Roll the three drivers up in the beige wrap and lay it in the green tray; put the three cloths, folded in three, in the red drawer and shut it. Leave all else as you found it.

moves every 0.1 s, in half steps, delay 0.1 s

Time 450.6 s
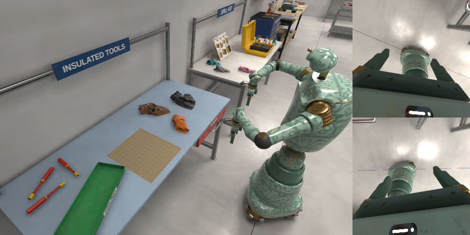C538 R651736608500600500535500594110e709673651 L605758521501600500536500593110e620696450

hold
E510499
E535496
E569492
E599489
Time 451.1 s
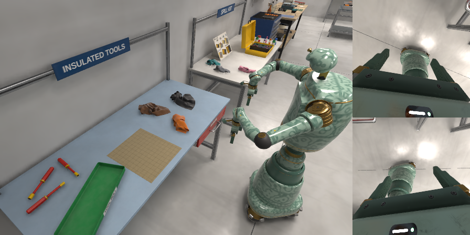C538 R651736608500600500535500594110e709673651 L605758521501600500536500593110e620696450

E614487
E611488
E589490
E554494
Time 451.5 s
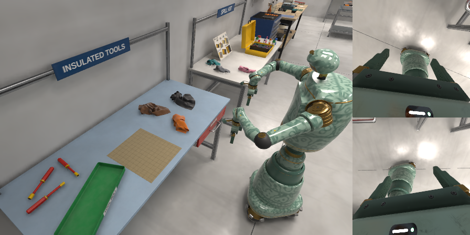C538 R651736608500600500535500594110e709673651 L605758521501600500536500593110e620696450

hold
hold
hold
hold
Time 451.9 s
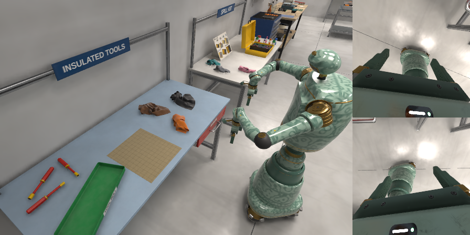C538 R651736608500600500535500594110e709673651 L605758521501600500536500593110e620696450

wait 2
L499486494500514500460
L497474488500528500460
L497468484500532500460
R502498498 L497468484500532500479
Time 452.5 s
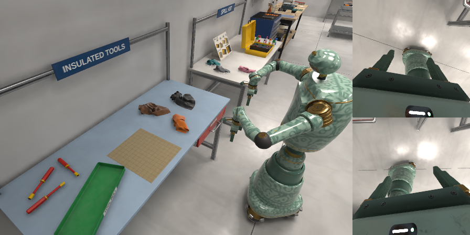C538 R651736608500600500535500594110e708673651 L605754519501600500548500588062e619693448

L497468486500534500500
L497470486500534500500
L497470486500532500500
L495470486500532500500
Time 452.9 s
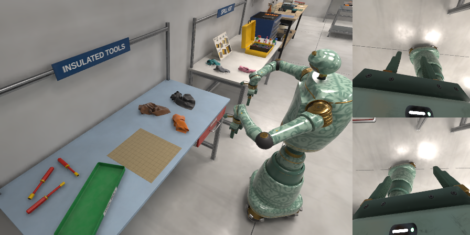C538 R651736608500600500535500594110e708673651 L604747516500600500569500573051e619690445

L497468484498532500500
L497470484498532500500
L497470486500532500500
L497470486500532500500
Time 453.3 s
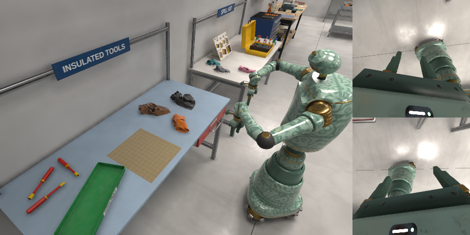C538 R651736608500600500535500594110e708673651 L603741512500600500584500554051e619687442

L497468486500534500500
L495468484500534500500
L497470486500532500500
L497470486498532500500
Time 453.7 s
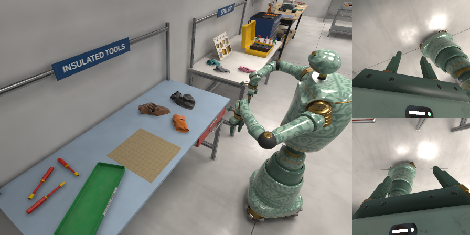C538 R651736608500600500535500594110e709673651 L602734509500600500595500531051e619683439

L497468486498532500500
L497468486500532500500
L497470484500532500500
L497472484500530500500e503496490
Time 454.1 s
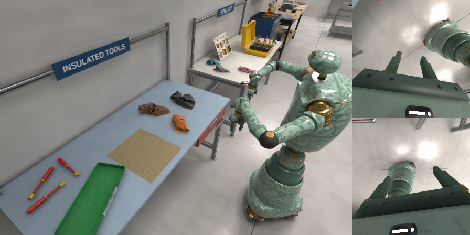C538 R651736608500600500535500594110e709673651 L601727506500600500600500503051e619680436

L499482492500518500500
L500494498
hold
hold
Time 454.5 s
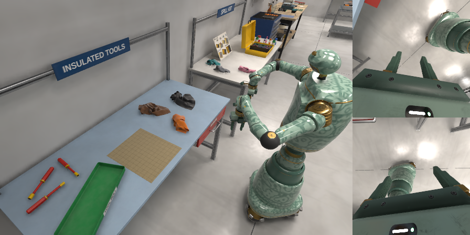C538 R651736608500600500535500594110e708673651 L601724505500600500600500495051e619680435

hold
R500500498
R501500492496502500500
R501500484490502501500
R500500476486504503500e504500500
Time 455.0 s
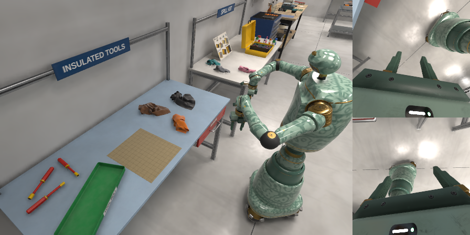C538 R651736606499600496536504593110e709674651 L601724505500600500600500495051e619680435

R501500468482506501500e504496502
R501498458478508500500e506502502
R500494450472512502500e508508501
R499490444468514501500e510508503
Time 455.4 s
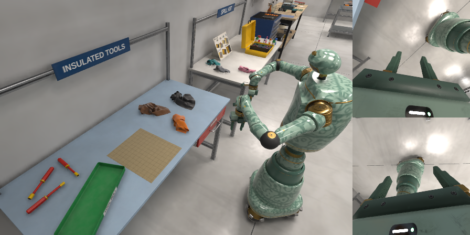C538 R651736597498598480542519589110e710674651 L601724505500600500600500495051e619680435

R499486438462518501500e512506503
R496478429458522501500e514506503
R492468425452526498500e514508503
R490458425448530496500e516510503
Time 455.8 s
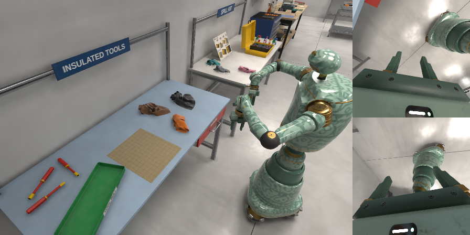C538 R649730581492585448557547568110e711676652 L601724505500600500600500495051e619680435

R484448428444536493500e518510503
R475438434441542491500e518508503
R467428441437546487500e518508503
R460418455433552482500e520510502
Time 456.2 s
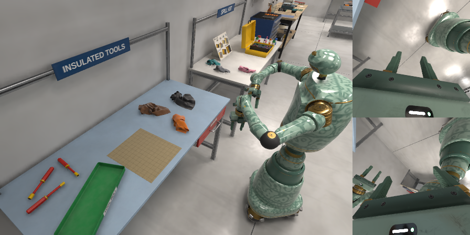C538 R645718568480561423574561528110e714677652 L601724505500600500600500495051e619680435

R450414472430556478500e522508504
R442416493428560474500e522512502
R434422517428564470500e522512502
R429432538427568464500e522512502
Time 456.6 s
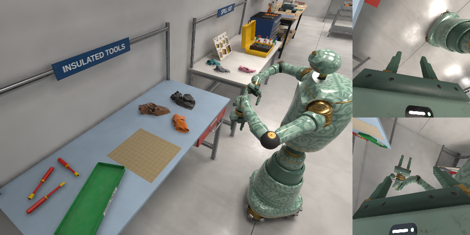C538 R632700566451525416583542464110e718679653 L601724505500600500600500495051e619680435

R429448560427570460500e522512502
R433470581429570456500
R440494597430572454500
R451518610432574450500e522512500
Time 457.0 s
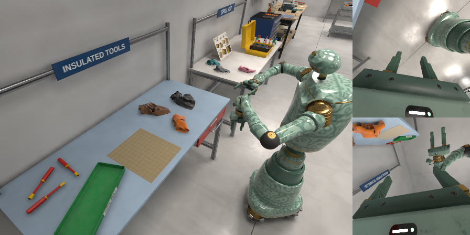C538 R618693582419508443556484419110e722680653 L601724505500600500600500495051e619680435

R468542616434576446500
R489562611438574445500
R506572603442572445500
R520578592446568445500e508506499
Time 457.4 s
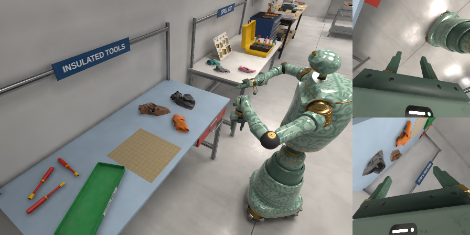C538 R614707608406532488485431429110e726681653 L601724505500600500600500495051e619680435

R534578575450566446500
R546572556452562448500
R551562538458556450500
R554552523462552453500
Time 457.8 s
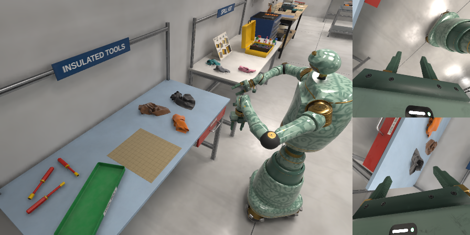C538 R622721619421561507440427467110e726682653 L601724505500600500600500495051e619680435

R557542509466546455500e484504497
R558530499468542455500e484504497
R557520491471536457500e478500496
R555512485477530460500e480498498
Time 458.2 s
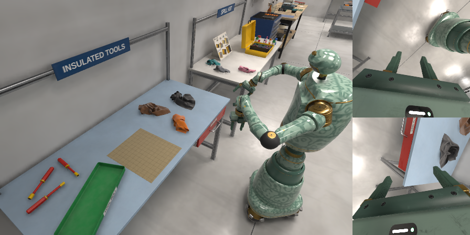C538 R634728619449585510415448506110e723682653 L601724505500600500600500495051e619680435

R556508483481526462500e482500499
R554500482485522465500e484498499
R550496482487518467500e484498499
R545492484490516471500e484498497
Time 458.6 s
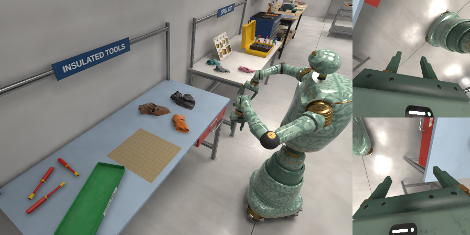C538 R646729615474596505407473526110e720681653 L601724505500600500600500495051e619680435

R539490485492512473500e486496499
R535488487494508477500e486500497
R531488489496506480500e490500499
R527488490495504484500e490500497
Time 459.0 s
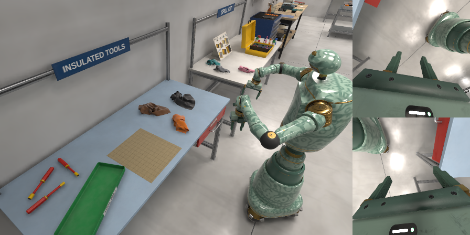C538 R654727613491600502406491533110e718681652 L601724505500600500600500495051e619680435

R521490492497504486500e492498499
R517492493499502490500e492498499
R512492497499502492500e496498500
R508494499
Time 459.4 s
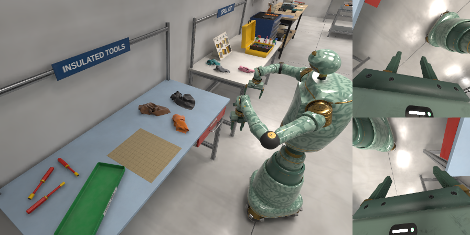C538 R657725611499600500407499536110e717681652 L601724505500600500600500495051e619680435

R504498498
hold
hold
hold
B500501500
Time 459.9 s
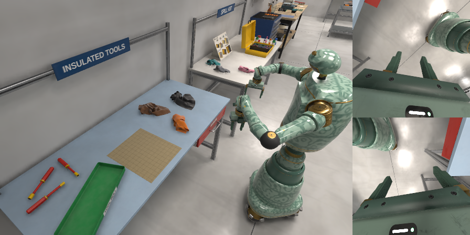C538 R658725611500600500407500536110e717681652 L601724505500600500600500495051e619680435

B502504499
B503509497
B505513495
B507518493
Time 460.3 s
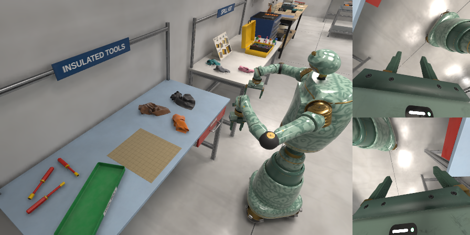C538 R656725609500600500407500537110e715681649 L598724503500600500600500495051e616680434

B509523492
B510527490
B512530488
B514535487
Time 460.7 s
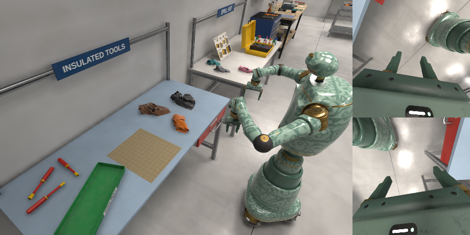C538 R651725602500600500408500539110e711681640 L590724498500600500600500492051e605680428

B515539486
B516543485
B518547483
B520550481
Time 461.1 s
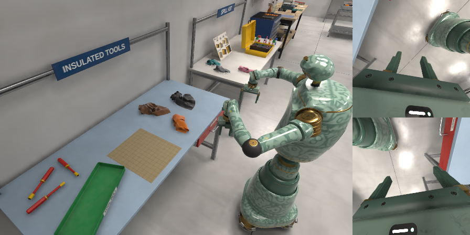C538 R641725591499600500410500544110e704681626 L576724489500600500599500487051e588680419

B521553481
B522556480
B523559478
B524561478
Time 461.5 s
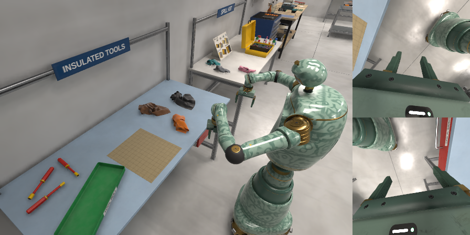C538 R626725575500600500413500550110e693681608 L554724478500600500598500480051e564680408

B525563477
B526565476
B526566476
B527568476
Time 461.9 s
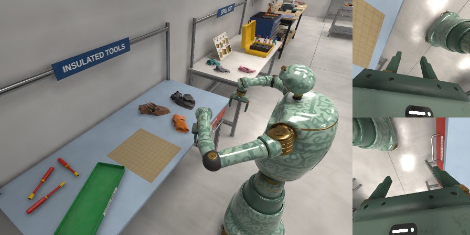C538 R610725559500600500417500556110e678681588 L530724468500600500596500473051e536680398

B527568475
B528569474
B528570474
B527569475
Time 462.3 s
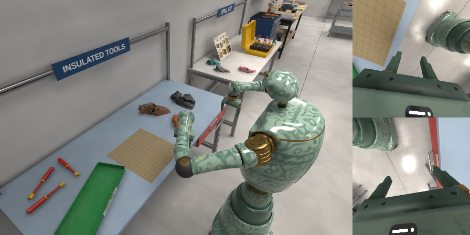C538 R593725546500600500421500561110e662681568 L508724461500600500594500466051e505680389

B527569475
B528568475
B527567475
B526566476
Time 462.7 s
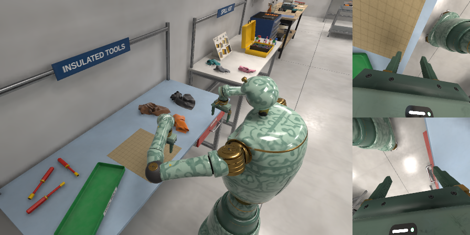C538 R571725531500600500427500568110e644681549 L479725453500600500591500459051e473680383

B526565477
B525563477
B524561478
B523559479
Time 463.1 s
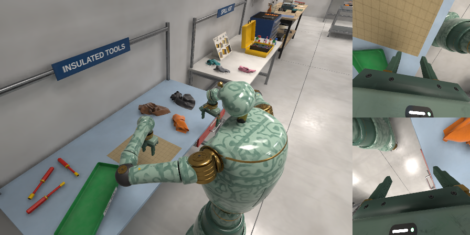C538 R552725520500600500431500573110e625681533 L455724449500600500588500452051e444680379

B522555480
B521553480
B519550482
B518546483
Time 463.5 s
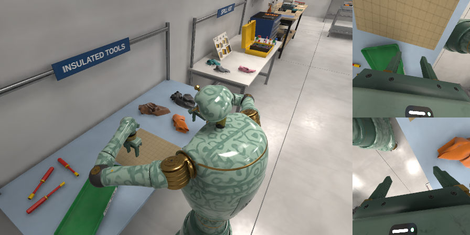C538 R536725512500600500436500577110e609681521 L434725447500600500585500447051e419680378

B517542484
B515539486
B513535488
B512531489
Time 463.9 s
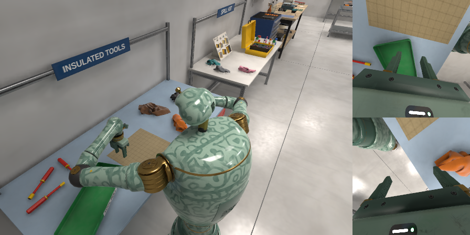C538 R524725507500600500439500579110e597681512 L420725446500600500583500444051e401680378

B510527490
B508522492
B507517494
B505513495
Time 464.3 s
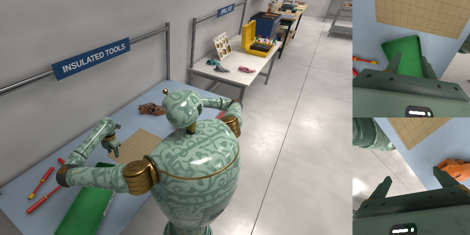C538 R517725505500600500441500581110e590681507 L412724446500600500581500442051e391680378

B503509497
hold
hold
hold
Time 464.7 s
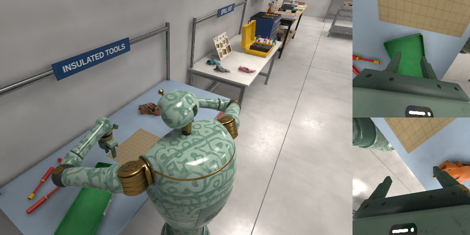C538 R516725504500600500441500581110e588681506 L411724446500600500581500442051e388680378

hold
hold
L470502482500498500494
L443506465
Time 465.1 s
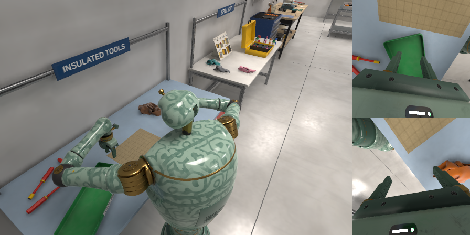C538 R516725504500600500441500581110e588681506 L408725445500600500582500442049e388680376

L429508456500498500500
L429506456500498500500
L430508458500498500500
L431506460501498502500
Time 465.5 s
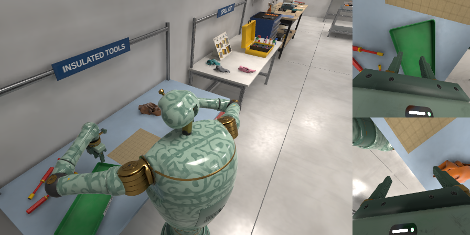C538 R516725504500600500441500581110e588681506 L391727434500600500582500443045e387680364

L430506458501496502500
L432508457
L432508457500498500500
L430506458498498501500
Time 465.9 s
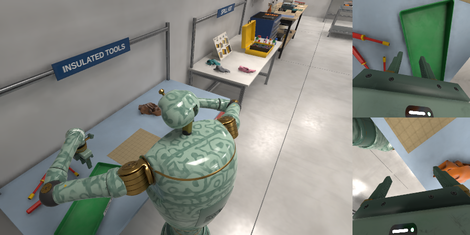C538 R516725504500600500441500581110e588681506 L378728426500600500583500445045e387679355

L431506460
L433508459500496500500
L432506457
L430506458501498502500
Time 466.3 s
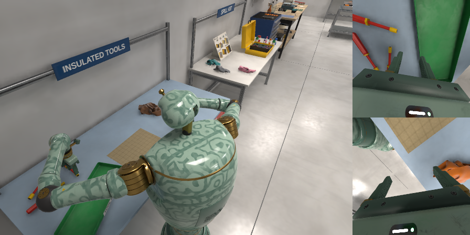C538 R516725504500600500441500581110e588681506 L362730417501600500585499447045e388678350

L431508460501498502500
L430506458
L432506457499496503500
L436506462
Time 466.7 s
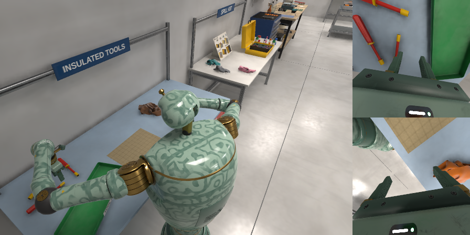C538 R516725504500600500441500581110e588681506 L347732408501600500586500448045e388678349

L460504476
hold
hold
L503498501500500500500
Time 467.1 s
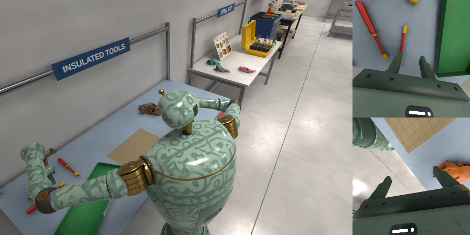C538 R517725504500600500441500581110e588681506 L342732405500600500586500449045e388678349

hold
hold
L481518490
L460536481500498500500
L453546475
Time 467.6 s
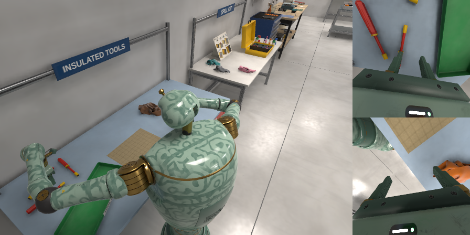C538 R517725504500600500441500581110e588681506 L338736404501600500586500449045e388679352

L452546474
L454544473
L458540477499498503500
L475526486
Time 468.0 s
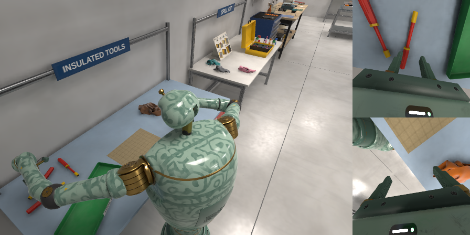C538 R516725504500600500441500581110e588681506 L328746398501600500587499450045e388683359

hold
hold
L499498498
hold
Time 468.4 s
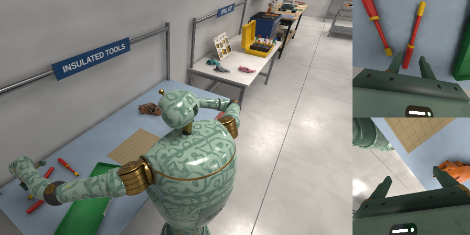C538 R516725504500600500441500581110e588681506 L327747398500600500587500450045e388683360

hold
L497514495500502500500
L493528490500504500500
L492534489500506500500
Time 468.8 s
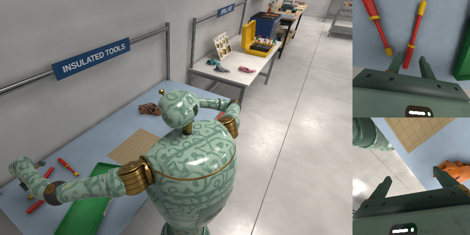C538 R517725504500600500441500581110e588681506 L326749397500600500586500449045e388685362

L492534489
L494532492
L498530496
L500528500
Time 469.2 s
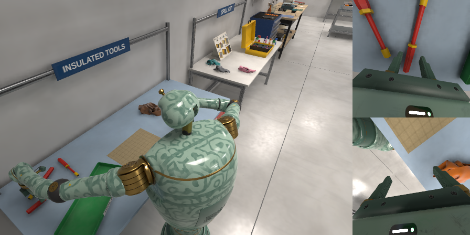C538 R516725504500600500441500581110e588681506 L324756395500600500585500448045e389687366

L500526500
L500514500
L500504500
hold
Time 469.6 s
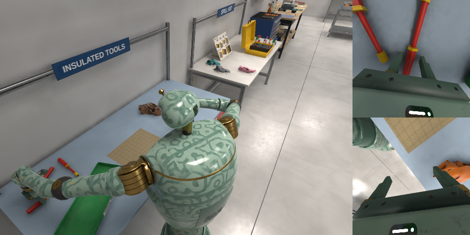C538 R516725504500600500441500581110e588681506 L324761395500600500585500448045e389688369

L500498500500502500460
L500498500500502500460
L502500499500500500473
L502500499
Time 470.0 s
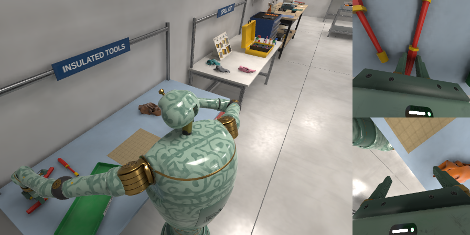C538 R516725504500600500441500581110e588681506 L324761395500600500585500447023e389688369

hold
hold
L508472502
L516446505
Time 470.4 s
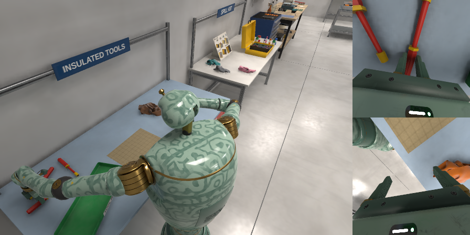C538 R516725504500600500441500581110e588681506 L325759396500600500585500447023e389688366

L520434503
L523436506
L534450516
L546466525
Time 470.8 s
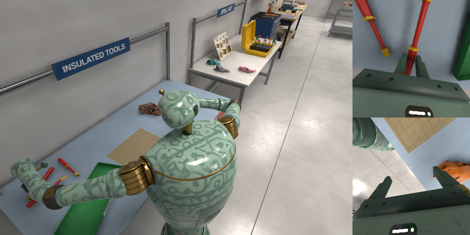C538 R516725504500600500441500581110e588681506 L330746398499600500585500447023e389684355

L552474529
L553476531
L553476531
L556476531
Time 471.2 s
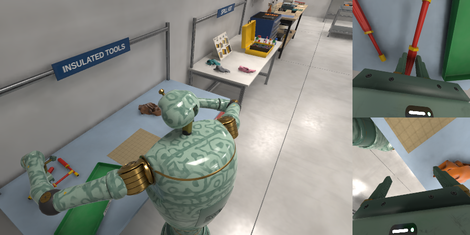C538 R516725504500600500441500581110e588681506 L341741404499600500585500447023e389682349

L569484540502500499500
L584494550
L591500555
L591498555
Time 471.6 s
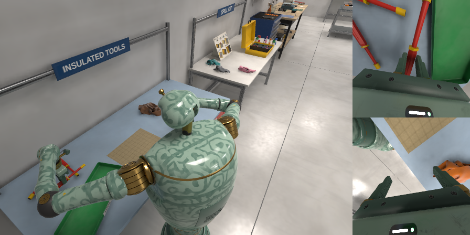C538 R516725504500600500441500581110e588681506 L358740414499600500585501447023e389682348

L591498555
L591498555
L591498555
L590498554499502498500
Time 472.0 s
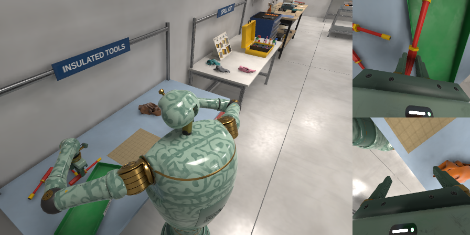C538 R516725504500600500441500581110e588681506 L378740426499600500585501447023e389685354

L590498554
L590500554
L590498554
L590498554
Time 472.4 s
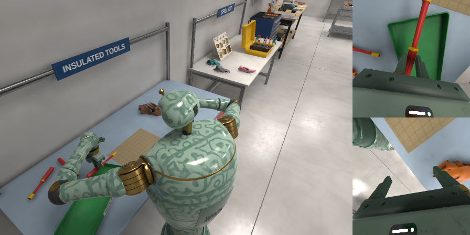C538 R516725504500600500441500581110e588681506 L397740438500600500584500446023e389688366

L590498554
L590498554
L590498554
L590498554
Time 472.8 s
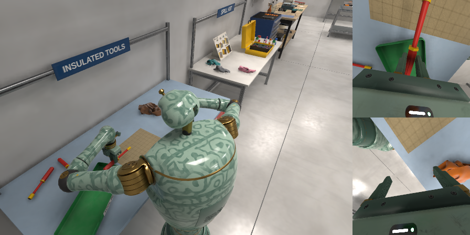C538 R516725504500600500441500581110e588681506 L419740451500600499584500446023e392690382

L590498554502502499500
L590498554
L589498552e543508579
L587502551
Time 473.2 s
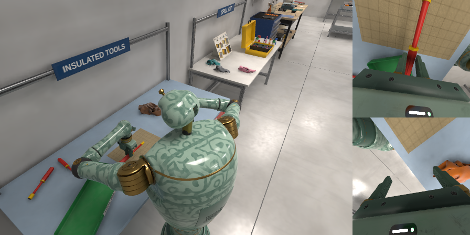C538 R516725504500600500441500581110e588681506 L436740461500600500584500446023e400691400

L575514542
L557528531
L549536524
L547538525
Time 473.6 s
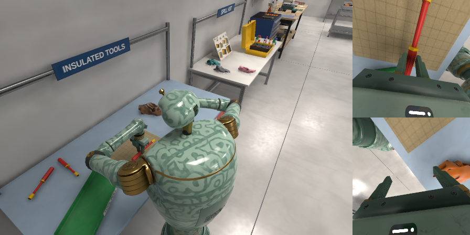C538 R516725504500600500441500581110e588681506 L450745469500600500584500446023e409695410

L548538526
L545534524
L527522513
L508508502
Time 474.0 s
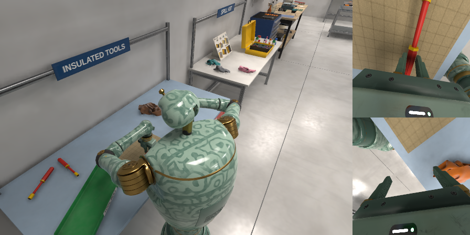C538 R517725504500600500441500581110e588681506 L459752474500600500584500446023e417699416

hold
L499498498
L500500500
L499510498e507512496
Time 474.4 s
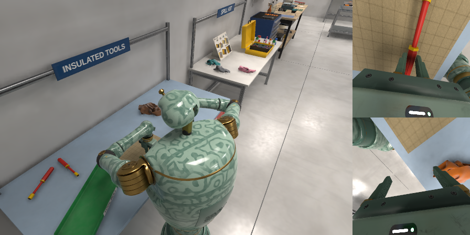C538 R516725504500600500441500581110e588681506 L459752474500600500584500446023e417699415

L498522496e507520492
L499526494
L497526495
L499524498
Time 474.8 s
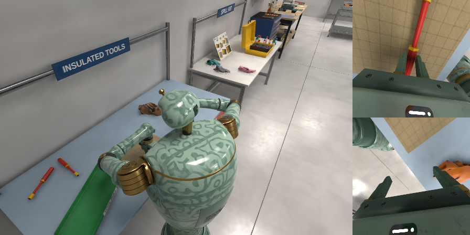C538 R516725504500600500441500581110e588681506 L459758473500600500584500446023e418703414

L500520500500500500513
L500510500
hold
L501500497
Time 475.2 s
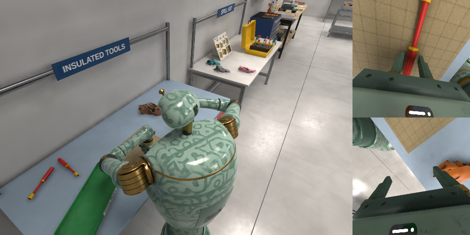C538 R516725504500600500441500581110e588681506 L459760473500600500584500446036e419704413

hold
hold
hold
L500478500
L500456500
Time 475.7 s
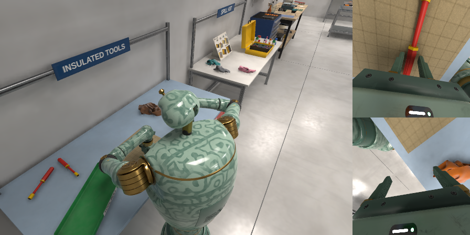C538 R516725504500600500441500581110e588681506 L459757473500600500584500446036e418704413

L498448501
L495450498498502501509
L467450490498510501500
L440452482500518500500
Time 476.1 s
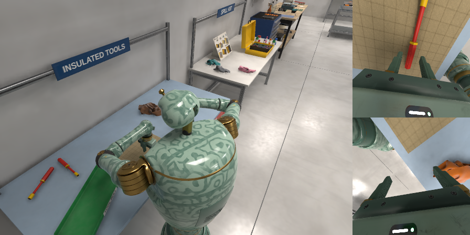C538 R517725504500600500441500581110e588681506 L456748473500600500582500443045e414697414

L427454478500522500500
L427458478500524500500e458480464
L423472480499528503500e466490462
L424490482498530505500e473498462
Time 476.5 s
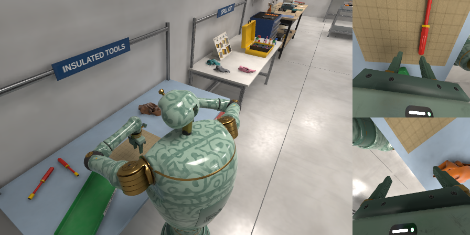C538 R517725504500600500441500581110e588681506 L437739468499600500568501427045e404692406

L422498481498532508500e476502463
L422500481498532508500
L424498482499532507500
L424498482499532507500
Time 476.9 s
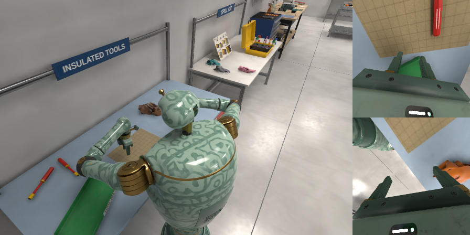C538 R516725504500600500441500581110e588681506 L423739464494600500551503414045e399693398

L422498481499532507500
L422498481499532507500
L423498483499532507500
L423498483499532507500
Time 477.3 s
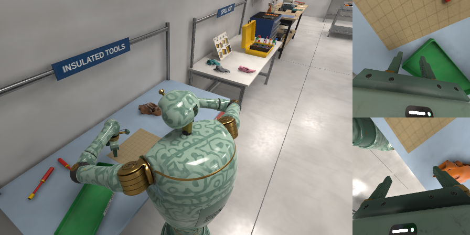C538 R516725504500600500441500581110e588681506 L403739460490599502525505403045e396693390

L424498482499532507500
L424498482499532507500e495508469
L423498483499532507500e496508472
L424498482499532507500
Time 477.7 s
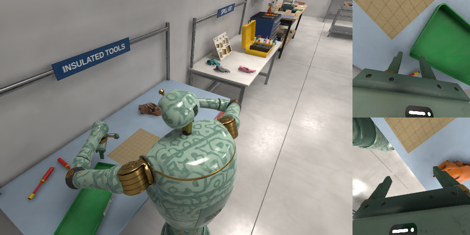C538 R516725504500600500441500581110e588681506 L386739456486599504500505400045e394694383

L424496482500532509500
L424498482500532509500
L423498483499532507500
L425498483499532507500
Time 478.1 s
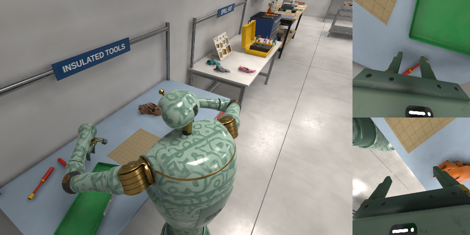C538 R516725504500600500441500581110e588681506 L372738453483598507479504402045e393694378

L424496482499532507500
L424496482499532507500
L423498484501534506500
L426502485502532508500
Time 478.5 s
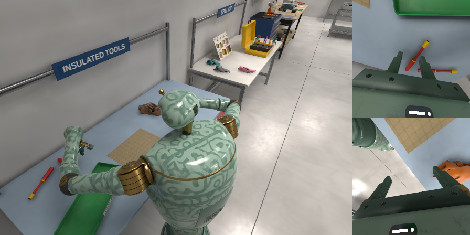C538 R516725504500600500441500581110e588681506 L353738449481597512453502412045e392692376

L440518489499522507500
L454536495498514505500
L462548500500510504500
L466546500500508504500
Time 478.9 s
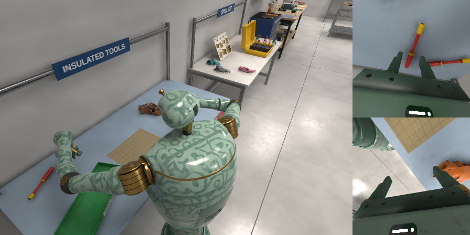C538 R516725504500600500441500581110e588681506 L342746448479597514444500417045e393693379

L479528500
L494510501501502502500
hold
L502498499
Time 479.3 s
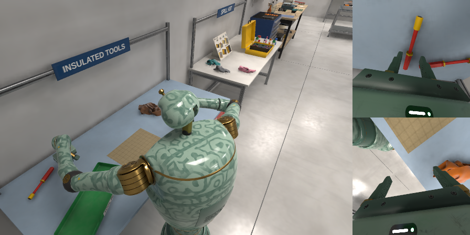C538 R516725504500600500441500581110e588681506 L341749448479597514442499418045e393694380

L500500500501500502490
L496514502
L493528504
L489536506500502500500
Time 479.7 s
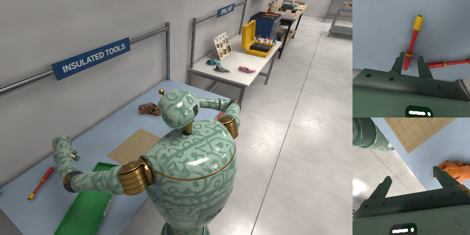C538 R516725504500600500441500581110e588681506 L340752448478596515442499418035e394695382

L490536507
L489534506498502501500
L491530505
L495518503
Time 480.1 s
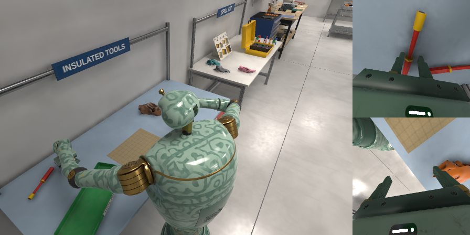C538 R516725504500600500441500581110e588681506 L337760450478597514441499419035e396695388

L498506501501500502500
hold
L501498497500500500465
L501498497500500500500
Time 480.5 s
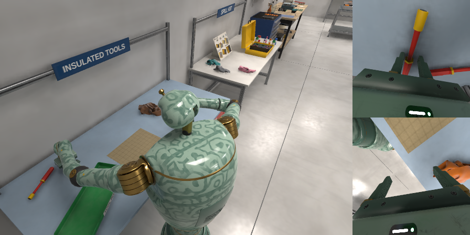C538 R516725504500600500441500581110e588681506 L337761450478597514441498419018e397696388

hold
L500500500
hold
hold
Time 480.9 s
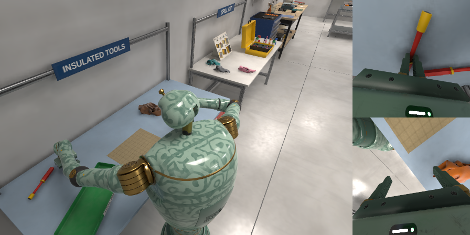C538 R517725504500600500441500581110e588681506 L337761450478596514441498419010e397696388

L503478501
L504456500
L506446499
L509446500500498500500
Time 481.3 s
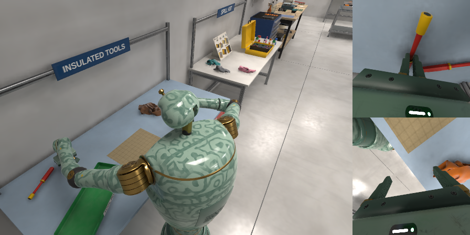C538 R516725504500600500441500581110e588681506 L338753450478596514441498419010e395694385

L522448504500490500500
L540452506499482498500
L547456507499478498500
L538466507501482497500
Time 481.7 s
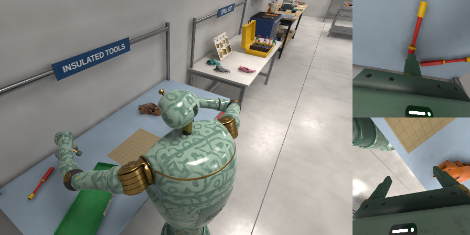C538 R517725504500600500441500581110e588681506 L346742451476596512452498412000e393693381

L518484504
L504496500499498498500
hold
hold
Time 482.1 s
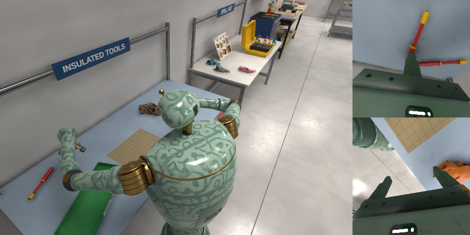C538 R516725504500600500441500581110e588681506 L347741451476597511454499411000e393693381

L491510500500502500540
L480520501500504500540
L475524504502506499529
L475524504502506499500
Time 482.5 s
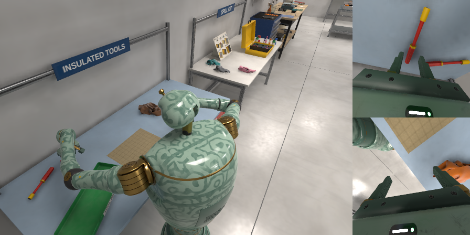C538 R516725504500600500441500581110e588681506 L344744452477597512451499413045e394693384

L477524503501506502500
L477522503501506502500
L477522503501506502500
L478524505502506499500
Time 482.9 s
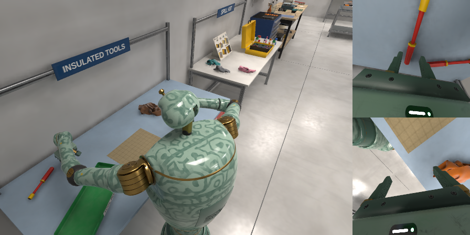C538 R516725504500600500441500581110e588681506 L338750453478597513448500415045e395692389

L483528502
L490530503
L493530504
L491528505
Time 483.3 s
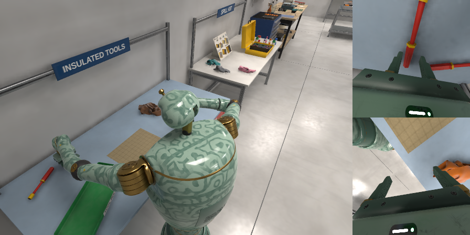C538 R516725504500600500441500581110e588681506 L335757454479597514446500416045e398691396

L492530506
L494530506
L498516501
hold
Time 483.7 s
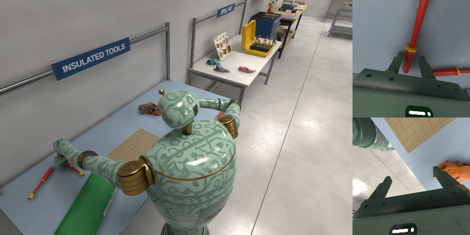C538 R516725504500600500441500581110e588681506 L335762455479597514446501416045e402687406

hold
hold
L500500500498500501460
L500500500500500500460
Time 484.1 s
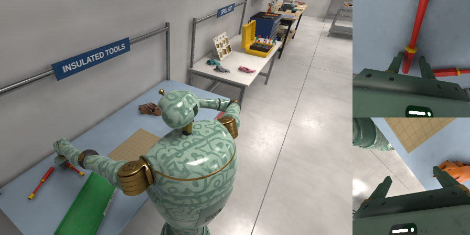C538 R516725504500600500441500581110e588681506 L334762454478597514446500416045e402687406

L501498502500500500460
L500498500500500500476
hold
hold
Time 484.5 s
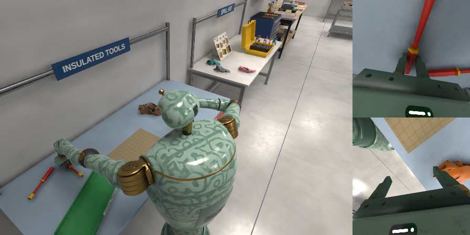C538 R516725504500600500441500581110e588681506 L334762455478597514446500416024e402687407

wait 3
L504486500e482526453
L510472497e472538427
L511468492
L511464492
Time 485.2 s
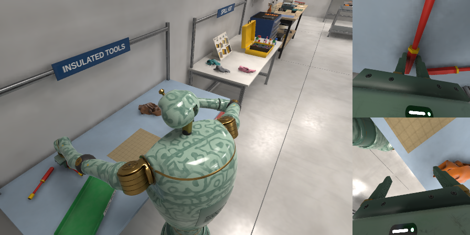C538 R516725504500600500441500581110e588681506 L335759454478597514446500416024e398692396

L512466493
L513466495500498500500
L521468498502492499500
L531468499500488500500
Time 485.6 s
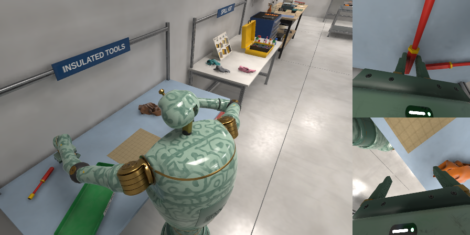C538 R516725504500600500441500581110e588681506 L339751453477596514449500414024e396693389

L538468500500486500500
L539468502500484500500
L539470502499484498500
L540470503501484497500
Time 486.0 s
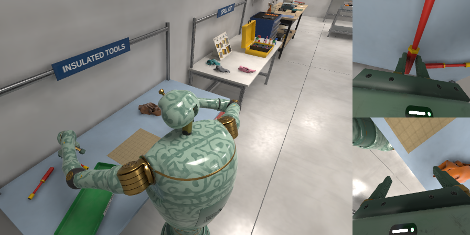C538 R516725504500600500441500581110e588681506 L346745453476596511457500410024e395695384

L555482509501478497500
L569494515499470498500
L576500518499466498500
L577502520500466500500
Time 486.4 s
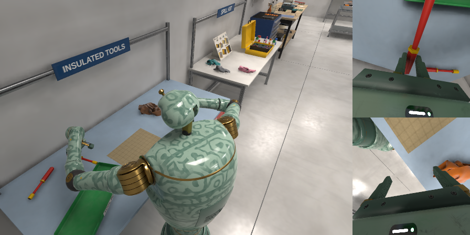C538 R516725504500600500441500581110e588681506 L361742456475597506478500402024e396697384

L576502518500466500500
L578502519499466498500
L578502519499466498500
L578502519499468498500
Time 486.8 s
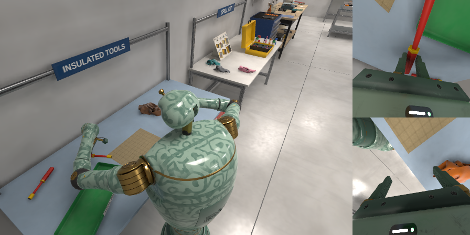C538 R516725504500600500441500581110e588681506 L375742460474596500500500400024e399699389

L577500520500468500500
L577500520500466500500
L578500519499466498500
L577502517499466498500
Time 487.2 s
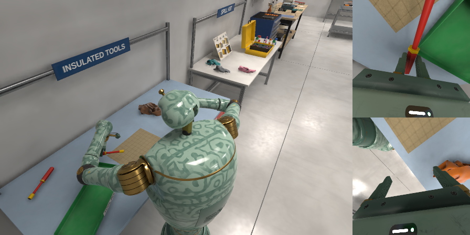C538 R516725504500600500441500581110e588681506 L391743464474596494525500403024e403700397

L577500517500466500500
L577500517500466500500
L576500518499468498500
L576502518501468497500
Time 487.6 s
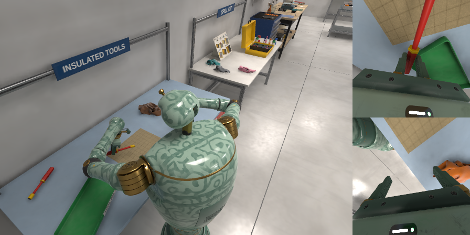C538 R516725504500600500441500581110e588681506 L408743468477596487548500412024e407697406

L577500517502466499500
L577500517500466500500
L578500519500466500500
L577500520502468499500
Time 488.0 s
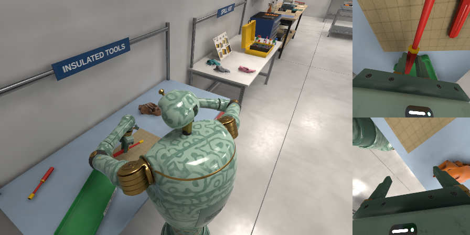C538 R516725504500600500441500581110e588681506 L425744472481596482569500427024e412693415

L576500518502468499500
L575504517499470498500
L561516512500480500500
L547530507
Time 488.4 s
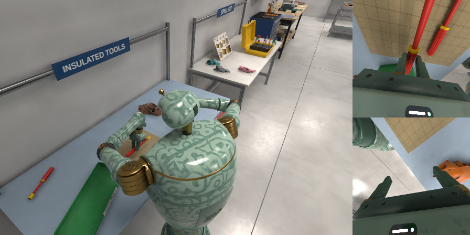C538 R516725504500600500441500581110e588681506 L441745476485596478583500445024e420692423

L540538503
L534536504
L522522502
L507506501
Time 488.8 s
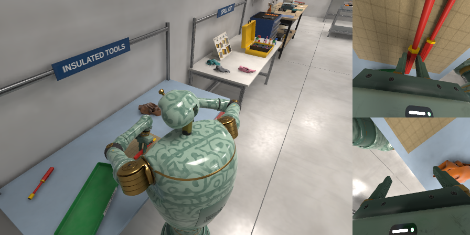C538 R517725504500600500441500581110e588681506 L449753477485596478584500446024e426696424

hold
hold
hold
L502498499
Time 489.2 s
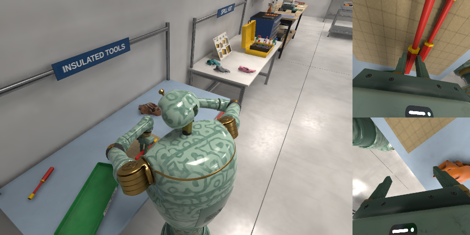C538 R516725504500600500441500581110e588681506 L450753477485596478584500446024e426696424

L502504499
L501516497
L501524497
L501526497
L500524500502500499500
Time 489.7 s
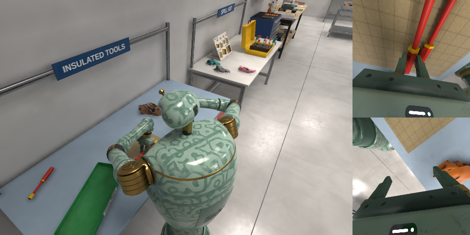C538 R516725504500600500441500581110e588681506 L450758477486596478584500446024e428699424

L500516500
L502510499
L502510499
L500508500500500500510
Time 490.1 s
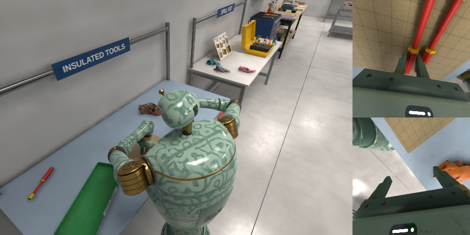C538 R516725504500600500441500581110e588681506 L450761477486597478584500446024e429701423

L500504500500500500507
hold
hold
hold
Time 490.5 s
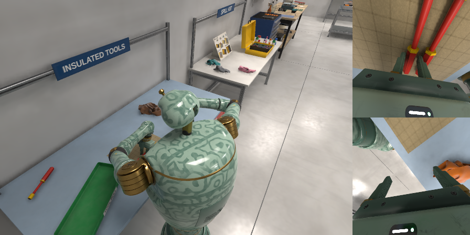C538 R516725504500600500441500581110e588681506 L450762477486597478584500446031e429701423

hold
L502478504
L504460507
L507452510
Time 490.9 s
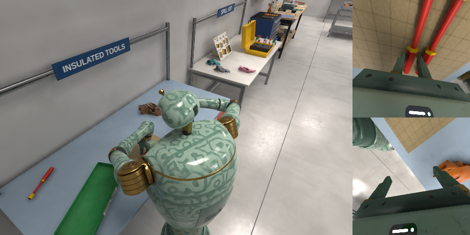C538 R516725504500600500441500581110e588681506 L450759478486597478584500446031e428699424

L504454507500500500514
L486456499504498498500
L467460488507494496500
L457462483509492495500
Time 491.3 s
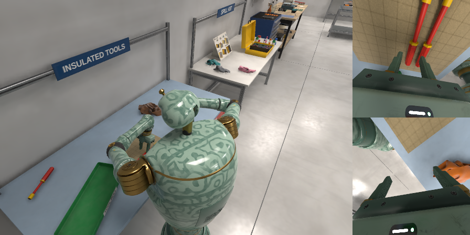C538 R517725504500600500441500581110e588681506 L449749478487597480585501447045e422693423

L455462483509492495500e450492466
L457462484509494495500
L454466482509492495500
L437478468507490496500
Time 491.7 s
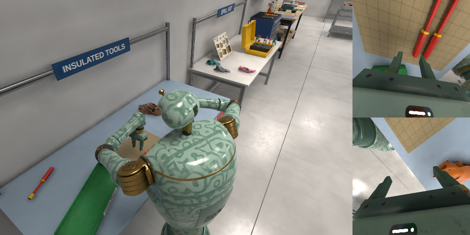C538 R517725504500600500441500581110e588681506 L438740474492599488588502453045e411691415

L420490452504488500500
L412496445503488501500
L410498446503488501500e457504428
L410498446503488501500e463506427
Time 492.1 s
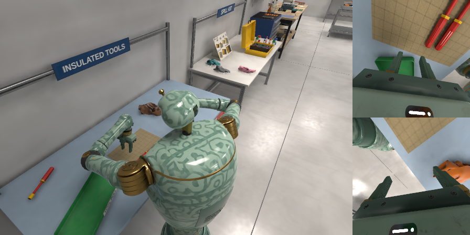C538 R516725504500600500441500581110e588681506 L421739465493599491592503460045e400691400

L412498445504488503500e466502428
L412498445504488503500
L411498448504488503500
L413498447503488501500
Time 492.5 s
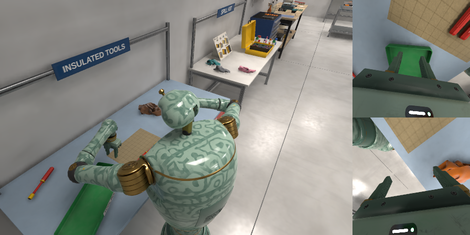C538 R516725504500600500441500581110e588681506 L402738453492599493595505468045e393691384

L412496445504488503500
L410496446504486503500
L410496446504486503500e491498446
L410498446504488503500
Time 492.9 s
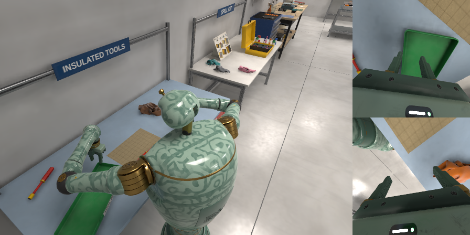C538 R516725504500600500441500581110e588681506 L382738442492600495597507478045e390689371

L412498445504488503500
L412496445504488503500
L413496447504488503500
L413498447504488503500
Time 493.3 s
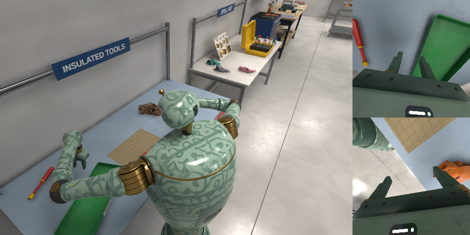C538 R516725504500600500441500581110e588681506 L360737429491600497599509488045e389687362

L410496446505488502500
L410496446505488502500
L418496449504488503500
L452498469502492504500
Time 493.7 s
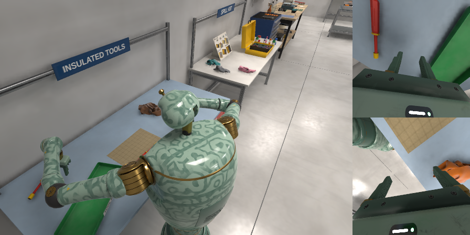C538 R516725504500600500441500581110e588681506 L343737418491600500600509497045e388685359

L484498491
hold
hold
hold
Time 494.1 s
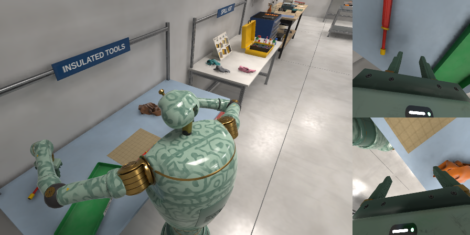C538 R517725504500600500441500581110e588681506 L339737416490599500599510499045e388685359

hold
B502501498
B506503494
B512505489
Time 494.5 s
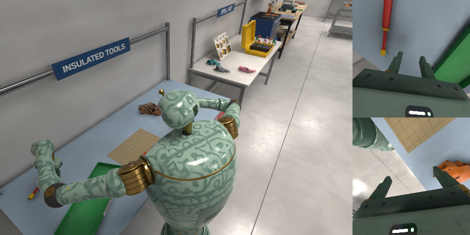C538 R516725505500600500442499582110e588681506 L338737419489599500599511498045e387685360

B517508483
B521510479
B523510478
B521509480
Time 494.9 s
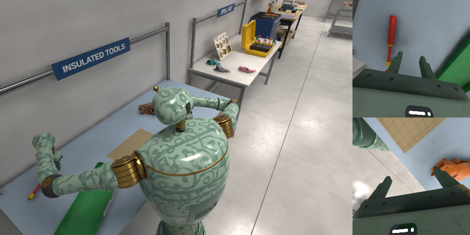C538 R515725510500600500447500585110e587681507 L332737433490599501599510493045e377685373

L502498499 B518508483
B513506487
B507503493
hold
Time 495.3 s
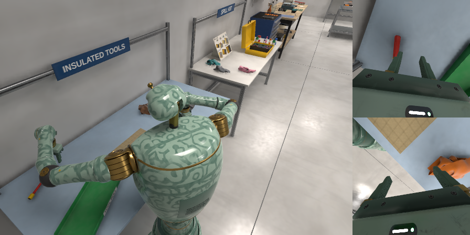C538 R514725513500600500450500587110e586681507 L328737444490599501599510489045e372685381

hold
hold
hold
L482514488
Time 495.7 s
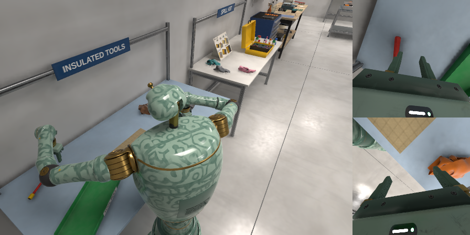C538 R514725513500600500450500587110e586681508 L328737444490599501599511489045e372685381

L467528476
L461534471
L459534472
L459532472
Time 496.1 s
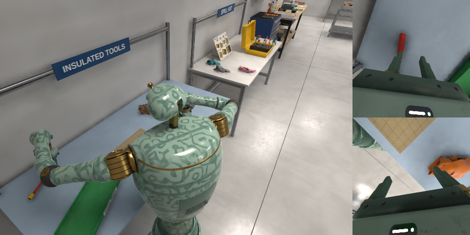C538 R514725513500600500450500587110e586681508 L320744438490599501599510489045e372687382

L461532471
L461532471
L463530474
L477518484
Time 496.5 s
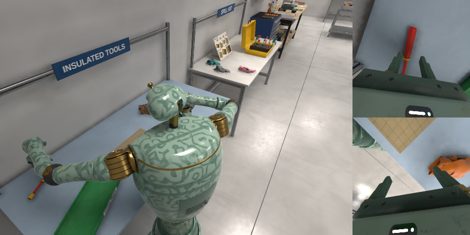C538 R514725513500600500450500587110e586681507 L312751432490600501599510489045e373688386

L492504496
hold
hold
hold
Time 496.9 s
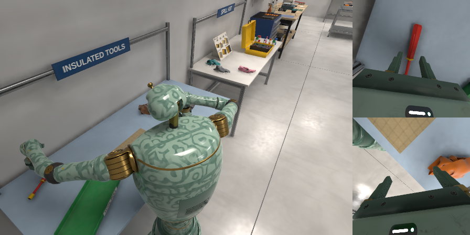C538 R514725513500600500450500587110e586681507 L311752432490599501599510489045e373688387

hold
L499514498
L497528499
L497534499
L496532501
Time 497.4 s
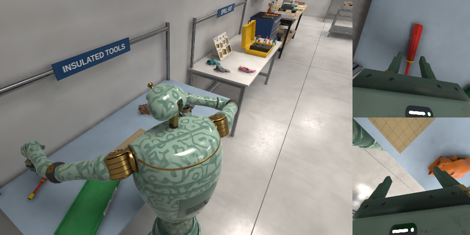C538 R514725513500600500450500587110e586681507 L310757432490599501599510489045e374690389

L497532499
L498530501
L497518499
hold
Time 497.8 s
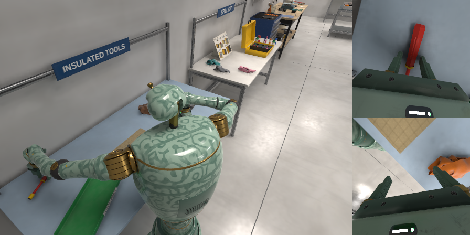C538 R514725513500600500450500587110e586681507 L310763432490599501599510489045e375691394

hold
L502498499500500500460
L502500499500498500460
L500500500500498500467
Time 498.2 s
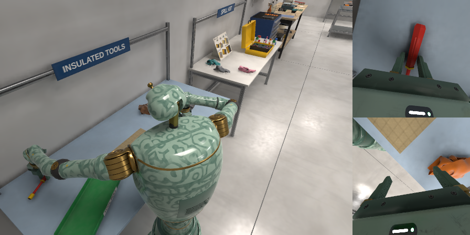C538 R514725513500600500450500587110e586681507 L310763432490599501599510489024e375691394

hold
hold
hold
L506486501
L513472501
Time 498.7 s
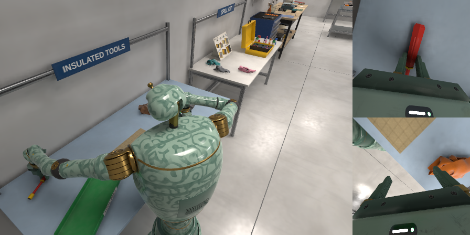C538 R514725513500600500450500587110e586681507 L310762432490599501599510490024e375691393

L513464498
L513464498
L513464501
L517466503
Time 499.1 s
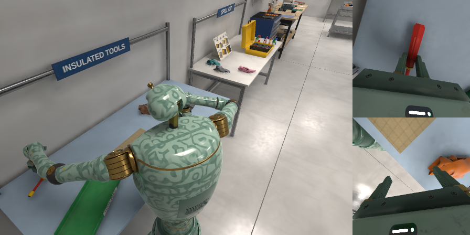C538 R514725513500600500450500587110e586681507 L313754432489599501599511490024e373690385

L532466507
L551468514
L557468517
L557468517
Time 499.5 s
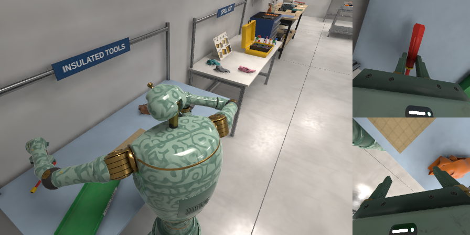C538 R514725513500600500450500587110e586681507 L320748434489599501599511490024e373689378

L557470517
L561472519
L574482527502504499500
L584492535502510499500
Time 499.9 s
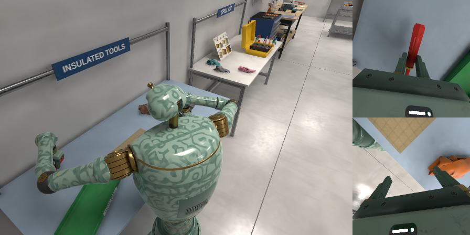C538 R514725513500600500450500587110e586681508 L336742439489599502599511489024e372687373

L591498537499512498500
L592500539499510498500
L592500539499510498500
L592498539502510499500
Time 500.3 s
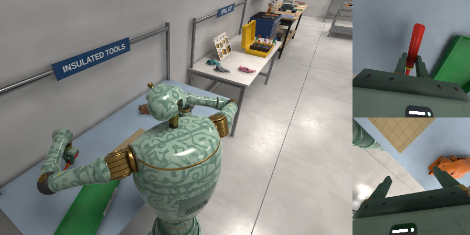C538 R514725513500600500450500587110e586681508 L355742447489599502597511481024e373689375

L592498539502510499500
L591500537499510498500
L592500539499510498500
L592498539500510500500
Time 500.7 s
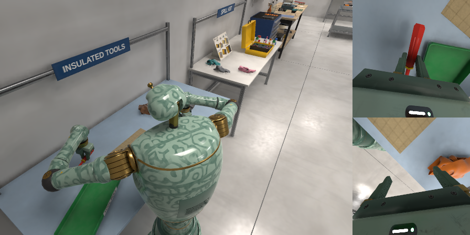C538 R514725513500600500450500587110e586681508 L372742455490599503596511474024e374692383

L591498537500510500500
L590498536500510500500
L590498536502512499500
L591500537501512497500
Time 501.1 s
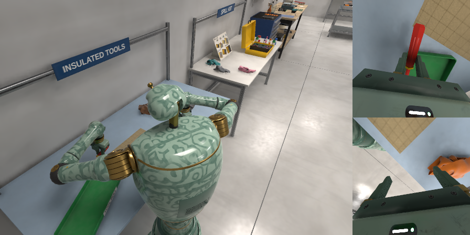C538 R514725513500600500450500587110e586681508 L395742464490599504593511466024e377695394

L591498537499510498500
L591498537500510500500
L591498537500510500500
L590498536500510500500
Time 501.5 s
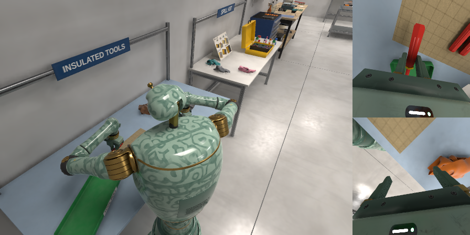C538 R514725513500600500450500587110e586681508 L412742471490599504591511460024e382696409

L590498536502510499500e542510566
L591498537502510499500e548512564
L591500537500510500500e552506566
L590498536500510500500e556502564
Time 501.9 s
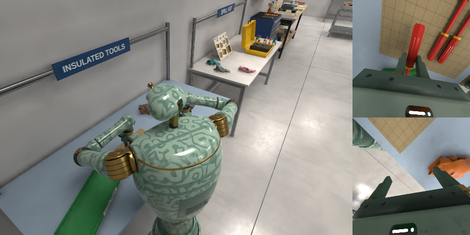C538 R514725513500600500450500587110e586681507 L434742481490599505587511452024e393698424

L590498536502510499500e558502560
L586500534502510499500e560504553
L570510525
L552518516
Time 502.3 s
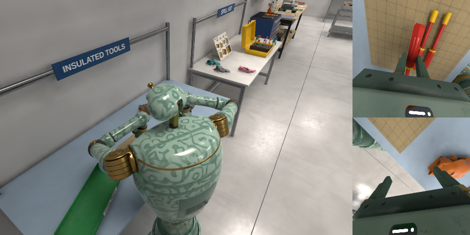C538 R514725513500600500450500587110e586681508 L452743488491599505584511447024e405699435

L543524510
L540526509
L543526510
L540522509
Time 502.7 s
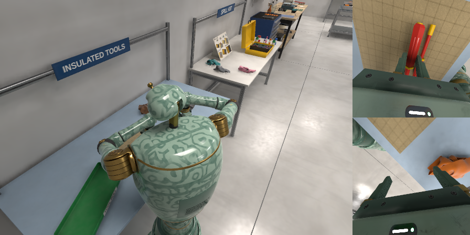C538 R514725513500600500450500587110e586681508 L460748490491599505584510447024e414702438

L525514505
hold
hold
hold
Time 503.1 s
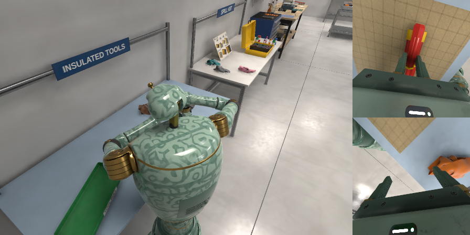C538 R514725513500600500450500587110e586681508 L464751491491599506584511447024e416703439

L499514498500502500500
L499530498500504500500
L499530498e511524488
L500522500500500500512
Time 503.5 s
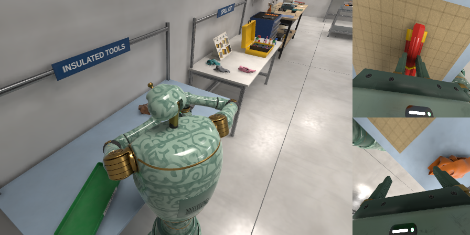C538 R514725513500600500450500587110e586681507 L464756491492599506583510445024e418706437

L502512499
hold
hold
hold
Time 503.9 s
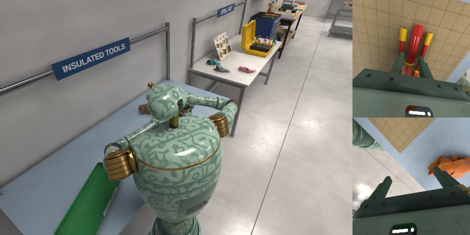C538 R514725513500600500450500587110e586681507 L464757491491599506583510446036e418708437

hold
L502478499
L503458498
L503450498
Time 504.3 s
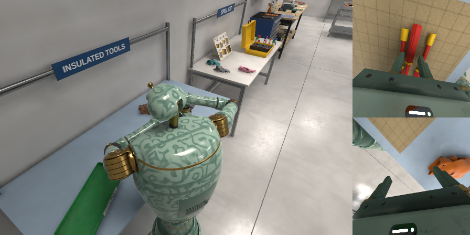C538 R514725513500600500450500587110e586681507 L465754491491599506583510446036e417705438

L503452493500500500494
L506454477
L506454459
L505454453
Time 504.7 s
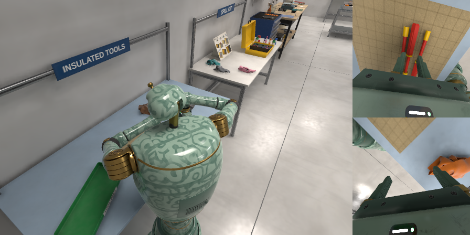C538 R514725513500600500450500587110e586681507 L466743486491599507583511446030e413699440

L506458455
L504474471498500501500
hold
hold
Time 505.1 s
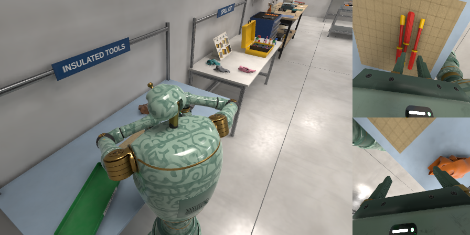C538 R514725513500600500450500587110e586681507 L466737480491599506583511445030e409693441

hold
hold
B500495507
B500486519
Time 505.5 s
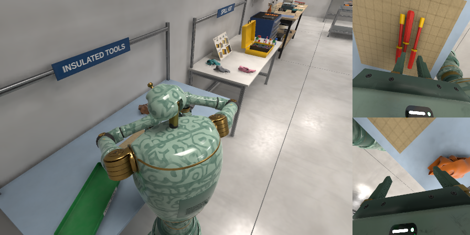C538 R514725513500600500450500586110e586681509 L466737480491599506583511445030e410693441

B501477532
B501469543
B501462553
B502457561
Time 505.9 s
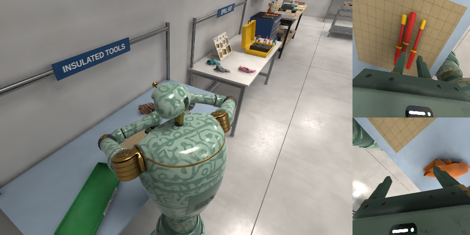C538 R510725521500600500439500579110e582681525 L467737481490599505590511457030e416693435

B503453566
B503452567
B503453566
B502456562
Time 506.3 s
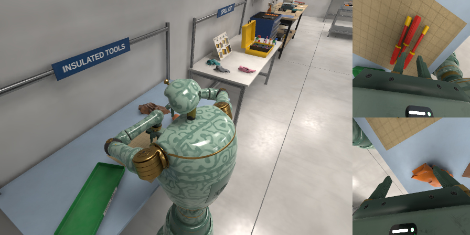C538 R504725530500600500426500567110e572681549 L468737484490599503596511473030e427693429

B501461555
L500498498 B501468545
B501476533
B500485520
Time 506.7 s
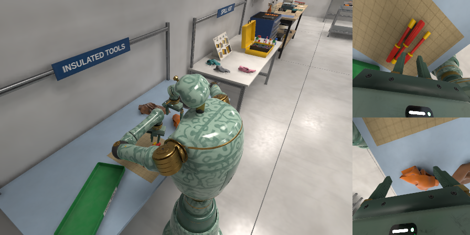C538 R496725537500600500416500555110e562681565 L469737486489599501599511488030e435693425

hold
hold
hold
hold
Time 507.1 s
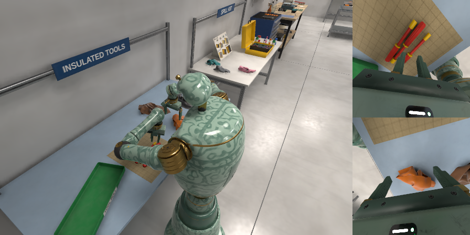C538 R495725538500600500415500553110e561681566 L469737486489599501599511491030e436693425

hold
hold
hold
E496501
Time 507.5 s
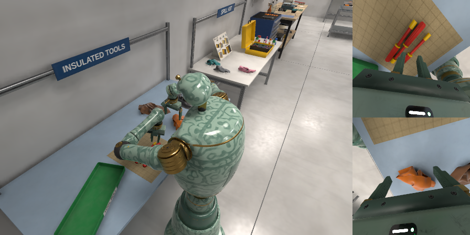C538 R495725538500600500415500553110e561681566 L469737486489599501599511490030e436693425

E476505
E447512
E420518
E410520
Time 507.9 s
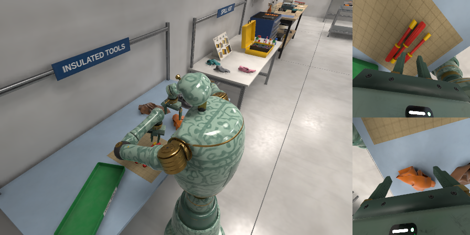C538 R495725538500600500415500553110e561681566 L469737486489599501599511490030e436693425

E423517
E452511
hold
hold
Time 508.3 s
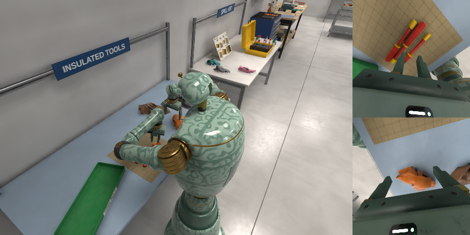C538 R495725538500600500415500553110e561681566 L469737486489599501599511490030e436693425

hold
hold
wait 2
R504514472500500500460 L498506471499510498506
R508530445500500500460 L496512441500520496500
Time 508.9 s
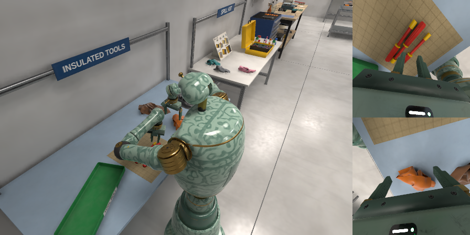C538 R495725537500600500415499553107e561682566 L469737486489599501599511489030e435694423

R510534433500500500460 L494514426498524494500
R510534433500502500466 L492512427497524495500e483524432
R509536435 L494514430497524495500
R509536435 L494514430497524495500
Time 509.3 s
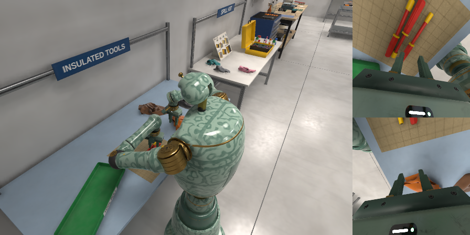C538 R497733523500600500416500554036e555687564 L467740470493600502596507472036e432699408

R509534435 L494514430497522495500
R509534435 L495514428496522493500e498520426
R509534435 L495514428496524493500
R510536437 L493516433497522495500
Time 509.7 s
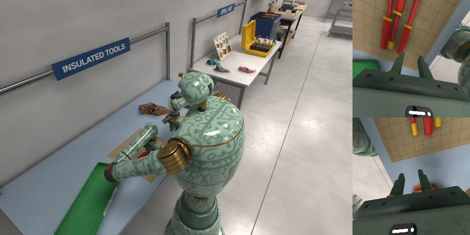C538 R499742508500600500416500554036e548695560 L465743453499600501589501454036e431703392

R507536451 L499526449499514498500
R505536466 L502534466499506498500
R506536475e501536478 L505536473498504501500
R506538475 L504538476
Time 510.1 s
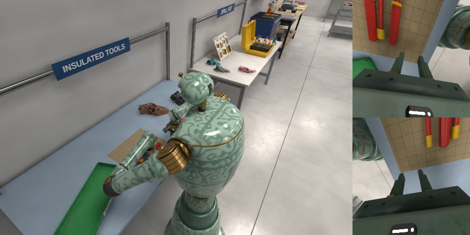C538 R500749500500600500416500554036e545702556 L465749445500600500585500447036e434707380

R505538473 L506538475500502500500e529528463
R504534476 L504534476500504500500e527526464
R505520485 L502522485
hold
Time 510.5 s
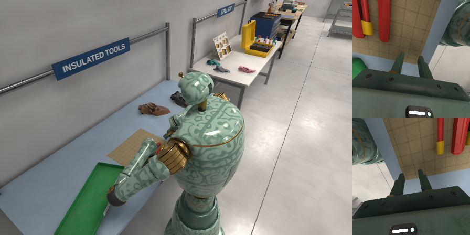C538 R501757495500600500416500554036e545708552 L466757440500600500584500445036e439712374

R500500500
hold
R500500500
R500506500 L500506496
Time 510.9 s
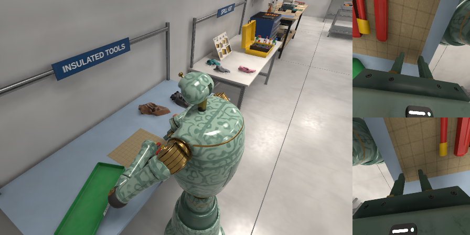C538 R501757494500600500416500554036e545708552 L466757440500600500584500445036e439712374

R499514503 L500514493
R499518503 L500518493
R498518501 L500518493500498500500
R500514500 L500514496
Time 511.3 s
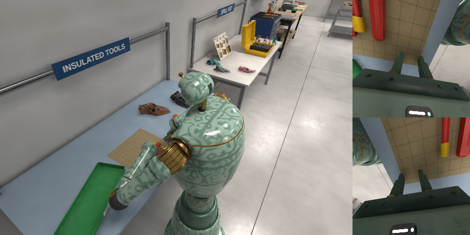C538 R501761495500600500416500554036e547710551 L466761438500600500584500446036e441714371

R500510500 L499510498
R502508499 L500510500
R502508499 L502510499
hold
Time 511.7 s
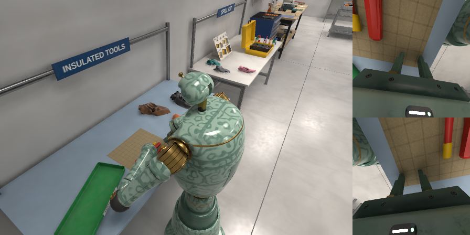C538 R501763495500600500416500554036e548711550 L466763438500600500584500446036e442715370

hold
hold
R500504500 L500504500
R500508500 L500506500
L501504502
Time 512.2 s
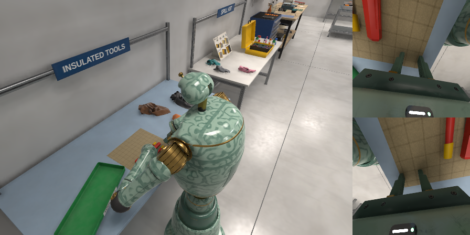C538 R501763495500600500416500554036e548711550 L466764438500600500584500446036e443715370

hold
L500502500
hold
R500506500500502500493 L500502500502500499495
R498504501 L498502501
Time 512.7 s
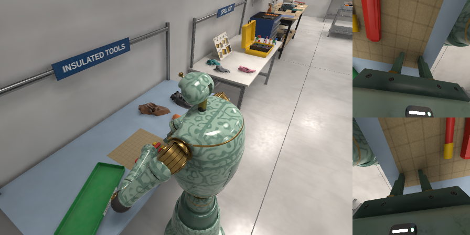C538 R501763495500600500416500554032e548711550 L466764438500600500584500446032e443715370

R497504502500500500491 L497502502500500500490
R496504505 L495502503
R496504505502500499497 L495502503500500500497
R496504505 L495502503
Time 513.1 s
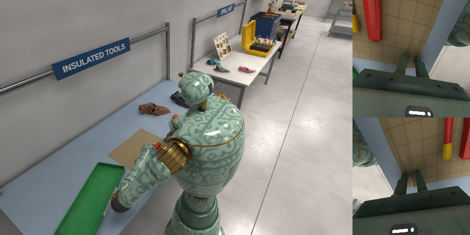C538 R500763495500600500416500554020e547711550 L465764439501600500584499446020e443715370

R495504503501500502493 L495502503501500502494
R495504503 L495502503
R498504504500500500496 L495502503500500500496
R496504505 L495502503
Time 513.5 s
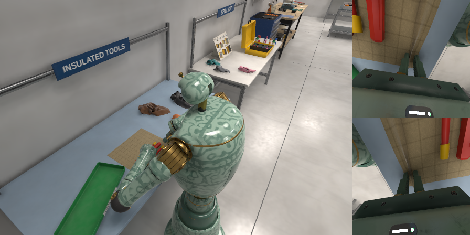C538 R499763496500600500416500554009e547711550 L465764439500600500584500446009e442715371

R493504504500500500497 L495502503500500500497
R495504503 L495502503
R495504503 L495502503
R496504505 L495502503498500501495
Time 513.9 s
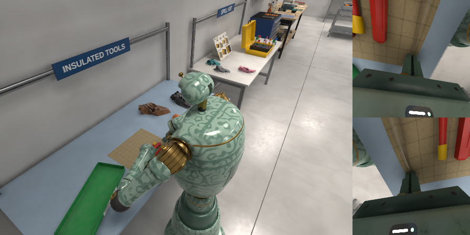C538 R498763496500600500416500554003e547710550 L464764440501600500584500446004e442715371

R496504505 L495502503
hold
hold
R498504501
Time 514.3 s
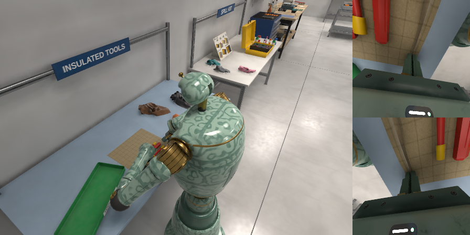C538 R498763497500600500416500554003e547710550 L463764441500600500584499446002e442714372

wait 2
R496486505 L494484502
R493470507 L489470505
R490468506498500497495 L487468506498500497500
R488472507496500493500 L487472506496500493500
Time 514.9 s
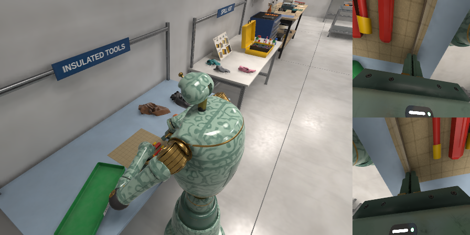C538 R497759498501600499416501554002e545707552 L461759441501600499584499446002e439712373

R486476509495500492500 L486474509496500493500
R486476511495502492500 L486476511495500492500
R482478513495502492500 L483478511494500490500
R478480514494500490500 L480480513494500490500
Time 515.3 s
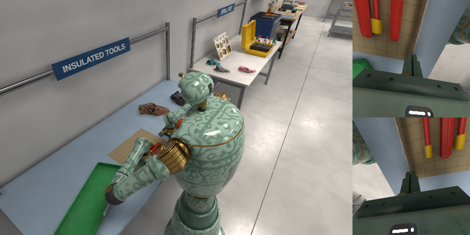C538 R493753500507600495417508555002e541703554 L458754444508600495584491446002e435707377

R476482515493500488500 L476480515493500488500e488486522
R476482515493500488500 L475482516493500488500
R475486516493500488500e479492497 L473486517493500488500
R474492519493500488500 L473492517494500490500
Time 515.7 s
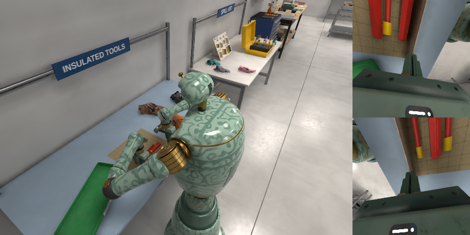C538 R489750503515598490418518554002e536700554 L453751447515598490583482447002e432704382

R474496519493500488500 L473494517494500490500
R472496520494500490500 L471494518493500488500
R471500518494500490500 L471500518491500489500
R471506518494500490500 L473506517492500491500
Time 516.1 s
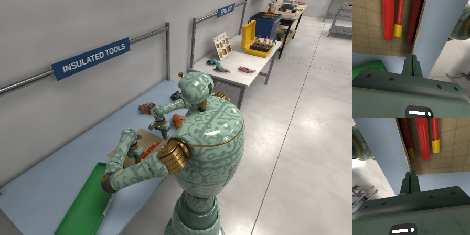C538 R482749507523596485419528552002e531698552 L447750451524596485580471448002e430701388

R472508520494500490500 L473508517494500490500
R474510519493500488500 L471508518494500490500
R475512516494500490500 L473512517494500490500
R476514518495500492500 L473514517494500490500
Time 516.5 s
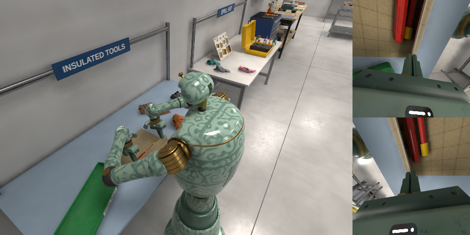C538 R475752512533592479423539550002e525698549 L440752455533592479577461450002e430700395

R476514518495500492500 L475514516495500492500
R476512515495500492500 L476512515496500493500
R485508510498500494500 L485506510
L494502502497500499500
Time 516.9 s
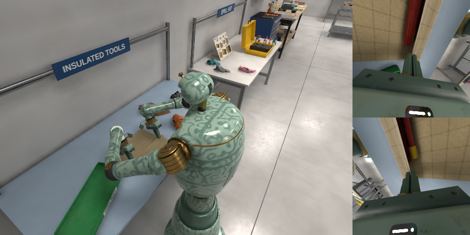C538 R471754515538589475425545548002e519698545 L435755458539589476575454452002e431700402

hold
R503498501
hold
hold
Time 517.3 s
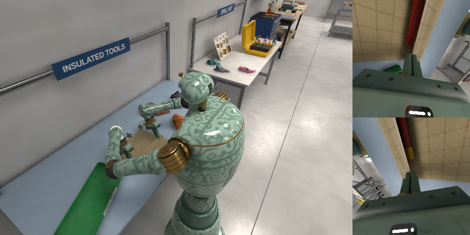C538 R470754515538589476425545549002e520698546 L435755458538589475575454452002e431700402

R498502501 L497502502
R493506504499500498500 L493504504499500498500
R493506507 L492506505
R494506506499500498512 L492506505499500498512
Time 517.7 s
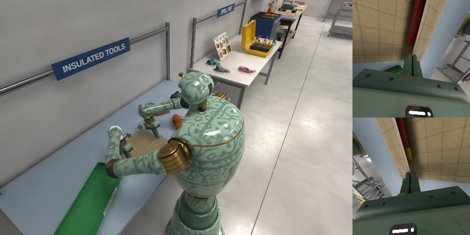C538 R469755516539589475426546549002e518698544 L433756459539588475574453452002e431700404

R497502502
L498500501
hold
hold
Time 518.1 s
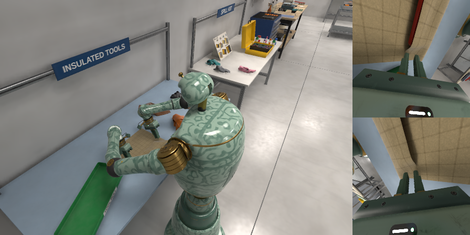C538 R469756516539588475426547548014e518698544 L433757460540588474574453452014e432700405

R500500500
R498500501 L500498500
R490500506501500502500 L490500506501500502500e504506507
R480502513502500503500 L480502513503500505500e507506515
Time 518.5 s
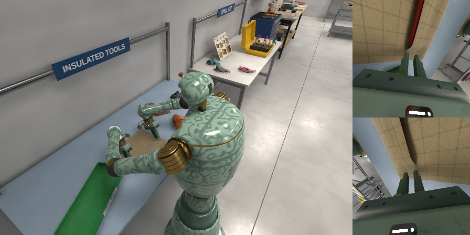C538 R468756517539589475426546549014e517698543 L432756460539588475574453452014e432701406

R476502518503500505500 L476502518503500505500
R473502517503500505500 L473500517503500505500
R473502517504500507500 L473502517504500507500
R473500517504500507522 L473500517505500508522
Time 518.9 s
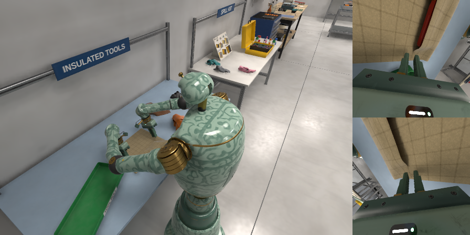C538 R462756521535591477424542550014e514697541 L426757464536590477576457451014e433700410

R468490520509500514500 L469488522509500514500
R462478526513500520500 L462478526513500520500
R459472528515500524500 L458472527515500524500
R458474527517500523500e500496504 L458472527515500524500
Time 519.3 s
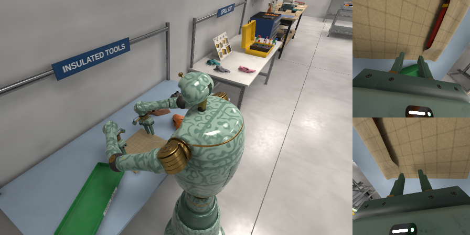C538 R453753526523596484420528552036e513695541 L418753469524596485581472448036e432698411

R459486526514500519500 L459484526513500520500
R461498525511500517500 L461498525511500517500
R464502525511500517500 L462504526511500517500
R464504525511498517500 L464504525511500517500
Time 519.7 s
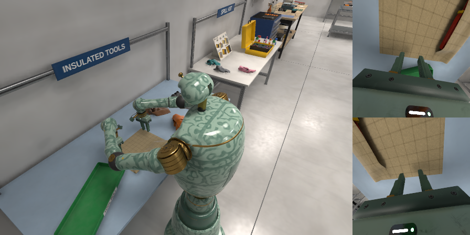C538 R444751532509599494417510554036e511695540 L408752476509599494584489446036e433698413

R463504523511498517500 L464502522511500517500
R466502521510500515500 L466502521510500515500
R480502513506500510500 L478502514506500510500
R493500504
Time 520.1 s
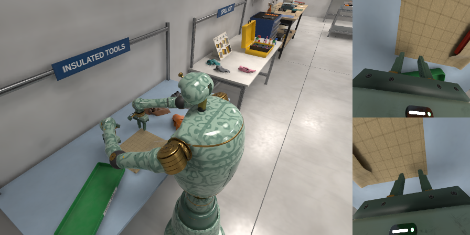C538 R438752536500600500416501554036e510695539 L402753479501600499584499446036e433697415

hold
hold
hold
hold
R493516504 L494514506
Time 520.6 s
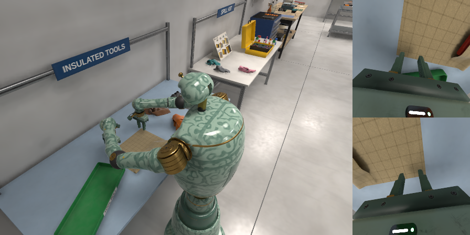C538 R438752536500600500416500554036e510695539 L402753480500600500584500446036e433698415

R485530507 L489528512
R482536509 L489534516
R483534511 L488532515
R490524506 L494524509
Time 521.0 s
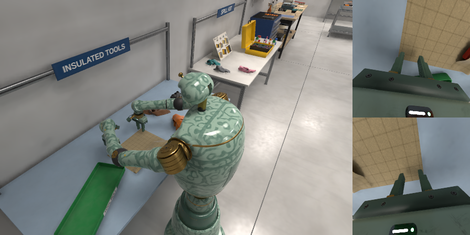C538 R434758538500600500416500554036e506696533 L400759482501600499584499446036e436697421

R496514500 L498514504
R499510498 L500510500
R502510499 L500510500
R502510499 L502512499
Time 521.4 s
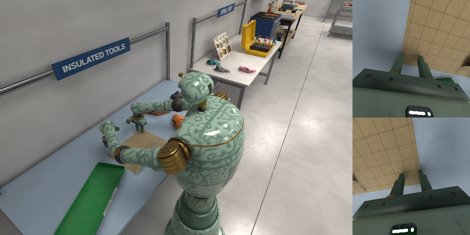C538 R433762538500600500416500554036e505696531 L399763483500600500584500446036e437697423

R502510499 L502510499
R502508499
L500502500
hold
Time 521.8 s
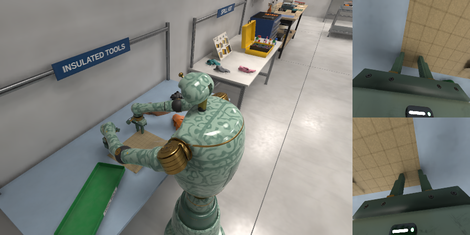C538 R433763538499600500416499554036e505697531 L399764483500600500584500446036e437698423

hold
R503506501
R503504501499500498493 L500502500500500500495
R503504498
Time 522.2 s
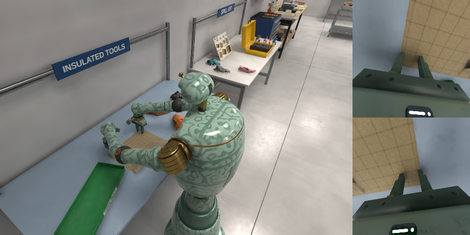C538 R433763538499600500416499554033e505697531 L399764483500600500584500446036e438698423

R505504497499500498496 L503500498500500500490
R507504496 L505500497
R507504496500500500493 L505500497500500500485
R508504497 L505500497
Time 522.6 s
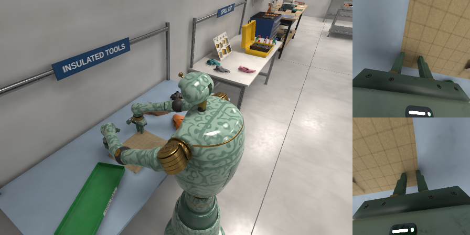C538 R434763538499600500416499554018e506697532 L400765482500600500584500446021e437699422

R510504496501500497496 L505500497500500500492
L505500497
R507502496499500498495 L505500497500500500497
R507504496 L505500497
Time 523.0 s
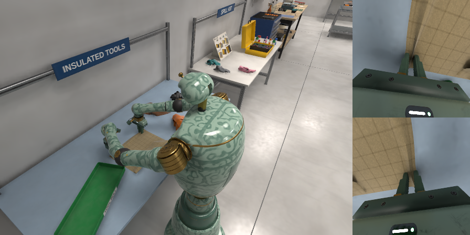C538 R435763537500600500416500554009e507698533 L401765482500600500584500446010e437700420

R507504496500500500497 L505500497500500500497
R507502496 L505500497
R508502497499500498495 L505500497501500497495
R508504497 L505500497
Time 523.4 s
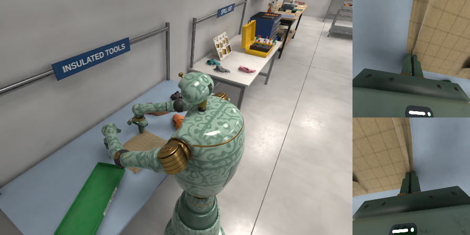C538 R436763537500600500416499554002e508698534 L401765481500600500584500446002e437701419

R507502496 L505500497500500500500
hold
R503504498500500500500
hold
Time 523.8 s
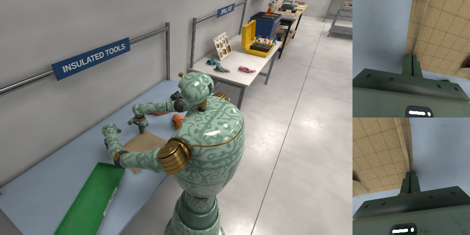C538 R436763536500600500416500554002e509699534 L402765481500600500584500446002e437701418

hold
R506490498 L502486496
R508478497 L504472495
R506472498 L504466495
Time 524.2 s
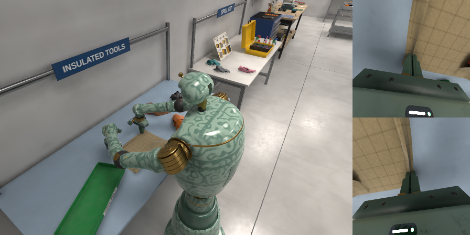C538 R437760536500600500416500554002e510699536 L402762480500600500584500446002e436701416

R507470496 L507466496
R514460491 L514460491
R519452488 L520452487
R522448486 L524448485
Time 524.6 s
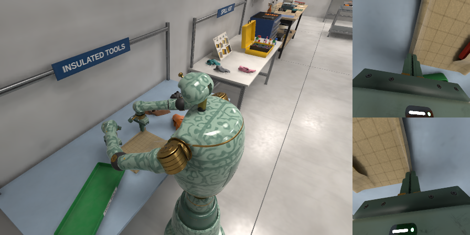C538 R440752534499600500416499554002e513697540 L405753479500600501584501446002e433700412

R522448486 L525450484
R524456485 L527456483
R527464483 L526464481
R528464480 L529466482
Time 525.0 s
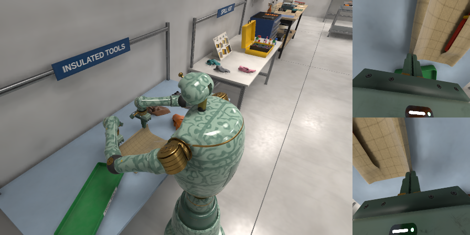C538 R445743531499600500416499554002e516694545 L410743475500600500584501446002e430698406

R529464482 L529466482
R529466482 L529468482
R528468480 L529468482
R531472478501500502500 L532472480500500500500
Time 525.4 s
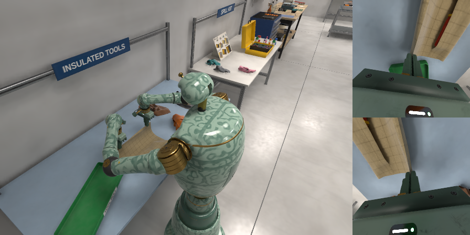C538 R451736527500600500416500554002e520691550 L416736471500600500584501446002e428694401

R536478475 L537478477501500502500
R539480475502500503500 L541480474501500502500
R539480475502500503500 L542480473501500502500e495494473
R538478474502500503500 L541480474502500503500
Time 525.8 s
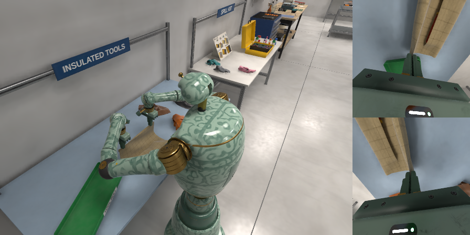C538 R458732523497600502416496554002e525688554 L423732467497600501584503446002e426692394

R538480474 L539484475502500503500
R540490473501500502500 L539490475501500502500
R538498474502500503500 L541498474501500502500
R539502475502500503500 L541502474502500503500
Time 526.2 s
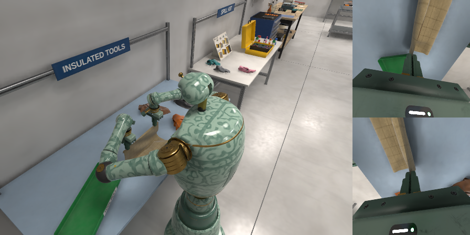C538 R467729517495600504416493554002e528686557 L432729461495600503584506446002e425691389

R539502475502500503500 L539504475502500503500
R539502475502500503500 L539502475504500502500
R538504474502500503500 L539504475e504508481
R534510476502500503500 L536512478501500502500
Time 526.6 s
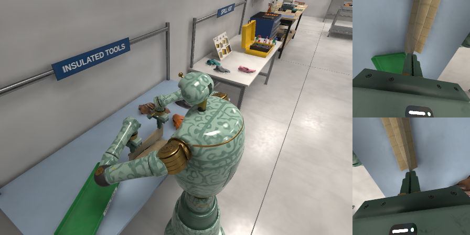C538 R476730511491599506416489554002e532686558 L441730455492599506584510446002e425692384

R532518480502500503500 L532520480500500504500
R529524482502500503500e512524497 L529524482503500505500
R528524480502500503500e511526495 L529524482
R529522479502500503500 L528524480502500503500
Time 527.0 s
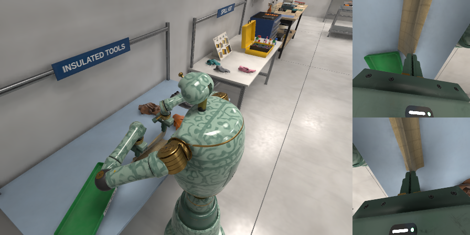C538 R483735507488599507417486554002e535690558 L448735451489599508584513447002e427696381

R530524481502500503500 L528524480
R529534482503500505500 L529534482503500505500
R525542484503500505500 L527544483504500507500
R525546484504500507500 L525546484504502507500e529544479
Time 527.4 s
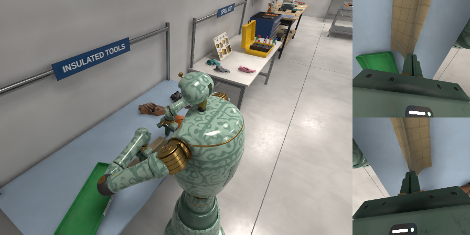C538 R488741503486599509417483554002e538696557 L453741448486599509583517447002e431701378

R524544485504500507500 L524542485503502505500e530542481
R515526490 L515526490502500503500
hold
hold
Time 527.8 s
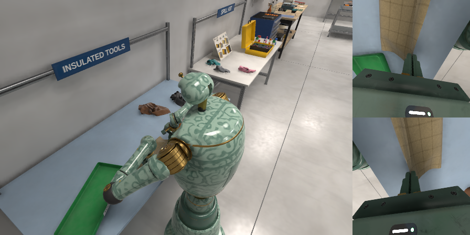C538 R492748501482598511418479553002e541701555 L457749445483598512582521447002e435707375

hold
L500500500
R503504498 L503504498
R508512495 L507512496
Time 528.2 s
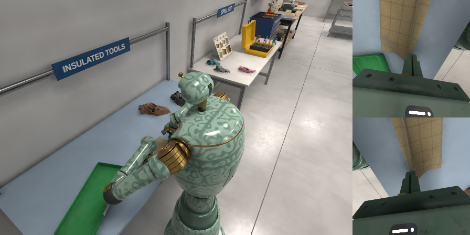C538 R492748501482598511418479553002e541701555 L457749445483598511582521447002e435707375

R512518493501500502500 L510518494501500502500
R514520491 L514520491
R512520493501500502500 L514520491501500502500
R512520493 L512520493501500502500
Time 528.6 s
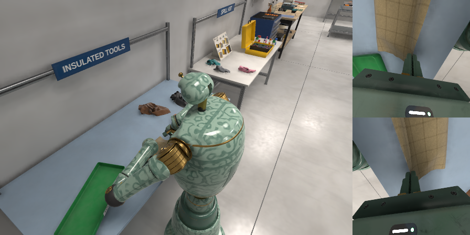C538 R494752499482598511418478553002e543704554 L459753444482598512582521447002e438710373

R512522493501500502500 L512522493501500502500
R514524491 L514524491
R515524490 L512524490
R515524490 L512524490
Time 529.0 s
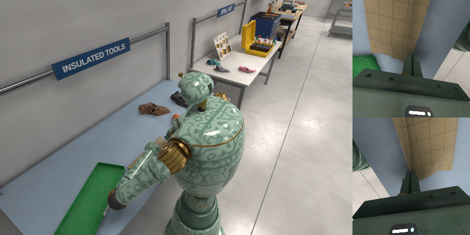C538 R497757498481597512418478553002e546708552 L462758442482598512582522447002e441713371

R512520493 L512520493
hold
hold
hold
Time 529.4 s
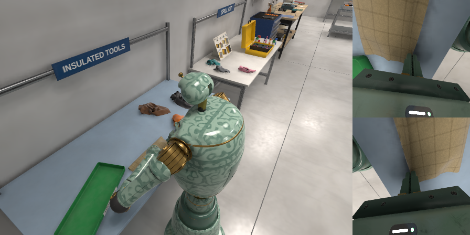C538 R499761497481597512418478553002e547709551 L464761441481597512582522447002e442714370

R500500500500500500518 L500500500500500500518
hold
hold
hold
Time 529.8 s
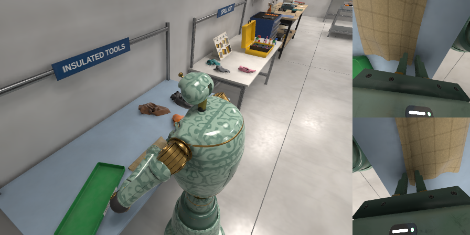C538 R498761497481597512418478553020e547709551 L464761441482598512582522447020e442714370

hold
hold
R500496500 L500498500
R499486498499500498500 L500486500499500498500
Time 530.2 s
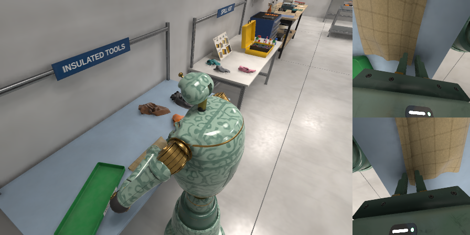C538 R498760497481597512418478553020e547709551 L464761441482598512582522447020e442714370

R497472499498500497500 L501472502497500495500
R497466499497500495500 L500466504496500493500
R494466499496500493540 L500466507497500495540
R482472502496500493540 L493472516497500495540
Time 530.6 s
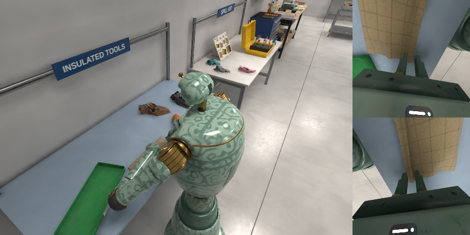C538 R498754496484598510418482554041e543705553 L464755442485598510583518447032e438711373

R469480503496500493540 L487480527496500493540
R462486503496500493532e471492495 L482484535495500492532
R461486501496500493500e470492493 L481484538496500493500
R462486503496500493500e470488493 L482486535496500493500
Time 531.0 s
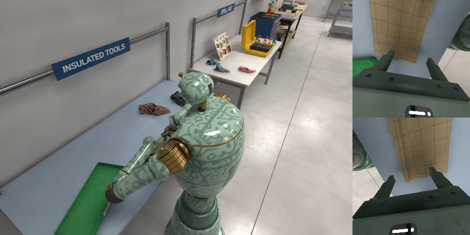C538 R491751497489599507417487554092e537703552 L460751448490599507583512446092e435708381

R462486503496500493500 L484486534496500493500
R462484503496500493500 L484484534496500493500
R462486503496500493500 L482484535496500493500
R463494505497500495500 L481492533497500495500
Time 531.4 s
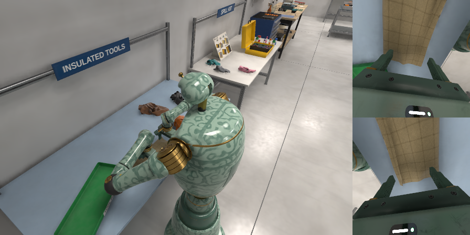C538 R482747498495600503416494554092e530700551 L456748456496600503584505446092e432705389

R465502508498500497500 L481502531498500497500e506506525
R467506507498500497500 L480506529498500497500
R467508507498500497500 L479508530498500497500
R467506507496500498500 L479508530
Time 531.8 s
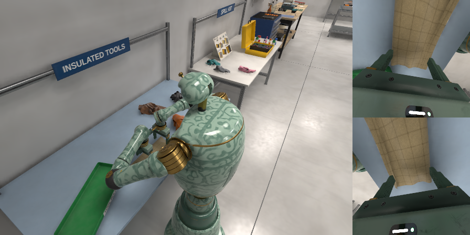C538 R475748499499600502416498554092e526700549 L452749462499600501584502446092e433706394

R468506509496500498500 L480506529499500498500
R480504506 L487502517
hold
hold
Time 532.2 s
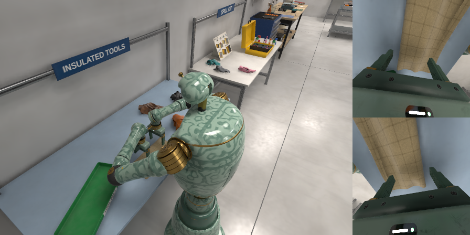C538 R469749500500600500416500554092e524700547 L449750467500600500584500446092e434706397

hold
hold
hold
R502514499 L502516499
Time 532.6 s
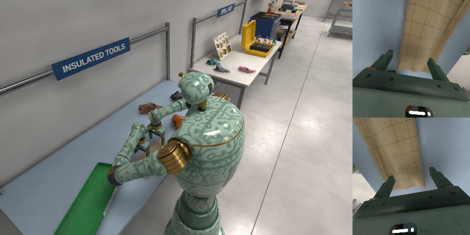C538 R469749500500600500416500554092e524700547 L449750467500600500584500446092e434706397

R502528499e508524490 L502530499
R502534499e509528487 L502536499
R500534500e510524489 L500534500
R500526500 L500526500
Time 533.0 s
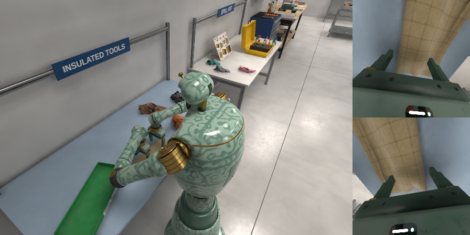C538 R469756500500600500416500554092e526705545 L449757467500600500584500446092e437710396

R502518499 L502518499
R502514499 L502514499
R502514499 L500514500
R500514500 L500514500
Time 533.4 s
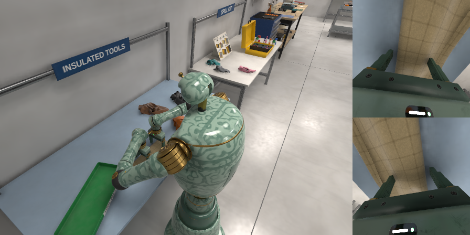C538 R469760500500600500416500554092e527707544 L449761467500600500584500446092e438712396

R500514500 L502514499
R502508499
L500502500
hold
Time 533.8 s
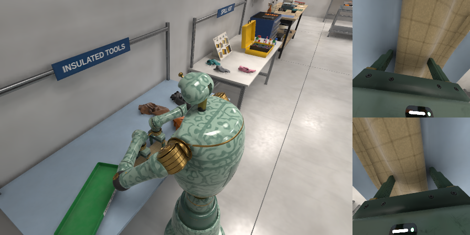C538 R469762500500600500416500554092e528708544 L449763467500600500584500446092e439713396

hold
R500500500502500499496 L500498500500500500496
hold
R500498500500500500496 L502500499500500500496
L502500499
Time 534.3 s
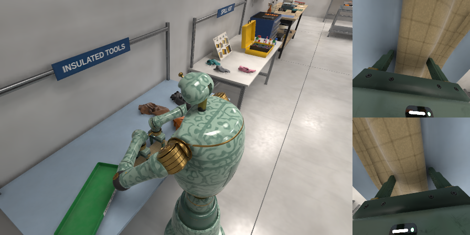C538 R469762500500600500416500554084e527708543 L449763467500600500584500446084e439713396

R502500499500500500496 L500498500500500500496
L500498500
R500500500500500500496 L500500500500500500496
R500498500
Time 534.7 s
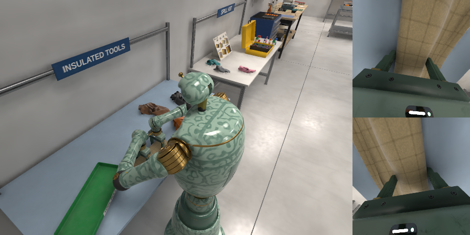C538 R469762500500600500416500554076e527708543 L449763467500600500584500446076e439713396

hold
hold
R500500500500500500496 L502498499500500500496
hold
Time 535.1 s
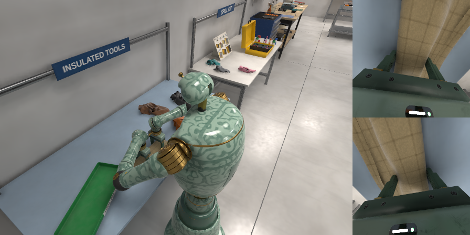C538 R469762500500600500416500554072e527708543 L449763467500600500584500446073e439713396

R502500499500500500496 L500500500500500500496
Le506506498
R500498500500500500496
R500498500
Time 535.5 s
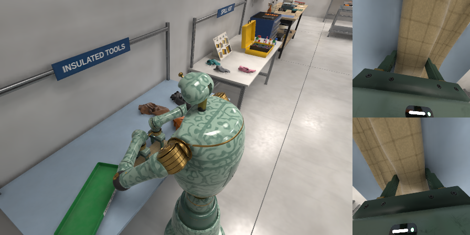C538 R469762500500600500416500554064e527708543 L449763467500600500584500446073e440714396

R500500500500500500496
R502500499 L502498499
R502498499500500500496
hold
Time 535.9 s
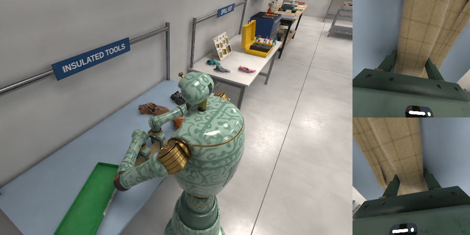C538 R469762500500600500416500554057e527708543 L449763467500600500584500446069e440714396

R500500500501500502496 L500500500500500500496
hold
R502500499500500500496 L502500499500500500496
hold
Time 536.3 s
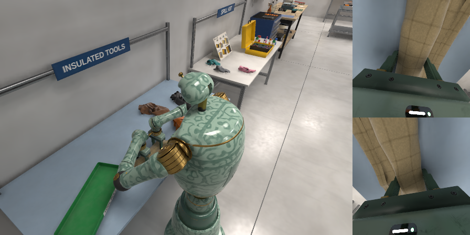C538 R469762500500600500416499554054e527708543 L449763467500600500584500446065e440714396

L502500499500500500496
R500500500
hold
hold
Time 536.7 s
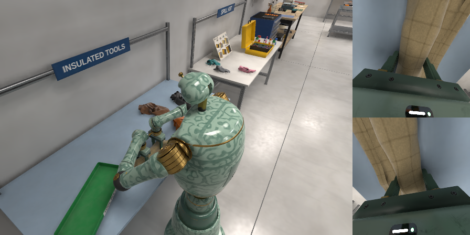C538 R469762500500600500416500554054e527708543 L449763467500600500584500446063e440714396

L502502499499500498496
R500498500 L500500500
R500490500 L500492500500500500496
R500480500 L502484499
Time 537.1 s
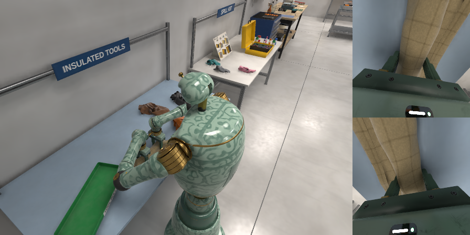C538 R469761500500600500416500554051e527708544 L449762467500600500584500446058e439713396

R500476500500500500496 L500478500500498500496
R502476499 L500474500
R500478500500500500496 L500474500500500500496
R500480500 L500478500
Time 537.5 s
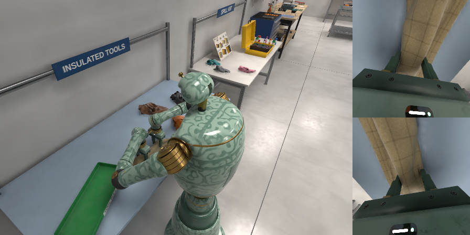C538 R469756500500600500416500554044e526705545 L449757467500600500584500446050e437711396

R500486500500500500496 L500486500500500500496
hold
R502498499500500500496 L502498499500500500496
hold
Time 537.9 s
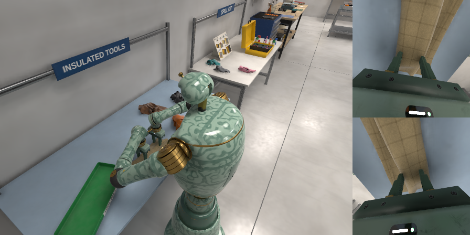C538 R469755500500600500416500554036e526704546 L449755467500600500584500446042e436709397

R500500500500500500496 L500500500500500500496
hold
R500500500500500500496 L500500500500500500496
hold
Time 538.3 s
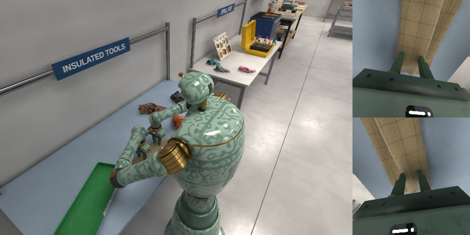C538 R469755500500600500416500554028e526704546 L449756467500600500584500446034e436709397

R502498499500500500496 L502498499500500500496
R503490501500500500540 L501492497500500500540
R502478503500500500540 L497478495500500500540
R503468505500500500540 L496468493500500500540
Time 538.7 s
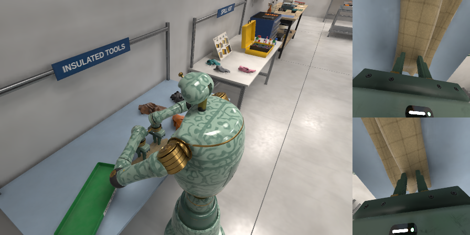C538 R470752501500600500416500554054e525702547 L449753466500600500584500446063e435708396

R503464505500500500540 L496466490500500500537
R509472511500500500536 L492474484
R518484524 L483486473
R524494534 L478492464
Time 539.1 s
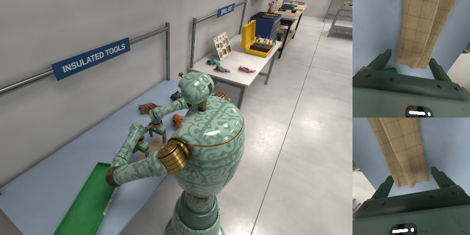C538 R472747505500600500416500554100e527698550 L446748462500600500584500446100e432704393

R526496538 L477496460
R526496538 L475496461
R526498538 L475496461e500498460
R519498530 L482496471
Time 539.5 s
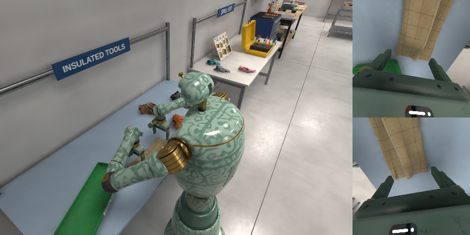C538 R478746513500600500416500554100e535696555 L440747453500600500584500446100e431703384

R509498514 L493498485
hold
L500500500
hold
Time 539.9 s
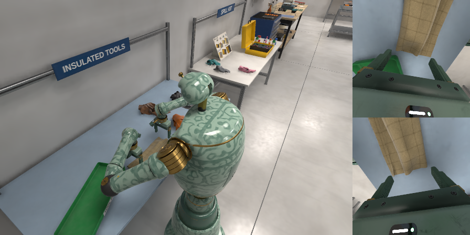C538 R478746514500600500416500554100e537696556 L440747453500600500584500446100e431703382

R501512502500500500496 L497512499500500500496
R500532504 L494532499
R499546506e512534485 L494546499
R496550505 L493550497
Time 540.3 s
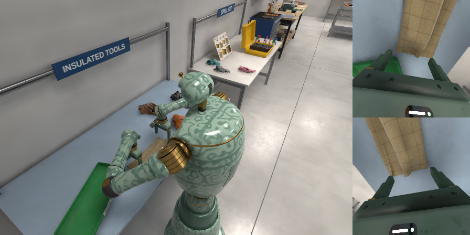C538 R478752515500600500416500554096e539700554 L439753452501600500584499446096e433706381

R498544504 L496544498
R501530502 L497530499
R503520501 L499520498
R502518499 L500518500
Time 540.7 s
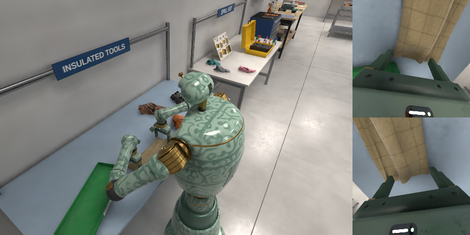C538 R477760516500600500416500554096e540704552 L438761452501600500584499446096e436710380

R500518500 L500518500
R500518500 L502518499
R500512500 L502514499
R502506499
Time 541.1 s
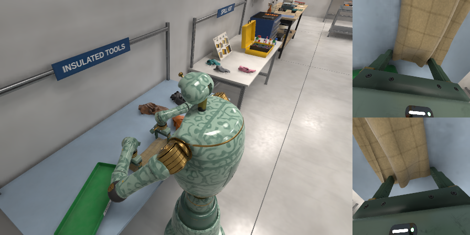C538 R477763516499600500416499554096e541706551 L438764452501600500584499446096e438712380

R502504499
hold
L500502500
R502504499499500498490 L500502500501500502490
R501502497499500498490 L501502502501500502490
R501502497500500500490 L501502502501500502490
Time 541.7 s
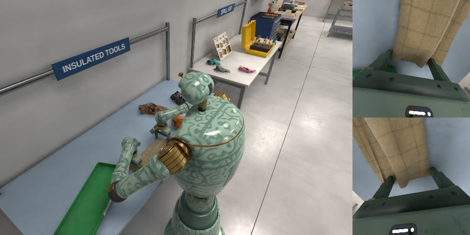C538 R477763516500600500416500554086e540706551 L438764452501600500584499446096e438712380

R501502497500500500490 L502502503e507508503
R501502497499500498490
R500502496 L501502502
R500502496500500500490 L501500502500500500490
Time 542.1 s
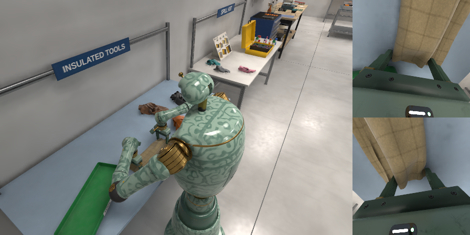C538 R477763515500600500416500554071e540706551 L438764453500600500584500446086e438713381

R501502497500500500490 L501500502500500500490
R501502497499500498492 L501500502500500500490
L503500501500500500490
R499502498500500500492 L501500502501500502490
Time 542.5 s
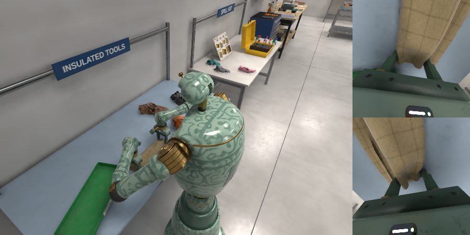C538 R477763515500600500416500554053e539706551 L439764453501600500584499446066e438713381

R498502497 L502500503501500502490
R500502496500500500492 L502500503500500500490
L501502502500500500490
R501502497499500498492 L501500502500500500490
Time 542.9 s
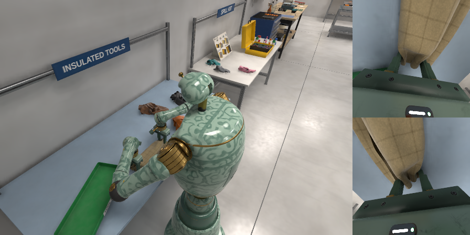C538 R476763514500600501416499554038e539706551 L439764454500600500584500446046e438713382

L501500502500500500490
R499502498498500501492 L501502502500500500490
R498502497 L501500502500500500490
R501502497500500500490 L501500502500500500490
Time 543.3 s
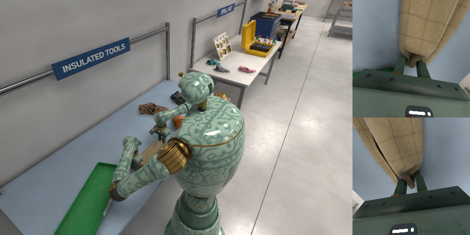C538 R476763514499600500416499554022e539706550 L439764454501600500584499446027e438713382

R501502497499500498490 L502500503
R499502498499500498495 L501500502500500500491
R499502498500500500500 L501500502
R499502498 L501500502
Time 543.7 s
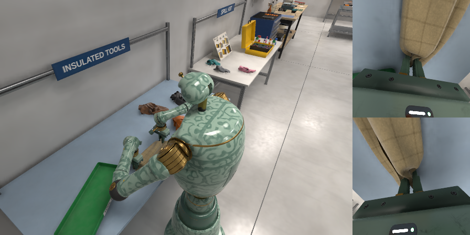C538 R476763513500600500416500554009e538706550 L439764454501600500584499446009e438713383

R500502496
L501502502
hold
hold
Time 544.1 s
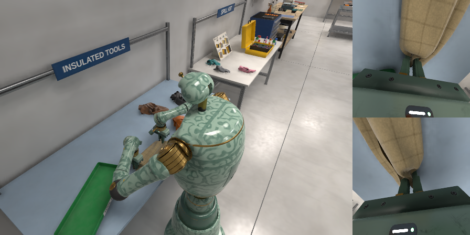C538 R476763513500600500416500554009e538707550 L440764455501600500584499446009e438713383

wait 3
R500500500 L500498500
R499492498 L500490500
R499482498 L500482500
R497476499 L501476502
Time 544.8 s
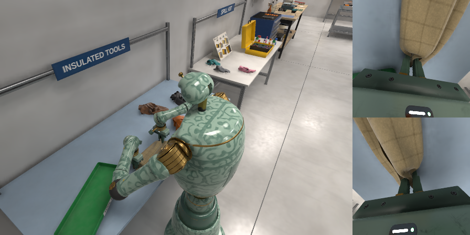C538 R475761513500600500416500554009e538706551 L440762455501600499584499446009e438712383

R498474501 L499474503
R499474498 L499474503
R499474498 L499474503
R499474498 L501474502
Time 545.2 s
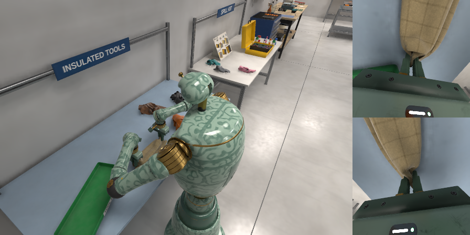C538 R475756513500600500416500554009e536703552 L439757456501600500584499446009e435709384

R497474499 L500474500
R498474501 L500474500
R500476500 L501476502
R500486500 L501484502
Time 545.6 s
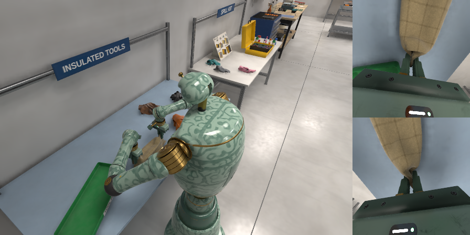C538 R475751513500600500416500554009e535699553 L439752456500600500584499446009e433706385

hold
hold
hold
hold
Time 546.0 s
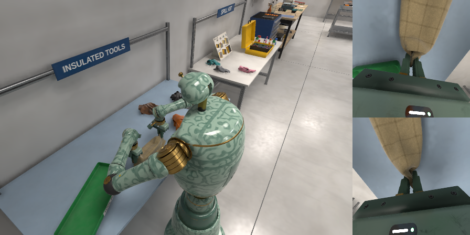C538 R475750513500600500416500554009e535699553 L439751456501600499584499446009e433705385

hold
hold
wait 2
R493484504 L492484505
R485472510 L483472511
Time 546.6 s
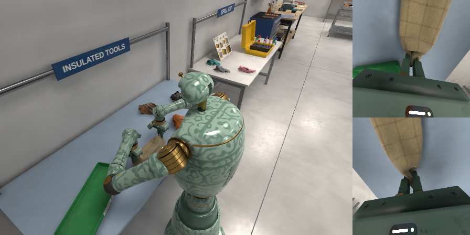C538 R474749513500600500416500554009e534698554 L439750457500600499584499446009e432705386

R480468513 L481468512
R480468513e487486501 L483468511e491486513
R481466512 L481466512
R481466512 L482468513
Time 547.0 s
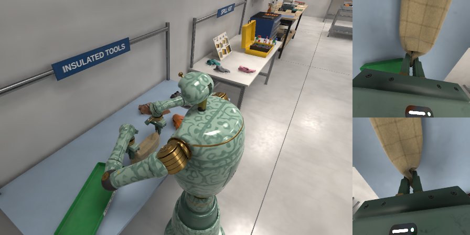C538 R470742516500600500416500554009e531695554 L434744459501600499584499446009e430701388

R481468512 L481468512
R482468513 L481468512
R482468513 L481466512
R483470511 L483470511
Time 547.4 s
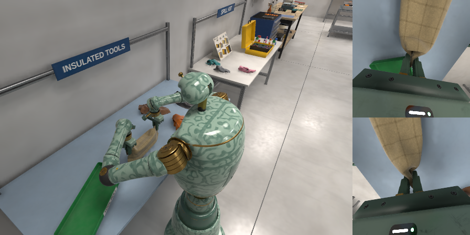C538 R465735519500600500416500554009e528690555 L429736462501600499584499446009e427696392

R490480506 L492480505
L498492501
hold
hold
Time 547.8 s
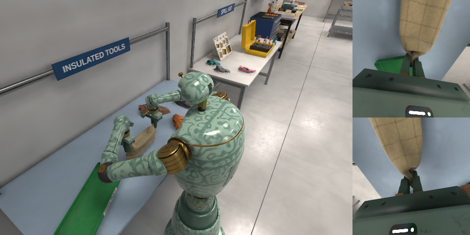C538 R464733520500600500416500554009e527688555 L429735463501600499584499446009e426694392

hold
hold
hold
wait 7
B501502502
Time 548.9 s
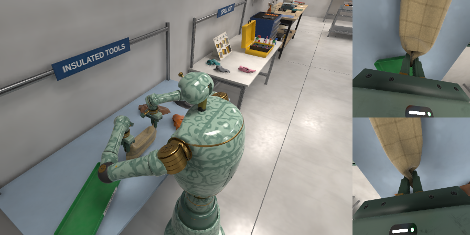C538 R464733520500600500416500554009e527688555 L429735463501600499584499446009e426694392

B501504503
B501505504
B502506506
B503507507
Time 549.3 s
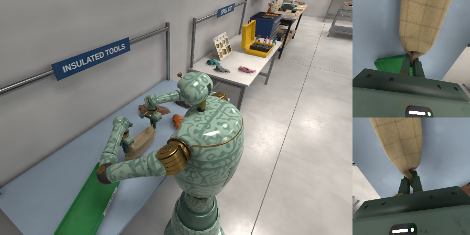C538 R461733517500600500415500553009e523688553 L427735460501600499585499447009e425694389

B503508507
B503509508
B503509508
B503510508
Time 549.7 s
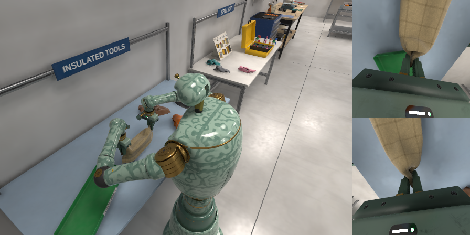C538 R457733513500600500414500551009e518688550 L423735455501600499586499449009e423694384

B503510509
B503510509
B503509509
B503509508
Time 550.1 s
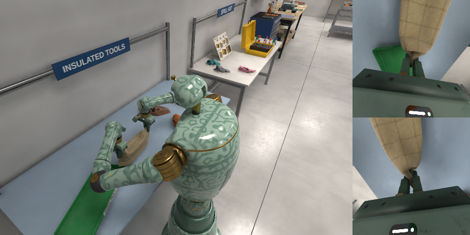C538 R451733508500600500413500549009e511688547 L419735449501600499587499451009e421694378

B502508507
B502507506
R502498499 B502506506
B502505505
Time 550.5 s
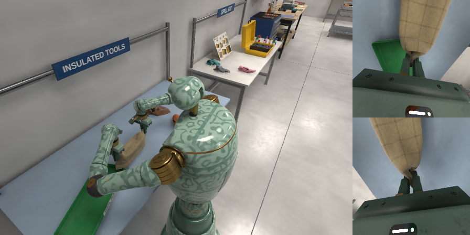C538 R447733504500600500412500547009e506688544 L416735444501600500588499453009e420694374

B501504503
hold
B500501501
hold
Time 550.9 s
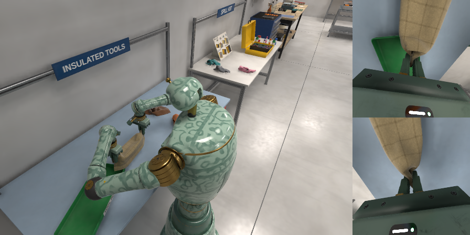C538 R446733502500600500411500546009e505688543 L415735443501600500588499453009e419694372

hold
B501501501
hold
B500501501
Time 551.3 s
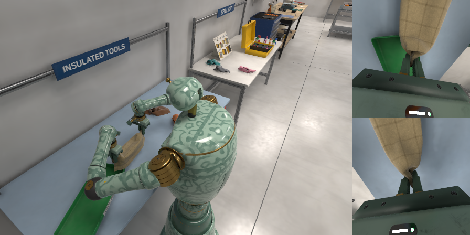C538 R445733502500600500411500546009e504688543 L415735442501600500589499454009e419694372

B500502502
B501503502
B501503502
B501503503
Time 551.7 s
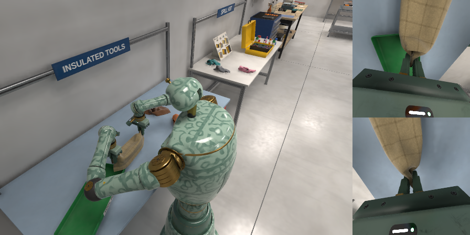C538 R444733501500600500411500546009e503688542 L414734441501600500589499454009e419694370

B501503503
B501503503
B501503503
B501504503
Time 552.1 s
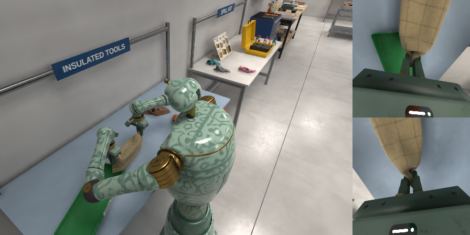C538 R442733499500600500411500545009e501688540 L413735439501600500589499455009e418694368

B502504504
B502504504
B501505504
B501505504
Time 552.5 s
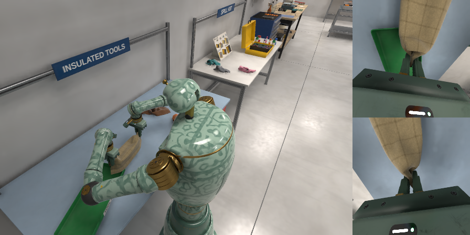C538 R440733496500600500410500544009e498688539 L411735436501600499590499456009e417694365

B502505504
B502505505
B502505505
B502505505
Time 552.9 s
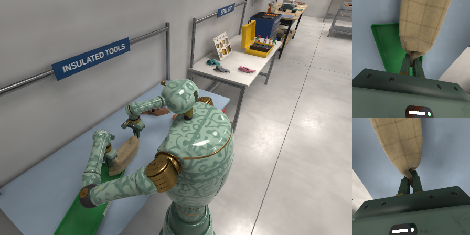C538 R437733493500600500409500542009e494688537 L409735432501600500590499457009e417694362

B501505504
B501505504
B502505505
B502505505
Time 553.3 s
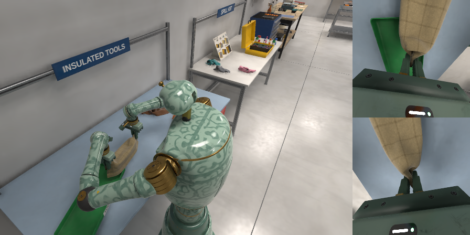C538 R435733491500600500409500541009e491688534 L408734430501600500591499458009e416694359

B502505505
B501505504
B501505504
B502505504
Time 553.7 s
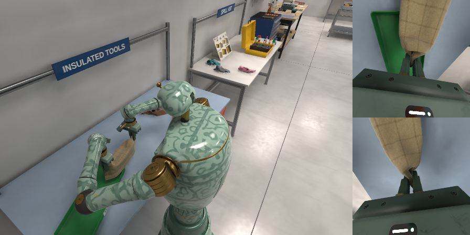C538 R432733488500600500408500540009e488688532 L406735426501600500591499460009e415694356

B502505504
B501505504
B501504504
L504496498 B501504504
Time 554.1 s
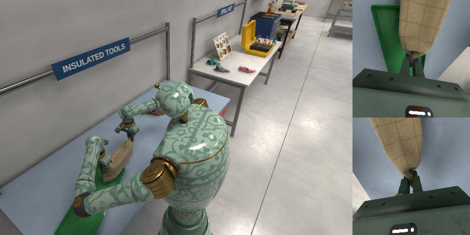C538 R430733485500600500408500539009e485688530 L405735423501600500592499461009e414694353

B501504504
B502504504
B502503503
B501503502
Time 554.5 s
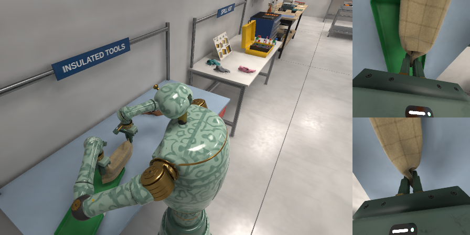C538 R428733482500600500407500538009e483688529 L403735420501600500592499462009e414694351

B501503502
B501503503
hold
B500502502
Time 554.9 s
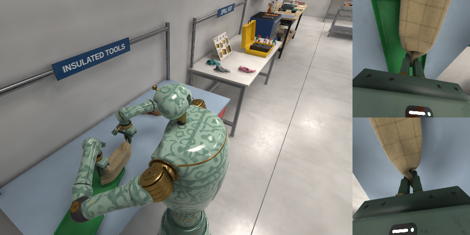C538 R426733481500600500407500537009e481688527 L402735418501600500593499463009e414694349

hold
B501501501
hold
hold
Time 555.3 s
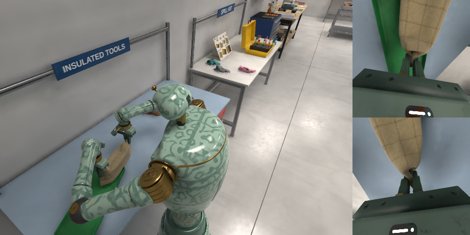C538 R426733480500600500407500537009e480688527 L402734418501600500593499463009e413694348

hold
B500501501
B500503502
B501504503
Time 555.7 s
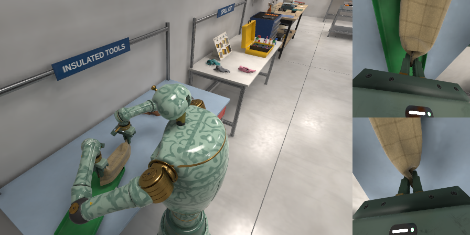C538 R425733479500600500407500537009e480688526 L402734417501600499593499463009e413694347

B502505505
B502506506
B502507506
B503508507
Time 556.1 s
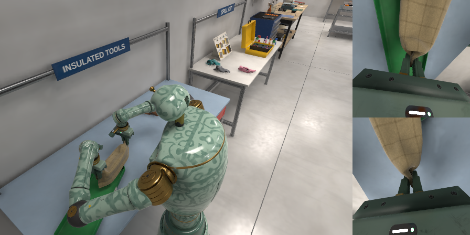C538 R423733476500600500406500535009e476688523 L400734413501600500594499465009e413694343

B503509508
B503510509
B503510509
B503510509
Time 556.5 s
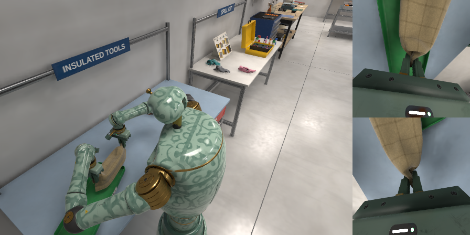C538 R419733471500600500406500533009e471688519 L398734407501600500594499467009e412694337

B503510509
B503509508
B503508507
B503508507
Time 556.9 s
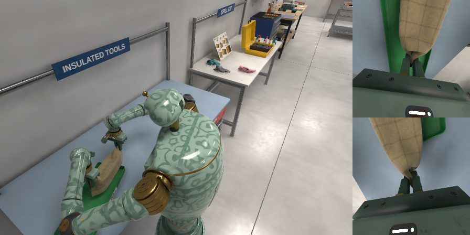C538 R414733464500600500405500530009e465688514 L395734400501600500595499469009e411694332

B502507506
B501506505
B501505504
B501503503
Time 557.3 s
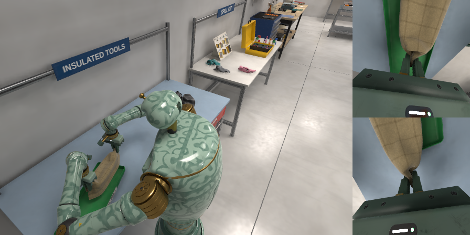C538 R412733460500600500404500529009e462688511 L393734396501600500596499471009e410694328

hold
hold
B501501501
hold
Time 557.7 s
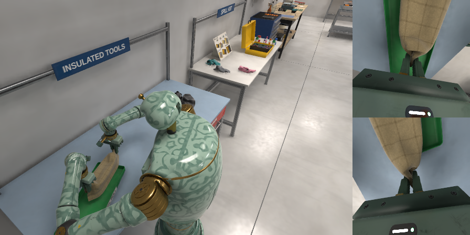C538 R411733460500600500404500529009e461688511 L393734395501600500596499471009e410694327

hold
B500501501
B500502502
B501503502
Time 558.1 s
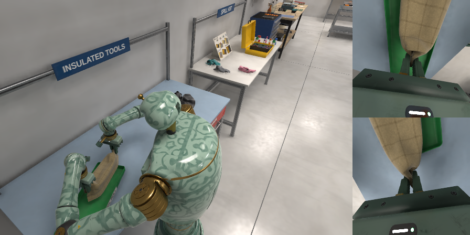C538 R411733459500600500404500528009e460688510 L393734395501600500596499472009e410694326

B501503503
B501503503
B501503503
B501504503
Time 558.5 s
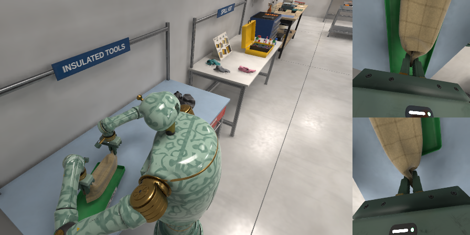C538 R409733457500600500404500527009e459688509 L392734392501600500596499472009e410694324

B501504504
B502504504
B502504504
B501505504
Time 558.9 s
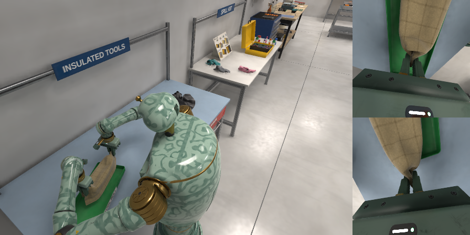C538 R408733454500600500404500526009e456688506 L391734389501600500596499473009e410694321

B501505504
B502505504
B502505505
B502505505
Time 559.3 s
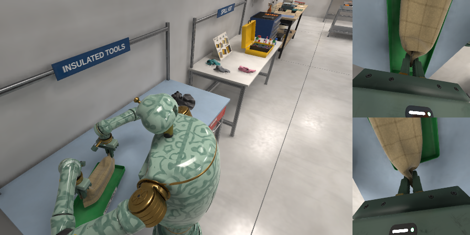C538 R405733450500600500403500525009e454688504 L390734386501600500597499475009e410694318

B502505504
B501505504
B501505505
B502505505
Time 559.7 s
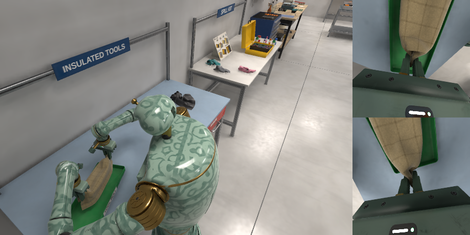C538 R404733448500600500403500524009e451688501 L389734382501600500597499476009e410694315

B502505504
B502505504
B501505504
B501505504
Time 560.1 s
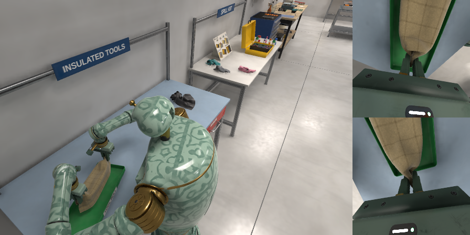C538 R401733444500600500403500522009e448688498 L387734379501600500597499478009e409694311

B501504504
B501504504
B502504504
B502503503
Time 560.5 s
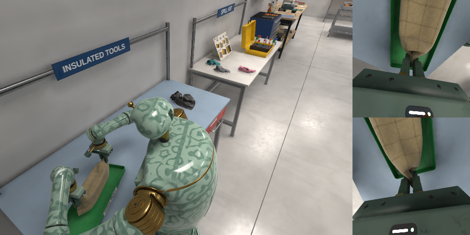C538 R400733441500600500402500521009e446688496 L387734376501600500598499479009e409694309

B501503503
B500503503
B501503502
B501502502
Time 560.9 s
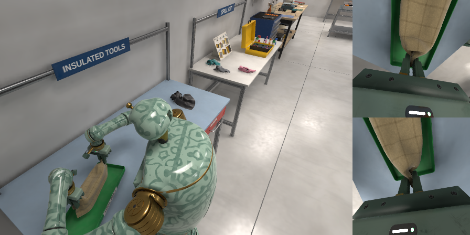C538 R399733439500600500402500520009e444688494 L386734373501600500598499479009e409694307

B500501501
B500501501
hold
B500501501
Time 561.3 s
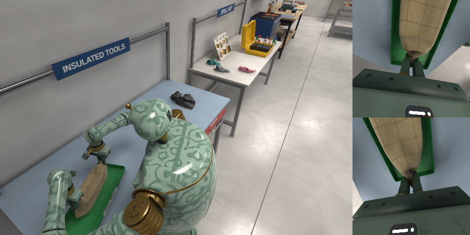C538 R398733438500600500402500520009e444688494 L386734373501600500598499480009e409694306

hold
hold
hold
hold
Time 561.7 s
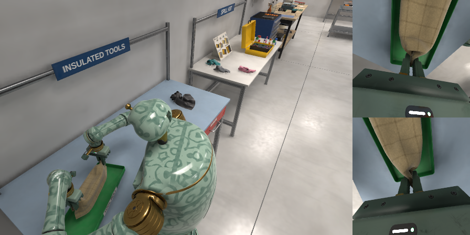C538 R398733438500600500402500520009e444688494 L386734372501600500598499480009e409694306

hold
hold
hold
hold
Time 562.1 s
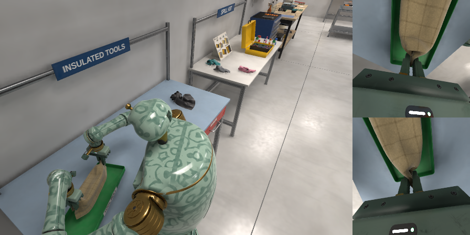C538 R398733438500600500402500520009e444688494 L386734372501600500598499480009e409694306

hold
hold
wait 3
R485504499 L485504499
R471510499500498500500 L471510499500498500500
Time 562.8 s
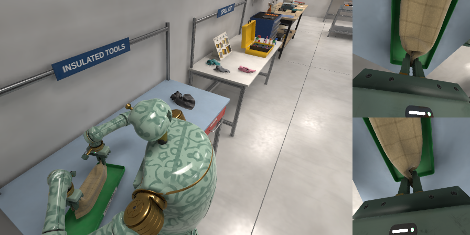C538 R397734438500600500402500520009e443689493 L385735372501600500598499480009e409694306

R465512499 L465512499
R465512499 L465512499500498502500
R467510498 L467510498
R469512498500498500500 L469512498500498502500
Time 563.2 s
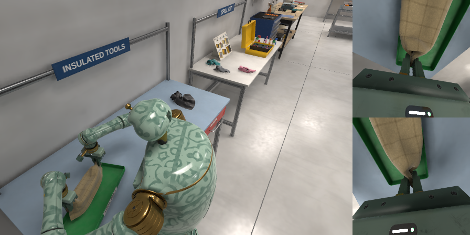C538 R389737438500600500402500519009e440690488 L377738372501600500598499481009e409696309

R480516500 L477516498
R490522502 L490520500
R496522503 L496522501
R500522500 L498522500
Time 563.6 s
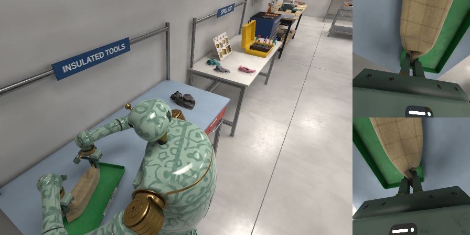C538 R386742438501600500402501518009e440693485 L374743372500600500598500482009e410698311

R507518497 L506518499
R516514497 L516514497e513518493
R520510498 L522510496
R522510496 L522510496
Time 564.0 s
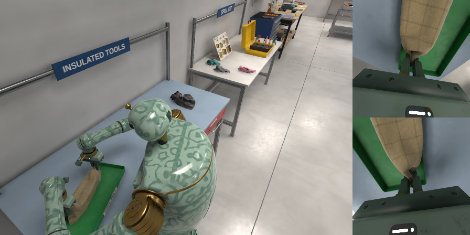C538 R388745437500600500402500518009e442695486 L376746372500600500598500482009e412702310

R524512495 L524514495
R527514495 L527514495
R529514494 L529514494
R527512495 L527512495
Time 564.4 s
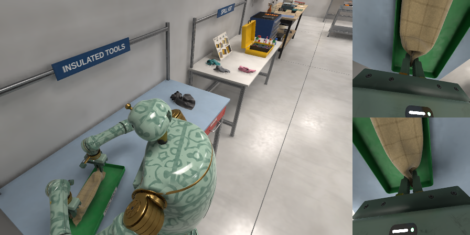C538 R394749436500600500402500518009e444697488 L381750370500600500598500482009e415704307

R518506497 L518506497
hold
hold
hold
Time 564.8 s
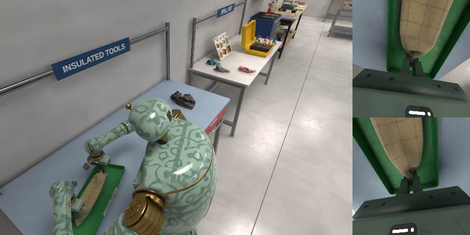C538 R396750436500600500402500518009e445698488 L383751370500600500598500482009e416705306

L502498500
hold
hold
R502498500
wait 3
R514502497e509512504 L514504497
R526508495e516514507 L526510497
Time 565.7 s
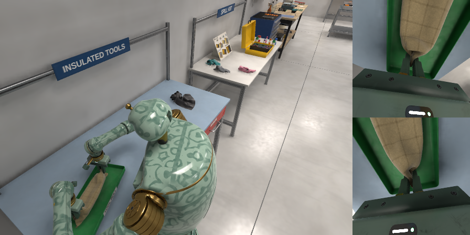C538 R396750436500600500402500518009e446699489 L384751370500600500598500482009e416705306

R531510494 L532510496
R530510496 L529510494
R526512497 L524512495
R520510496 L520510496
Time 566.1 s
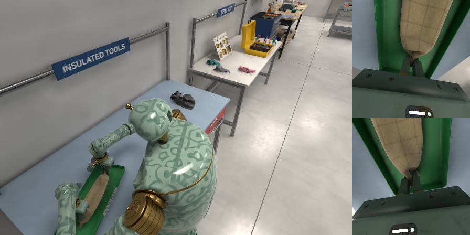C538 R402752435500600500402500518009e449701490 L390754369500600500598500482009e418707303

R518510497 L518510497
R516512497 L516512497
R510514498 L510514498
R504516499 L504516499
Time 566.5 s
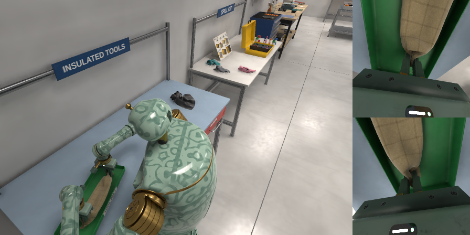C538 R406755434500600500402500518009e450703491 L393757368500600500598500482009e420709302

R502518500 L500518500
R502516500 L500516500
R500510500 L502510500
hold
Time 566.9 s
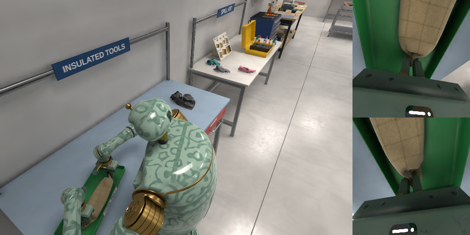C538 R406759434500600500402500518009e451705490 L393760368500600500598500482009e421710302

hold
hold
R500500500500500502536 L500500500500500500536
hold
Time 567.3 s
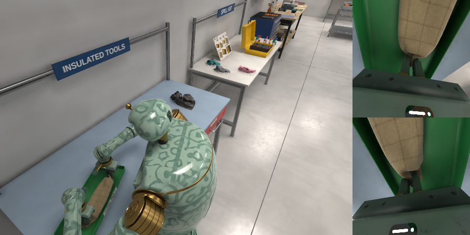C538 R406759434500600500402500518035e452705490 L394761368500600500598500482033e421710302

hold
R502498500
R502498502 L500498498
R501498506 L499498494
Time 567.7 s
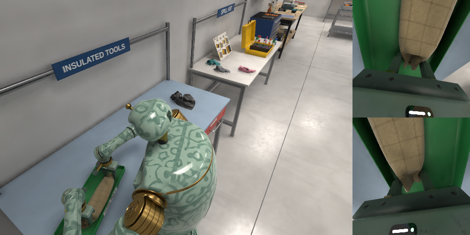C538 R406759434500600500402500518045e452705490 L393761368500600500598500482045e421710302

R502492508 L498492492
R502480508 L500480492
R502470508 L500470492
R502466508 L500466490e494488489
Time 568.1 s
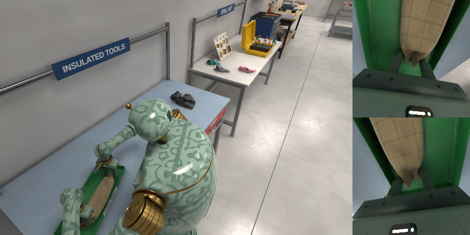C538 R406754436499600500402499518045e452702492 L393756366500600500598500482045e421708300

R502468508 L498466490
R502468510 L498468492
R507458513 L502460487
R512444518 L506444478500500500500
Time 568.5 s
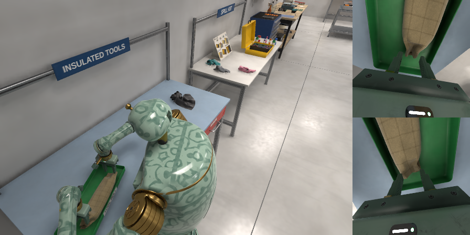C538 R407748438499600500402499518045e451697496 L393749364500600500598500482045e419704297

R516434521 L509434474
R519430523 L511430471
R519430523 L511430471
R517430523e507456525 L508432470
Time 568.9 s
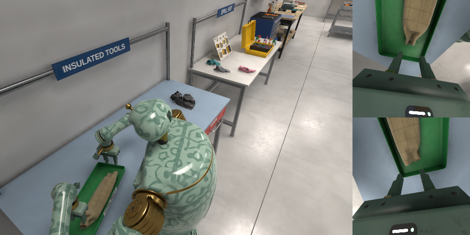C538 R411733443499600500402499518045e452687502 L395734358499600500598501482045e416693290

R514446520500500498500 L508448476
R508474509 L506474489
hold
hold
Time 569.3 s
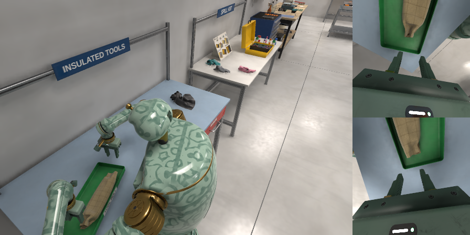C538 R412726445500600500402500518045e453683505 L396728355500600500598500482045e416688287

hold
hold
hold
B499498499
B498494496
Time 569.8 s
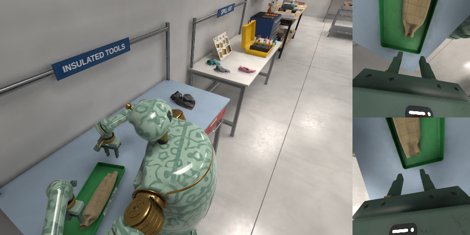C538 R413726446500600500402500518045e453683505 L396728356500600500598500482045e416688288

B497489492
B496485489
B495481487
B494477484
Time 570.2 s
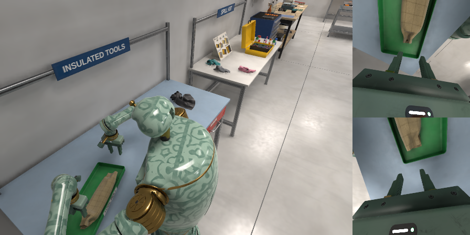C538 R418726456500600500402500522045e459683512 L398728366500600500598500478045e416688296

B492473481
B491469479
B490466476
B489462474
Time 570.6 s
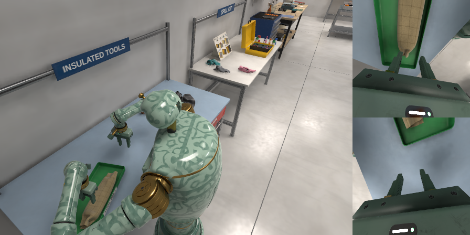C538 R428726472500600500404500528045e474683527 L403728383500600500596500472045e416688314

B488459472
B487457470
B486454468
B485452466
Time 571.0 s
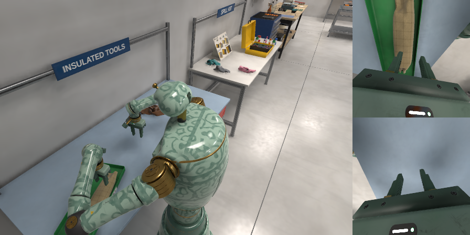C538 R446726495500600500407500536045e496683546 L413728409500600500593500464045e420688339

B485450465
B484449464
B484448464
B484447463
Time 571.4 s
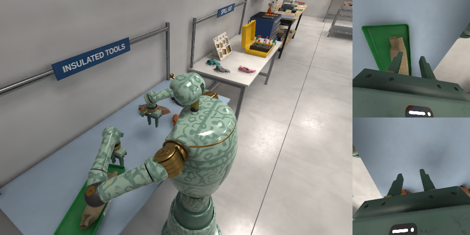C538 R470726521500600500411500546045e525683566 L428728439500600500589500454045e427688369

B484446463
B484446463
B484448463
B484448463
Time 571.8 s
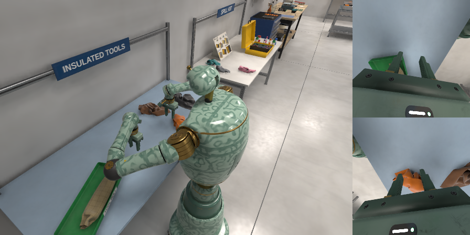C538 R497726545500600500417500556045e557683583 L446728469500600500583500444045e437688399

B484449464
B484450465
B485452467
B486454468
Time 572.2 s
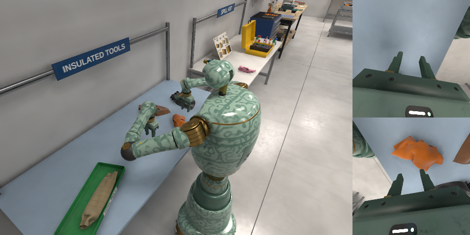C538 R526726565500600500423500564045e589683596 L467728494500600500577500436045e450688425

B487457470
B488460472
B489462474
B490466476
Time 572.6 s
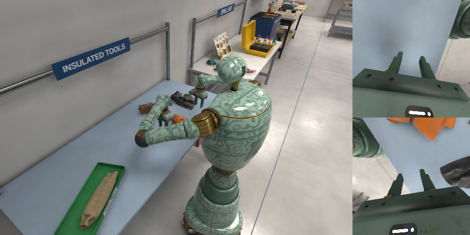C538 R553726580500600500430500571045e616683604 L487728515500600500570500429045e463688446

B491470479
B493473481
B494477484
B494481487
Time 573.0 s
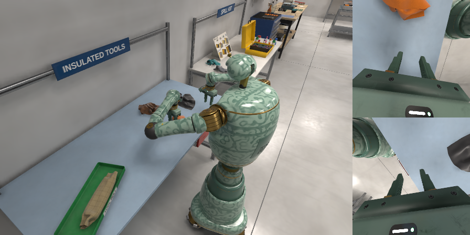C538 R567726586500600500434500575045e635683608 L498728525500600500566500425045e472687459

B496485490
B497490493
B498494496
hold
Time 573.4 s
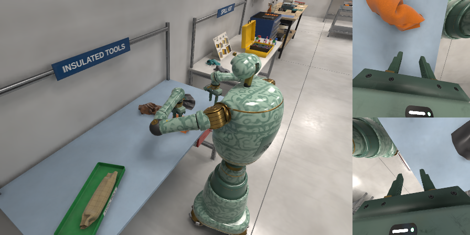C538 R574726589500600500435500576045e642683609 L504728529500600500565500424045e476688464

hold
hold
B498500499
B489501494
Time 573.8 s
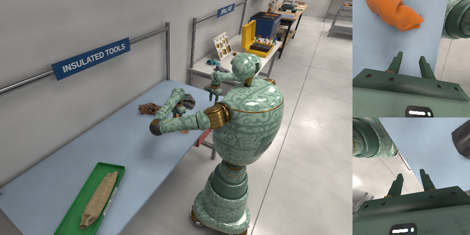C538 R574726589500600500436500576045e643683609 L504728529500600500564500424045e477688464

B476503486
B462505479
B452507473
B445508469
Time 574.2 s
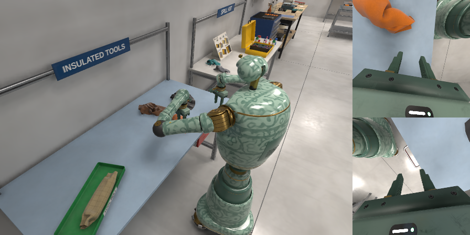C538 R589726578500600500440500580045e658683594 L515728522500600500560500420045e484687459

B442508467
B443508468
B447508471
B456506476
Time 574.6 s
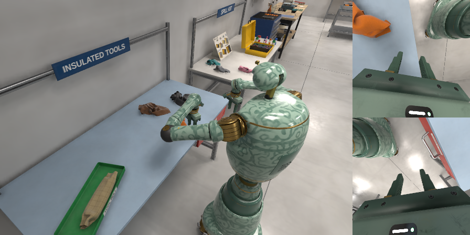C538 R612726555500600500449500586045e681683567 L533727508500600500551500414045e494688450

B468504482
B482502490
hold
hold
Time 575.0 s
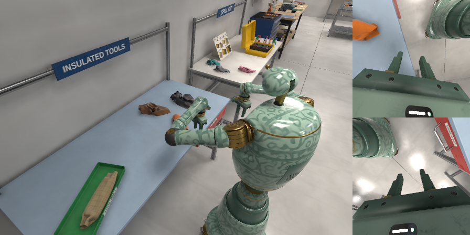C538 R617726549500600500451500587045e688683557 L538727504500600500549500413045e498688446

hold
hold
hold
hold
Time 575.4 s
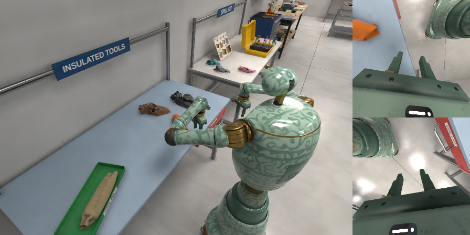C538 R617726550500600500451500587045e688683557 L537728504500600500549500413045e498687446

hold
R497520510507492508487
R495540518515486515500
R496546520518484517500
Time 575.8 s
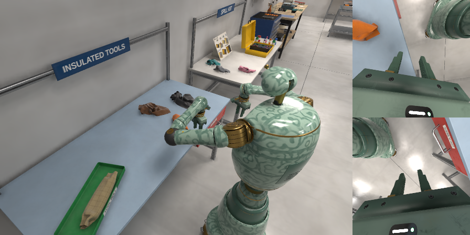C538 R616732552493600506445491583032e690688555 L537728504500600500549500413045e498688446

R496546523517484519500
R495546522517482519500
R495546522519482520500
R495546522520484518500
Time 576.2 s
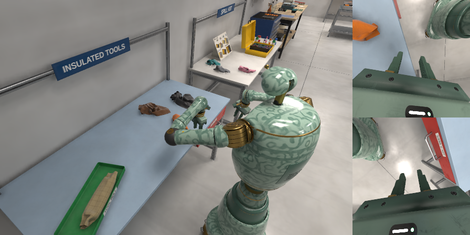C538 R615742557478596517438473574032e698698548 L537728504500600500549500413045e498688446

R495546522520484518500
R495546522517482519500e535534462
R495544522517482519500
R496544520519482520500
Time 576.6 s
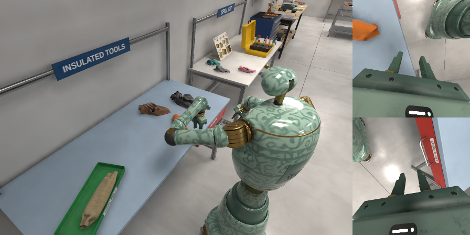C538 R613750562465591524434458563032e704705541 L537728504500600500549500413045e498688446

R493544521519484520500
R486542524516488516500
R479540525516494513500
R473540524514496512500
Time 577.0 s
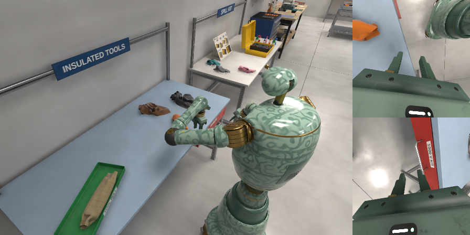C538 R610759567452582531435443551032e707709536 L537728504500600500549500413045e498688446

R470540525513496514500
R472540526513496514500
R472540526511496513500
R472538526511496513500
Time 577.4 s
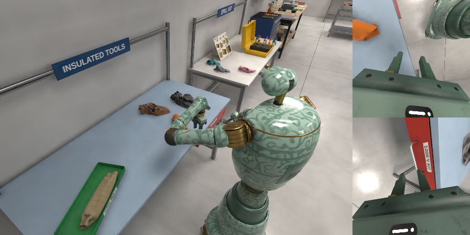C538 R603768573444575536440433544032e703715533 L537728504500600500549500413045e498688446

R474538527513498514500
R472540526514498512500
R474538522512496511500
R486522513507498508500
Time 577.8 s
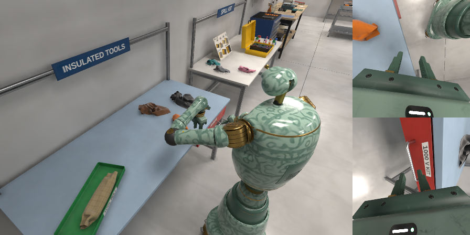C538 R597777579436565541446424536032e697720531 L537728504500600500549500413045e498687446

hold
R500500500
hold
R499500502
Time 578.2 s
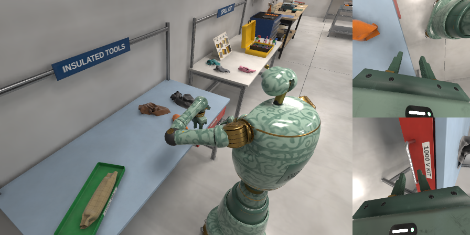C538 R597778579435564541446423535032e696720530 L537728504500600500549500413045e498688446

R492508507
R483518509
R480520512
R480520512
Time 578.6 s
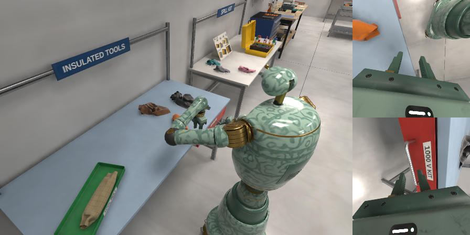C538 R593781581435564541446423535032e692721531 L537728504500600500549500413045e498688446

R482520513
R482520513
R481522510
R483520511
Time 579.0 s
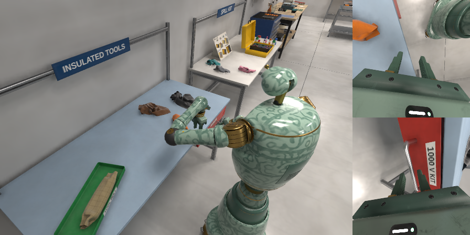C538 R588786584435564541447423535032e685722532 L537728504500600500549500413045e498687446

R490512506
R497502501
hold
R502498501500500500468
hold
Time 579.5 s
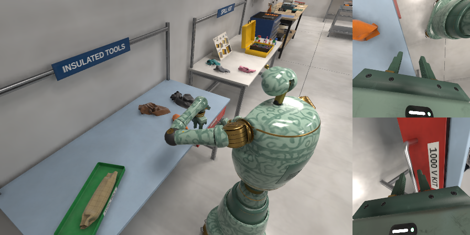C538 R588787585435564541446423535032e682722532 L537728504500600500549500413045e498688446

hold
hold
hold
hold
hold
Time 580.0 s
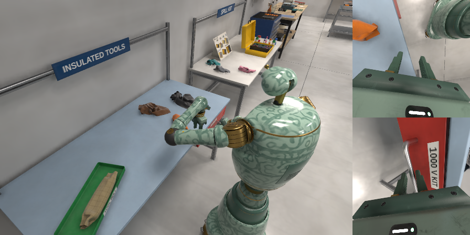C538 R587786585435564542447423535011e682722532 L537728504500600500549500413045e498687446

hold
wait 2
R511506492
R519506486
R523504483
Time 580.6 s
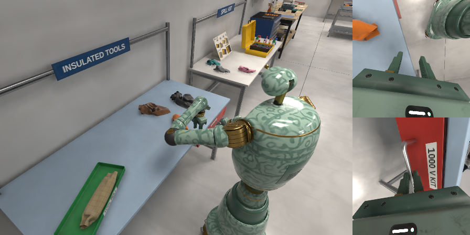C538 R588786585435564542447423534012e684722532 L537728504500600500549500413045e498688446

R523504483498500499500
R522504485
R520504484
R515504490
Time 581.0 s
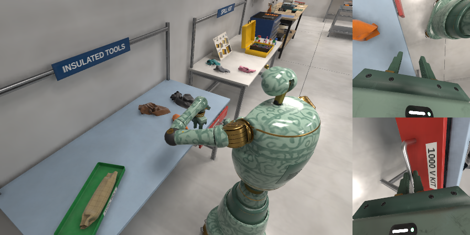C538 R593786581435564542446423534012e689723530 L537728504500600500549500413045e498688446

hold
hold
hold
R519504486
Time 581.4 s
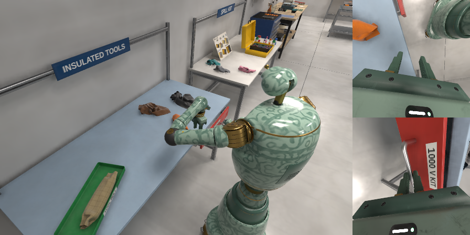C538 R594786581435564542446423534012e690723530 L537728504500600500549500413045e498688446

R537504475
R545504468
R544504470
R543504471
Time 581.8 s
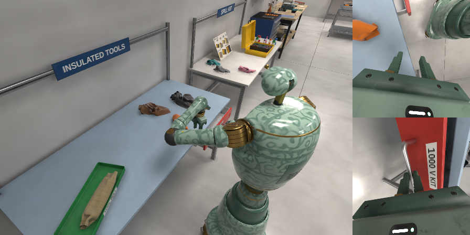C538 R603786575435564542446423534012e699723525 L537728504500600500549500413045e498688446

R543504471
R544504470
R544504470
R542504470
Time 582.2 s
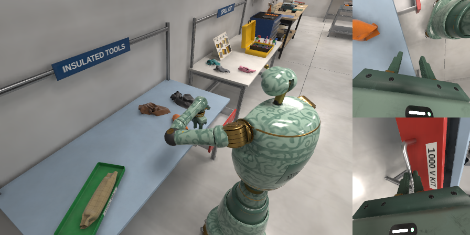C538 R612787569435563542446423534012e708722521 L537728504500600500549500413045e498688446

R542504470
R543504471
R544504470
R543504471
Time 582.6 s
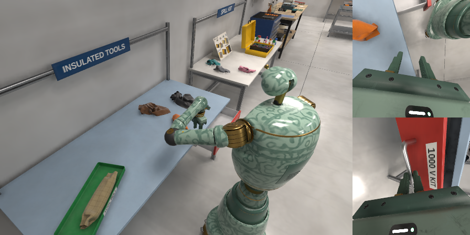C538 R621787564435563542447423534012e716720516 L537728504500600500549500413045e498688446

R543504471
R543502471
R544502470
R543502471
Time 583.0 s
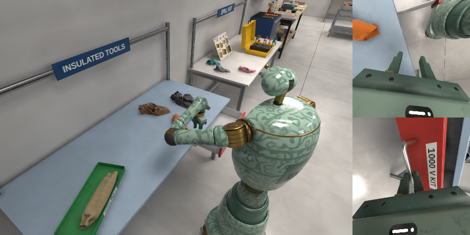C538 R629787559435563542447423534012e723717510 L537728505500600500549500413045e498688446

R541502472
R526502482
hold
hold
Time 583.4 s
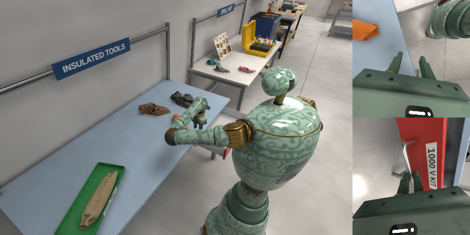C538 R634787555435563542446423534012e727715507 L537728504500600500549500413045e498687446

hold
R501502498498500499520
hold
hold
hold
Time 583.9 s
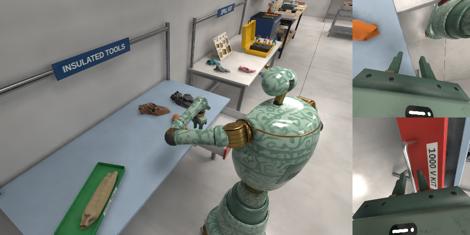C538 R634787555435564542446423534032e727715507 L537728504500600500549500413045e498688446

hold
hold
R507492495
R521478487
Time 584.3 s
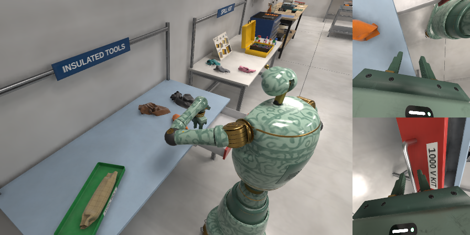C538 R635786554435564541446423535032e728714507 L537728505500600500549500413045e498688446

R531470481
R533466477
R525460484497500496500
R513450493492502489500e520456530
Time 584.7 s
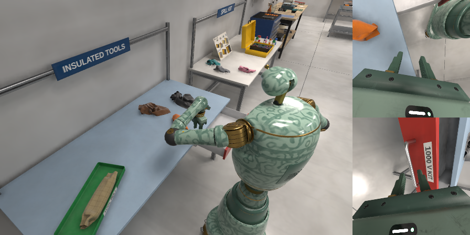C538 R641779550436565541445424535032e735707506 L537728504500600500549500413045e498688446

R502442501489502483500e511452550
R499440502487500482500e506450556
R500440500486500481500
R501440498486500481500
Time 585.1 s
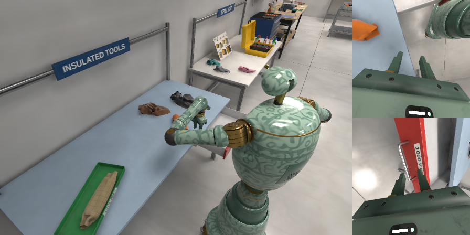C538 R642765550448578534435438543032e736696516 L537728504500600500549500413045e498687446

R501440498487500482500
R500438500487500482500
R494446515489500478500
R481458542495502476500
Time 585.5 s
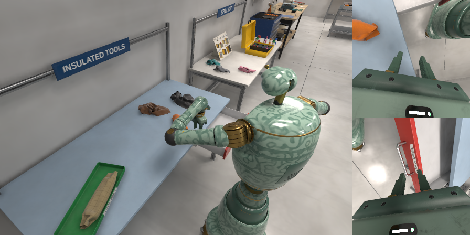C538 R642754551459587528427450547032e734691524 L537728504500600500549500413045e498687446

R470468561499502477500
R468470567499502477500
R469468565499504477500
R470468566501504478500
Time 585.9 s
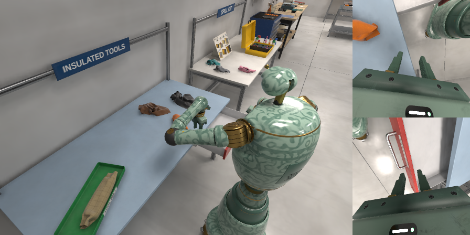C538 R635747565475593528421464549032e720700534 L537728505500600500549500413045e498687446

R470468566501504478500
R470468566500504475500
R470466566500504475500
R470466566502504476500
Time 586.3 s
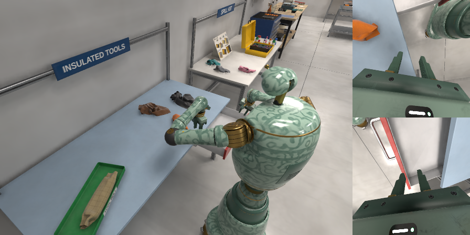C538 R628739581495596528417481552032e702701545 L537728505500600500549500413045e498687446

R471466564501502478500
R471466564501502478500
R471466564502504476500
R471466564502504476500
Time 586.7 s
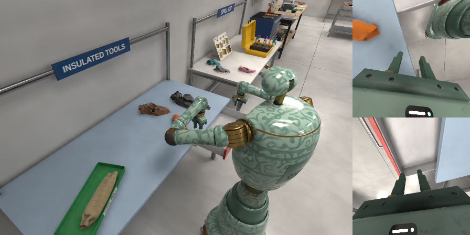C538 R622733594511595528416494553032e683695553 L537728504500600500549500413045e498687446

R477474549503502483500
R490488522
hold
hold
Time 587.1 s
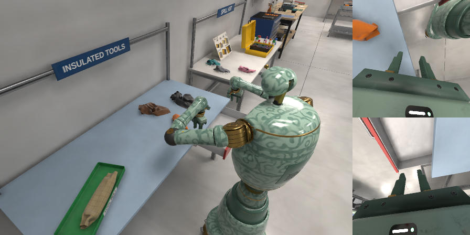C538 R619730600518594529416500554032e674692555 L537728504500600500549500413045e498687446

hold
hold
hold
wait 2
B500499501
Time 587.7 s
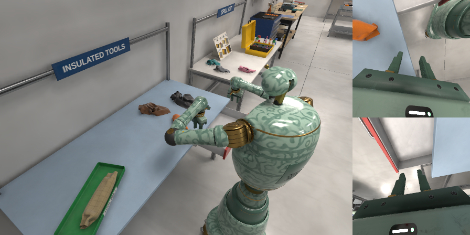C538 R619730600518594529416499554032e675692555 L537728504500600500549500413045e498687446

B500494506
B501488513
B503482519
B504475525
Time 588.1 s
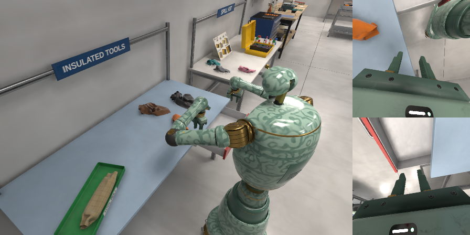C538 R618730602517594530414499551032e675692560 L539728504500600500552500415045e502687444

R502502501 B505469532
B506464538
B508458544
B509453549
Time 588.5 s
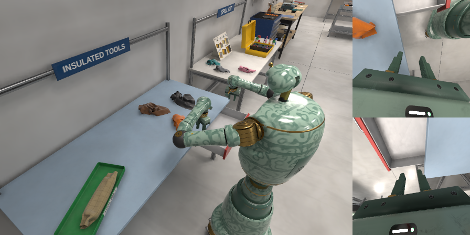C538 R613730609514594531410499543032e673692574 L544728504500600500560500420045e514688440

B509449554
B510445558
B511441561
B512438564
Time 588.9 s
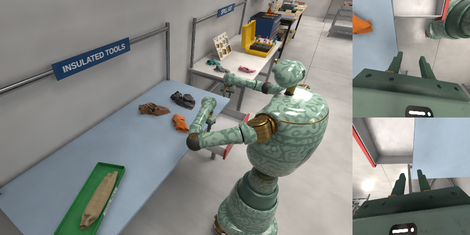C538 R603730620509594533404499527032e668692596 L552728504500600500573500431045e535688437

B513437566
B513435569
B513434570
B514433571
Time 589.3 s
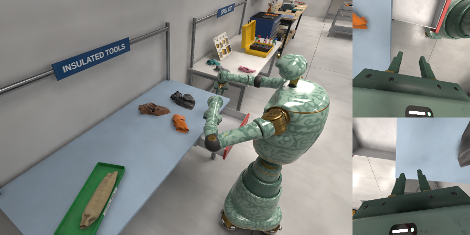C538 R586730631501594534400499504032e656692621 L563728507500600500586500450045e559688437

B514433570
R498500501 B513434569
B512436567
B512438565
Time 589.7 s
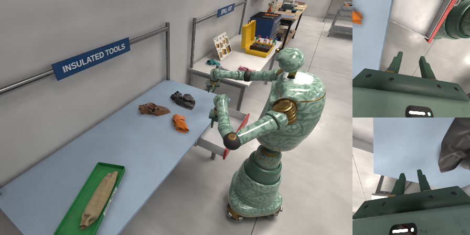C538 R571730638495594533401499486032e640692642 L571728512500600500594500467045e583688443

B512440563
B511443559
B510447555
B509452551
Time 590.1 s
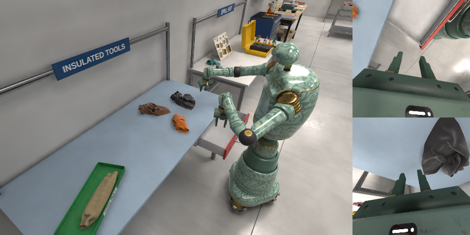C538 R554730642488594532405499467032e622692658 L579728518500600500599500485045e602688451

B508456546
B507461540
B505467535
B504472529
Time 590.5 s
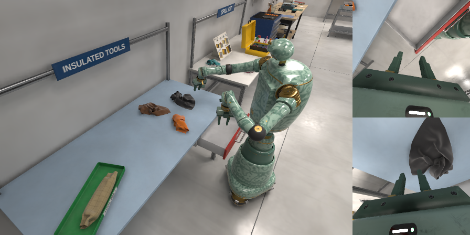C538 R542730642484594530411499455032e608692667 L583728523500600500600500498045e615688459

B503478522
B503485516
B502492509
hold
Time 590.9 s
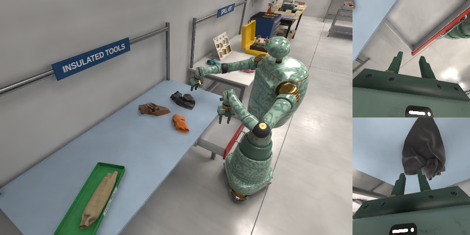C538 R537730642482594529414499449032e602692670 L585728525500600500600500504045e619687463

hold
hold
hold
hold
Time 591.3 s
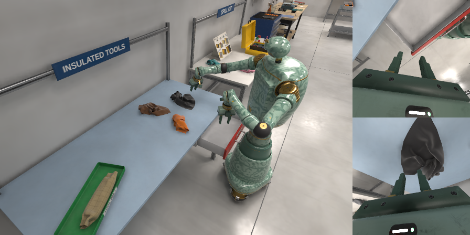C538 R537730641482594529414499449032e602692670 L585728525500600500600500504045e619687463

hold
hold
R499510524498504498500
R494522550494508498500
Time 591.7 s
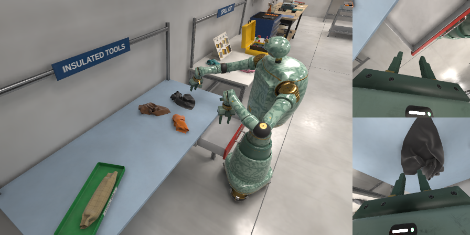C538 R537730642482594529414499450032e603692671 L585728525500600500600500504045e619687463

R494528560492510498500
R494528560494510498500
R494526558494508496500
R494524558494508496500
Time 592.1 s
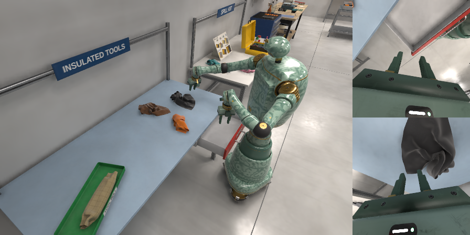C538 R535737656488596525410500457032e606694675 L585728525500600500600500504045e619688463

R494526558494510498500
R494526558494510498500
R494524558494510498500
R494526554494508498500
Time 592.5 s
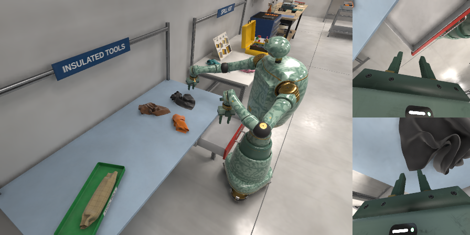C538 R533743669492598521407500464032e607694677 L585728525500600500600500504045e619687463

R491534538
R489540520500502500500
R488544508
R488542506
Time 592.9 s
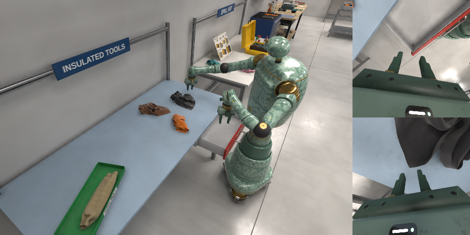C538 R531750675493598519406500466032e606695674 L585728525500600500600500504045e619687463

R492524504
R498506500
hold
hold
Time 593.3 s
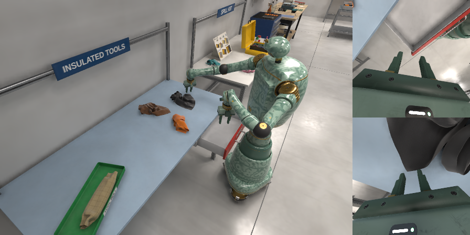C538 R529755675493598520406500466032e605695673 L585728525500600500600500504045e619687463

hold
hold
R496510498498500500500
R494520498496498500500
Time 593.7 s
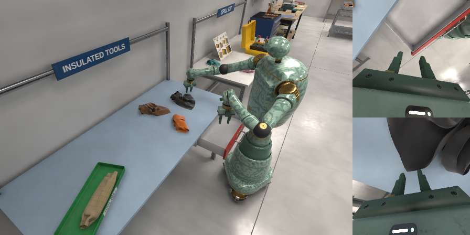C538 R529756675493598519406500466032e605696672 L585728525500600500600500504045e619687463

R492522496496498498500
R492520496496500498500
R494516496
R500512500
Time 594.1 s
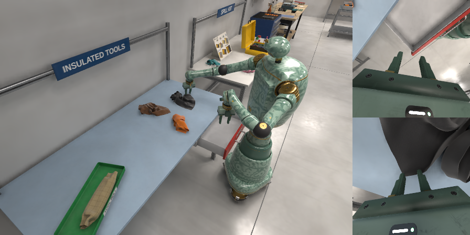C538 R527761674494598516406500465032e602695667 L585728525500600500600500504045e619687463

R500508500
R502508500
R500510500
R502510500
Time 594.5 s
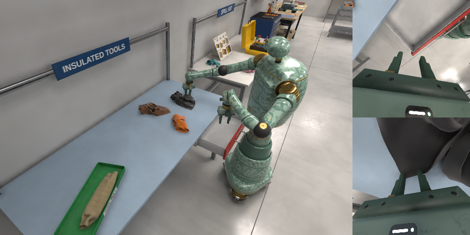C538 R527762674494598516406500465031e602695666 L585728525500600500600500504045e619687463

R502508500500498500497
hold
R502508500500500498490
hold
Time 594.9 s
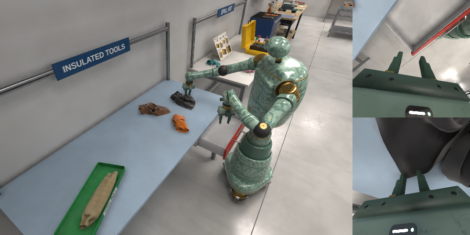C538 R527762674493598516407499464021e602695666 L585728525500600500600500504045e619688463

R504508502500500498509
hold
hold
hold
hold
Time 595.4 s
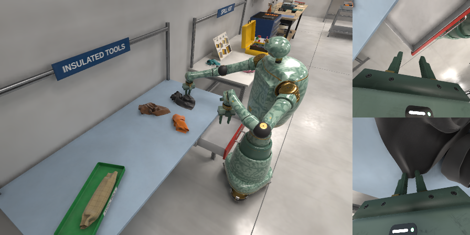C538 R527762674493598516407500464029e602695666 L585728525500600500600500504045e619688463

hold
hold
R504506500
R504504500500500500492
R502504500
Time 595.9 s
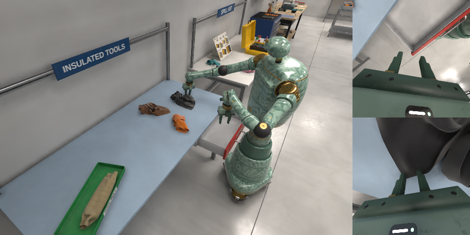C538 R527762674493598516407499464025e602696667 L585728525500600500600500504045e619688463

R500502500500500498492
hold
R500504500500502500497
R498504500
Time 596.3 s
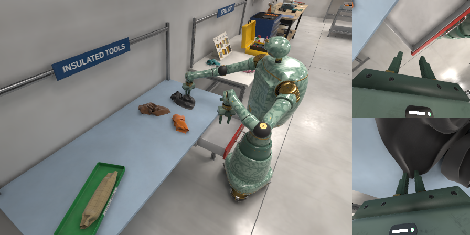C538 R526762674493598516406499465013e602695666 L585728525500600500600500504045e619687463

R498502500500500500496
R498502498
R498502498500500500497
R498502498
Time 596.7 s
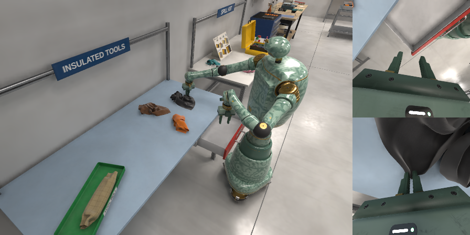C538 R526762674493599516406499465003e601695665 L585728525500600500600500504045e619687463

R498502498500500500495
hold
R498504500
hold
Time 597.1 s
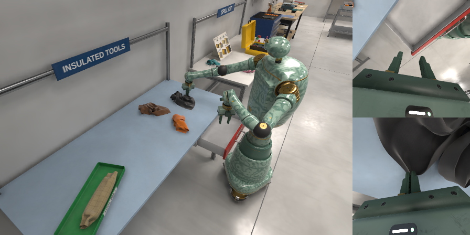C538 R525762674493599516406499465002e600694664 L585728525500600500600500504045e619687463

hold
hold
R504496500 L492502498500500500485
R508488500 L482506495
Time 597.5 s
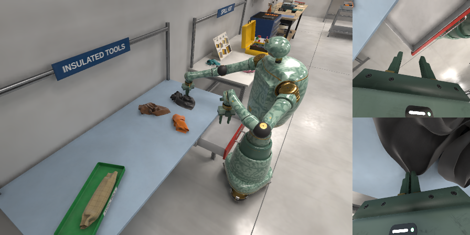C538 R525762673493598516406499465002e601695664 L584728524500600500600500504030e619688463

R510482500 L478508495
R510480500 L480506497
R510480500 L482506497
R510482500500502500500 L480508495
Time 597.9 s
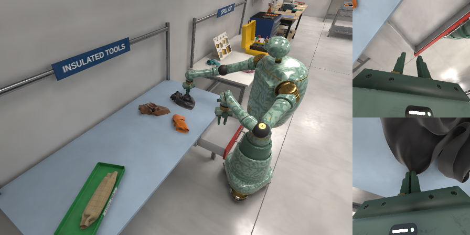C538 R527758674493598516406499465002e603695669 L580729524500600500600500504030e619689465

R522488497500510504500 L476508493500498500500
R536494493498520508500 L474508493500496500500
R544498494496524510500 L474506493500494502500
R544498492494524510500 L472506493500494502500
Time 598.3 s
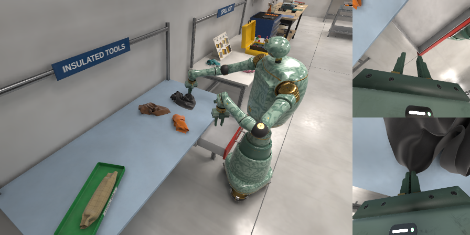C538 R534756673490598516403494476002e611699678 L574731522500600500600500507030e618690466

R544500492496524508500 L472508491500494500500
R544500492496524508500 L472510491500494500500
R544498492496526510500 L472508493500494502500
R544498492496526510500 L472506493500494502500e493512514
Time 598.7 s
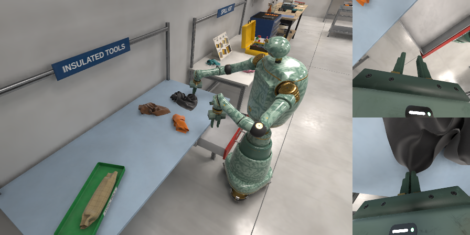C538 R544756671485598515401486495002e620702687 L568733520500600500599500512030e616691469

R544498492496524510500 L472506491500494500500
R542498492494524510500 L472508491
R542498492494526510500 L472508493500494502500
R544498492496526510500 L472508493500494502500
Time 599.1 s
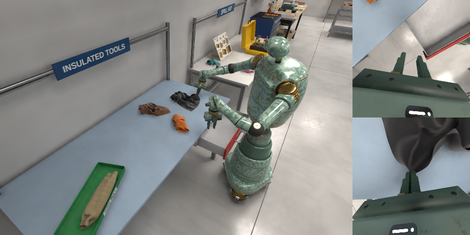C538 R553756669481597514403479513002e629702693 L561735519500600500599499516030e614693472

R544498492496524510500 L472508491500494502500
R540498493496522510500 L474508493500496500500
R524500497498514506500 L484504495
R508500498
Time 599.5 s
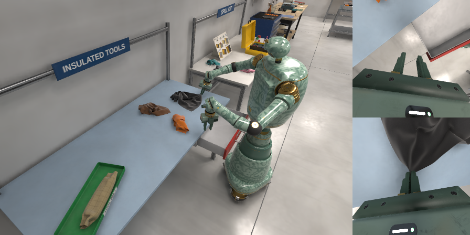C538 R561756667476596515408473529002e635700698 L556737517501600500598499519030e613693474

L500498500500498502500
L502500500
hold
hold
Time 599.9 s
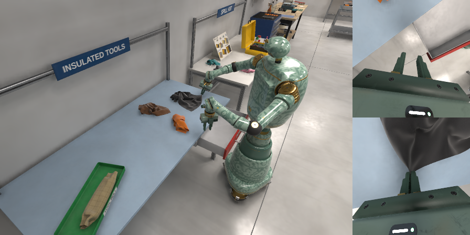C538 R561755667477596515408473529002e635701698 L556737517500600500598500519030e613694474

hold
hold
R500498502
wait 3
R500500498
R498500496 B500500499
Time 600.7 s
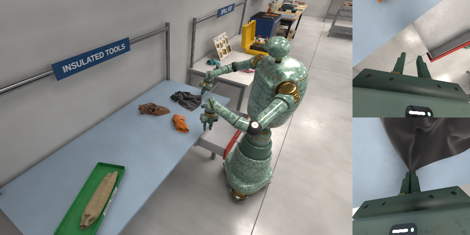C538 R561755667477596515408473528002e635701698 L556737517500600500598500519030e613694474

R498500494 B500500497
R496500494500498500500 B500500496
R494500492 B500500494
R492498488500498500500 B500500493
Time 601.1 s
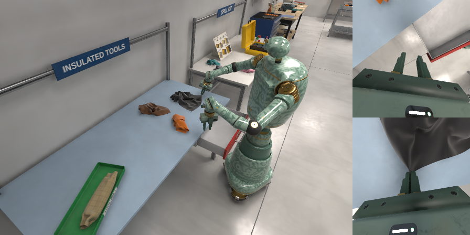C538 R561756667477596515408473529002e635701697 L555737519500600500598500518030e612694475

R490498486500496500500 B500500492
R486498482500496500500 B500500490
R486500480500496500500 B500500489
R486500480500496500500 B500500488
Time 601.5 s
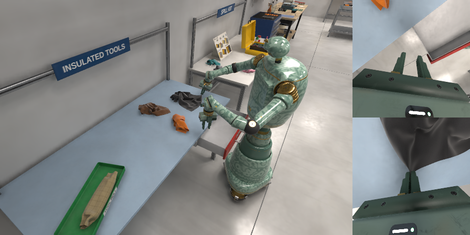C538 R561756667477596515408474529002e636703696 L554737522500600500599500515030e609694477

R484498476500494502500 B500500486
R482498474500494502500 B500500485
R481500472500494500500 B500500484
R479500471500494500500 B500500483
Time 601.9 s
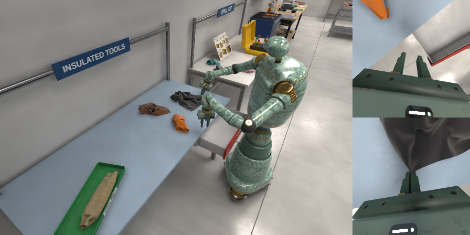C538 R561755667477596515408473529002e637705694 L552737527500600500599500512030e604694480

R476498469500492500500 B500500482
R478498467500492500500 B500500481
R477498466500492502500 B500500480
R475500464500492502500 B500500479
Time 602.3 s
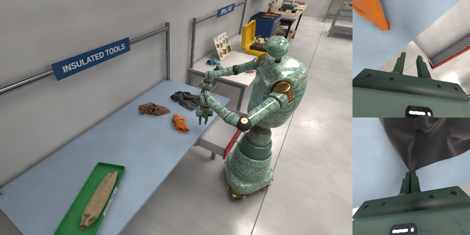C538 R561755667477596516408473528002e638706692 L549737536500600500600500505030e599694485

R474500463498492500500 B500500479
R473500461498492500500 B500500478
R472498459500490500500 B500500477
R473498460500490500500 B500500477
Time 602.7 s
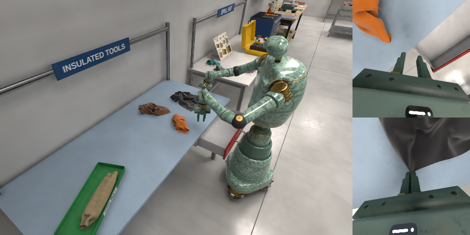C538 R560755667477596515408474528002e639708689 L546737545500600500600500498030e593694491

R473500460500490502500 B499500476
R472498459500490502500 B499500476
R472498457500490500500 B500500476
R470498458500492500500 B500500475
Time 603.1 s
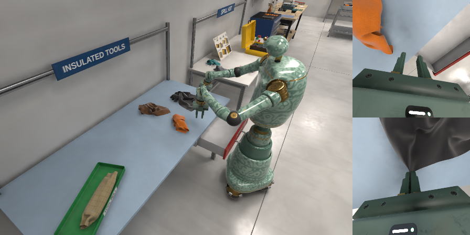C538 R561755667477596515408473528002e641708685 L545737555500600500600500491030e587694498

R469500458500492500500 B500500475
R472498458501490502500 B500500475
R471498457499490502500 B500500475
R470500457498490501500 B500500476
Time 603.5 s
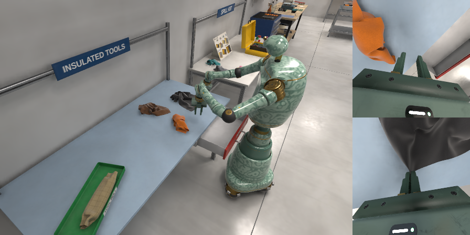C538 R561755667477596515408473528002e642708682 L543737564500600500599500484030e581694505

R471498459500490500500 B500500476
R473498459500490500500 B500500476
R472500459500490500500 B500500477
R473498459501492502500 B500500477
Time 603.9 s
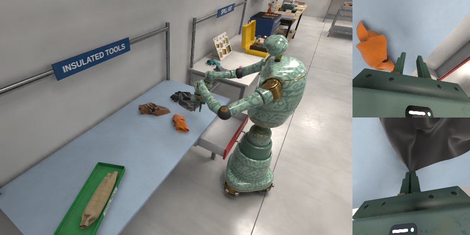C538 R560756667477596515408474528002e643707678 L543737574500600500597500477030e576694512

R473498461501492502500 B500500477
R475498463500492500500 B500500478
R474498463500492500500 B500500479
R476498465500492500500 B500500480
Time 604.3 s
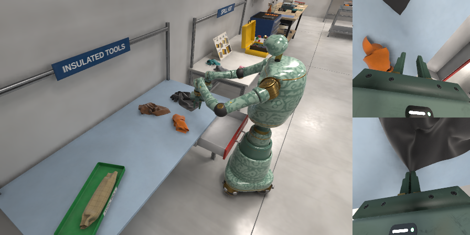C538 R560755667477596515408474529002e644706675 L543737585500600500595500470030e572694520

R477498467498492501500 B500500481
R479498468499492503500 B500500481
R479500470501492502500 B500500482
R480500472500494500500 B500500484
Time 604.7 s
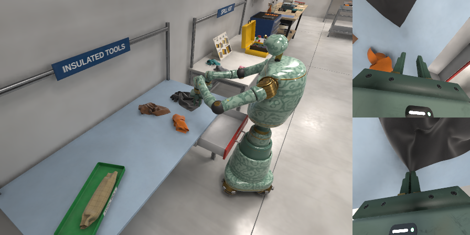C538 R561755667476596515408473528002e645704672 L543737592500600500594500465030e569694526

R481498471500494500500 B500500485
R483498475500494500500 B500500486
R485498479500496500500 B499500487
R487498480501496502500 B499500488
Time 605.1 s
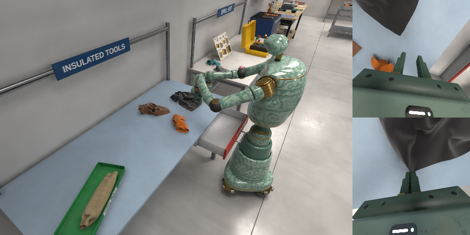C538 R560756667477596515408474528002e645702669 L544737599500600500592500461030e567694531

R490498480501496502500 B500500489
R489500483500496500500 B500500491
R490500488 B500500492
R493498490500498500500 B500500493
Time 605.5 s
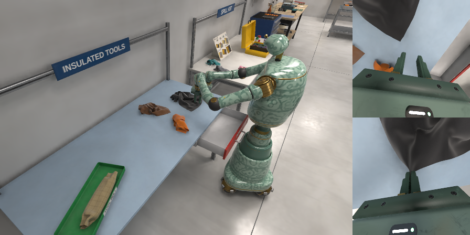C538 R561756667477596515408473528002e646702667 L545737602500600500591500458030e566694534

R496498491 B500500495
R495498493498498501500 B500500497
R498498497
R500498500500500500500
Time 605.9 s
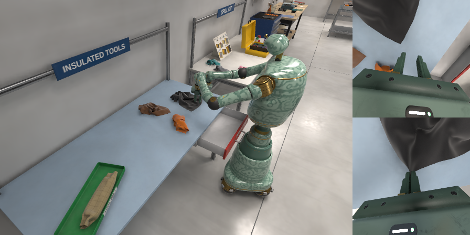C538 R560755667477596515408473528002e646701666 L545737604500600500590500457030e565694536

hold
hold
L491514504500512500500
L481528511500524500500
L477534513500528500500
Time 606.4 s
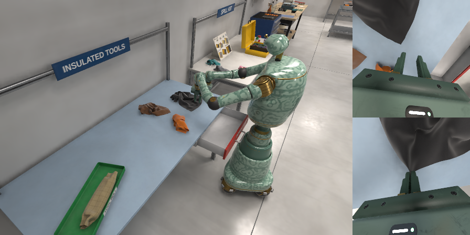C538 R561755667477596515408473528002e646701666 L544739605500600500587500452030e566695538

L476532514500528500500
L476532514501530502500
L477532513499530503500
L477532513499528503500
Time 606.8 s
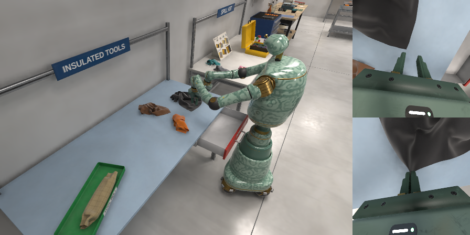C538 R561755667477596515408473528002e646701666 L538748608501600500573499432030e568699543

L479532515501526502500
L484532511501516502500
L488530508
L490530507
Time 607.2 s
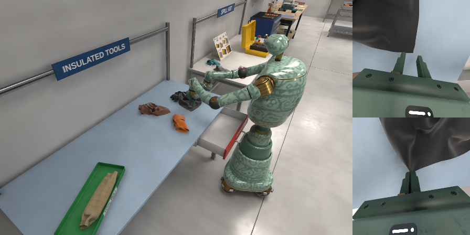C538 R560755667477596515408473528002e646701666 L534754610500600500564499423030e570701548

L492528506
L495518503
hold
hold
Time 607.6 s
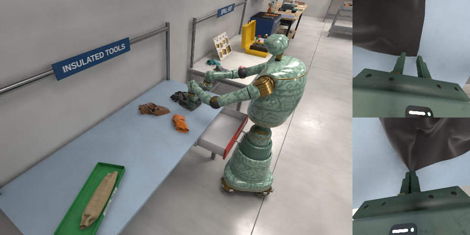C538 R560755667477596515408473528002e646701666 L533759611500600500564500423030e571702550

hold
L498512501
L497524502
L499522503
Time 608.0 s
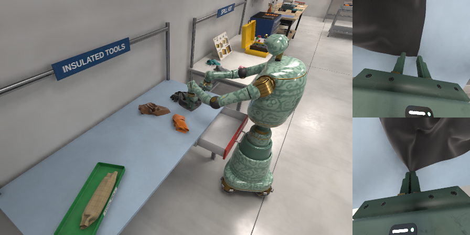C538 R561755667477596515408473528002e646701666 L532762611500600500564500424030e572702551

L501514502
L502510499
L502508499
L500504500
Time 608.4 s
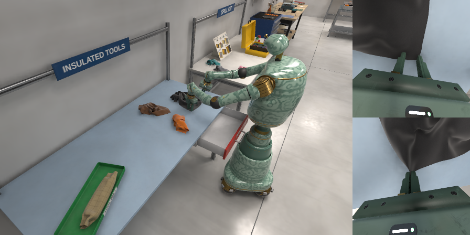C538 R561755667477596515408473528002e646701666 L532764611500600500564500424030e572703552

hold
hold
L500504500
L500506500
hold
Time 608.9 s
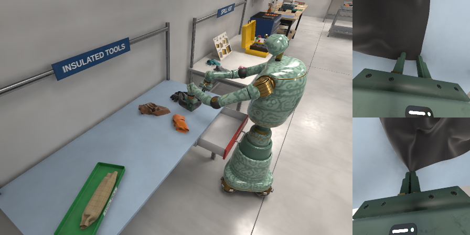C538 R561755667477596515408473528002e646701666 L532765612500600500564500423030e573703552

hold
hold
L502504499500502500492
L500504500
L498504501500500500496
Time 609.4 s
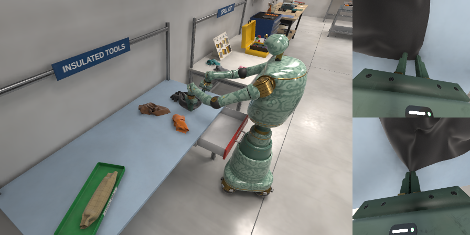C538 R561755667477596515408473528002e646701666 L532765612500600500564500423022e572703552

hold
L498504501500500500494
hold
L498504501500500500497
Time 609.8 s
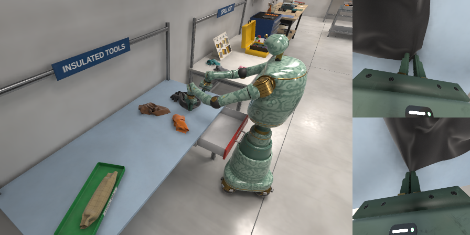C538 R561755667477596515408473528002e646701666 L532765612500600500564500423013e573703553

L498504501
L499504503500500500497
L499504503
L499504503500500500495
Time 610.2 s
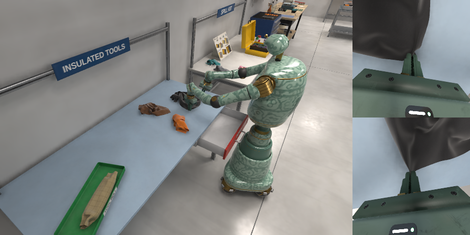C538 R561755667477596515408473528002e646701666 L531765613500600500564500423002e573702554

L498504501
L498504501
hold
hold
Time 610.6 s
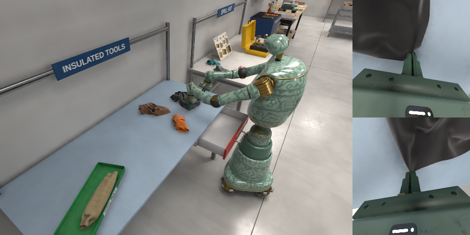C538 R561755667477596515408473528002e646701666 L531765613500600500564500423002e573702554

hold
R505492497496510498500 L500484500503488505500
R511484495492520496500 L501466497508478509500
R514478493492522496500 L499456496511474512500
R515478494491522494500 L499452496511474512500
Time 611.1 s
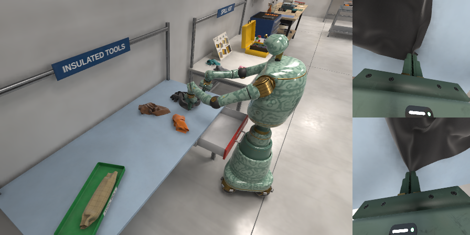C538 R562753666480597513411477540002e646701666 L531759613493600505573508432002e571703548

R514480495489524495500 L501454497510474510500
R513478494491522497500 L501454497510474510500
R513466494497512499500 L503450493508484509500
R513452494503504505500 L509446492507496507500
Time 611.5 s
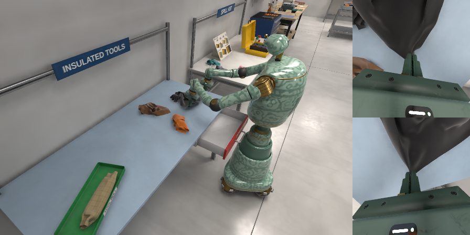C538 R565748665484598510417481553002e646700668 L531750612485598509582518446002e570702541

R511444495505502507500 L510446493505500507500
R509444496505500507500 L510446493505500507500
R509446496505500507500 L510446493505500507500
R510446493505500507500 L509446492505500507500
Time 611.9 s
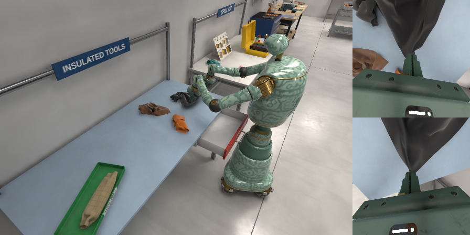C538 R567737664479597513419475553002e648700671 L533738610479597513581525447002e568699536

R511444495505500507500 L509444492505500507500
R509444496506500508500 L509444492505500507500
R509446496506500508500 L509444492503500508500
R511444495505500507500 L510444493506500508500e493484490
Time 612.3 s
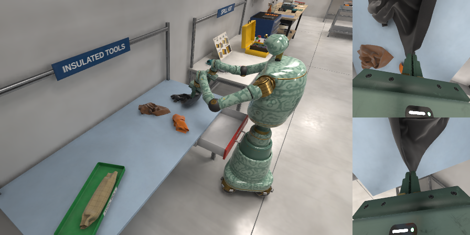C538 R570723663472595517421467551002e649698675 L534724608473595517579532448002e566694532

R513442494505500507500 L514444493506500508500
R516440491506500508500 L517440493506500508500
R517438493507500510500 L519438492506500508500
R518438495507500510500 L519440492506500508500
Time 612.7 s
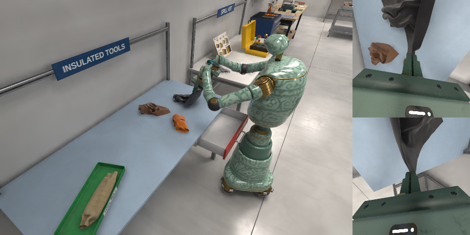C538 R573710662466592521423460550002e649694678 L538711607467592522577540450002e564689529

R517438493506500508500e502448535 L520440494507500510500
R517438493506500508500e503440537 L520438494507500510500
R517438493506500508500e503440532 L520438494506500508500
R517438493505500511500e507436532 L517438493504500509500
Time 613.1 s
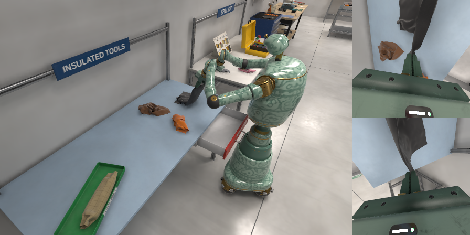C538 R577699660461588525426453548002e650682685 L541700606461588526574547452002e562682527

R518438495505500511500 L517440493505500511500
R520436494506500508500 L520438494507500510500
R519438492506500508500 L520438491506500508500
R517440493506500508500 L516442491506500508500
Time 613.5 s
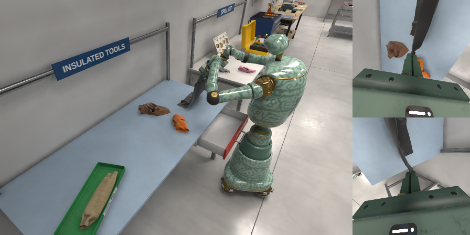C538 R581683659453583530430445545002e651669690 L546685604454584530570555454002e560673525

R511464495503500505500 L512466496
L504488499501500502500
hold
hold
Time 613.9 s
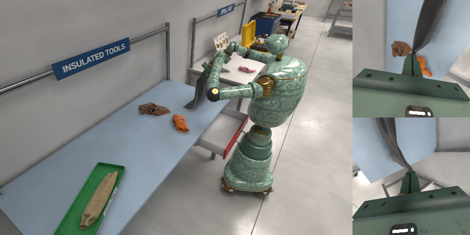C538 R582679658452582531431443544002e652665691 L547680603452582531569557455002e560670525

hold
hold
hold
hold
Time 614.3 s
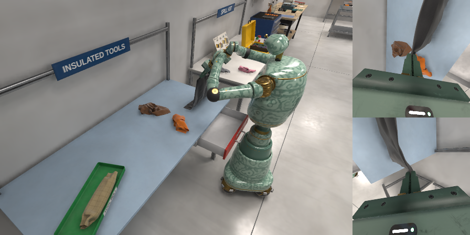C538 R582679658452582531431443544002e651665691 L547680603452582531569557455002e560670525

hold
hold
hold
hold
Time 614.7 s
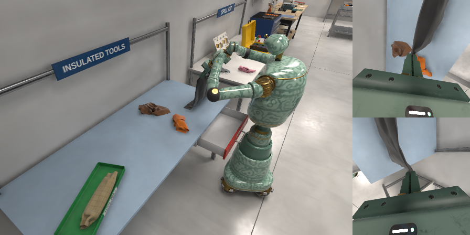C538 R582679658452582531431443544002e651665691 L547680603452582531569557455002e560670525

hold
hold
hold
hold
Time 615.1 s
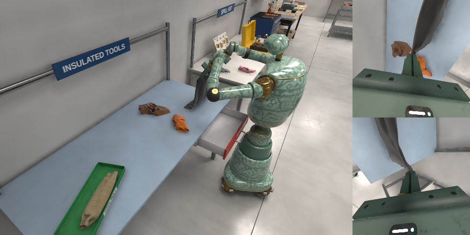C538 R582679658452582531431443544002e651665691 L547680603452582531569557455002e560670525

hold
hold
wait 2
B496504501
B490512502
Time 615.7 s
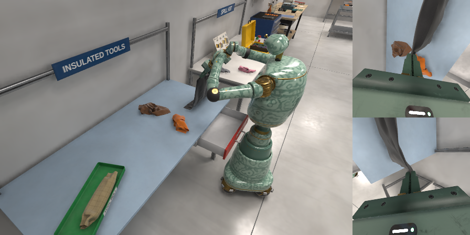C538 R582679657452582530431443544002e651665690 L547681602452582530569557455002e560670524

B483519503
B478525505
B475529506
B473530506
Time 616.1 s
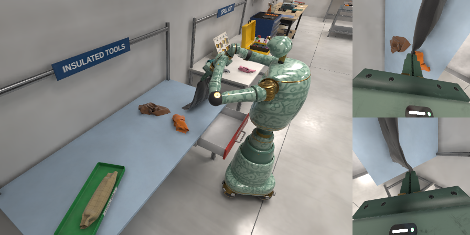C538 R583679642451582530430443543002e652665676 L548680587451582530569557456002e562670509

B473529506
B476526505
B481521504
B488514503
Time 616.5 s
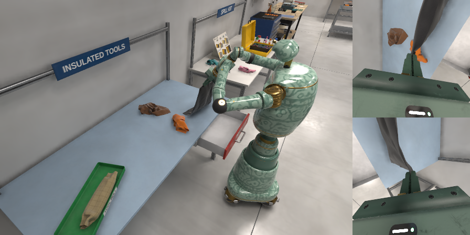C538 R584679625451582530430443542002e652665661 L551680569451582530570557458002e566670492

B495507502
hold
hold
hold
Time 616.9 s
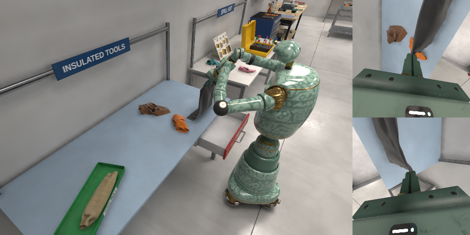C538 R584679623451582529430443542002e652665658 L550680568451582529570557458002e566670489

hold
hold
hold
hold
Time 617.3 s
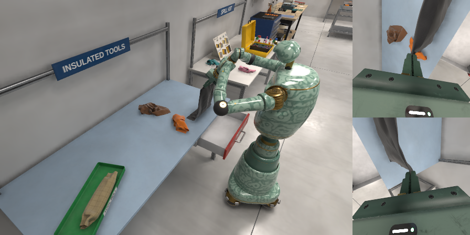C538 R584679623451582529430443542002e652665658 L550680567451582529570557458002e566670489

R516498492 L516498492
R532496484 L530496483
R540494481500502500500 L535494480500502500500
R539494482 L536496482
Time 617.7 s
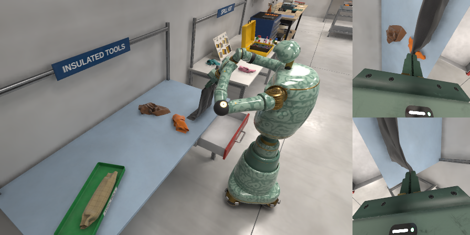C538 R589679621451582530430442542002e654661660 L555680565451582530570557457002e566668486

R537494483 L534496483
R537494483500502500500 L534496483
R539496482e508476505 L535496480500502500500
R538496481 L535496480
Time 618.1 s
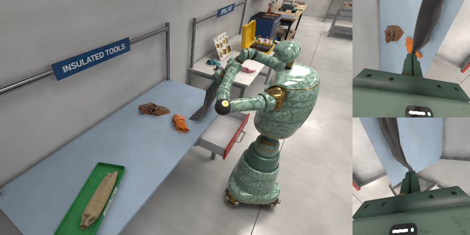C538 R598678617451582530431442543002e656655662 L563679561451582530569557457002e567664483

R538494481 L534496483
R537496483500502500500 L534496483
R537496483 L534496483
R538494481 L534496483500502500500
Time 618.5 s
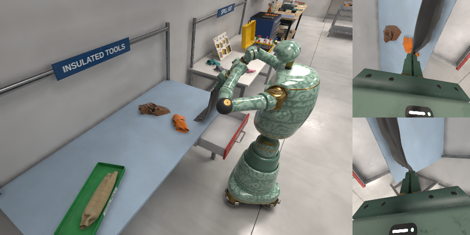C538 R606677613451581531431442544002e658648662 L570678557451582530569558456002e568660480

R538494481499502498500 L535496480
R534496483 L531496482e502488492
R522498490 L520496490
hold
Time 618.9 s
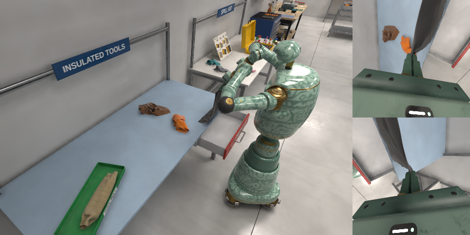C538 R612677610452582531431443544002e659642662 L576678554451582531569558456002e568657478

hold
hold
R502498499
hold
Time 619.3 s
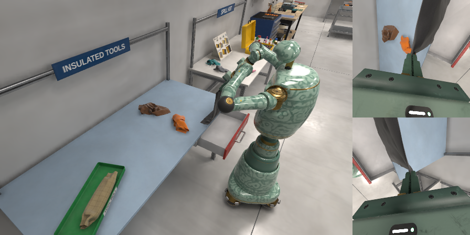C538 R612677610452582531431443545002e659642662 L576678554451582531569557456002e568657478

R502498499
R502498496
hold
hold
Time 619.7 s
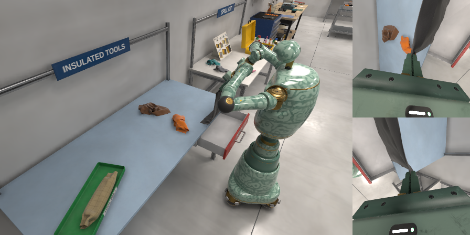C538 R613677610452582531431443545002e659641661 L576678554451582531569557456002e568657478

R500498500
hold
E501501
E513509
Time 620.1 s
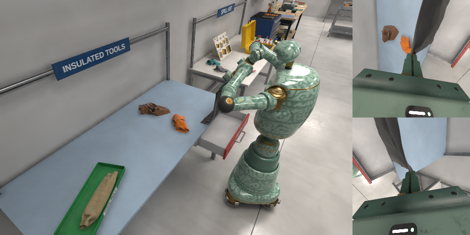C538 R612676610452582531431443545002e659641661 L576678554451582531569557456002e568657478

E529519
E538525
E530519
hold
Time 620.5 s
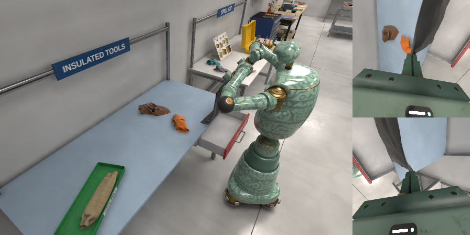C538 R612676610452582531431443545002e659641661 L576678554451582531569557456002e568657478

hold
hold
hold
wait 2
R502488499e499498498 L502488499499502498500
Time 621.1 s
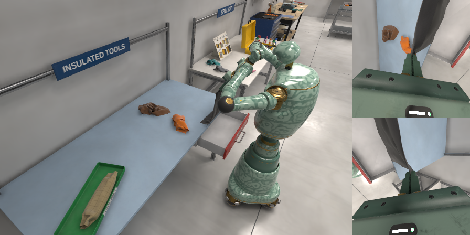C538 R612676610452582531431443545002e659641661 L576678554451582531569557456002e568657478

R502478499499500498500 L502478499498502496500
R502474499498500496500 L502474499498500496500
R500474500498500495500 L503474501498500496500
R500474500 L503474501498500496500
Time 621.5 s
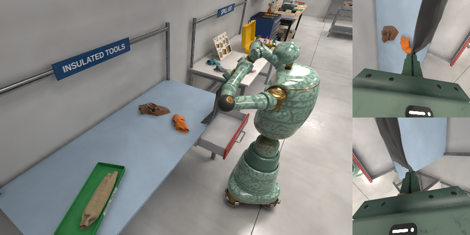C538 R613672610454583530430445545002e660638661 L576674554454583530570555455002e568653479

R500474500497500497500 L500474500498500496500
R502472499497500497500 L500474500498500496500
R502474499498500496500 L502474499497500497500
R501474502498500496500 L502474499497500497500
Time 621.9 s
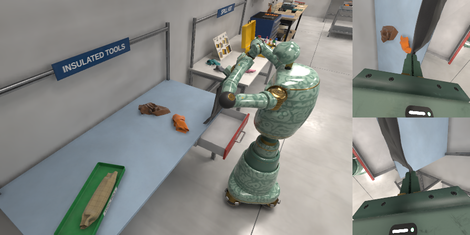C538 R613666609456585528428448546002e661634660 L576668554456585529572552454002e569648480

R500476500497500497500 L500474500498500496500
R502484499 L500484500
R500494500
hold
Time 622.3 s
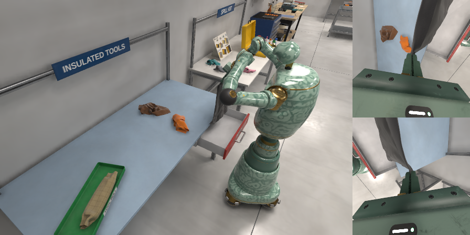C538 R613662610458587527427450547002e662632660 L576664554458587528573550453002e569646480

hold
hold
hold
hold
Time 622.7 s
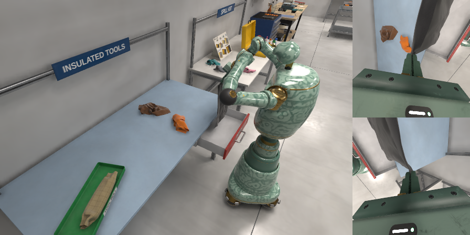C538 R613663610458586527427450547002e662632660 L576664554458587528573550453002e569646480

R501500502
hold
R500500500
hold
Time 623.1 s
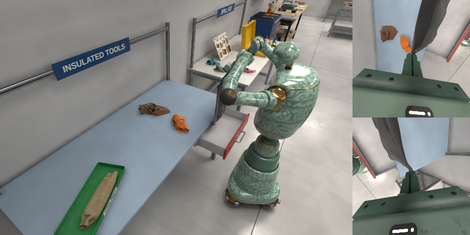C538 R612663610458587527427450547002e662633660 L576664554458587528573550453002e569646480

hold
hold
hold
hold
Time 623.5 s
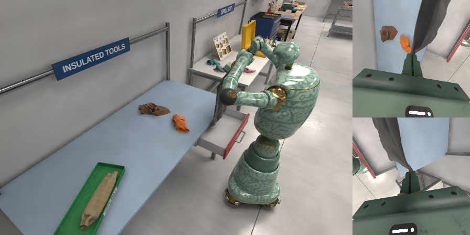C538 R612663610458587527427450547002e662633660 L576664554458586528573550453002e569646480

hold
hold
hold
hold
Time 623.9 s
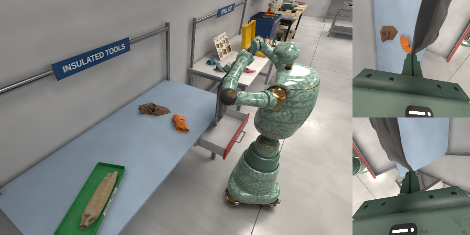C538 R612663610458586527427450547002e662633660 L576664554458586528573550453002e569646480

hold
hold
hold
hold
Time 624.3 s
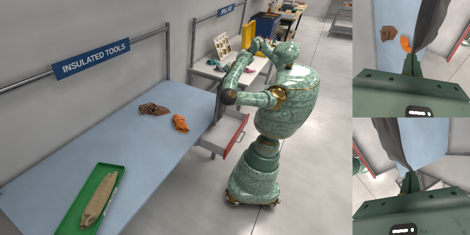C538 R612663610458586527427450547002e662633660 L576664554458586528573550453002e569646480

hold
hold
hold
hold
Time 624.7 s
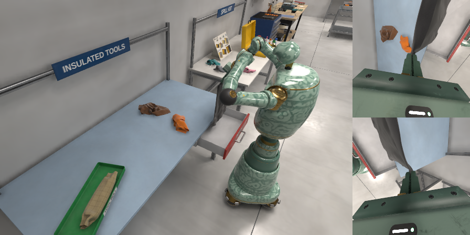C538 R612663610458586527427450547002e662633660 L576664554458586528573550453002e569646480

hold
hold
hold
R500520500 L500520500
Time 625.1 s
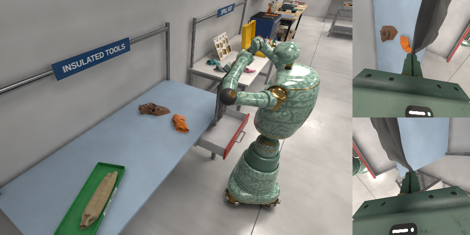C538 R612663610458586527427450547002e662633660 L576664554458586528573550453002e569646480

R498542501 L498542501
R496550502 L496550502
R499548503 L496548502
R501548502 L498548501
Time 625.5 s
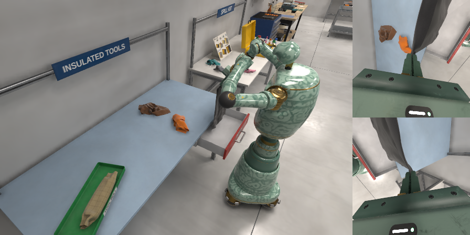C538 R612673610458586527427450547002e661639662 L575674554458587528573550453002e568653479

R498548501 L498546501
R495540502499500498500e488538503 L495538504499500498500e501518497
R492530506e491536504 L490532507e500526504
R491526509499500498500e495532502 L488526508499500498500e498534510
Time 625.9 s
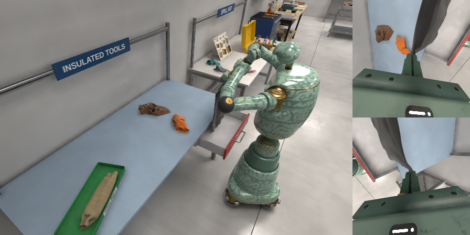C538 R611681611458587527427451547002e659647663 L574682555459587527573549453002e568659479

R491526509 L490526507
R490526507499500498500 L492526506499500498500
R490526507 L490524507
R490526507499500498500 L490524507
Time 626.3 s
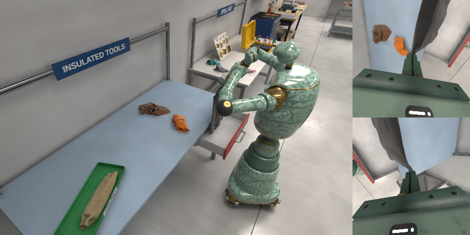C538 R608687612460588526426452547002e658654664 L572688556460588526574548452002e568665479

R492524506 L492524506497500499500
R495514504 L495514502
R500506500 L500506500
R506508495499500498500 L506508495
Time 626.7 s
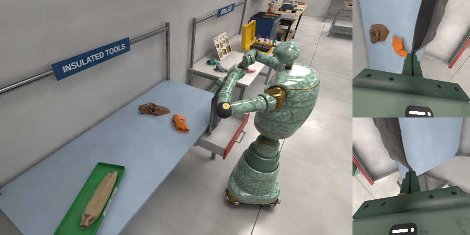C538 R606691614460588526426453548002e658658664 L570692558461588525574547452002e568668480

R513514490 L514514492
R515518489499500498500 L516518491499500498500
R517520490497500499500 L516520491498500496500
R521518488497500497500e500512500 L518520487498500496500
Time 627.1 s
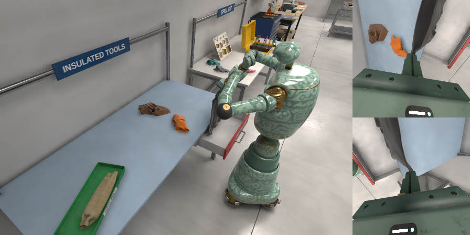C538 R609694612461589525425454548002e658659664 L573696556461589525574546451002e568669478

R522516486498500495500e497506499 L522516486498498496500
R523516483498500495500e497500499 L522514486496500495500
R522514486e497502497 L517512488
R514508492499500498500 L508506494499500498500
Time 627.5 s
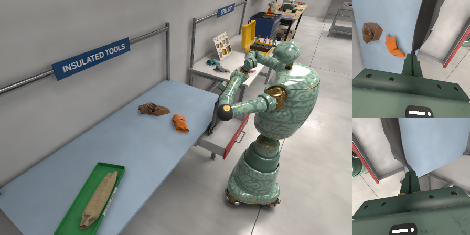C538 R614698609464590523424457549002e657660663 L577699553464590523576543451002e569670477

hold
hold
hold
hold
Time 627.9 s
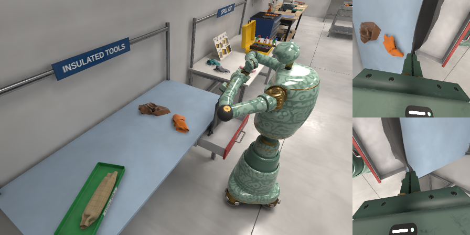C538 R615699608464591523424458549002e657660663 L577700553464591523576542451002e569670477

hold
hold
hold
hold
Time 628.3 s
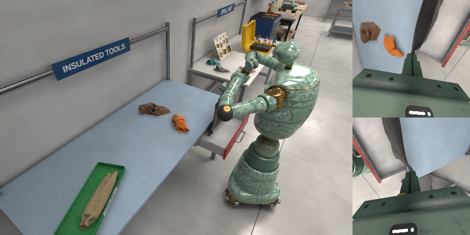C538 R615699608464591523424458549002e657660663 L578700553464591523576542451002e569670477

hold
hold
hold
hold
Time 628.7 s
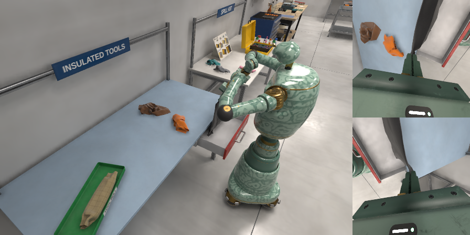C538 R615699608464591523424458549002e657660663 L578700553464591523576542451002e569670477

hold
hold
R494486505 L495486504
R487472510 L488472508
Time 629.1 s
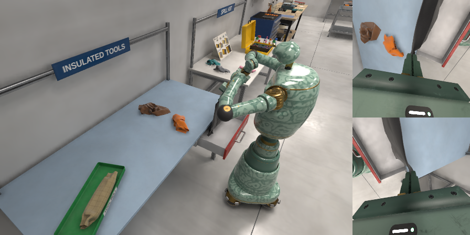C538 R614698609464591523424457549002e657659663 L577699553465591523576542451002e569669477

R483466512 L484466509
R483466512501502502500 L484466509
R483466512 L486468508501500502500
R483466512 L486468508
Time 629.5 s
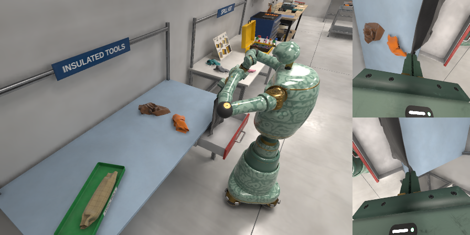C538 R610691611464590524424457549002e658655664 L574692555464590523576543451002e568665479

R484466509 L484466509
R484468509499500503500e502490499 L486468508501500502500
R490480507 L492480506
hold
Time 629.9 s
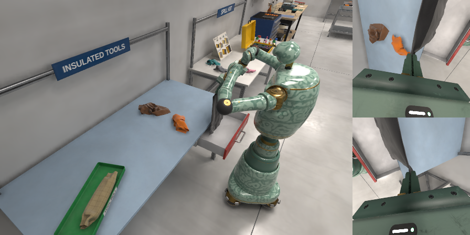C538 R607685613463590523425457550002e658652663 L571686557463590524575544451002e567661480

hold
hold
hold
R501498502 L501500502 B499501500
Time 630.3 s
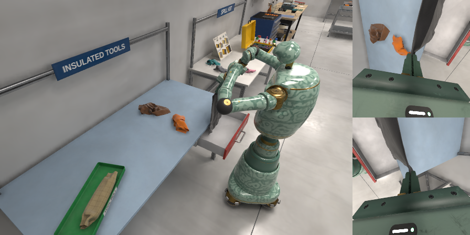C538 R607685613463590523425457549002e658652664 L571686557463590524575544451002e567661481

R500498504 L500500504 B498502500
R499500507 L499498507 B496503500
R497500512 L496498511 B495504500
R496498515 L496498515e495506518 B494505500
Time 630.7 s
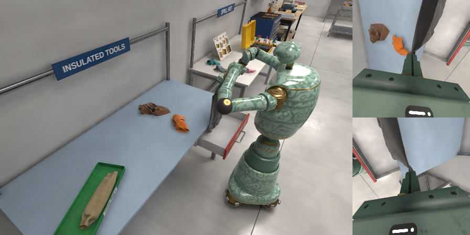C538 R607685613463590523425457549002e660653663 L571686557463590524575544451002e567661480

R495498518 L495500518e495508522 B493506499
R493500523 L494500520 B491507499
R493498523 L493498523 B490508500
R493498523 L494498525 B490509500
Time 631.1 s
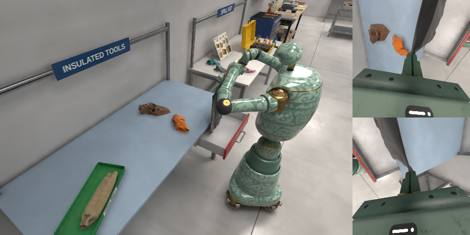C538 R607684613463590523425457549002e663655660 L571686557463590524575544451002e568663481

R493500527502500499500 L492498526 B489509499
R490502531e507520506 L489500529 B488509499
R492500530 L491498528500498500500 B488510499
R492498530 L493498527 B487510499
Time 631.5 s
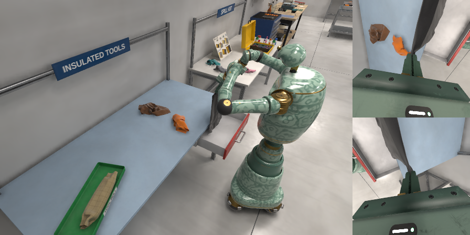C538 R607685614464590524425457549002e668659655 L570686558464590523576543451002e569663481

R491498528 L491498528 B487510500
R491500528 L492500530 B488510500
R489500529 L491500528 B488510499
R489500529 L490500526 B488510499
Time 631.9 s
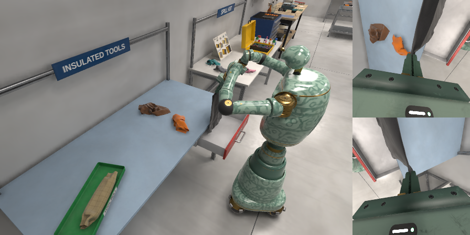C538 R607685614464590524425457550002e672662650 L570686558464590523576543451002e570663481

R494498527 L492498526 B489509499
R496500524 L493498523 B490508500
R493500523 L493498523e501510522 B491508500
R493500519 L494500520 B492507499
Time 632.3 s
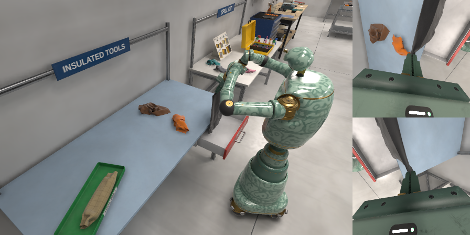C538 R607685614464590524425457550002e676664646 L570686558464590524576543451002e572664481

R494500516 L494500516 B493505499
R498500514 L497498512 B494504500
R499498512 L500498509 B496504500
R498498505 L498498505 B497503500
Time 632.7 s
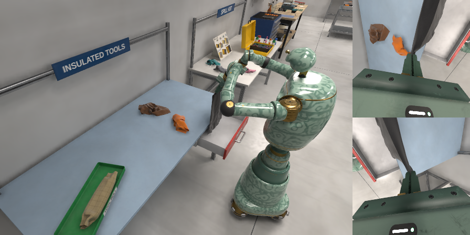C538 R607685614463590524425456550002e677666643 L571686558464590524576543451002e573665481

hold
hold
hold
hold
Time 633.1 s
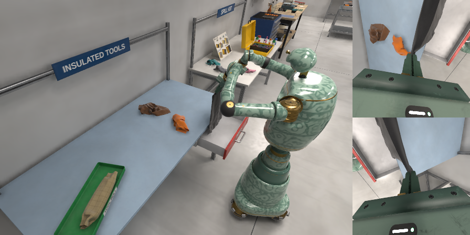C538 R607685614463590524425456550002e678666642 L570686558464590524576543451002e574665481

hold
hold
E497500
E485495
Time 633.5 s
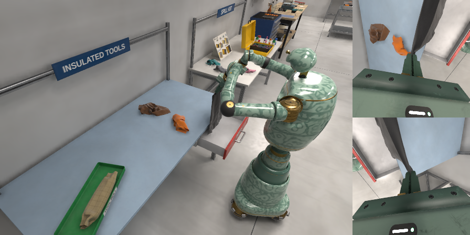C538 R607685614463590524425456550002e678666642 L570686557464590524576543451002e574665481

E469490
E463487
E472491
hold
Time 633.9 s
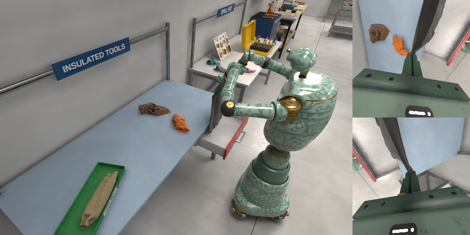C538 R607685614463590524425456550002e678666642 L570686557464590524576543451002e574665481

hold
hold
hold
hold
hold
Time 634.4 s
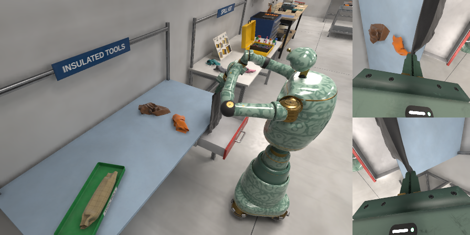C538 R607685614463590524425456550002e678666642 L570686558464590524576543451002e574665481

R497502502 L497504502
R492506503 L492508503
R489508505500498500500 L491508504
R491508504 L491508504501500502500
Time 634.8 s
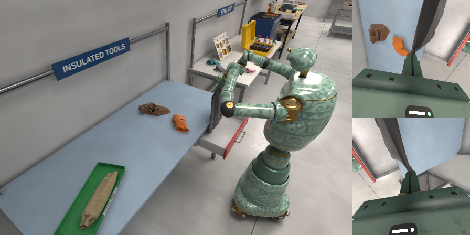C538 R605686614464590524425457549002e677667642 L569687558464590524576543451002e574667481

R497504502
R500502500 L502502499
R508504495 L510504493
R517510489 L517510489499500498500
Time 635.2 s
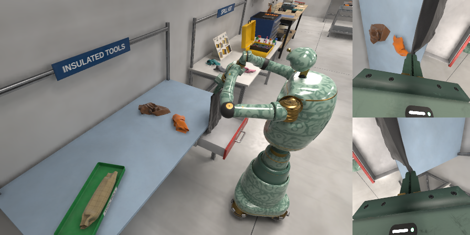C538 R605687614463590524425456549002e677668642 L569689558463590524575544451002e574668480

R521514489499500498500 L520514487498500497500
R522514486498500497500 L520514487
R520512487498500497500 L520512487498500497500
R520510487498500497500 L520512487
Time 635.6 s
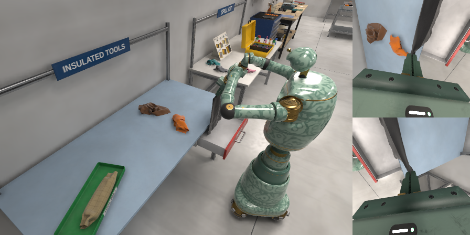C538 R610690611465591523424458550002e679669643 L574692555465591523576542450002e574668478

R520510487498500497500 L520510487498500497500
R520510487498500497500 L520510487
R520510487 L520510487498498497500
R520510487498500497500 L520512487
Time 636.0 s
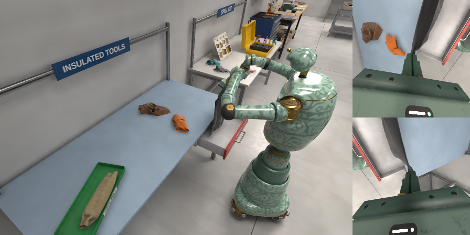C538 R613693609466592522423460550002e681668644 L577694553467592522577540450002e573668476

R520514487 L518514488498500497500
R518516488498500497500e507512503 L518516488
R518516488 L518516488498500497500
R518518488498500497500 L518518488498500497500e501512494
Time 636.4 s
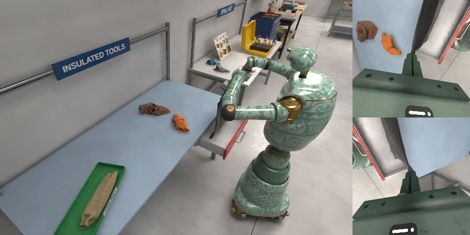C538 R617696606468593520422462551002e682670644 L581697550468593521578538450002e573668475

R518518488 L518518488498500497500e501514494
R518516488498500497500 L518516488
R512508492 L512510492499500498500
hold
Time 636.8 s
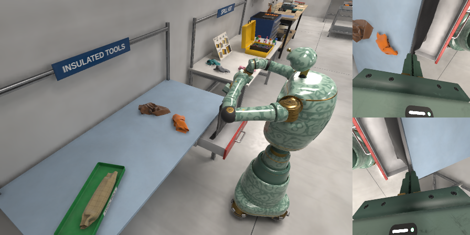C538 R621699604470593519422464551002e683671645 L585701548470593520578536450002e574671474

hold
R500500500
hold
hold
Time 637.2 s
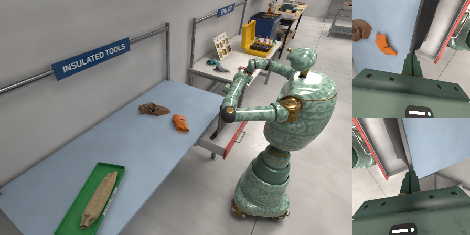C538 R621700604470593519422464551002e683671645 L585701548470593520578536449002e574671474

hold
hold
hold
hold
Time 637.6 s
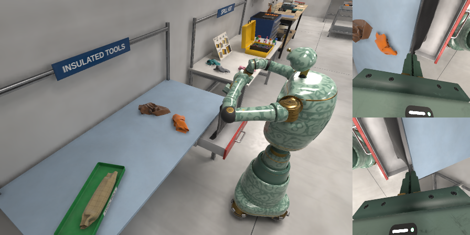C538 R621700604470593519422464551002e683671645 L584701548470593520578536449002e574671474

hold
hold
hold
hold
hold
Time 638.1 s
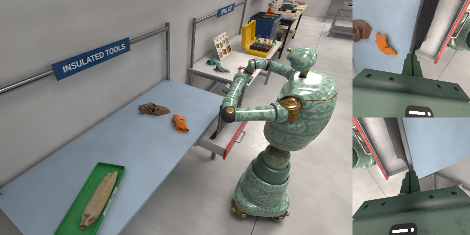C538 R621700604470593519422464551002e683671645 L585701548470593520578536449002e574671474

hold
R510510493499500498500 L510508493499500498500
R520522487498500497500 L518518488498500497500
R525526486497500495500 L523522485497500495500
R525526486497500495500 L523520485497500495500
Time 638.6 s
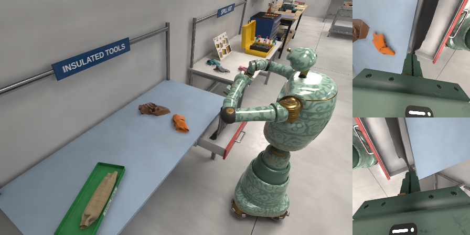C538 R624703602472594518421467551002e684673645 L588704546472594519579533449002e574672473

R523526485497500495500 L522520486495500496500
R523526485496500493500 L522522486494500494500
R522526486496500493500 L522522486496500493500
R523526487497500495500e507520500 L522522486497500495500
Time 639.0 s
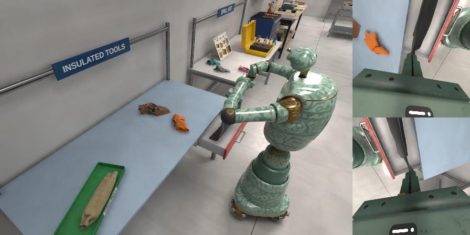C538 R629709599476596515420471552002e686675645 L592709543476596515580529448002e574673472

R521526489497500495500e506522498 L522524486497500495500
R518526488497500495500 L520526490497500495500
R517528489497500495500 L517526489497500495500
R517528489497500495500 L517526489497500495500
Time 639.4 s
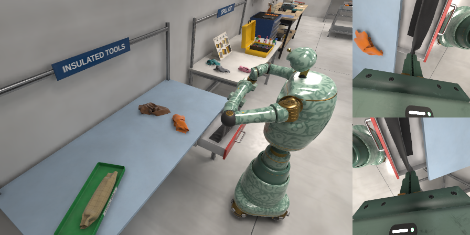C538 R633715597479597513419475553002e687680645 L596715540479597513581525447002e575676471

R518528488497500495500 L517526489497500495500e505524497
R517528489498500497500 L517526489497500495500
R517528489497500495500 L517526489498500497500
R517528489497500495500 L517526489498500497500
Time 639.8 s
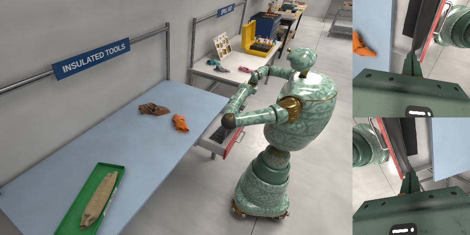C538 R636722595482598511418479553002e689684645 L600721538482598511582521447002e576681470

R517528489497500495500 L517526489497500495500
R517524489 L515524490497500495500
R510514493499500498500 L510514493
R503506498499500498500 L503506498
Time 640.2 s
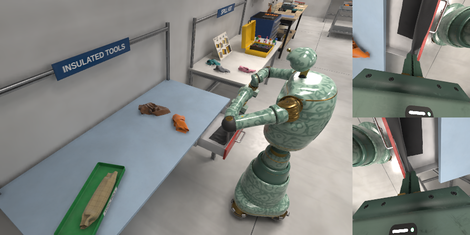C538 R639727593485598509418482554002e690687644 L603725536485598509583518446002e576684469

R492510505e503516493 L492510505
R483518511 L482518512
R480522513 L478520514
R480522513 L478520514
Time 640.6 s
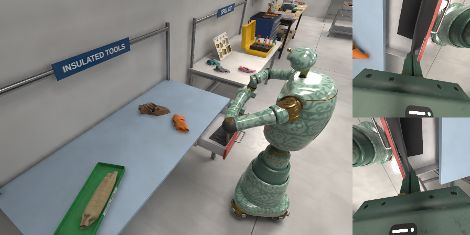C538 R635731595486599509417483554002e691691643 L599729539485599509583517446002e578687469

R478522514 L480522513
R478522514 L480522513
R483524514 L479524511e510528501
R483526514 L479524511
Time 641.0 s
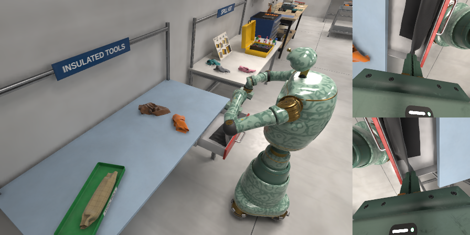C538 R631735598485599509417483554002e692695641 L595734541485599509583517446002e579692469

R482526512501500502500 L482526512501500502500
R482526512 L482526512
R483526511 L482526512
R483526511501500502500 L482524512501500502500
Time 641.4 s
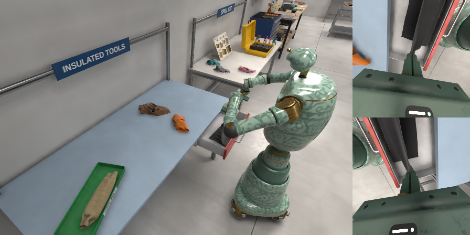C538 R627741600485598509418482554002e692700639 L591740544485598509583518446002e581697470

R482526512e503524486 L482526512
R483524511501500502500 L482524509501500502500
R492514505 L490514507
hold
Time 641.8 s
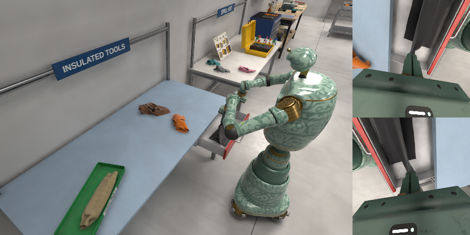C538 R624746602484598510418481554002e692703636 L587745546484598510582519447002e583700471

hold
hold
R500500500
hold
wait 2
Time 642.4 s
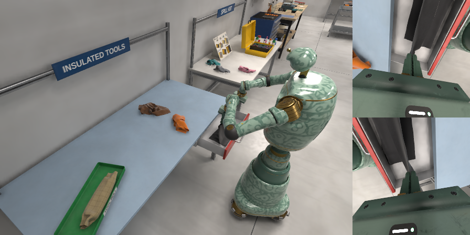C538 R624746603484598510418481554002e692704636 L587745546484598510582519447002e583700471

hold
R493510504 L492510503501500502500
R487520509501500502500 L486522507
R483524511 L483528511501500502500
R484524513502500503500 L483528511
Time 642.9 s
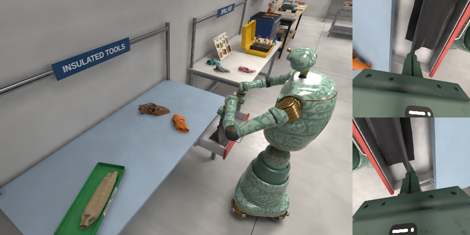C538 R620751605483598511418480554002e692705635 L584750548483598510582520447002e584702471

R486522512 L483528511502500503500
R485522510 L485528510
R483524511501500502500 L485526510502500503500
R483524511502500503500 L483526511
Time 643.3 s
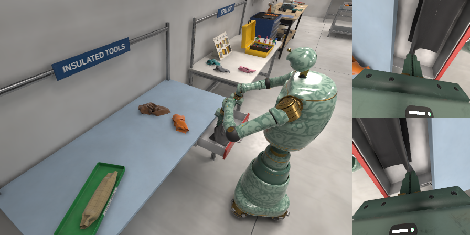C538 R617755607482598511418479553002e692708633 L581755550481598512582522447002e586705472

R485522510 L483526511501500502500
R485522510502500503500 L483526511502500503500
R484524513 L482526509
R486522512 L484526508
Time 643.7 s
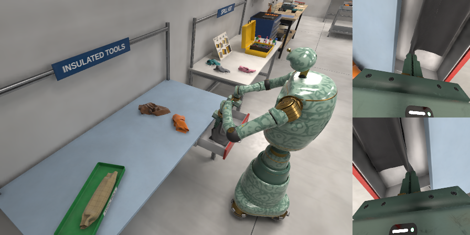C538 R613761609480597513419477553002e691710631 L577761553480597512582523447002e588708474

R492512505 L492516505501500502500
R500504500 L500506500
R512508492499500498500 L510508493498500497500
R520518487497500495500 L518518488496500493500
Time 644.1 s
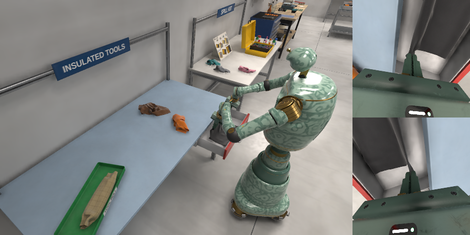C538 R613763609480597512419477553002e691711630 L577764553481597512582523447002e589709474

R523524485495500492500 L523524485496500493500
R523524485495500492500 L525524484495500492500
R523524485495500492500 L525524484495500492500
R525524486495500492500 L523524485495500492500
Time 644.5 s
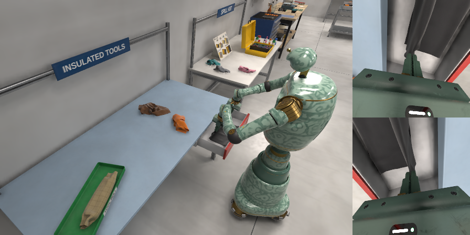C538 R618769606486599508417484554002e693713629 L582770550486599509583516446002e590711473

R523524485495500492500 L522526486495500492500
R523524485493500490500 L522526486493500490500
R522524486493500490500 L522524486493500490500
R522524486493498490500 L522524486493500490500
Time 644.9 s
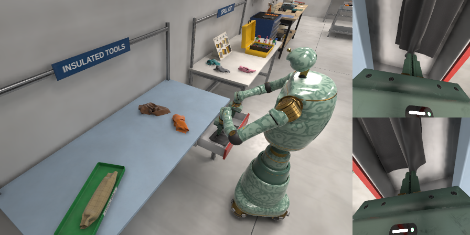C538 R623775603494600503416493554002e694714628 L587776547494600504584507446002e592712473

R522524486493500490500 L522526486493500490500
R522524486495500489500 L521526484493500490500
R522524486495500489500 L521526484493500490500
R521522489495500492500 L520522487495500492500
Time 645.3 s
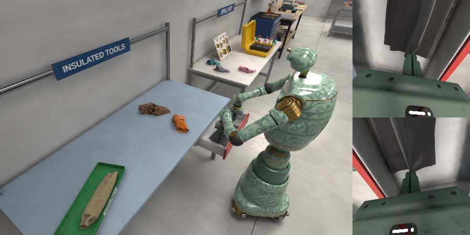C538 R628780600502600499416502554002e694716627 L592782543502600499584498446002e593714473

R514514493 L512514492497500495500
R506504498499500498500
hold
hold
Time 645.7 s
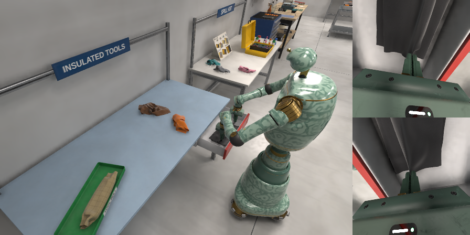C538 R629782599503600498416504554002e694717626 L593783543503600498584496446002e594715473

hold
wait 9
R507502496495500492500 L508502495495500492500
R515506490488500482500 L515508490489500483500
R517508489486500478500 L517510489487500480500
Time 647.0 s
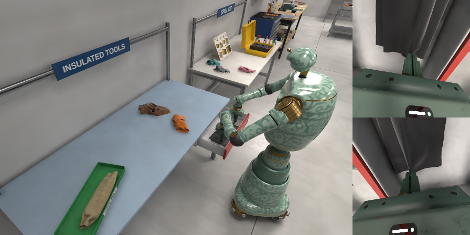C538 R630782598507600495416509554002e693716626 L594783542507600495583491446002e594715474

R517510489487500480500 L517508489486500478500
R520510490487500480500 L517508489486500478500
R518508491487500480500 L517508489487500480500
R510510493491500487500 L510510493491500487500
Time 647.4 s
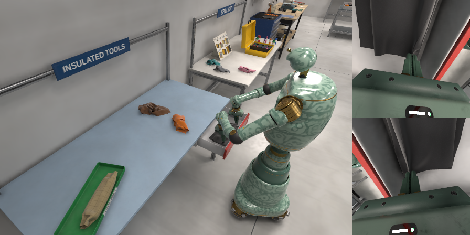C538 R634784596523596485419527552002e689716624 L597786540523596485581473447002e594715479

R502512499496500493500 L502514499
R500512500 L497514499497500499500
R499512503499500498500 L497514499497500499500
R499514503 L500514500498500497500
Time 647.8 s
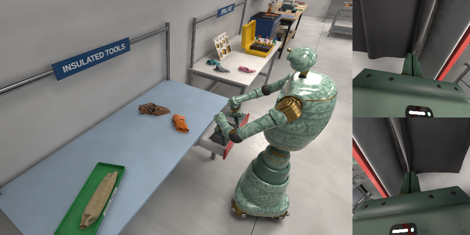C538 R634787596527594482421533551002e687717622 L598789539527595482579467448002e595716482

R498514501501500497500 L500512500
R500508500
L500502500
L500500500
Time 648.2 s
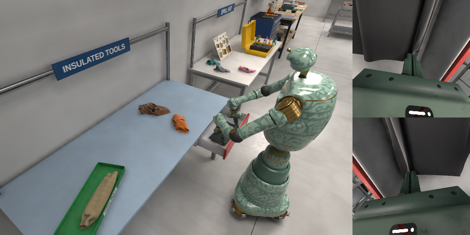C538 R634789596529594482421534551002e686718620 L598791540529594482579466449002e596716483

hold
hold
hold
R493486504504500507500 L492486505504500507500
R485474510510502515500 L482472509510500515500
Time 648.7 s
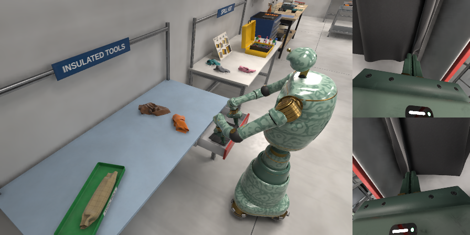C538 R634789596528594482421533551002e687717621 L597791540528594482579467448002e595716482

R483468511512502518500 L479466511512502518500e492494477
R482468509511502517500 L482468512511502517500
R482468509511502517500 L479468511511502517500
R482468512512500518500 L477466513512502518500
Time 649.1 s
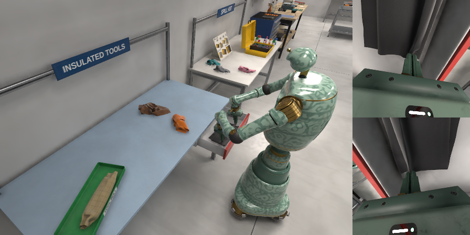C538 R630782598515598490418518555002e690715625 L593784543515598490582482445002e593714478

R480466513511500517500 L480464513511500517500
R478462514509500513500 L478462514509500513500
R477460515509500513500e503492508 L475460514509500513500
R477460515509500513500 L477458515509500513500
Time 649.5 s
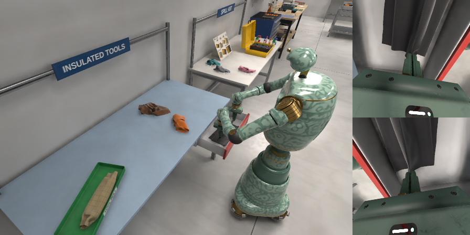C538 R624773602502600498417503556002e691713628 L587775546502600499583497444002e591711475

R478460514510502512500 L477458515509502513500
R477460515510502512500 L477458515509502513500
R477460515509500513500 L477460515509500513500
R480460513509500513500 L480460513509500513500
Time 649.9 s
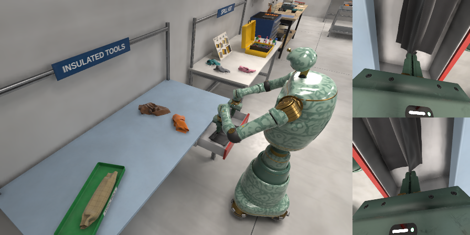C538 R620766604494600504418492556002e691710630 L583767549494600505582508444002e588708474

R497460502505502508500 L495456503
R514460488502502503500 L509456492502502503500
R521460484501502502500 L516456485
R521458481 L517456486501502502500
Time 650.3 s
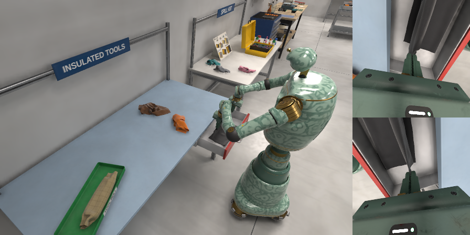C538 R621756604488599508419485557002e692707633 L583756549488599509581515443002e586705472

R522460483500502500500 L517456486
R521460484500502500500 L517456486498502501500
R521460484502502499500 L517456486498504501500
R521460484503504501500 L517456486
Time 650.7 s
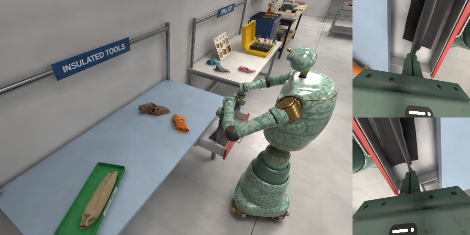C538 R625748600487599508420485558002e691703636 L586748546487599509580516442002e583700470

R521460484 L519456485500502500500
R521460484500502500500 L517454486500502500500
R520460482500502500500 L517454486500502500500
R520460482500502500500 L517456486500502500500
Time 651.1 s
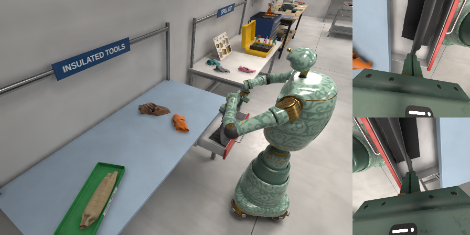C538 R630740597487599510421484559002e690697639 L590738543487599510579516441002e580693468

R522460483500502500500 L517456486500502500500e490476495
R522458483500502500500 L517456486500504500500
R521458484500504500500 L517456486
R519462485e487470506 L516458487
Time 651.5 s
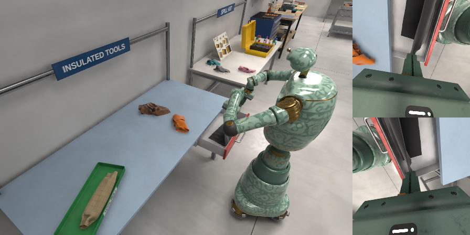C538 R634731593486599510422483561002e688689642 L593728540487599511578517439002e578687467

R512478490 L511474491500500500500
R504494495500500500500 L503492498
R492506505 L493506507
R483514511 L484514513
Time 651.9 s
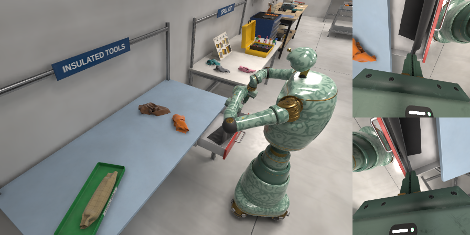C538 R636727592487599510423483561002e687688642 L595724539487599510577517439002e577685467

R481518515 L482516512501500502500
R481516515 L482516512
R481516515501498502500 L482516512
R483518514 L482516512
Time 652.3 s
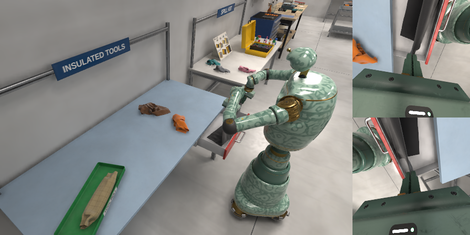C538 R632731595487599510423483561002e688692641 L591728542487599511577517439002e578688468

R483522514 L484520513
R484524513 L484522513
R486524512 L483524511501500502500
R486524512501500502500e504526488 L483524511
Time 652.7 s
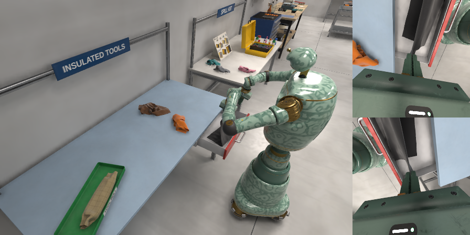C538 R628737598486599510422483561002e689696639 L586733545486598511577517439002e579692470

R485526510 L484524513
R484526513 L484526513502500503500e512526507
R484524513502500503500 L484526513e512526504
R486524512 L487524509e510520505
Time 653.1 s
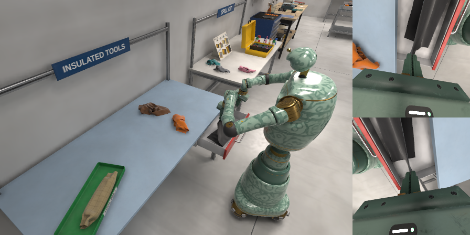C538 R624742600486598511422482561002e689701637 L583738548486598511577518439002e581697471

R493514507 L492514505
hold
hold
hold
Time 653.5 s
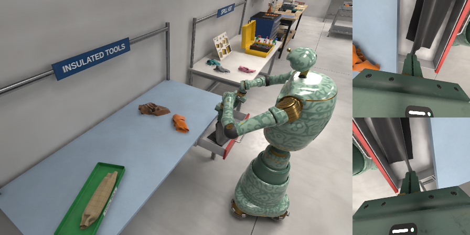C538 R623744602485598511423481560002e690702636 L582741549485598512577519439002e582698471

hold
R500500500
hold
R497506502503502501500 L495506503501500502500
R492514505 L487516509502502503500
R488518508502502503500 L483524511
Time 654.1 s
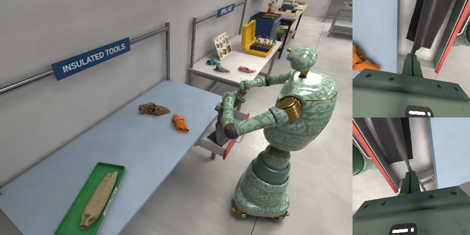C538 R622745602485598512423480561002e690703635 L581742549485598512577520439002e583699472

R488520508502504503500 L482524512502502503500
R491520508502504503500 L484522513502504503500
R491518508502502503500 L484522513502504503500
R488518508502502503500 L482524512503504505500
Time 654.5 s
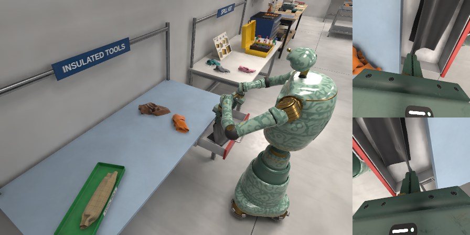C538 R620750604483598514425478562002e690706634 L577747552483598514575521438002e584702473

R488518508502504503500 L483524511
R488520508502504503500 L483522511502502503500
R490518507504502502500 L483522511502502503500
R490518507504502502500 L483524511504504502500
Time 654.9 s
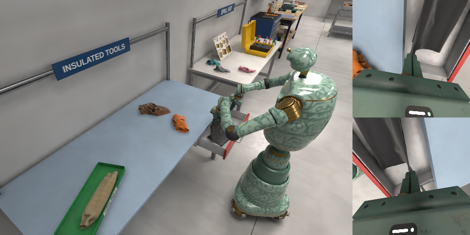C538 R617754605482597516427476564002e690708632 L573753555482597515573524437002e586705475

R488518508502504503500 L483522511504504502500
R488520508502504503500 L482522512503502505500
R490518507502502503500 L484522513503502505500
R494512506 L490514507
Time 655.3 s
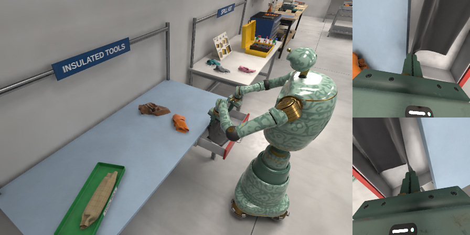C538 R614759607480596518429473565002e689710630 L569759558480596518571527435002e588707476

R498504501 L496504501
R508508495499500498500 L506508494499500498500
R516516487497500495500 L516518487495500496500
R521522484494502494500 L520524482493500493500
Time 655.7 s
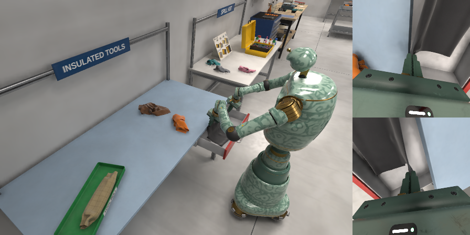C538 R614761607481597517428474565002e690711630 L569761557481596518571526435002e588708476

R521524481493502493500 L521522481493500493500
R521524481493500493500 L521522481494500494500
R521522481494500494500 L520524482494500494500
R520524482493500493500 L520526482492500491500
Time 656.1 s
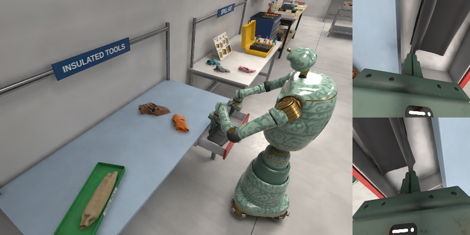C538 R619766603486598513428481566002e691713629 L574766554485598513572520434002e589710475

R518526484491500489500 L520528482491500489500
R518528484490500488500 L518528484491500489500
R519528485491500489500 L517528482491500489500
R520528482491500489500 L518528484488500489500
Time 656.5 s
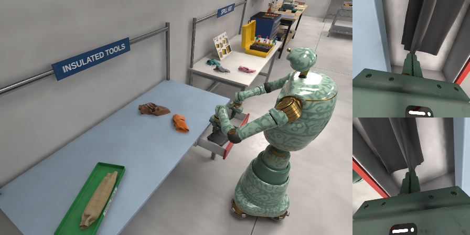C538 R622772599493600506427491567002e692714627 L577772550493600507574510433002e590711475

R520526482491500489500 L520528482488500489500
R518526484490500488500 L518528484491500489500
R518526484491500489500 L517526482491500489500
R512518490493500493500 L511518488493500493500
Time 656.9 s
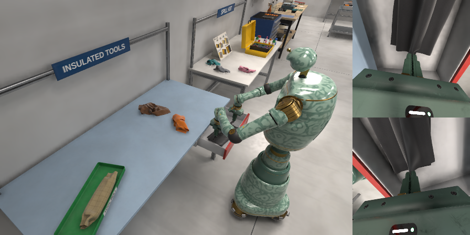C538 R626778596502600499426502568002e692716625 L581779546501600499574498433002e592713477

hold
R503500501
hold
hold
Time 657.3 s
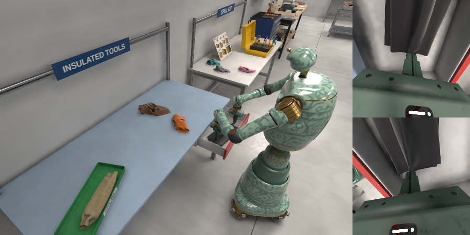C538 R627780595504600496426505567002e692717625 L582780545504600496574495433002e592713477

hold
R505506497494498494500 L507506493494498494500
R507512493490496488500 L515514486490496488500
R509512492487494484500 L518516484487494484500
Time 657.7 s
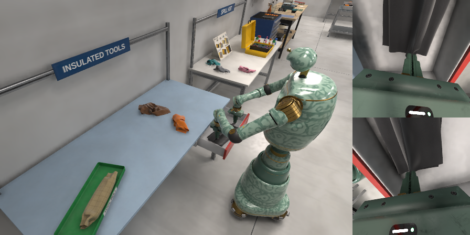C538 R628782594510599492425513565002e691717624 L584782544510599492575487435002e592713478

R509512492487494484500 L518516484487494484500
R509514492487496484500 L518516484486496485500
R509512492486496485500 L516516485486496485500
R507512496491498489500 L510514489491496489500
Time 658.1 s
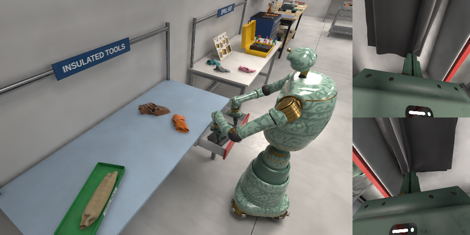C538 R630785592521596482425528561002e687717622 L588786540521596483575473439002e593714482

R503512498496498493500 L506514494496498493500
R503512498497498495500 L505514497497500495500
R502512499497500495500 L503514498495500496500
R502514499497500495500 L502514499495500496500
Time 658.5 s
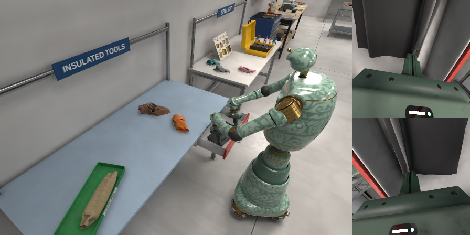C538 R630787592525595480426532560002e685718619 L589789540525595480574468440002e595714485

R501512502497500495500 L502512499497500495500
R501506502 L501508497
hold
R502500499
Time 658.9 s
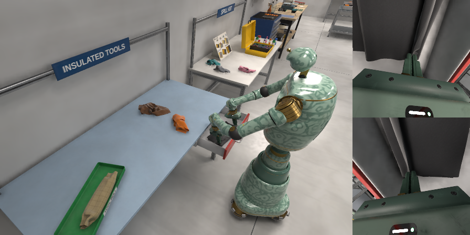C538 R630789592527594479427534559002e684718618 L589791540527594479573466441002e595715486

hold
hold
hold
R503500498507500510510 L503502498507500510510
R507502496514500517521 L507502496512500518521
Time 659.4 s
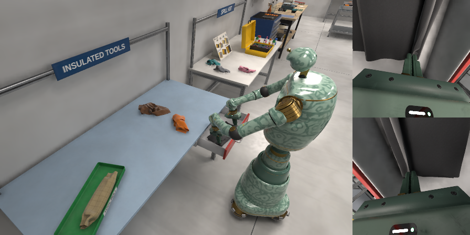C538 R630789592524595481426531560010e686718619 L589791540524595481574469440002e595715484

R512500492516500521500e542514509 L510500493515500519500
R512500492514500517500 L510500493515500516500
R507500496508500512500 L507500496509500511500
R502498499 L504498499
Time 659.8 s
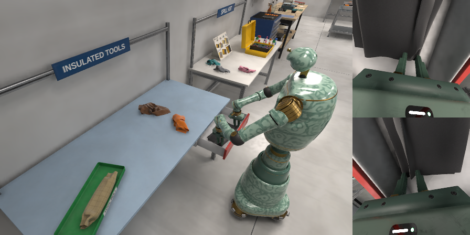C538 R633790591512599490423515562023e693721620 L591791538512599490577485438023e596717476

R500490500 L503490501
R500480500500498500500 L502480499
R500474500 L502474496500498500500
R500474500 L503474498
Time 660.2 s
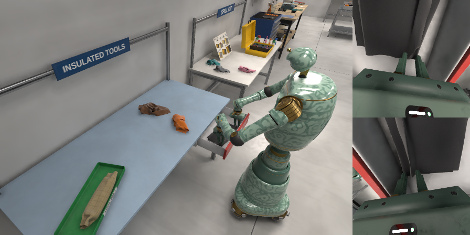C538 R633786591511599490422515561023e693719622 L591788538512599490577485438023e595716474

R500476500 L502476499
R500474500 L502474499
R499464506501498502500 L499464498502498503500
R499454513506496506500 L496454498506496506500
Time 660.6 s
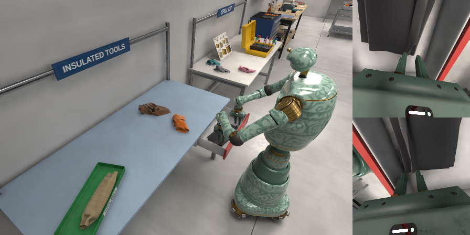C538 R632778592510599491422514561023e693717625 L591780538510599492578487439023e592713472

R498450516507496507500 L492448495507498507500
R496448517505498508500 L491448497505498508500
R496448517505498508500 L492448498504496507500e489486483
R496448517507498507500 L492448498504496507500
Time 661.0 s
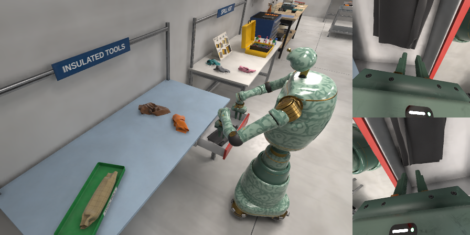C538 R632768595505600496420506560023e694712630 L589770537505600496580494440023e589709468

R498450516507498507500 L493450497505498508500
R498448516504498507500 L492448495505498508500
R498440523505498508500 L488442493505498508500
R500434526505498508500 L483436492505498508500
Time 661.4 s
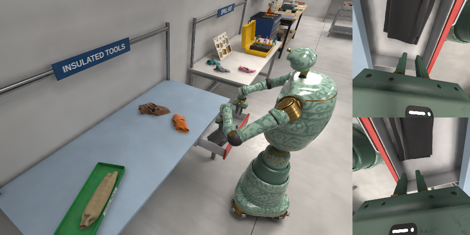C538 R632757599498600501419498559023e695706635 L587758536498600501581502442023e586704464

R502432529505498508500 L479432490507498507500
R501432531508498509500 L481430489507500507500
R501432531508498509500e508466523 L481432489507500510500
R501432528505498508500e509466521 L481432489507498510500
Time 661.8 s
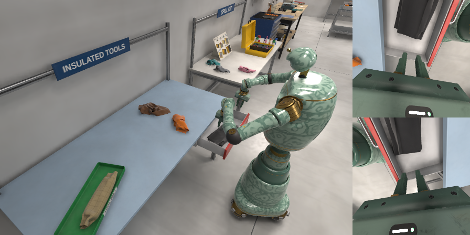C538 R632740606490599506419488557023e697698641 L582741534490599507581512443023e582696459

R502432529505498508500e510460522 L481430489505498508500
R501436528507500507500e509460521 L482436490505498508500
R501460516503500505500 L490462495
L496486498
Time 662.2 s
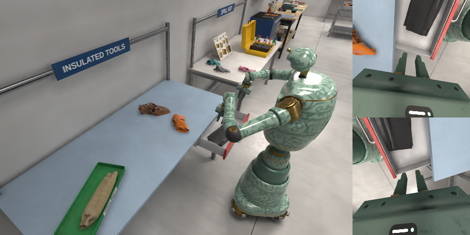C538 R632729611485598510419483556023e699691645 L579731532485598510581518444023e580689456

hold
R500500500
hold
B500504497
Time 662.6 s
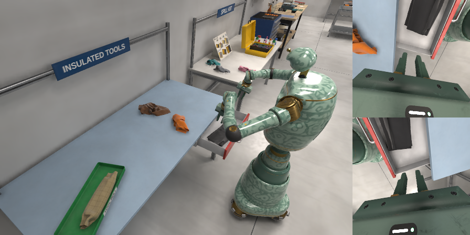C538 R632729611485598509419483556023e699691645 L579731532486599510581517444023e580689456

B502511493
B503520489
B504528484
B505535479
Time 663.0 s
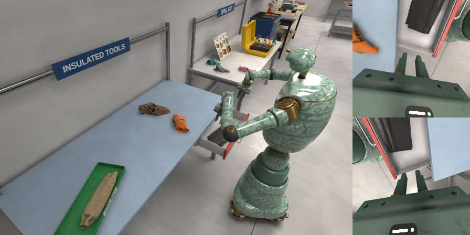C538 R630729607486598510421483558023e698691639 L574731530486599510579517442023e573689454

B506541475
B508547471
B509552469
B509556466
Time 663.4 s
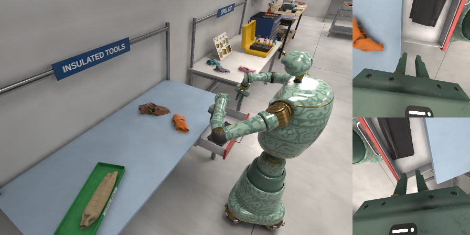C538 R624729597487598511426483565023e694691624 L562731526487599511574517435023e554689450

B510559464
B510562463
B510563463
B511563462
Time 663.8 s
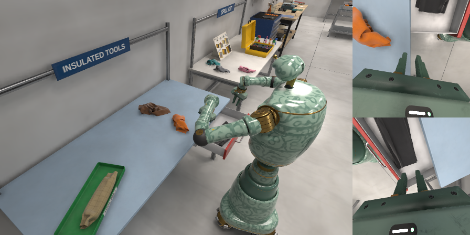C538 R613729583488598513435483574023e687691604 L542731520489598513565517426023e529689446

B510561463
B510558465
B509555467
B508551470
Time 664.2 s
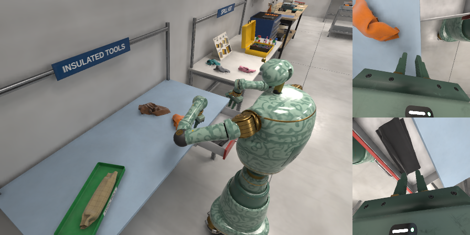C538 R604729575489598514442483579023e679691585 L528731518490599514558517421023e504689446

B507545473
B506539476
B505533480
B504525485
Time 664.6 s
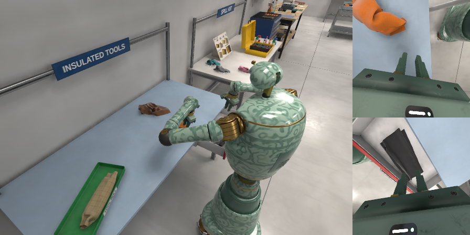C538 R596729568491598515448483584023e672691573 L515731517491599515552517416023e487689447

B502516491
B501508495
B502505497
B505508496
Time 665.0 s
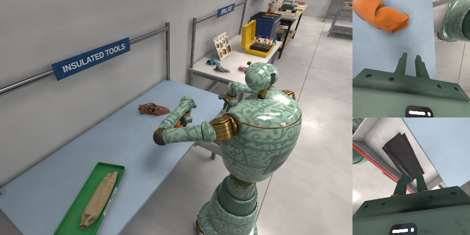C538 R595729567491598515450483585023e669691570 L513730518491598515551517415023e483689448

B510514492
B515521487
B519528483
B522532481
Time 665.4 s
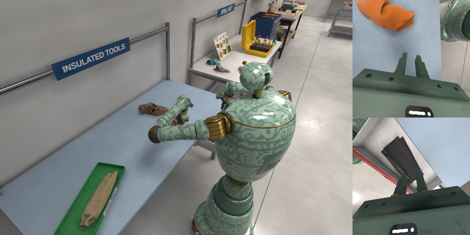C538 R587729568491598515453483587023e663691569 L503731523492598515547517413023e472689453

B524535479
B525538477
B526538477
B526537478
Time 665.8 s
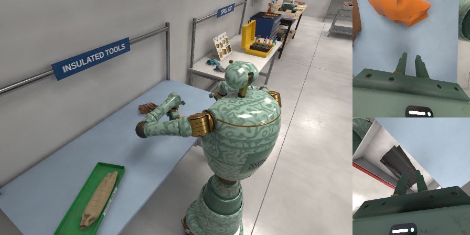C538 R576729570492598516459483589023e651691566 L490731530493598516542517411023e452689464

B524534480
B520530482
B516525485
B512519489
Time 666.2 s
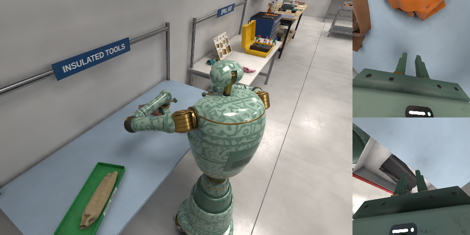C538 R566729573493599516464483592023e641691564 L478731537494599516537517409023e437689473

B508511493
hold
hold
hold
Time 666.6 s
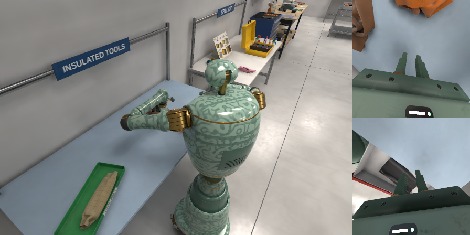C538 R565729573493598516465483592023e639691564 L476730539494599516535517408023e434689475

hold
hold
hold
hold
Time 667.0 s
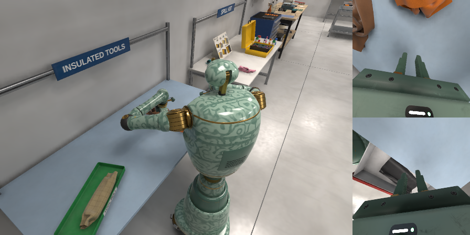C538 R565729573493599516465483592023e639691564 L476731539494599516535517408023e434689475

hold
hold
hold
B500500505
B501499517
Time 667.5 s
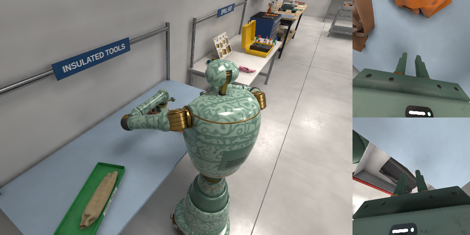C538 R563729573493598516464483592023e639691565 L475731538494599516537517409023e434689475

B502499533
B503498547
B503498557
B503498565
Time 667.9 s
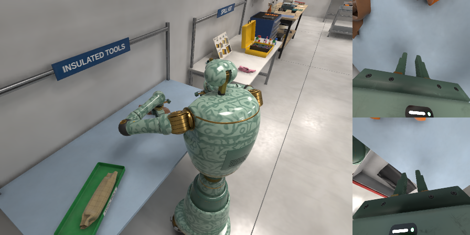C538 R549729574491599515452483586023e624691575 L466731528492599515548517414023e433689459

B504497570
B504497571
B503498567
B503498559
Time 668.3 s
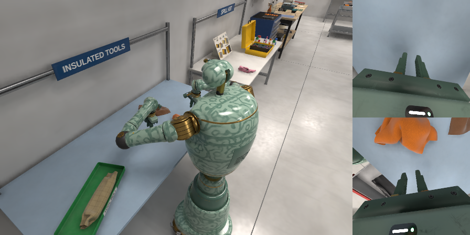C538 R524729569488599512434483573023e600691587 L454731505488599513566517427023e437689433

B503498549
B502499536
B501499520
hold
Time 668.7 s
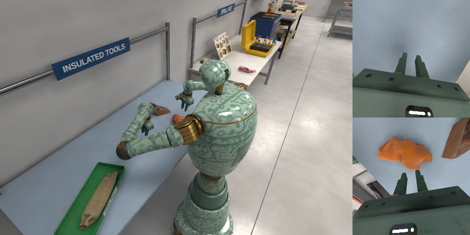C538 R515729566487599511428483567023e586691591 L450731496487599512572517433023e441689421

hold
hold
hold
R502502506492510499511
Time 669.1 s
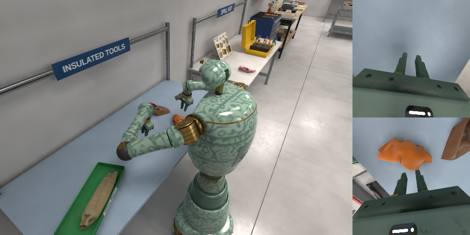C538 R515729566487599511428483567023e585691591 L451731496487599512573517433023e441689421

R506504516483520499500
R507506520480524499500
R506506519479524500500
R505506517479524500500
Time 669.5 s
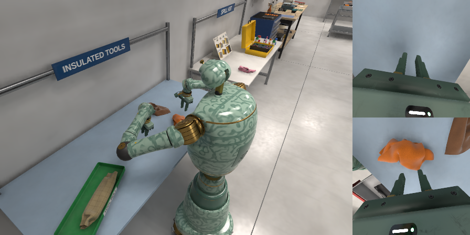C538 R516730570489599499439494579034e590691592 L451731496487599512572517433023e441689421

R505504517480526499500
R505504517480526499500
R505504517480524499500
R505504517479524500500
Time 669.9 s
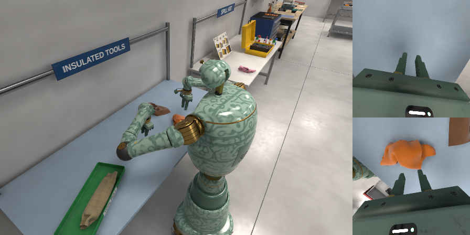C538 R517732574488598486456508589034e594690592 L451731496487599512572517433023e441689421

R505504517479524500500
R506504519480524499500
R503504519480524499500
R503504519480524499500
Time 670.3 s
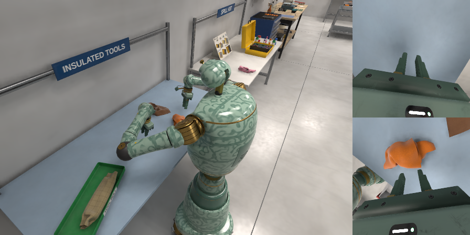C538 R517732578485595473473523593034e597691592 L451731496487599512572517433023e441689421

R503504519480524499500
R503502519479524500500
R505502517479524500500
R503504519480524499500
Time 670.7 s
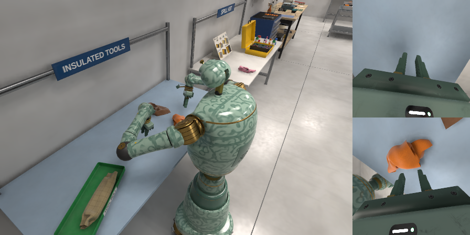C538 R518733582480590461490538592034e600691591 L451731496487599512572517433023e441689421

R502504520480526499500
R503502519480526499500
R503502519480524499500
R503502519480524499500
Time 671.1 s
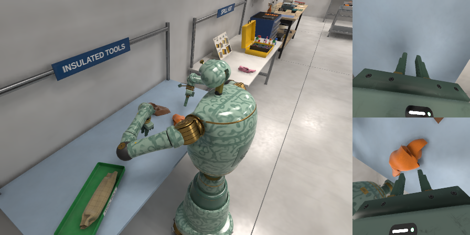C538 R518734587472582451509553584034e602691591 L451731496487599512572517433023e441689421

R502504520480524499500
R502504520480524499500
R502502520480524499500
R502502520480524502500
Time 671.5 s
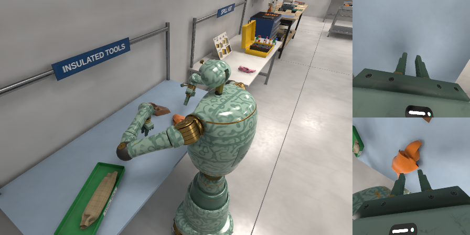C538 R518735592463574445524565572034e604692591 L451731496487599512572517433023e441689421

R502502520480524502500
R502502520480524499500
R500502521480524499500
R500502521480524499500
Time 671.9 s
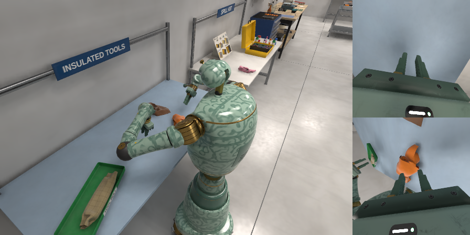C538 R518735596454567442534574558034e605693590 L451731496487599512572517433023e441689421

R500504518480524499500
R491518508489514499500
R480532499
R472538493
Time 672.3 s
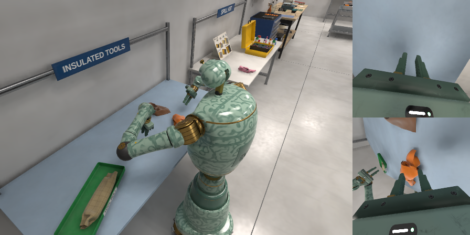C538 R515740598448562441540579546034e603696589 L451731496487599512573517433023e441689421

R472538493
R472538493
R475538493
R474536491500502500500
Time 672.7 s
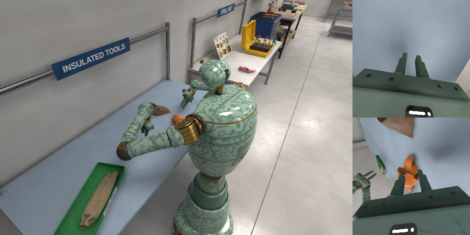C538 R510747597448562441540579546034e596700587 L451731496487599512572517433023e441689421

R475534493
R483522496
hold
hold
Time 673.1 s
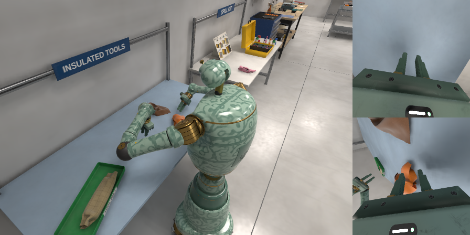C538 R506753596448561441541579546034e591703586 L451731496487599512572517433023e441689421

R503498500
R502500499
R496508493
R490516485
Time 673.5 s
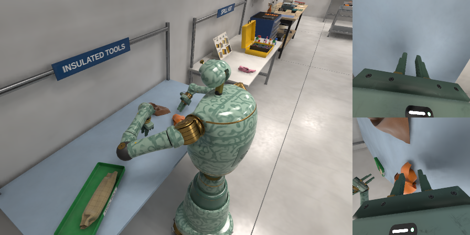C538 R505754595448562441541579546034e591703586 L451731496487599512572517433023e441689421

R487520482
R487520482
R487514482
R488504484
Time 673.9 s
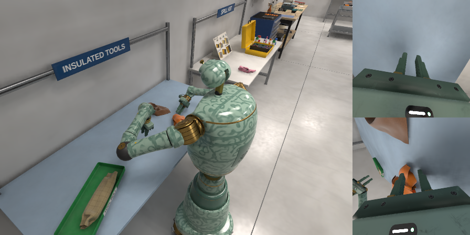C538 R503757592447561441541579546034e589705584 L451731496487599512572517433023e441689421

R487500482
R484502482
R484502482
R484502482
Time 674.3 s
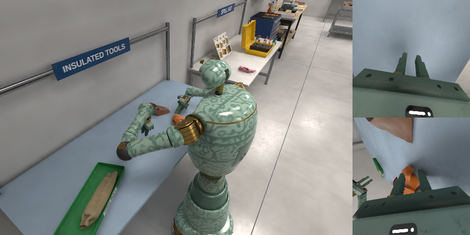C538 R500757589447562441541579546034e589706583 L451731496487598512572517433023e441689421

hold
R495502494
hold
hold
R500500497500500500492
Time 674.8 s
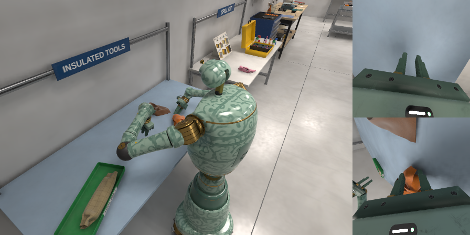C538 R499757588448562441541579546034e588706583 L451731496487598512572517433023e441689421

R502498499500500500484
R500498500
R499498498498500501491
R496498495
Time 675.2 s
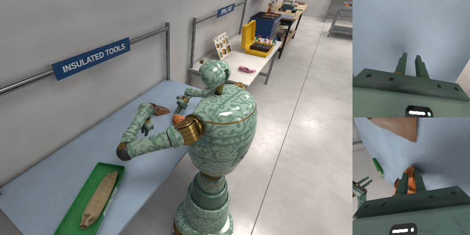C538 R499757587448562441541579546008e588706583 L451731496487599512573517433023e441689421

R496498495
hold
hold
R502498499500500500495
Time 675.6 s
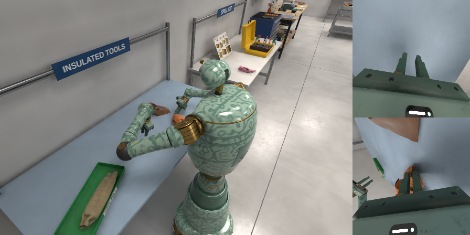C538 R498757587447561441541579546008e588707583 L451731496487599512572517433023e441689421

hold
hold
hold
hold
R500500500
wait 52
R502482496
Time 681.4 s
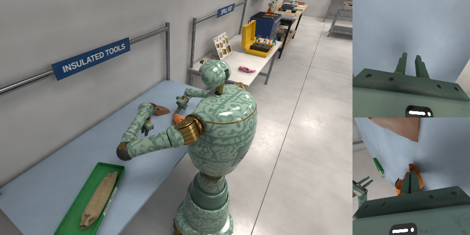C538 R498757587447561441541579546002e588707583 L451731496487599512572517433023e441689421

R502466493
R505458493
R505458493
R505458493
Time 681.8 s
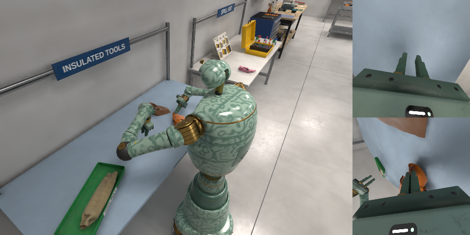C538 R499750585448562441541579546002e592704585 L451731496487599512572517433023e441689421

R503458492
R503458492
R503458492
R502448485498502501500
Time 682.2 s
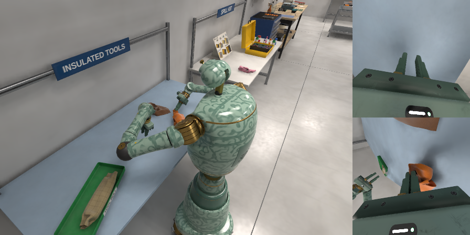C538 R500741584448562441541579546002e595700587 L451731496487599512572517433023e441689421

R503438476498508501500
R502434472500510503500
R502434472498508504500
R502434472497508503500
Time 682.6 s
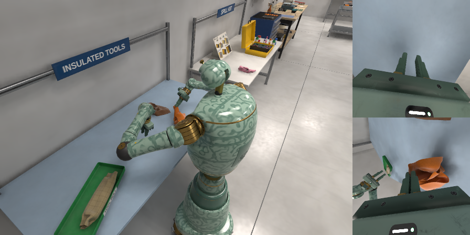C538 R500728578444561444543579544002e602696589 L451731496487599512572517433023e441689421

R500434473497508503500
R500434473497508503500
R502434472497510503500
R502434472497510503500
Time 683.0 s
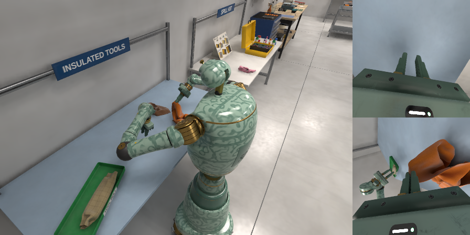C538 R501712571438559448544581538002e606690591 L451731496487599512573517433023e441689421

R502434472497508503500
R502434472497508503500
R501434470498508504500
R496434469497510505500
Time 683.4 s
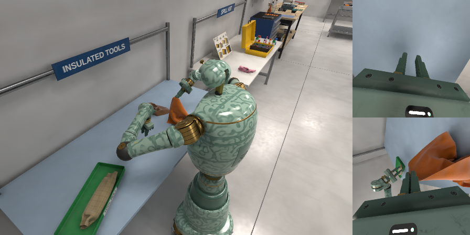C538 R501700566434557451545582535002e608685592 L451731496487599512573517433023e441689421

R494434466497510505500
R494436466497510503500
R494436466497510503500
R492436464498510504500
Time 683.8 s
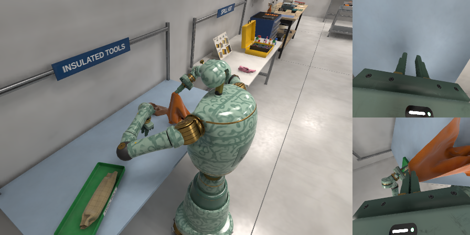C538 R500685558429554455546584529002e606680594 L451731496487599512572517433023e441689421

R492436464498510504500
R491436465497510505500
R492436467497510505500
R494436466498510504500
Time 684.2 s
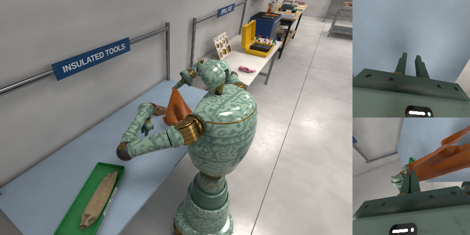C538 R498671550424551460545586524002e601674596 L451731496487599512572517433023e441689421

R492436464498510504500
R492436464498512504500
R494436466498512504500
R494436466498510504500
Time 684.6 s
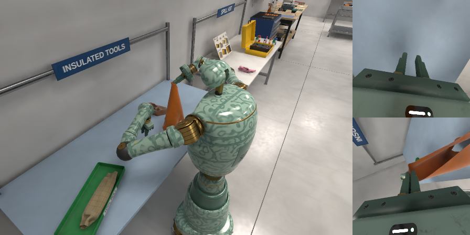C538 R497657543420549467545587519002e593665597 L451731496487599512572517433023e441689421

R495440467498508504500
R497462479498506504500
hold
hold
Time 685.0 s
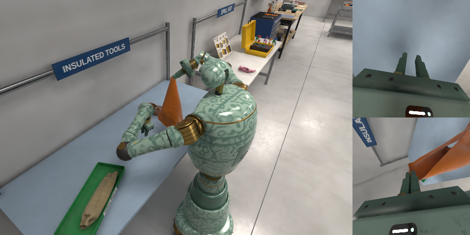C538 R496649538417547470544588517002e588659597 L451731496487599512572517433023e441689421

hold
hold
hold
hold
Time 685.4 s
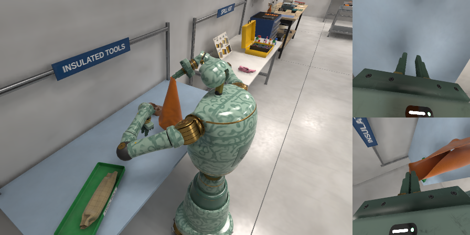C538 R496649538417547470544588517002e588659597 L451731496487599512572517433023e441689421

hold
hold
hold
hold
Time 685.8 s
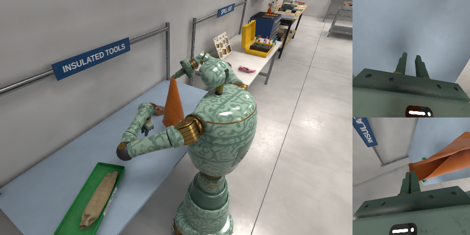C538 R496649538417547470544588517002e588659597 L451731496487599512572517433023e441689421

hold
hold
hold
hold
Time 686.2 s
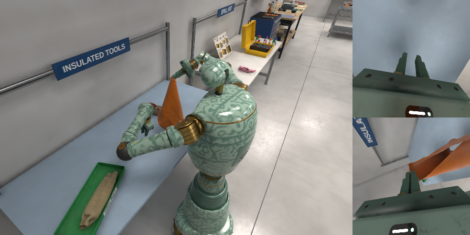C538 R496649538417547470544588517002e588659597 L451731496487599512572517433023e441689421

hold
hold
hold
hold
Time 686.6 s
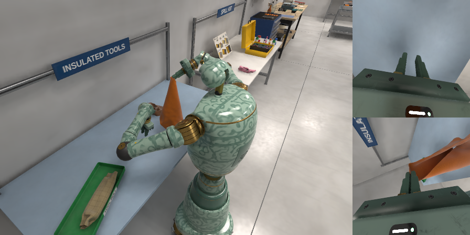C538 R496649538417547470544588517002e588659597 L451731496487599512572517433023e441689421

hold
hold
hold
hold
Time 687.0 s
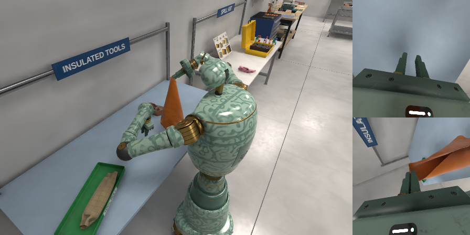C538 R496649538417547470544588517002e588659597 L451731496487599512572517433023e441689421

hold
hold
hold
hold
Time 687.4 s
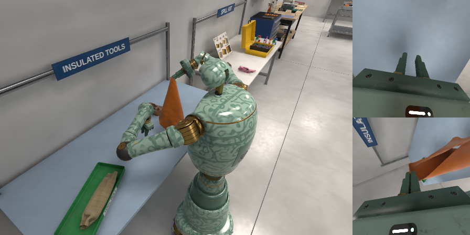C538 R496649538417547470544588517002e588659597 L451731496487599512572517433023e441689421

hold
hold
hold
hold
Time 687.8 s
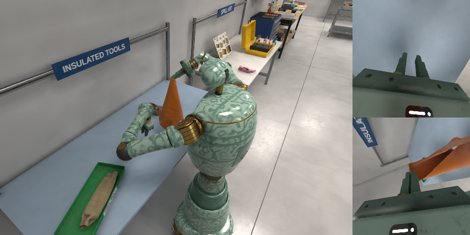C538 R496649538417547470544588517002e588659597 L451731496487599512572517433023e441689421

hold
hold
hold
hold
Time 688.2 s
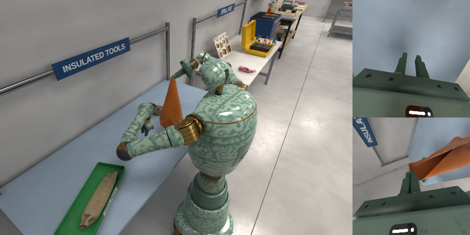C538 R496649538417547470544588517002e588659597 L451731496487599512572517433023e441689421

hold
hold
hold
hold
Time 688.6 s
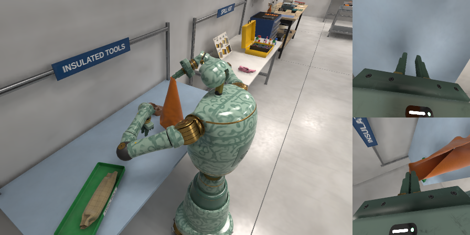C538 R496649538417547470544588517002e588659597 L451731496487599512572517433023e441689421

hold
hold
hold
hold
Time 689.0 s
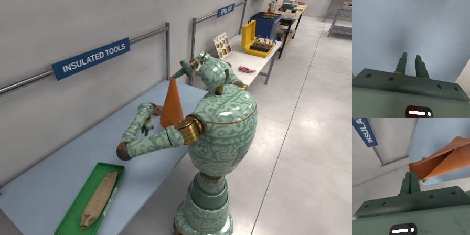C538 R496649538417547470544588517002e588659597 L451731496487599512572517433023e441689421

hold
hold
hold
hold
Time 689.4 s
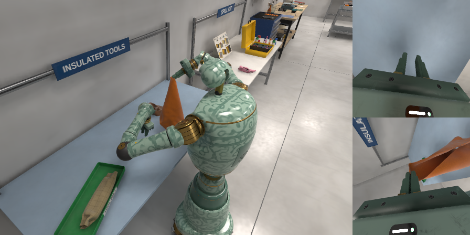C538 R496649538417547470544588517002e588659597 L451731496487599512572517433023e441689421

hold
R502494499511494498500
R502492499523486496500
R502490499527484498500
R502490499527484498500
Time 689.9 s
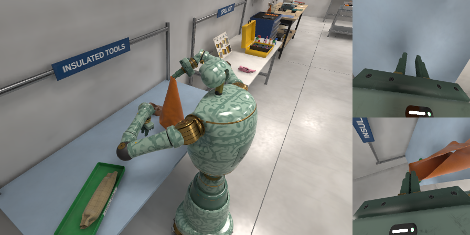C538 R496648538420552470543584532002e586656597 L451731496487599512573517433023e441689421

R503490500529484496500
R503490500529484496500
R503490500529484496500
R502490499529484496500
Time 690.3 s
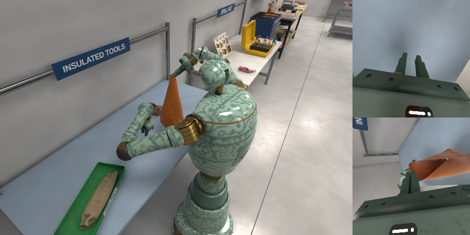C538 R497646538425561473540574554002e582651596 L451731496487599512572517433023e441689421

R500490500527484498500
R503490500527484498500e479482494
R503490500527486498500
R503488500529486496500
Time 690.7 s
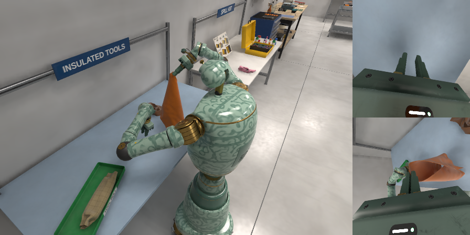C538 R497644538430568479533558575002e578647594 L451731496487599512573517433023e441689421

R501490502529484496500
R501490502527484498500
R501490502527484498500
R503488500529484496500
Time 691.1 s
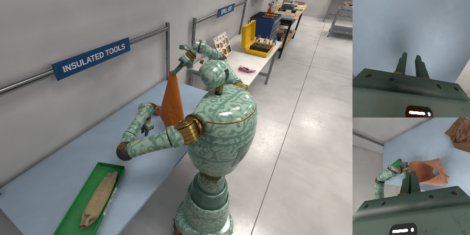C538 R497642539433573484525542587002e575641592 L451731496487599512572517433023e441689421

R503488500529484496500
R501488502528484499500
R501490502527484498500
R501488502529486496500
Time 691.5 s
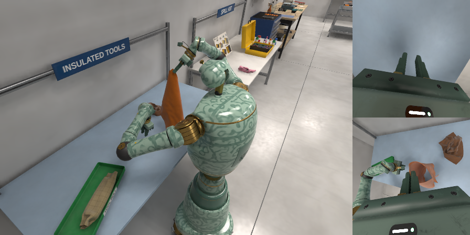C538 R497640539437577493514519597002e573636590 L451731496487599512572517433023e441689421

R501488502529486496500
R501488502527484498500
R501488502527484498500
R501488502529484496500
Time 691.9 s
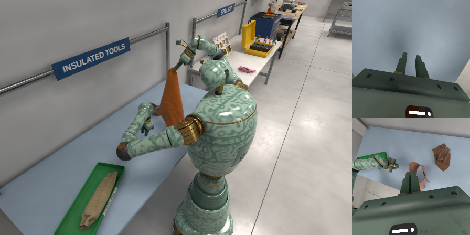C538 R497638540438579501504501600002e570632587 L451731496487599512572517433023e441689421

R501488502530484498500e484486488
R501488502527484498500
R504492502523482496500
R505496503522478494500
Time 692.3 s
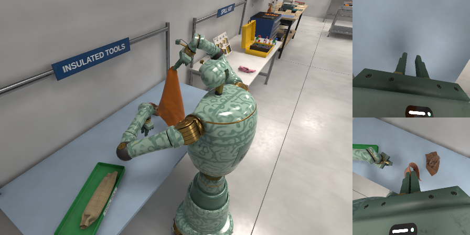C538 R497635540440579509490481598002e568629585 L451731496487599512572517433023e441689421

R505498503522478494500
R505498503520478493500
R507496502520476493500
R507496502520476493500
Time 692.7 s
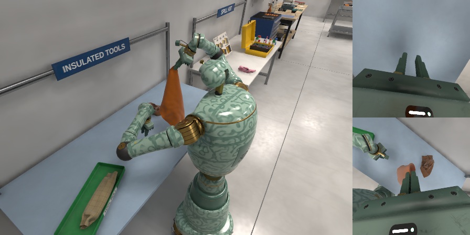C538 R499635541442580512472467590002e567629585 L451731496487599512572517433023e441689421

R507498502519478491500
R507496505520478493500
R505496503519476494500
R505498503519476494500
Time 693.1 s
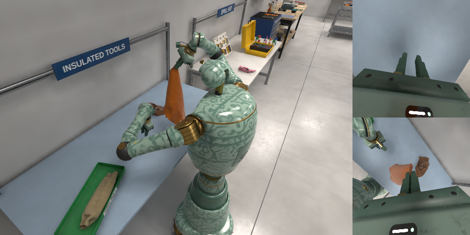C538 R500634542444582514455456578002e566629584 L451731496487599512572517433023e441689421

R507498505520478493500
R505498503520478493500
R505496503520476493500
R507496502520476493500e504494499
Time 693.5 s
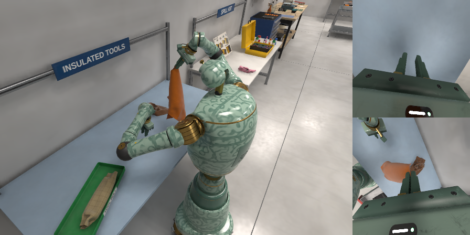C538 R501634543446582516440448561002e566628584 L451731496487599512572517433023e441689421

R507496502520478493500e511486498
R507498505520478493500
R507498505520476493500e507492499
R505496503519476494500e509490498
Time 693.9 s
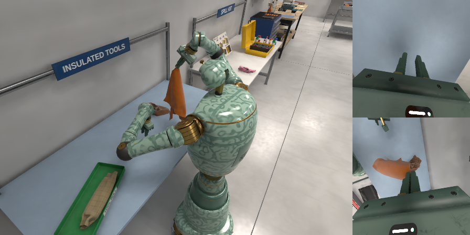C538 R502634544447582520428444541002e567626583 L451731496487599512572517433023e441689421

R505496503519478494500
R505496503520478493500e506492498
R505496503520476493500e510488496
R505496503517478493500
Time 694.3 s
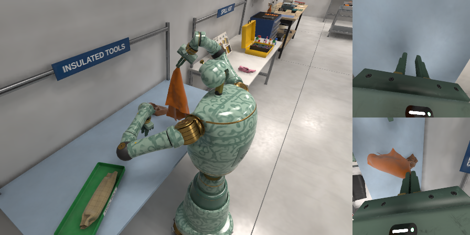C538 R503633545447582523420443519002e569624583 L451731496487599512573517433023e441689421

R504498502512486495500
hold
hold
hold
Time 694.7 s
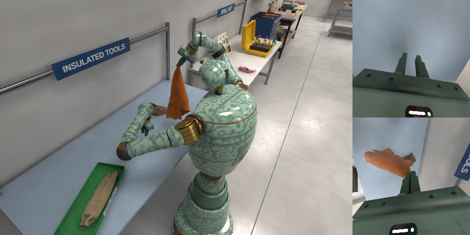C538 R503633545448582524418444511002e569624583 L451731496487599512572517433023e441689421

hold
hold
hold
hold
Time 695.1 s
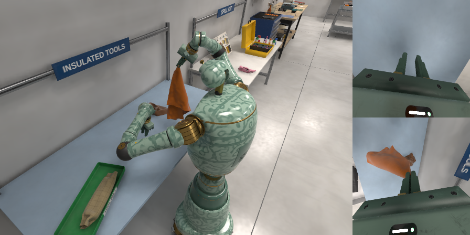C538 R503633545448582524418444511002e569624583 L451731496487599512572517433023e441689421

hold
hold
hold
hold
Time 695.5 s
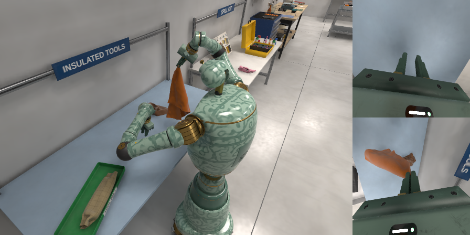C538 R503633545448582524418444511002e569624583 L451731496487599512572517433023e441689421

hold
hold
hold
hold
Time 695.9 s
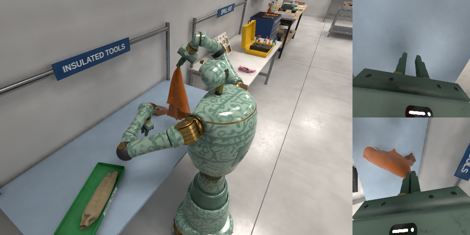C538 R503633545448582524418444511002e569624583 L451731496487599512572517433023e441689421

hold
hold
hold
hold
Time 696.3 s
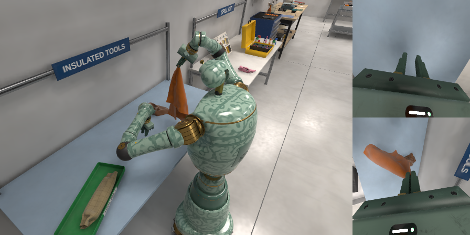C538 R503633545448582524418444511002e569624583 L451731496487599512572517433023e441689421

hold
hold
hold
hold
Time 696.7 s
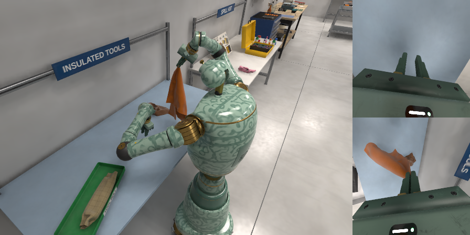C538 R503633545448582524418444511002e569624583 L451731496487599512572517433023e441689421

hold
hold
hold
hold
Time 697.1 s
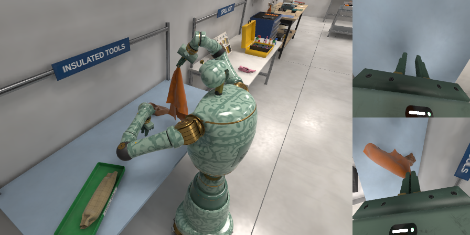C538 R503633545448582524418444511002e569624583 L451731496487599512572517433023e441689421

hold
hold
hold
hold
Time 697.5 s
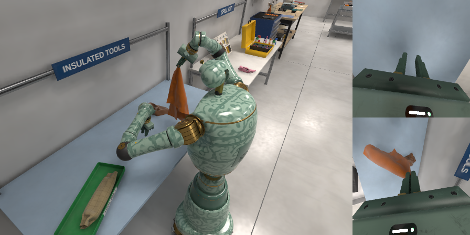C538 R503633545448582524418444511002e569624583 L451731496487599512572517433023e441689421

hold
hold
hold
hold
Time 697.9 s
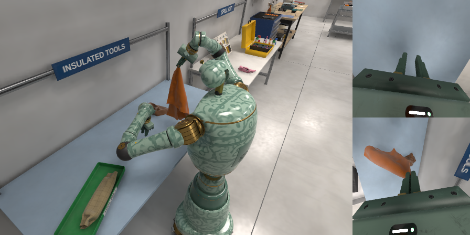C538 R503633545448582524418444511002e569624583 L451731496487599512572517433023e441689421

hold
hold
hold
hold
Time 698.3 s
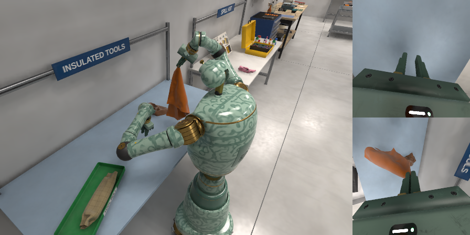C538 R503633545448582524418444511002e569624583 L451731496487599512572517433023e441689421

hold
hold
hold
hold
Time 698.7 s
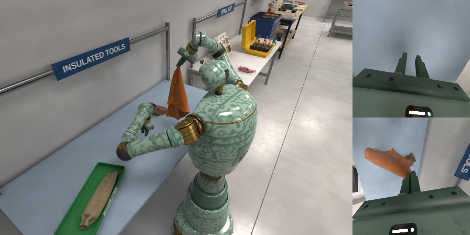C538 R503633545448582524418444511002e569624583 L451731496487599512572517433023e441689421

hold
hold
hold
hold
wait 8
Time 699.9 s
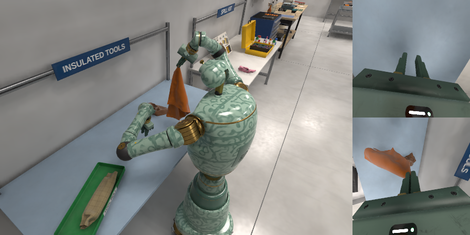C538 R503633545448582524418444511002e569624583 L451731496487599512572517433023e441689421

hold
hold
hold
hold
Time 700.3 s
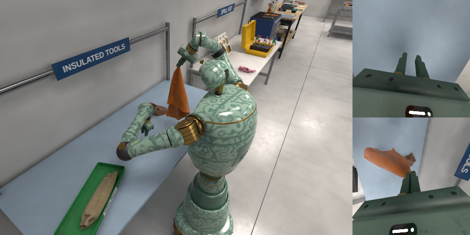C538 R503633545448582524418444511002e569624583 L451731496487599512572517433023e441689421

hold
hold
hold
hold
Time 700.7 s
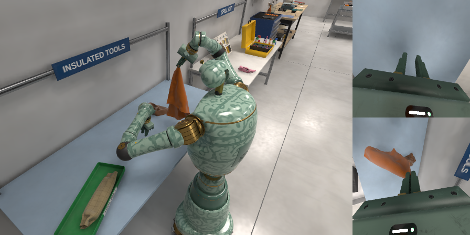C538 R503633545448582524418444511002e569624583 L451731496487599512572517433023e441689421

hold
hold
hold
hold
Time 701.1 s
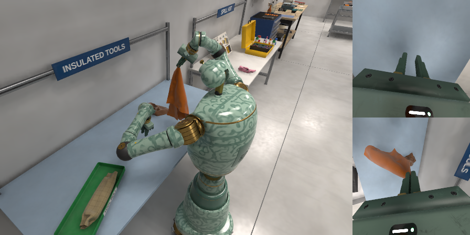C538 R503633545448582524418444511002e569624583 L451731496487599512572517433023e441689421

hold
hold
hold
hold
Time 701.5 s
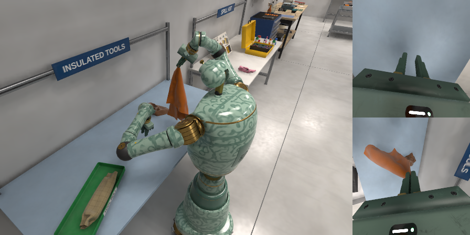C538 R503633545448582524418444511002e569624583 L451731496487599512572517433023e441689421

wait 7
L509490508511498491513
L519482515521498484500
L523480517524498482500
L523480517525498480500
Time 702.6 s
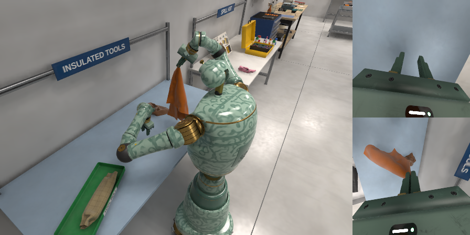C538 R503633545448582524418444511002e569624583 L454727499498597525576518437036e442690417

L523478517525496480500
L523478517524496479500
L523478517524498479500
L523478517527498479500
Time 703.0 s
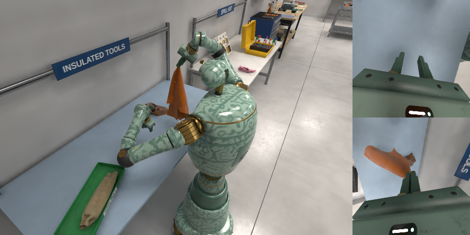C538 R503633545448582524418444511002e569624583 L459723503510591541579517442036e444692412

L520478517525498480500
L520476517525498480500
L523476517525498480500
L522476516524496479500e518522479
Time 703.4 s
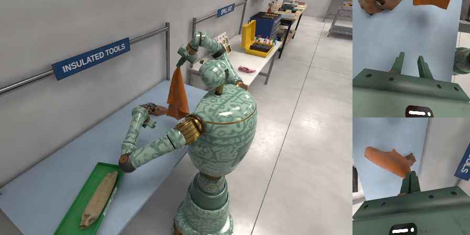C538 R503633545448582524418444511002e569624583 L464718507523577559583515447036e447695406

L522476516524496479500
L520476517525498480500
L520476517525498480500
L520474514525496480500
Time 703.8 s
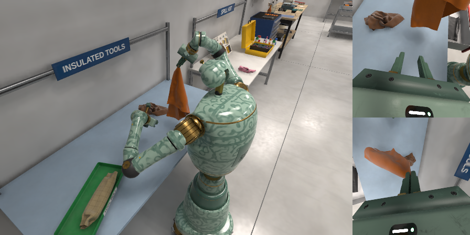C538 R503633545448582524418444511002e569624583 L468712511532561572587512452036e451700403

L520474514525496480500
L520474514525498480500
L519474515525498480500
L519474515525498480500
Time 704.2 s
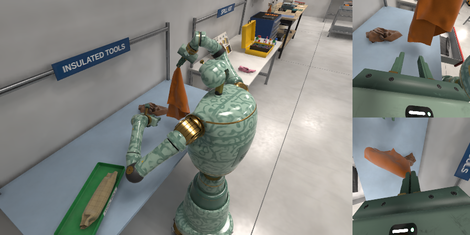C538 R503633545448582524418444511002e569624583 L472707514538544582589508455036e455705400

L520474514524496479500
L520474514524496479500
L519472513525498480500
L516474512524498482500
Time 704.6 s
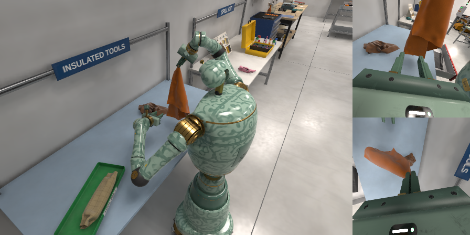C538 R503633545448582524418444511002e569624583 L476701517541519589591501458036e462713400

L509486508515498490500
L504494502505498496500
hold
hold
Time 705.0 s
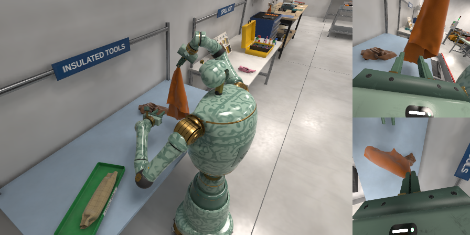C538 R503633545448582524418444511002e569624583 L477700518540514590591500459036e464715400

hold
hold
L500500500
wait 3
L502500517502514499493
L501500534503528497500
L499498544505532496500
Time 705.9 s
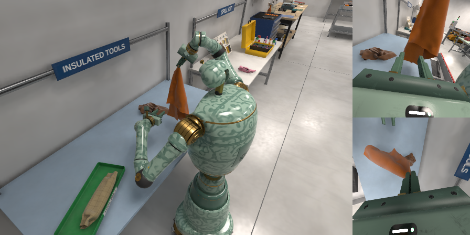C538 R504633545448582524418444511002e569624583 L477700520547513587588500453029e462717407

L499498541505532496500
L499498538505532496500
R503498497 L500496537503532497500
L500498540503532497500
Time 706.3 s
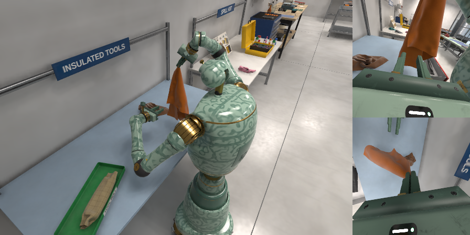C538 R503633545448582524418444511002e569624583 L477700529567508574574499433029e458716425

L499498538503532497500
L499498538503532497500
L499498535503530497500
L510498526503518497500
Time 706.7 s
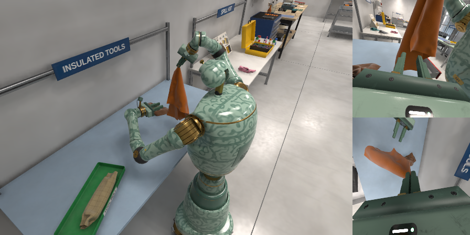C538 R503633545448582524418444511002e569624583 L476699538585504553553500415029e456711444

L519498518
L523500511
L523500511
L522500513
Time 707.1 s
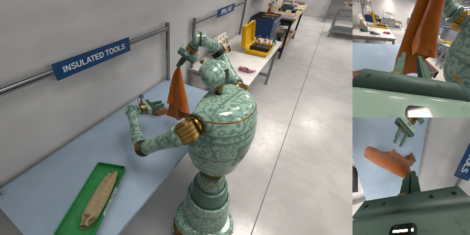C538 R503633545448582524418444511002e569624583 L480699541586503550550500414029e457712448

L521500511
L514498507
L506498500
hold
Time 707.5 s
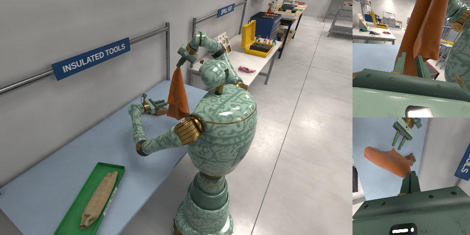C538 R503633545448582524418444511002e569624583 L483699544586503551551500414029e458712449

hold
hold
hold
L507500502
L514502504
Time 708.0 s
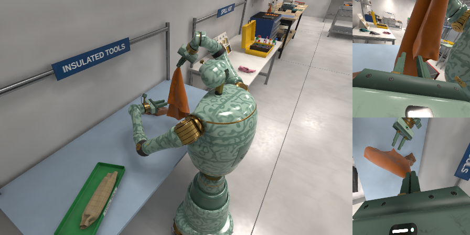C538 R503633545448582524418444511002e569624583 L484699544586503551551500414029e458713449

L520502504
L518502503
L517502504
L517502504
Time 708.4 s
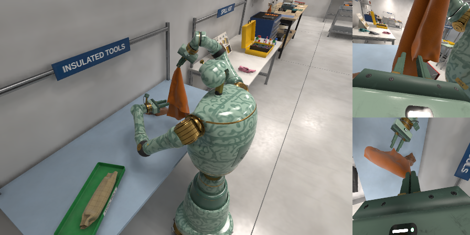C538 R503633545448582524418444511002e569624583 L488700545586503551551500414029e460714449

hold
hold
hold
hold
L502498499500500500471
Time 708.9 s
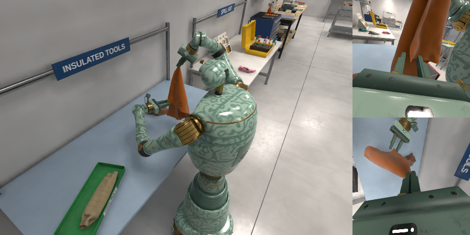C538 R503633545448582524418444511002e569624583 L489700545586503551551500414029e460714449

hold
hold
L500500500
hold
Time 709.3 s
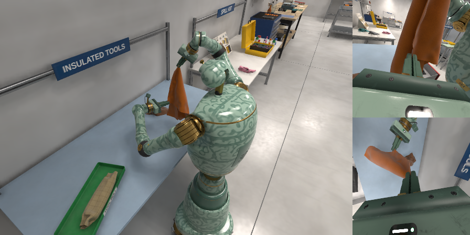C538 R503633545448582524418444511002e569624583 L489700545586503551551500414002e460714449

hold
hold
hold
hold
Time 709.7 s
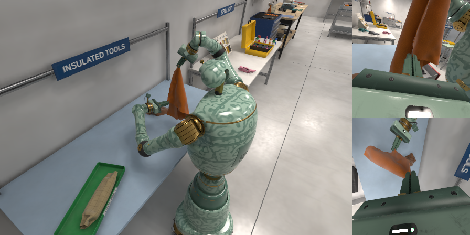C538 R503633545448582524418444511002e569624583 L489700545586503551551500414002e460714449

hold
hold
hold
hold
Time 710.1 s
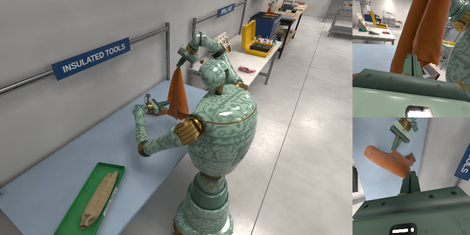C538 R503633545448582524418444511002e569624583 L489700545586503551551500414002e460714449

hold
hold
hold
R506498500496504501500 L494488484495496510500
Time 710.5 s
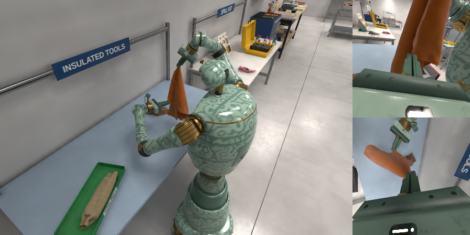C538 R504633545448582524418444512002e569624583 L489700545586504551551500414002e460714449

R511498501491508502500 L488478468492490521500
R514498501490508504500 L485476462490486525500
R514498501490508504500 L485474462489486523500
R514498504490508504500 L484474464489488523500
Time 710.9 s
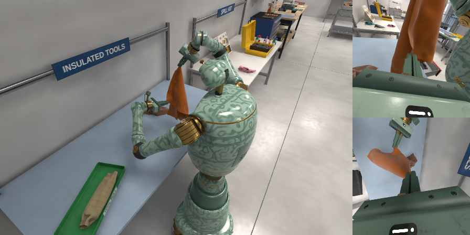C538 R506633545447582521420443520002e572624584 L486695538579521558559503419002e453709440

R512498505490508504500 L482474465490488522500
R513496502490508504500 L481474463491488524500
R513496499490508504500 L483474462490488525500
R513498502490508504500 L483474462489488523500
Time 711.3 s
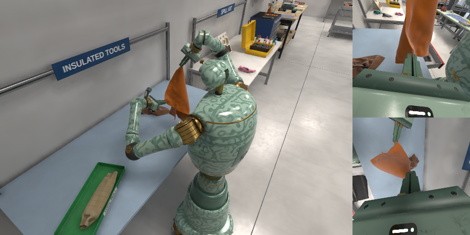C538 R508632546446582518423443529002e576625585 L482690530568539562565508424002e446700431

R514498504490508504500 L484474464490488522500
R513502502490508504500 L487472464490488522500
R513508499490510504500 L488466465489488523500
R513512499491510502500 L489464467489488523500
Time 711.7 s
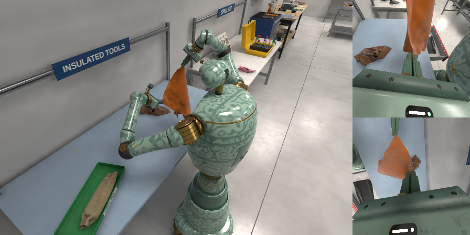C538 R511633547445582515427444539002e580626587 L478684522553555564570513430002e441689424

R513510499490508504500 L492466467490488525500
R511510501490508504500 L492466467490488525500
R511510501490508504500 L489464467490488522500
R513510499490508504500 L488464465490488522500
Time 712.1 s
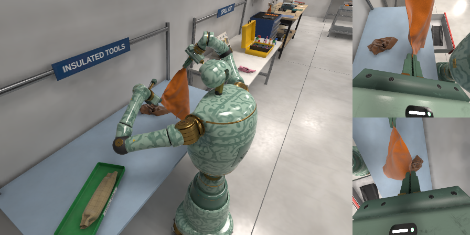C538 R513636547443581513431445547002e583628589 L476676515536568564574521436002e438676421

R513510499490508504500 L490464464489486523500
R514510501490508504500 L491464465489486523500
R513512499490508504500 L492464467489488523500
R510518499490510504500 L498464470490488525500
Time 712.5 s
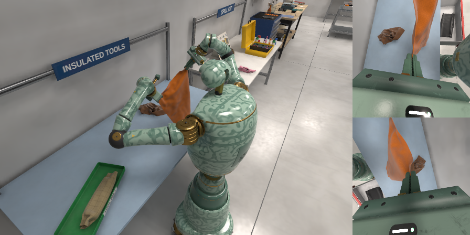C538 R516638547442581510436447556002e587631590 L474669507517578561575529441002e437663419

R506524498490510504500 L503464473488486526500
R506528498490508504500 L506464476487486525500
R507530496489508502500 L506464476487486525500
R507530496489510502500 L506464476488486526500
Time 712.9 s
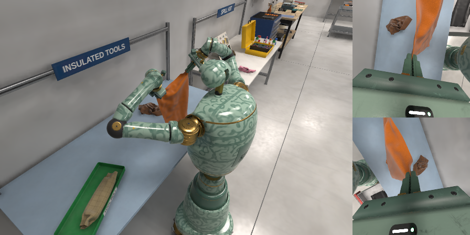C538 R517645547440580507442451565002e590635592 L474660501492584553574540447002e438647421

R506528498490510504500 L506464473488486526500
R506528498490508504500 L506462473490486525500
R506528498490508504500 L506464476490488522500
R506516498 L504478486492492515500
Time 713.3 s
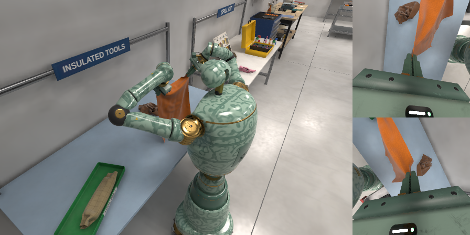C538 R519652546438579505448454572002e593640594 L475652496473585545571549450002e442631422

hold
hold
hold
hold
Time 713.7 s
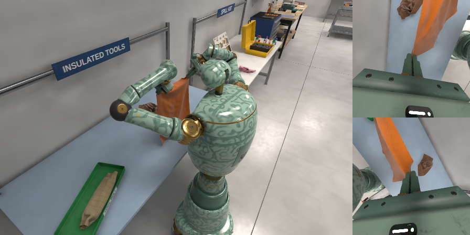C538 R519652546438579505448455572002e593640594 L475652496472585544571549450002e444629423

hold
R500500500498500501500 L502498499
hold
hold
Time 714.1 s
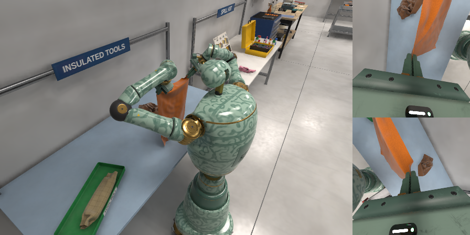C538 R518652546438578505448455573002e593640594 L475652496472585544571550450002e444629423

hold
hold
hold
hold
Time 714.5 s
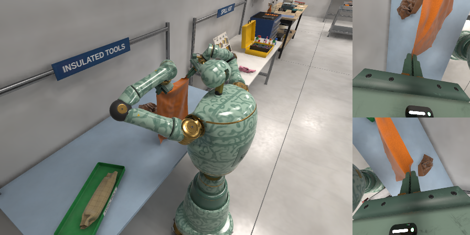C538 R519652546438578505448455573002e593640594 L475652496472585544571550450002e444629423

hold
hold
hold
hold
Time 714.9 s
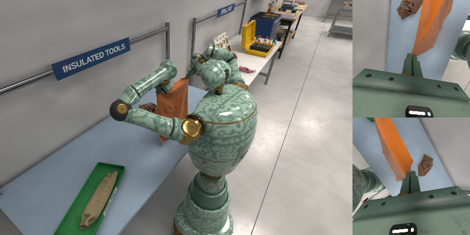C538 R519652546438578505448455573002e593640594 L475652496472585544571550450002e444629423

hold
hold
hold
hold
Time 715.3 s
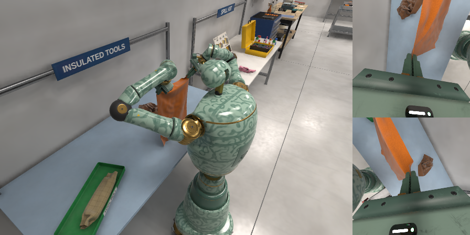C538 R518652546438578505448455573002e593640594 L475652496472585544571550450002e444629423

hold
hold
hold
hold
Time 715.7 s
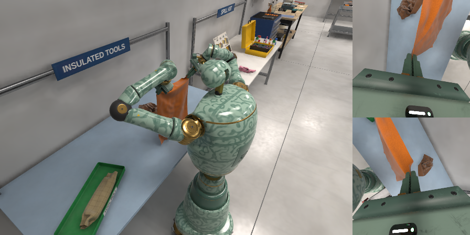C538 R518652546438578505448455573002e593640594 L475652496472585544571550450002e444629423

hold
hold
B497498501
B491494502
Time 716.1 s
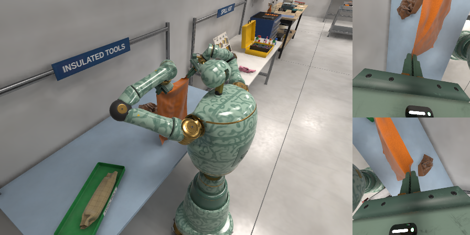C538 R519652546438578505448455573002e594640594 L475652496472585544571549450002e444629423

B483489502
B476484503
B470480504
R504498499 B465477504
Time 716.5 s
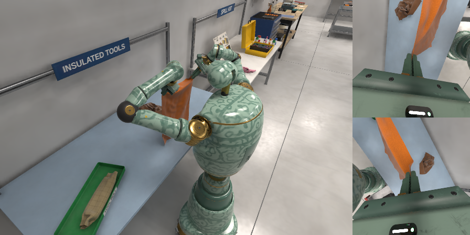C538 R530652544438578504447455572002e604640593 L487652493471585544572549451002e456629420

B461475505
B459473506
B458472505
B459473505
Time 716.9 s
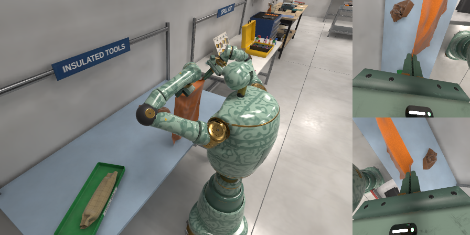C538 R552652540438578503446455571002e623640591 L511652489470585543572550452002e478629415

B461474505
B465477505
B470480504
B476484503
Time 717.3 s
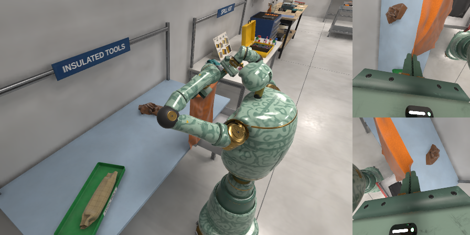C538 R567652538438578502445455570002e640640589 L526652486470585543573550453002e497629412

B483489502
B491494501
B497497500
B499495501
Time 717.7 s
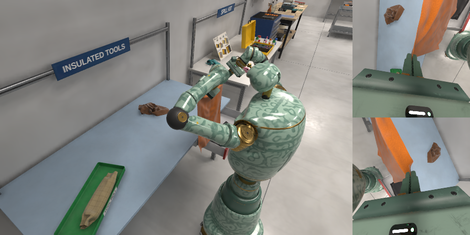C538 R572652537438578502445455570002e645640589 L531652485470585543573550453002e503629411

B498490502
B496485502
B494480503
B493474504
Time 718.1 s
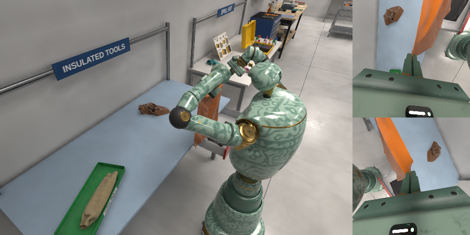C538 R578652541438578502445455570002e649640593 L538652489469585543574550454002e508629414

B492470505
B490466506
B489462507
B489458507
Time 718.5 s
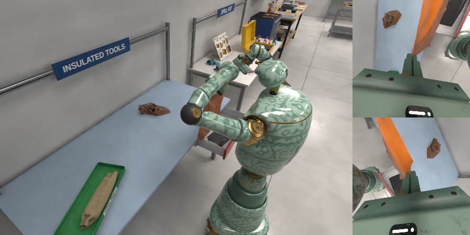C538 R588652549438578501443455569002e659640602 L548652496469585542574549455002e521629421

B488456507
B487454507
B487453508
B487452508
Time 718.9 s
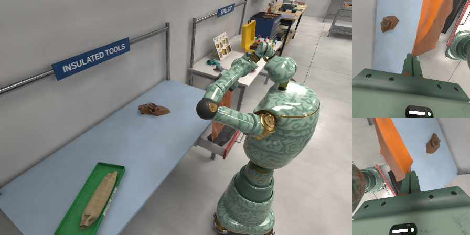C538 R604652562438578499442455567002e673640615 L566652508468585541576550457002e539629431

B487451508
B487452508
B487453508
B487455507
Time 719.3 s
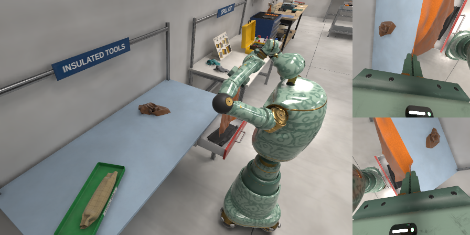C538 R619652574438578497440455566002e686640629 L582652519467585540576550459002e557629442

B488458507
B489461507
B490464506
B491468505
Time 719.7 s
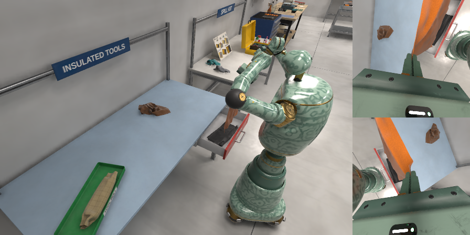C538 R630652583438578496439455565002e697640641 L594652528466585540577550460002e572629451

B492473504
B494478504
B495482503
B496487502
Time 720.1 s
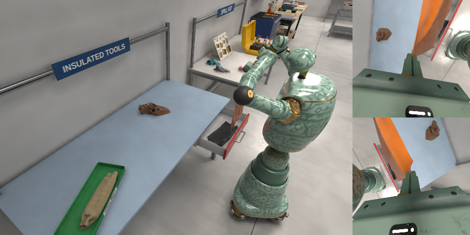C538 R637652589438578496438455564002e704640648 L602652533465585539578550461002e581629456

B498493501
hold
hold
hold
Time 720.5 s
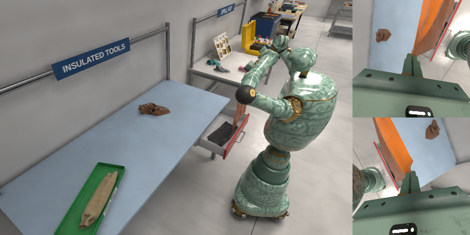C538 R638652590438578495438455564002e705640649 L603652534465585539578550461002e582629457

hold
hold
hold
hold
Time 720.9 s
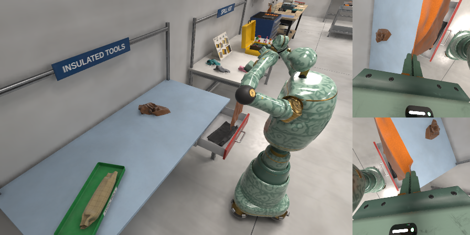C538 R638652591438578495438455564002e705640649 L603652535465585539578550461002e582629457

hold
hold
hold
hold
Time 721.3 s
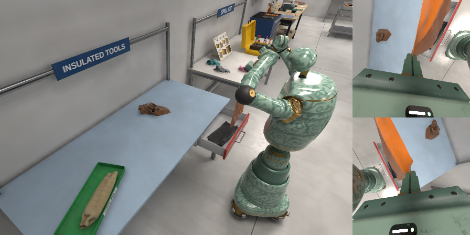C538 R638652590438578495438455564002e705640649 L603652534465585539578550461002e582629457

hold
hold
hold
hold
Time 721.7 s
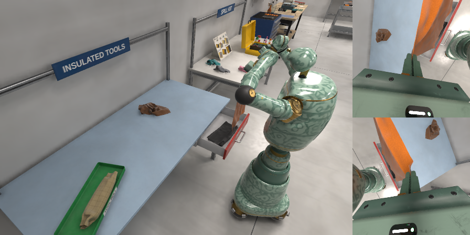C538 R638652590438578495438455564002e705640649 L603652534465585539578550461002e582629457

hold
hold
hold
hold
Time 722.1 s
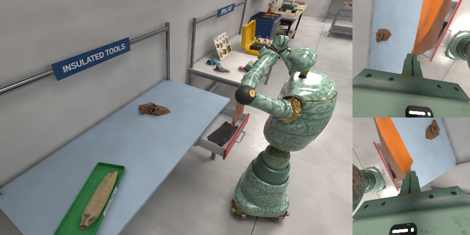C538 R638652590438578495438455564002e705640649 L603652534465585539578550461002e582629457

hold
hold
hold
hold
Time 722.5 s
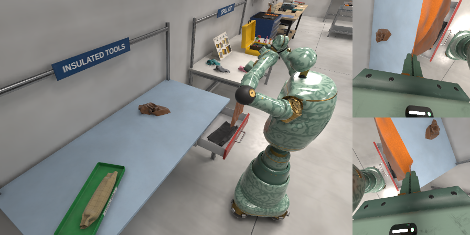C538 R638652590438578495438455564002e705640649 L603652534465585539578550461002e582629457

hold
hold
hold
hold
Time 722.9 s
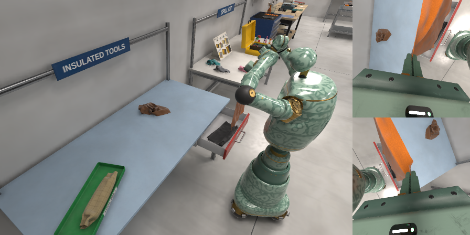C538 R638652590438578495438455564002e705640649 L603652534465585539578550461002e582629457

R490504506503502498500 L487506509497502502500
R479510516507502493500 L471510518495504503500
R472514520509502492500 L465512523494502502500
R474514519509504492500 L465514523492502503500
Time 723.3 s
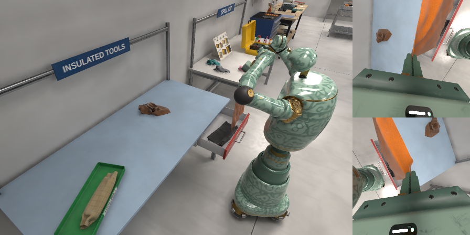C538 R634653593441581500437454563002e702640649 L598654538465586537577549458002e581631460

R476512518509504492500 L468512521493504504500
R477510520509504492500 L468512521493504504500
R476510518510504494500 L468512521493504504500
R476512518510504494500 L466512522493504504500
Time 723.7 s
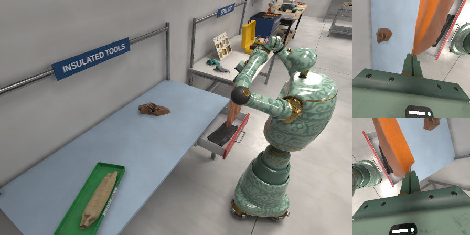C538 R629656597446584507436454562002e697639647 L591657542464587533574548453002e579634465

R476512518509502492500 L466512522493504504500
R477510520509502492500 L466512522495504503500
R477510520509504492500 L468512521495504503500e492522524
R476512518508504495500 L468512521493504504500e492522524
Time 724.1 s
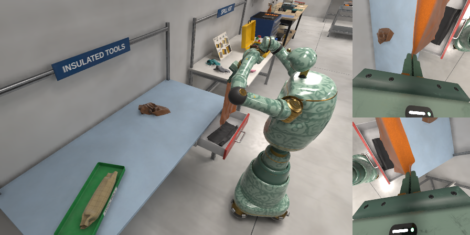C538 R623659602452587514435454560002e693639645 L583660547464588530571547448002e577638469

R481518515508502495500 L473518517
R486524511506502494500 L480524513
R487524509506502494500 L485524510500500500500
R487526509506500494500 L485524510
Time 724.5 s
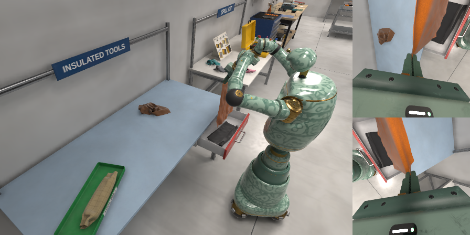C538 R619664605457588519433454559002e689640645 L578665551463589528571546446002e576643472

R488526510506500494500 L483526511499502498500
R488526510506502494500 L483526511
R488526510506502494500 L483524511
R488526510506500494500 L483524511
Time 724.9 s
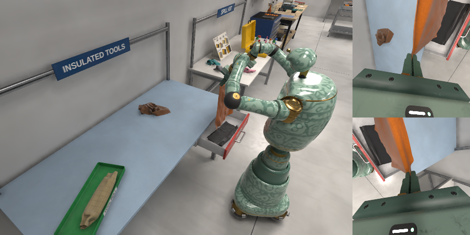C538 R616669607460589522432455558002e686642644 L574670553464589528571545446002e574648474

R488524510506500494500 L483526511497502499500
R488526510506500494500e482520497 L483526511
R486526511506502494500 L483526511
R488524510505502497500 L487524509500500500500e498530511
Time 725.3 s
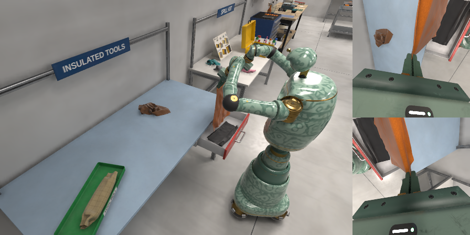C538 R612676609465590526430456557002e682646643 L570677556465590527570544444002e574653476

R493514504503500498500 L492514505e498522508
hold
hold
hold
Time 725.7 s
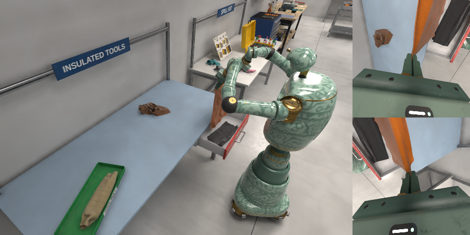C538 R612677610466590527430456556002e681647643 L569678557465590527570544444002e573656477

hold
hold
hold
hold
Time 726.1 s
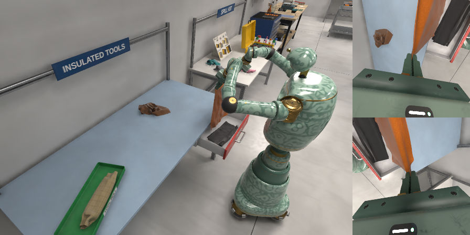C538 R612677610466590527430456556002e681647643 L569678557465590527570544444002e573656477

hold
hold
hold
hold
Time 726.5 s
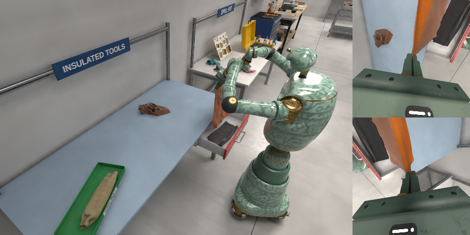C538 R612677610466590527430456556002e681647643 L569678557465590527570544444002e573656477

hold
hold
hold
hold
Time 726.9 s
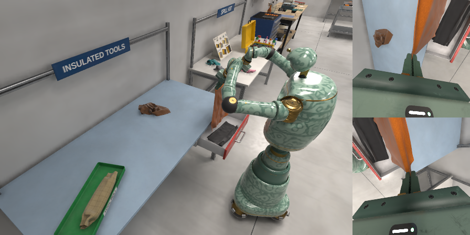C538 R612677610466590527430456556002e681647643 L569678557465590527570544444002e573656477

hold
hold
hold
hold
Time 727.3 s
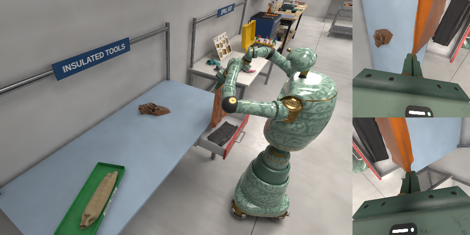C538 R612677610466590527430456556002e681647643 L569678557465590527570544444002e573656477

hold
hold
hold
hold
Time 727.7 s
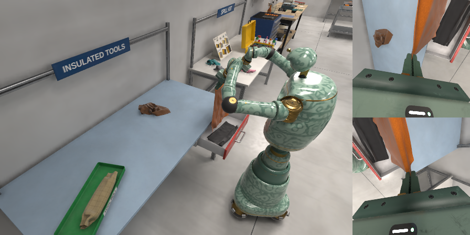C538 R612677610466590527430456556002e681647643 L569678557465590527570544444002e573656477

hold
R503500501492500505500 L501500497499500498500
R500502500483500511500
R501502502480498513500 L500498500499500498500
R503500501480498513500 L501498502497500499500
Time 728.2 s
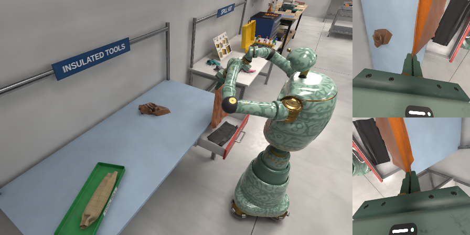C538 R611677610461590520432457559002e685652645 L569678557466590527571543444002e574656477

R502500499480500513500 L502498499496500498500
R500500500480500513500
R500500500480498513500 L500500500499500498500
R502500499480498513500 L500500500499500498500
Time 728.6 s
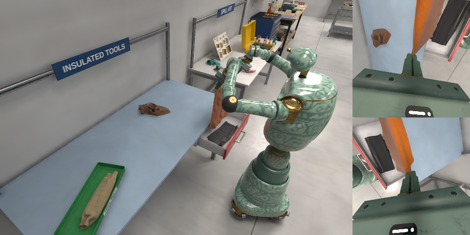C538 R611678610452588506435460565002e691659648 L569678557468591526572541444002e574655477

R502502499480500513500 L502500499496502498500
R502500499480500513500 L502498499
R502500499480498513500 L500498500499500498500
R500500500480498513500 L500498500499500498500
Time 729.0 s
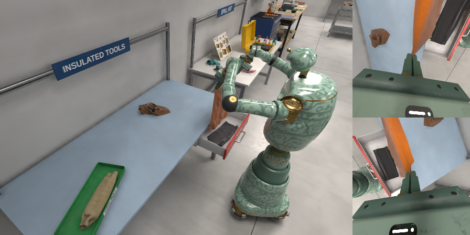C538 R612678610444582492438465570002e697666650 L569678557469592524572539442002e574655478

R500500500480498513500 L502500499498500497500
R500498500480500513500 L502500499
R502498499480500513500 L502498499499500498500
R502498499480498513500 L502498499499500498500
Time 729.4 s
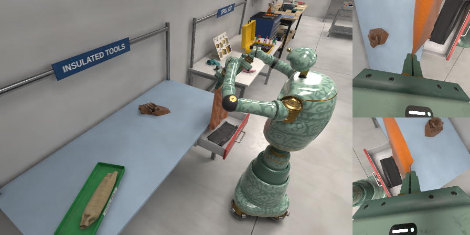C538 R611678610435573478441471575002e703672651 L569678557471593523573537442002e574654478

R502498499480498513500 L500500500496500498500
R501498502480500513500 L500500500
R501498502480500513500 L500498500499500498500
R502498499480498513500 L502498499499500498500
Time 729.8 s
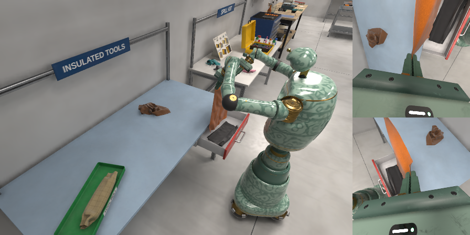C538 R611677610430564469443476578002e710678651 L569678557472594522573535441002e574654479

L502498499499500498500
R502498499497500502500
R500498500
L502500499
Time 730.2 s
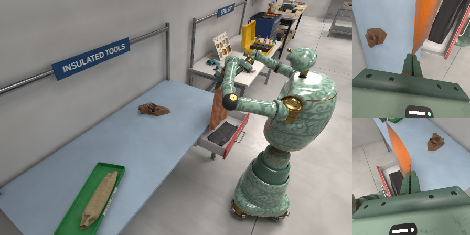C538 R612677610427558463443479580002e712679651 L569678557473594521573534441002e574653479

R502500499
hold
hold
hold
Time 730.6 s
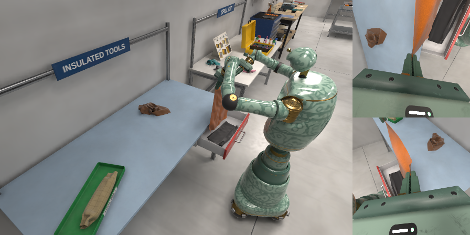C538 R612677610427558463443479580002e712679651 L569678557473594521573534441002e574653479

hold
hold
hold
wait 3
R495502503 L497502499
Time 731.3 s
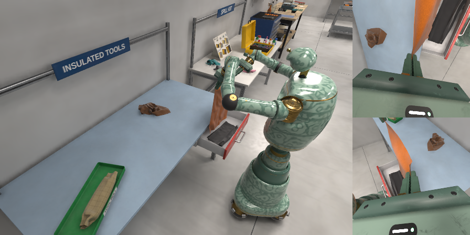C538 R612677610427558463443479580002e712679651 L569678557473594521573534441002e574653479

R489508505500498500500 L494506502500498500500
R485510507500496500500e485516495 L492508503500496500500
R485508507500496500500 L492508503500496500500
R487508506498496501500 L494508502500496500500
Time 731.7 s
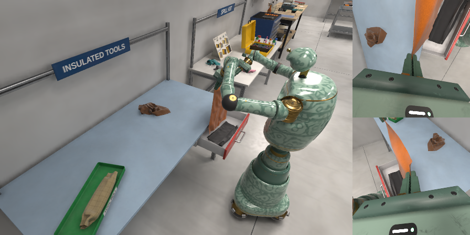C538 R609679611428558462441479578002e709682650 L568680558473594521575534443002e574655480

R487508506500496500500 L494508502500496500500
R487508506 L494508502500496500500
R485508507500498500500 L494508502500496500500
R487508509500496500500 L493508500
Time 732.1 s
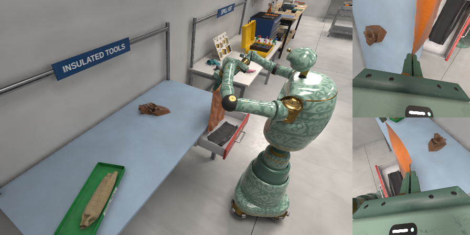C538 R605681613429558460439479577002e707683649 L566682558472594520577534445002e574656480

R488506508500496500500 L494506502500498500500
R492504503 L496504500500498500500
hold
hold
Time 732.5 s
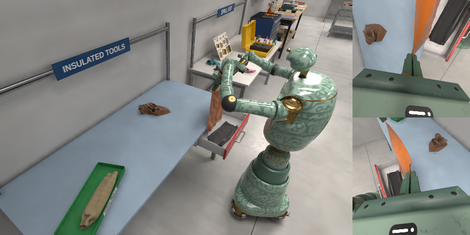C538 R603682614430558458438479576002e705684649 L565683558472594519577534446002e574657480

R503498498 L503500498
R512504492 L512506492
R522512486500498500500 L520512487499500498500
R528514484499498498500 L527514483498500497500
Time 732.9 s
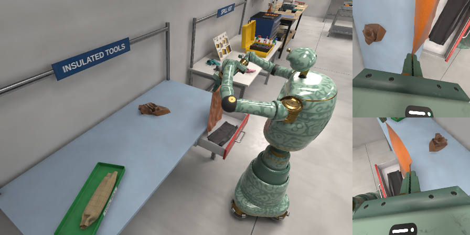C538 R606684612430558458438479575002e707685649 L567685557472594519577534446002e574657479

R527514483499498498500 L527514483
R524512485 L524512485
R520510487499498498500 L520510487498500497500
R520510487 L520510487
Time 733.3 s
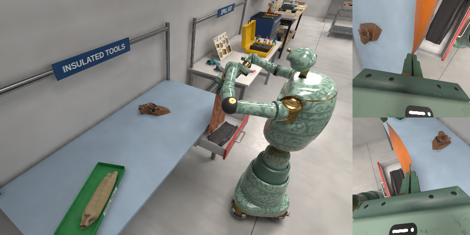C538 R611687609431559457437480575002e712685649 L573688553474595518578532446002e573657476

R519510485499498498500 L520510487
R520510487 L520510487499500498500
R520510487499498498500 L520510487
R520514487 L520514487499500498500
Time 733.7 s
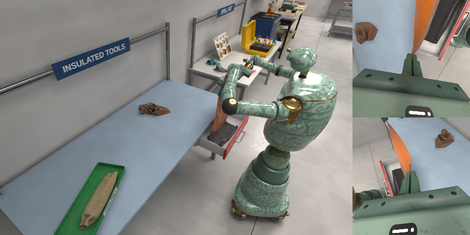C538 R615689606432559456436481574002e716686649 L577690551474595518578531446002e573657474

R519516488500498500500 L519518488
R519520488500498500500 L519520488499500498500
R519520488 L519518488499500498500
R520520487499498498500 L517518486499500498500
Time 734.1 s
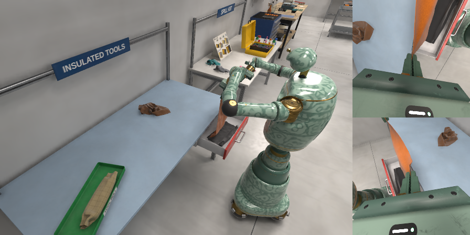C538 R619693604432559455435481574002e721687649 L581694549475595517578530446002e573659472

R519518488 L516518487498500497500
L512512492
R503502498 Le500508504
hold
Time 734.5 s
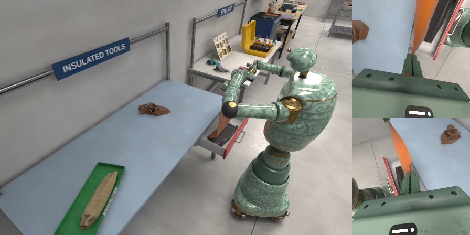C538 R621696602433559455434482573002e723687649 L583697547476596517579529446002e573661471

hold
hold
hold
hold
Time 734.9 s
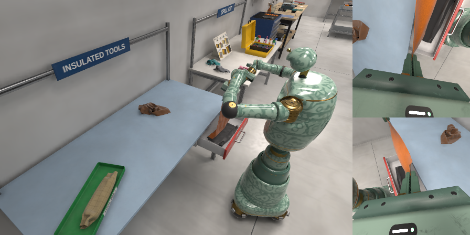C538 R621696602433559455434482573002e723687649 L583697547476596516579529446002e573661471

hold
hold
hold
hold
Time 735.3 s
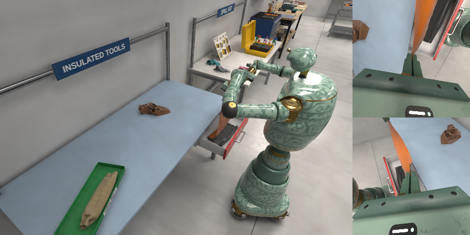C538 R621696602433559455434482573002e723687649 L583697547476596517579529446002e573661471

hold
hold
hold
hold
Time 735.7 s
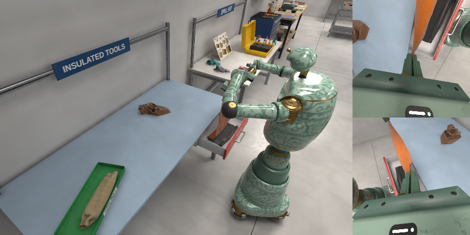C538 R621696602433559455434482573002e723687649 L583697547476596517579529446002e573661471

hold
hold
R508510495 L507510496
R513520491499498498500 L512518492499500498500
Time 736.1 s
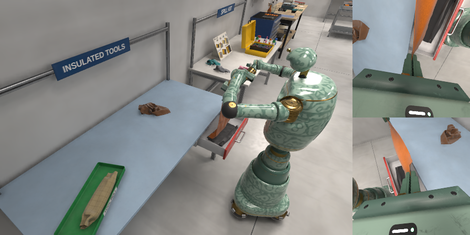C538 R622697602433559455434482573002e724687649 L584698546477596516579529446002e573661471

R517522489 L513522491498502497500
R517522489499498498500 L513522491498502497500
R517522489 L513522491498502497500
R517522489499498498500 L513522491496502498500
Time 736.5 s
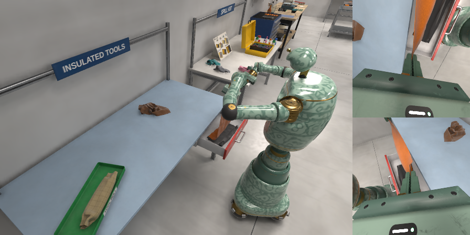C538 R625702600434559453433483573002e728688648 L586703545479596515579526444002e573664470

R517522489498498497500 L513522491496500498500
R517522489 L513522491498500497500
R517524489499498498500 L513522491498502497500
R517522489499498498500 L514522489498502497500
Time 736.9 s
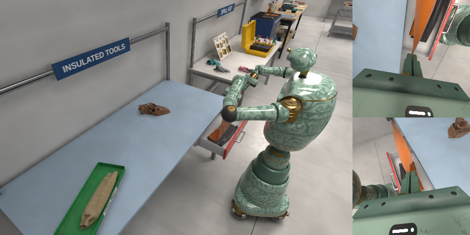C538 R629707598436560452432485572002e731689647 L589708543481597514579524443002e573667470

R515522490499498498500 L512522490498502497500
R516522487498498497500 L513524491498502497500
R517522489 L513522491498502497500
R517522489499498498500 L513522491
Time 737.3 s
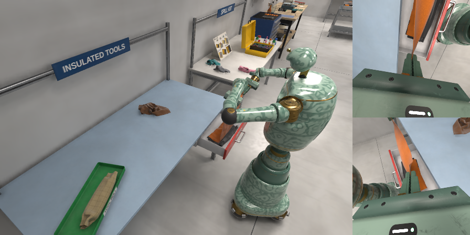C538 R632712595438560451431487571002e734689646 L592713541483598512579521442002e574670468

R517522489 L513522491498500497500
R517522489499498498500 L513522491498500497500
R517524489 L513522491498502497500
R515522490499498498500 L513520491498502497500
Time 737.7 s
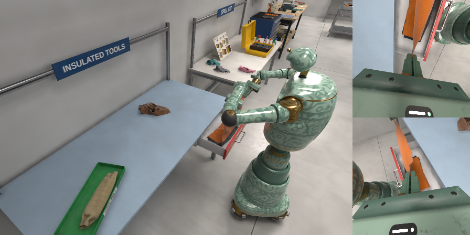C538 R635717593439561449430488571002e737690645 L594718539485598511579518441002e574673467

R510512494 L508512495
R503504498499500498500
hold
hold
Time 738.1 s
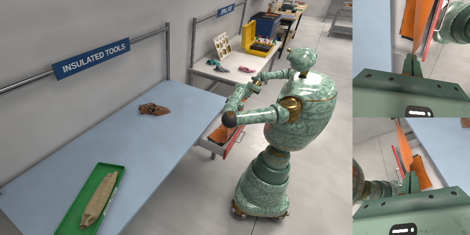C538 R636719593439561449430489570002e738690645 L595719539486598511579517441002e574674467

hold
hold
hold
hold
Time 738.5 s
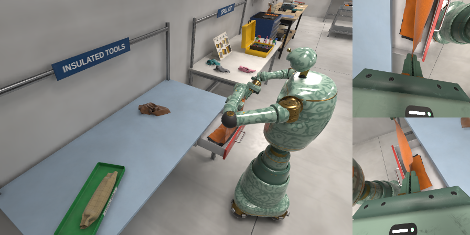C538 R636719593439561449430489570002e738690645 L595719539486598511579517441002e574674467

hold
hold
hold
hold
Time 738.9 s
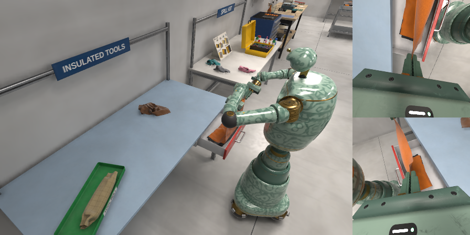C538 R636719593439561449430489570002e738690645 L595719539486598511579517441002e574674467

hold
hold
hold
hold
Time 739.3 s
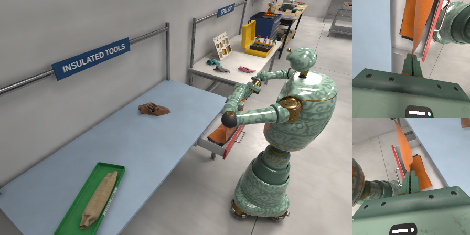C538 R636719593439561449430489570002e738690645 L595719539486598511579517441002e574674467

hold
R502504499500502500500 L495504503499504498500
R502508499500504500500 L490506506499506498500e502516503
R499510498499504498500 L487508509499506498500
R497512499499504498500 L487508509499506498500
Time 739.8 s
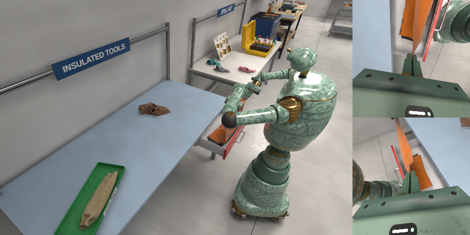C538 R636720592439561450431490572002e738691645 L594720540487599510577516438002e575676468

R493514504 L487510509
R488516510500498500500 L487512509500500500500
R483518511 L487514509497498499500
R483518511499498498500 L485514510
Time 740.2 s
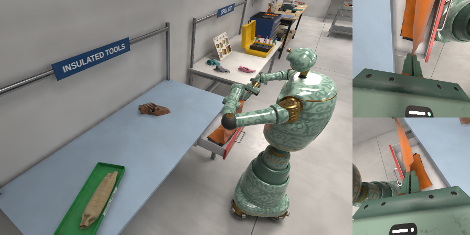C538 R634723594439561450431490572002e736693644 L591723542488599510576515437002e575678469

R484518513499498498500 L485514510500498500500
R483518511499496498500 L487514509500498500500
R483518511500498500500 L487516509
R483518511 L485520510
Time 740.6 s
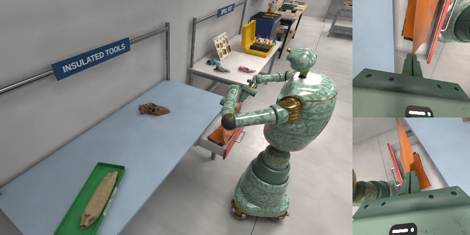C538 R630727596440561448430492570002e733697643 L588726544489599508577514438002e575681470

R485518510 L483520511
R485518510 L483520511
R486518511 L485520510
R485518510 L485520510
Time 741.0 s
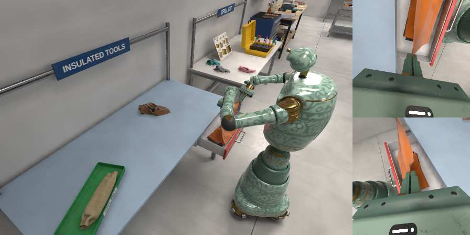C538 R626731599440561448430491571002e730700642 L584731546489599508577514438002e576684471

R485518510 L485520510
R485518510 L485520510
R485518510 L484520508
R487516509 L484520508
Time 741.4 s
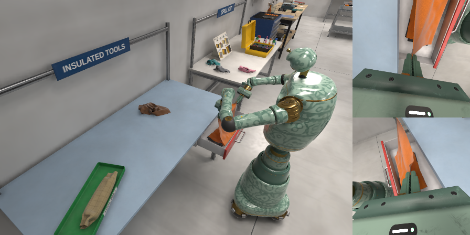C538 R623736601440561448430491571002e727702641 L580736549489599508577514438002e577687473

R492510505 L490512506
hold
L502498499
hold
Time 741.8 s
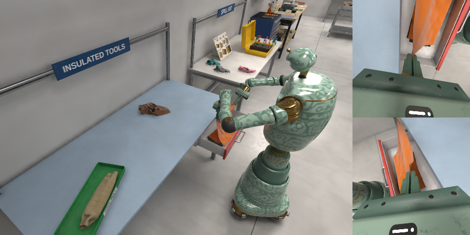C538 R621737602440561448430491571002e726703641 L579738550489599509577514438002e578688473

hold
hold
R501498502
hold
hold
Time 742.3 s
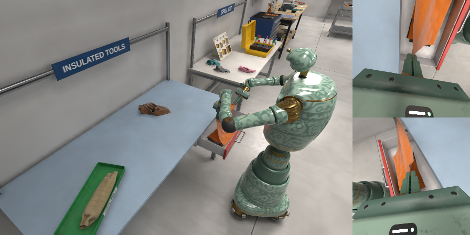C538 R621737602440561448430491571002e726703641 L579738550489599509577514438002e578688473

hold
R495510503 L495508503
R490520506 L490516506501500502500
R488522508501502502500 L487520509
R488522508 L487520509504500502500
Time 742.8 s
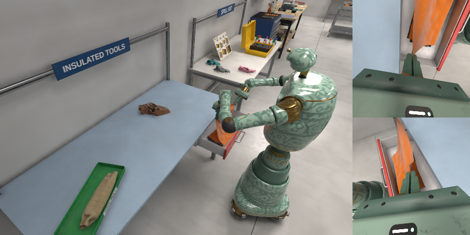C538 R619741604439561449430491571002e725705640 L577741551488599509577515438002e578690474

R489522509503502501500 L488520508
R488522508 L488520508502500503500
R487522509501502502500 L485518507
R487522509501504502500 L487520509501500502500e510518505
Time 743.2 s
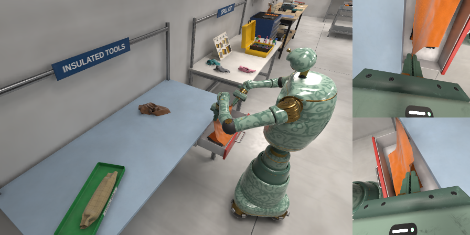C538 R616746606438561450431489572002e723708638 L574745553487599511577517438002e580693475

R488522508 L487520509502500503500
R488522508501502502500 L487518506
R493524504501502502500 L493520504502500503500
R498524504503504501500 L497520502502500503500
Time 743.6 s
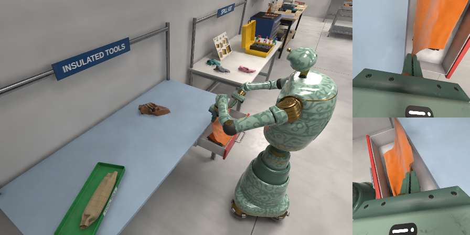C538 R614750607437560451433488573002e721710636 L571749554485598512577519439002e581696476

R501524502504504502500 L498520501503500505500
R502524499502504503500 L498518501505500504500
R500524500501506502500 L500520500504500502500
R498522501501504502500 L500520500502500503500
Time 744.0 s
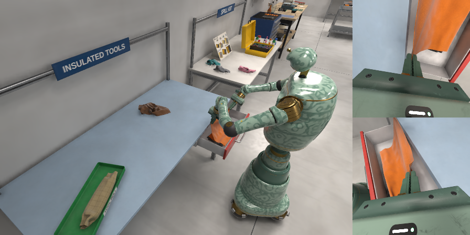C538 R614756608434560455436486575002e722713634 L571755555482597514576523439002e583699475

R500514500501502502500
L500502500
hold
hold
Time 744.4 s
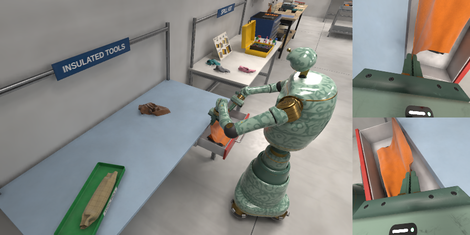C538 R613758608433560456436485576002e722714633 L571756555481597515576524439002e583700475

hold
R503502498502498499500 L502506499
R509506496503494498500 L502512496
R511508495506492498500 L502516496499498498500
R510508494506492498500 L502516496
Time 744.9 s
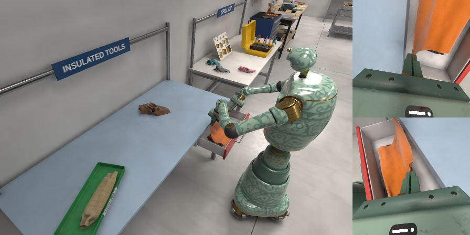C538 R615759607435561455434484573002e722714633 L571759555482597514576523440002e584701475

R512510492508488497500 L506516494496498498500
R515512493509484496500 L511518491495500496500
R516514492511482495500 L514522489496500493500
R516516492511482495500 L516522487496500493500
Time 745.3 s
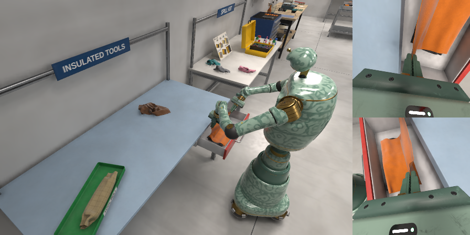C538 R617762605442566453426481564002e721713634 L573763553485598512577519440002e585703475

R516514492511482495500 L516522487494500494500
R516512492511482495500 L515520490494500494500
R516514492514480496500 L515518490494500494500
R516516492516476495500 L514516489494500494500
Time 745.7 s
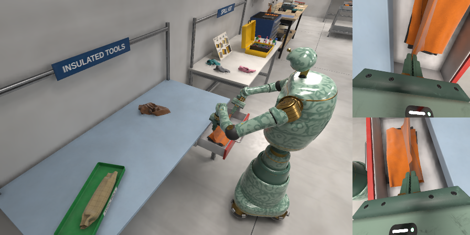C538 R621766603451572451417478551002e719713634 L576767551490599508578513439002e586704475

R515514493517476494500 L514514489496500493500
R513514491517476494500 L514514489496500493500
R515514493517474494500 L514516489494500494500
R516514495516474492500 L514516489494500494500
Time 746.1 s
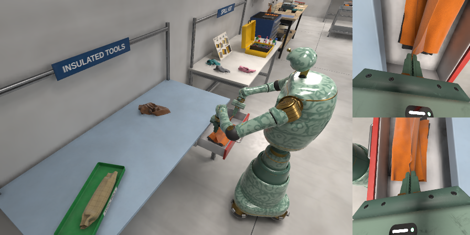C538 R624770601465581453407476529002e715712635 L580771548495600504579506438002e586705475

R514512496516476492500 L513514491494500494500
R513512494516476495500 L512512490494500494500
R508508497509484496500 L507508493
L502502496
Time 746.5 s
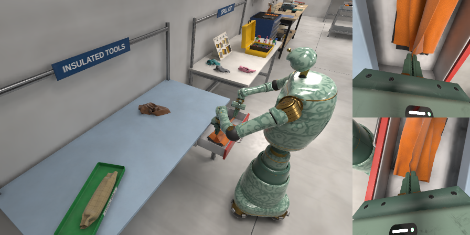C538 R626772601474586456404478514002e711712635 L582774547498600501579502438002e587706475

hold
hold
R502498499
R500496500500504500500 L497496499
R495488503495510503500 L492484503502500503500
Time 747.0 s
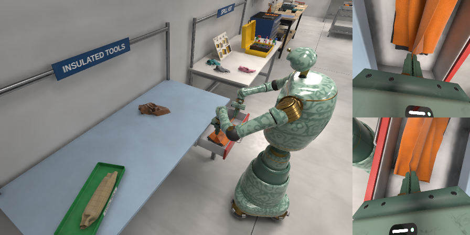C538 R626772600473586457404478515002e711712635 L582773547498600501579502438002e587706475

R488482508489516505500 L487474506504500507500
R487478509488520503500 L485470510505500508500
R487478509488520503500 L485470510506500510500
R487478509487520506500 L487470509508500509500
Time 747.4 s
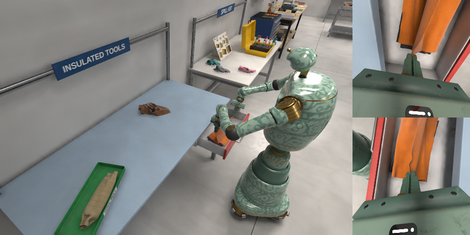C538 R623768602465581453407477529002e713711635 L579768549492600505578509439002e586704474

R487478509487520506500 L487470509507500507500
R488478508488520503500 L487470509505500508500
R485478510488520503500 L485472510505500508500
R480476513489518505500 L481472512505500508500
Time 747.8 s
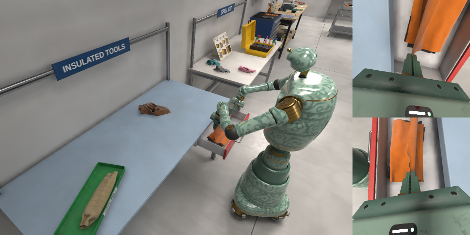C538 R619762604455575452414478546002e716711636 L575761551486598511577518439002e584702473

R476472515491516504500 L478470514506500510500
R474472515491514504500 L478470517508500509500
R472472516491514504500 L478470517508500509500
R473472517491516504500 L476470515506500510500
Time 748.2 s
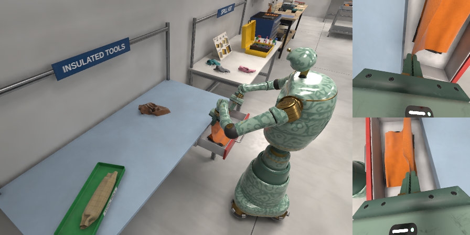C538 R614757607448570451419479555002e715710636 L571755555480597516576525440002e583700474

R475472516491516504500 L476470515506500510500
R475474516491516504500 L478470517508500509500
R476478515491514504500 L481478515508500509500
R487494509495508503500 L491498508
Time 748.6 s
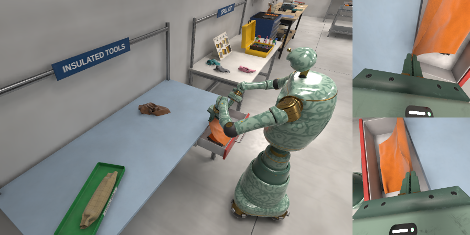C538 R608751611441565453427482566002e714710636 L566749558473594521574534442002e582698474

R497510502 L498516501502500503500
R500516500 L500522500502500503500
R499516498 L500524500
R500516500 L502524499501500502500
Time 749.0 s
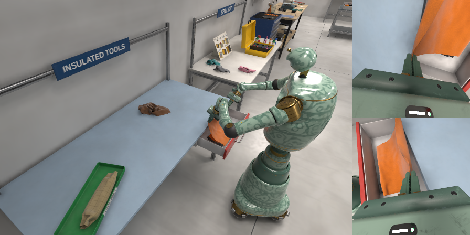C538 R608755611440565453428481566002e713711635 L565755558472593522574536443002e583700474

R502518499 L502524499502500503500
R502516499 L502522499
R500514500 L502520499
R500508500 L500512500
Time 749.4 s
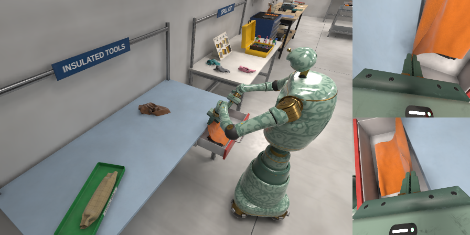C538 R608758611440565453428481567002e713713634 L566759558470593523573537443002e585703474

hold
hold
hold
hold
hold
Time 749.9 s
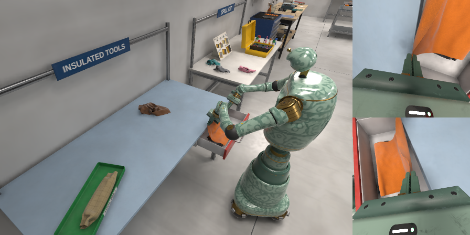C538 R608759611440565453428481567002e713713634 L566759558471593523573537443002e585703474

R503500498 L501504494501500502500
R508500497 L503508491502500503500
R509500496 L503510491
R508500495 L503510491504500502500
R509502496 L503510491
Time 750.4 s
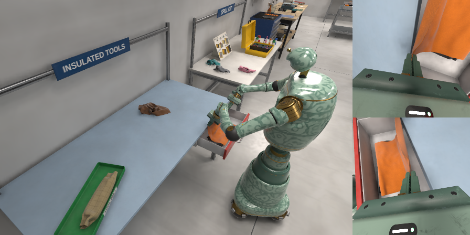C538 R609759611440565453428481566002e714713634 L566762557469592524573539444002e586704471

R509500496 L502508489502500503500
hold
R503500501 L501502497
hold
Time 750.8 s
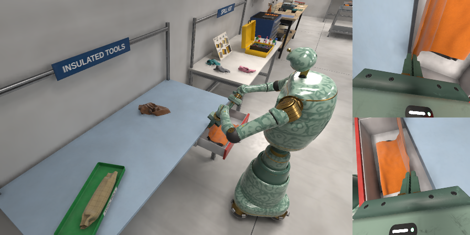C538 R610759610440565453428481567002e715713634 L567763555468591526572541444002e586705470

hold
hold
hold
hold
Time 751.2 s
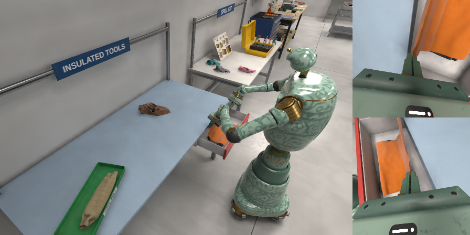C538 R610759610440565453428481567002e715713634 L567763555468591526572541444002e586705470

hold
hold
hold
hold
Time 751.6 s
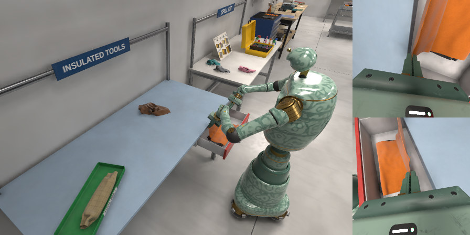C538 R610759610440565453428482567002e715713634 L567763555468591526572541444002e586705470

hold
hold
hold
hold
R508502497502498499500 L506500494495500496500
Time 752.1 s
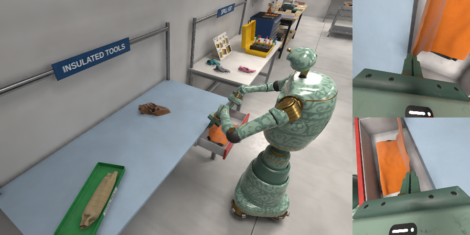C538 R610759610440565453428482567002e715713634 L567763555468591526572541444002e586705470

R515504493503496498500 L514500489493500493500
R516504492504496500500 L517500486492500491500
R516504492504496500500 L517500486492500491500
R516506492503494498500 L516500487492500491500
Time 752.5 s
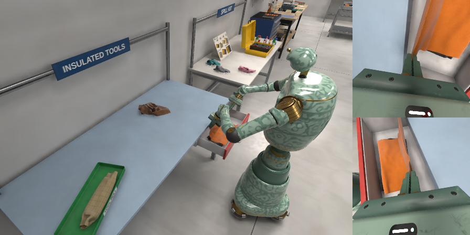C538 R613760608441566453426480564002e717713634 L570763553473594522574534442002e586704470

R518508491503494498500 L516502487491500489500
R518510491508490497500 L517506486491498489500
R518512491511484495500 L519512485492498491500
R518514491511482495500 L519514485492500491500
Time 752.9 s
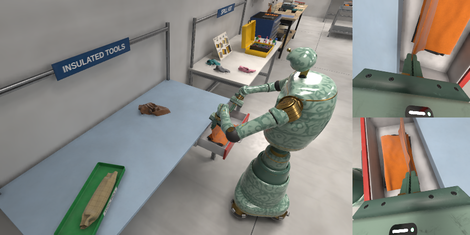C538 R617762606447570452420479557002e717712634 L574765551481597515577524441002e586704470

R520516490511482495500 L519514485491500489500
R518516491512482497500 L521514484491500489500
R518514491514482496500 L519514485492500491500
R518516491513480494500 L516516485490500492500
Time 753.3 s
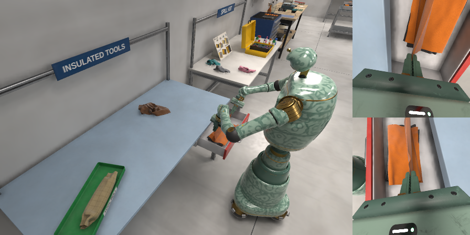C538 R620766603455575452413476544002e716712635 L578768548488599510578515439002e586704470

R516516492515478493500 L515516486493500493500
R516518495516478495500 L516518487493500493500
R516516495516476495500 L516518487493500493500
R516518492517476494500 L516518487493500493500
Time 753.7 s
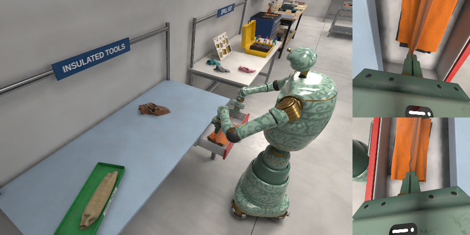C538 R623769602465581453407476528002e713712635 L581771546493600506579509439002e587706471

R515516493516478495500 L514516489494500494500
R509508496509486496500 L507510493495500496500
L502502496
hold
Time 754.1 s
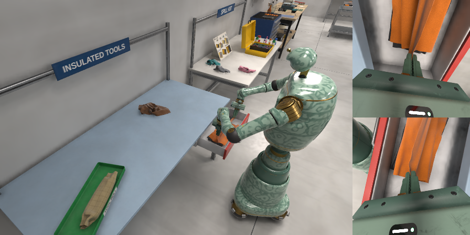C538 R625772601473586457404477514002e711712635 L584774544498600503579504439002e587706472

R501500502
hold
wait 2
R508504497505492497500 L507504493497500499500
R513510494511482495500 L513510487495500496500
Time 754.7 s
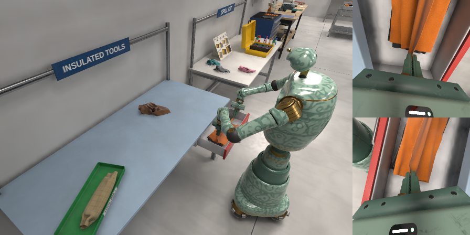C538 R626773600476587458403478509002e710712634 L585774543498600502579503439002e587706471

R513512494516480495500 L516512485494500494500
R511512495516480495500 L517510486493500493500
R513512494514478496500 L517510486493500493500
R513512494513478494500 L517510486494500494500
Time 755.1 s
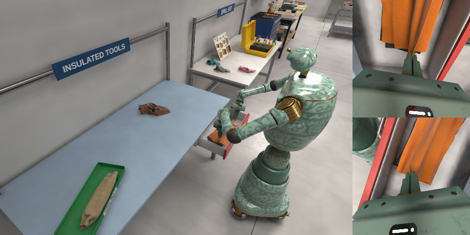C538 R629776599485592464402481492002e707712634 L589777541504600498579496439002e588707471

R513512494515480493500 L517510486494500494500
R513512494516480495500 L518512484494500494500
R513512494512482497500 L516512485494500494500
R513512494509484496500 L513512487495500496500
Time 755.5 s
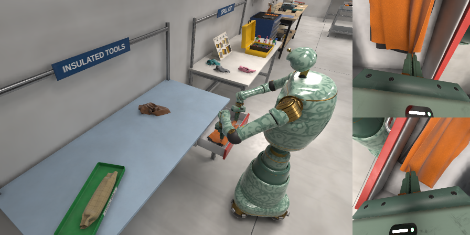C538 R631779597492595471404485478002e704712633 L592779539507600495579491439002e589708471

R514512496511486495500 L514512489495500496500
R512512497511486495500 L514514489495500496500
R511512495509486496500 L513514487495502496500
R511512495509486496500 L513512487495502496500
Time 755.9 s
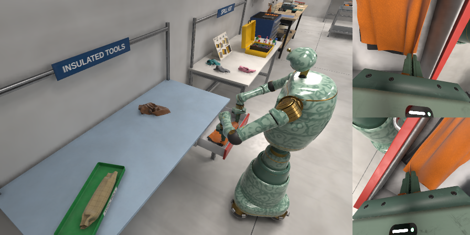C538 R633781596497597477406489467002e702713632 L595782537511599493578487439002e590710471

R514512496509486496500 L514512489495500496500
R512512497509488496500 L512512490495500496500
R508508497508492497500 L506508491496500498500
R504502500
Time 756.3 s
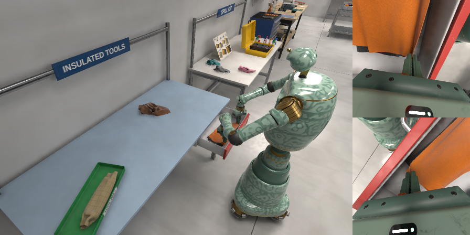C538 R635784595501598482409493459002e700714631 L598784535514599491578483439002e590711471

L500500496
hold
hold
R502500503500500500518 L498498497497500499515
R503500505
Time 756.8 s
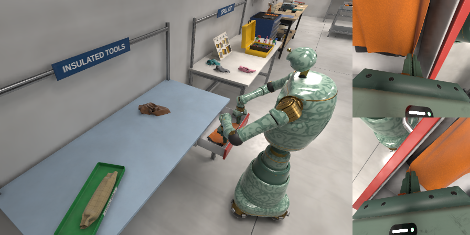C538 R635784595501598483409493459002e700714631 L598784535514599490578483439002e590711471

R506498506 L497498499497500499500
R505496504 L498496501496500498500
R503498505 L500496500
R503498505 L502496499
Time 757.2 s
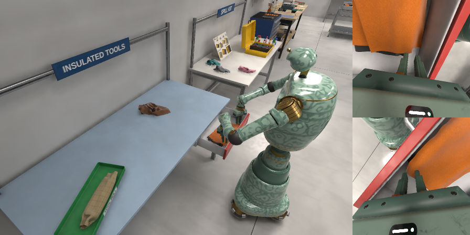C538 R636784596501599483409493459020e701713631 L597784535515598488578481440017e590710472

R505496504 L502494499
R505494504 L500492500
R506488506 L502488499501500502500
R506482506 L502484499
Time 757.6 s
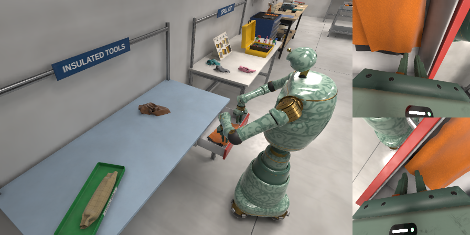C538 R637783597501599483409494459020e702712633 L598782535515598488578481440017e589709471

R506480506e507496507 L502480496502500503500
R507480507e509496506 L503480498
R508480505 L502480499501500502500
R506476506500500500505 L499476498502500503508
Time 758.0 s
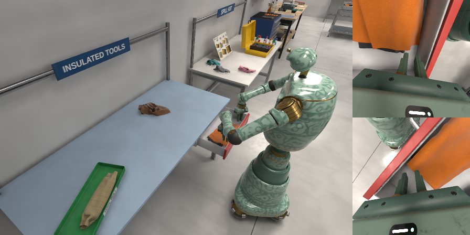C538 R638779599501599483409493459020e704711634 L598778534513599489578483440017e588708470

R504462509 L495462496505500504500
R499448510 L490448495506500506500
R498442511 L486442493507500507500
R498442511 L486442493505500508500
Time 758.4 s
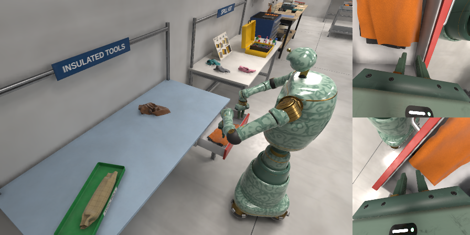C538 R639769601500599483409493459025e705706638 L596769534509599493579489439025e585703465

R498442511 L486440493505500508500
R498442511500502500505 L486440493505500508505
R500438512502512503500 L482438488507500507500
R503436512506522506500 L481438481507500507500
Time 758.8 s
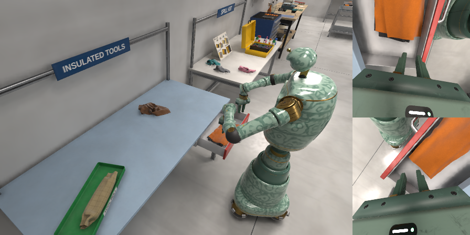C538 R638755604499599484408493462030e705699643 L592754531502600499579498439025e582695460

R506438513508526509500 L481438479505500508500
R504438514508526509500 L481438479505500508500
R504438514508528509500 L480436480506500510500
R504436514508528509500 L480436480506500510500
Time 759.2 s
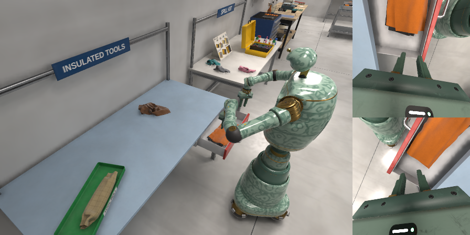C538 R640741607489599491403488481030e709691647 L588741527494600504579507439030e580687453

R506436513508526509500 L481438479507500507500
R505442511508524509500 L483442480507500507500
R503464508505516504500 L489464486
hold
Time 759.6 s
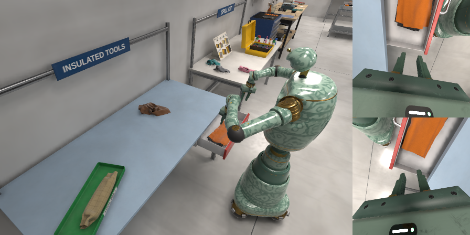C538 R641730609482598499402482496030e710685649 L584730523489599509578514439030e580680447

R500500500500500500500
hold
hold
hold
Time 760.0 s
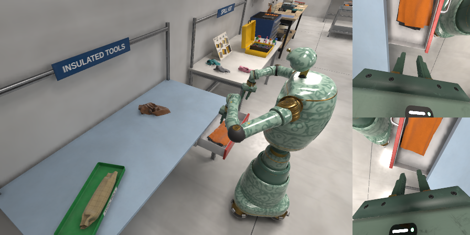C538 R641730609482598499402482497030e710685649 L584729523489599509578514439030e580680447

R500498500
B501502500
B503508498
B506517496
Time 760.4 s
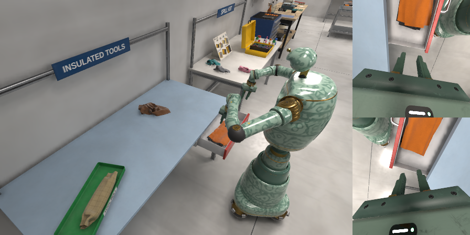C538 R640730609482598499402482497030e709684648 L584729523489599509578514439030e579680446

B509526494
B513535492
B516543490
B518549488
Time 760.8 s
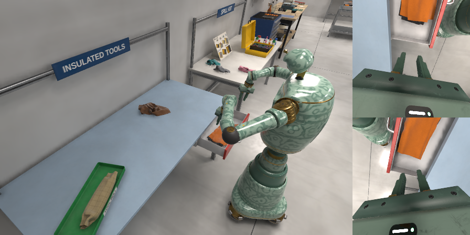C538 R629730600482598499402482500030e700684639 L571729516489599509577514437030e565680439

B520555487
B522559486
B523562485
B524563485
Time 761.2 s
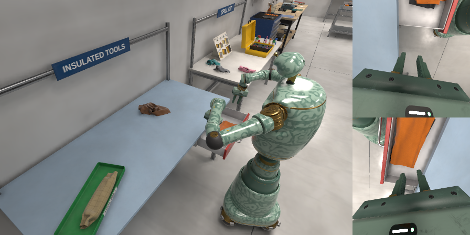C538 R614730589482598500402482503030e683684622 L552729506490599509574514435030e540680429

B524564485
B523563485
B522561486
B521557487
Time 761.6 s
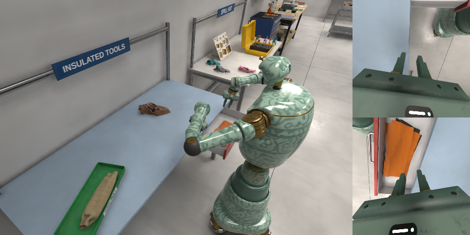C538 R591730573482598501402482508030e664684605 L525729494490599510571514431030e513680419

B519551488
B517545489
B514538491
B511530493
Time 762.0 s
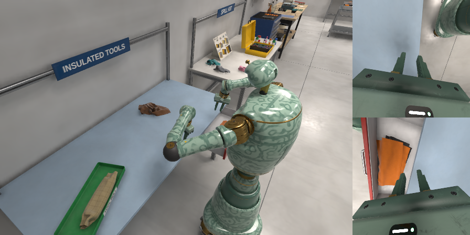C538 R577730565483598502402483511030e650684594 L509730487491599510569514429030e492680412

B507521495
B504512498
hold
B503501499
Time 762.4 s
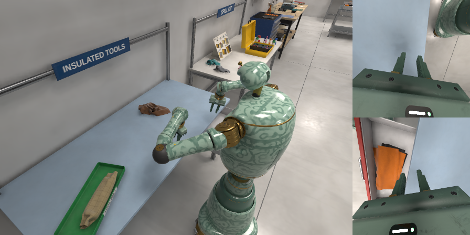C538 R571730561483598502402483512030e646684590 L502730484491599510568514428030e486680410

B507503497
B511505495
B514507494
B517509493
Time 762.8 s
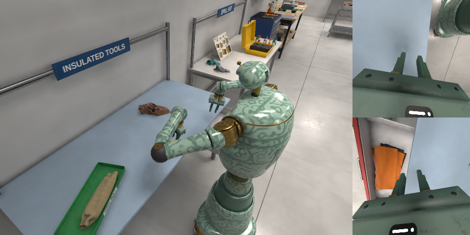C538 R567730563483598502402482514030e643684591 L497730487491599510567514427030e481680413

B519510492
B522512491
B525513490
B527514489
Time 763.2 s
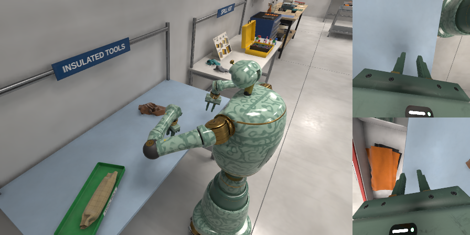C538 R561730566482598502403482516030e636684593 L489729492491599511565514426030e469680419

B528515488
B529515488
B529515488
B529515488
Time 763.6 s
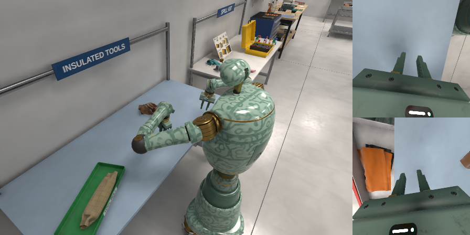C538 R550730572483598503404482520030e627684595 L475729501491599511562514423030e454680428

B528515489
B527514489
B526513490
B524513491
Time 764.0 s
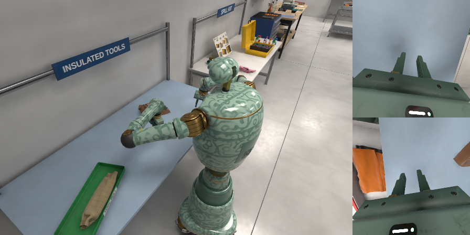C538 R541730577483598504404482523030e618684598 L464729509492599511560514421030e440680436

B521511491
B518509492
B514508494
B511506495
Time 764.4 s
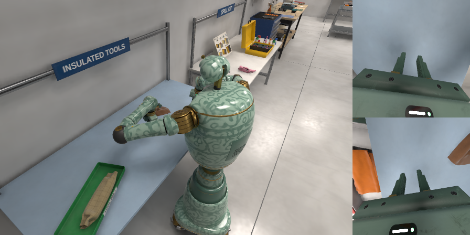C538 R535730581483598504405483525030e613684600 L457730514492599511558514420030e431680442

L501498498 B508504497
hold
hold
hold
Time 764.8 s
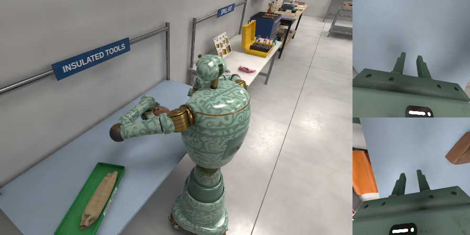C538 R533730582483598504405483526030e611684601 L454729516492599511557514419030e428680444

hold
hold
R490502505498506499503 L494502508503510508510
R482502509498510499500 L487502515507520516500
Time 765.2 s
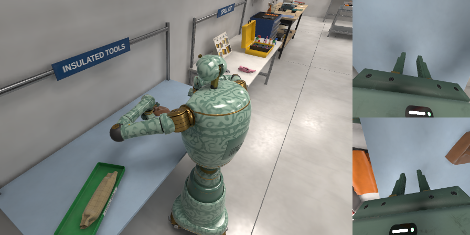C538 R533730582483598504405483526031e610685601 L454729516491599512557515419035e429681444

R480504512498512499500 L484502518510524519500
R480504512500512497500 L484502518510526519500
R480504512500512497500 L486502520509526518500
R478502513498512499500 L485502521509524518500
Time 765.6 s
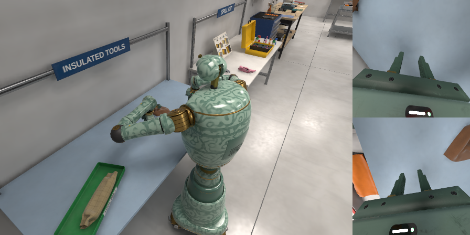C538 R528731585486599504408485536033e605685601 L450730521480595522535528411040e429683444

R478502513498512499500 L485502521510524519500
R478504510498514499500 L486500520510524519500
R478504510498514499500 L486500517510524519500
R480504512500512497500 L486502520510524519500
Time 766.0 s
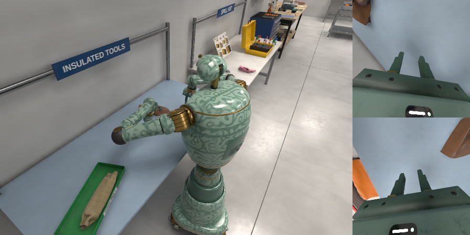C538 R523732587487599504411487544033e600685602 L447731525473591531517537408040e430686443

R480504512500512497500 L486502520510524519500
R478502510498512499500 L487500521510524519500
R480502512498512499500 L489500519510524519500
R480504512498512499500 L487502518510524519500
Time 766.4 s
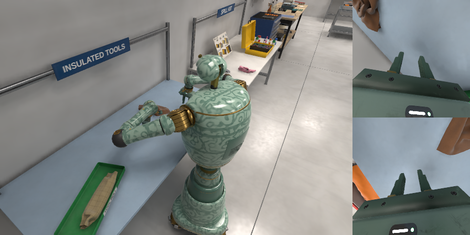C538 R518732590489599504415489552033e594685602 L444731529467584543494544410040e431688440

R480504512500512500500 L487502518510526519500
R478502510500512500500 L489500519510526519500
R480502512500512497500 L489500519510524516500
R480504512500512497500 L489500519510524516500
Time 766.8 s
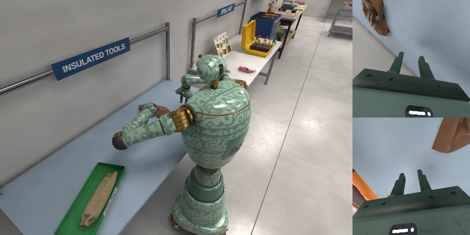C538 R514733593491599504421490560033e589685602 L442732534466576555471547417040e432689437

R480504512498512499500 L489500519510524519500
R478504510498514499500 L489500519510524519500
R480502512498514499500 L490500518510524519500
R480502512498512499500 L489502519510524519503
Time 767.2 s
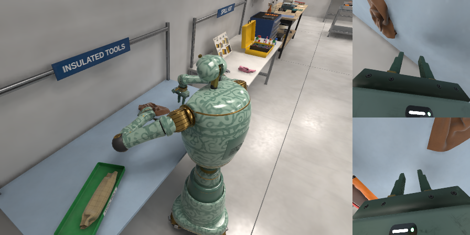C538 R508734596493600503428493569033e584685601 L439732539467566568448547429040e432689434

R479506509498510499500 L488504524510524519500
R481510507500510497500 L487508528509526518500
R481510507501510498500 L488510529510526516500
R481510507500510500500 L487508531511524518500
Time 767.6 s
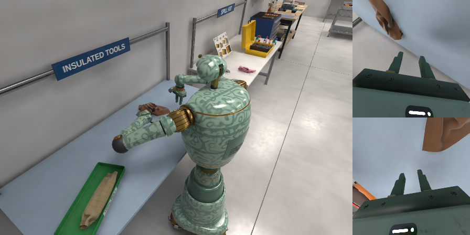C538 R504736598495600503433495574033e579685600 L436734545473557578429543444043e433689433

R481512507498510499500 L487508531510524519500
R481510507498510499500 L488510529509524518500
R481510507498510499500 L488510529509524518500
R481510507500510500500 L488508529510524519500
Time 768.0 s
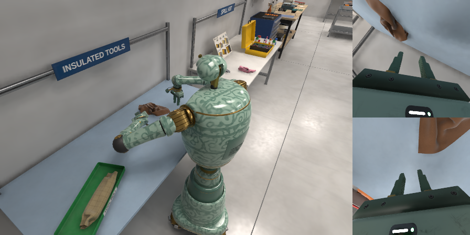C538 R499739600497600502439497579033e574686598 L433736552481548586415535461043e433691436

R481510507500510500500 L488510529510524519500
R481510507498510499500 L488510529510524516500
R479510506498510499500 L490510531510524516500
R481510507501510498500 L488508529510524519500
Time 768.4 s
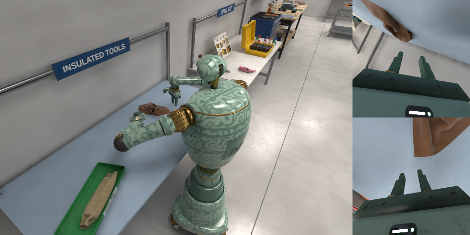C538 R495741601498600501444498583033e568686596 L430738558490540591406527478043e433693440

R481510507501510498500 L488510529510524519500
R481510507498510499500 L488510529509524518500
R479510509498510499500 L489510528509524518500
R479510509498510499500 L489510528509524518500
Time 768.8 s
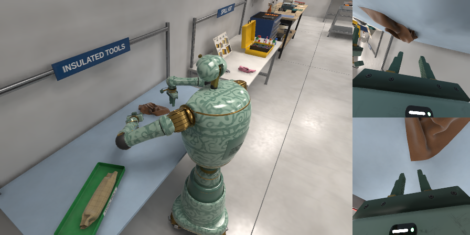C538 R491744603499600500451499587033e562687593 L428741564502533594401514497043e434695447

R481510507500510500500 L489512528509524518500
R482510506500510500500 L491512526509522518500
R488512505 L497514529507514511500
R493514502 L504518529
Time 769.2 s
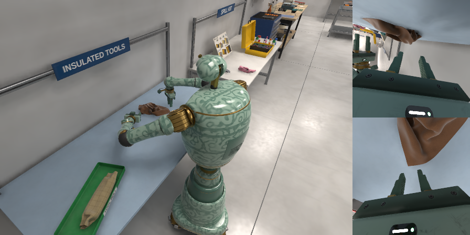C538 R486746605500600500458500591033e557687590 L425744571515528595401500515043e436699456

R497516503 L507518532
R497514503 L507516529
R499508502 L503510518
hold
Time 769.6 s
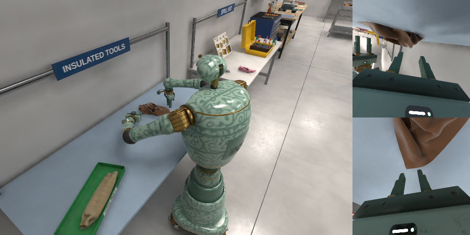C538 R486749605500600500458500591033e556688589 L427748577515527595401500516043e439702463

R501500498
hold
R500502500 L503500503
R497516500 L507508516
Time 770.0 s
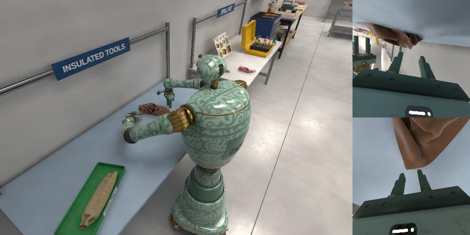C538 R486750605500600500458500591033e556688589 L427748578515527595401500515043e439702463

R494532500 L511516530
R493538502 L514520536
R493536502 L514518536
R497526500 L511514530
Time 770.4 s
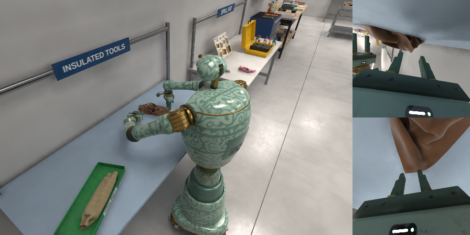C538 R484758606500600499458501591033e553691585 L429752585515527595401501516043e443705471

R500516500 L508508525
R501510498 L503506521499500502500
R501510498 L503506521
R501510498 L505506522
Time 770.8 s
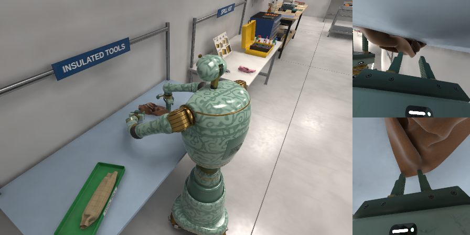C538 R484760606500600500458500591033e552692584 L430754589515528595401500516043e447705478

R500510500 L503506521
R500510500 L504506520
R501510498 L504506520
R501506498
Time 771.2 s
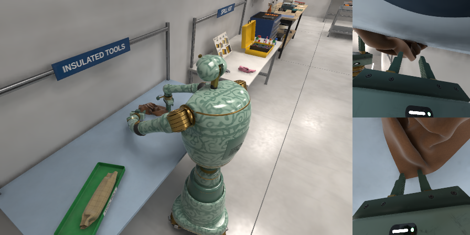C538 R484763606500600500458500591033e551693583 L431755594515528595401500516043e451706486

hold
hold
hold
hold
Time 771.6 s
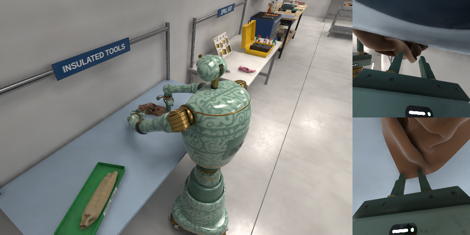C538 R484763606499600500458500591033e551693583 L431756595515528595401500516043e451706486

hold
L499500502
hold
hold
hold
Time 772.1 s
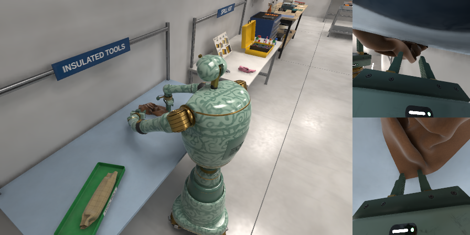C538 R484763606499600500458500591033e551693583 L431756595515528595401500516043e452705486

R501506498498500499494 L500500500500500500494
hold
hold
hold
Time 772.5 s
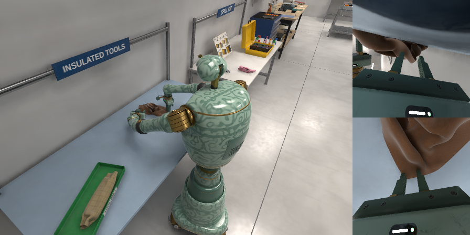C538 R484763606500600500458500591027e551693583 L431756595515528595401500516037e452706487

R501506498500500500496 L502500501500500500495
hold
L500498500
hold
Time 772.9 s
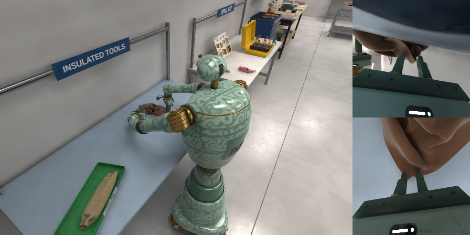C538 R484763606500600500457500591024e551693583 L431756595515528595401500516032e452706487

R503506497498500499496 L500500500500500500494
L500500500
hold
hold
R503506500500500500495 L500500500500500500495
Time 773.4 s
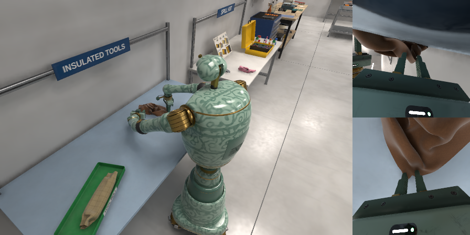C538 R484763606500600500457500590020e551693583 L431756595515528595401500516026e452706486

hold
hold
R504506498498500499496 L500498500500500500492
hold
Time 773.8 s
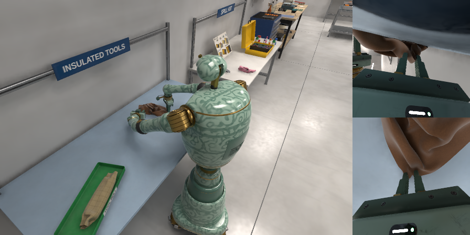C538 R484763606500600500457500590012e551693583 L431756595515528595401500516013e452706486

L500500500500500500503
R503506500498500499497 L500500500500500500497
R503506500498500499497
hold
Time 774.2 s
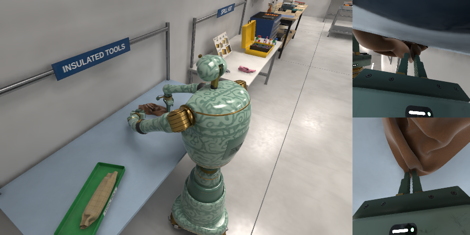C538 R484763606500600500457500590008e550693582 L431756595515528595401500516010e452706487

hold
R503506500500502500497 L500500500500500500497
hold
R504506498500500500504 L500500500500500500504
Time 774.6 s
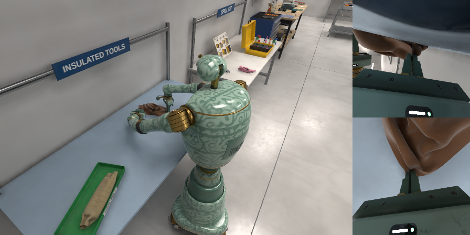C538 R484763606500600500458500591003e551693583 L431756595515528595401500516004e452706487

R504506498500500500495 L500500500500500500495
L502498501
hold
hold
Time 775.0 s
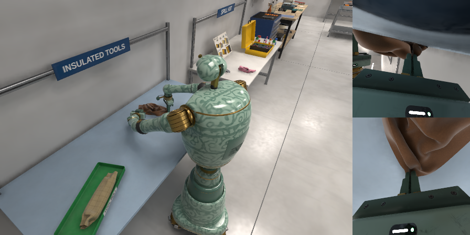C538 R484763606499600500458500591002e551693583 L431756595515528595401500516003e452705487

hold
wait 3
R507492498 L502486494495498488500
R511476499500498500500 L505472488488496477500
R513466500502498501500 L507468482486494473500
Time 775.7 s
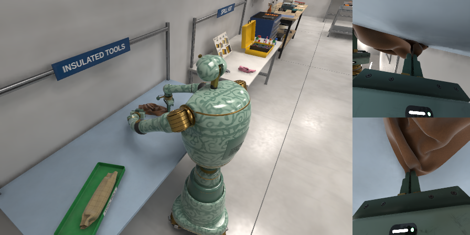C538 R485760606499600500457500590002e554693585 L431753594516530594401509514003e447703483

R514464499503498503500 L508468481488494471500
R511464499 L508468481488496471500
R511466499500498503500 L509468484486496473500
R511466499 L509468484485494471500
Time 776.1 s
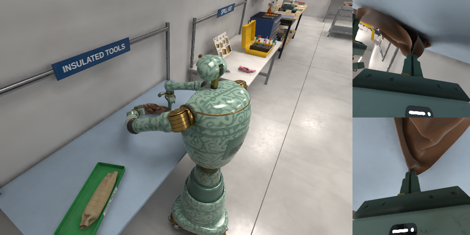C538 R487753605497600502456497590002e560691590 L433746591519536592405531507003e439695477

R513464500502498501500 L507466482486494470500
R511464499502498501500 L507466482488496471500e477446493
R511466496502498501500 L509466484486496473500
R514468493502498501500 L511468481486492473500
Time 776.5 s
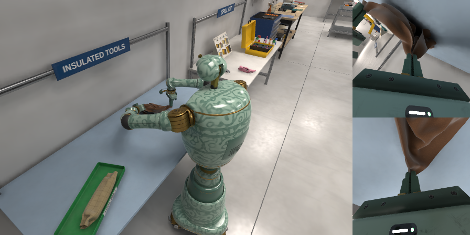C538 R490745605496600503454495589002e564688593 L435738587523541588415553498003e434684475

R513468490500496503500 L515470476486490473500
R513468488 L515470473487490476500
R513468488502498501500 L514470475487490476500
R513468488502496501500 L515470476486488473500
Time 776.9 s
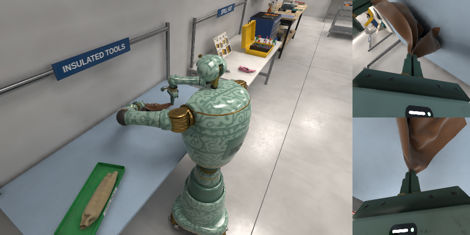C538 R493739603494600504453494588002e568686596 L438733582524544586426566487003e430674471

R513468488 L515470476485488474500
R515468486500496500500 L516470475485490474500
R515468486502496501500 L515470473485490474500
R512468486 L515470473486490473500
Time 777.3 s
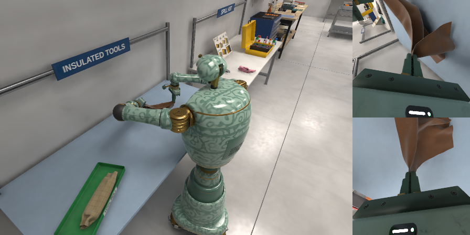C538 R496732600493600504450493587002e572683599 L441726576526549584442577473003e428663468

R513468488502496501500 L516468475488488474500
R513468488 L516470475487488476500
R513468488502496501500 L516470475485490474500
R513468488 L516470475485490474500
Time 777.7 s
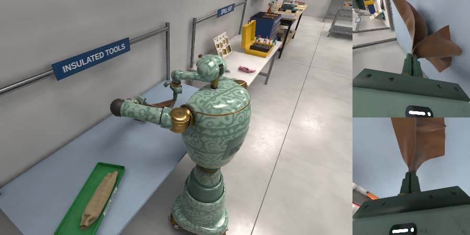C538 R499725597492600505448491585002e575679600 L444720571528551581461583461003e428653465

R513468488502498501500 L516468475485488474500
R513462485500496503500 L519460474487486476500
R516456485502496504500 L521454473487486476500
R516452485503496503500 L522452471485486474500
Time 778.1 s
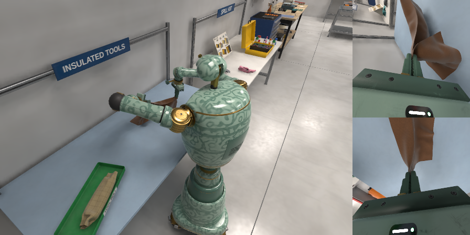C538 R502715594489599507446488584002e578674602 L448710564530554578485584448003e430641461

R514454483503496503500 L520452470484484476500
R513454482503496503500 L520452470484484476500e518444479
R514454483503496503500 L522452471484484476500e513460469
R516454485502496504500 L522452471484484476500e510470464
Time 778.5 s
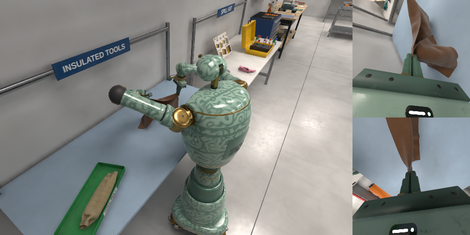C538 R505706590487599509444485582002e580667604 L453700558531558576508578438003e433630456

R514454483502496504500 L522452471485484477500e510474464
R514452483503496503500 L522452471485484477500e511476462
R514452483503496503500 L519452472485484474500e511478462
R514454483503496503500 L520452470484482473500e511480462
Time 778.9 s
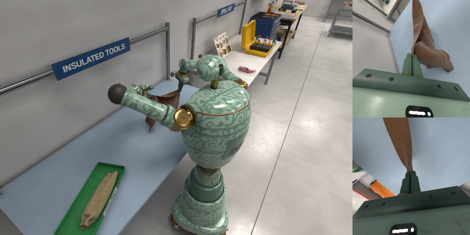C538 R508697587484598510443482580002e583661604 L457691552532560574526569433003e436624447

R514452483503496503500 L522450471484482476500e513480464
R513446485503496503500 L519444474485482477500e516478466
R510438488504498501500 L517438480487482476500e519476469
R509436487506498500500 L516436482487482476500e520476470
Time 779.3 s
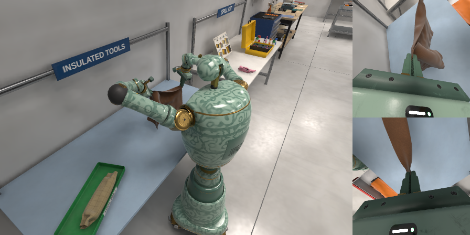C538 R511683584482598513441479578002e585652604 L461677546533562571549553431003e439619440

R509436487506498500500 L517436480488482477500e519480469
R509434487507498501500 L517434480488482477500e516486469
R509434487507498501500 L517434480487482478500e513492472
R509436487506496500500 L516436482487484478500e509496474
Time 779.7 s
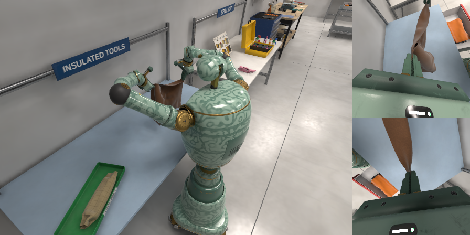C538 R513669581482597518440475576002e585641602 L464663542534563570566537435003e443616433

R508436488506496500500 L516436482488482477500e508498475
R508434488507498501500 L514436480488482477500e505500478
R509440487507498501500 L514440480488484480500e504502483
R505462491 L510462488492490488500e502502491
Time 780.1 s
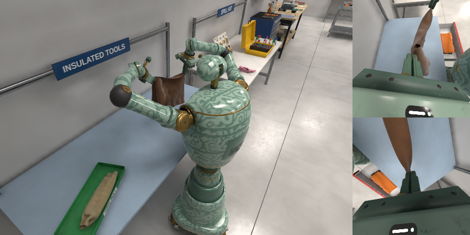C538 R515657578481596522438471573002e585630598 L467651538535564569577522441003e445615428

hold
hold
hold
hold
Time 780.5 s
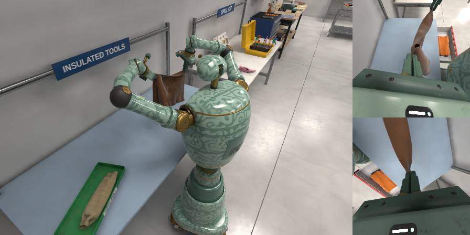C538 R515656578481596522438471573002e585629597 L467650538535564568579519441003e445616428

L503498497
hold
hold
hold
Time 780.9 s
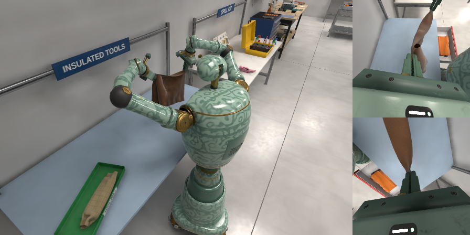C538 R515656578481596522438471573002e585629597 L467650538535564568579520441003e445616428

hold
hold
hold
hold
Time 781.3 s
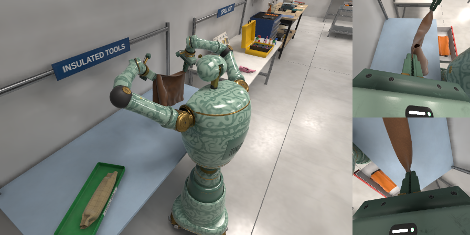C538 R515656578481596522438471573002e585629597 L468650538535564568579520441003e445616428

hold
hold
hold
hold
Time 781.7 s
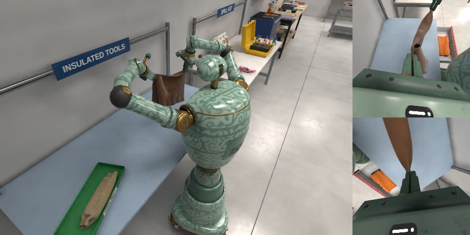C538 R515656578481596522438471573002e585629597 L467650538535564568579520441003e445616428

hold
hold
hold
hold
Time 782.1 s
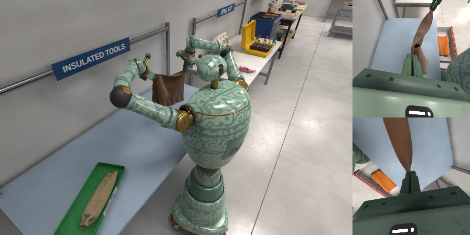C538 R515656578481596522438471573002e585629597 L467650538535564568579520441003e445616428

hold
hold
hold
hold
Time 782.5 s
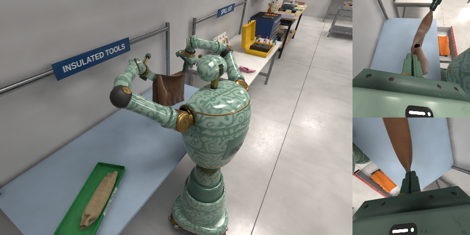C538 R515656578481596522438471573002e585629597 L467650538535564568579520441003e445616428

hold
hold
hold
hold
L500500500501500498527
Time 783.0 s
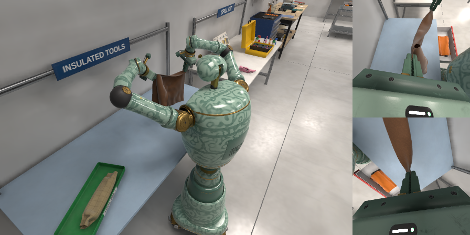C538 R515656578481596522438471573002e585629597 L467650538535564568579520441003e445616428

hold
L501498498500500500500
L501498498
L501498498500500500520
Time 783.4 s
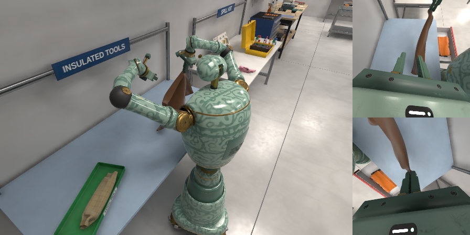C538 R515656578481596522438471573002e585629597 L467650538535564568579519441030e445616428

R498496499504494501500 L498494493
R494494500507486501500 L491484482e492516485
R493492499509482502500 L488478477e487526481
R493492499510480503500 L488478477500500500505e489526482
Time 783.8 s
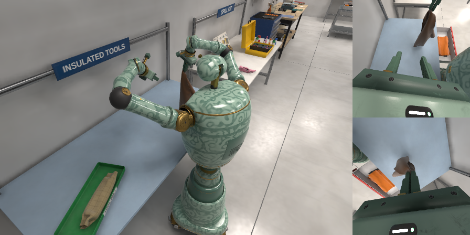C538 R514655578479595524434469568002e585630598 L466647536535564569579520441050e443619425

R493494502513478503500 L491484482e492520488
R492496503515474505500 L495492490e492514494
R490496502515470505500 L497498495e493512499
R490498502515470505500 L495500496e493512499
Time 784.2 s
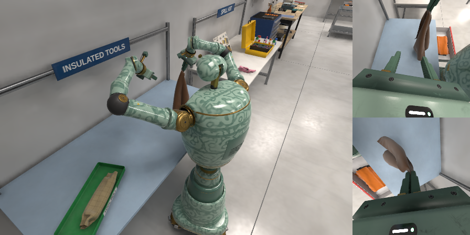C538 R512654579472592528424461551002e583633599 L464645532535564569579520441055e441623423

R490498502516470503500 L495500496e493512499
R490496502516470503500 Le494510498
R490496502515470505500 L498500496
R492496501515470505500 L497500495e494512498
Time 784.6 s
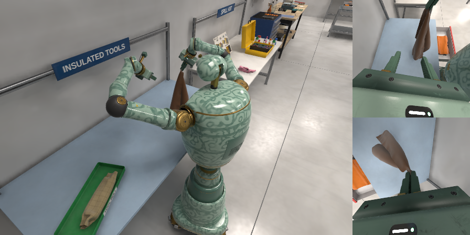C538 R509654579461587531415453525002e582640601 L463645532535564568579519441055e440625423

R493496502515472505500 L497500495e493514499
R492498501516470503500 L497500495e494512500
R489498501516470503500 L495500496e494510500
R490496499515470505500 L497500497e494510500
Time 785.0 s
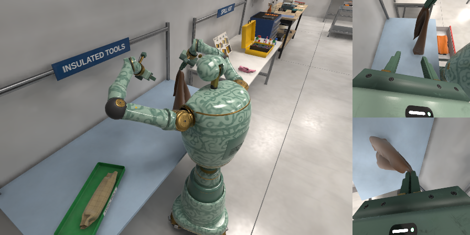C538 R508653580453583531413450503002e580647602 L462645531535564569579520441055e439628423

R492496501515470505500 L498500496e494510500
R492498501515470505500 L497500495e496512499
R490498499515472505500e497530503 L497500495e496510499
R490498499516472503500 L495500496e496510499
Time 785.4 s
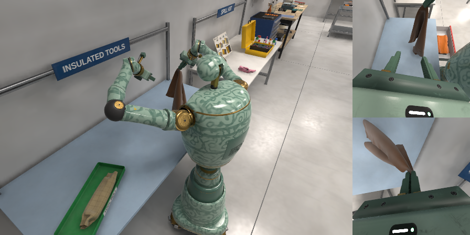C538 R506653580444578528417448478002e579655603 L462645530535564568579520441055e438630423

R493496499516470503500 L498498496e494510500
R493498499515470505500 L498500496e494512500
R490496499515470505500 L497500497e496510499
R491498498515470505500 L495500496e497508500
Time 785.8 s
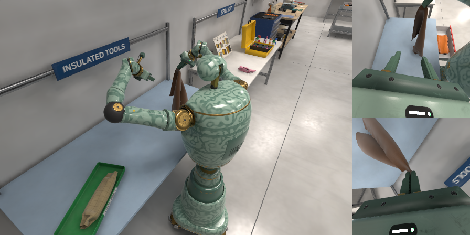C538 R503652580435572523428450451002e576663603 L461645529535564568579520441055e437632423

R491498498515470505500 L497498495e498506499
R491496498515470505500 L497500495
R491496498515472505500 L497500495
R493498499517472504500e488532492 L497500495
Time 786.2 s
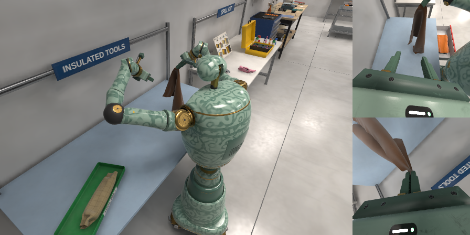C538 R501651580428568515443455431002e573672601 L460645528535564569579520441055e436633422

R493498499517470504500e495526493 L498500496
R493498496515470505500 L497500497
R493496496515470505500 L495500496
R493498496515470505500 L497500495
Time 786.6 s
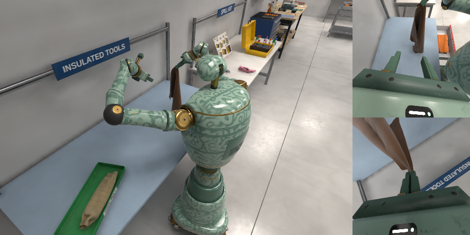C538 R500651579424565508459462417002e570678599 L459645528535564568578520441055e436634421

R491498498515470505500 L497500495
R493498496516470503500 L497500495
R494498498516470503500
R494498498515470505500 L497498497
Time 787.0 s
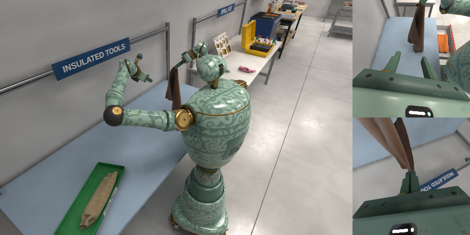C538 R498650579422562497480472406002e567682596 L458646527535564569579520441055e437635421

R494498498515470505500e494508495 L495500496
R494498498515470505500 L497500495
R494498498515470505500 L497500495
R495498496515470505500 L497500495
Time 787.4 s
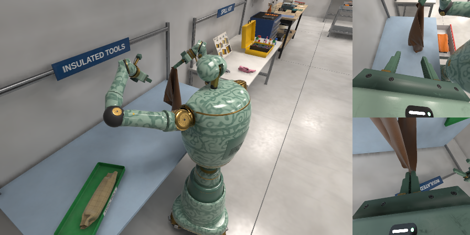C538 R496650579422561485506483402002e564685595 L457646526535564568578520441055e436635420

R495498496516470503500 L495500496
R494498498515470505500e499494502 L497498497
R494498498515470505500 L498498496
R497498497515472505500 L497500495
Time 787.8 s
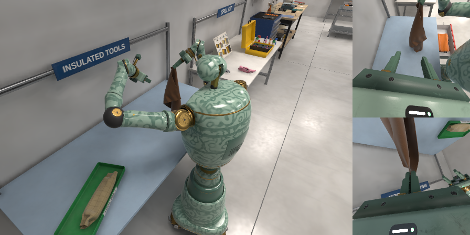C538 R495650578424561476526494404002e563684594 L456646525535564569579520441055e437636420

R498498496510480503500
hold
hold
hold
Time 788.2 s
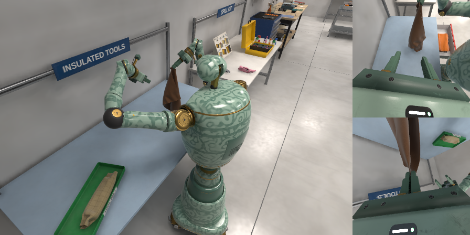C538 R495650578426561471537500407002e562684594 L455646525535564569579520441055e437636419

hold
R500498500
hold
hold
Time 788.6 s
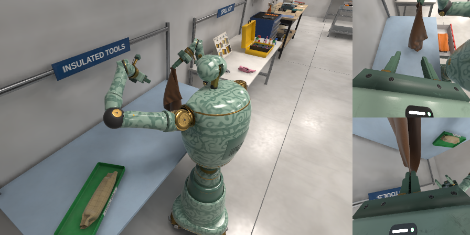C538 R494650578426561471537500407002e562684594 L456646525535564568579520441055e437636419

hold
hold
hold
hold
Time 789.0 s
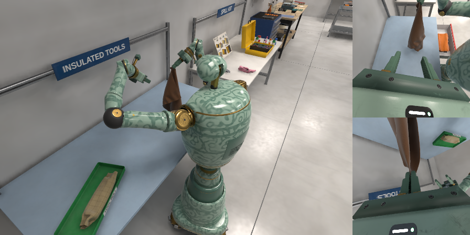C538 R495650578426561471537500407002e562684594 L456646525535564568579520441055e437636419

R501500498500498500500
hold
hold
hold
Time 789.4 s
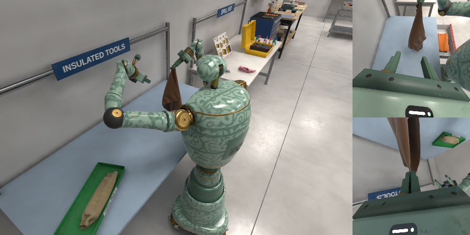C538 R495650578427561470538500407002e562684594 L456646525535564568579520441055e437636419

hold
hold
hold
hold
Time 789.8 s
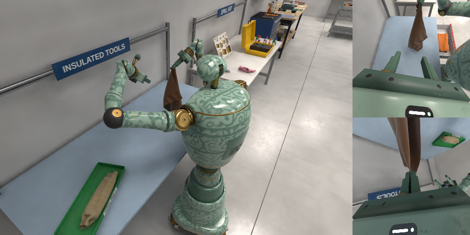C538 R495650578427561470538500407002e562684594 L456646525535564568579520441055e437636419

hold
hold
hold
hold
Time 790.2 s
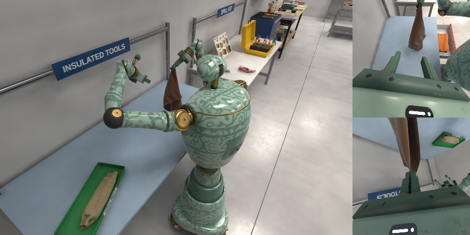C538 R495650578427561470538500407002e562684594 L456646525535564568579520441055e437636419

hold
hold
hold
hold
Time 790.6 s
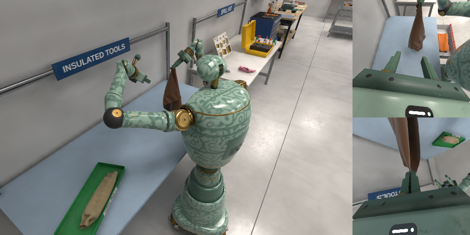C538 R495650578427561470538500407002e562684594 L456646525535564568579520441055e437636419

hold
hold
hold
hold
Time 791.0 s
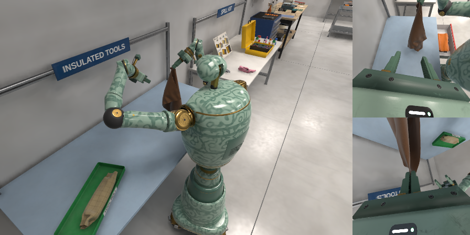C538 R495650578427561470538500407002e562684594 L456646525535564568579520441055e437636419

R493498505500514500500
R485496511501528498500
R482496511501534498500
R484498513502536501500
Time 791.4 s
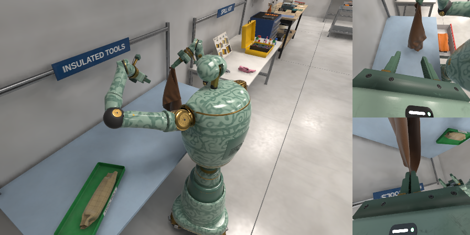C538 R492649579424562480525500403002e561683594 L456646525535564568579520441055e437636419

R484498513502534501500e488498495
R484498513500534500500e487494494
R484496513500534500500
R484496513502534501500
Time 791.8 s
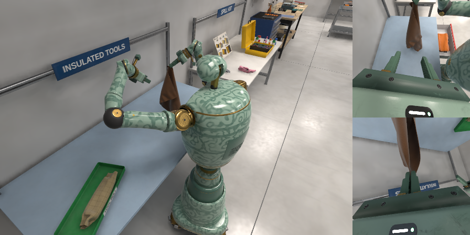C538 R488649582421562501499500400002e559681593 L456646525535564568579520441055e437636419

R485498514502534501500
R487498512500534500500
R487496512500534500500
R487496512500534500500 L501498498
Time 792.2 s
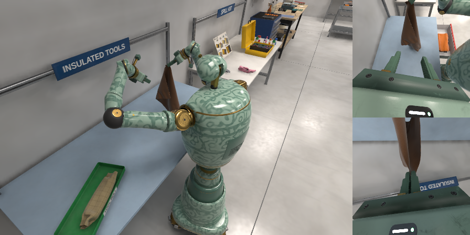C538 R484649586425561523470500405002e558677594 L456646525535564568579520441055e437636419

R487496512503534500500e502458510
R488496514503534500500
R490496512500534500500
R489496509500532500500e496454502
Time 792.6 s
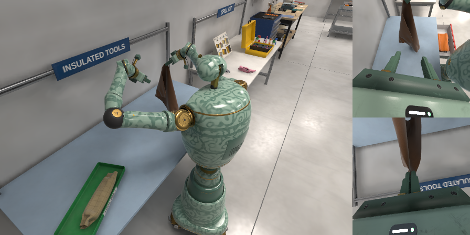C538 R481648588433562542447500415002e558668595 L456646525535564568579520441055e437636419

R488496511500532500500e500444503
R490498512500534500500e498442499
R489498509500534500500e495440493
R491496508502532501500e493438489
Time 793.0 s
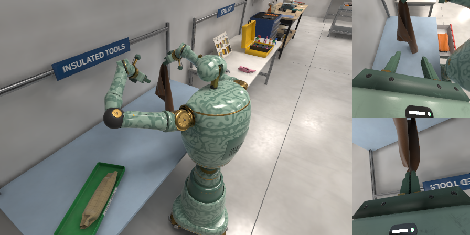C538 R479648591444562556429500429002e557655594 L456646525535564568579520441055e437636419

R491496508500532500500
R491496508500534500500e483444477 Le501500498
R489496509500534500500e484438473
R491496508500532500500e481446470
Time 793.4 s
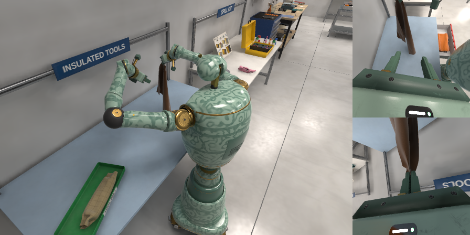C538 R476648593463562569412500452002e554642590 L456646525535564568579519441055e437636419

R492496509500532500500e477448465
R492496509502534501500e477446459
R492496506502534501500
R493496505500530500500
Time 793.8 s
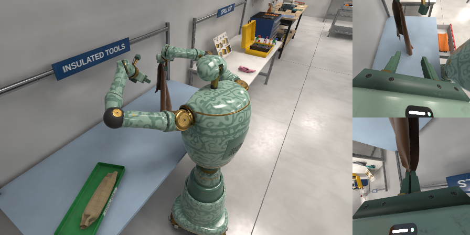C538 R474647595481561577403500476002e548632581 L456646525535564568579520441055e437636419

R495506503500518500500
R499514502
R500518500
R500520500
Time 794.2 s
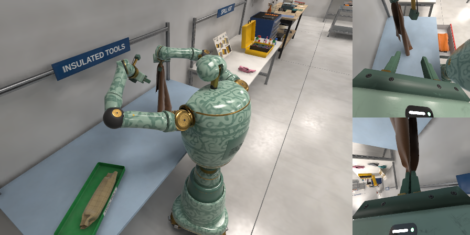C538 R473650596488561578401500484002e546632579 L456646525535564568578520441055e437636419

R500522500
R500520500
R500518500
R500520500500502500500
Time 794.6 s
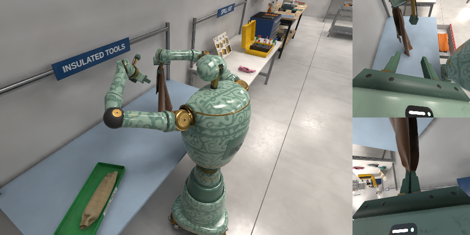C538 R473654596487562578401500484002e546634580 L456646525535564568579520441055e437636419

R500520500
R501518498
R501510498
hold
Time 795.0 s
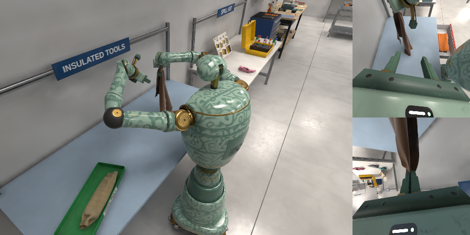C538 R473658596488562578401500485002e545636581 L456646525535564568579520441055e437636419

hold
hold
hold
hold
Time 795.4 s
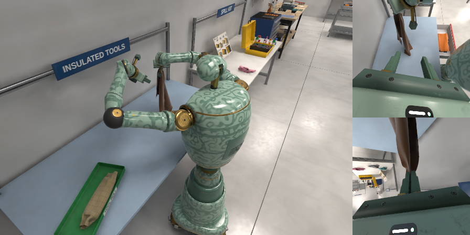C538 R473658596488562578401500485002e545636580 L456646525535564568579520441055e437636419

L500532506507492495481
L501564511512486492500
L501576511515484489500
L501576511515484489500
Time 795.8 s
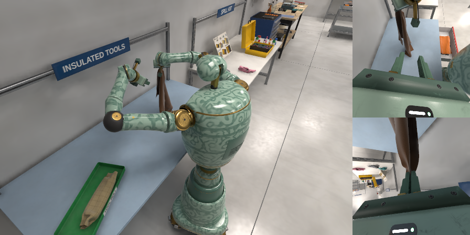C538 R473658596488562578401500485002e545636580 L456655526533558574583520448036e436644415

L501576511515484489500
L501576511515484489500
L501576511516484490500
L501576511516484490500
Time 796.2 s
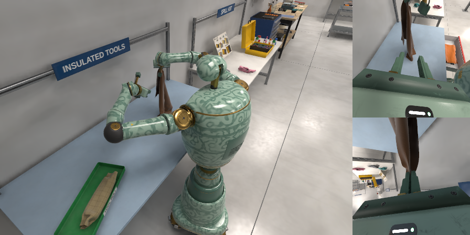C538 R473658596488562578401500485002e545636580 L456673529527545585591517462036e436654411

L501576511515484489500
L502570510515486489500
L502544504509492492500
hold
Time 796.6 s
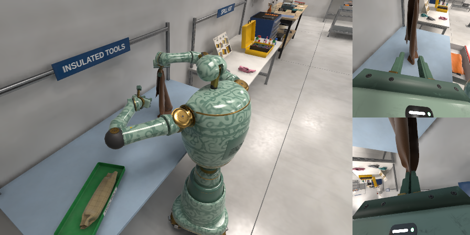C538 R473658596488562578401500485002e545636580 L456686531522535591595514472036e437658410

L501502498500498500500
hold
hold
hold
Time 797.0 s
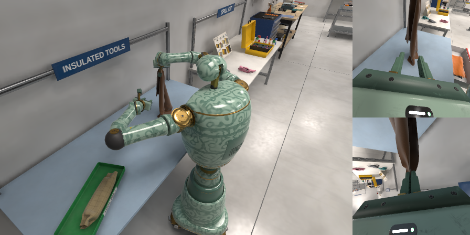C538 R473658596488562578401500485002e545636580 L456687531521535591595514473036e437658410

L502498501
L505498504502504501500
Re500498500 L511498509503506503500e494504510
L517500514503508503500e491502516
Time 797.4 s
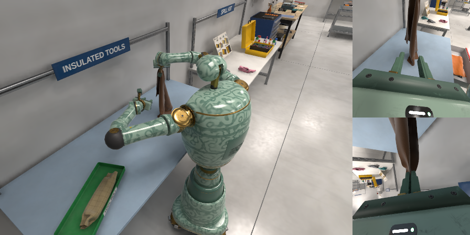C538 R473658596488562578401500485002e545636580 L457687532523534591595515471036e436658411

L521498518506512502500e489500525
Re502500501 L525496524510514503500e485502530
L531496529510514503500e484506537
L535494535513514503500
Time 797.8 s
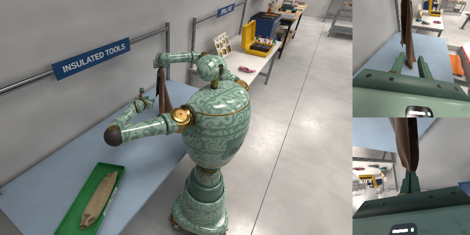C538 R473658596488562578401500485002e545635580 L462686538531529591591519463036e433659417

L537492540517514501500
L537492542520512498500
L535492545521508497500
L532492549521504494500
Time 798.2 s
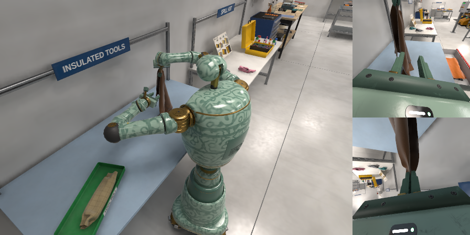C538 R473658596488562578401500485002e545636580 L469685547539517591588524458036e429665428

L527494549521500491500e493556552
L517500548521494491500e501570545
L507506548518486489500e507580538
L498514543513482488500e517586533
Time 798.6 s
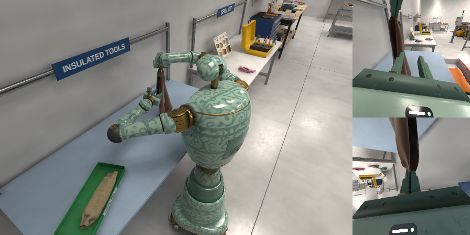C538 R473658596488562578401500485002e545636580 L473686559534500594592522467036e429679439

L489524538508480488500e525588524
L481534531503478487500e533590517
L476542525498476487500e539586510
L474552518493478486500e544582504
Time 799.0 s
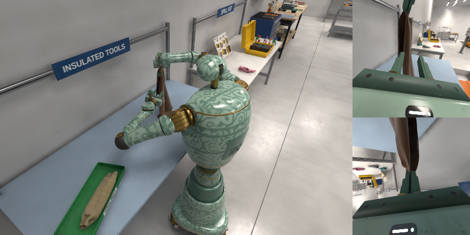C538 R473658596488562578401500485002e545636580 L469692565520496598597515481036e435698443

L475558510490480487500e547574498
L475560505488480490500e545566494
L477556499488484490500e545556491
L481554494489488491500e542548488
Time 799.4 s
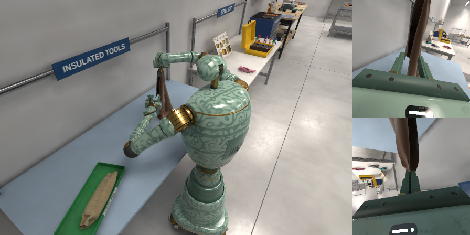C538 R473658596488562578401500485002e545636580 L463707566506505600600504494036e445712442

L487546494490490494500e535538490
L492536494491492495500e528528492
L494524495494496495500e521518494
L497512497497498497500e511508496
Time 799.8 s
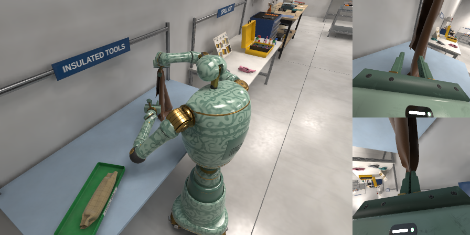C538 R473658596488562578401500485002e545635580 L461714565502510599600500498036e451718440

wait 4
L501498498
hold
L501498498
hold
hold
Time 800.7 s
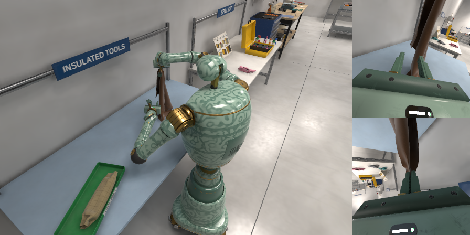C538 R473658596488562578401500485002e545635580 L461714565502510599600500498036e451718440

L500498516494500500494
L500496531489500501500
L500494540486500501500
L500496537484500500500
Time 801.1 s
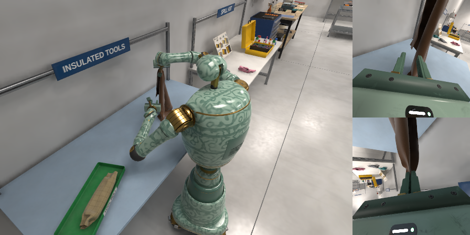C538 R473658596488562578401500485002e545635580 L461713571502517599600500498030e448716447

L499496536484500500500
L500494534487500500500
L500498531
L502504525497500500500
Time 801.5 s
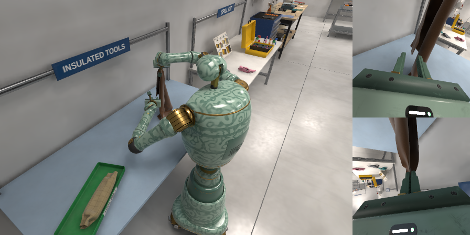C538 R473658596488562578401500485002e545635580 L461713579502526597600500498030e446713456

L502506523
L502506523
L500504524
L502504525
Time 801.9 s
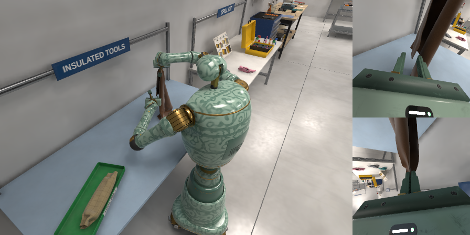C538 R473658596488562578401500485002e545635580 L461715585502526597600500498030e447713461

L500506524
L500506521
L501502511
hold
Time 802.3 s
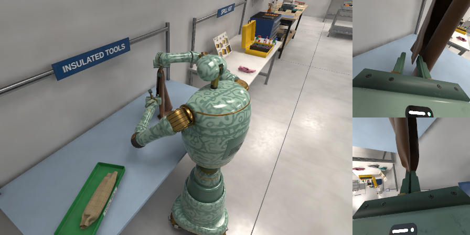C538 R473658596488562578401500485002e545635580 L461716588502526597600500498030e448713465

hold
L501498498500500500490
hold
hold
hold
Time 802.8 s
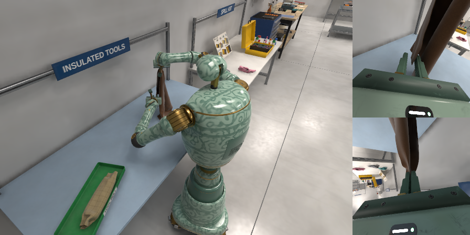C538 R473658596488562578401500485002e545635580 L461716588502526597600500498020e448713465

L500500500500500500490
hold
hold
L501498498500500500491
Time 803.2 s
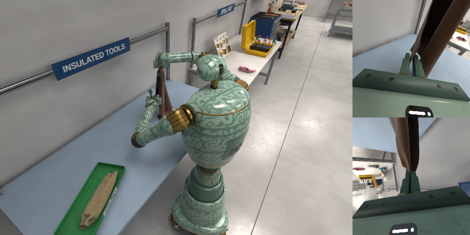C538 R473658596488562578401500485002e545635580 L461716588502526597600500498009e448713465

hold
hold
hold
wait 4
R515508505494504510500 L498488490492502506500
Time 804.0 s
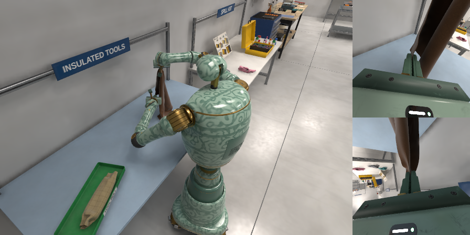C538 R473658596488562578401500485002e545635580 L461716588502526597600500498002e448713465

R528514508488510524500 L496478480484506513500
R533516510484512528500 L495474478481510516500
R532516509484512528500 L495474478480510514500
R530518508484514525500e540518534 L494476476481510513500
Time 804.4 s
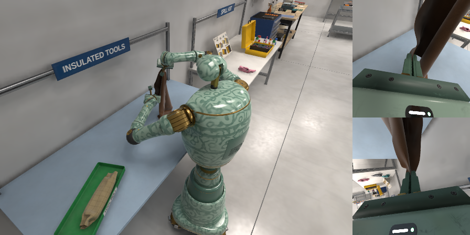C538 R480662598480567572403477495002e554636588 L460710583504540592599510491002e440703464

R532518509484514525500e541518532 L492476475480510514500
R531516510485512527500 L492474475480510514500
R532514509484512528500 L494472476480510514500
R532516509484512525500 L494474476481510513500
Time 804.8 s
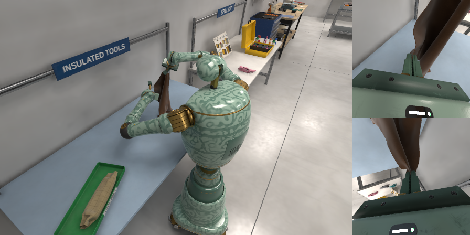C538 R486666600474570566409460506002e564640595 L458706579505552585597518483002e434692464

R531516510485512527500 L494472476481508513500
R529516509485512527500 L492474475480508514500
R530518508484512528500 L493472478481510516500
R526520501484512528500 L500470482481510516500
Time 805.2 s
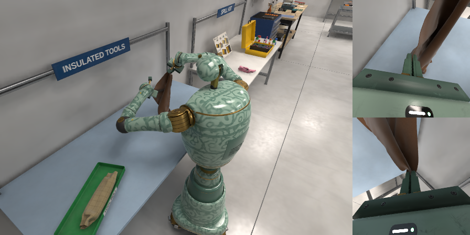C538 R493670602463571560421442521002e575645601 L456699573505565576592526472002e430682465

R521524494484512525500 L505466485480508514500
R518526491484512525500 L506464487480508514500
R518526491485512527500 L506466487480510514500
R519526490485512527500 L508466488481510513500
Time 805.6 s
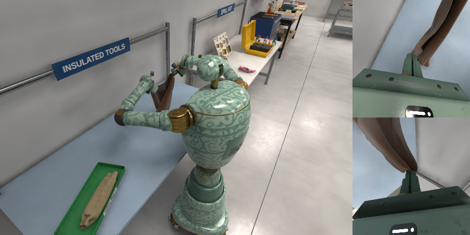C538 R497676601454570555437431535002e583652604 L458692570502576565587531462002e430672470

R518526489485512527500 L508464488481508513500
R516526490485512527500 L506464487480508514500
R518526491484512528500 L506464487480508514500
R518526491484512528500 L506464487480510514500
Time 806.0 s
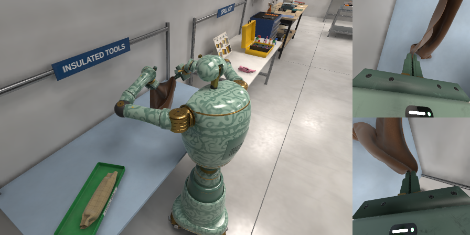C538 R500681599446566552453425547002e591659605 L459685568498583555582533453002e431661475

R518526491485512527500 L506464487481510516500
R518526491485512527500 L506464487483508514500
R518522491486510525500 L506466487482508511500
R511512493491506516500 L504480493488506508500
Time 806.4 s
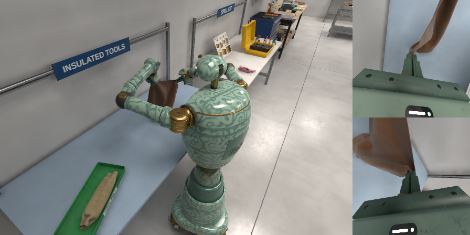C538 R503686597438561550473424559002e599666605 L460678565493590544575534443002e433650479

L500492497
hold
R500500500
L501498498
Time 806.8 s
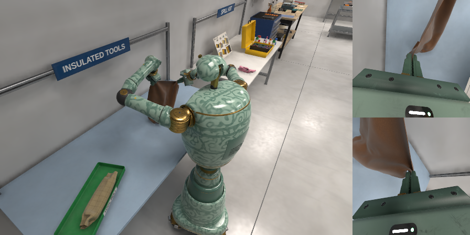C538 R504687597437560549476424560002e600667605 L460677565492590542574534441002e434649480

hold
hold
R501500498
hold
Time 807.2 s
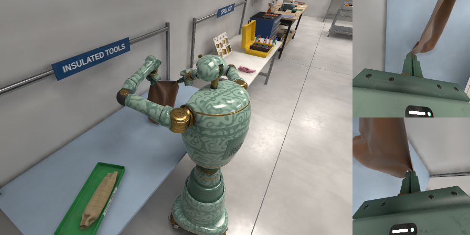C538 R504687597437560549475424560002e600667605 L460677565492590542574534441002e434649480

hold
R502500501
hold
hold
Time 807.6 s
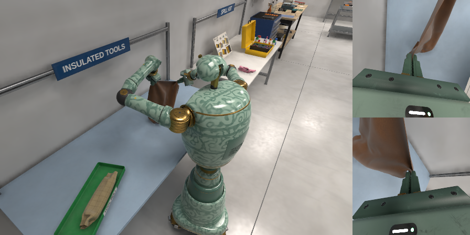C538 R504687597437560549475424560002e601667605 L460677565492590542574534441002e434649480

hold
R499504492495500503536 L504494501497502503500
R496508486489498507500 L507490504493502505500
R496510486488498508500 L507488504492504506500
R497512485488498508500 L507488504492504506500
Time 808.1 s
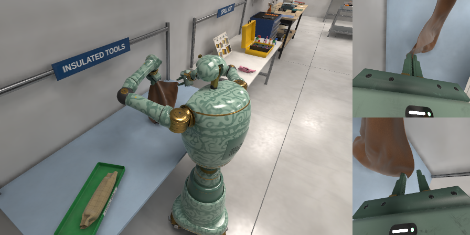C538 R503689595435560546477427564038e601669605 L461676565490591539572534440002e435646482

R496510483487498510500 L506486505492504506500
R497510485485498508500 L507486504493504505500
R506518492480496512500 L507482501495502506500
R515522497474494515500 L506480500496502505500
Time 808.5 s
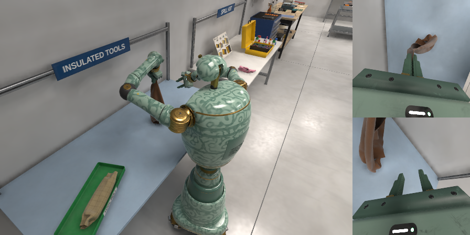C538 R503691592430561538481433572038e606672604 L462673566487593535569533436002e438642486

R521522500473494516500 L508478499495502503500
R521522500473494516500 L508478499495502503500
R521522500473494516500 L506476500497502503500
R520522501473494516500 L506478500497502503500
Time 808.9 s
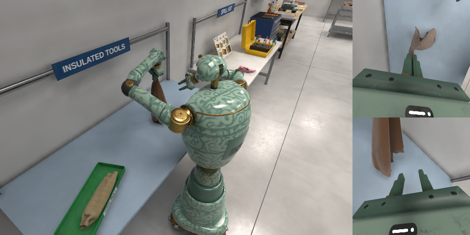C538 R507697592422558523485447583038e620676601 L463668567485594532567533434002e441638487

R520522501472494518500 L504478498495502503500
R521522500472494518500 L507478498495502503500
R523522501473494516500 L507476498496502505500
R521520500473494516500 L507476498497502503500
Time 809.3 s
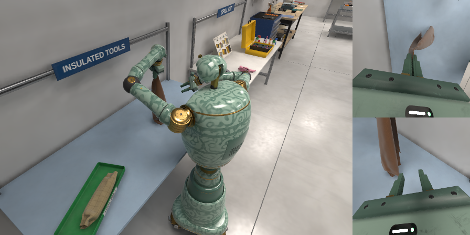C538 R511701593414551507487464592038e632676596 L464664566483594529565532432002e444633489

R521520500472494518500 L506478500496502502500
R520520498472494518500 L506478500495502503500
R520518501474496515500 L506480500496502505500
R518516500476496513500 L504480498497502503500
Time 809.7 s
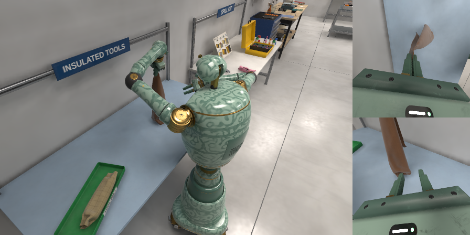C538 R516706593408540494486482597038e638674592 L465659566482595526564532430002e447629490

R517516499478496513500 L505482497496502502500
R517516501478496513500 L504480498497502503500
R517514501480496514500 L506482500497502503500
hold
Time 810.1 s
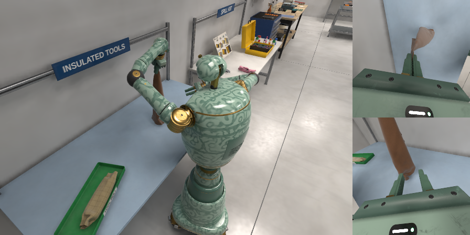C538 R519710594405529486485498599038e642679589 L466655566480595524562531428002e449626491

R501498498497498503500
hold
hold
R501500498
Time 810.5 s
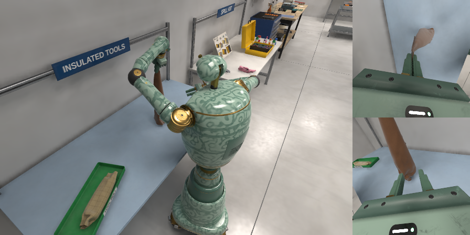C538 R520710594405526484484500599038e642680588 L467654566480595524562531428002e449626491

hold
hold
hold
hold
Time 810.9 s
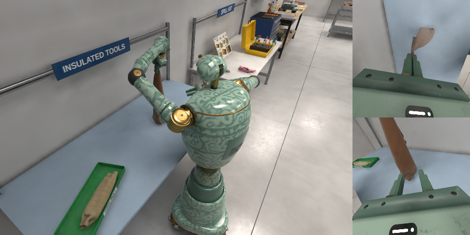C538 R520710594405526484484500599038e642680588 L467654566480595524562531428002e449626491

hold
hold
hold
hold
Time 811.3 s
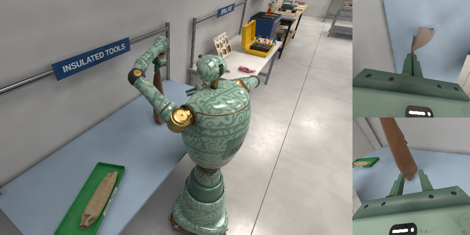C538 R520710594405526484484500599038e642680588 L467654566480595524562531428002e449626491

hold
hold
hold
hold
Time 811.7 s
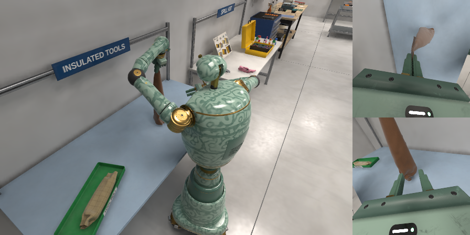C538 R520710594405526484484500599038e642680588 L467654566480595524562531428002e449626491

hold
hold
hold
hold
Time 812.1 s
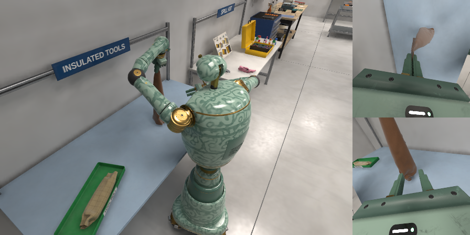C538 R520710594405526484484500599038e642680588 L467654566480595524562531428002e449626491

hold
hold
hold
hold
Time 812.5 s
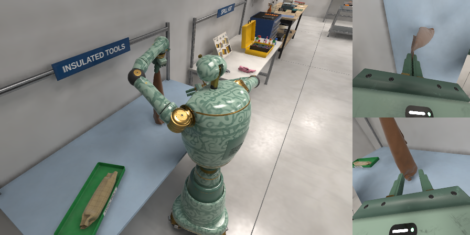C538 R520710594405526484484500599038e642680588 L467654566480595524562531428002e449626491

hold
L507482495500510503500
L513468490500520506500
L516462487500522506500
L515462489500522506500
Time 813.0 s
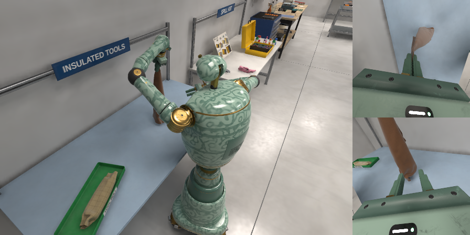C538 R520710594405526484484500599038e642680588 L468650565480594526554533422002e450624490

L513462490502522507500
L516462490502522507500
L516462490499522507500
L516464490499524507500
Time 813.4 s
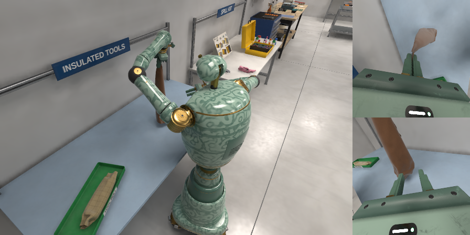C538 R520710594405526484484500599038e642680588 L472641563480593530536536414002e452620489

L510476495498526509500
L503490500495528509500
L502498501494530510500
L502500501494530510500
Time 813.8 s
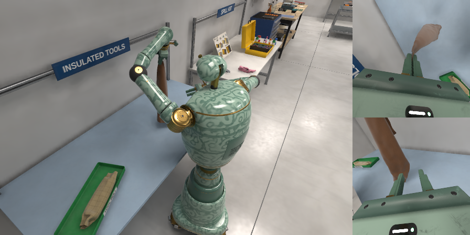C538 R520710594405526484484500599038e642680588 L473638563480593532515535407002e452620490

L502498501494530510500
L502498501494532510500
L502498501492532512500
L502498501494530510500
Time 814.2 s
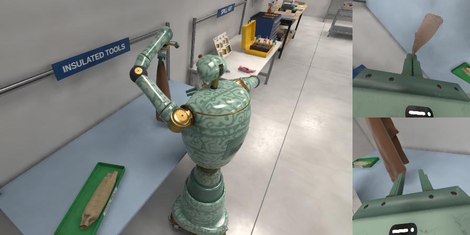C538 R520710594405526484484500599038e642680588 L473638563481593532493531405002e452622492

L503498500494530510500
L503498500494530510500e502500501
L502498501494530510500
L502496501494530510500e503494500
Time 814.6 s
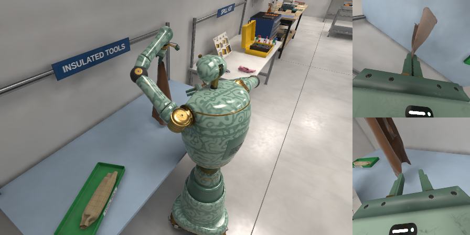C538 R520710594405526484484500599038e642680588 L474637564480593532466524409002e453623493

L502498501494530510500
L502498501495530512500e502498501
L502498501494532510500
L502496501494532510500e503498500
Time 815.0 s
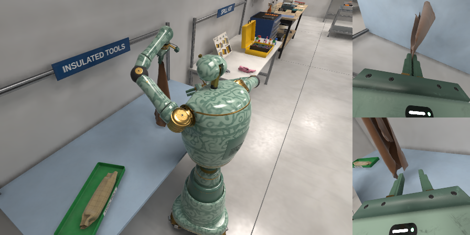C538 R520710594405526484484500599038e642680588 L474637564480593532447517417002e453623493

L502498501494530510500
L503498500494528510500e503494497
R500498500 L501498498496518507500
hold
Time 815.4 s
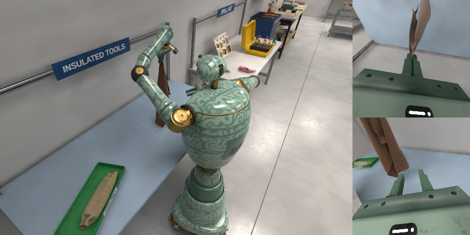C538 R520710594405526484484500599038e642680588 L474637564480593532429509430002e454622493

hold
hold
hold
hold
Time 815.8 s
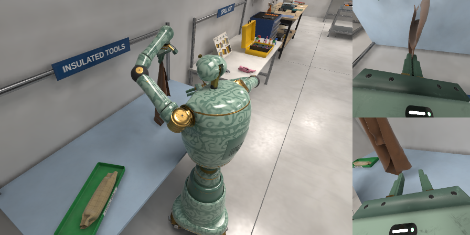C538 R520710594405526484484500599038e642680588 L474637564480593532429509431002e454622493

hold
hold
hold
hold
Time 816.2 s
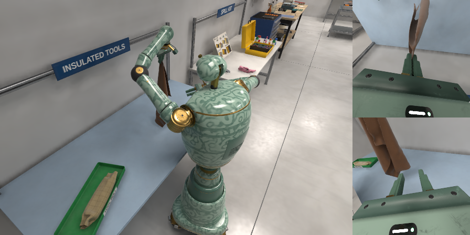C538 R520710594405526484484500599038e642680588 L474637564480593532429509430002e454622493

hold
hold
hold
hold
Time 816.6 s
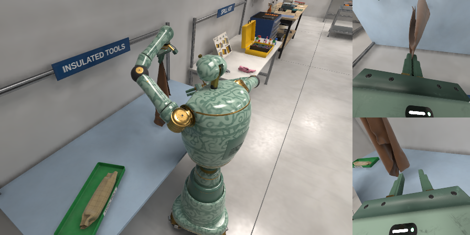C538 R520710594405526484484500599038e642680588 L474637564480593532429509430002e454622493

hold
hold
hold
hold
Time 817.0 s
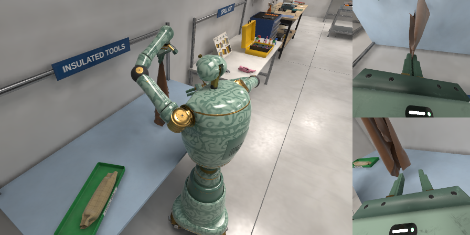C538 R520710594405526484484500599038e642680588 L474637564480593532429509430002e454622493

hold
hold
hold
hold
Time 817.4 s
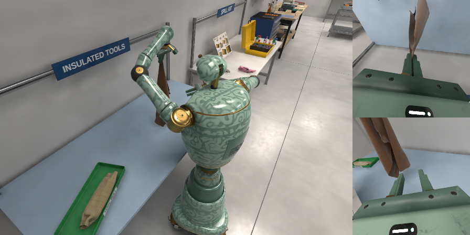C538 R520710594405526484484500599038e642680588 L474637564480593532429509430002e454622493

hold
hold
hold
hold
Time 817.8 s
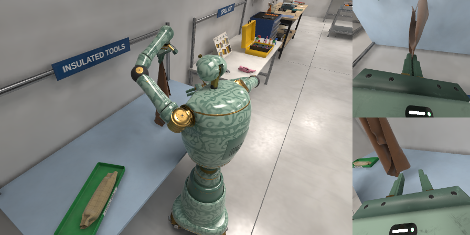C538 R520710594405526484484500599038e642680588 L474637564480593532429509430002e454622493

hold
hold
hold
hold
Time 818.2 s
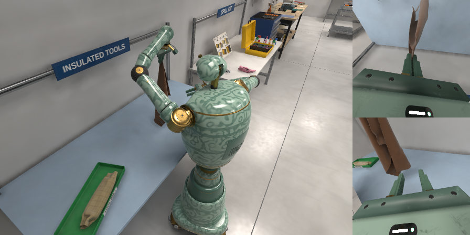C538 R520710594405526484484500599038e642680588 L474637564480593532429509430002e454622493

hold
hold
hold
hold
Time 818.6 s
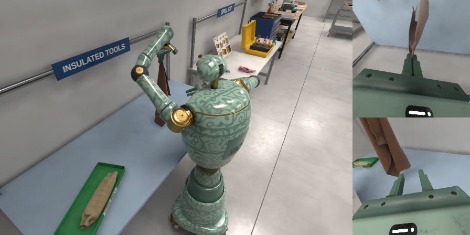C538 R520710594405526484484500599038e642680588 L474637564480593532429509430002e454622493

hold
hold
hold
hold
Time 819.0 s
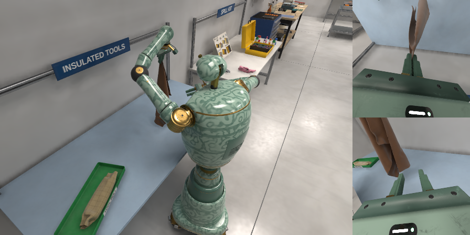C538 R520710594405526484484500599038e642680588 L474637564480593532429509430002e454622493

hold
hold
hold
hold
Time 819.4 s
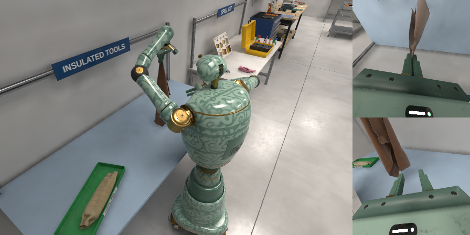C538 R520710594405526484484500599038e642680588 L474637564480593532429509430002e454622493

hold
hold
hold
hold
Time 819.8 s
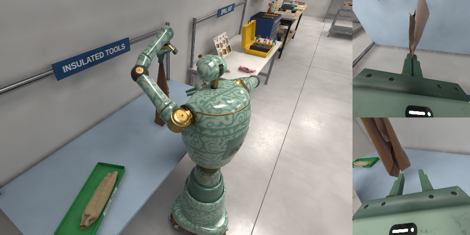C538 R520710594405526484484500599038e642680588 L474637564480593532429509430002e454622493

hold
hold
hold
hold
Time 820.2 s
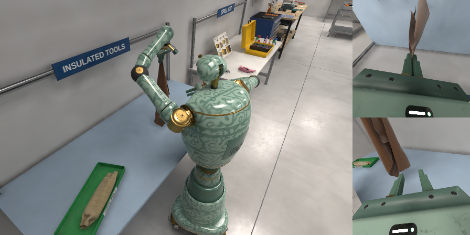C538 R520710594405526484484500599038e642680588 L474637564480593532429509430002e454622493

hold
hold
hold
hold
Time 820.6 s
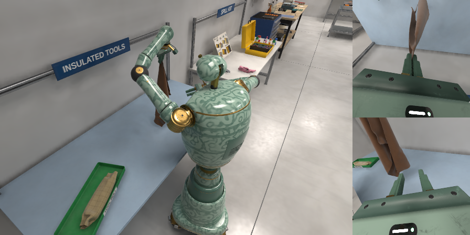C538 R520710594405526484484500599038e642680588 L474637564480593532429509430002e454622493

hold
hold
hold
hold
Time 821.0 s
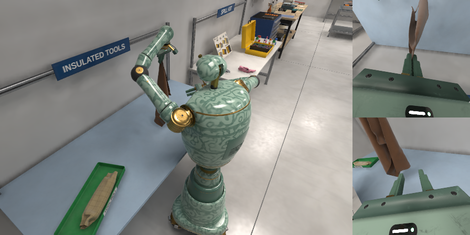C538 R520710594405526484484500599038e642680588 L474637564480593532429509430002e454622493

hold
hold
hold
hold
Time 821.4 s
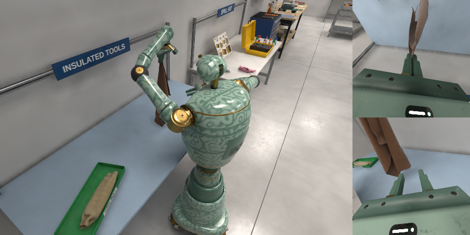C538 R520710594405526484484500599038e642680588 L474637564480593532429509430002e454622493

hold
hold
hold
hold
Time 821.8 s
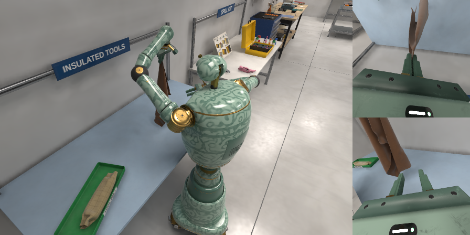C538 R520710594405526484484500599038e642680588 L474637564480593532429509430002e454622493

hold
hold
hold
hold
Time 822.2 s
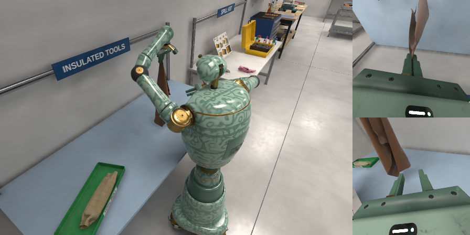C538 R520710594405526484484500599038e642680588 L474637564480593532429509430002e454622493

hold
hold
hold
hold
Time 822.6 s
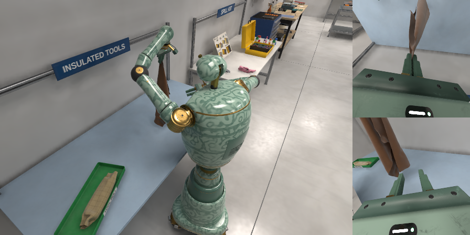C538 R520710594405526484484500599038e642680588 L474637564480593532429509430002e454622493

hold
hold
hold
R485482484499498502492
R471466470499494504500
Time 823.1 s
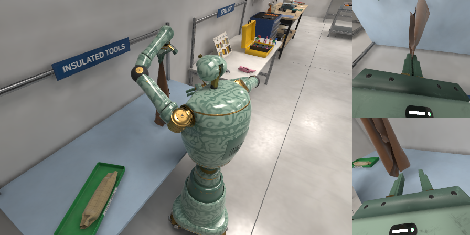C538 R518707592405525483483501598030e641680589 L474637564480593532429509430002e454622493

R463460463499492504500
R463458463500494503500
R463458466500494503500
R465458465499492504500
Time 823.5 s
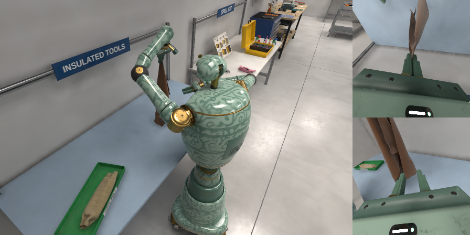C538 R510699584405523478477500597030e635678593 L474637564480593532429509430002e454622493

R465458465499492504500
R465462465500494503497
R469476468
R474490475
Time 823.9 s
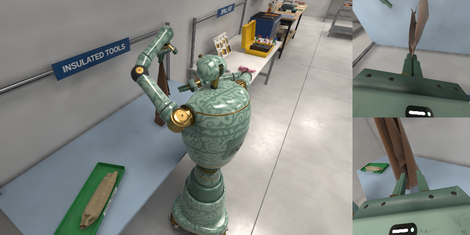C538 R503692577406521474474500597027e627675598 L474637564480593532429509430002e454622493

R477496475
R477498475
R477498475
R478498479
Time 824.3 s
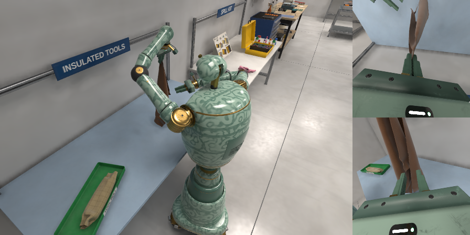C538 R498692572406521474473500596027e621677600 L474637564480593532429509430002e454622493

R488498490
R497498497
hold
hold
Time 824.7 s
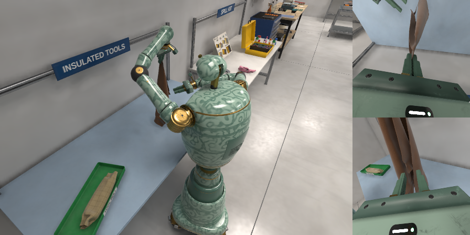C538 R497692571406521474474500596027e619679600 L474637564480593532429509430002e454622493

hold
hold
R498500499
hold
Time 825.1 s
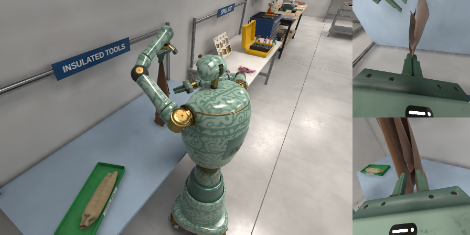C538 R496692571406521474474500596027e619679600 L474637564480593532429509430002e454622493

hold
hold
R501498498
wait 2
R494500495
R485502490
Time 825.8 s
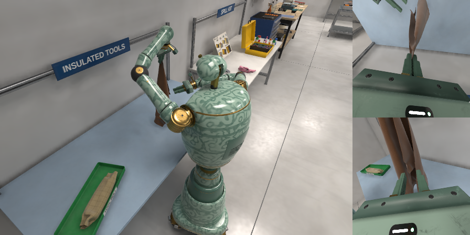C538 R496692570406521474474500596027e618680600 L474637564480593532429509430002e454622493

R479504487
R479504487
R481504492
R481504492
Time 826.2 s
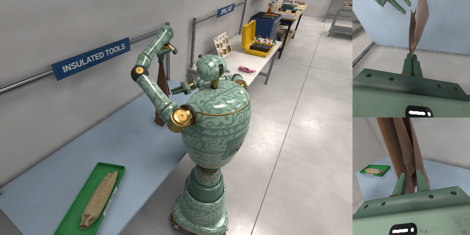C538 R491693568406521474473500596027e613684600 L474637564480593532429509430002e454622493

R481502492
R480504493
R480504493
R482504493
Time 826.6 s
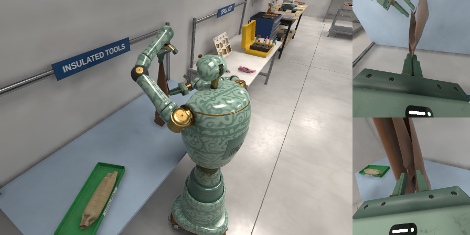C538 R487694567406521474473500596027e608688600 L474637564480593532429509430002e454622493

R488502495
hold
hold
R503498500500500500491
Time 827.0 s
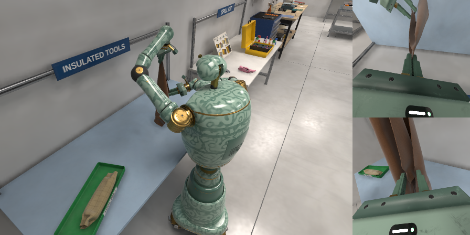C538 R485694566406521474474500596027e607689600 L474637564480593532429509430002e454622493

R503498497500500500482
hold
R503500497500500500495
R503500497
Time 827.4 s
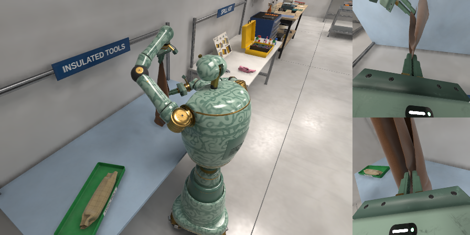C538 R486694566406521474473500596002e607689600 L474637564480593532429509430002e454622493

hold
hold
hold
R501498498
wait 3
R516496506504500495500 L501502496503490497500
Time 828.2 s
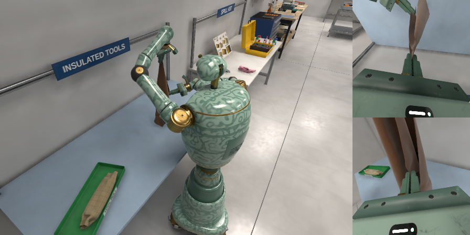C538 R486694566406521474473500596002e607689600 L474637564480593532429509430002e454622493

R531490513509498489500 L499504492504480493500
R538486514512498486500 L498504490504476493500
R538488514513498485500 L498506490504476493500
R538490514512498486500 L496506489505476494500
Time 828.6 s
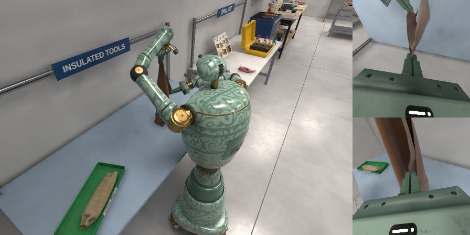C538 R492692568408530475473496596002e613679602 L474638563480593531440513421002e453620490

R537488516512498486500 L496506489505476494500
R537488516512498486500 L498506490504476493500
R537488516511498483500 L498504490504476493500
R537488516511498483500 L498504490505476491500
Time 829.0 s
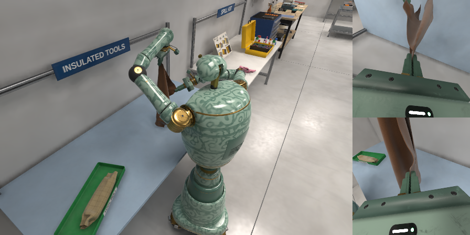C538 R501690572413543478471490595002e620670601 L473640561479593531458520411002e451619488

R535486514513496485500e522464495 L496506489505476491500
R526478512516496482500 L494508482505472491500
R518466510519496477500 L491510477505470491500
R513460509522498474500 L491510474506468490500
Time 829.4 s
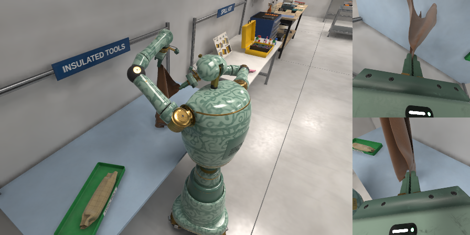C538 R507686575419555481467484593002e621662601 L472641558478593530476525406002e449618483

R513458509522498474500 L491510474506468490500
R516458509521496473500 L492510475505468491500
R516456509521496473500 L492510475505468491500
R515456510522496474500 L491510474506468490500
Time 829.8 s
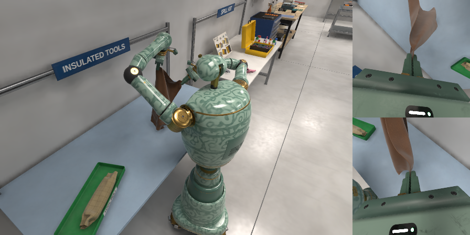C538 R511678577432572489461477589002e615652603 L470644553478593529501530405002e447616477

R513458509522498474500 L491510474506470490500
R509460505521498476500 L493508478505472491500
R503460503519498477500 L494508482504474493500
R500462503518498479500 L496508483504476493500
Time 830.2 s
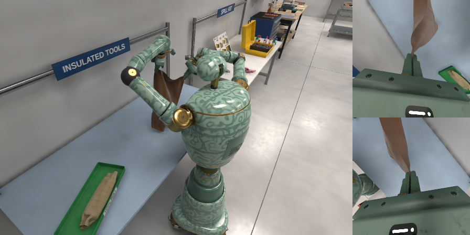C538 R513669579446584500454471584002e608640602 L468646548478593528524533409002e446615472

R499464504518498479500 L494508482504478493500
R500462503518498479500 L494508482504476493500
R500462500518496479500 L494508482505476494500
R502462501518496479500 L494508482505478494500
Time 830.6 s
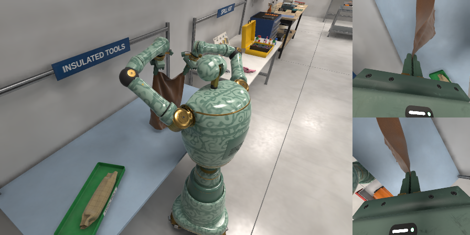C538 R513660580462592513447467578002e599629598 L467648544477594527544535417002e445614467

R500462503518498479500 L496508483504478493500
R500462503518498479500 L496508483504476493500
R502464501517498480500 L496508483504478493500
R502476501510498488500 L499504489504486495500
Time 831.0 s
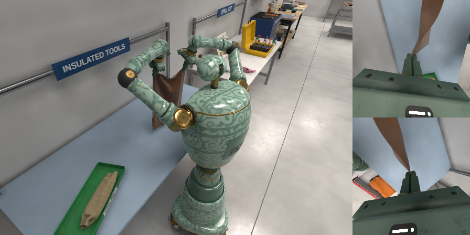C538 R514652580476594524440466573002e592618592 L466650540478594526559534427002e444614463

hold
hold
hold
L498498499
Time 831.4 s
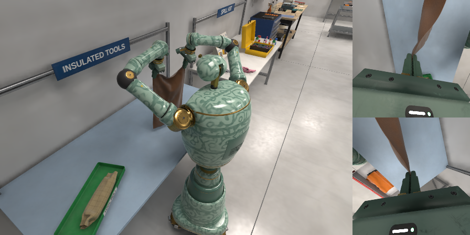C538 R514651581478594525439466572002e591617591 L466651540478594527561535429002e444614463

hold
hold
hold
hold
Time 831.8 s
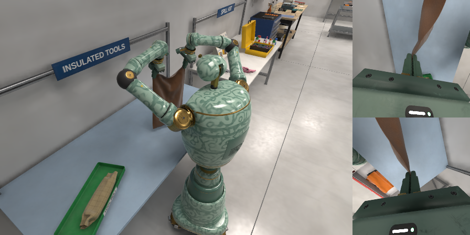C538 R514651581478594525439466572002e591617591 L465650540478594527561535428002e444614463

hold
hold
hold
hold
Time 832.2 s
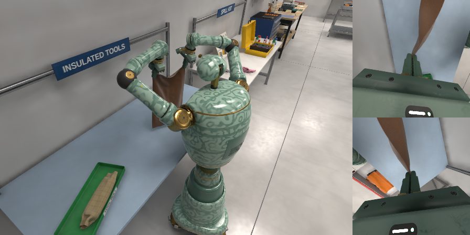C538 R514651581478594525439466572002e591617591 L465650540478594527561535428002e444614463

hold
hold
hold
hold
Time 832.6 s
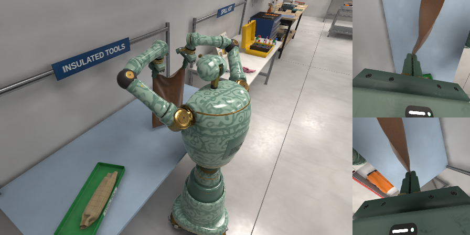C538 R514651581478594525439466572002e591617591 L465650540478594527561535428002e444614463

hold
hold
hold
hold
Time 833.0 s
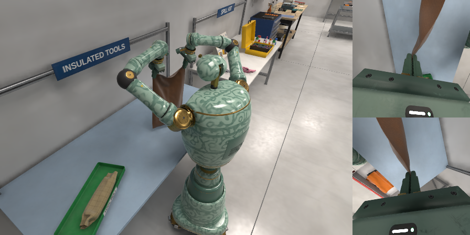C538 R514651581478594525439466572002e591617591 L465650540478594527561535428002e444614463

hold
hold
hold
R496498507 L490498505
R493496515500502500500 L481496510
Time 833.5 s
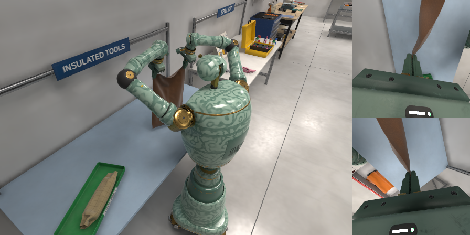C538 R513651582478594526439466572002e591617592 L464650540478594527561535428002e444614463

R489496519 L477496512500502500500
R489496519 L477494512
R490494518 L477494512
R492494519502502501500 L478494510
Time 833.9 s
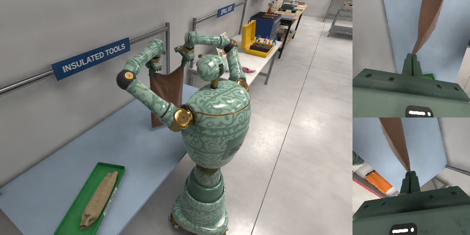C538 R511650586478594526440466573002e589618592 L459649543478594527560534428002e443616464

R492494519 L478494510
R490494518 L478494510500502500500
R494496510 L486496507
hold
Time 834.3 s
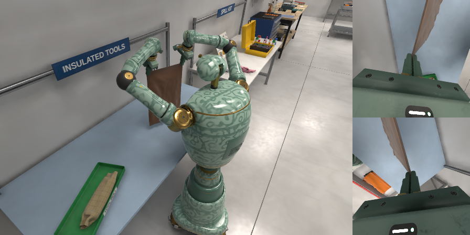C538 R509649589478594526440466573002e588619592 L455649545479594527559534427002e442617465

hold
hold
hold
B499499500
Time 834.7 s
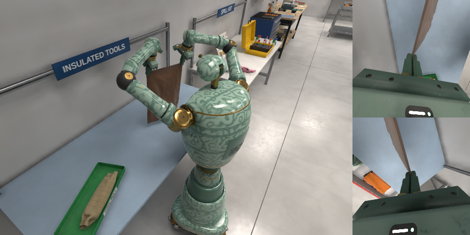C538 R509649589478594526441466573002e588619592 L455649545479594527559534427002e442617465

B493496503
B484491506
B476486509
B469482511
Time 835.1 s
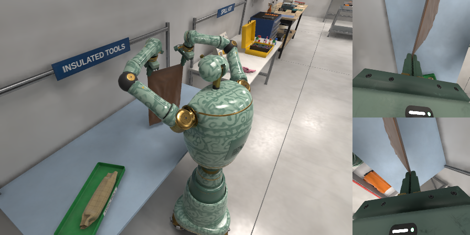C538 R513649586478594526439466572002e593619590 L460649541479594526561534428002e449617461

B462478513
B458475515
B456474517
B454473517
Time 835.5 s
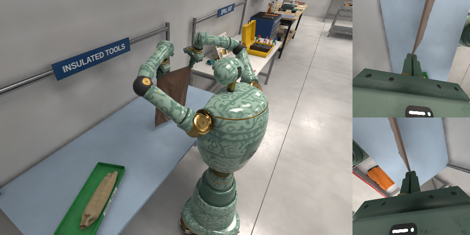C538 R529649577476594525436466569002e607619585 L478649530477594526564534431002e470617450

B454473516
B458475515
B462477514
B468481512
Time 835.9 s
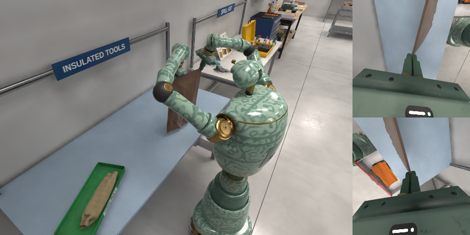C538 R545649569475594524433466566002e623619580 L496648519476594525567535434002e491617439

B475486509
B483490506
B492495503
B497497501
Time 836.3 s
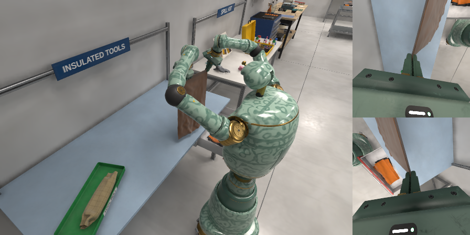C538 R552649565475594523432466565002e629619579 L504648515475594524568535435002e501617434

B498494501
B496488503
B494483504
B493477505
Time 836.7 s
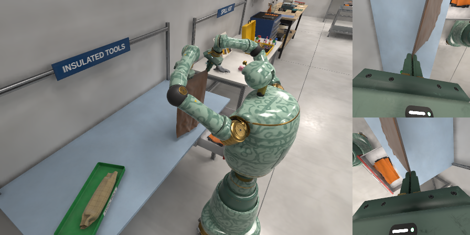C538 R556649568475594523431466564002e633619581 L509648517475594524569534436002e506617436

B492472506
B490468508
B488464509
B487460509
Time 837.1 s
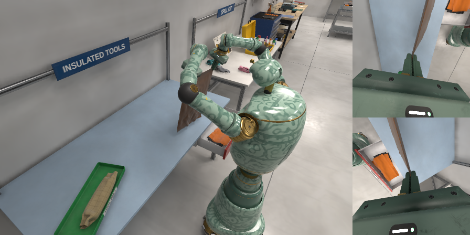C538 R564649573474594522430466563002e642619589 L518649522475594523570534437002e519617441

B486457510
B486455510
B485453511
B484452511
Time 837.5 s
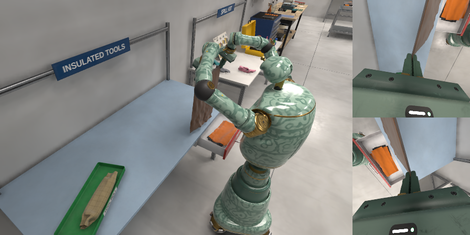C538 R579649582473594522428466560002e656619600 L535649529474594522572534440002e537617448

B484451511
B484451511
B485452511
B485453511
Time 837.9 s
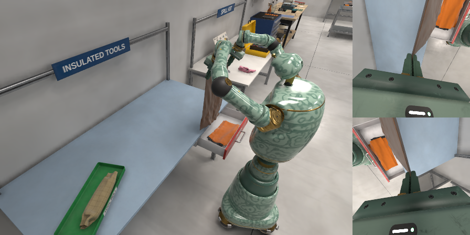C538 R595649592473594521426466558002e671619613 L552648538473594522574534442002e557617457

R499500498502502499500 B486455510
B487458510
B487461509
R500500500 B488465508
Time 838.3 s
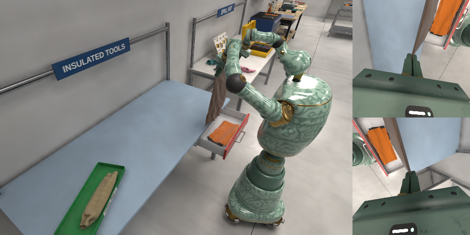C538 R608649601473594521425466556002e683618624 L567649546473594521576534444002e574617465

B490470507
B492474506
B493479505
B495484503
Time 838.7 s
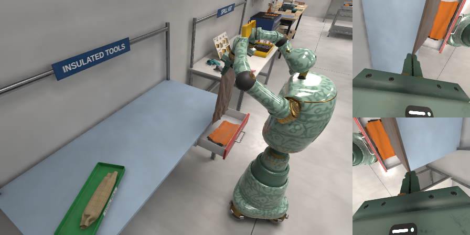C538 R616649608472594520424466555002e690618631 L576649551472594520577534446002e584617470

B497490502
B498495501
hold
hold
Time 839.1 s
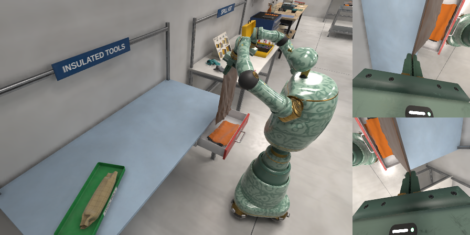C538 R618649609472594520423466554002e693618633 L578649552472594520577534446002e587617472

hold
hold
hold
hold
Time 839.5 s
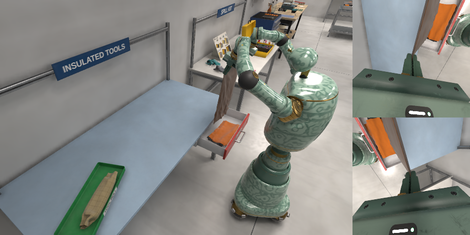C538 R618649609472594520423466554002e692618633 L578649552472594520577534446002e587617472

hold
hold
hold
hold
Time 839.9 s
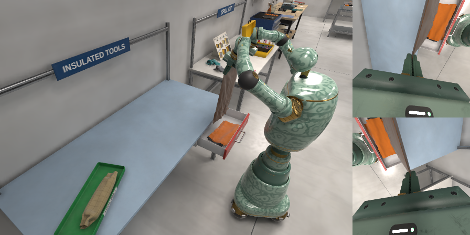C538 R617649609472594520423466554002e692618633 L578649552472594520577534446002e587617472

hold
hold
hold
hold
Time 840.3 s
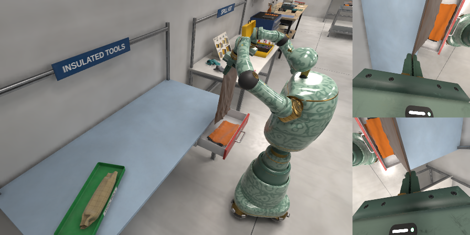C538 R617649609472594520423466554002e692618633 L578649552472594520577534446002e587617472

hold
hold
hold
hold
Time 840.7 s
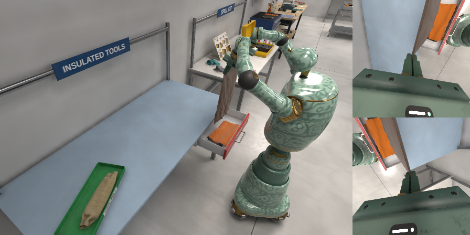C538 R617649609472594520423466554002e692618633 L578649552472594520577534446002e587617472

hold
hold
hold
R494516502 L496516501
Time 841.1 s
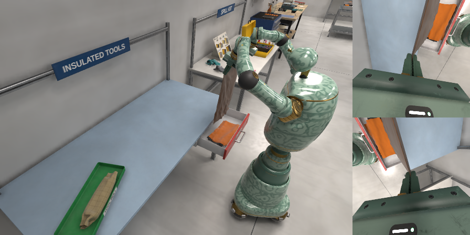C538 R617650609472594520423466554002e692618633 L578649552472594520577534446002e587617472

R487534506499498498500 L489534502499498498500
R483542507 L484542506
R483542507499498498500 L484542506499498498500
R486542507499496498500 L488542503499496498500
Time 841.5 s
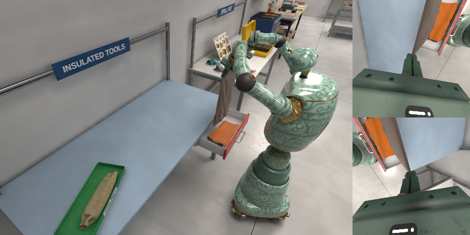C538 R613659610473595519422467553002e689623635 L574658553473594519578533447002e584621472

R486540507499496498500 L489542502499496498500
R486540507499498498500 L488540503497498499500
R484540506499498498500 L488540503497498499500
R489534505 L491534504499498498500
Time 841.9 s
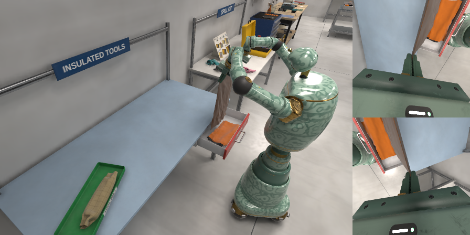C538 R610667612474595517421469552002e686629637 L572666554474595517579531448002e581626473

R495528503 L494528502
R499526503500500500500 L498526501
R498526501 L498524501500500500500
R497526502 L497524502
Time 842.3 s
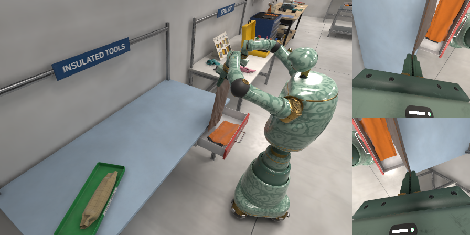C538 R609673612474595517420469552002e685633638 L571672555474595517580531448002e580629474

R497526502 L496526501
R497526502 L496526501
R497526502499500498500 L497524502499500498500
R497526502 L497524502
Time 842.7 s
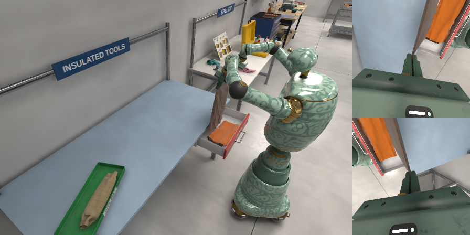C538 R608679613475595516420470552002e684636639 L570678555475595516580530448002e578633474

R496526505 L497526502
R498526504500498500500 L497526502500498500500
R498524501 L496524501
R498512501 L500514500
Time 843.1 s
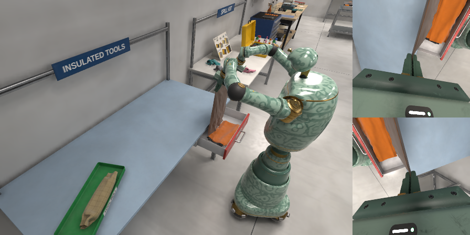C538 R607685614475596516420471552002e684640640 L569684556475596516580530448002e577636475

R500504500
hold
hold
hold
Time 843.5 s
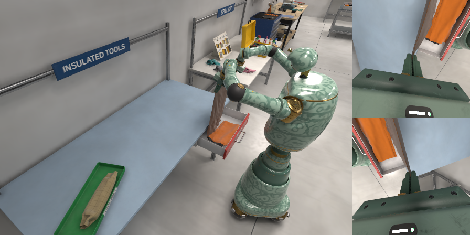C538 R607685614475596516420470552002e684640640 L569684556475595516580530448002e577636475

hold
hold
hold
hold
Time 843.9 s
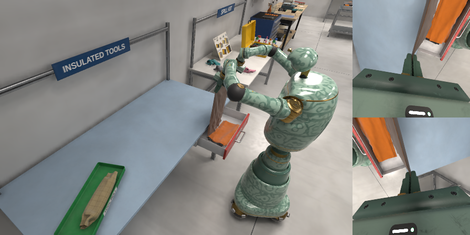C538 R607685614475596516420470552002e684640640 L569684556475595516580530448002e577636475

hold
hold
hold
R504502499 L503504498
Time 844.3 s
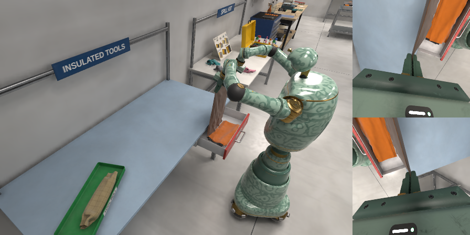C538 R607685614475596516420470552002e684640640 L569684556475595516580530448002e577636475

R506508498 L505508497
R507510500 L508510497
R507510500 L509508496
R508510497 L509508496
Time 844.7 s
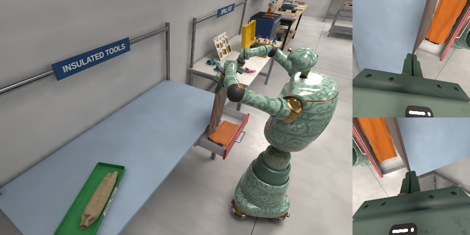C538 R608688614475595516420470552002e684641641 L571687555475595516580530448002e577637475

R509510496 L509508496499498498500
R513508494501498497500 L513508494
R516504492 L516504492
R519502489 L517502489
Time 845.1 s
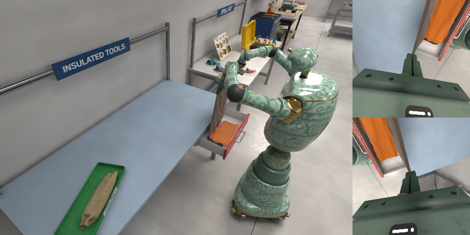C538 R611689612476596516419471551002e685642641 L574688554475596516581529449002e577637474

R521502488 L518502488
R519502489499502498500 L518504488499500498500
R518504491 L517504489
R518504491 L517504489
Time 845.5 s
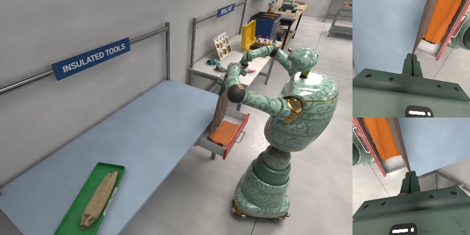C538 R614690610476596515419472552002e687641642 L577689552476596515581528449002e577636472

R519502489 L518502491
R519502489 L519502489499502498500
R518504491499500498500 L517504489
R515506490 L513506491
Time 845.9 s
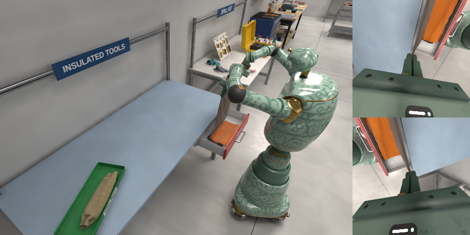C538 R619691608477596515419472552002e689641643 L581690550477596515581528448002e577636471

R513506491 L512508492
R512508492 L512508492
R512508492 L510508493
R512508492500502500500 L510508493
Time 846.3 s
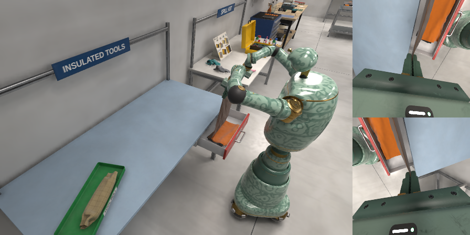C538 R621693606477596515419472552002e690641643 L583692548477596515581528448002e577637470

R510508493 L510508493
R507504496 L507504496
hold
R503500501
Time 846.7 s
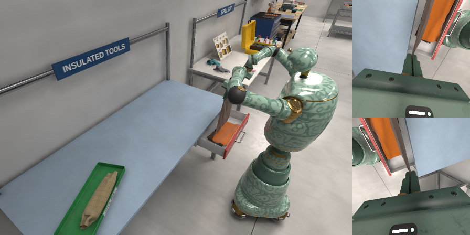C538 R622694605477596515420472553002e690641643 L584693548477596515581528448002e577637470

hold
hold
hold
hold
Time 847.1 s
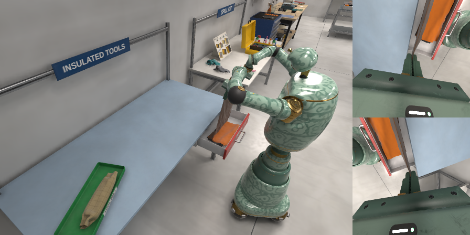C538 R622694606477596515420472553002e691642643 L584693548477596515581528448002e577637470

hold
hold
hold
R502500499 L502500499
R506506494 L506508494
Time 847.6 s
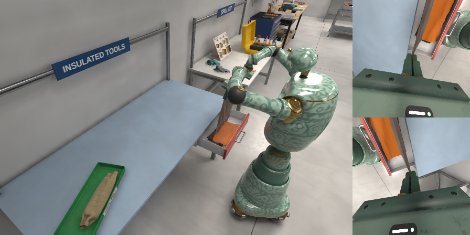C538 R622694606477596515420472553002e691642643 L584693548477596515581528448002e577637470

R511514491499500498500 L511516491499502498500
R514520488 L514518488
R514520488499500498500 L514520488498500497500
R514518488498500497500 L513520487
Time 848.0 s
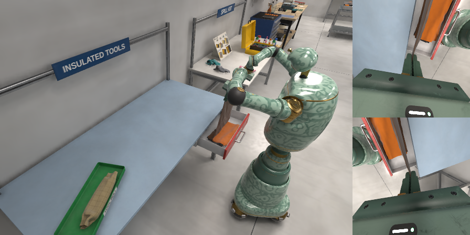C538 R624698604478596515420473553002e690643644 L586696546478596515580527447002e576639469

R514518488 L511520488
R513520487499500498500 L511520488499500498500
R514520488499500498500 L512518489498500497500
R514520488 L514518488
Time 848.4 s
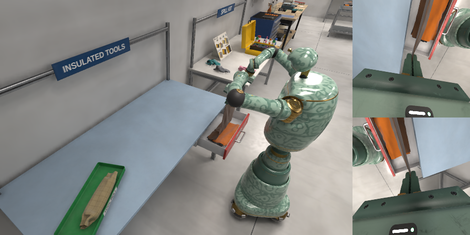C538 R627702601479597513419475553002e690645644 L589701543479597514581525447002e576641468

R512518489499500498500 L514520488499500498500
R513518487498500497500 L514520488499500498500
R514520488 L512520489498500497500
R511520491499500498500 L511520491
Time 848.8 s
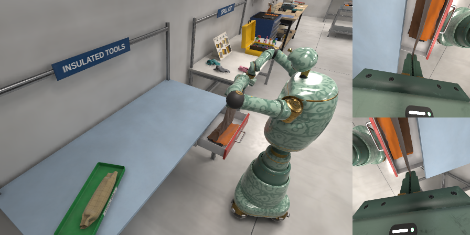C538 R630706599481597512419477554002e690647644 L592705541481597513581523446002e575643467

R509520492498500497500 L509520492498500497500
R509520492 L507520493
R509520492498500497500 L507520493498500497500
R509520492498500497500 L509522492
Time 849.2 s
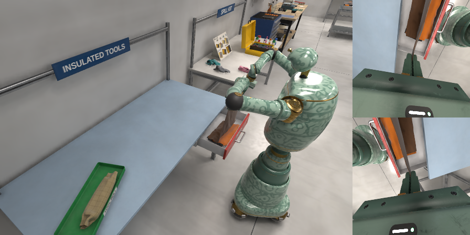C538 R632712597483598511418480554002e689649644 L593711539483598511582520446002e575645467

R510520493498500497500 L507522493498500497500
R510520493 L507520493
R507518493499500498500 L507518493498500497500
R504512495499500498500 L507512496
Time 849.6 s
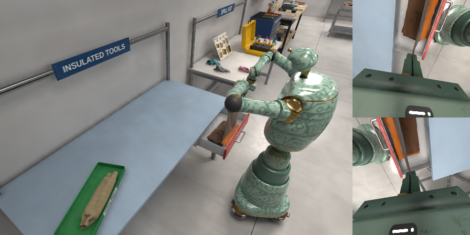C538 R633716595485598510418482555002e688652644 L595715538485598510582518446002e574648467

hold
R502500499
hold
hold
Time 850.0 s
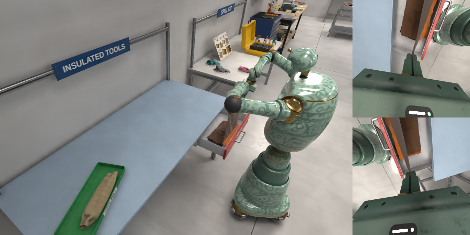C538 R634717595485598509418483555002e688652644 L595716538486599510582517446002e574648467

hold
hold
hold
hold
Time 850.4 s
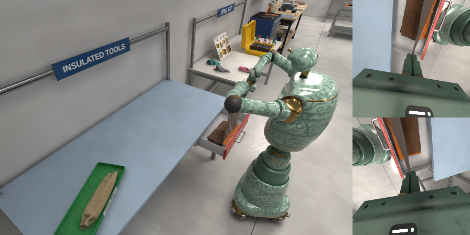C538 R634717595485598509418483555002e688652644 L595716538486599510582517446002e574648467

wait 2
R502504499499500498500 L501504497499500498500
R503508498498500497500 L499510496498500497500
R503510498497500495500 L499514496498500497500
R502508496 L499514496498500497500
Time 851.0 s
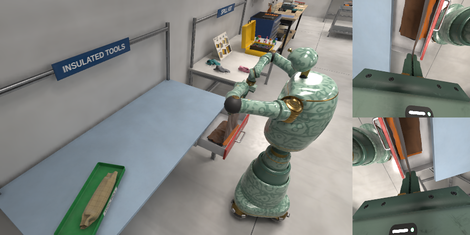C538 R634718595488599508418485555002e688653644 L595718537488599509582515445002e574650467

R496508501499500498500 L494510499498500497500
R492510506501500497500 L489508505
R488510508499502496500 L486510507499502498500
R488510508 L486512507
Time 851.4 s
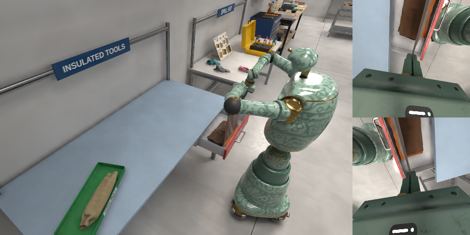C538 R632720595490599507418488556002e686655644 L593720538490599507582513445002e574652467

R487514509 L486512507
R487516509 L486514507
R487518509 L484518508498500501500
R485518510 L482518509
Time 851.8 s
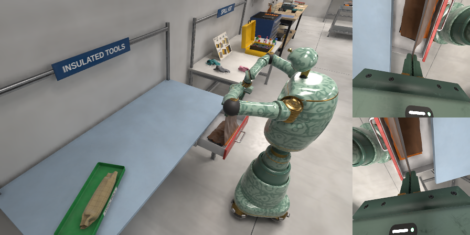C538 R629724597490599507418488556002e685657644 L590724540490599507582512444002e573654469

R485518510 L484518508
R485518510 L484518508500500500500
R486518512 L484516508
R486518512 L484516508
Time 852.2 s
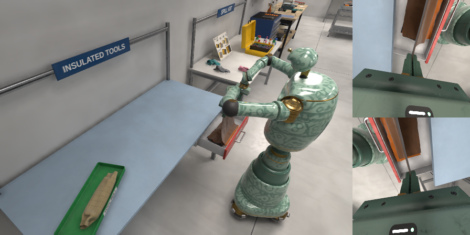C538 R625729600490599507418488556002e684661643 L586728542490599507582512444002e573657470

R486518512 L482518509
R487516509 L484516508
R492510506 L491510504
hold
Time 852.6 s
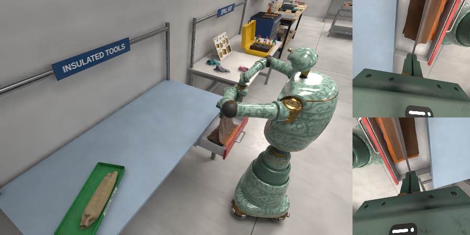C538 R622732601490599507418488556002e683663643 L583731544490599507582512444002e573660471

hold
hold
hold
hold
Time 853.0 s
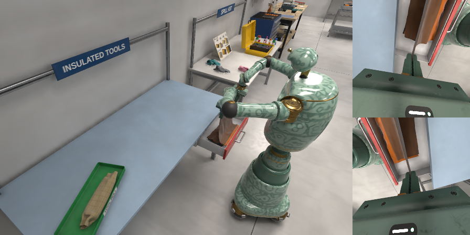C538 R622732601490599507418488556002e683663643 L583731544490599507582512444002e573660471

hold
hold
hold
R496506505 L495506503501500502500
R489516509501500502500 L490516507
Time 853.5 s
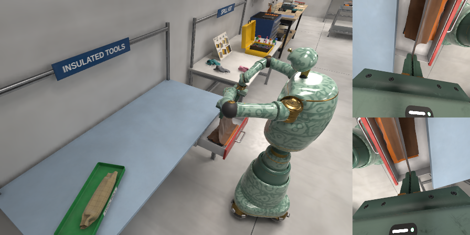C538 R622732602490599507418488556002e683664643 L583732544490599507582513444002e573660471

R485520510502500503500 L486520507502500503500
R487520509502498503500 L486520507
R487518509502498503500 L487518506502498503500
R487518509502500503500 L487518506501498504500
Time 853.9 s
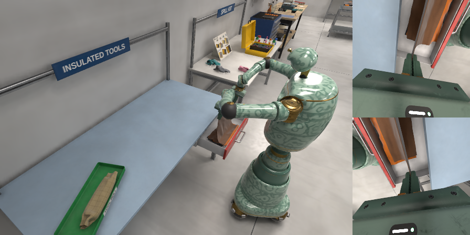C538 R619736603488599508418486555002e682667642 L580736546488599508582514445002e573664473

R486518512505500504500 L486518507501498504500
R488518511 L486520507502500503500
R487518509502500503500 L487520506502500503500
R487518509502498503500 L486518507503498505500
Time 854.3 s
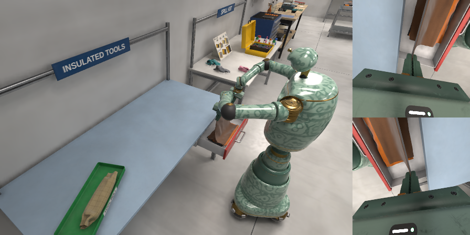C538 R616740605486599510418483555002e681670641 L577741548486599509582517445002e573666474

R489518509502498503500 L489518505
R491520508502500503500 L492518506502500503500
R492518506502500503500 L491518504502500503500
R494518506503500505500 L492518503502500503500
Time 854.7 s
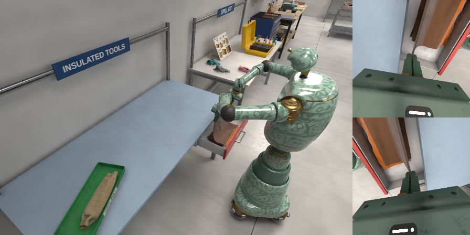C538 R613745607483598511418480554002e680673640 L575745549483598511582520446002e573669475

R494518506 L492518503502500503500
R494518506504500502500 L492518506502500506500
R493518507504500502500 L492518506
R493518507502500503500 L492518503502498503500
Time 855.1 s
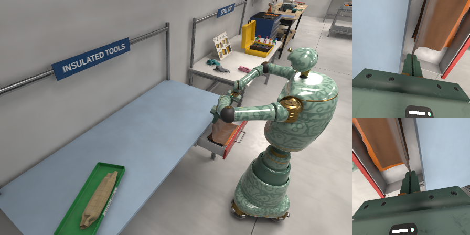C538 R611749608481597513418477553002e680676639 L573749550481597512581523446002e574672476

R493518504502500503500 L492518503502498503500
R493516504502500503500 L492516503502500503500
R498510504
R499504503501500502500 L498502501501500502500
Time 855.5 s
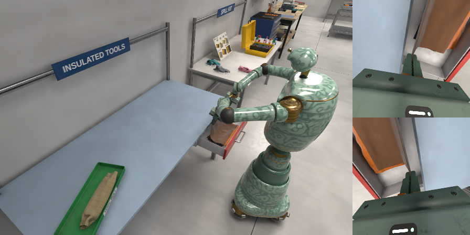C538 R610753609479597513419475553002e680679639 L571753551479597514581525447002e574675476

hold
hold
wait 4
R500502500501500502500 L499502498501500502500
R500508500502500503500 L499508498502500503500
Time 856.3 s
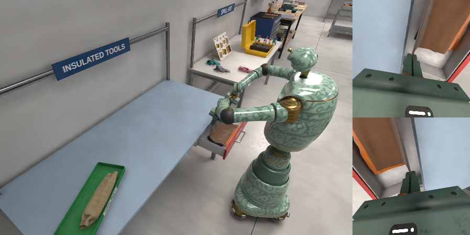C538 R609753609478597514419474553002e680679639 L571753551479597514581526447002e574675476

R501510502505500504500 L499510498503498505500
R501510502505500504500 L500510500
R499512503502500503500 L500510500502500503500
R499512503502500503500 L498510501503500505500
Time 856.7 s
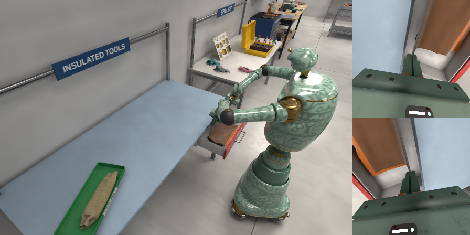C538 R609756610475596516420471552002e680681638 L571756552476596516580529448002e574677476

R499510503503500505500 L497510499503500505500
R500510500 L499510498501500504500
hold
R501502502501500502500 L500500500501500502500
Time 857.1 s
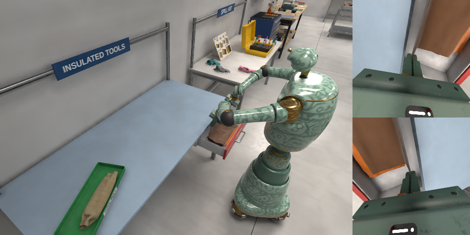C538 R609758610473595517421468552002e680682638 L571758552473595517579532448002e575678476

hold
hold
hold
R508502494499500496500 L506504494498500497500
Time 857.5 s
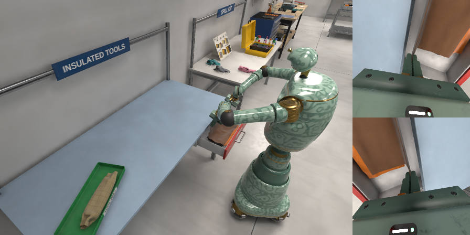C538 R609758610472595517421468552002e681682638 L571758552473595518579532448002e575678476

R516506492497500492500 L512506489496500493500
R518508491496500493500 L516508487496500493500
R518508491496502493500 L515508490494500494500
R518508491494502492500 L515508490493500493500
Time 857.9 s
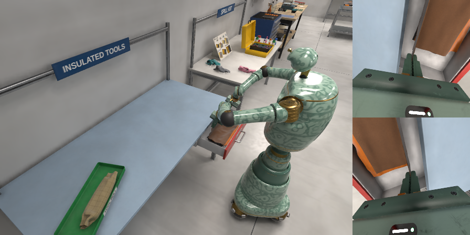C538 R612760608477596514420473553002e681683638 L574760550478596515580527447002e575679476

R518508491496500491500 L515508490494500492500
R518510491496500491500 L516510487494500492500
R517512489494500492500 L516514487494500492500
R516514492496500493500 L517516489494500492500
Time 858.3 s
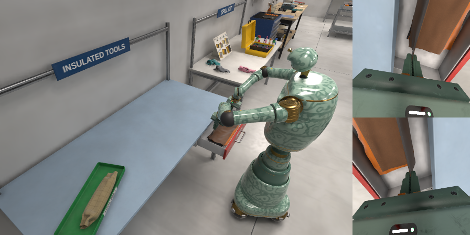C538 R615762605484598511418480554002e681684638 L577762548484598511582520446002e575679476

R516514492496500493500 L515514490496500493500
R518514491494500492500 L516514487496500493500
R518514491494500492500 L516514487494500492500
R518514491496502491500 L517516489493500493500
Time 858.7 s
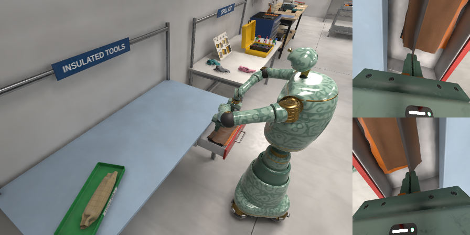C538 R619765603489599507417487554002e681685637 L580765546489599508583513445002e575681476

R516514492496502491500 L517516489493500493500
R516516492494500492500 L514516488494498492500
R517518489496500493500 L517520489494498492500
R518520491496500493500 L517520489494500492500
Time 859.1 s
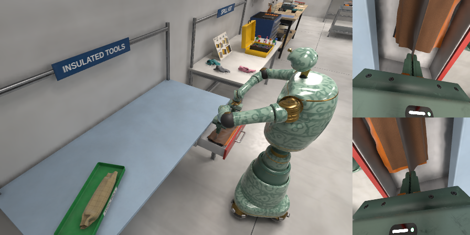C538 R622769601495600503417494555002e680687637 L584769543495600503584506445002e576683477

R516520492494500492500 L517520489494500492500
R516518492494500492500 L517520489494500492500
R516516492497500492500 L514520488496500493500
R511512495498500494500 L509512492
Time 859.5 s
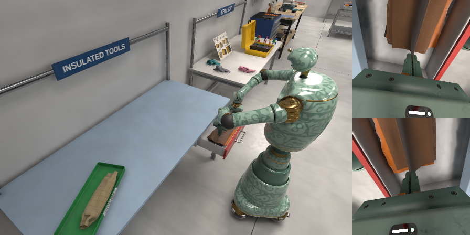C538 R625773599500600500417501555002e680689636 L587774541501600500584499445002e577685478

L502504496497500499500
hold
hold
hold
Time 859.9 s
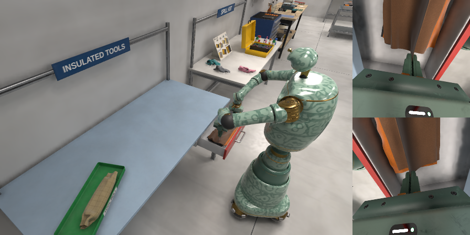C538 R626774599502600499417502555002e680690635 L587774541501600499584498445002e577686478

R505504497499500498500 L504504495499500498500
R509508496498498497500 L510508493498500497500
R509510496498498497500 L512510492498500497500
R509510496498500497500 L512510492498500497500
R509510496498500497500 L511512491497498495500
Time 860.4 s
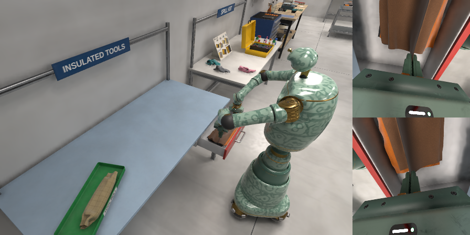C538 R627776598504600497416505555002e681691635 L589776540504600498584496445002e577687478

R509512496499498496500 L511512491497498495500
R509512496499498496500 L510510493
R508510497498500497500 L508510494498500497500
R508508497498500497500 L508510494
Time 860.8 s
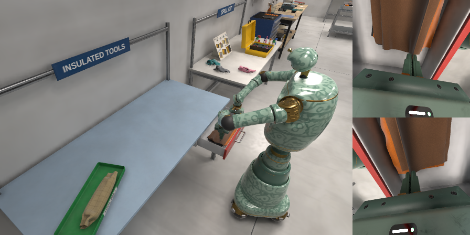C538 R629778597506600496416508554002e680693634 L591778539506600496584493446002e578688478

R508508497 L507510496496498498500
R507510496501500497500 L506510494
R505508497 L506510494499500498500
R504504499499498498500 L505506497
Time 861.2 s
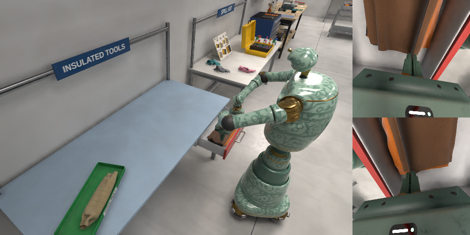C538 R630780596508600495416510554002e680694633 L592781538508600495584490447002e578690479

hold
hold
hold
R503500498499502498511 L502498496499500498511
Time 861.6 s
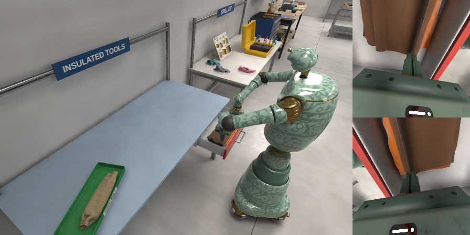C538 R630781596509599494416510553002e680694633 L593781537509599495584490447002e579690479

R505498497 L504498495
R507498496499500498500 L507498496499500498500
R507498496499498498508 L508498497499500498508
R507498496 L508496497499500498500
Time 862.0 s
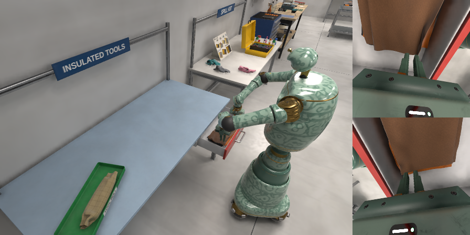C538 R631781595510599493416512553021e681694634 L594781537510599494584489447021e578690478

R505496497499500498500 L507496496499500498500
R505496497 L505496497499500498500
R505496497 L505498497
R505496497501500497500 L505498497499500498500
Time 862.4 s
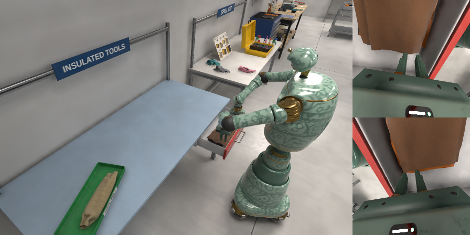C538 R633780595511599493416513553021e681694634 L595781536511599493584487447021e578690478

R505496497 L505496497
R504494495 L505492497
R505492497 L505490497
R505490497 L505488497e496488501
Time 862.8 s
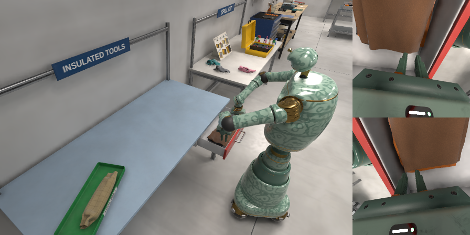C538 R634779594512599493416514553021e681693634 L596779535512599493584486447021e578689477

R505490497 L505488497
R503488498 L505488497
R504486499 L505484497
R507474503501502504500 L497470492502500503500
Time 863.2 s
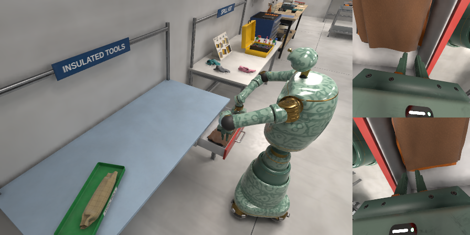C538 R634777593512599493416514553021e681691635 L597777535512599493584486447021e577687477

R509460503503502508500 L491456487504500507500
R509452506504500507500 L491448482504500507500
R509452506504500507500 L491448482504502507500
R509452506504500507500 L487448484504502507500
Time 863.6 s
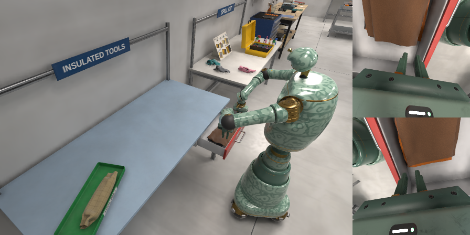C538 R636767595506600496416507554021e685686640 L595766531506600496584493446021e575680470

R511454505506500508500 L488448482504500507500
R515462504507500510500 L489446469504500509500
R522470504507500510500 L487444456504500509500
R527474504507500510500 L485444450506500508500
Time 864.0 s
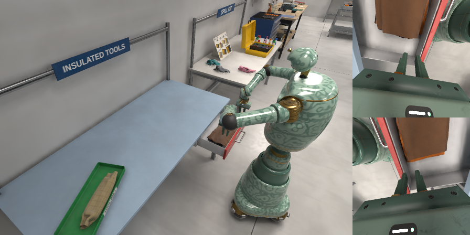C538 R640758596499600500416499554021e690681643 L592754525500600500584500446021e575672460

R527474504508500512500 L484444448506500508500
R527474504508500512500 L484444448505500511500
R526474502507500510500 L484444448504500509500
R526474502507500510500 L484444448506500508500
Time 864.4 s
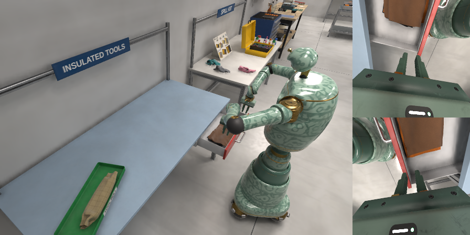C538 R645754597491599505416490554021e696678646 L589743515493600504584508446021e579666443

R524476503507500510500 L487448451506500508500
R516486502506500506500 L492466470
hold
R500500500500500500500
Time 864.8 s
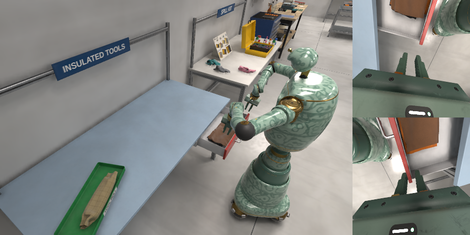C538 R649750597485598510417482553021e699677647 L586734507488599508583514446021e584663433

hold
hold
hold
L502500499
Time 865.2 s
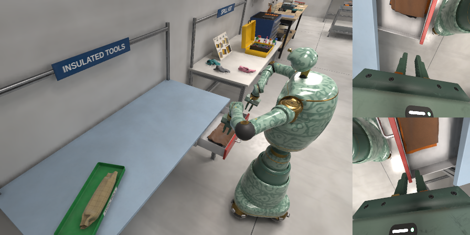C538 R649750597485598509417483553021e699677647 L586735507488599507583514446021e584663433

R501500502
hold
hold
hold
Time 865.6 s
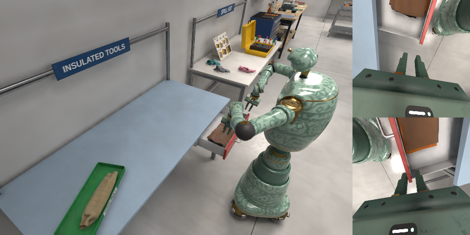C538 R649750597485598509417483553021e699677647 L586735507489599507583514446021e584663433

hold
R502510474499500498479
R504522449498500497500
R506526441498500497500
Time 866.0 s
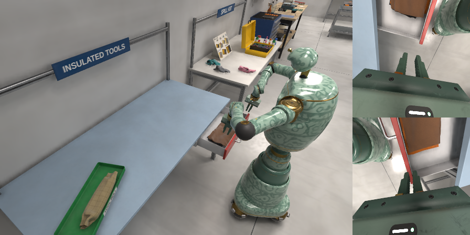C538 R650753590487599508417485554000e695679646 L586735507489599507583514446021e584663433

R506526441498500497500
R504526442498500497500
R506528441498500497500
R506526441498500497500
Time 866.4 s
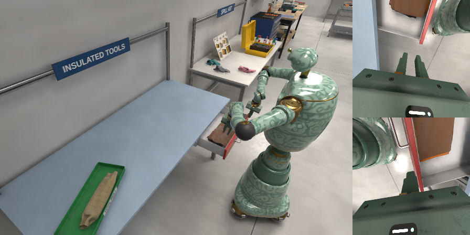C538 R651758579489599507417487554000e684686639 L586735507489599507583514446021e584663433

R507526442497500495500
R505526443
R504526445496500498500
R500532457
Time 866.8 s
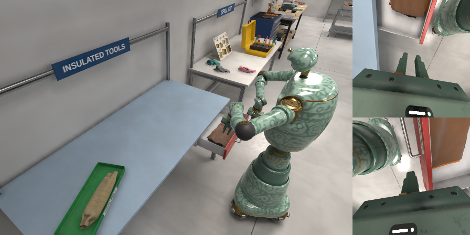C538 R652764567492600505417491554000e676693631 L586735507489599507583514446021e584663433

R494538473
R491540479
R491540479
R491540479
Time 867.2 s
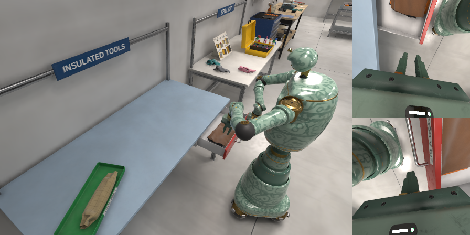C538 R650773561493600505417491554000e674699625 L586735507489599507583514446021e584663433

R491540479
R491540479
R491540479
R490540478
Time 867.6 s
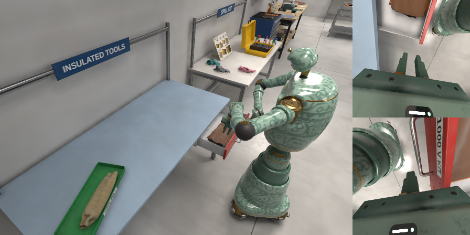C538 R647782557493600505417491554000e673706619 L586735507489599507583514446021e584663433

R492536481
R495522489
hold
hold
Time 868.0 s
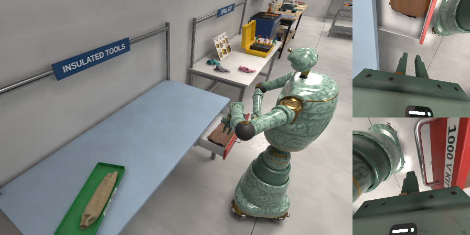C538 R646787554493600505417491554000e673709616 L586735507489599507583514446021e584663433

hold
hold
hold
R498500501
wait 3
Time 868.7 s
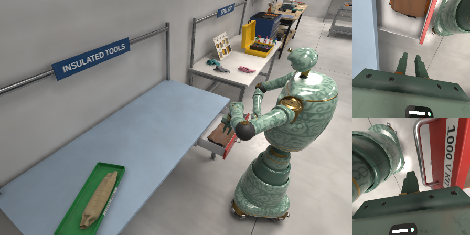C538 R646788555492600505417491554000e673709616 L586735507489599507583514446021e584663433

R495498503
R490498507501500502500
R487500509502500503500
R487500509
R486498507502500503500
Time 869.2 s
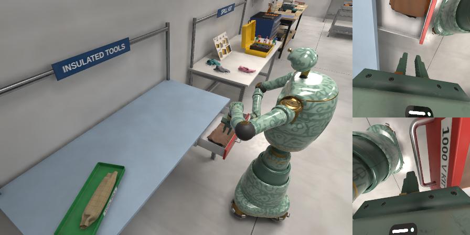C538 R644788556491599505417490554000e673708616 L586735507489599507583514446021e584663433

R485498510
R477500516503500505500
R465500523507500510500
R461500524508500512500
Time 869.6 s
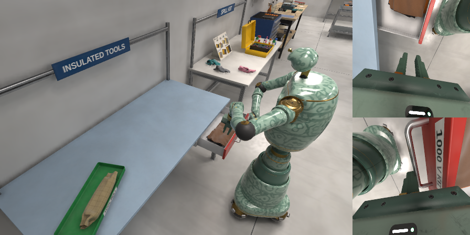C538 R640787558488599507417486554000e672707616 L586735507488599507583514446021e584663433

R462500523508500512500
R464502522507500510500
R464502522507500510500
R462500523507500510500
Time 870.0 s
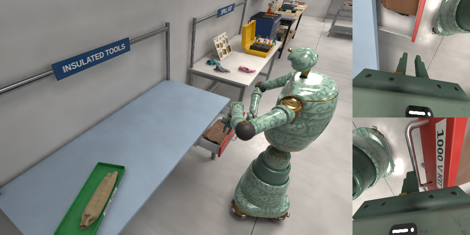C538 R632788563481597512418477553000e671707616 L586735507488599507583514446021e584663433

R464500522507500510500
R464500522508500512500
R464500522508500512500
R464500522507500510500
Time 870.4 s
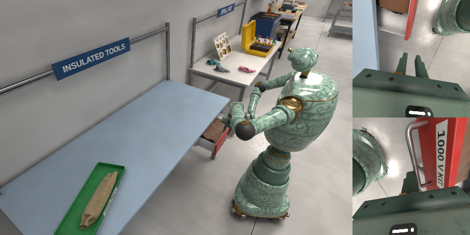C538 R623788568472594518421467551000e671706616 L586735507488599507583514446021e584663433

R464500522507500510500e491492497
R464500522507500510500
R464498522507500510500
R466498521505500511500
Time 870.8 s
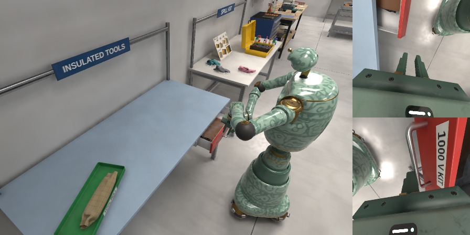C538 R617788572467592522423460550000e669705615 L586735507488599507583514446021e584663433

R464498522508500512500
R466498521508500512500
R466498521507500510500
R466498521507500510500
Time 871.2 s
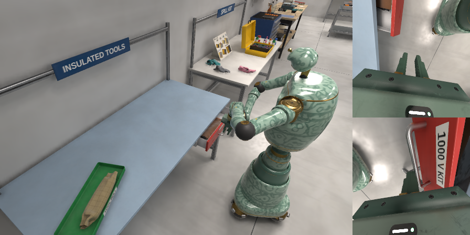C538 R609789577460588526426452548000e668706614 L586735507489599507583514446021e584663433

R466498521507500510500
R467496519505500511500
R467496519505500511500
R476496514506500508500
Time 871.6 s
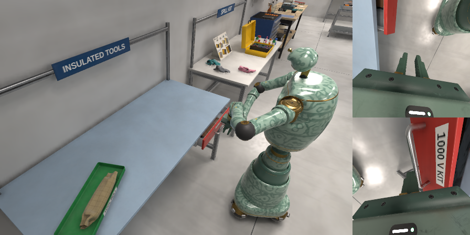C538 R602789582454584530430445545000e667706612 L586735507489599507583514446021e584663433

R484496508503500505500e492494496
R489496505502500503500
R489496505503500505500
R491496504
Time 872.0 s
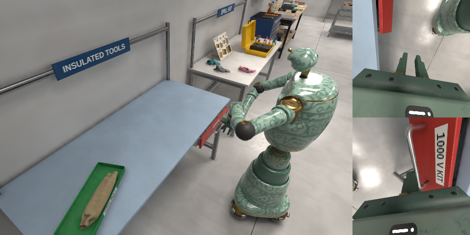C538 R598789584451581532432442544000e666705611 L586735507488599507583514446021e584663433

R492496506502500503500
R493496504
hold
hold
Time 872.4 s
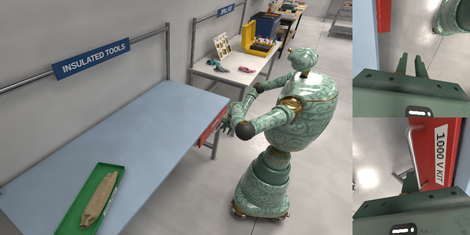C538 R597789585450580533432440543000e666706611 L586735507489599507583514446021e584663433

hold
R496496501
R492496503
R491496504
R492496506
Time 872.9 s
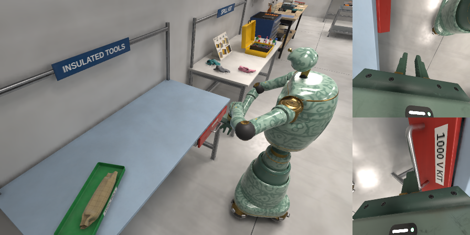C538 R596789585450580533432440543000e665705610 L586735507489599507583514446021e584663433

R493496504
R493496504
hold
hold
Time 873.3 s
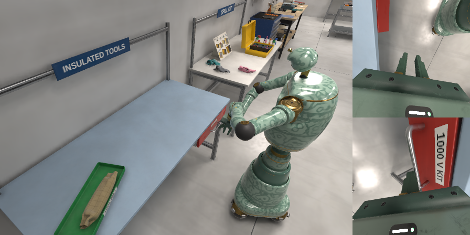C538 R594789586450580533432440543000e665705610 L586735507489599507583514446021e584663433

hold
R497496502
R495496503
R495496503
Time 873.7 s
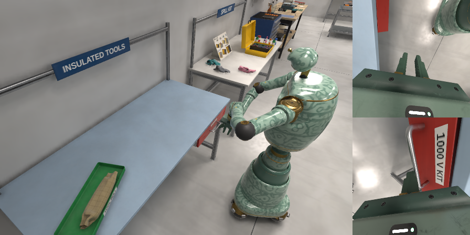C538 R594789587450580533432441543000e665705610 L586735507489599507583514446021e584663433

R495496503
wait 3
R505492497
R518486491
R527484487499500503500
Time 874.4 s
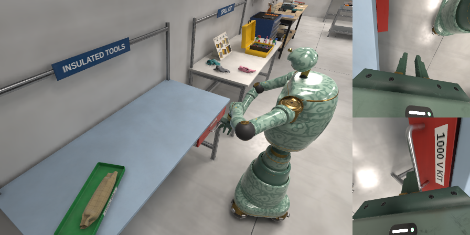C538 R594788586450580533432440543000e666705611 L586735507489599507583514446021e584663433

R532488486
R532490486e506498513
R532488491500500500540 L499500498500500500540
R538478506498500497540 L499498498501500502540
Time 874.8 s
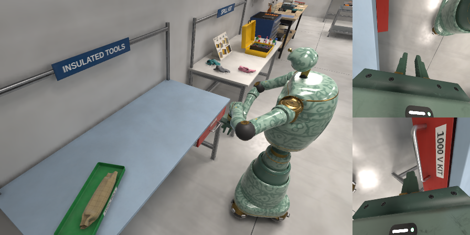C538 R601785583449580532433440543003e668705615 L586735507489599507583514446024e584663433

R546466525496500493540 L502498499501500502540
R548460535494500492540 L503498501500500500529
R549460537496500491531
R549460534496502491500 L500500500
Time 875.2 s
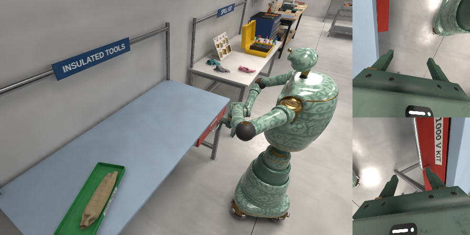C538 R611778589453583530430444545089e675699626 L586735507488599508583514446090e584663433

R549460534494502492500e533460550
R551460536493500490500
R551460536495500489500
R551458536496500491500
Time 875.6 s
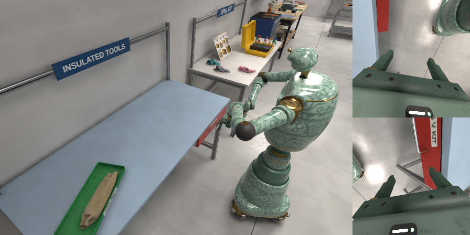C538 R623768597459587526427452548090e683690637 L586735507488599508583514446090e584663433

R551458536494500492500
R551460536494500492500
R549460534495500489500
R549460534495502489500
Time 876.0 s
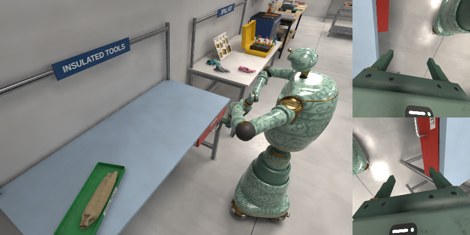C538 R633760603464590523424457549090e694682645 L586735507488599508583514446090e584663433

R551460536494502492500
R552458535494500492500
R552458535496500491500e561452519
R549460534496500491500e566456516
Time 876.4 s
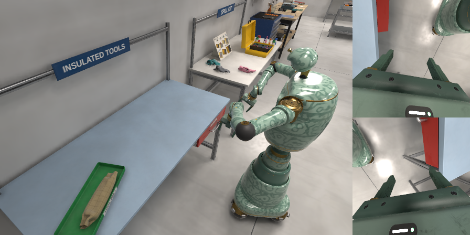C538 R645750612470593519421464551090e708673650 L586735507488599508583514446090e584663433

R546462532494500492500
R529476519496500493500
R510492508
hold
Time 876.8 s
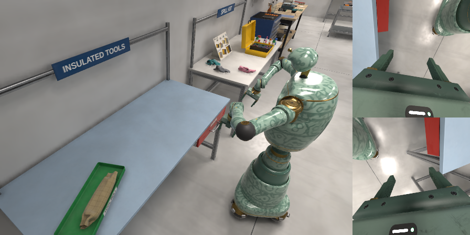C538 R651744616474595516420469551090e718668651 L586735507488599508583514446090e584663433

R500500500
hold
hold
hold
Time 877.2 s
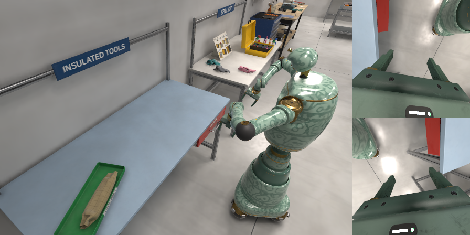C538 R651745616474595516420469551090e718668651 L586735507488599508583514446090e584663433

hold
R503500501
hold
hold
R500498500
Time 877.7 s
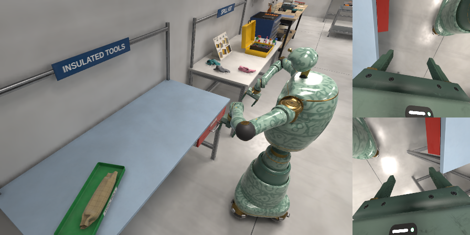C538 R652745616474595516420469551090e718668651 L586735507488599508583514446090e584663433

hold
hold
hold
hold
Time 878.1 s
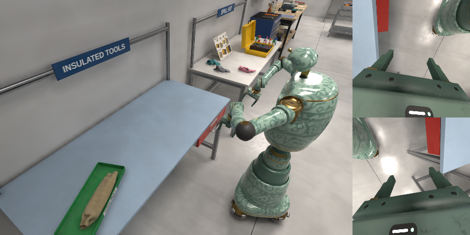C538 R651745616474595517420469551090e718668651 L586735507488599508583514446090e584663433

hold
hold
hold
hold
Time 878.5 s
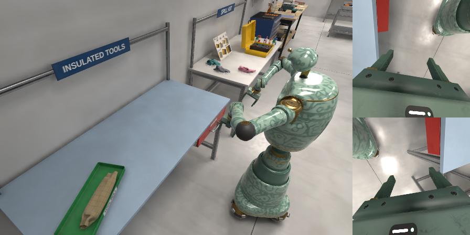C538 R651745616474595517420469551090e718668651 L586735507488599508583514446090e584663433

done
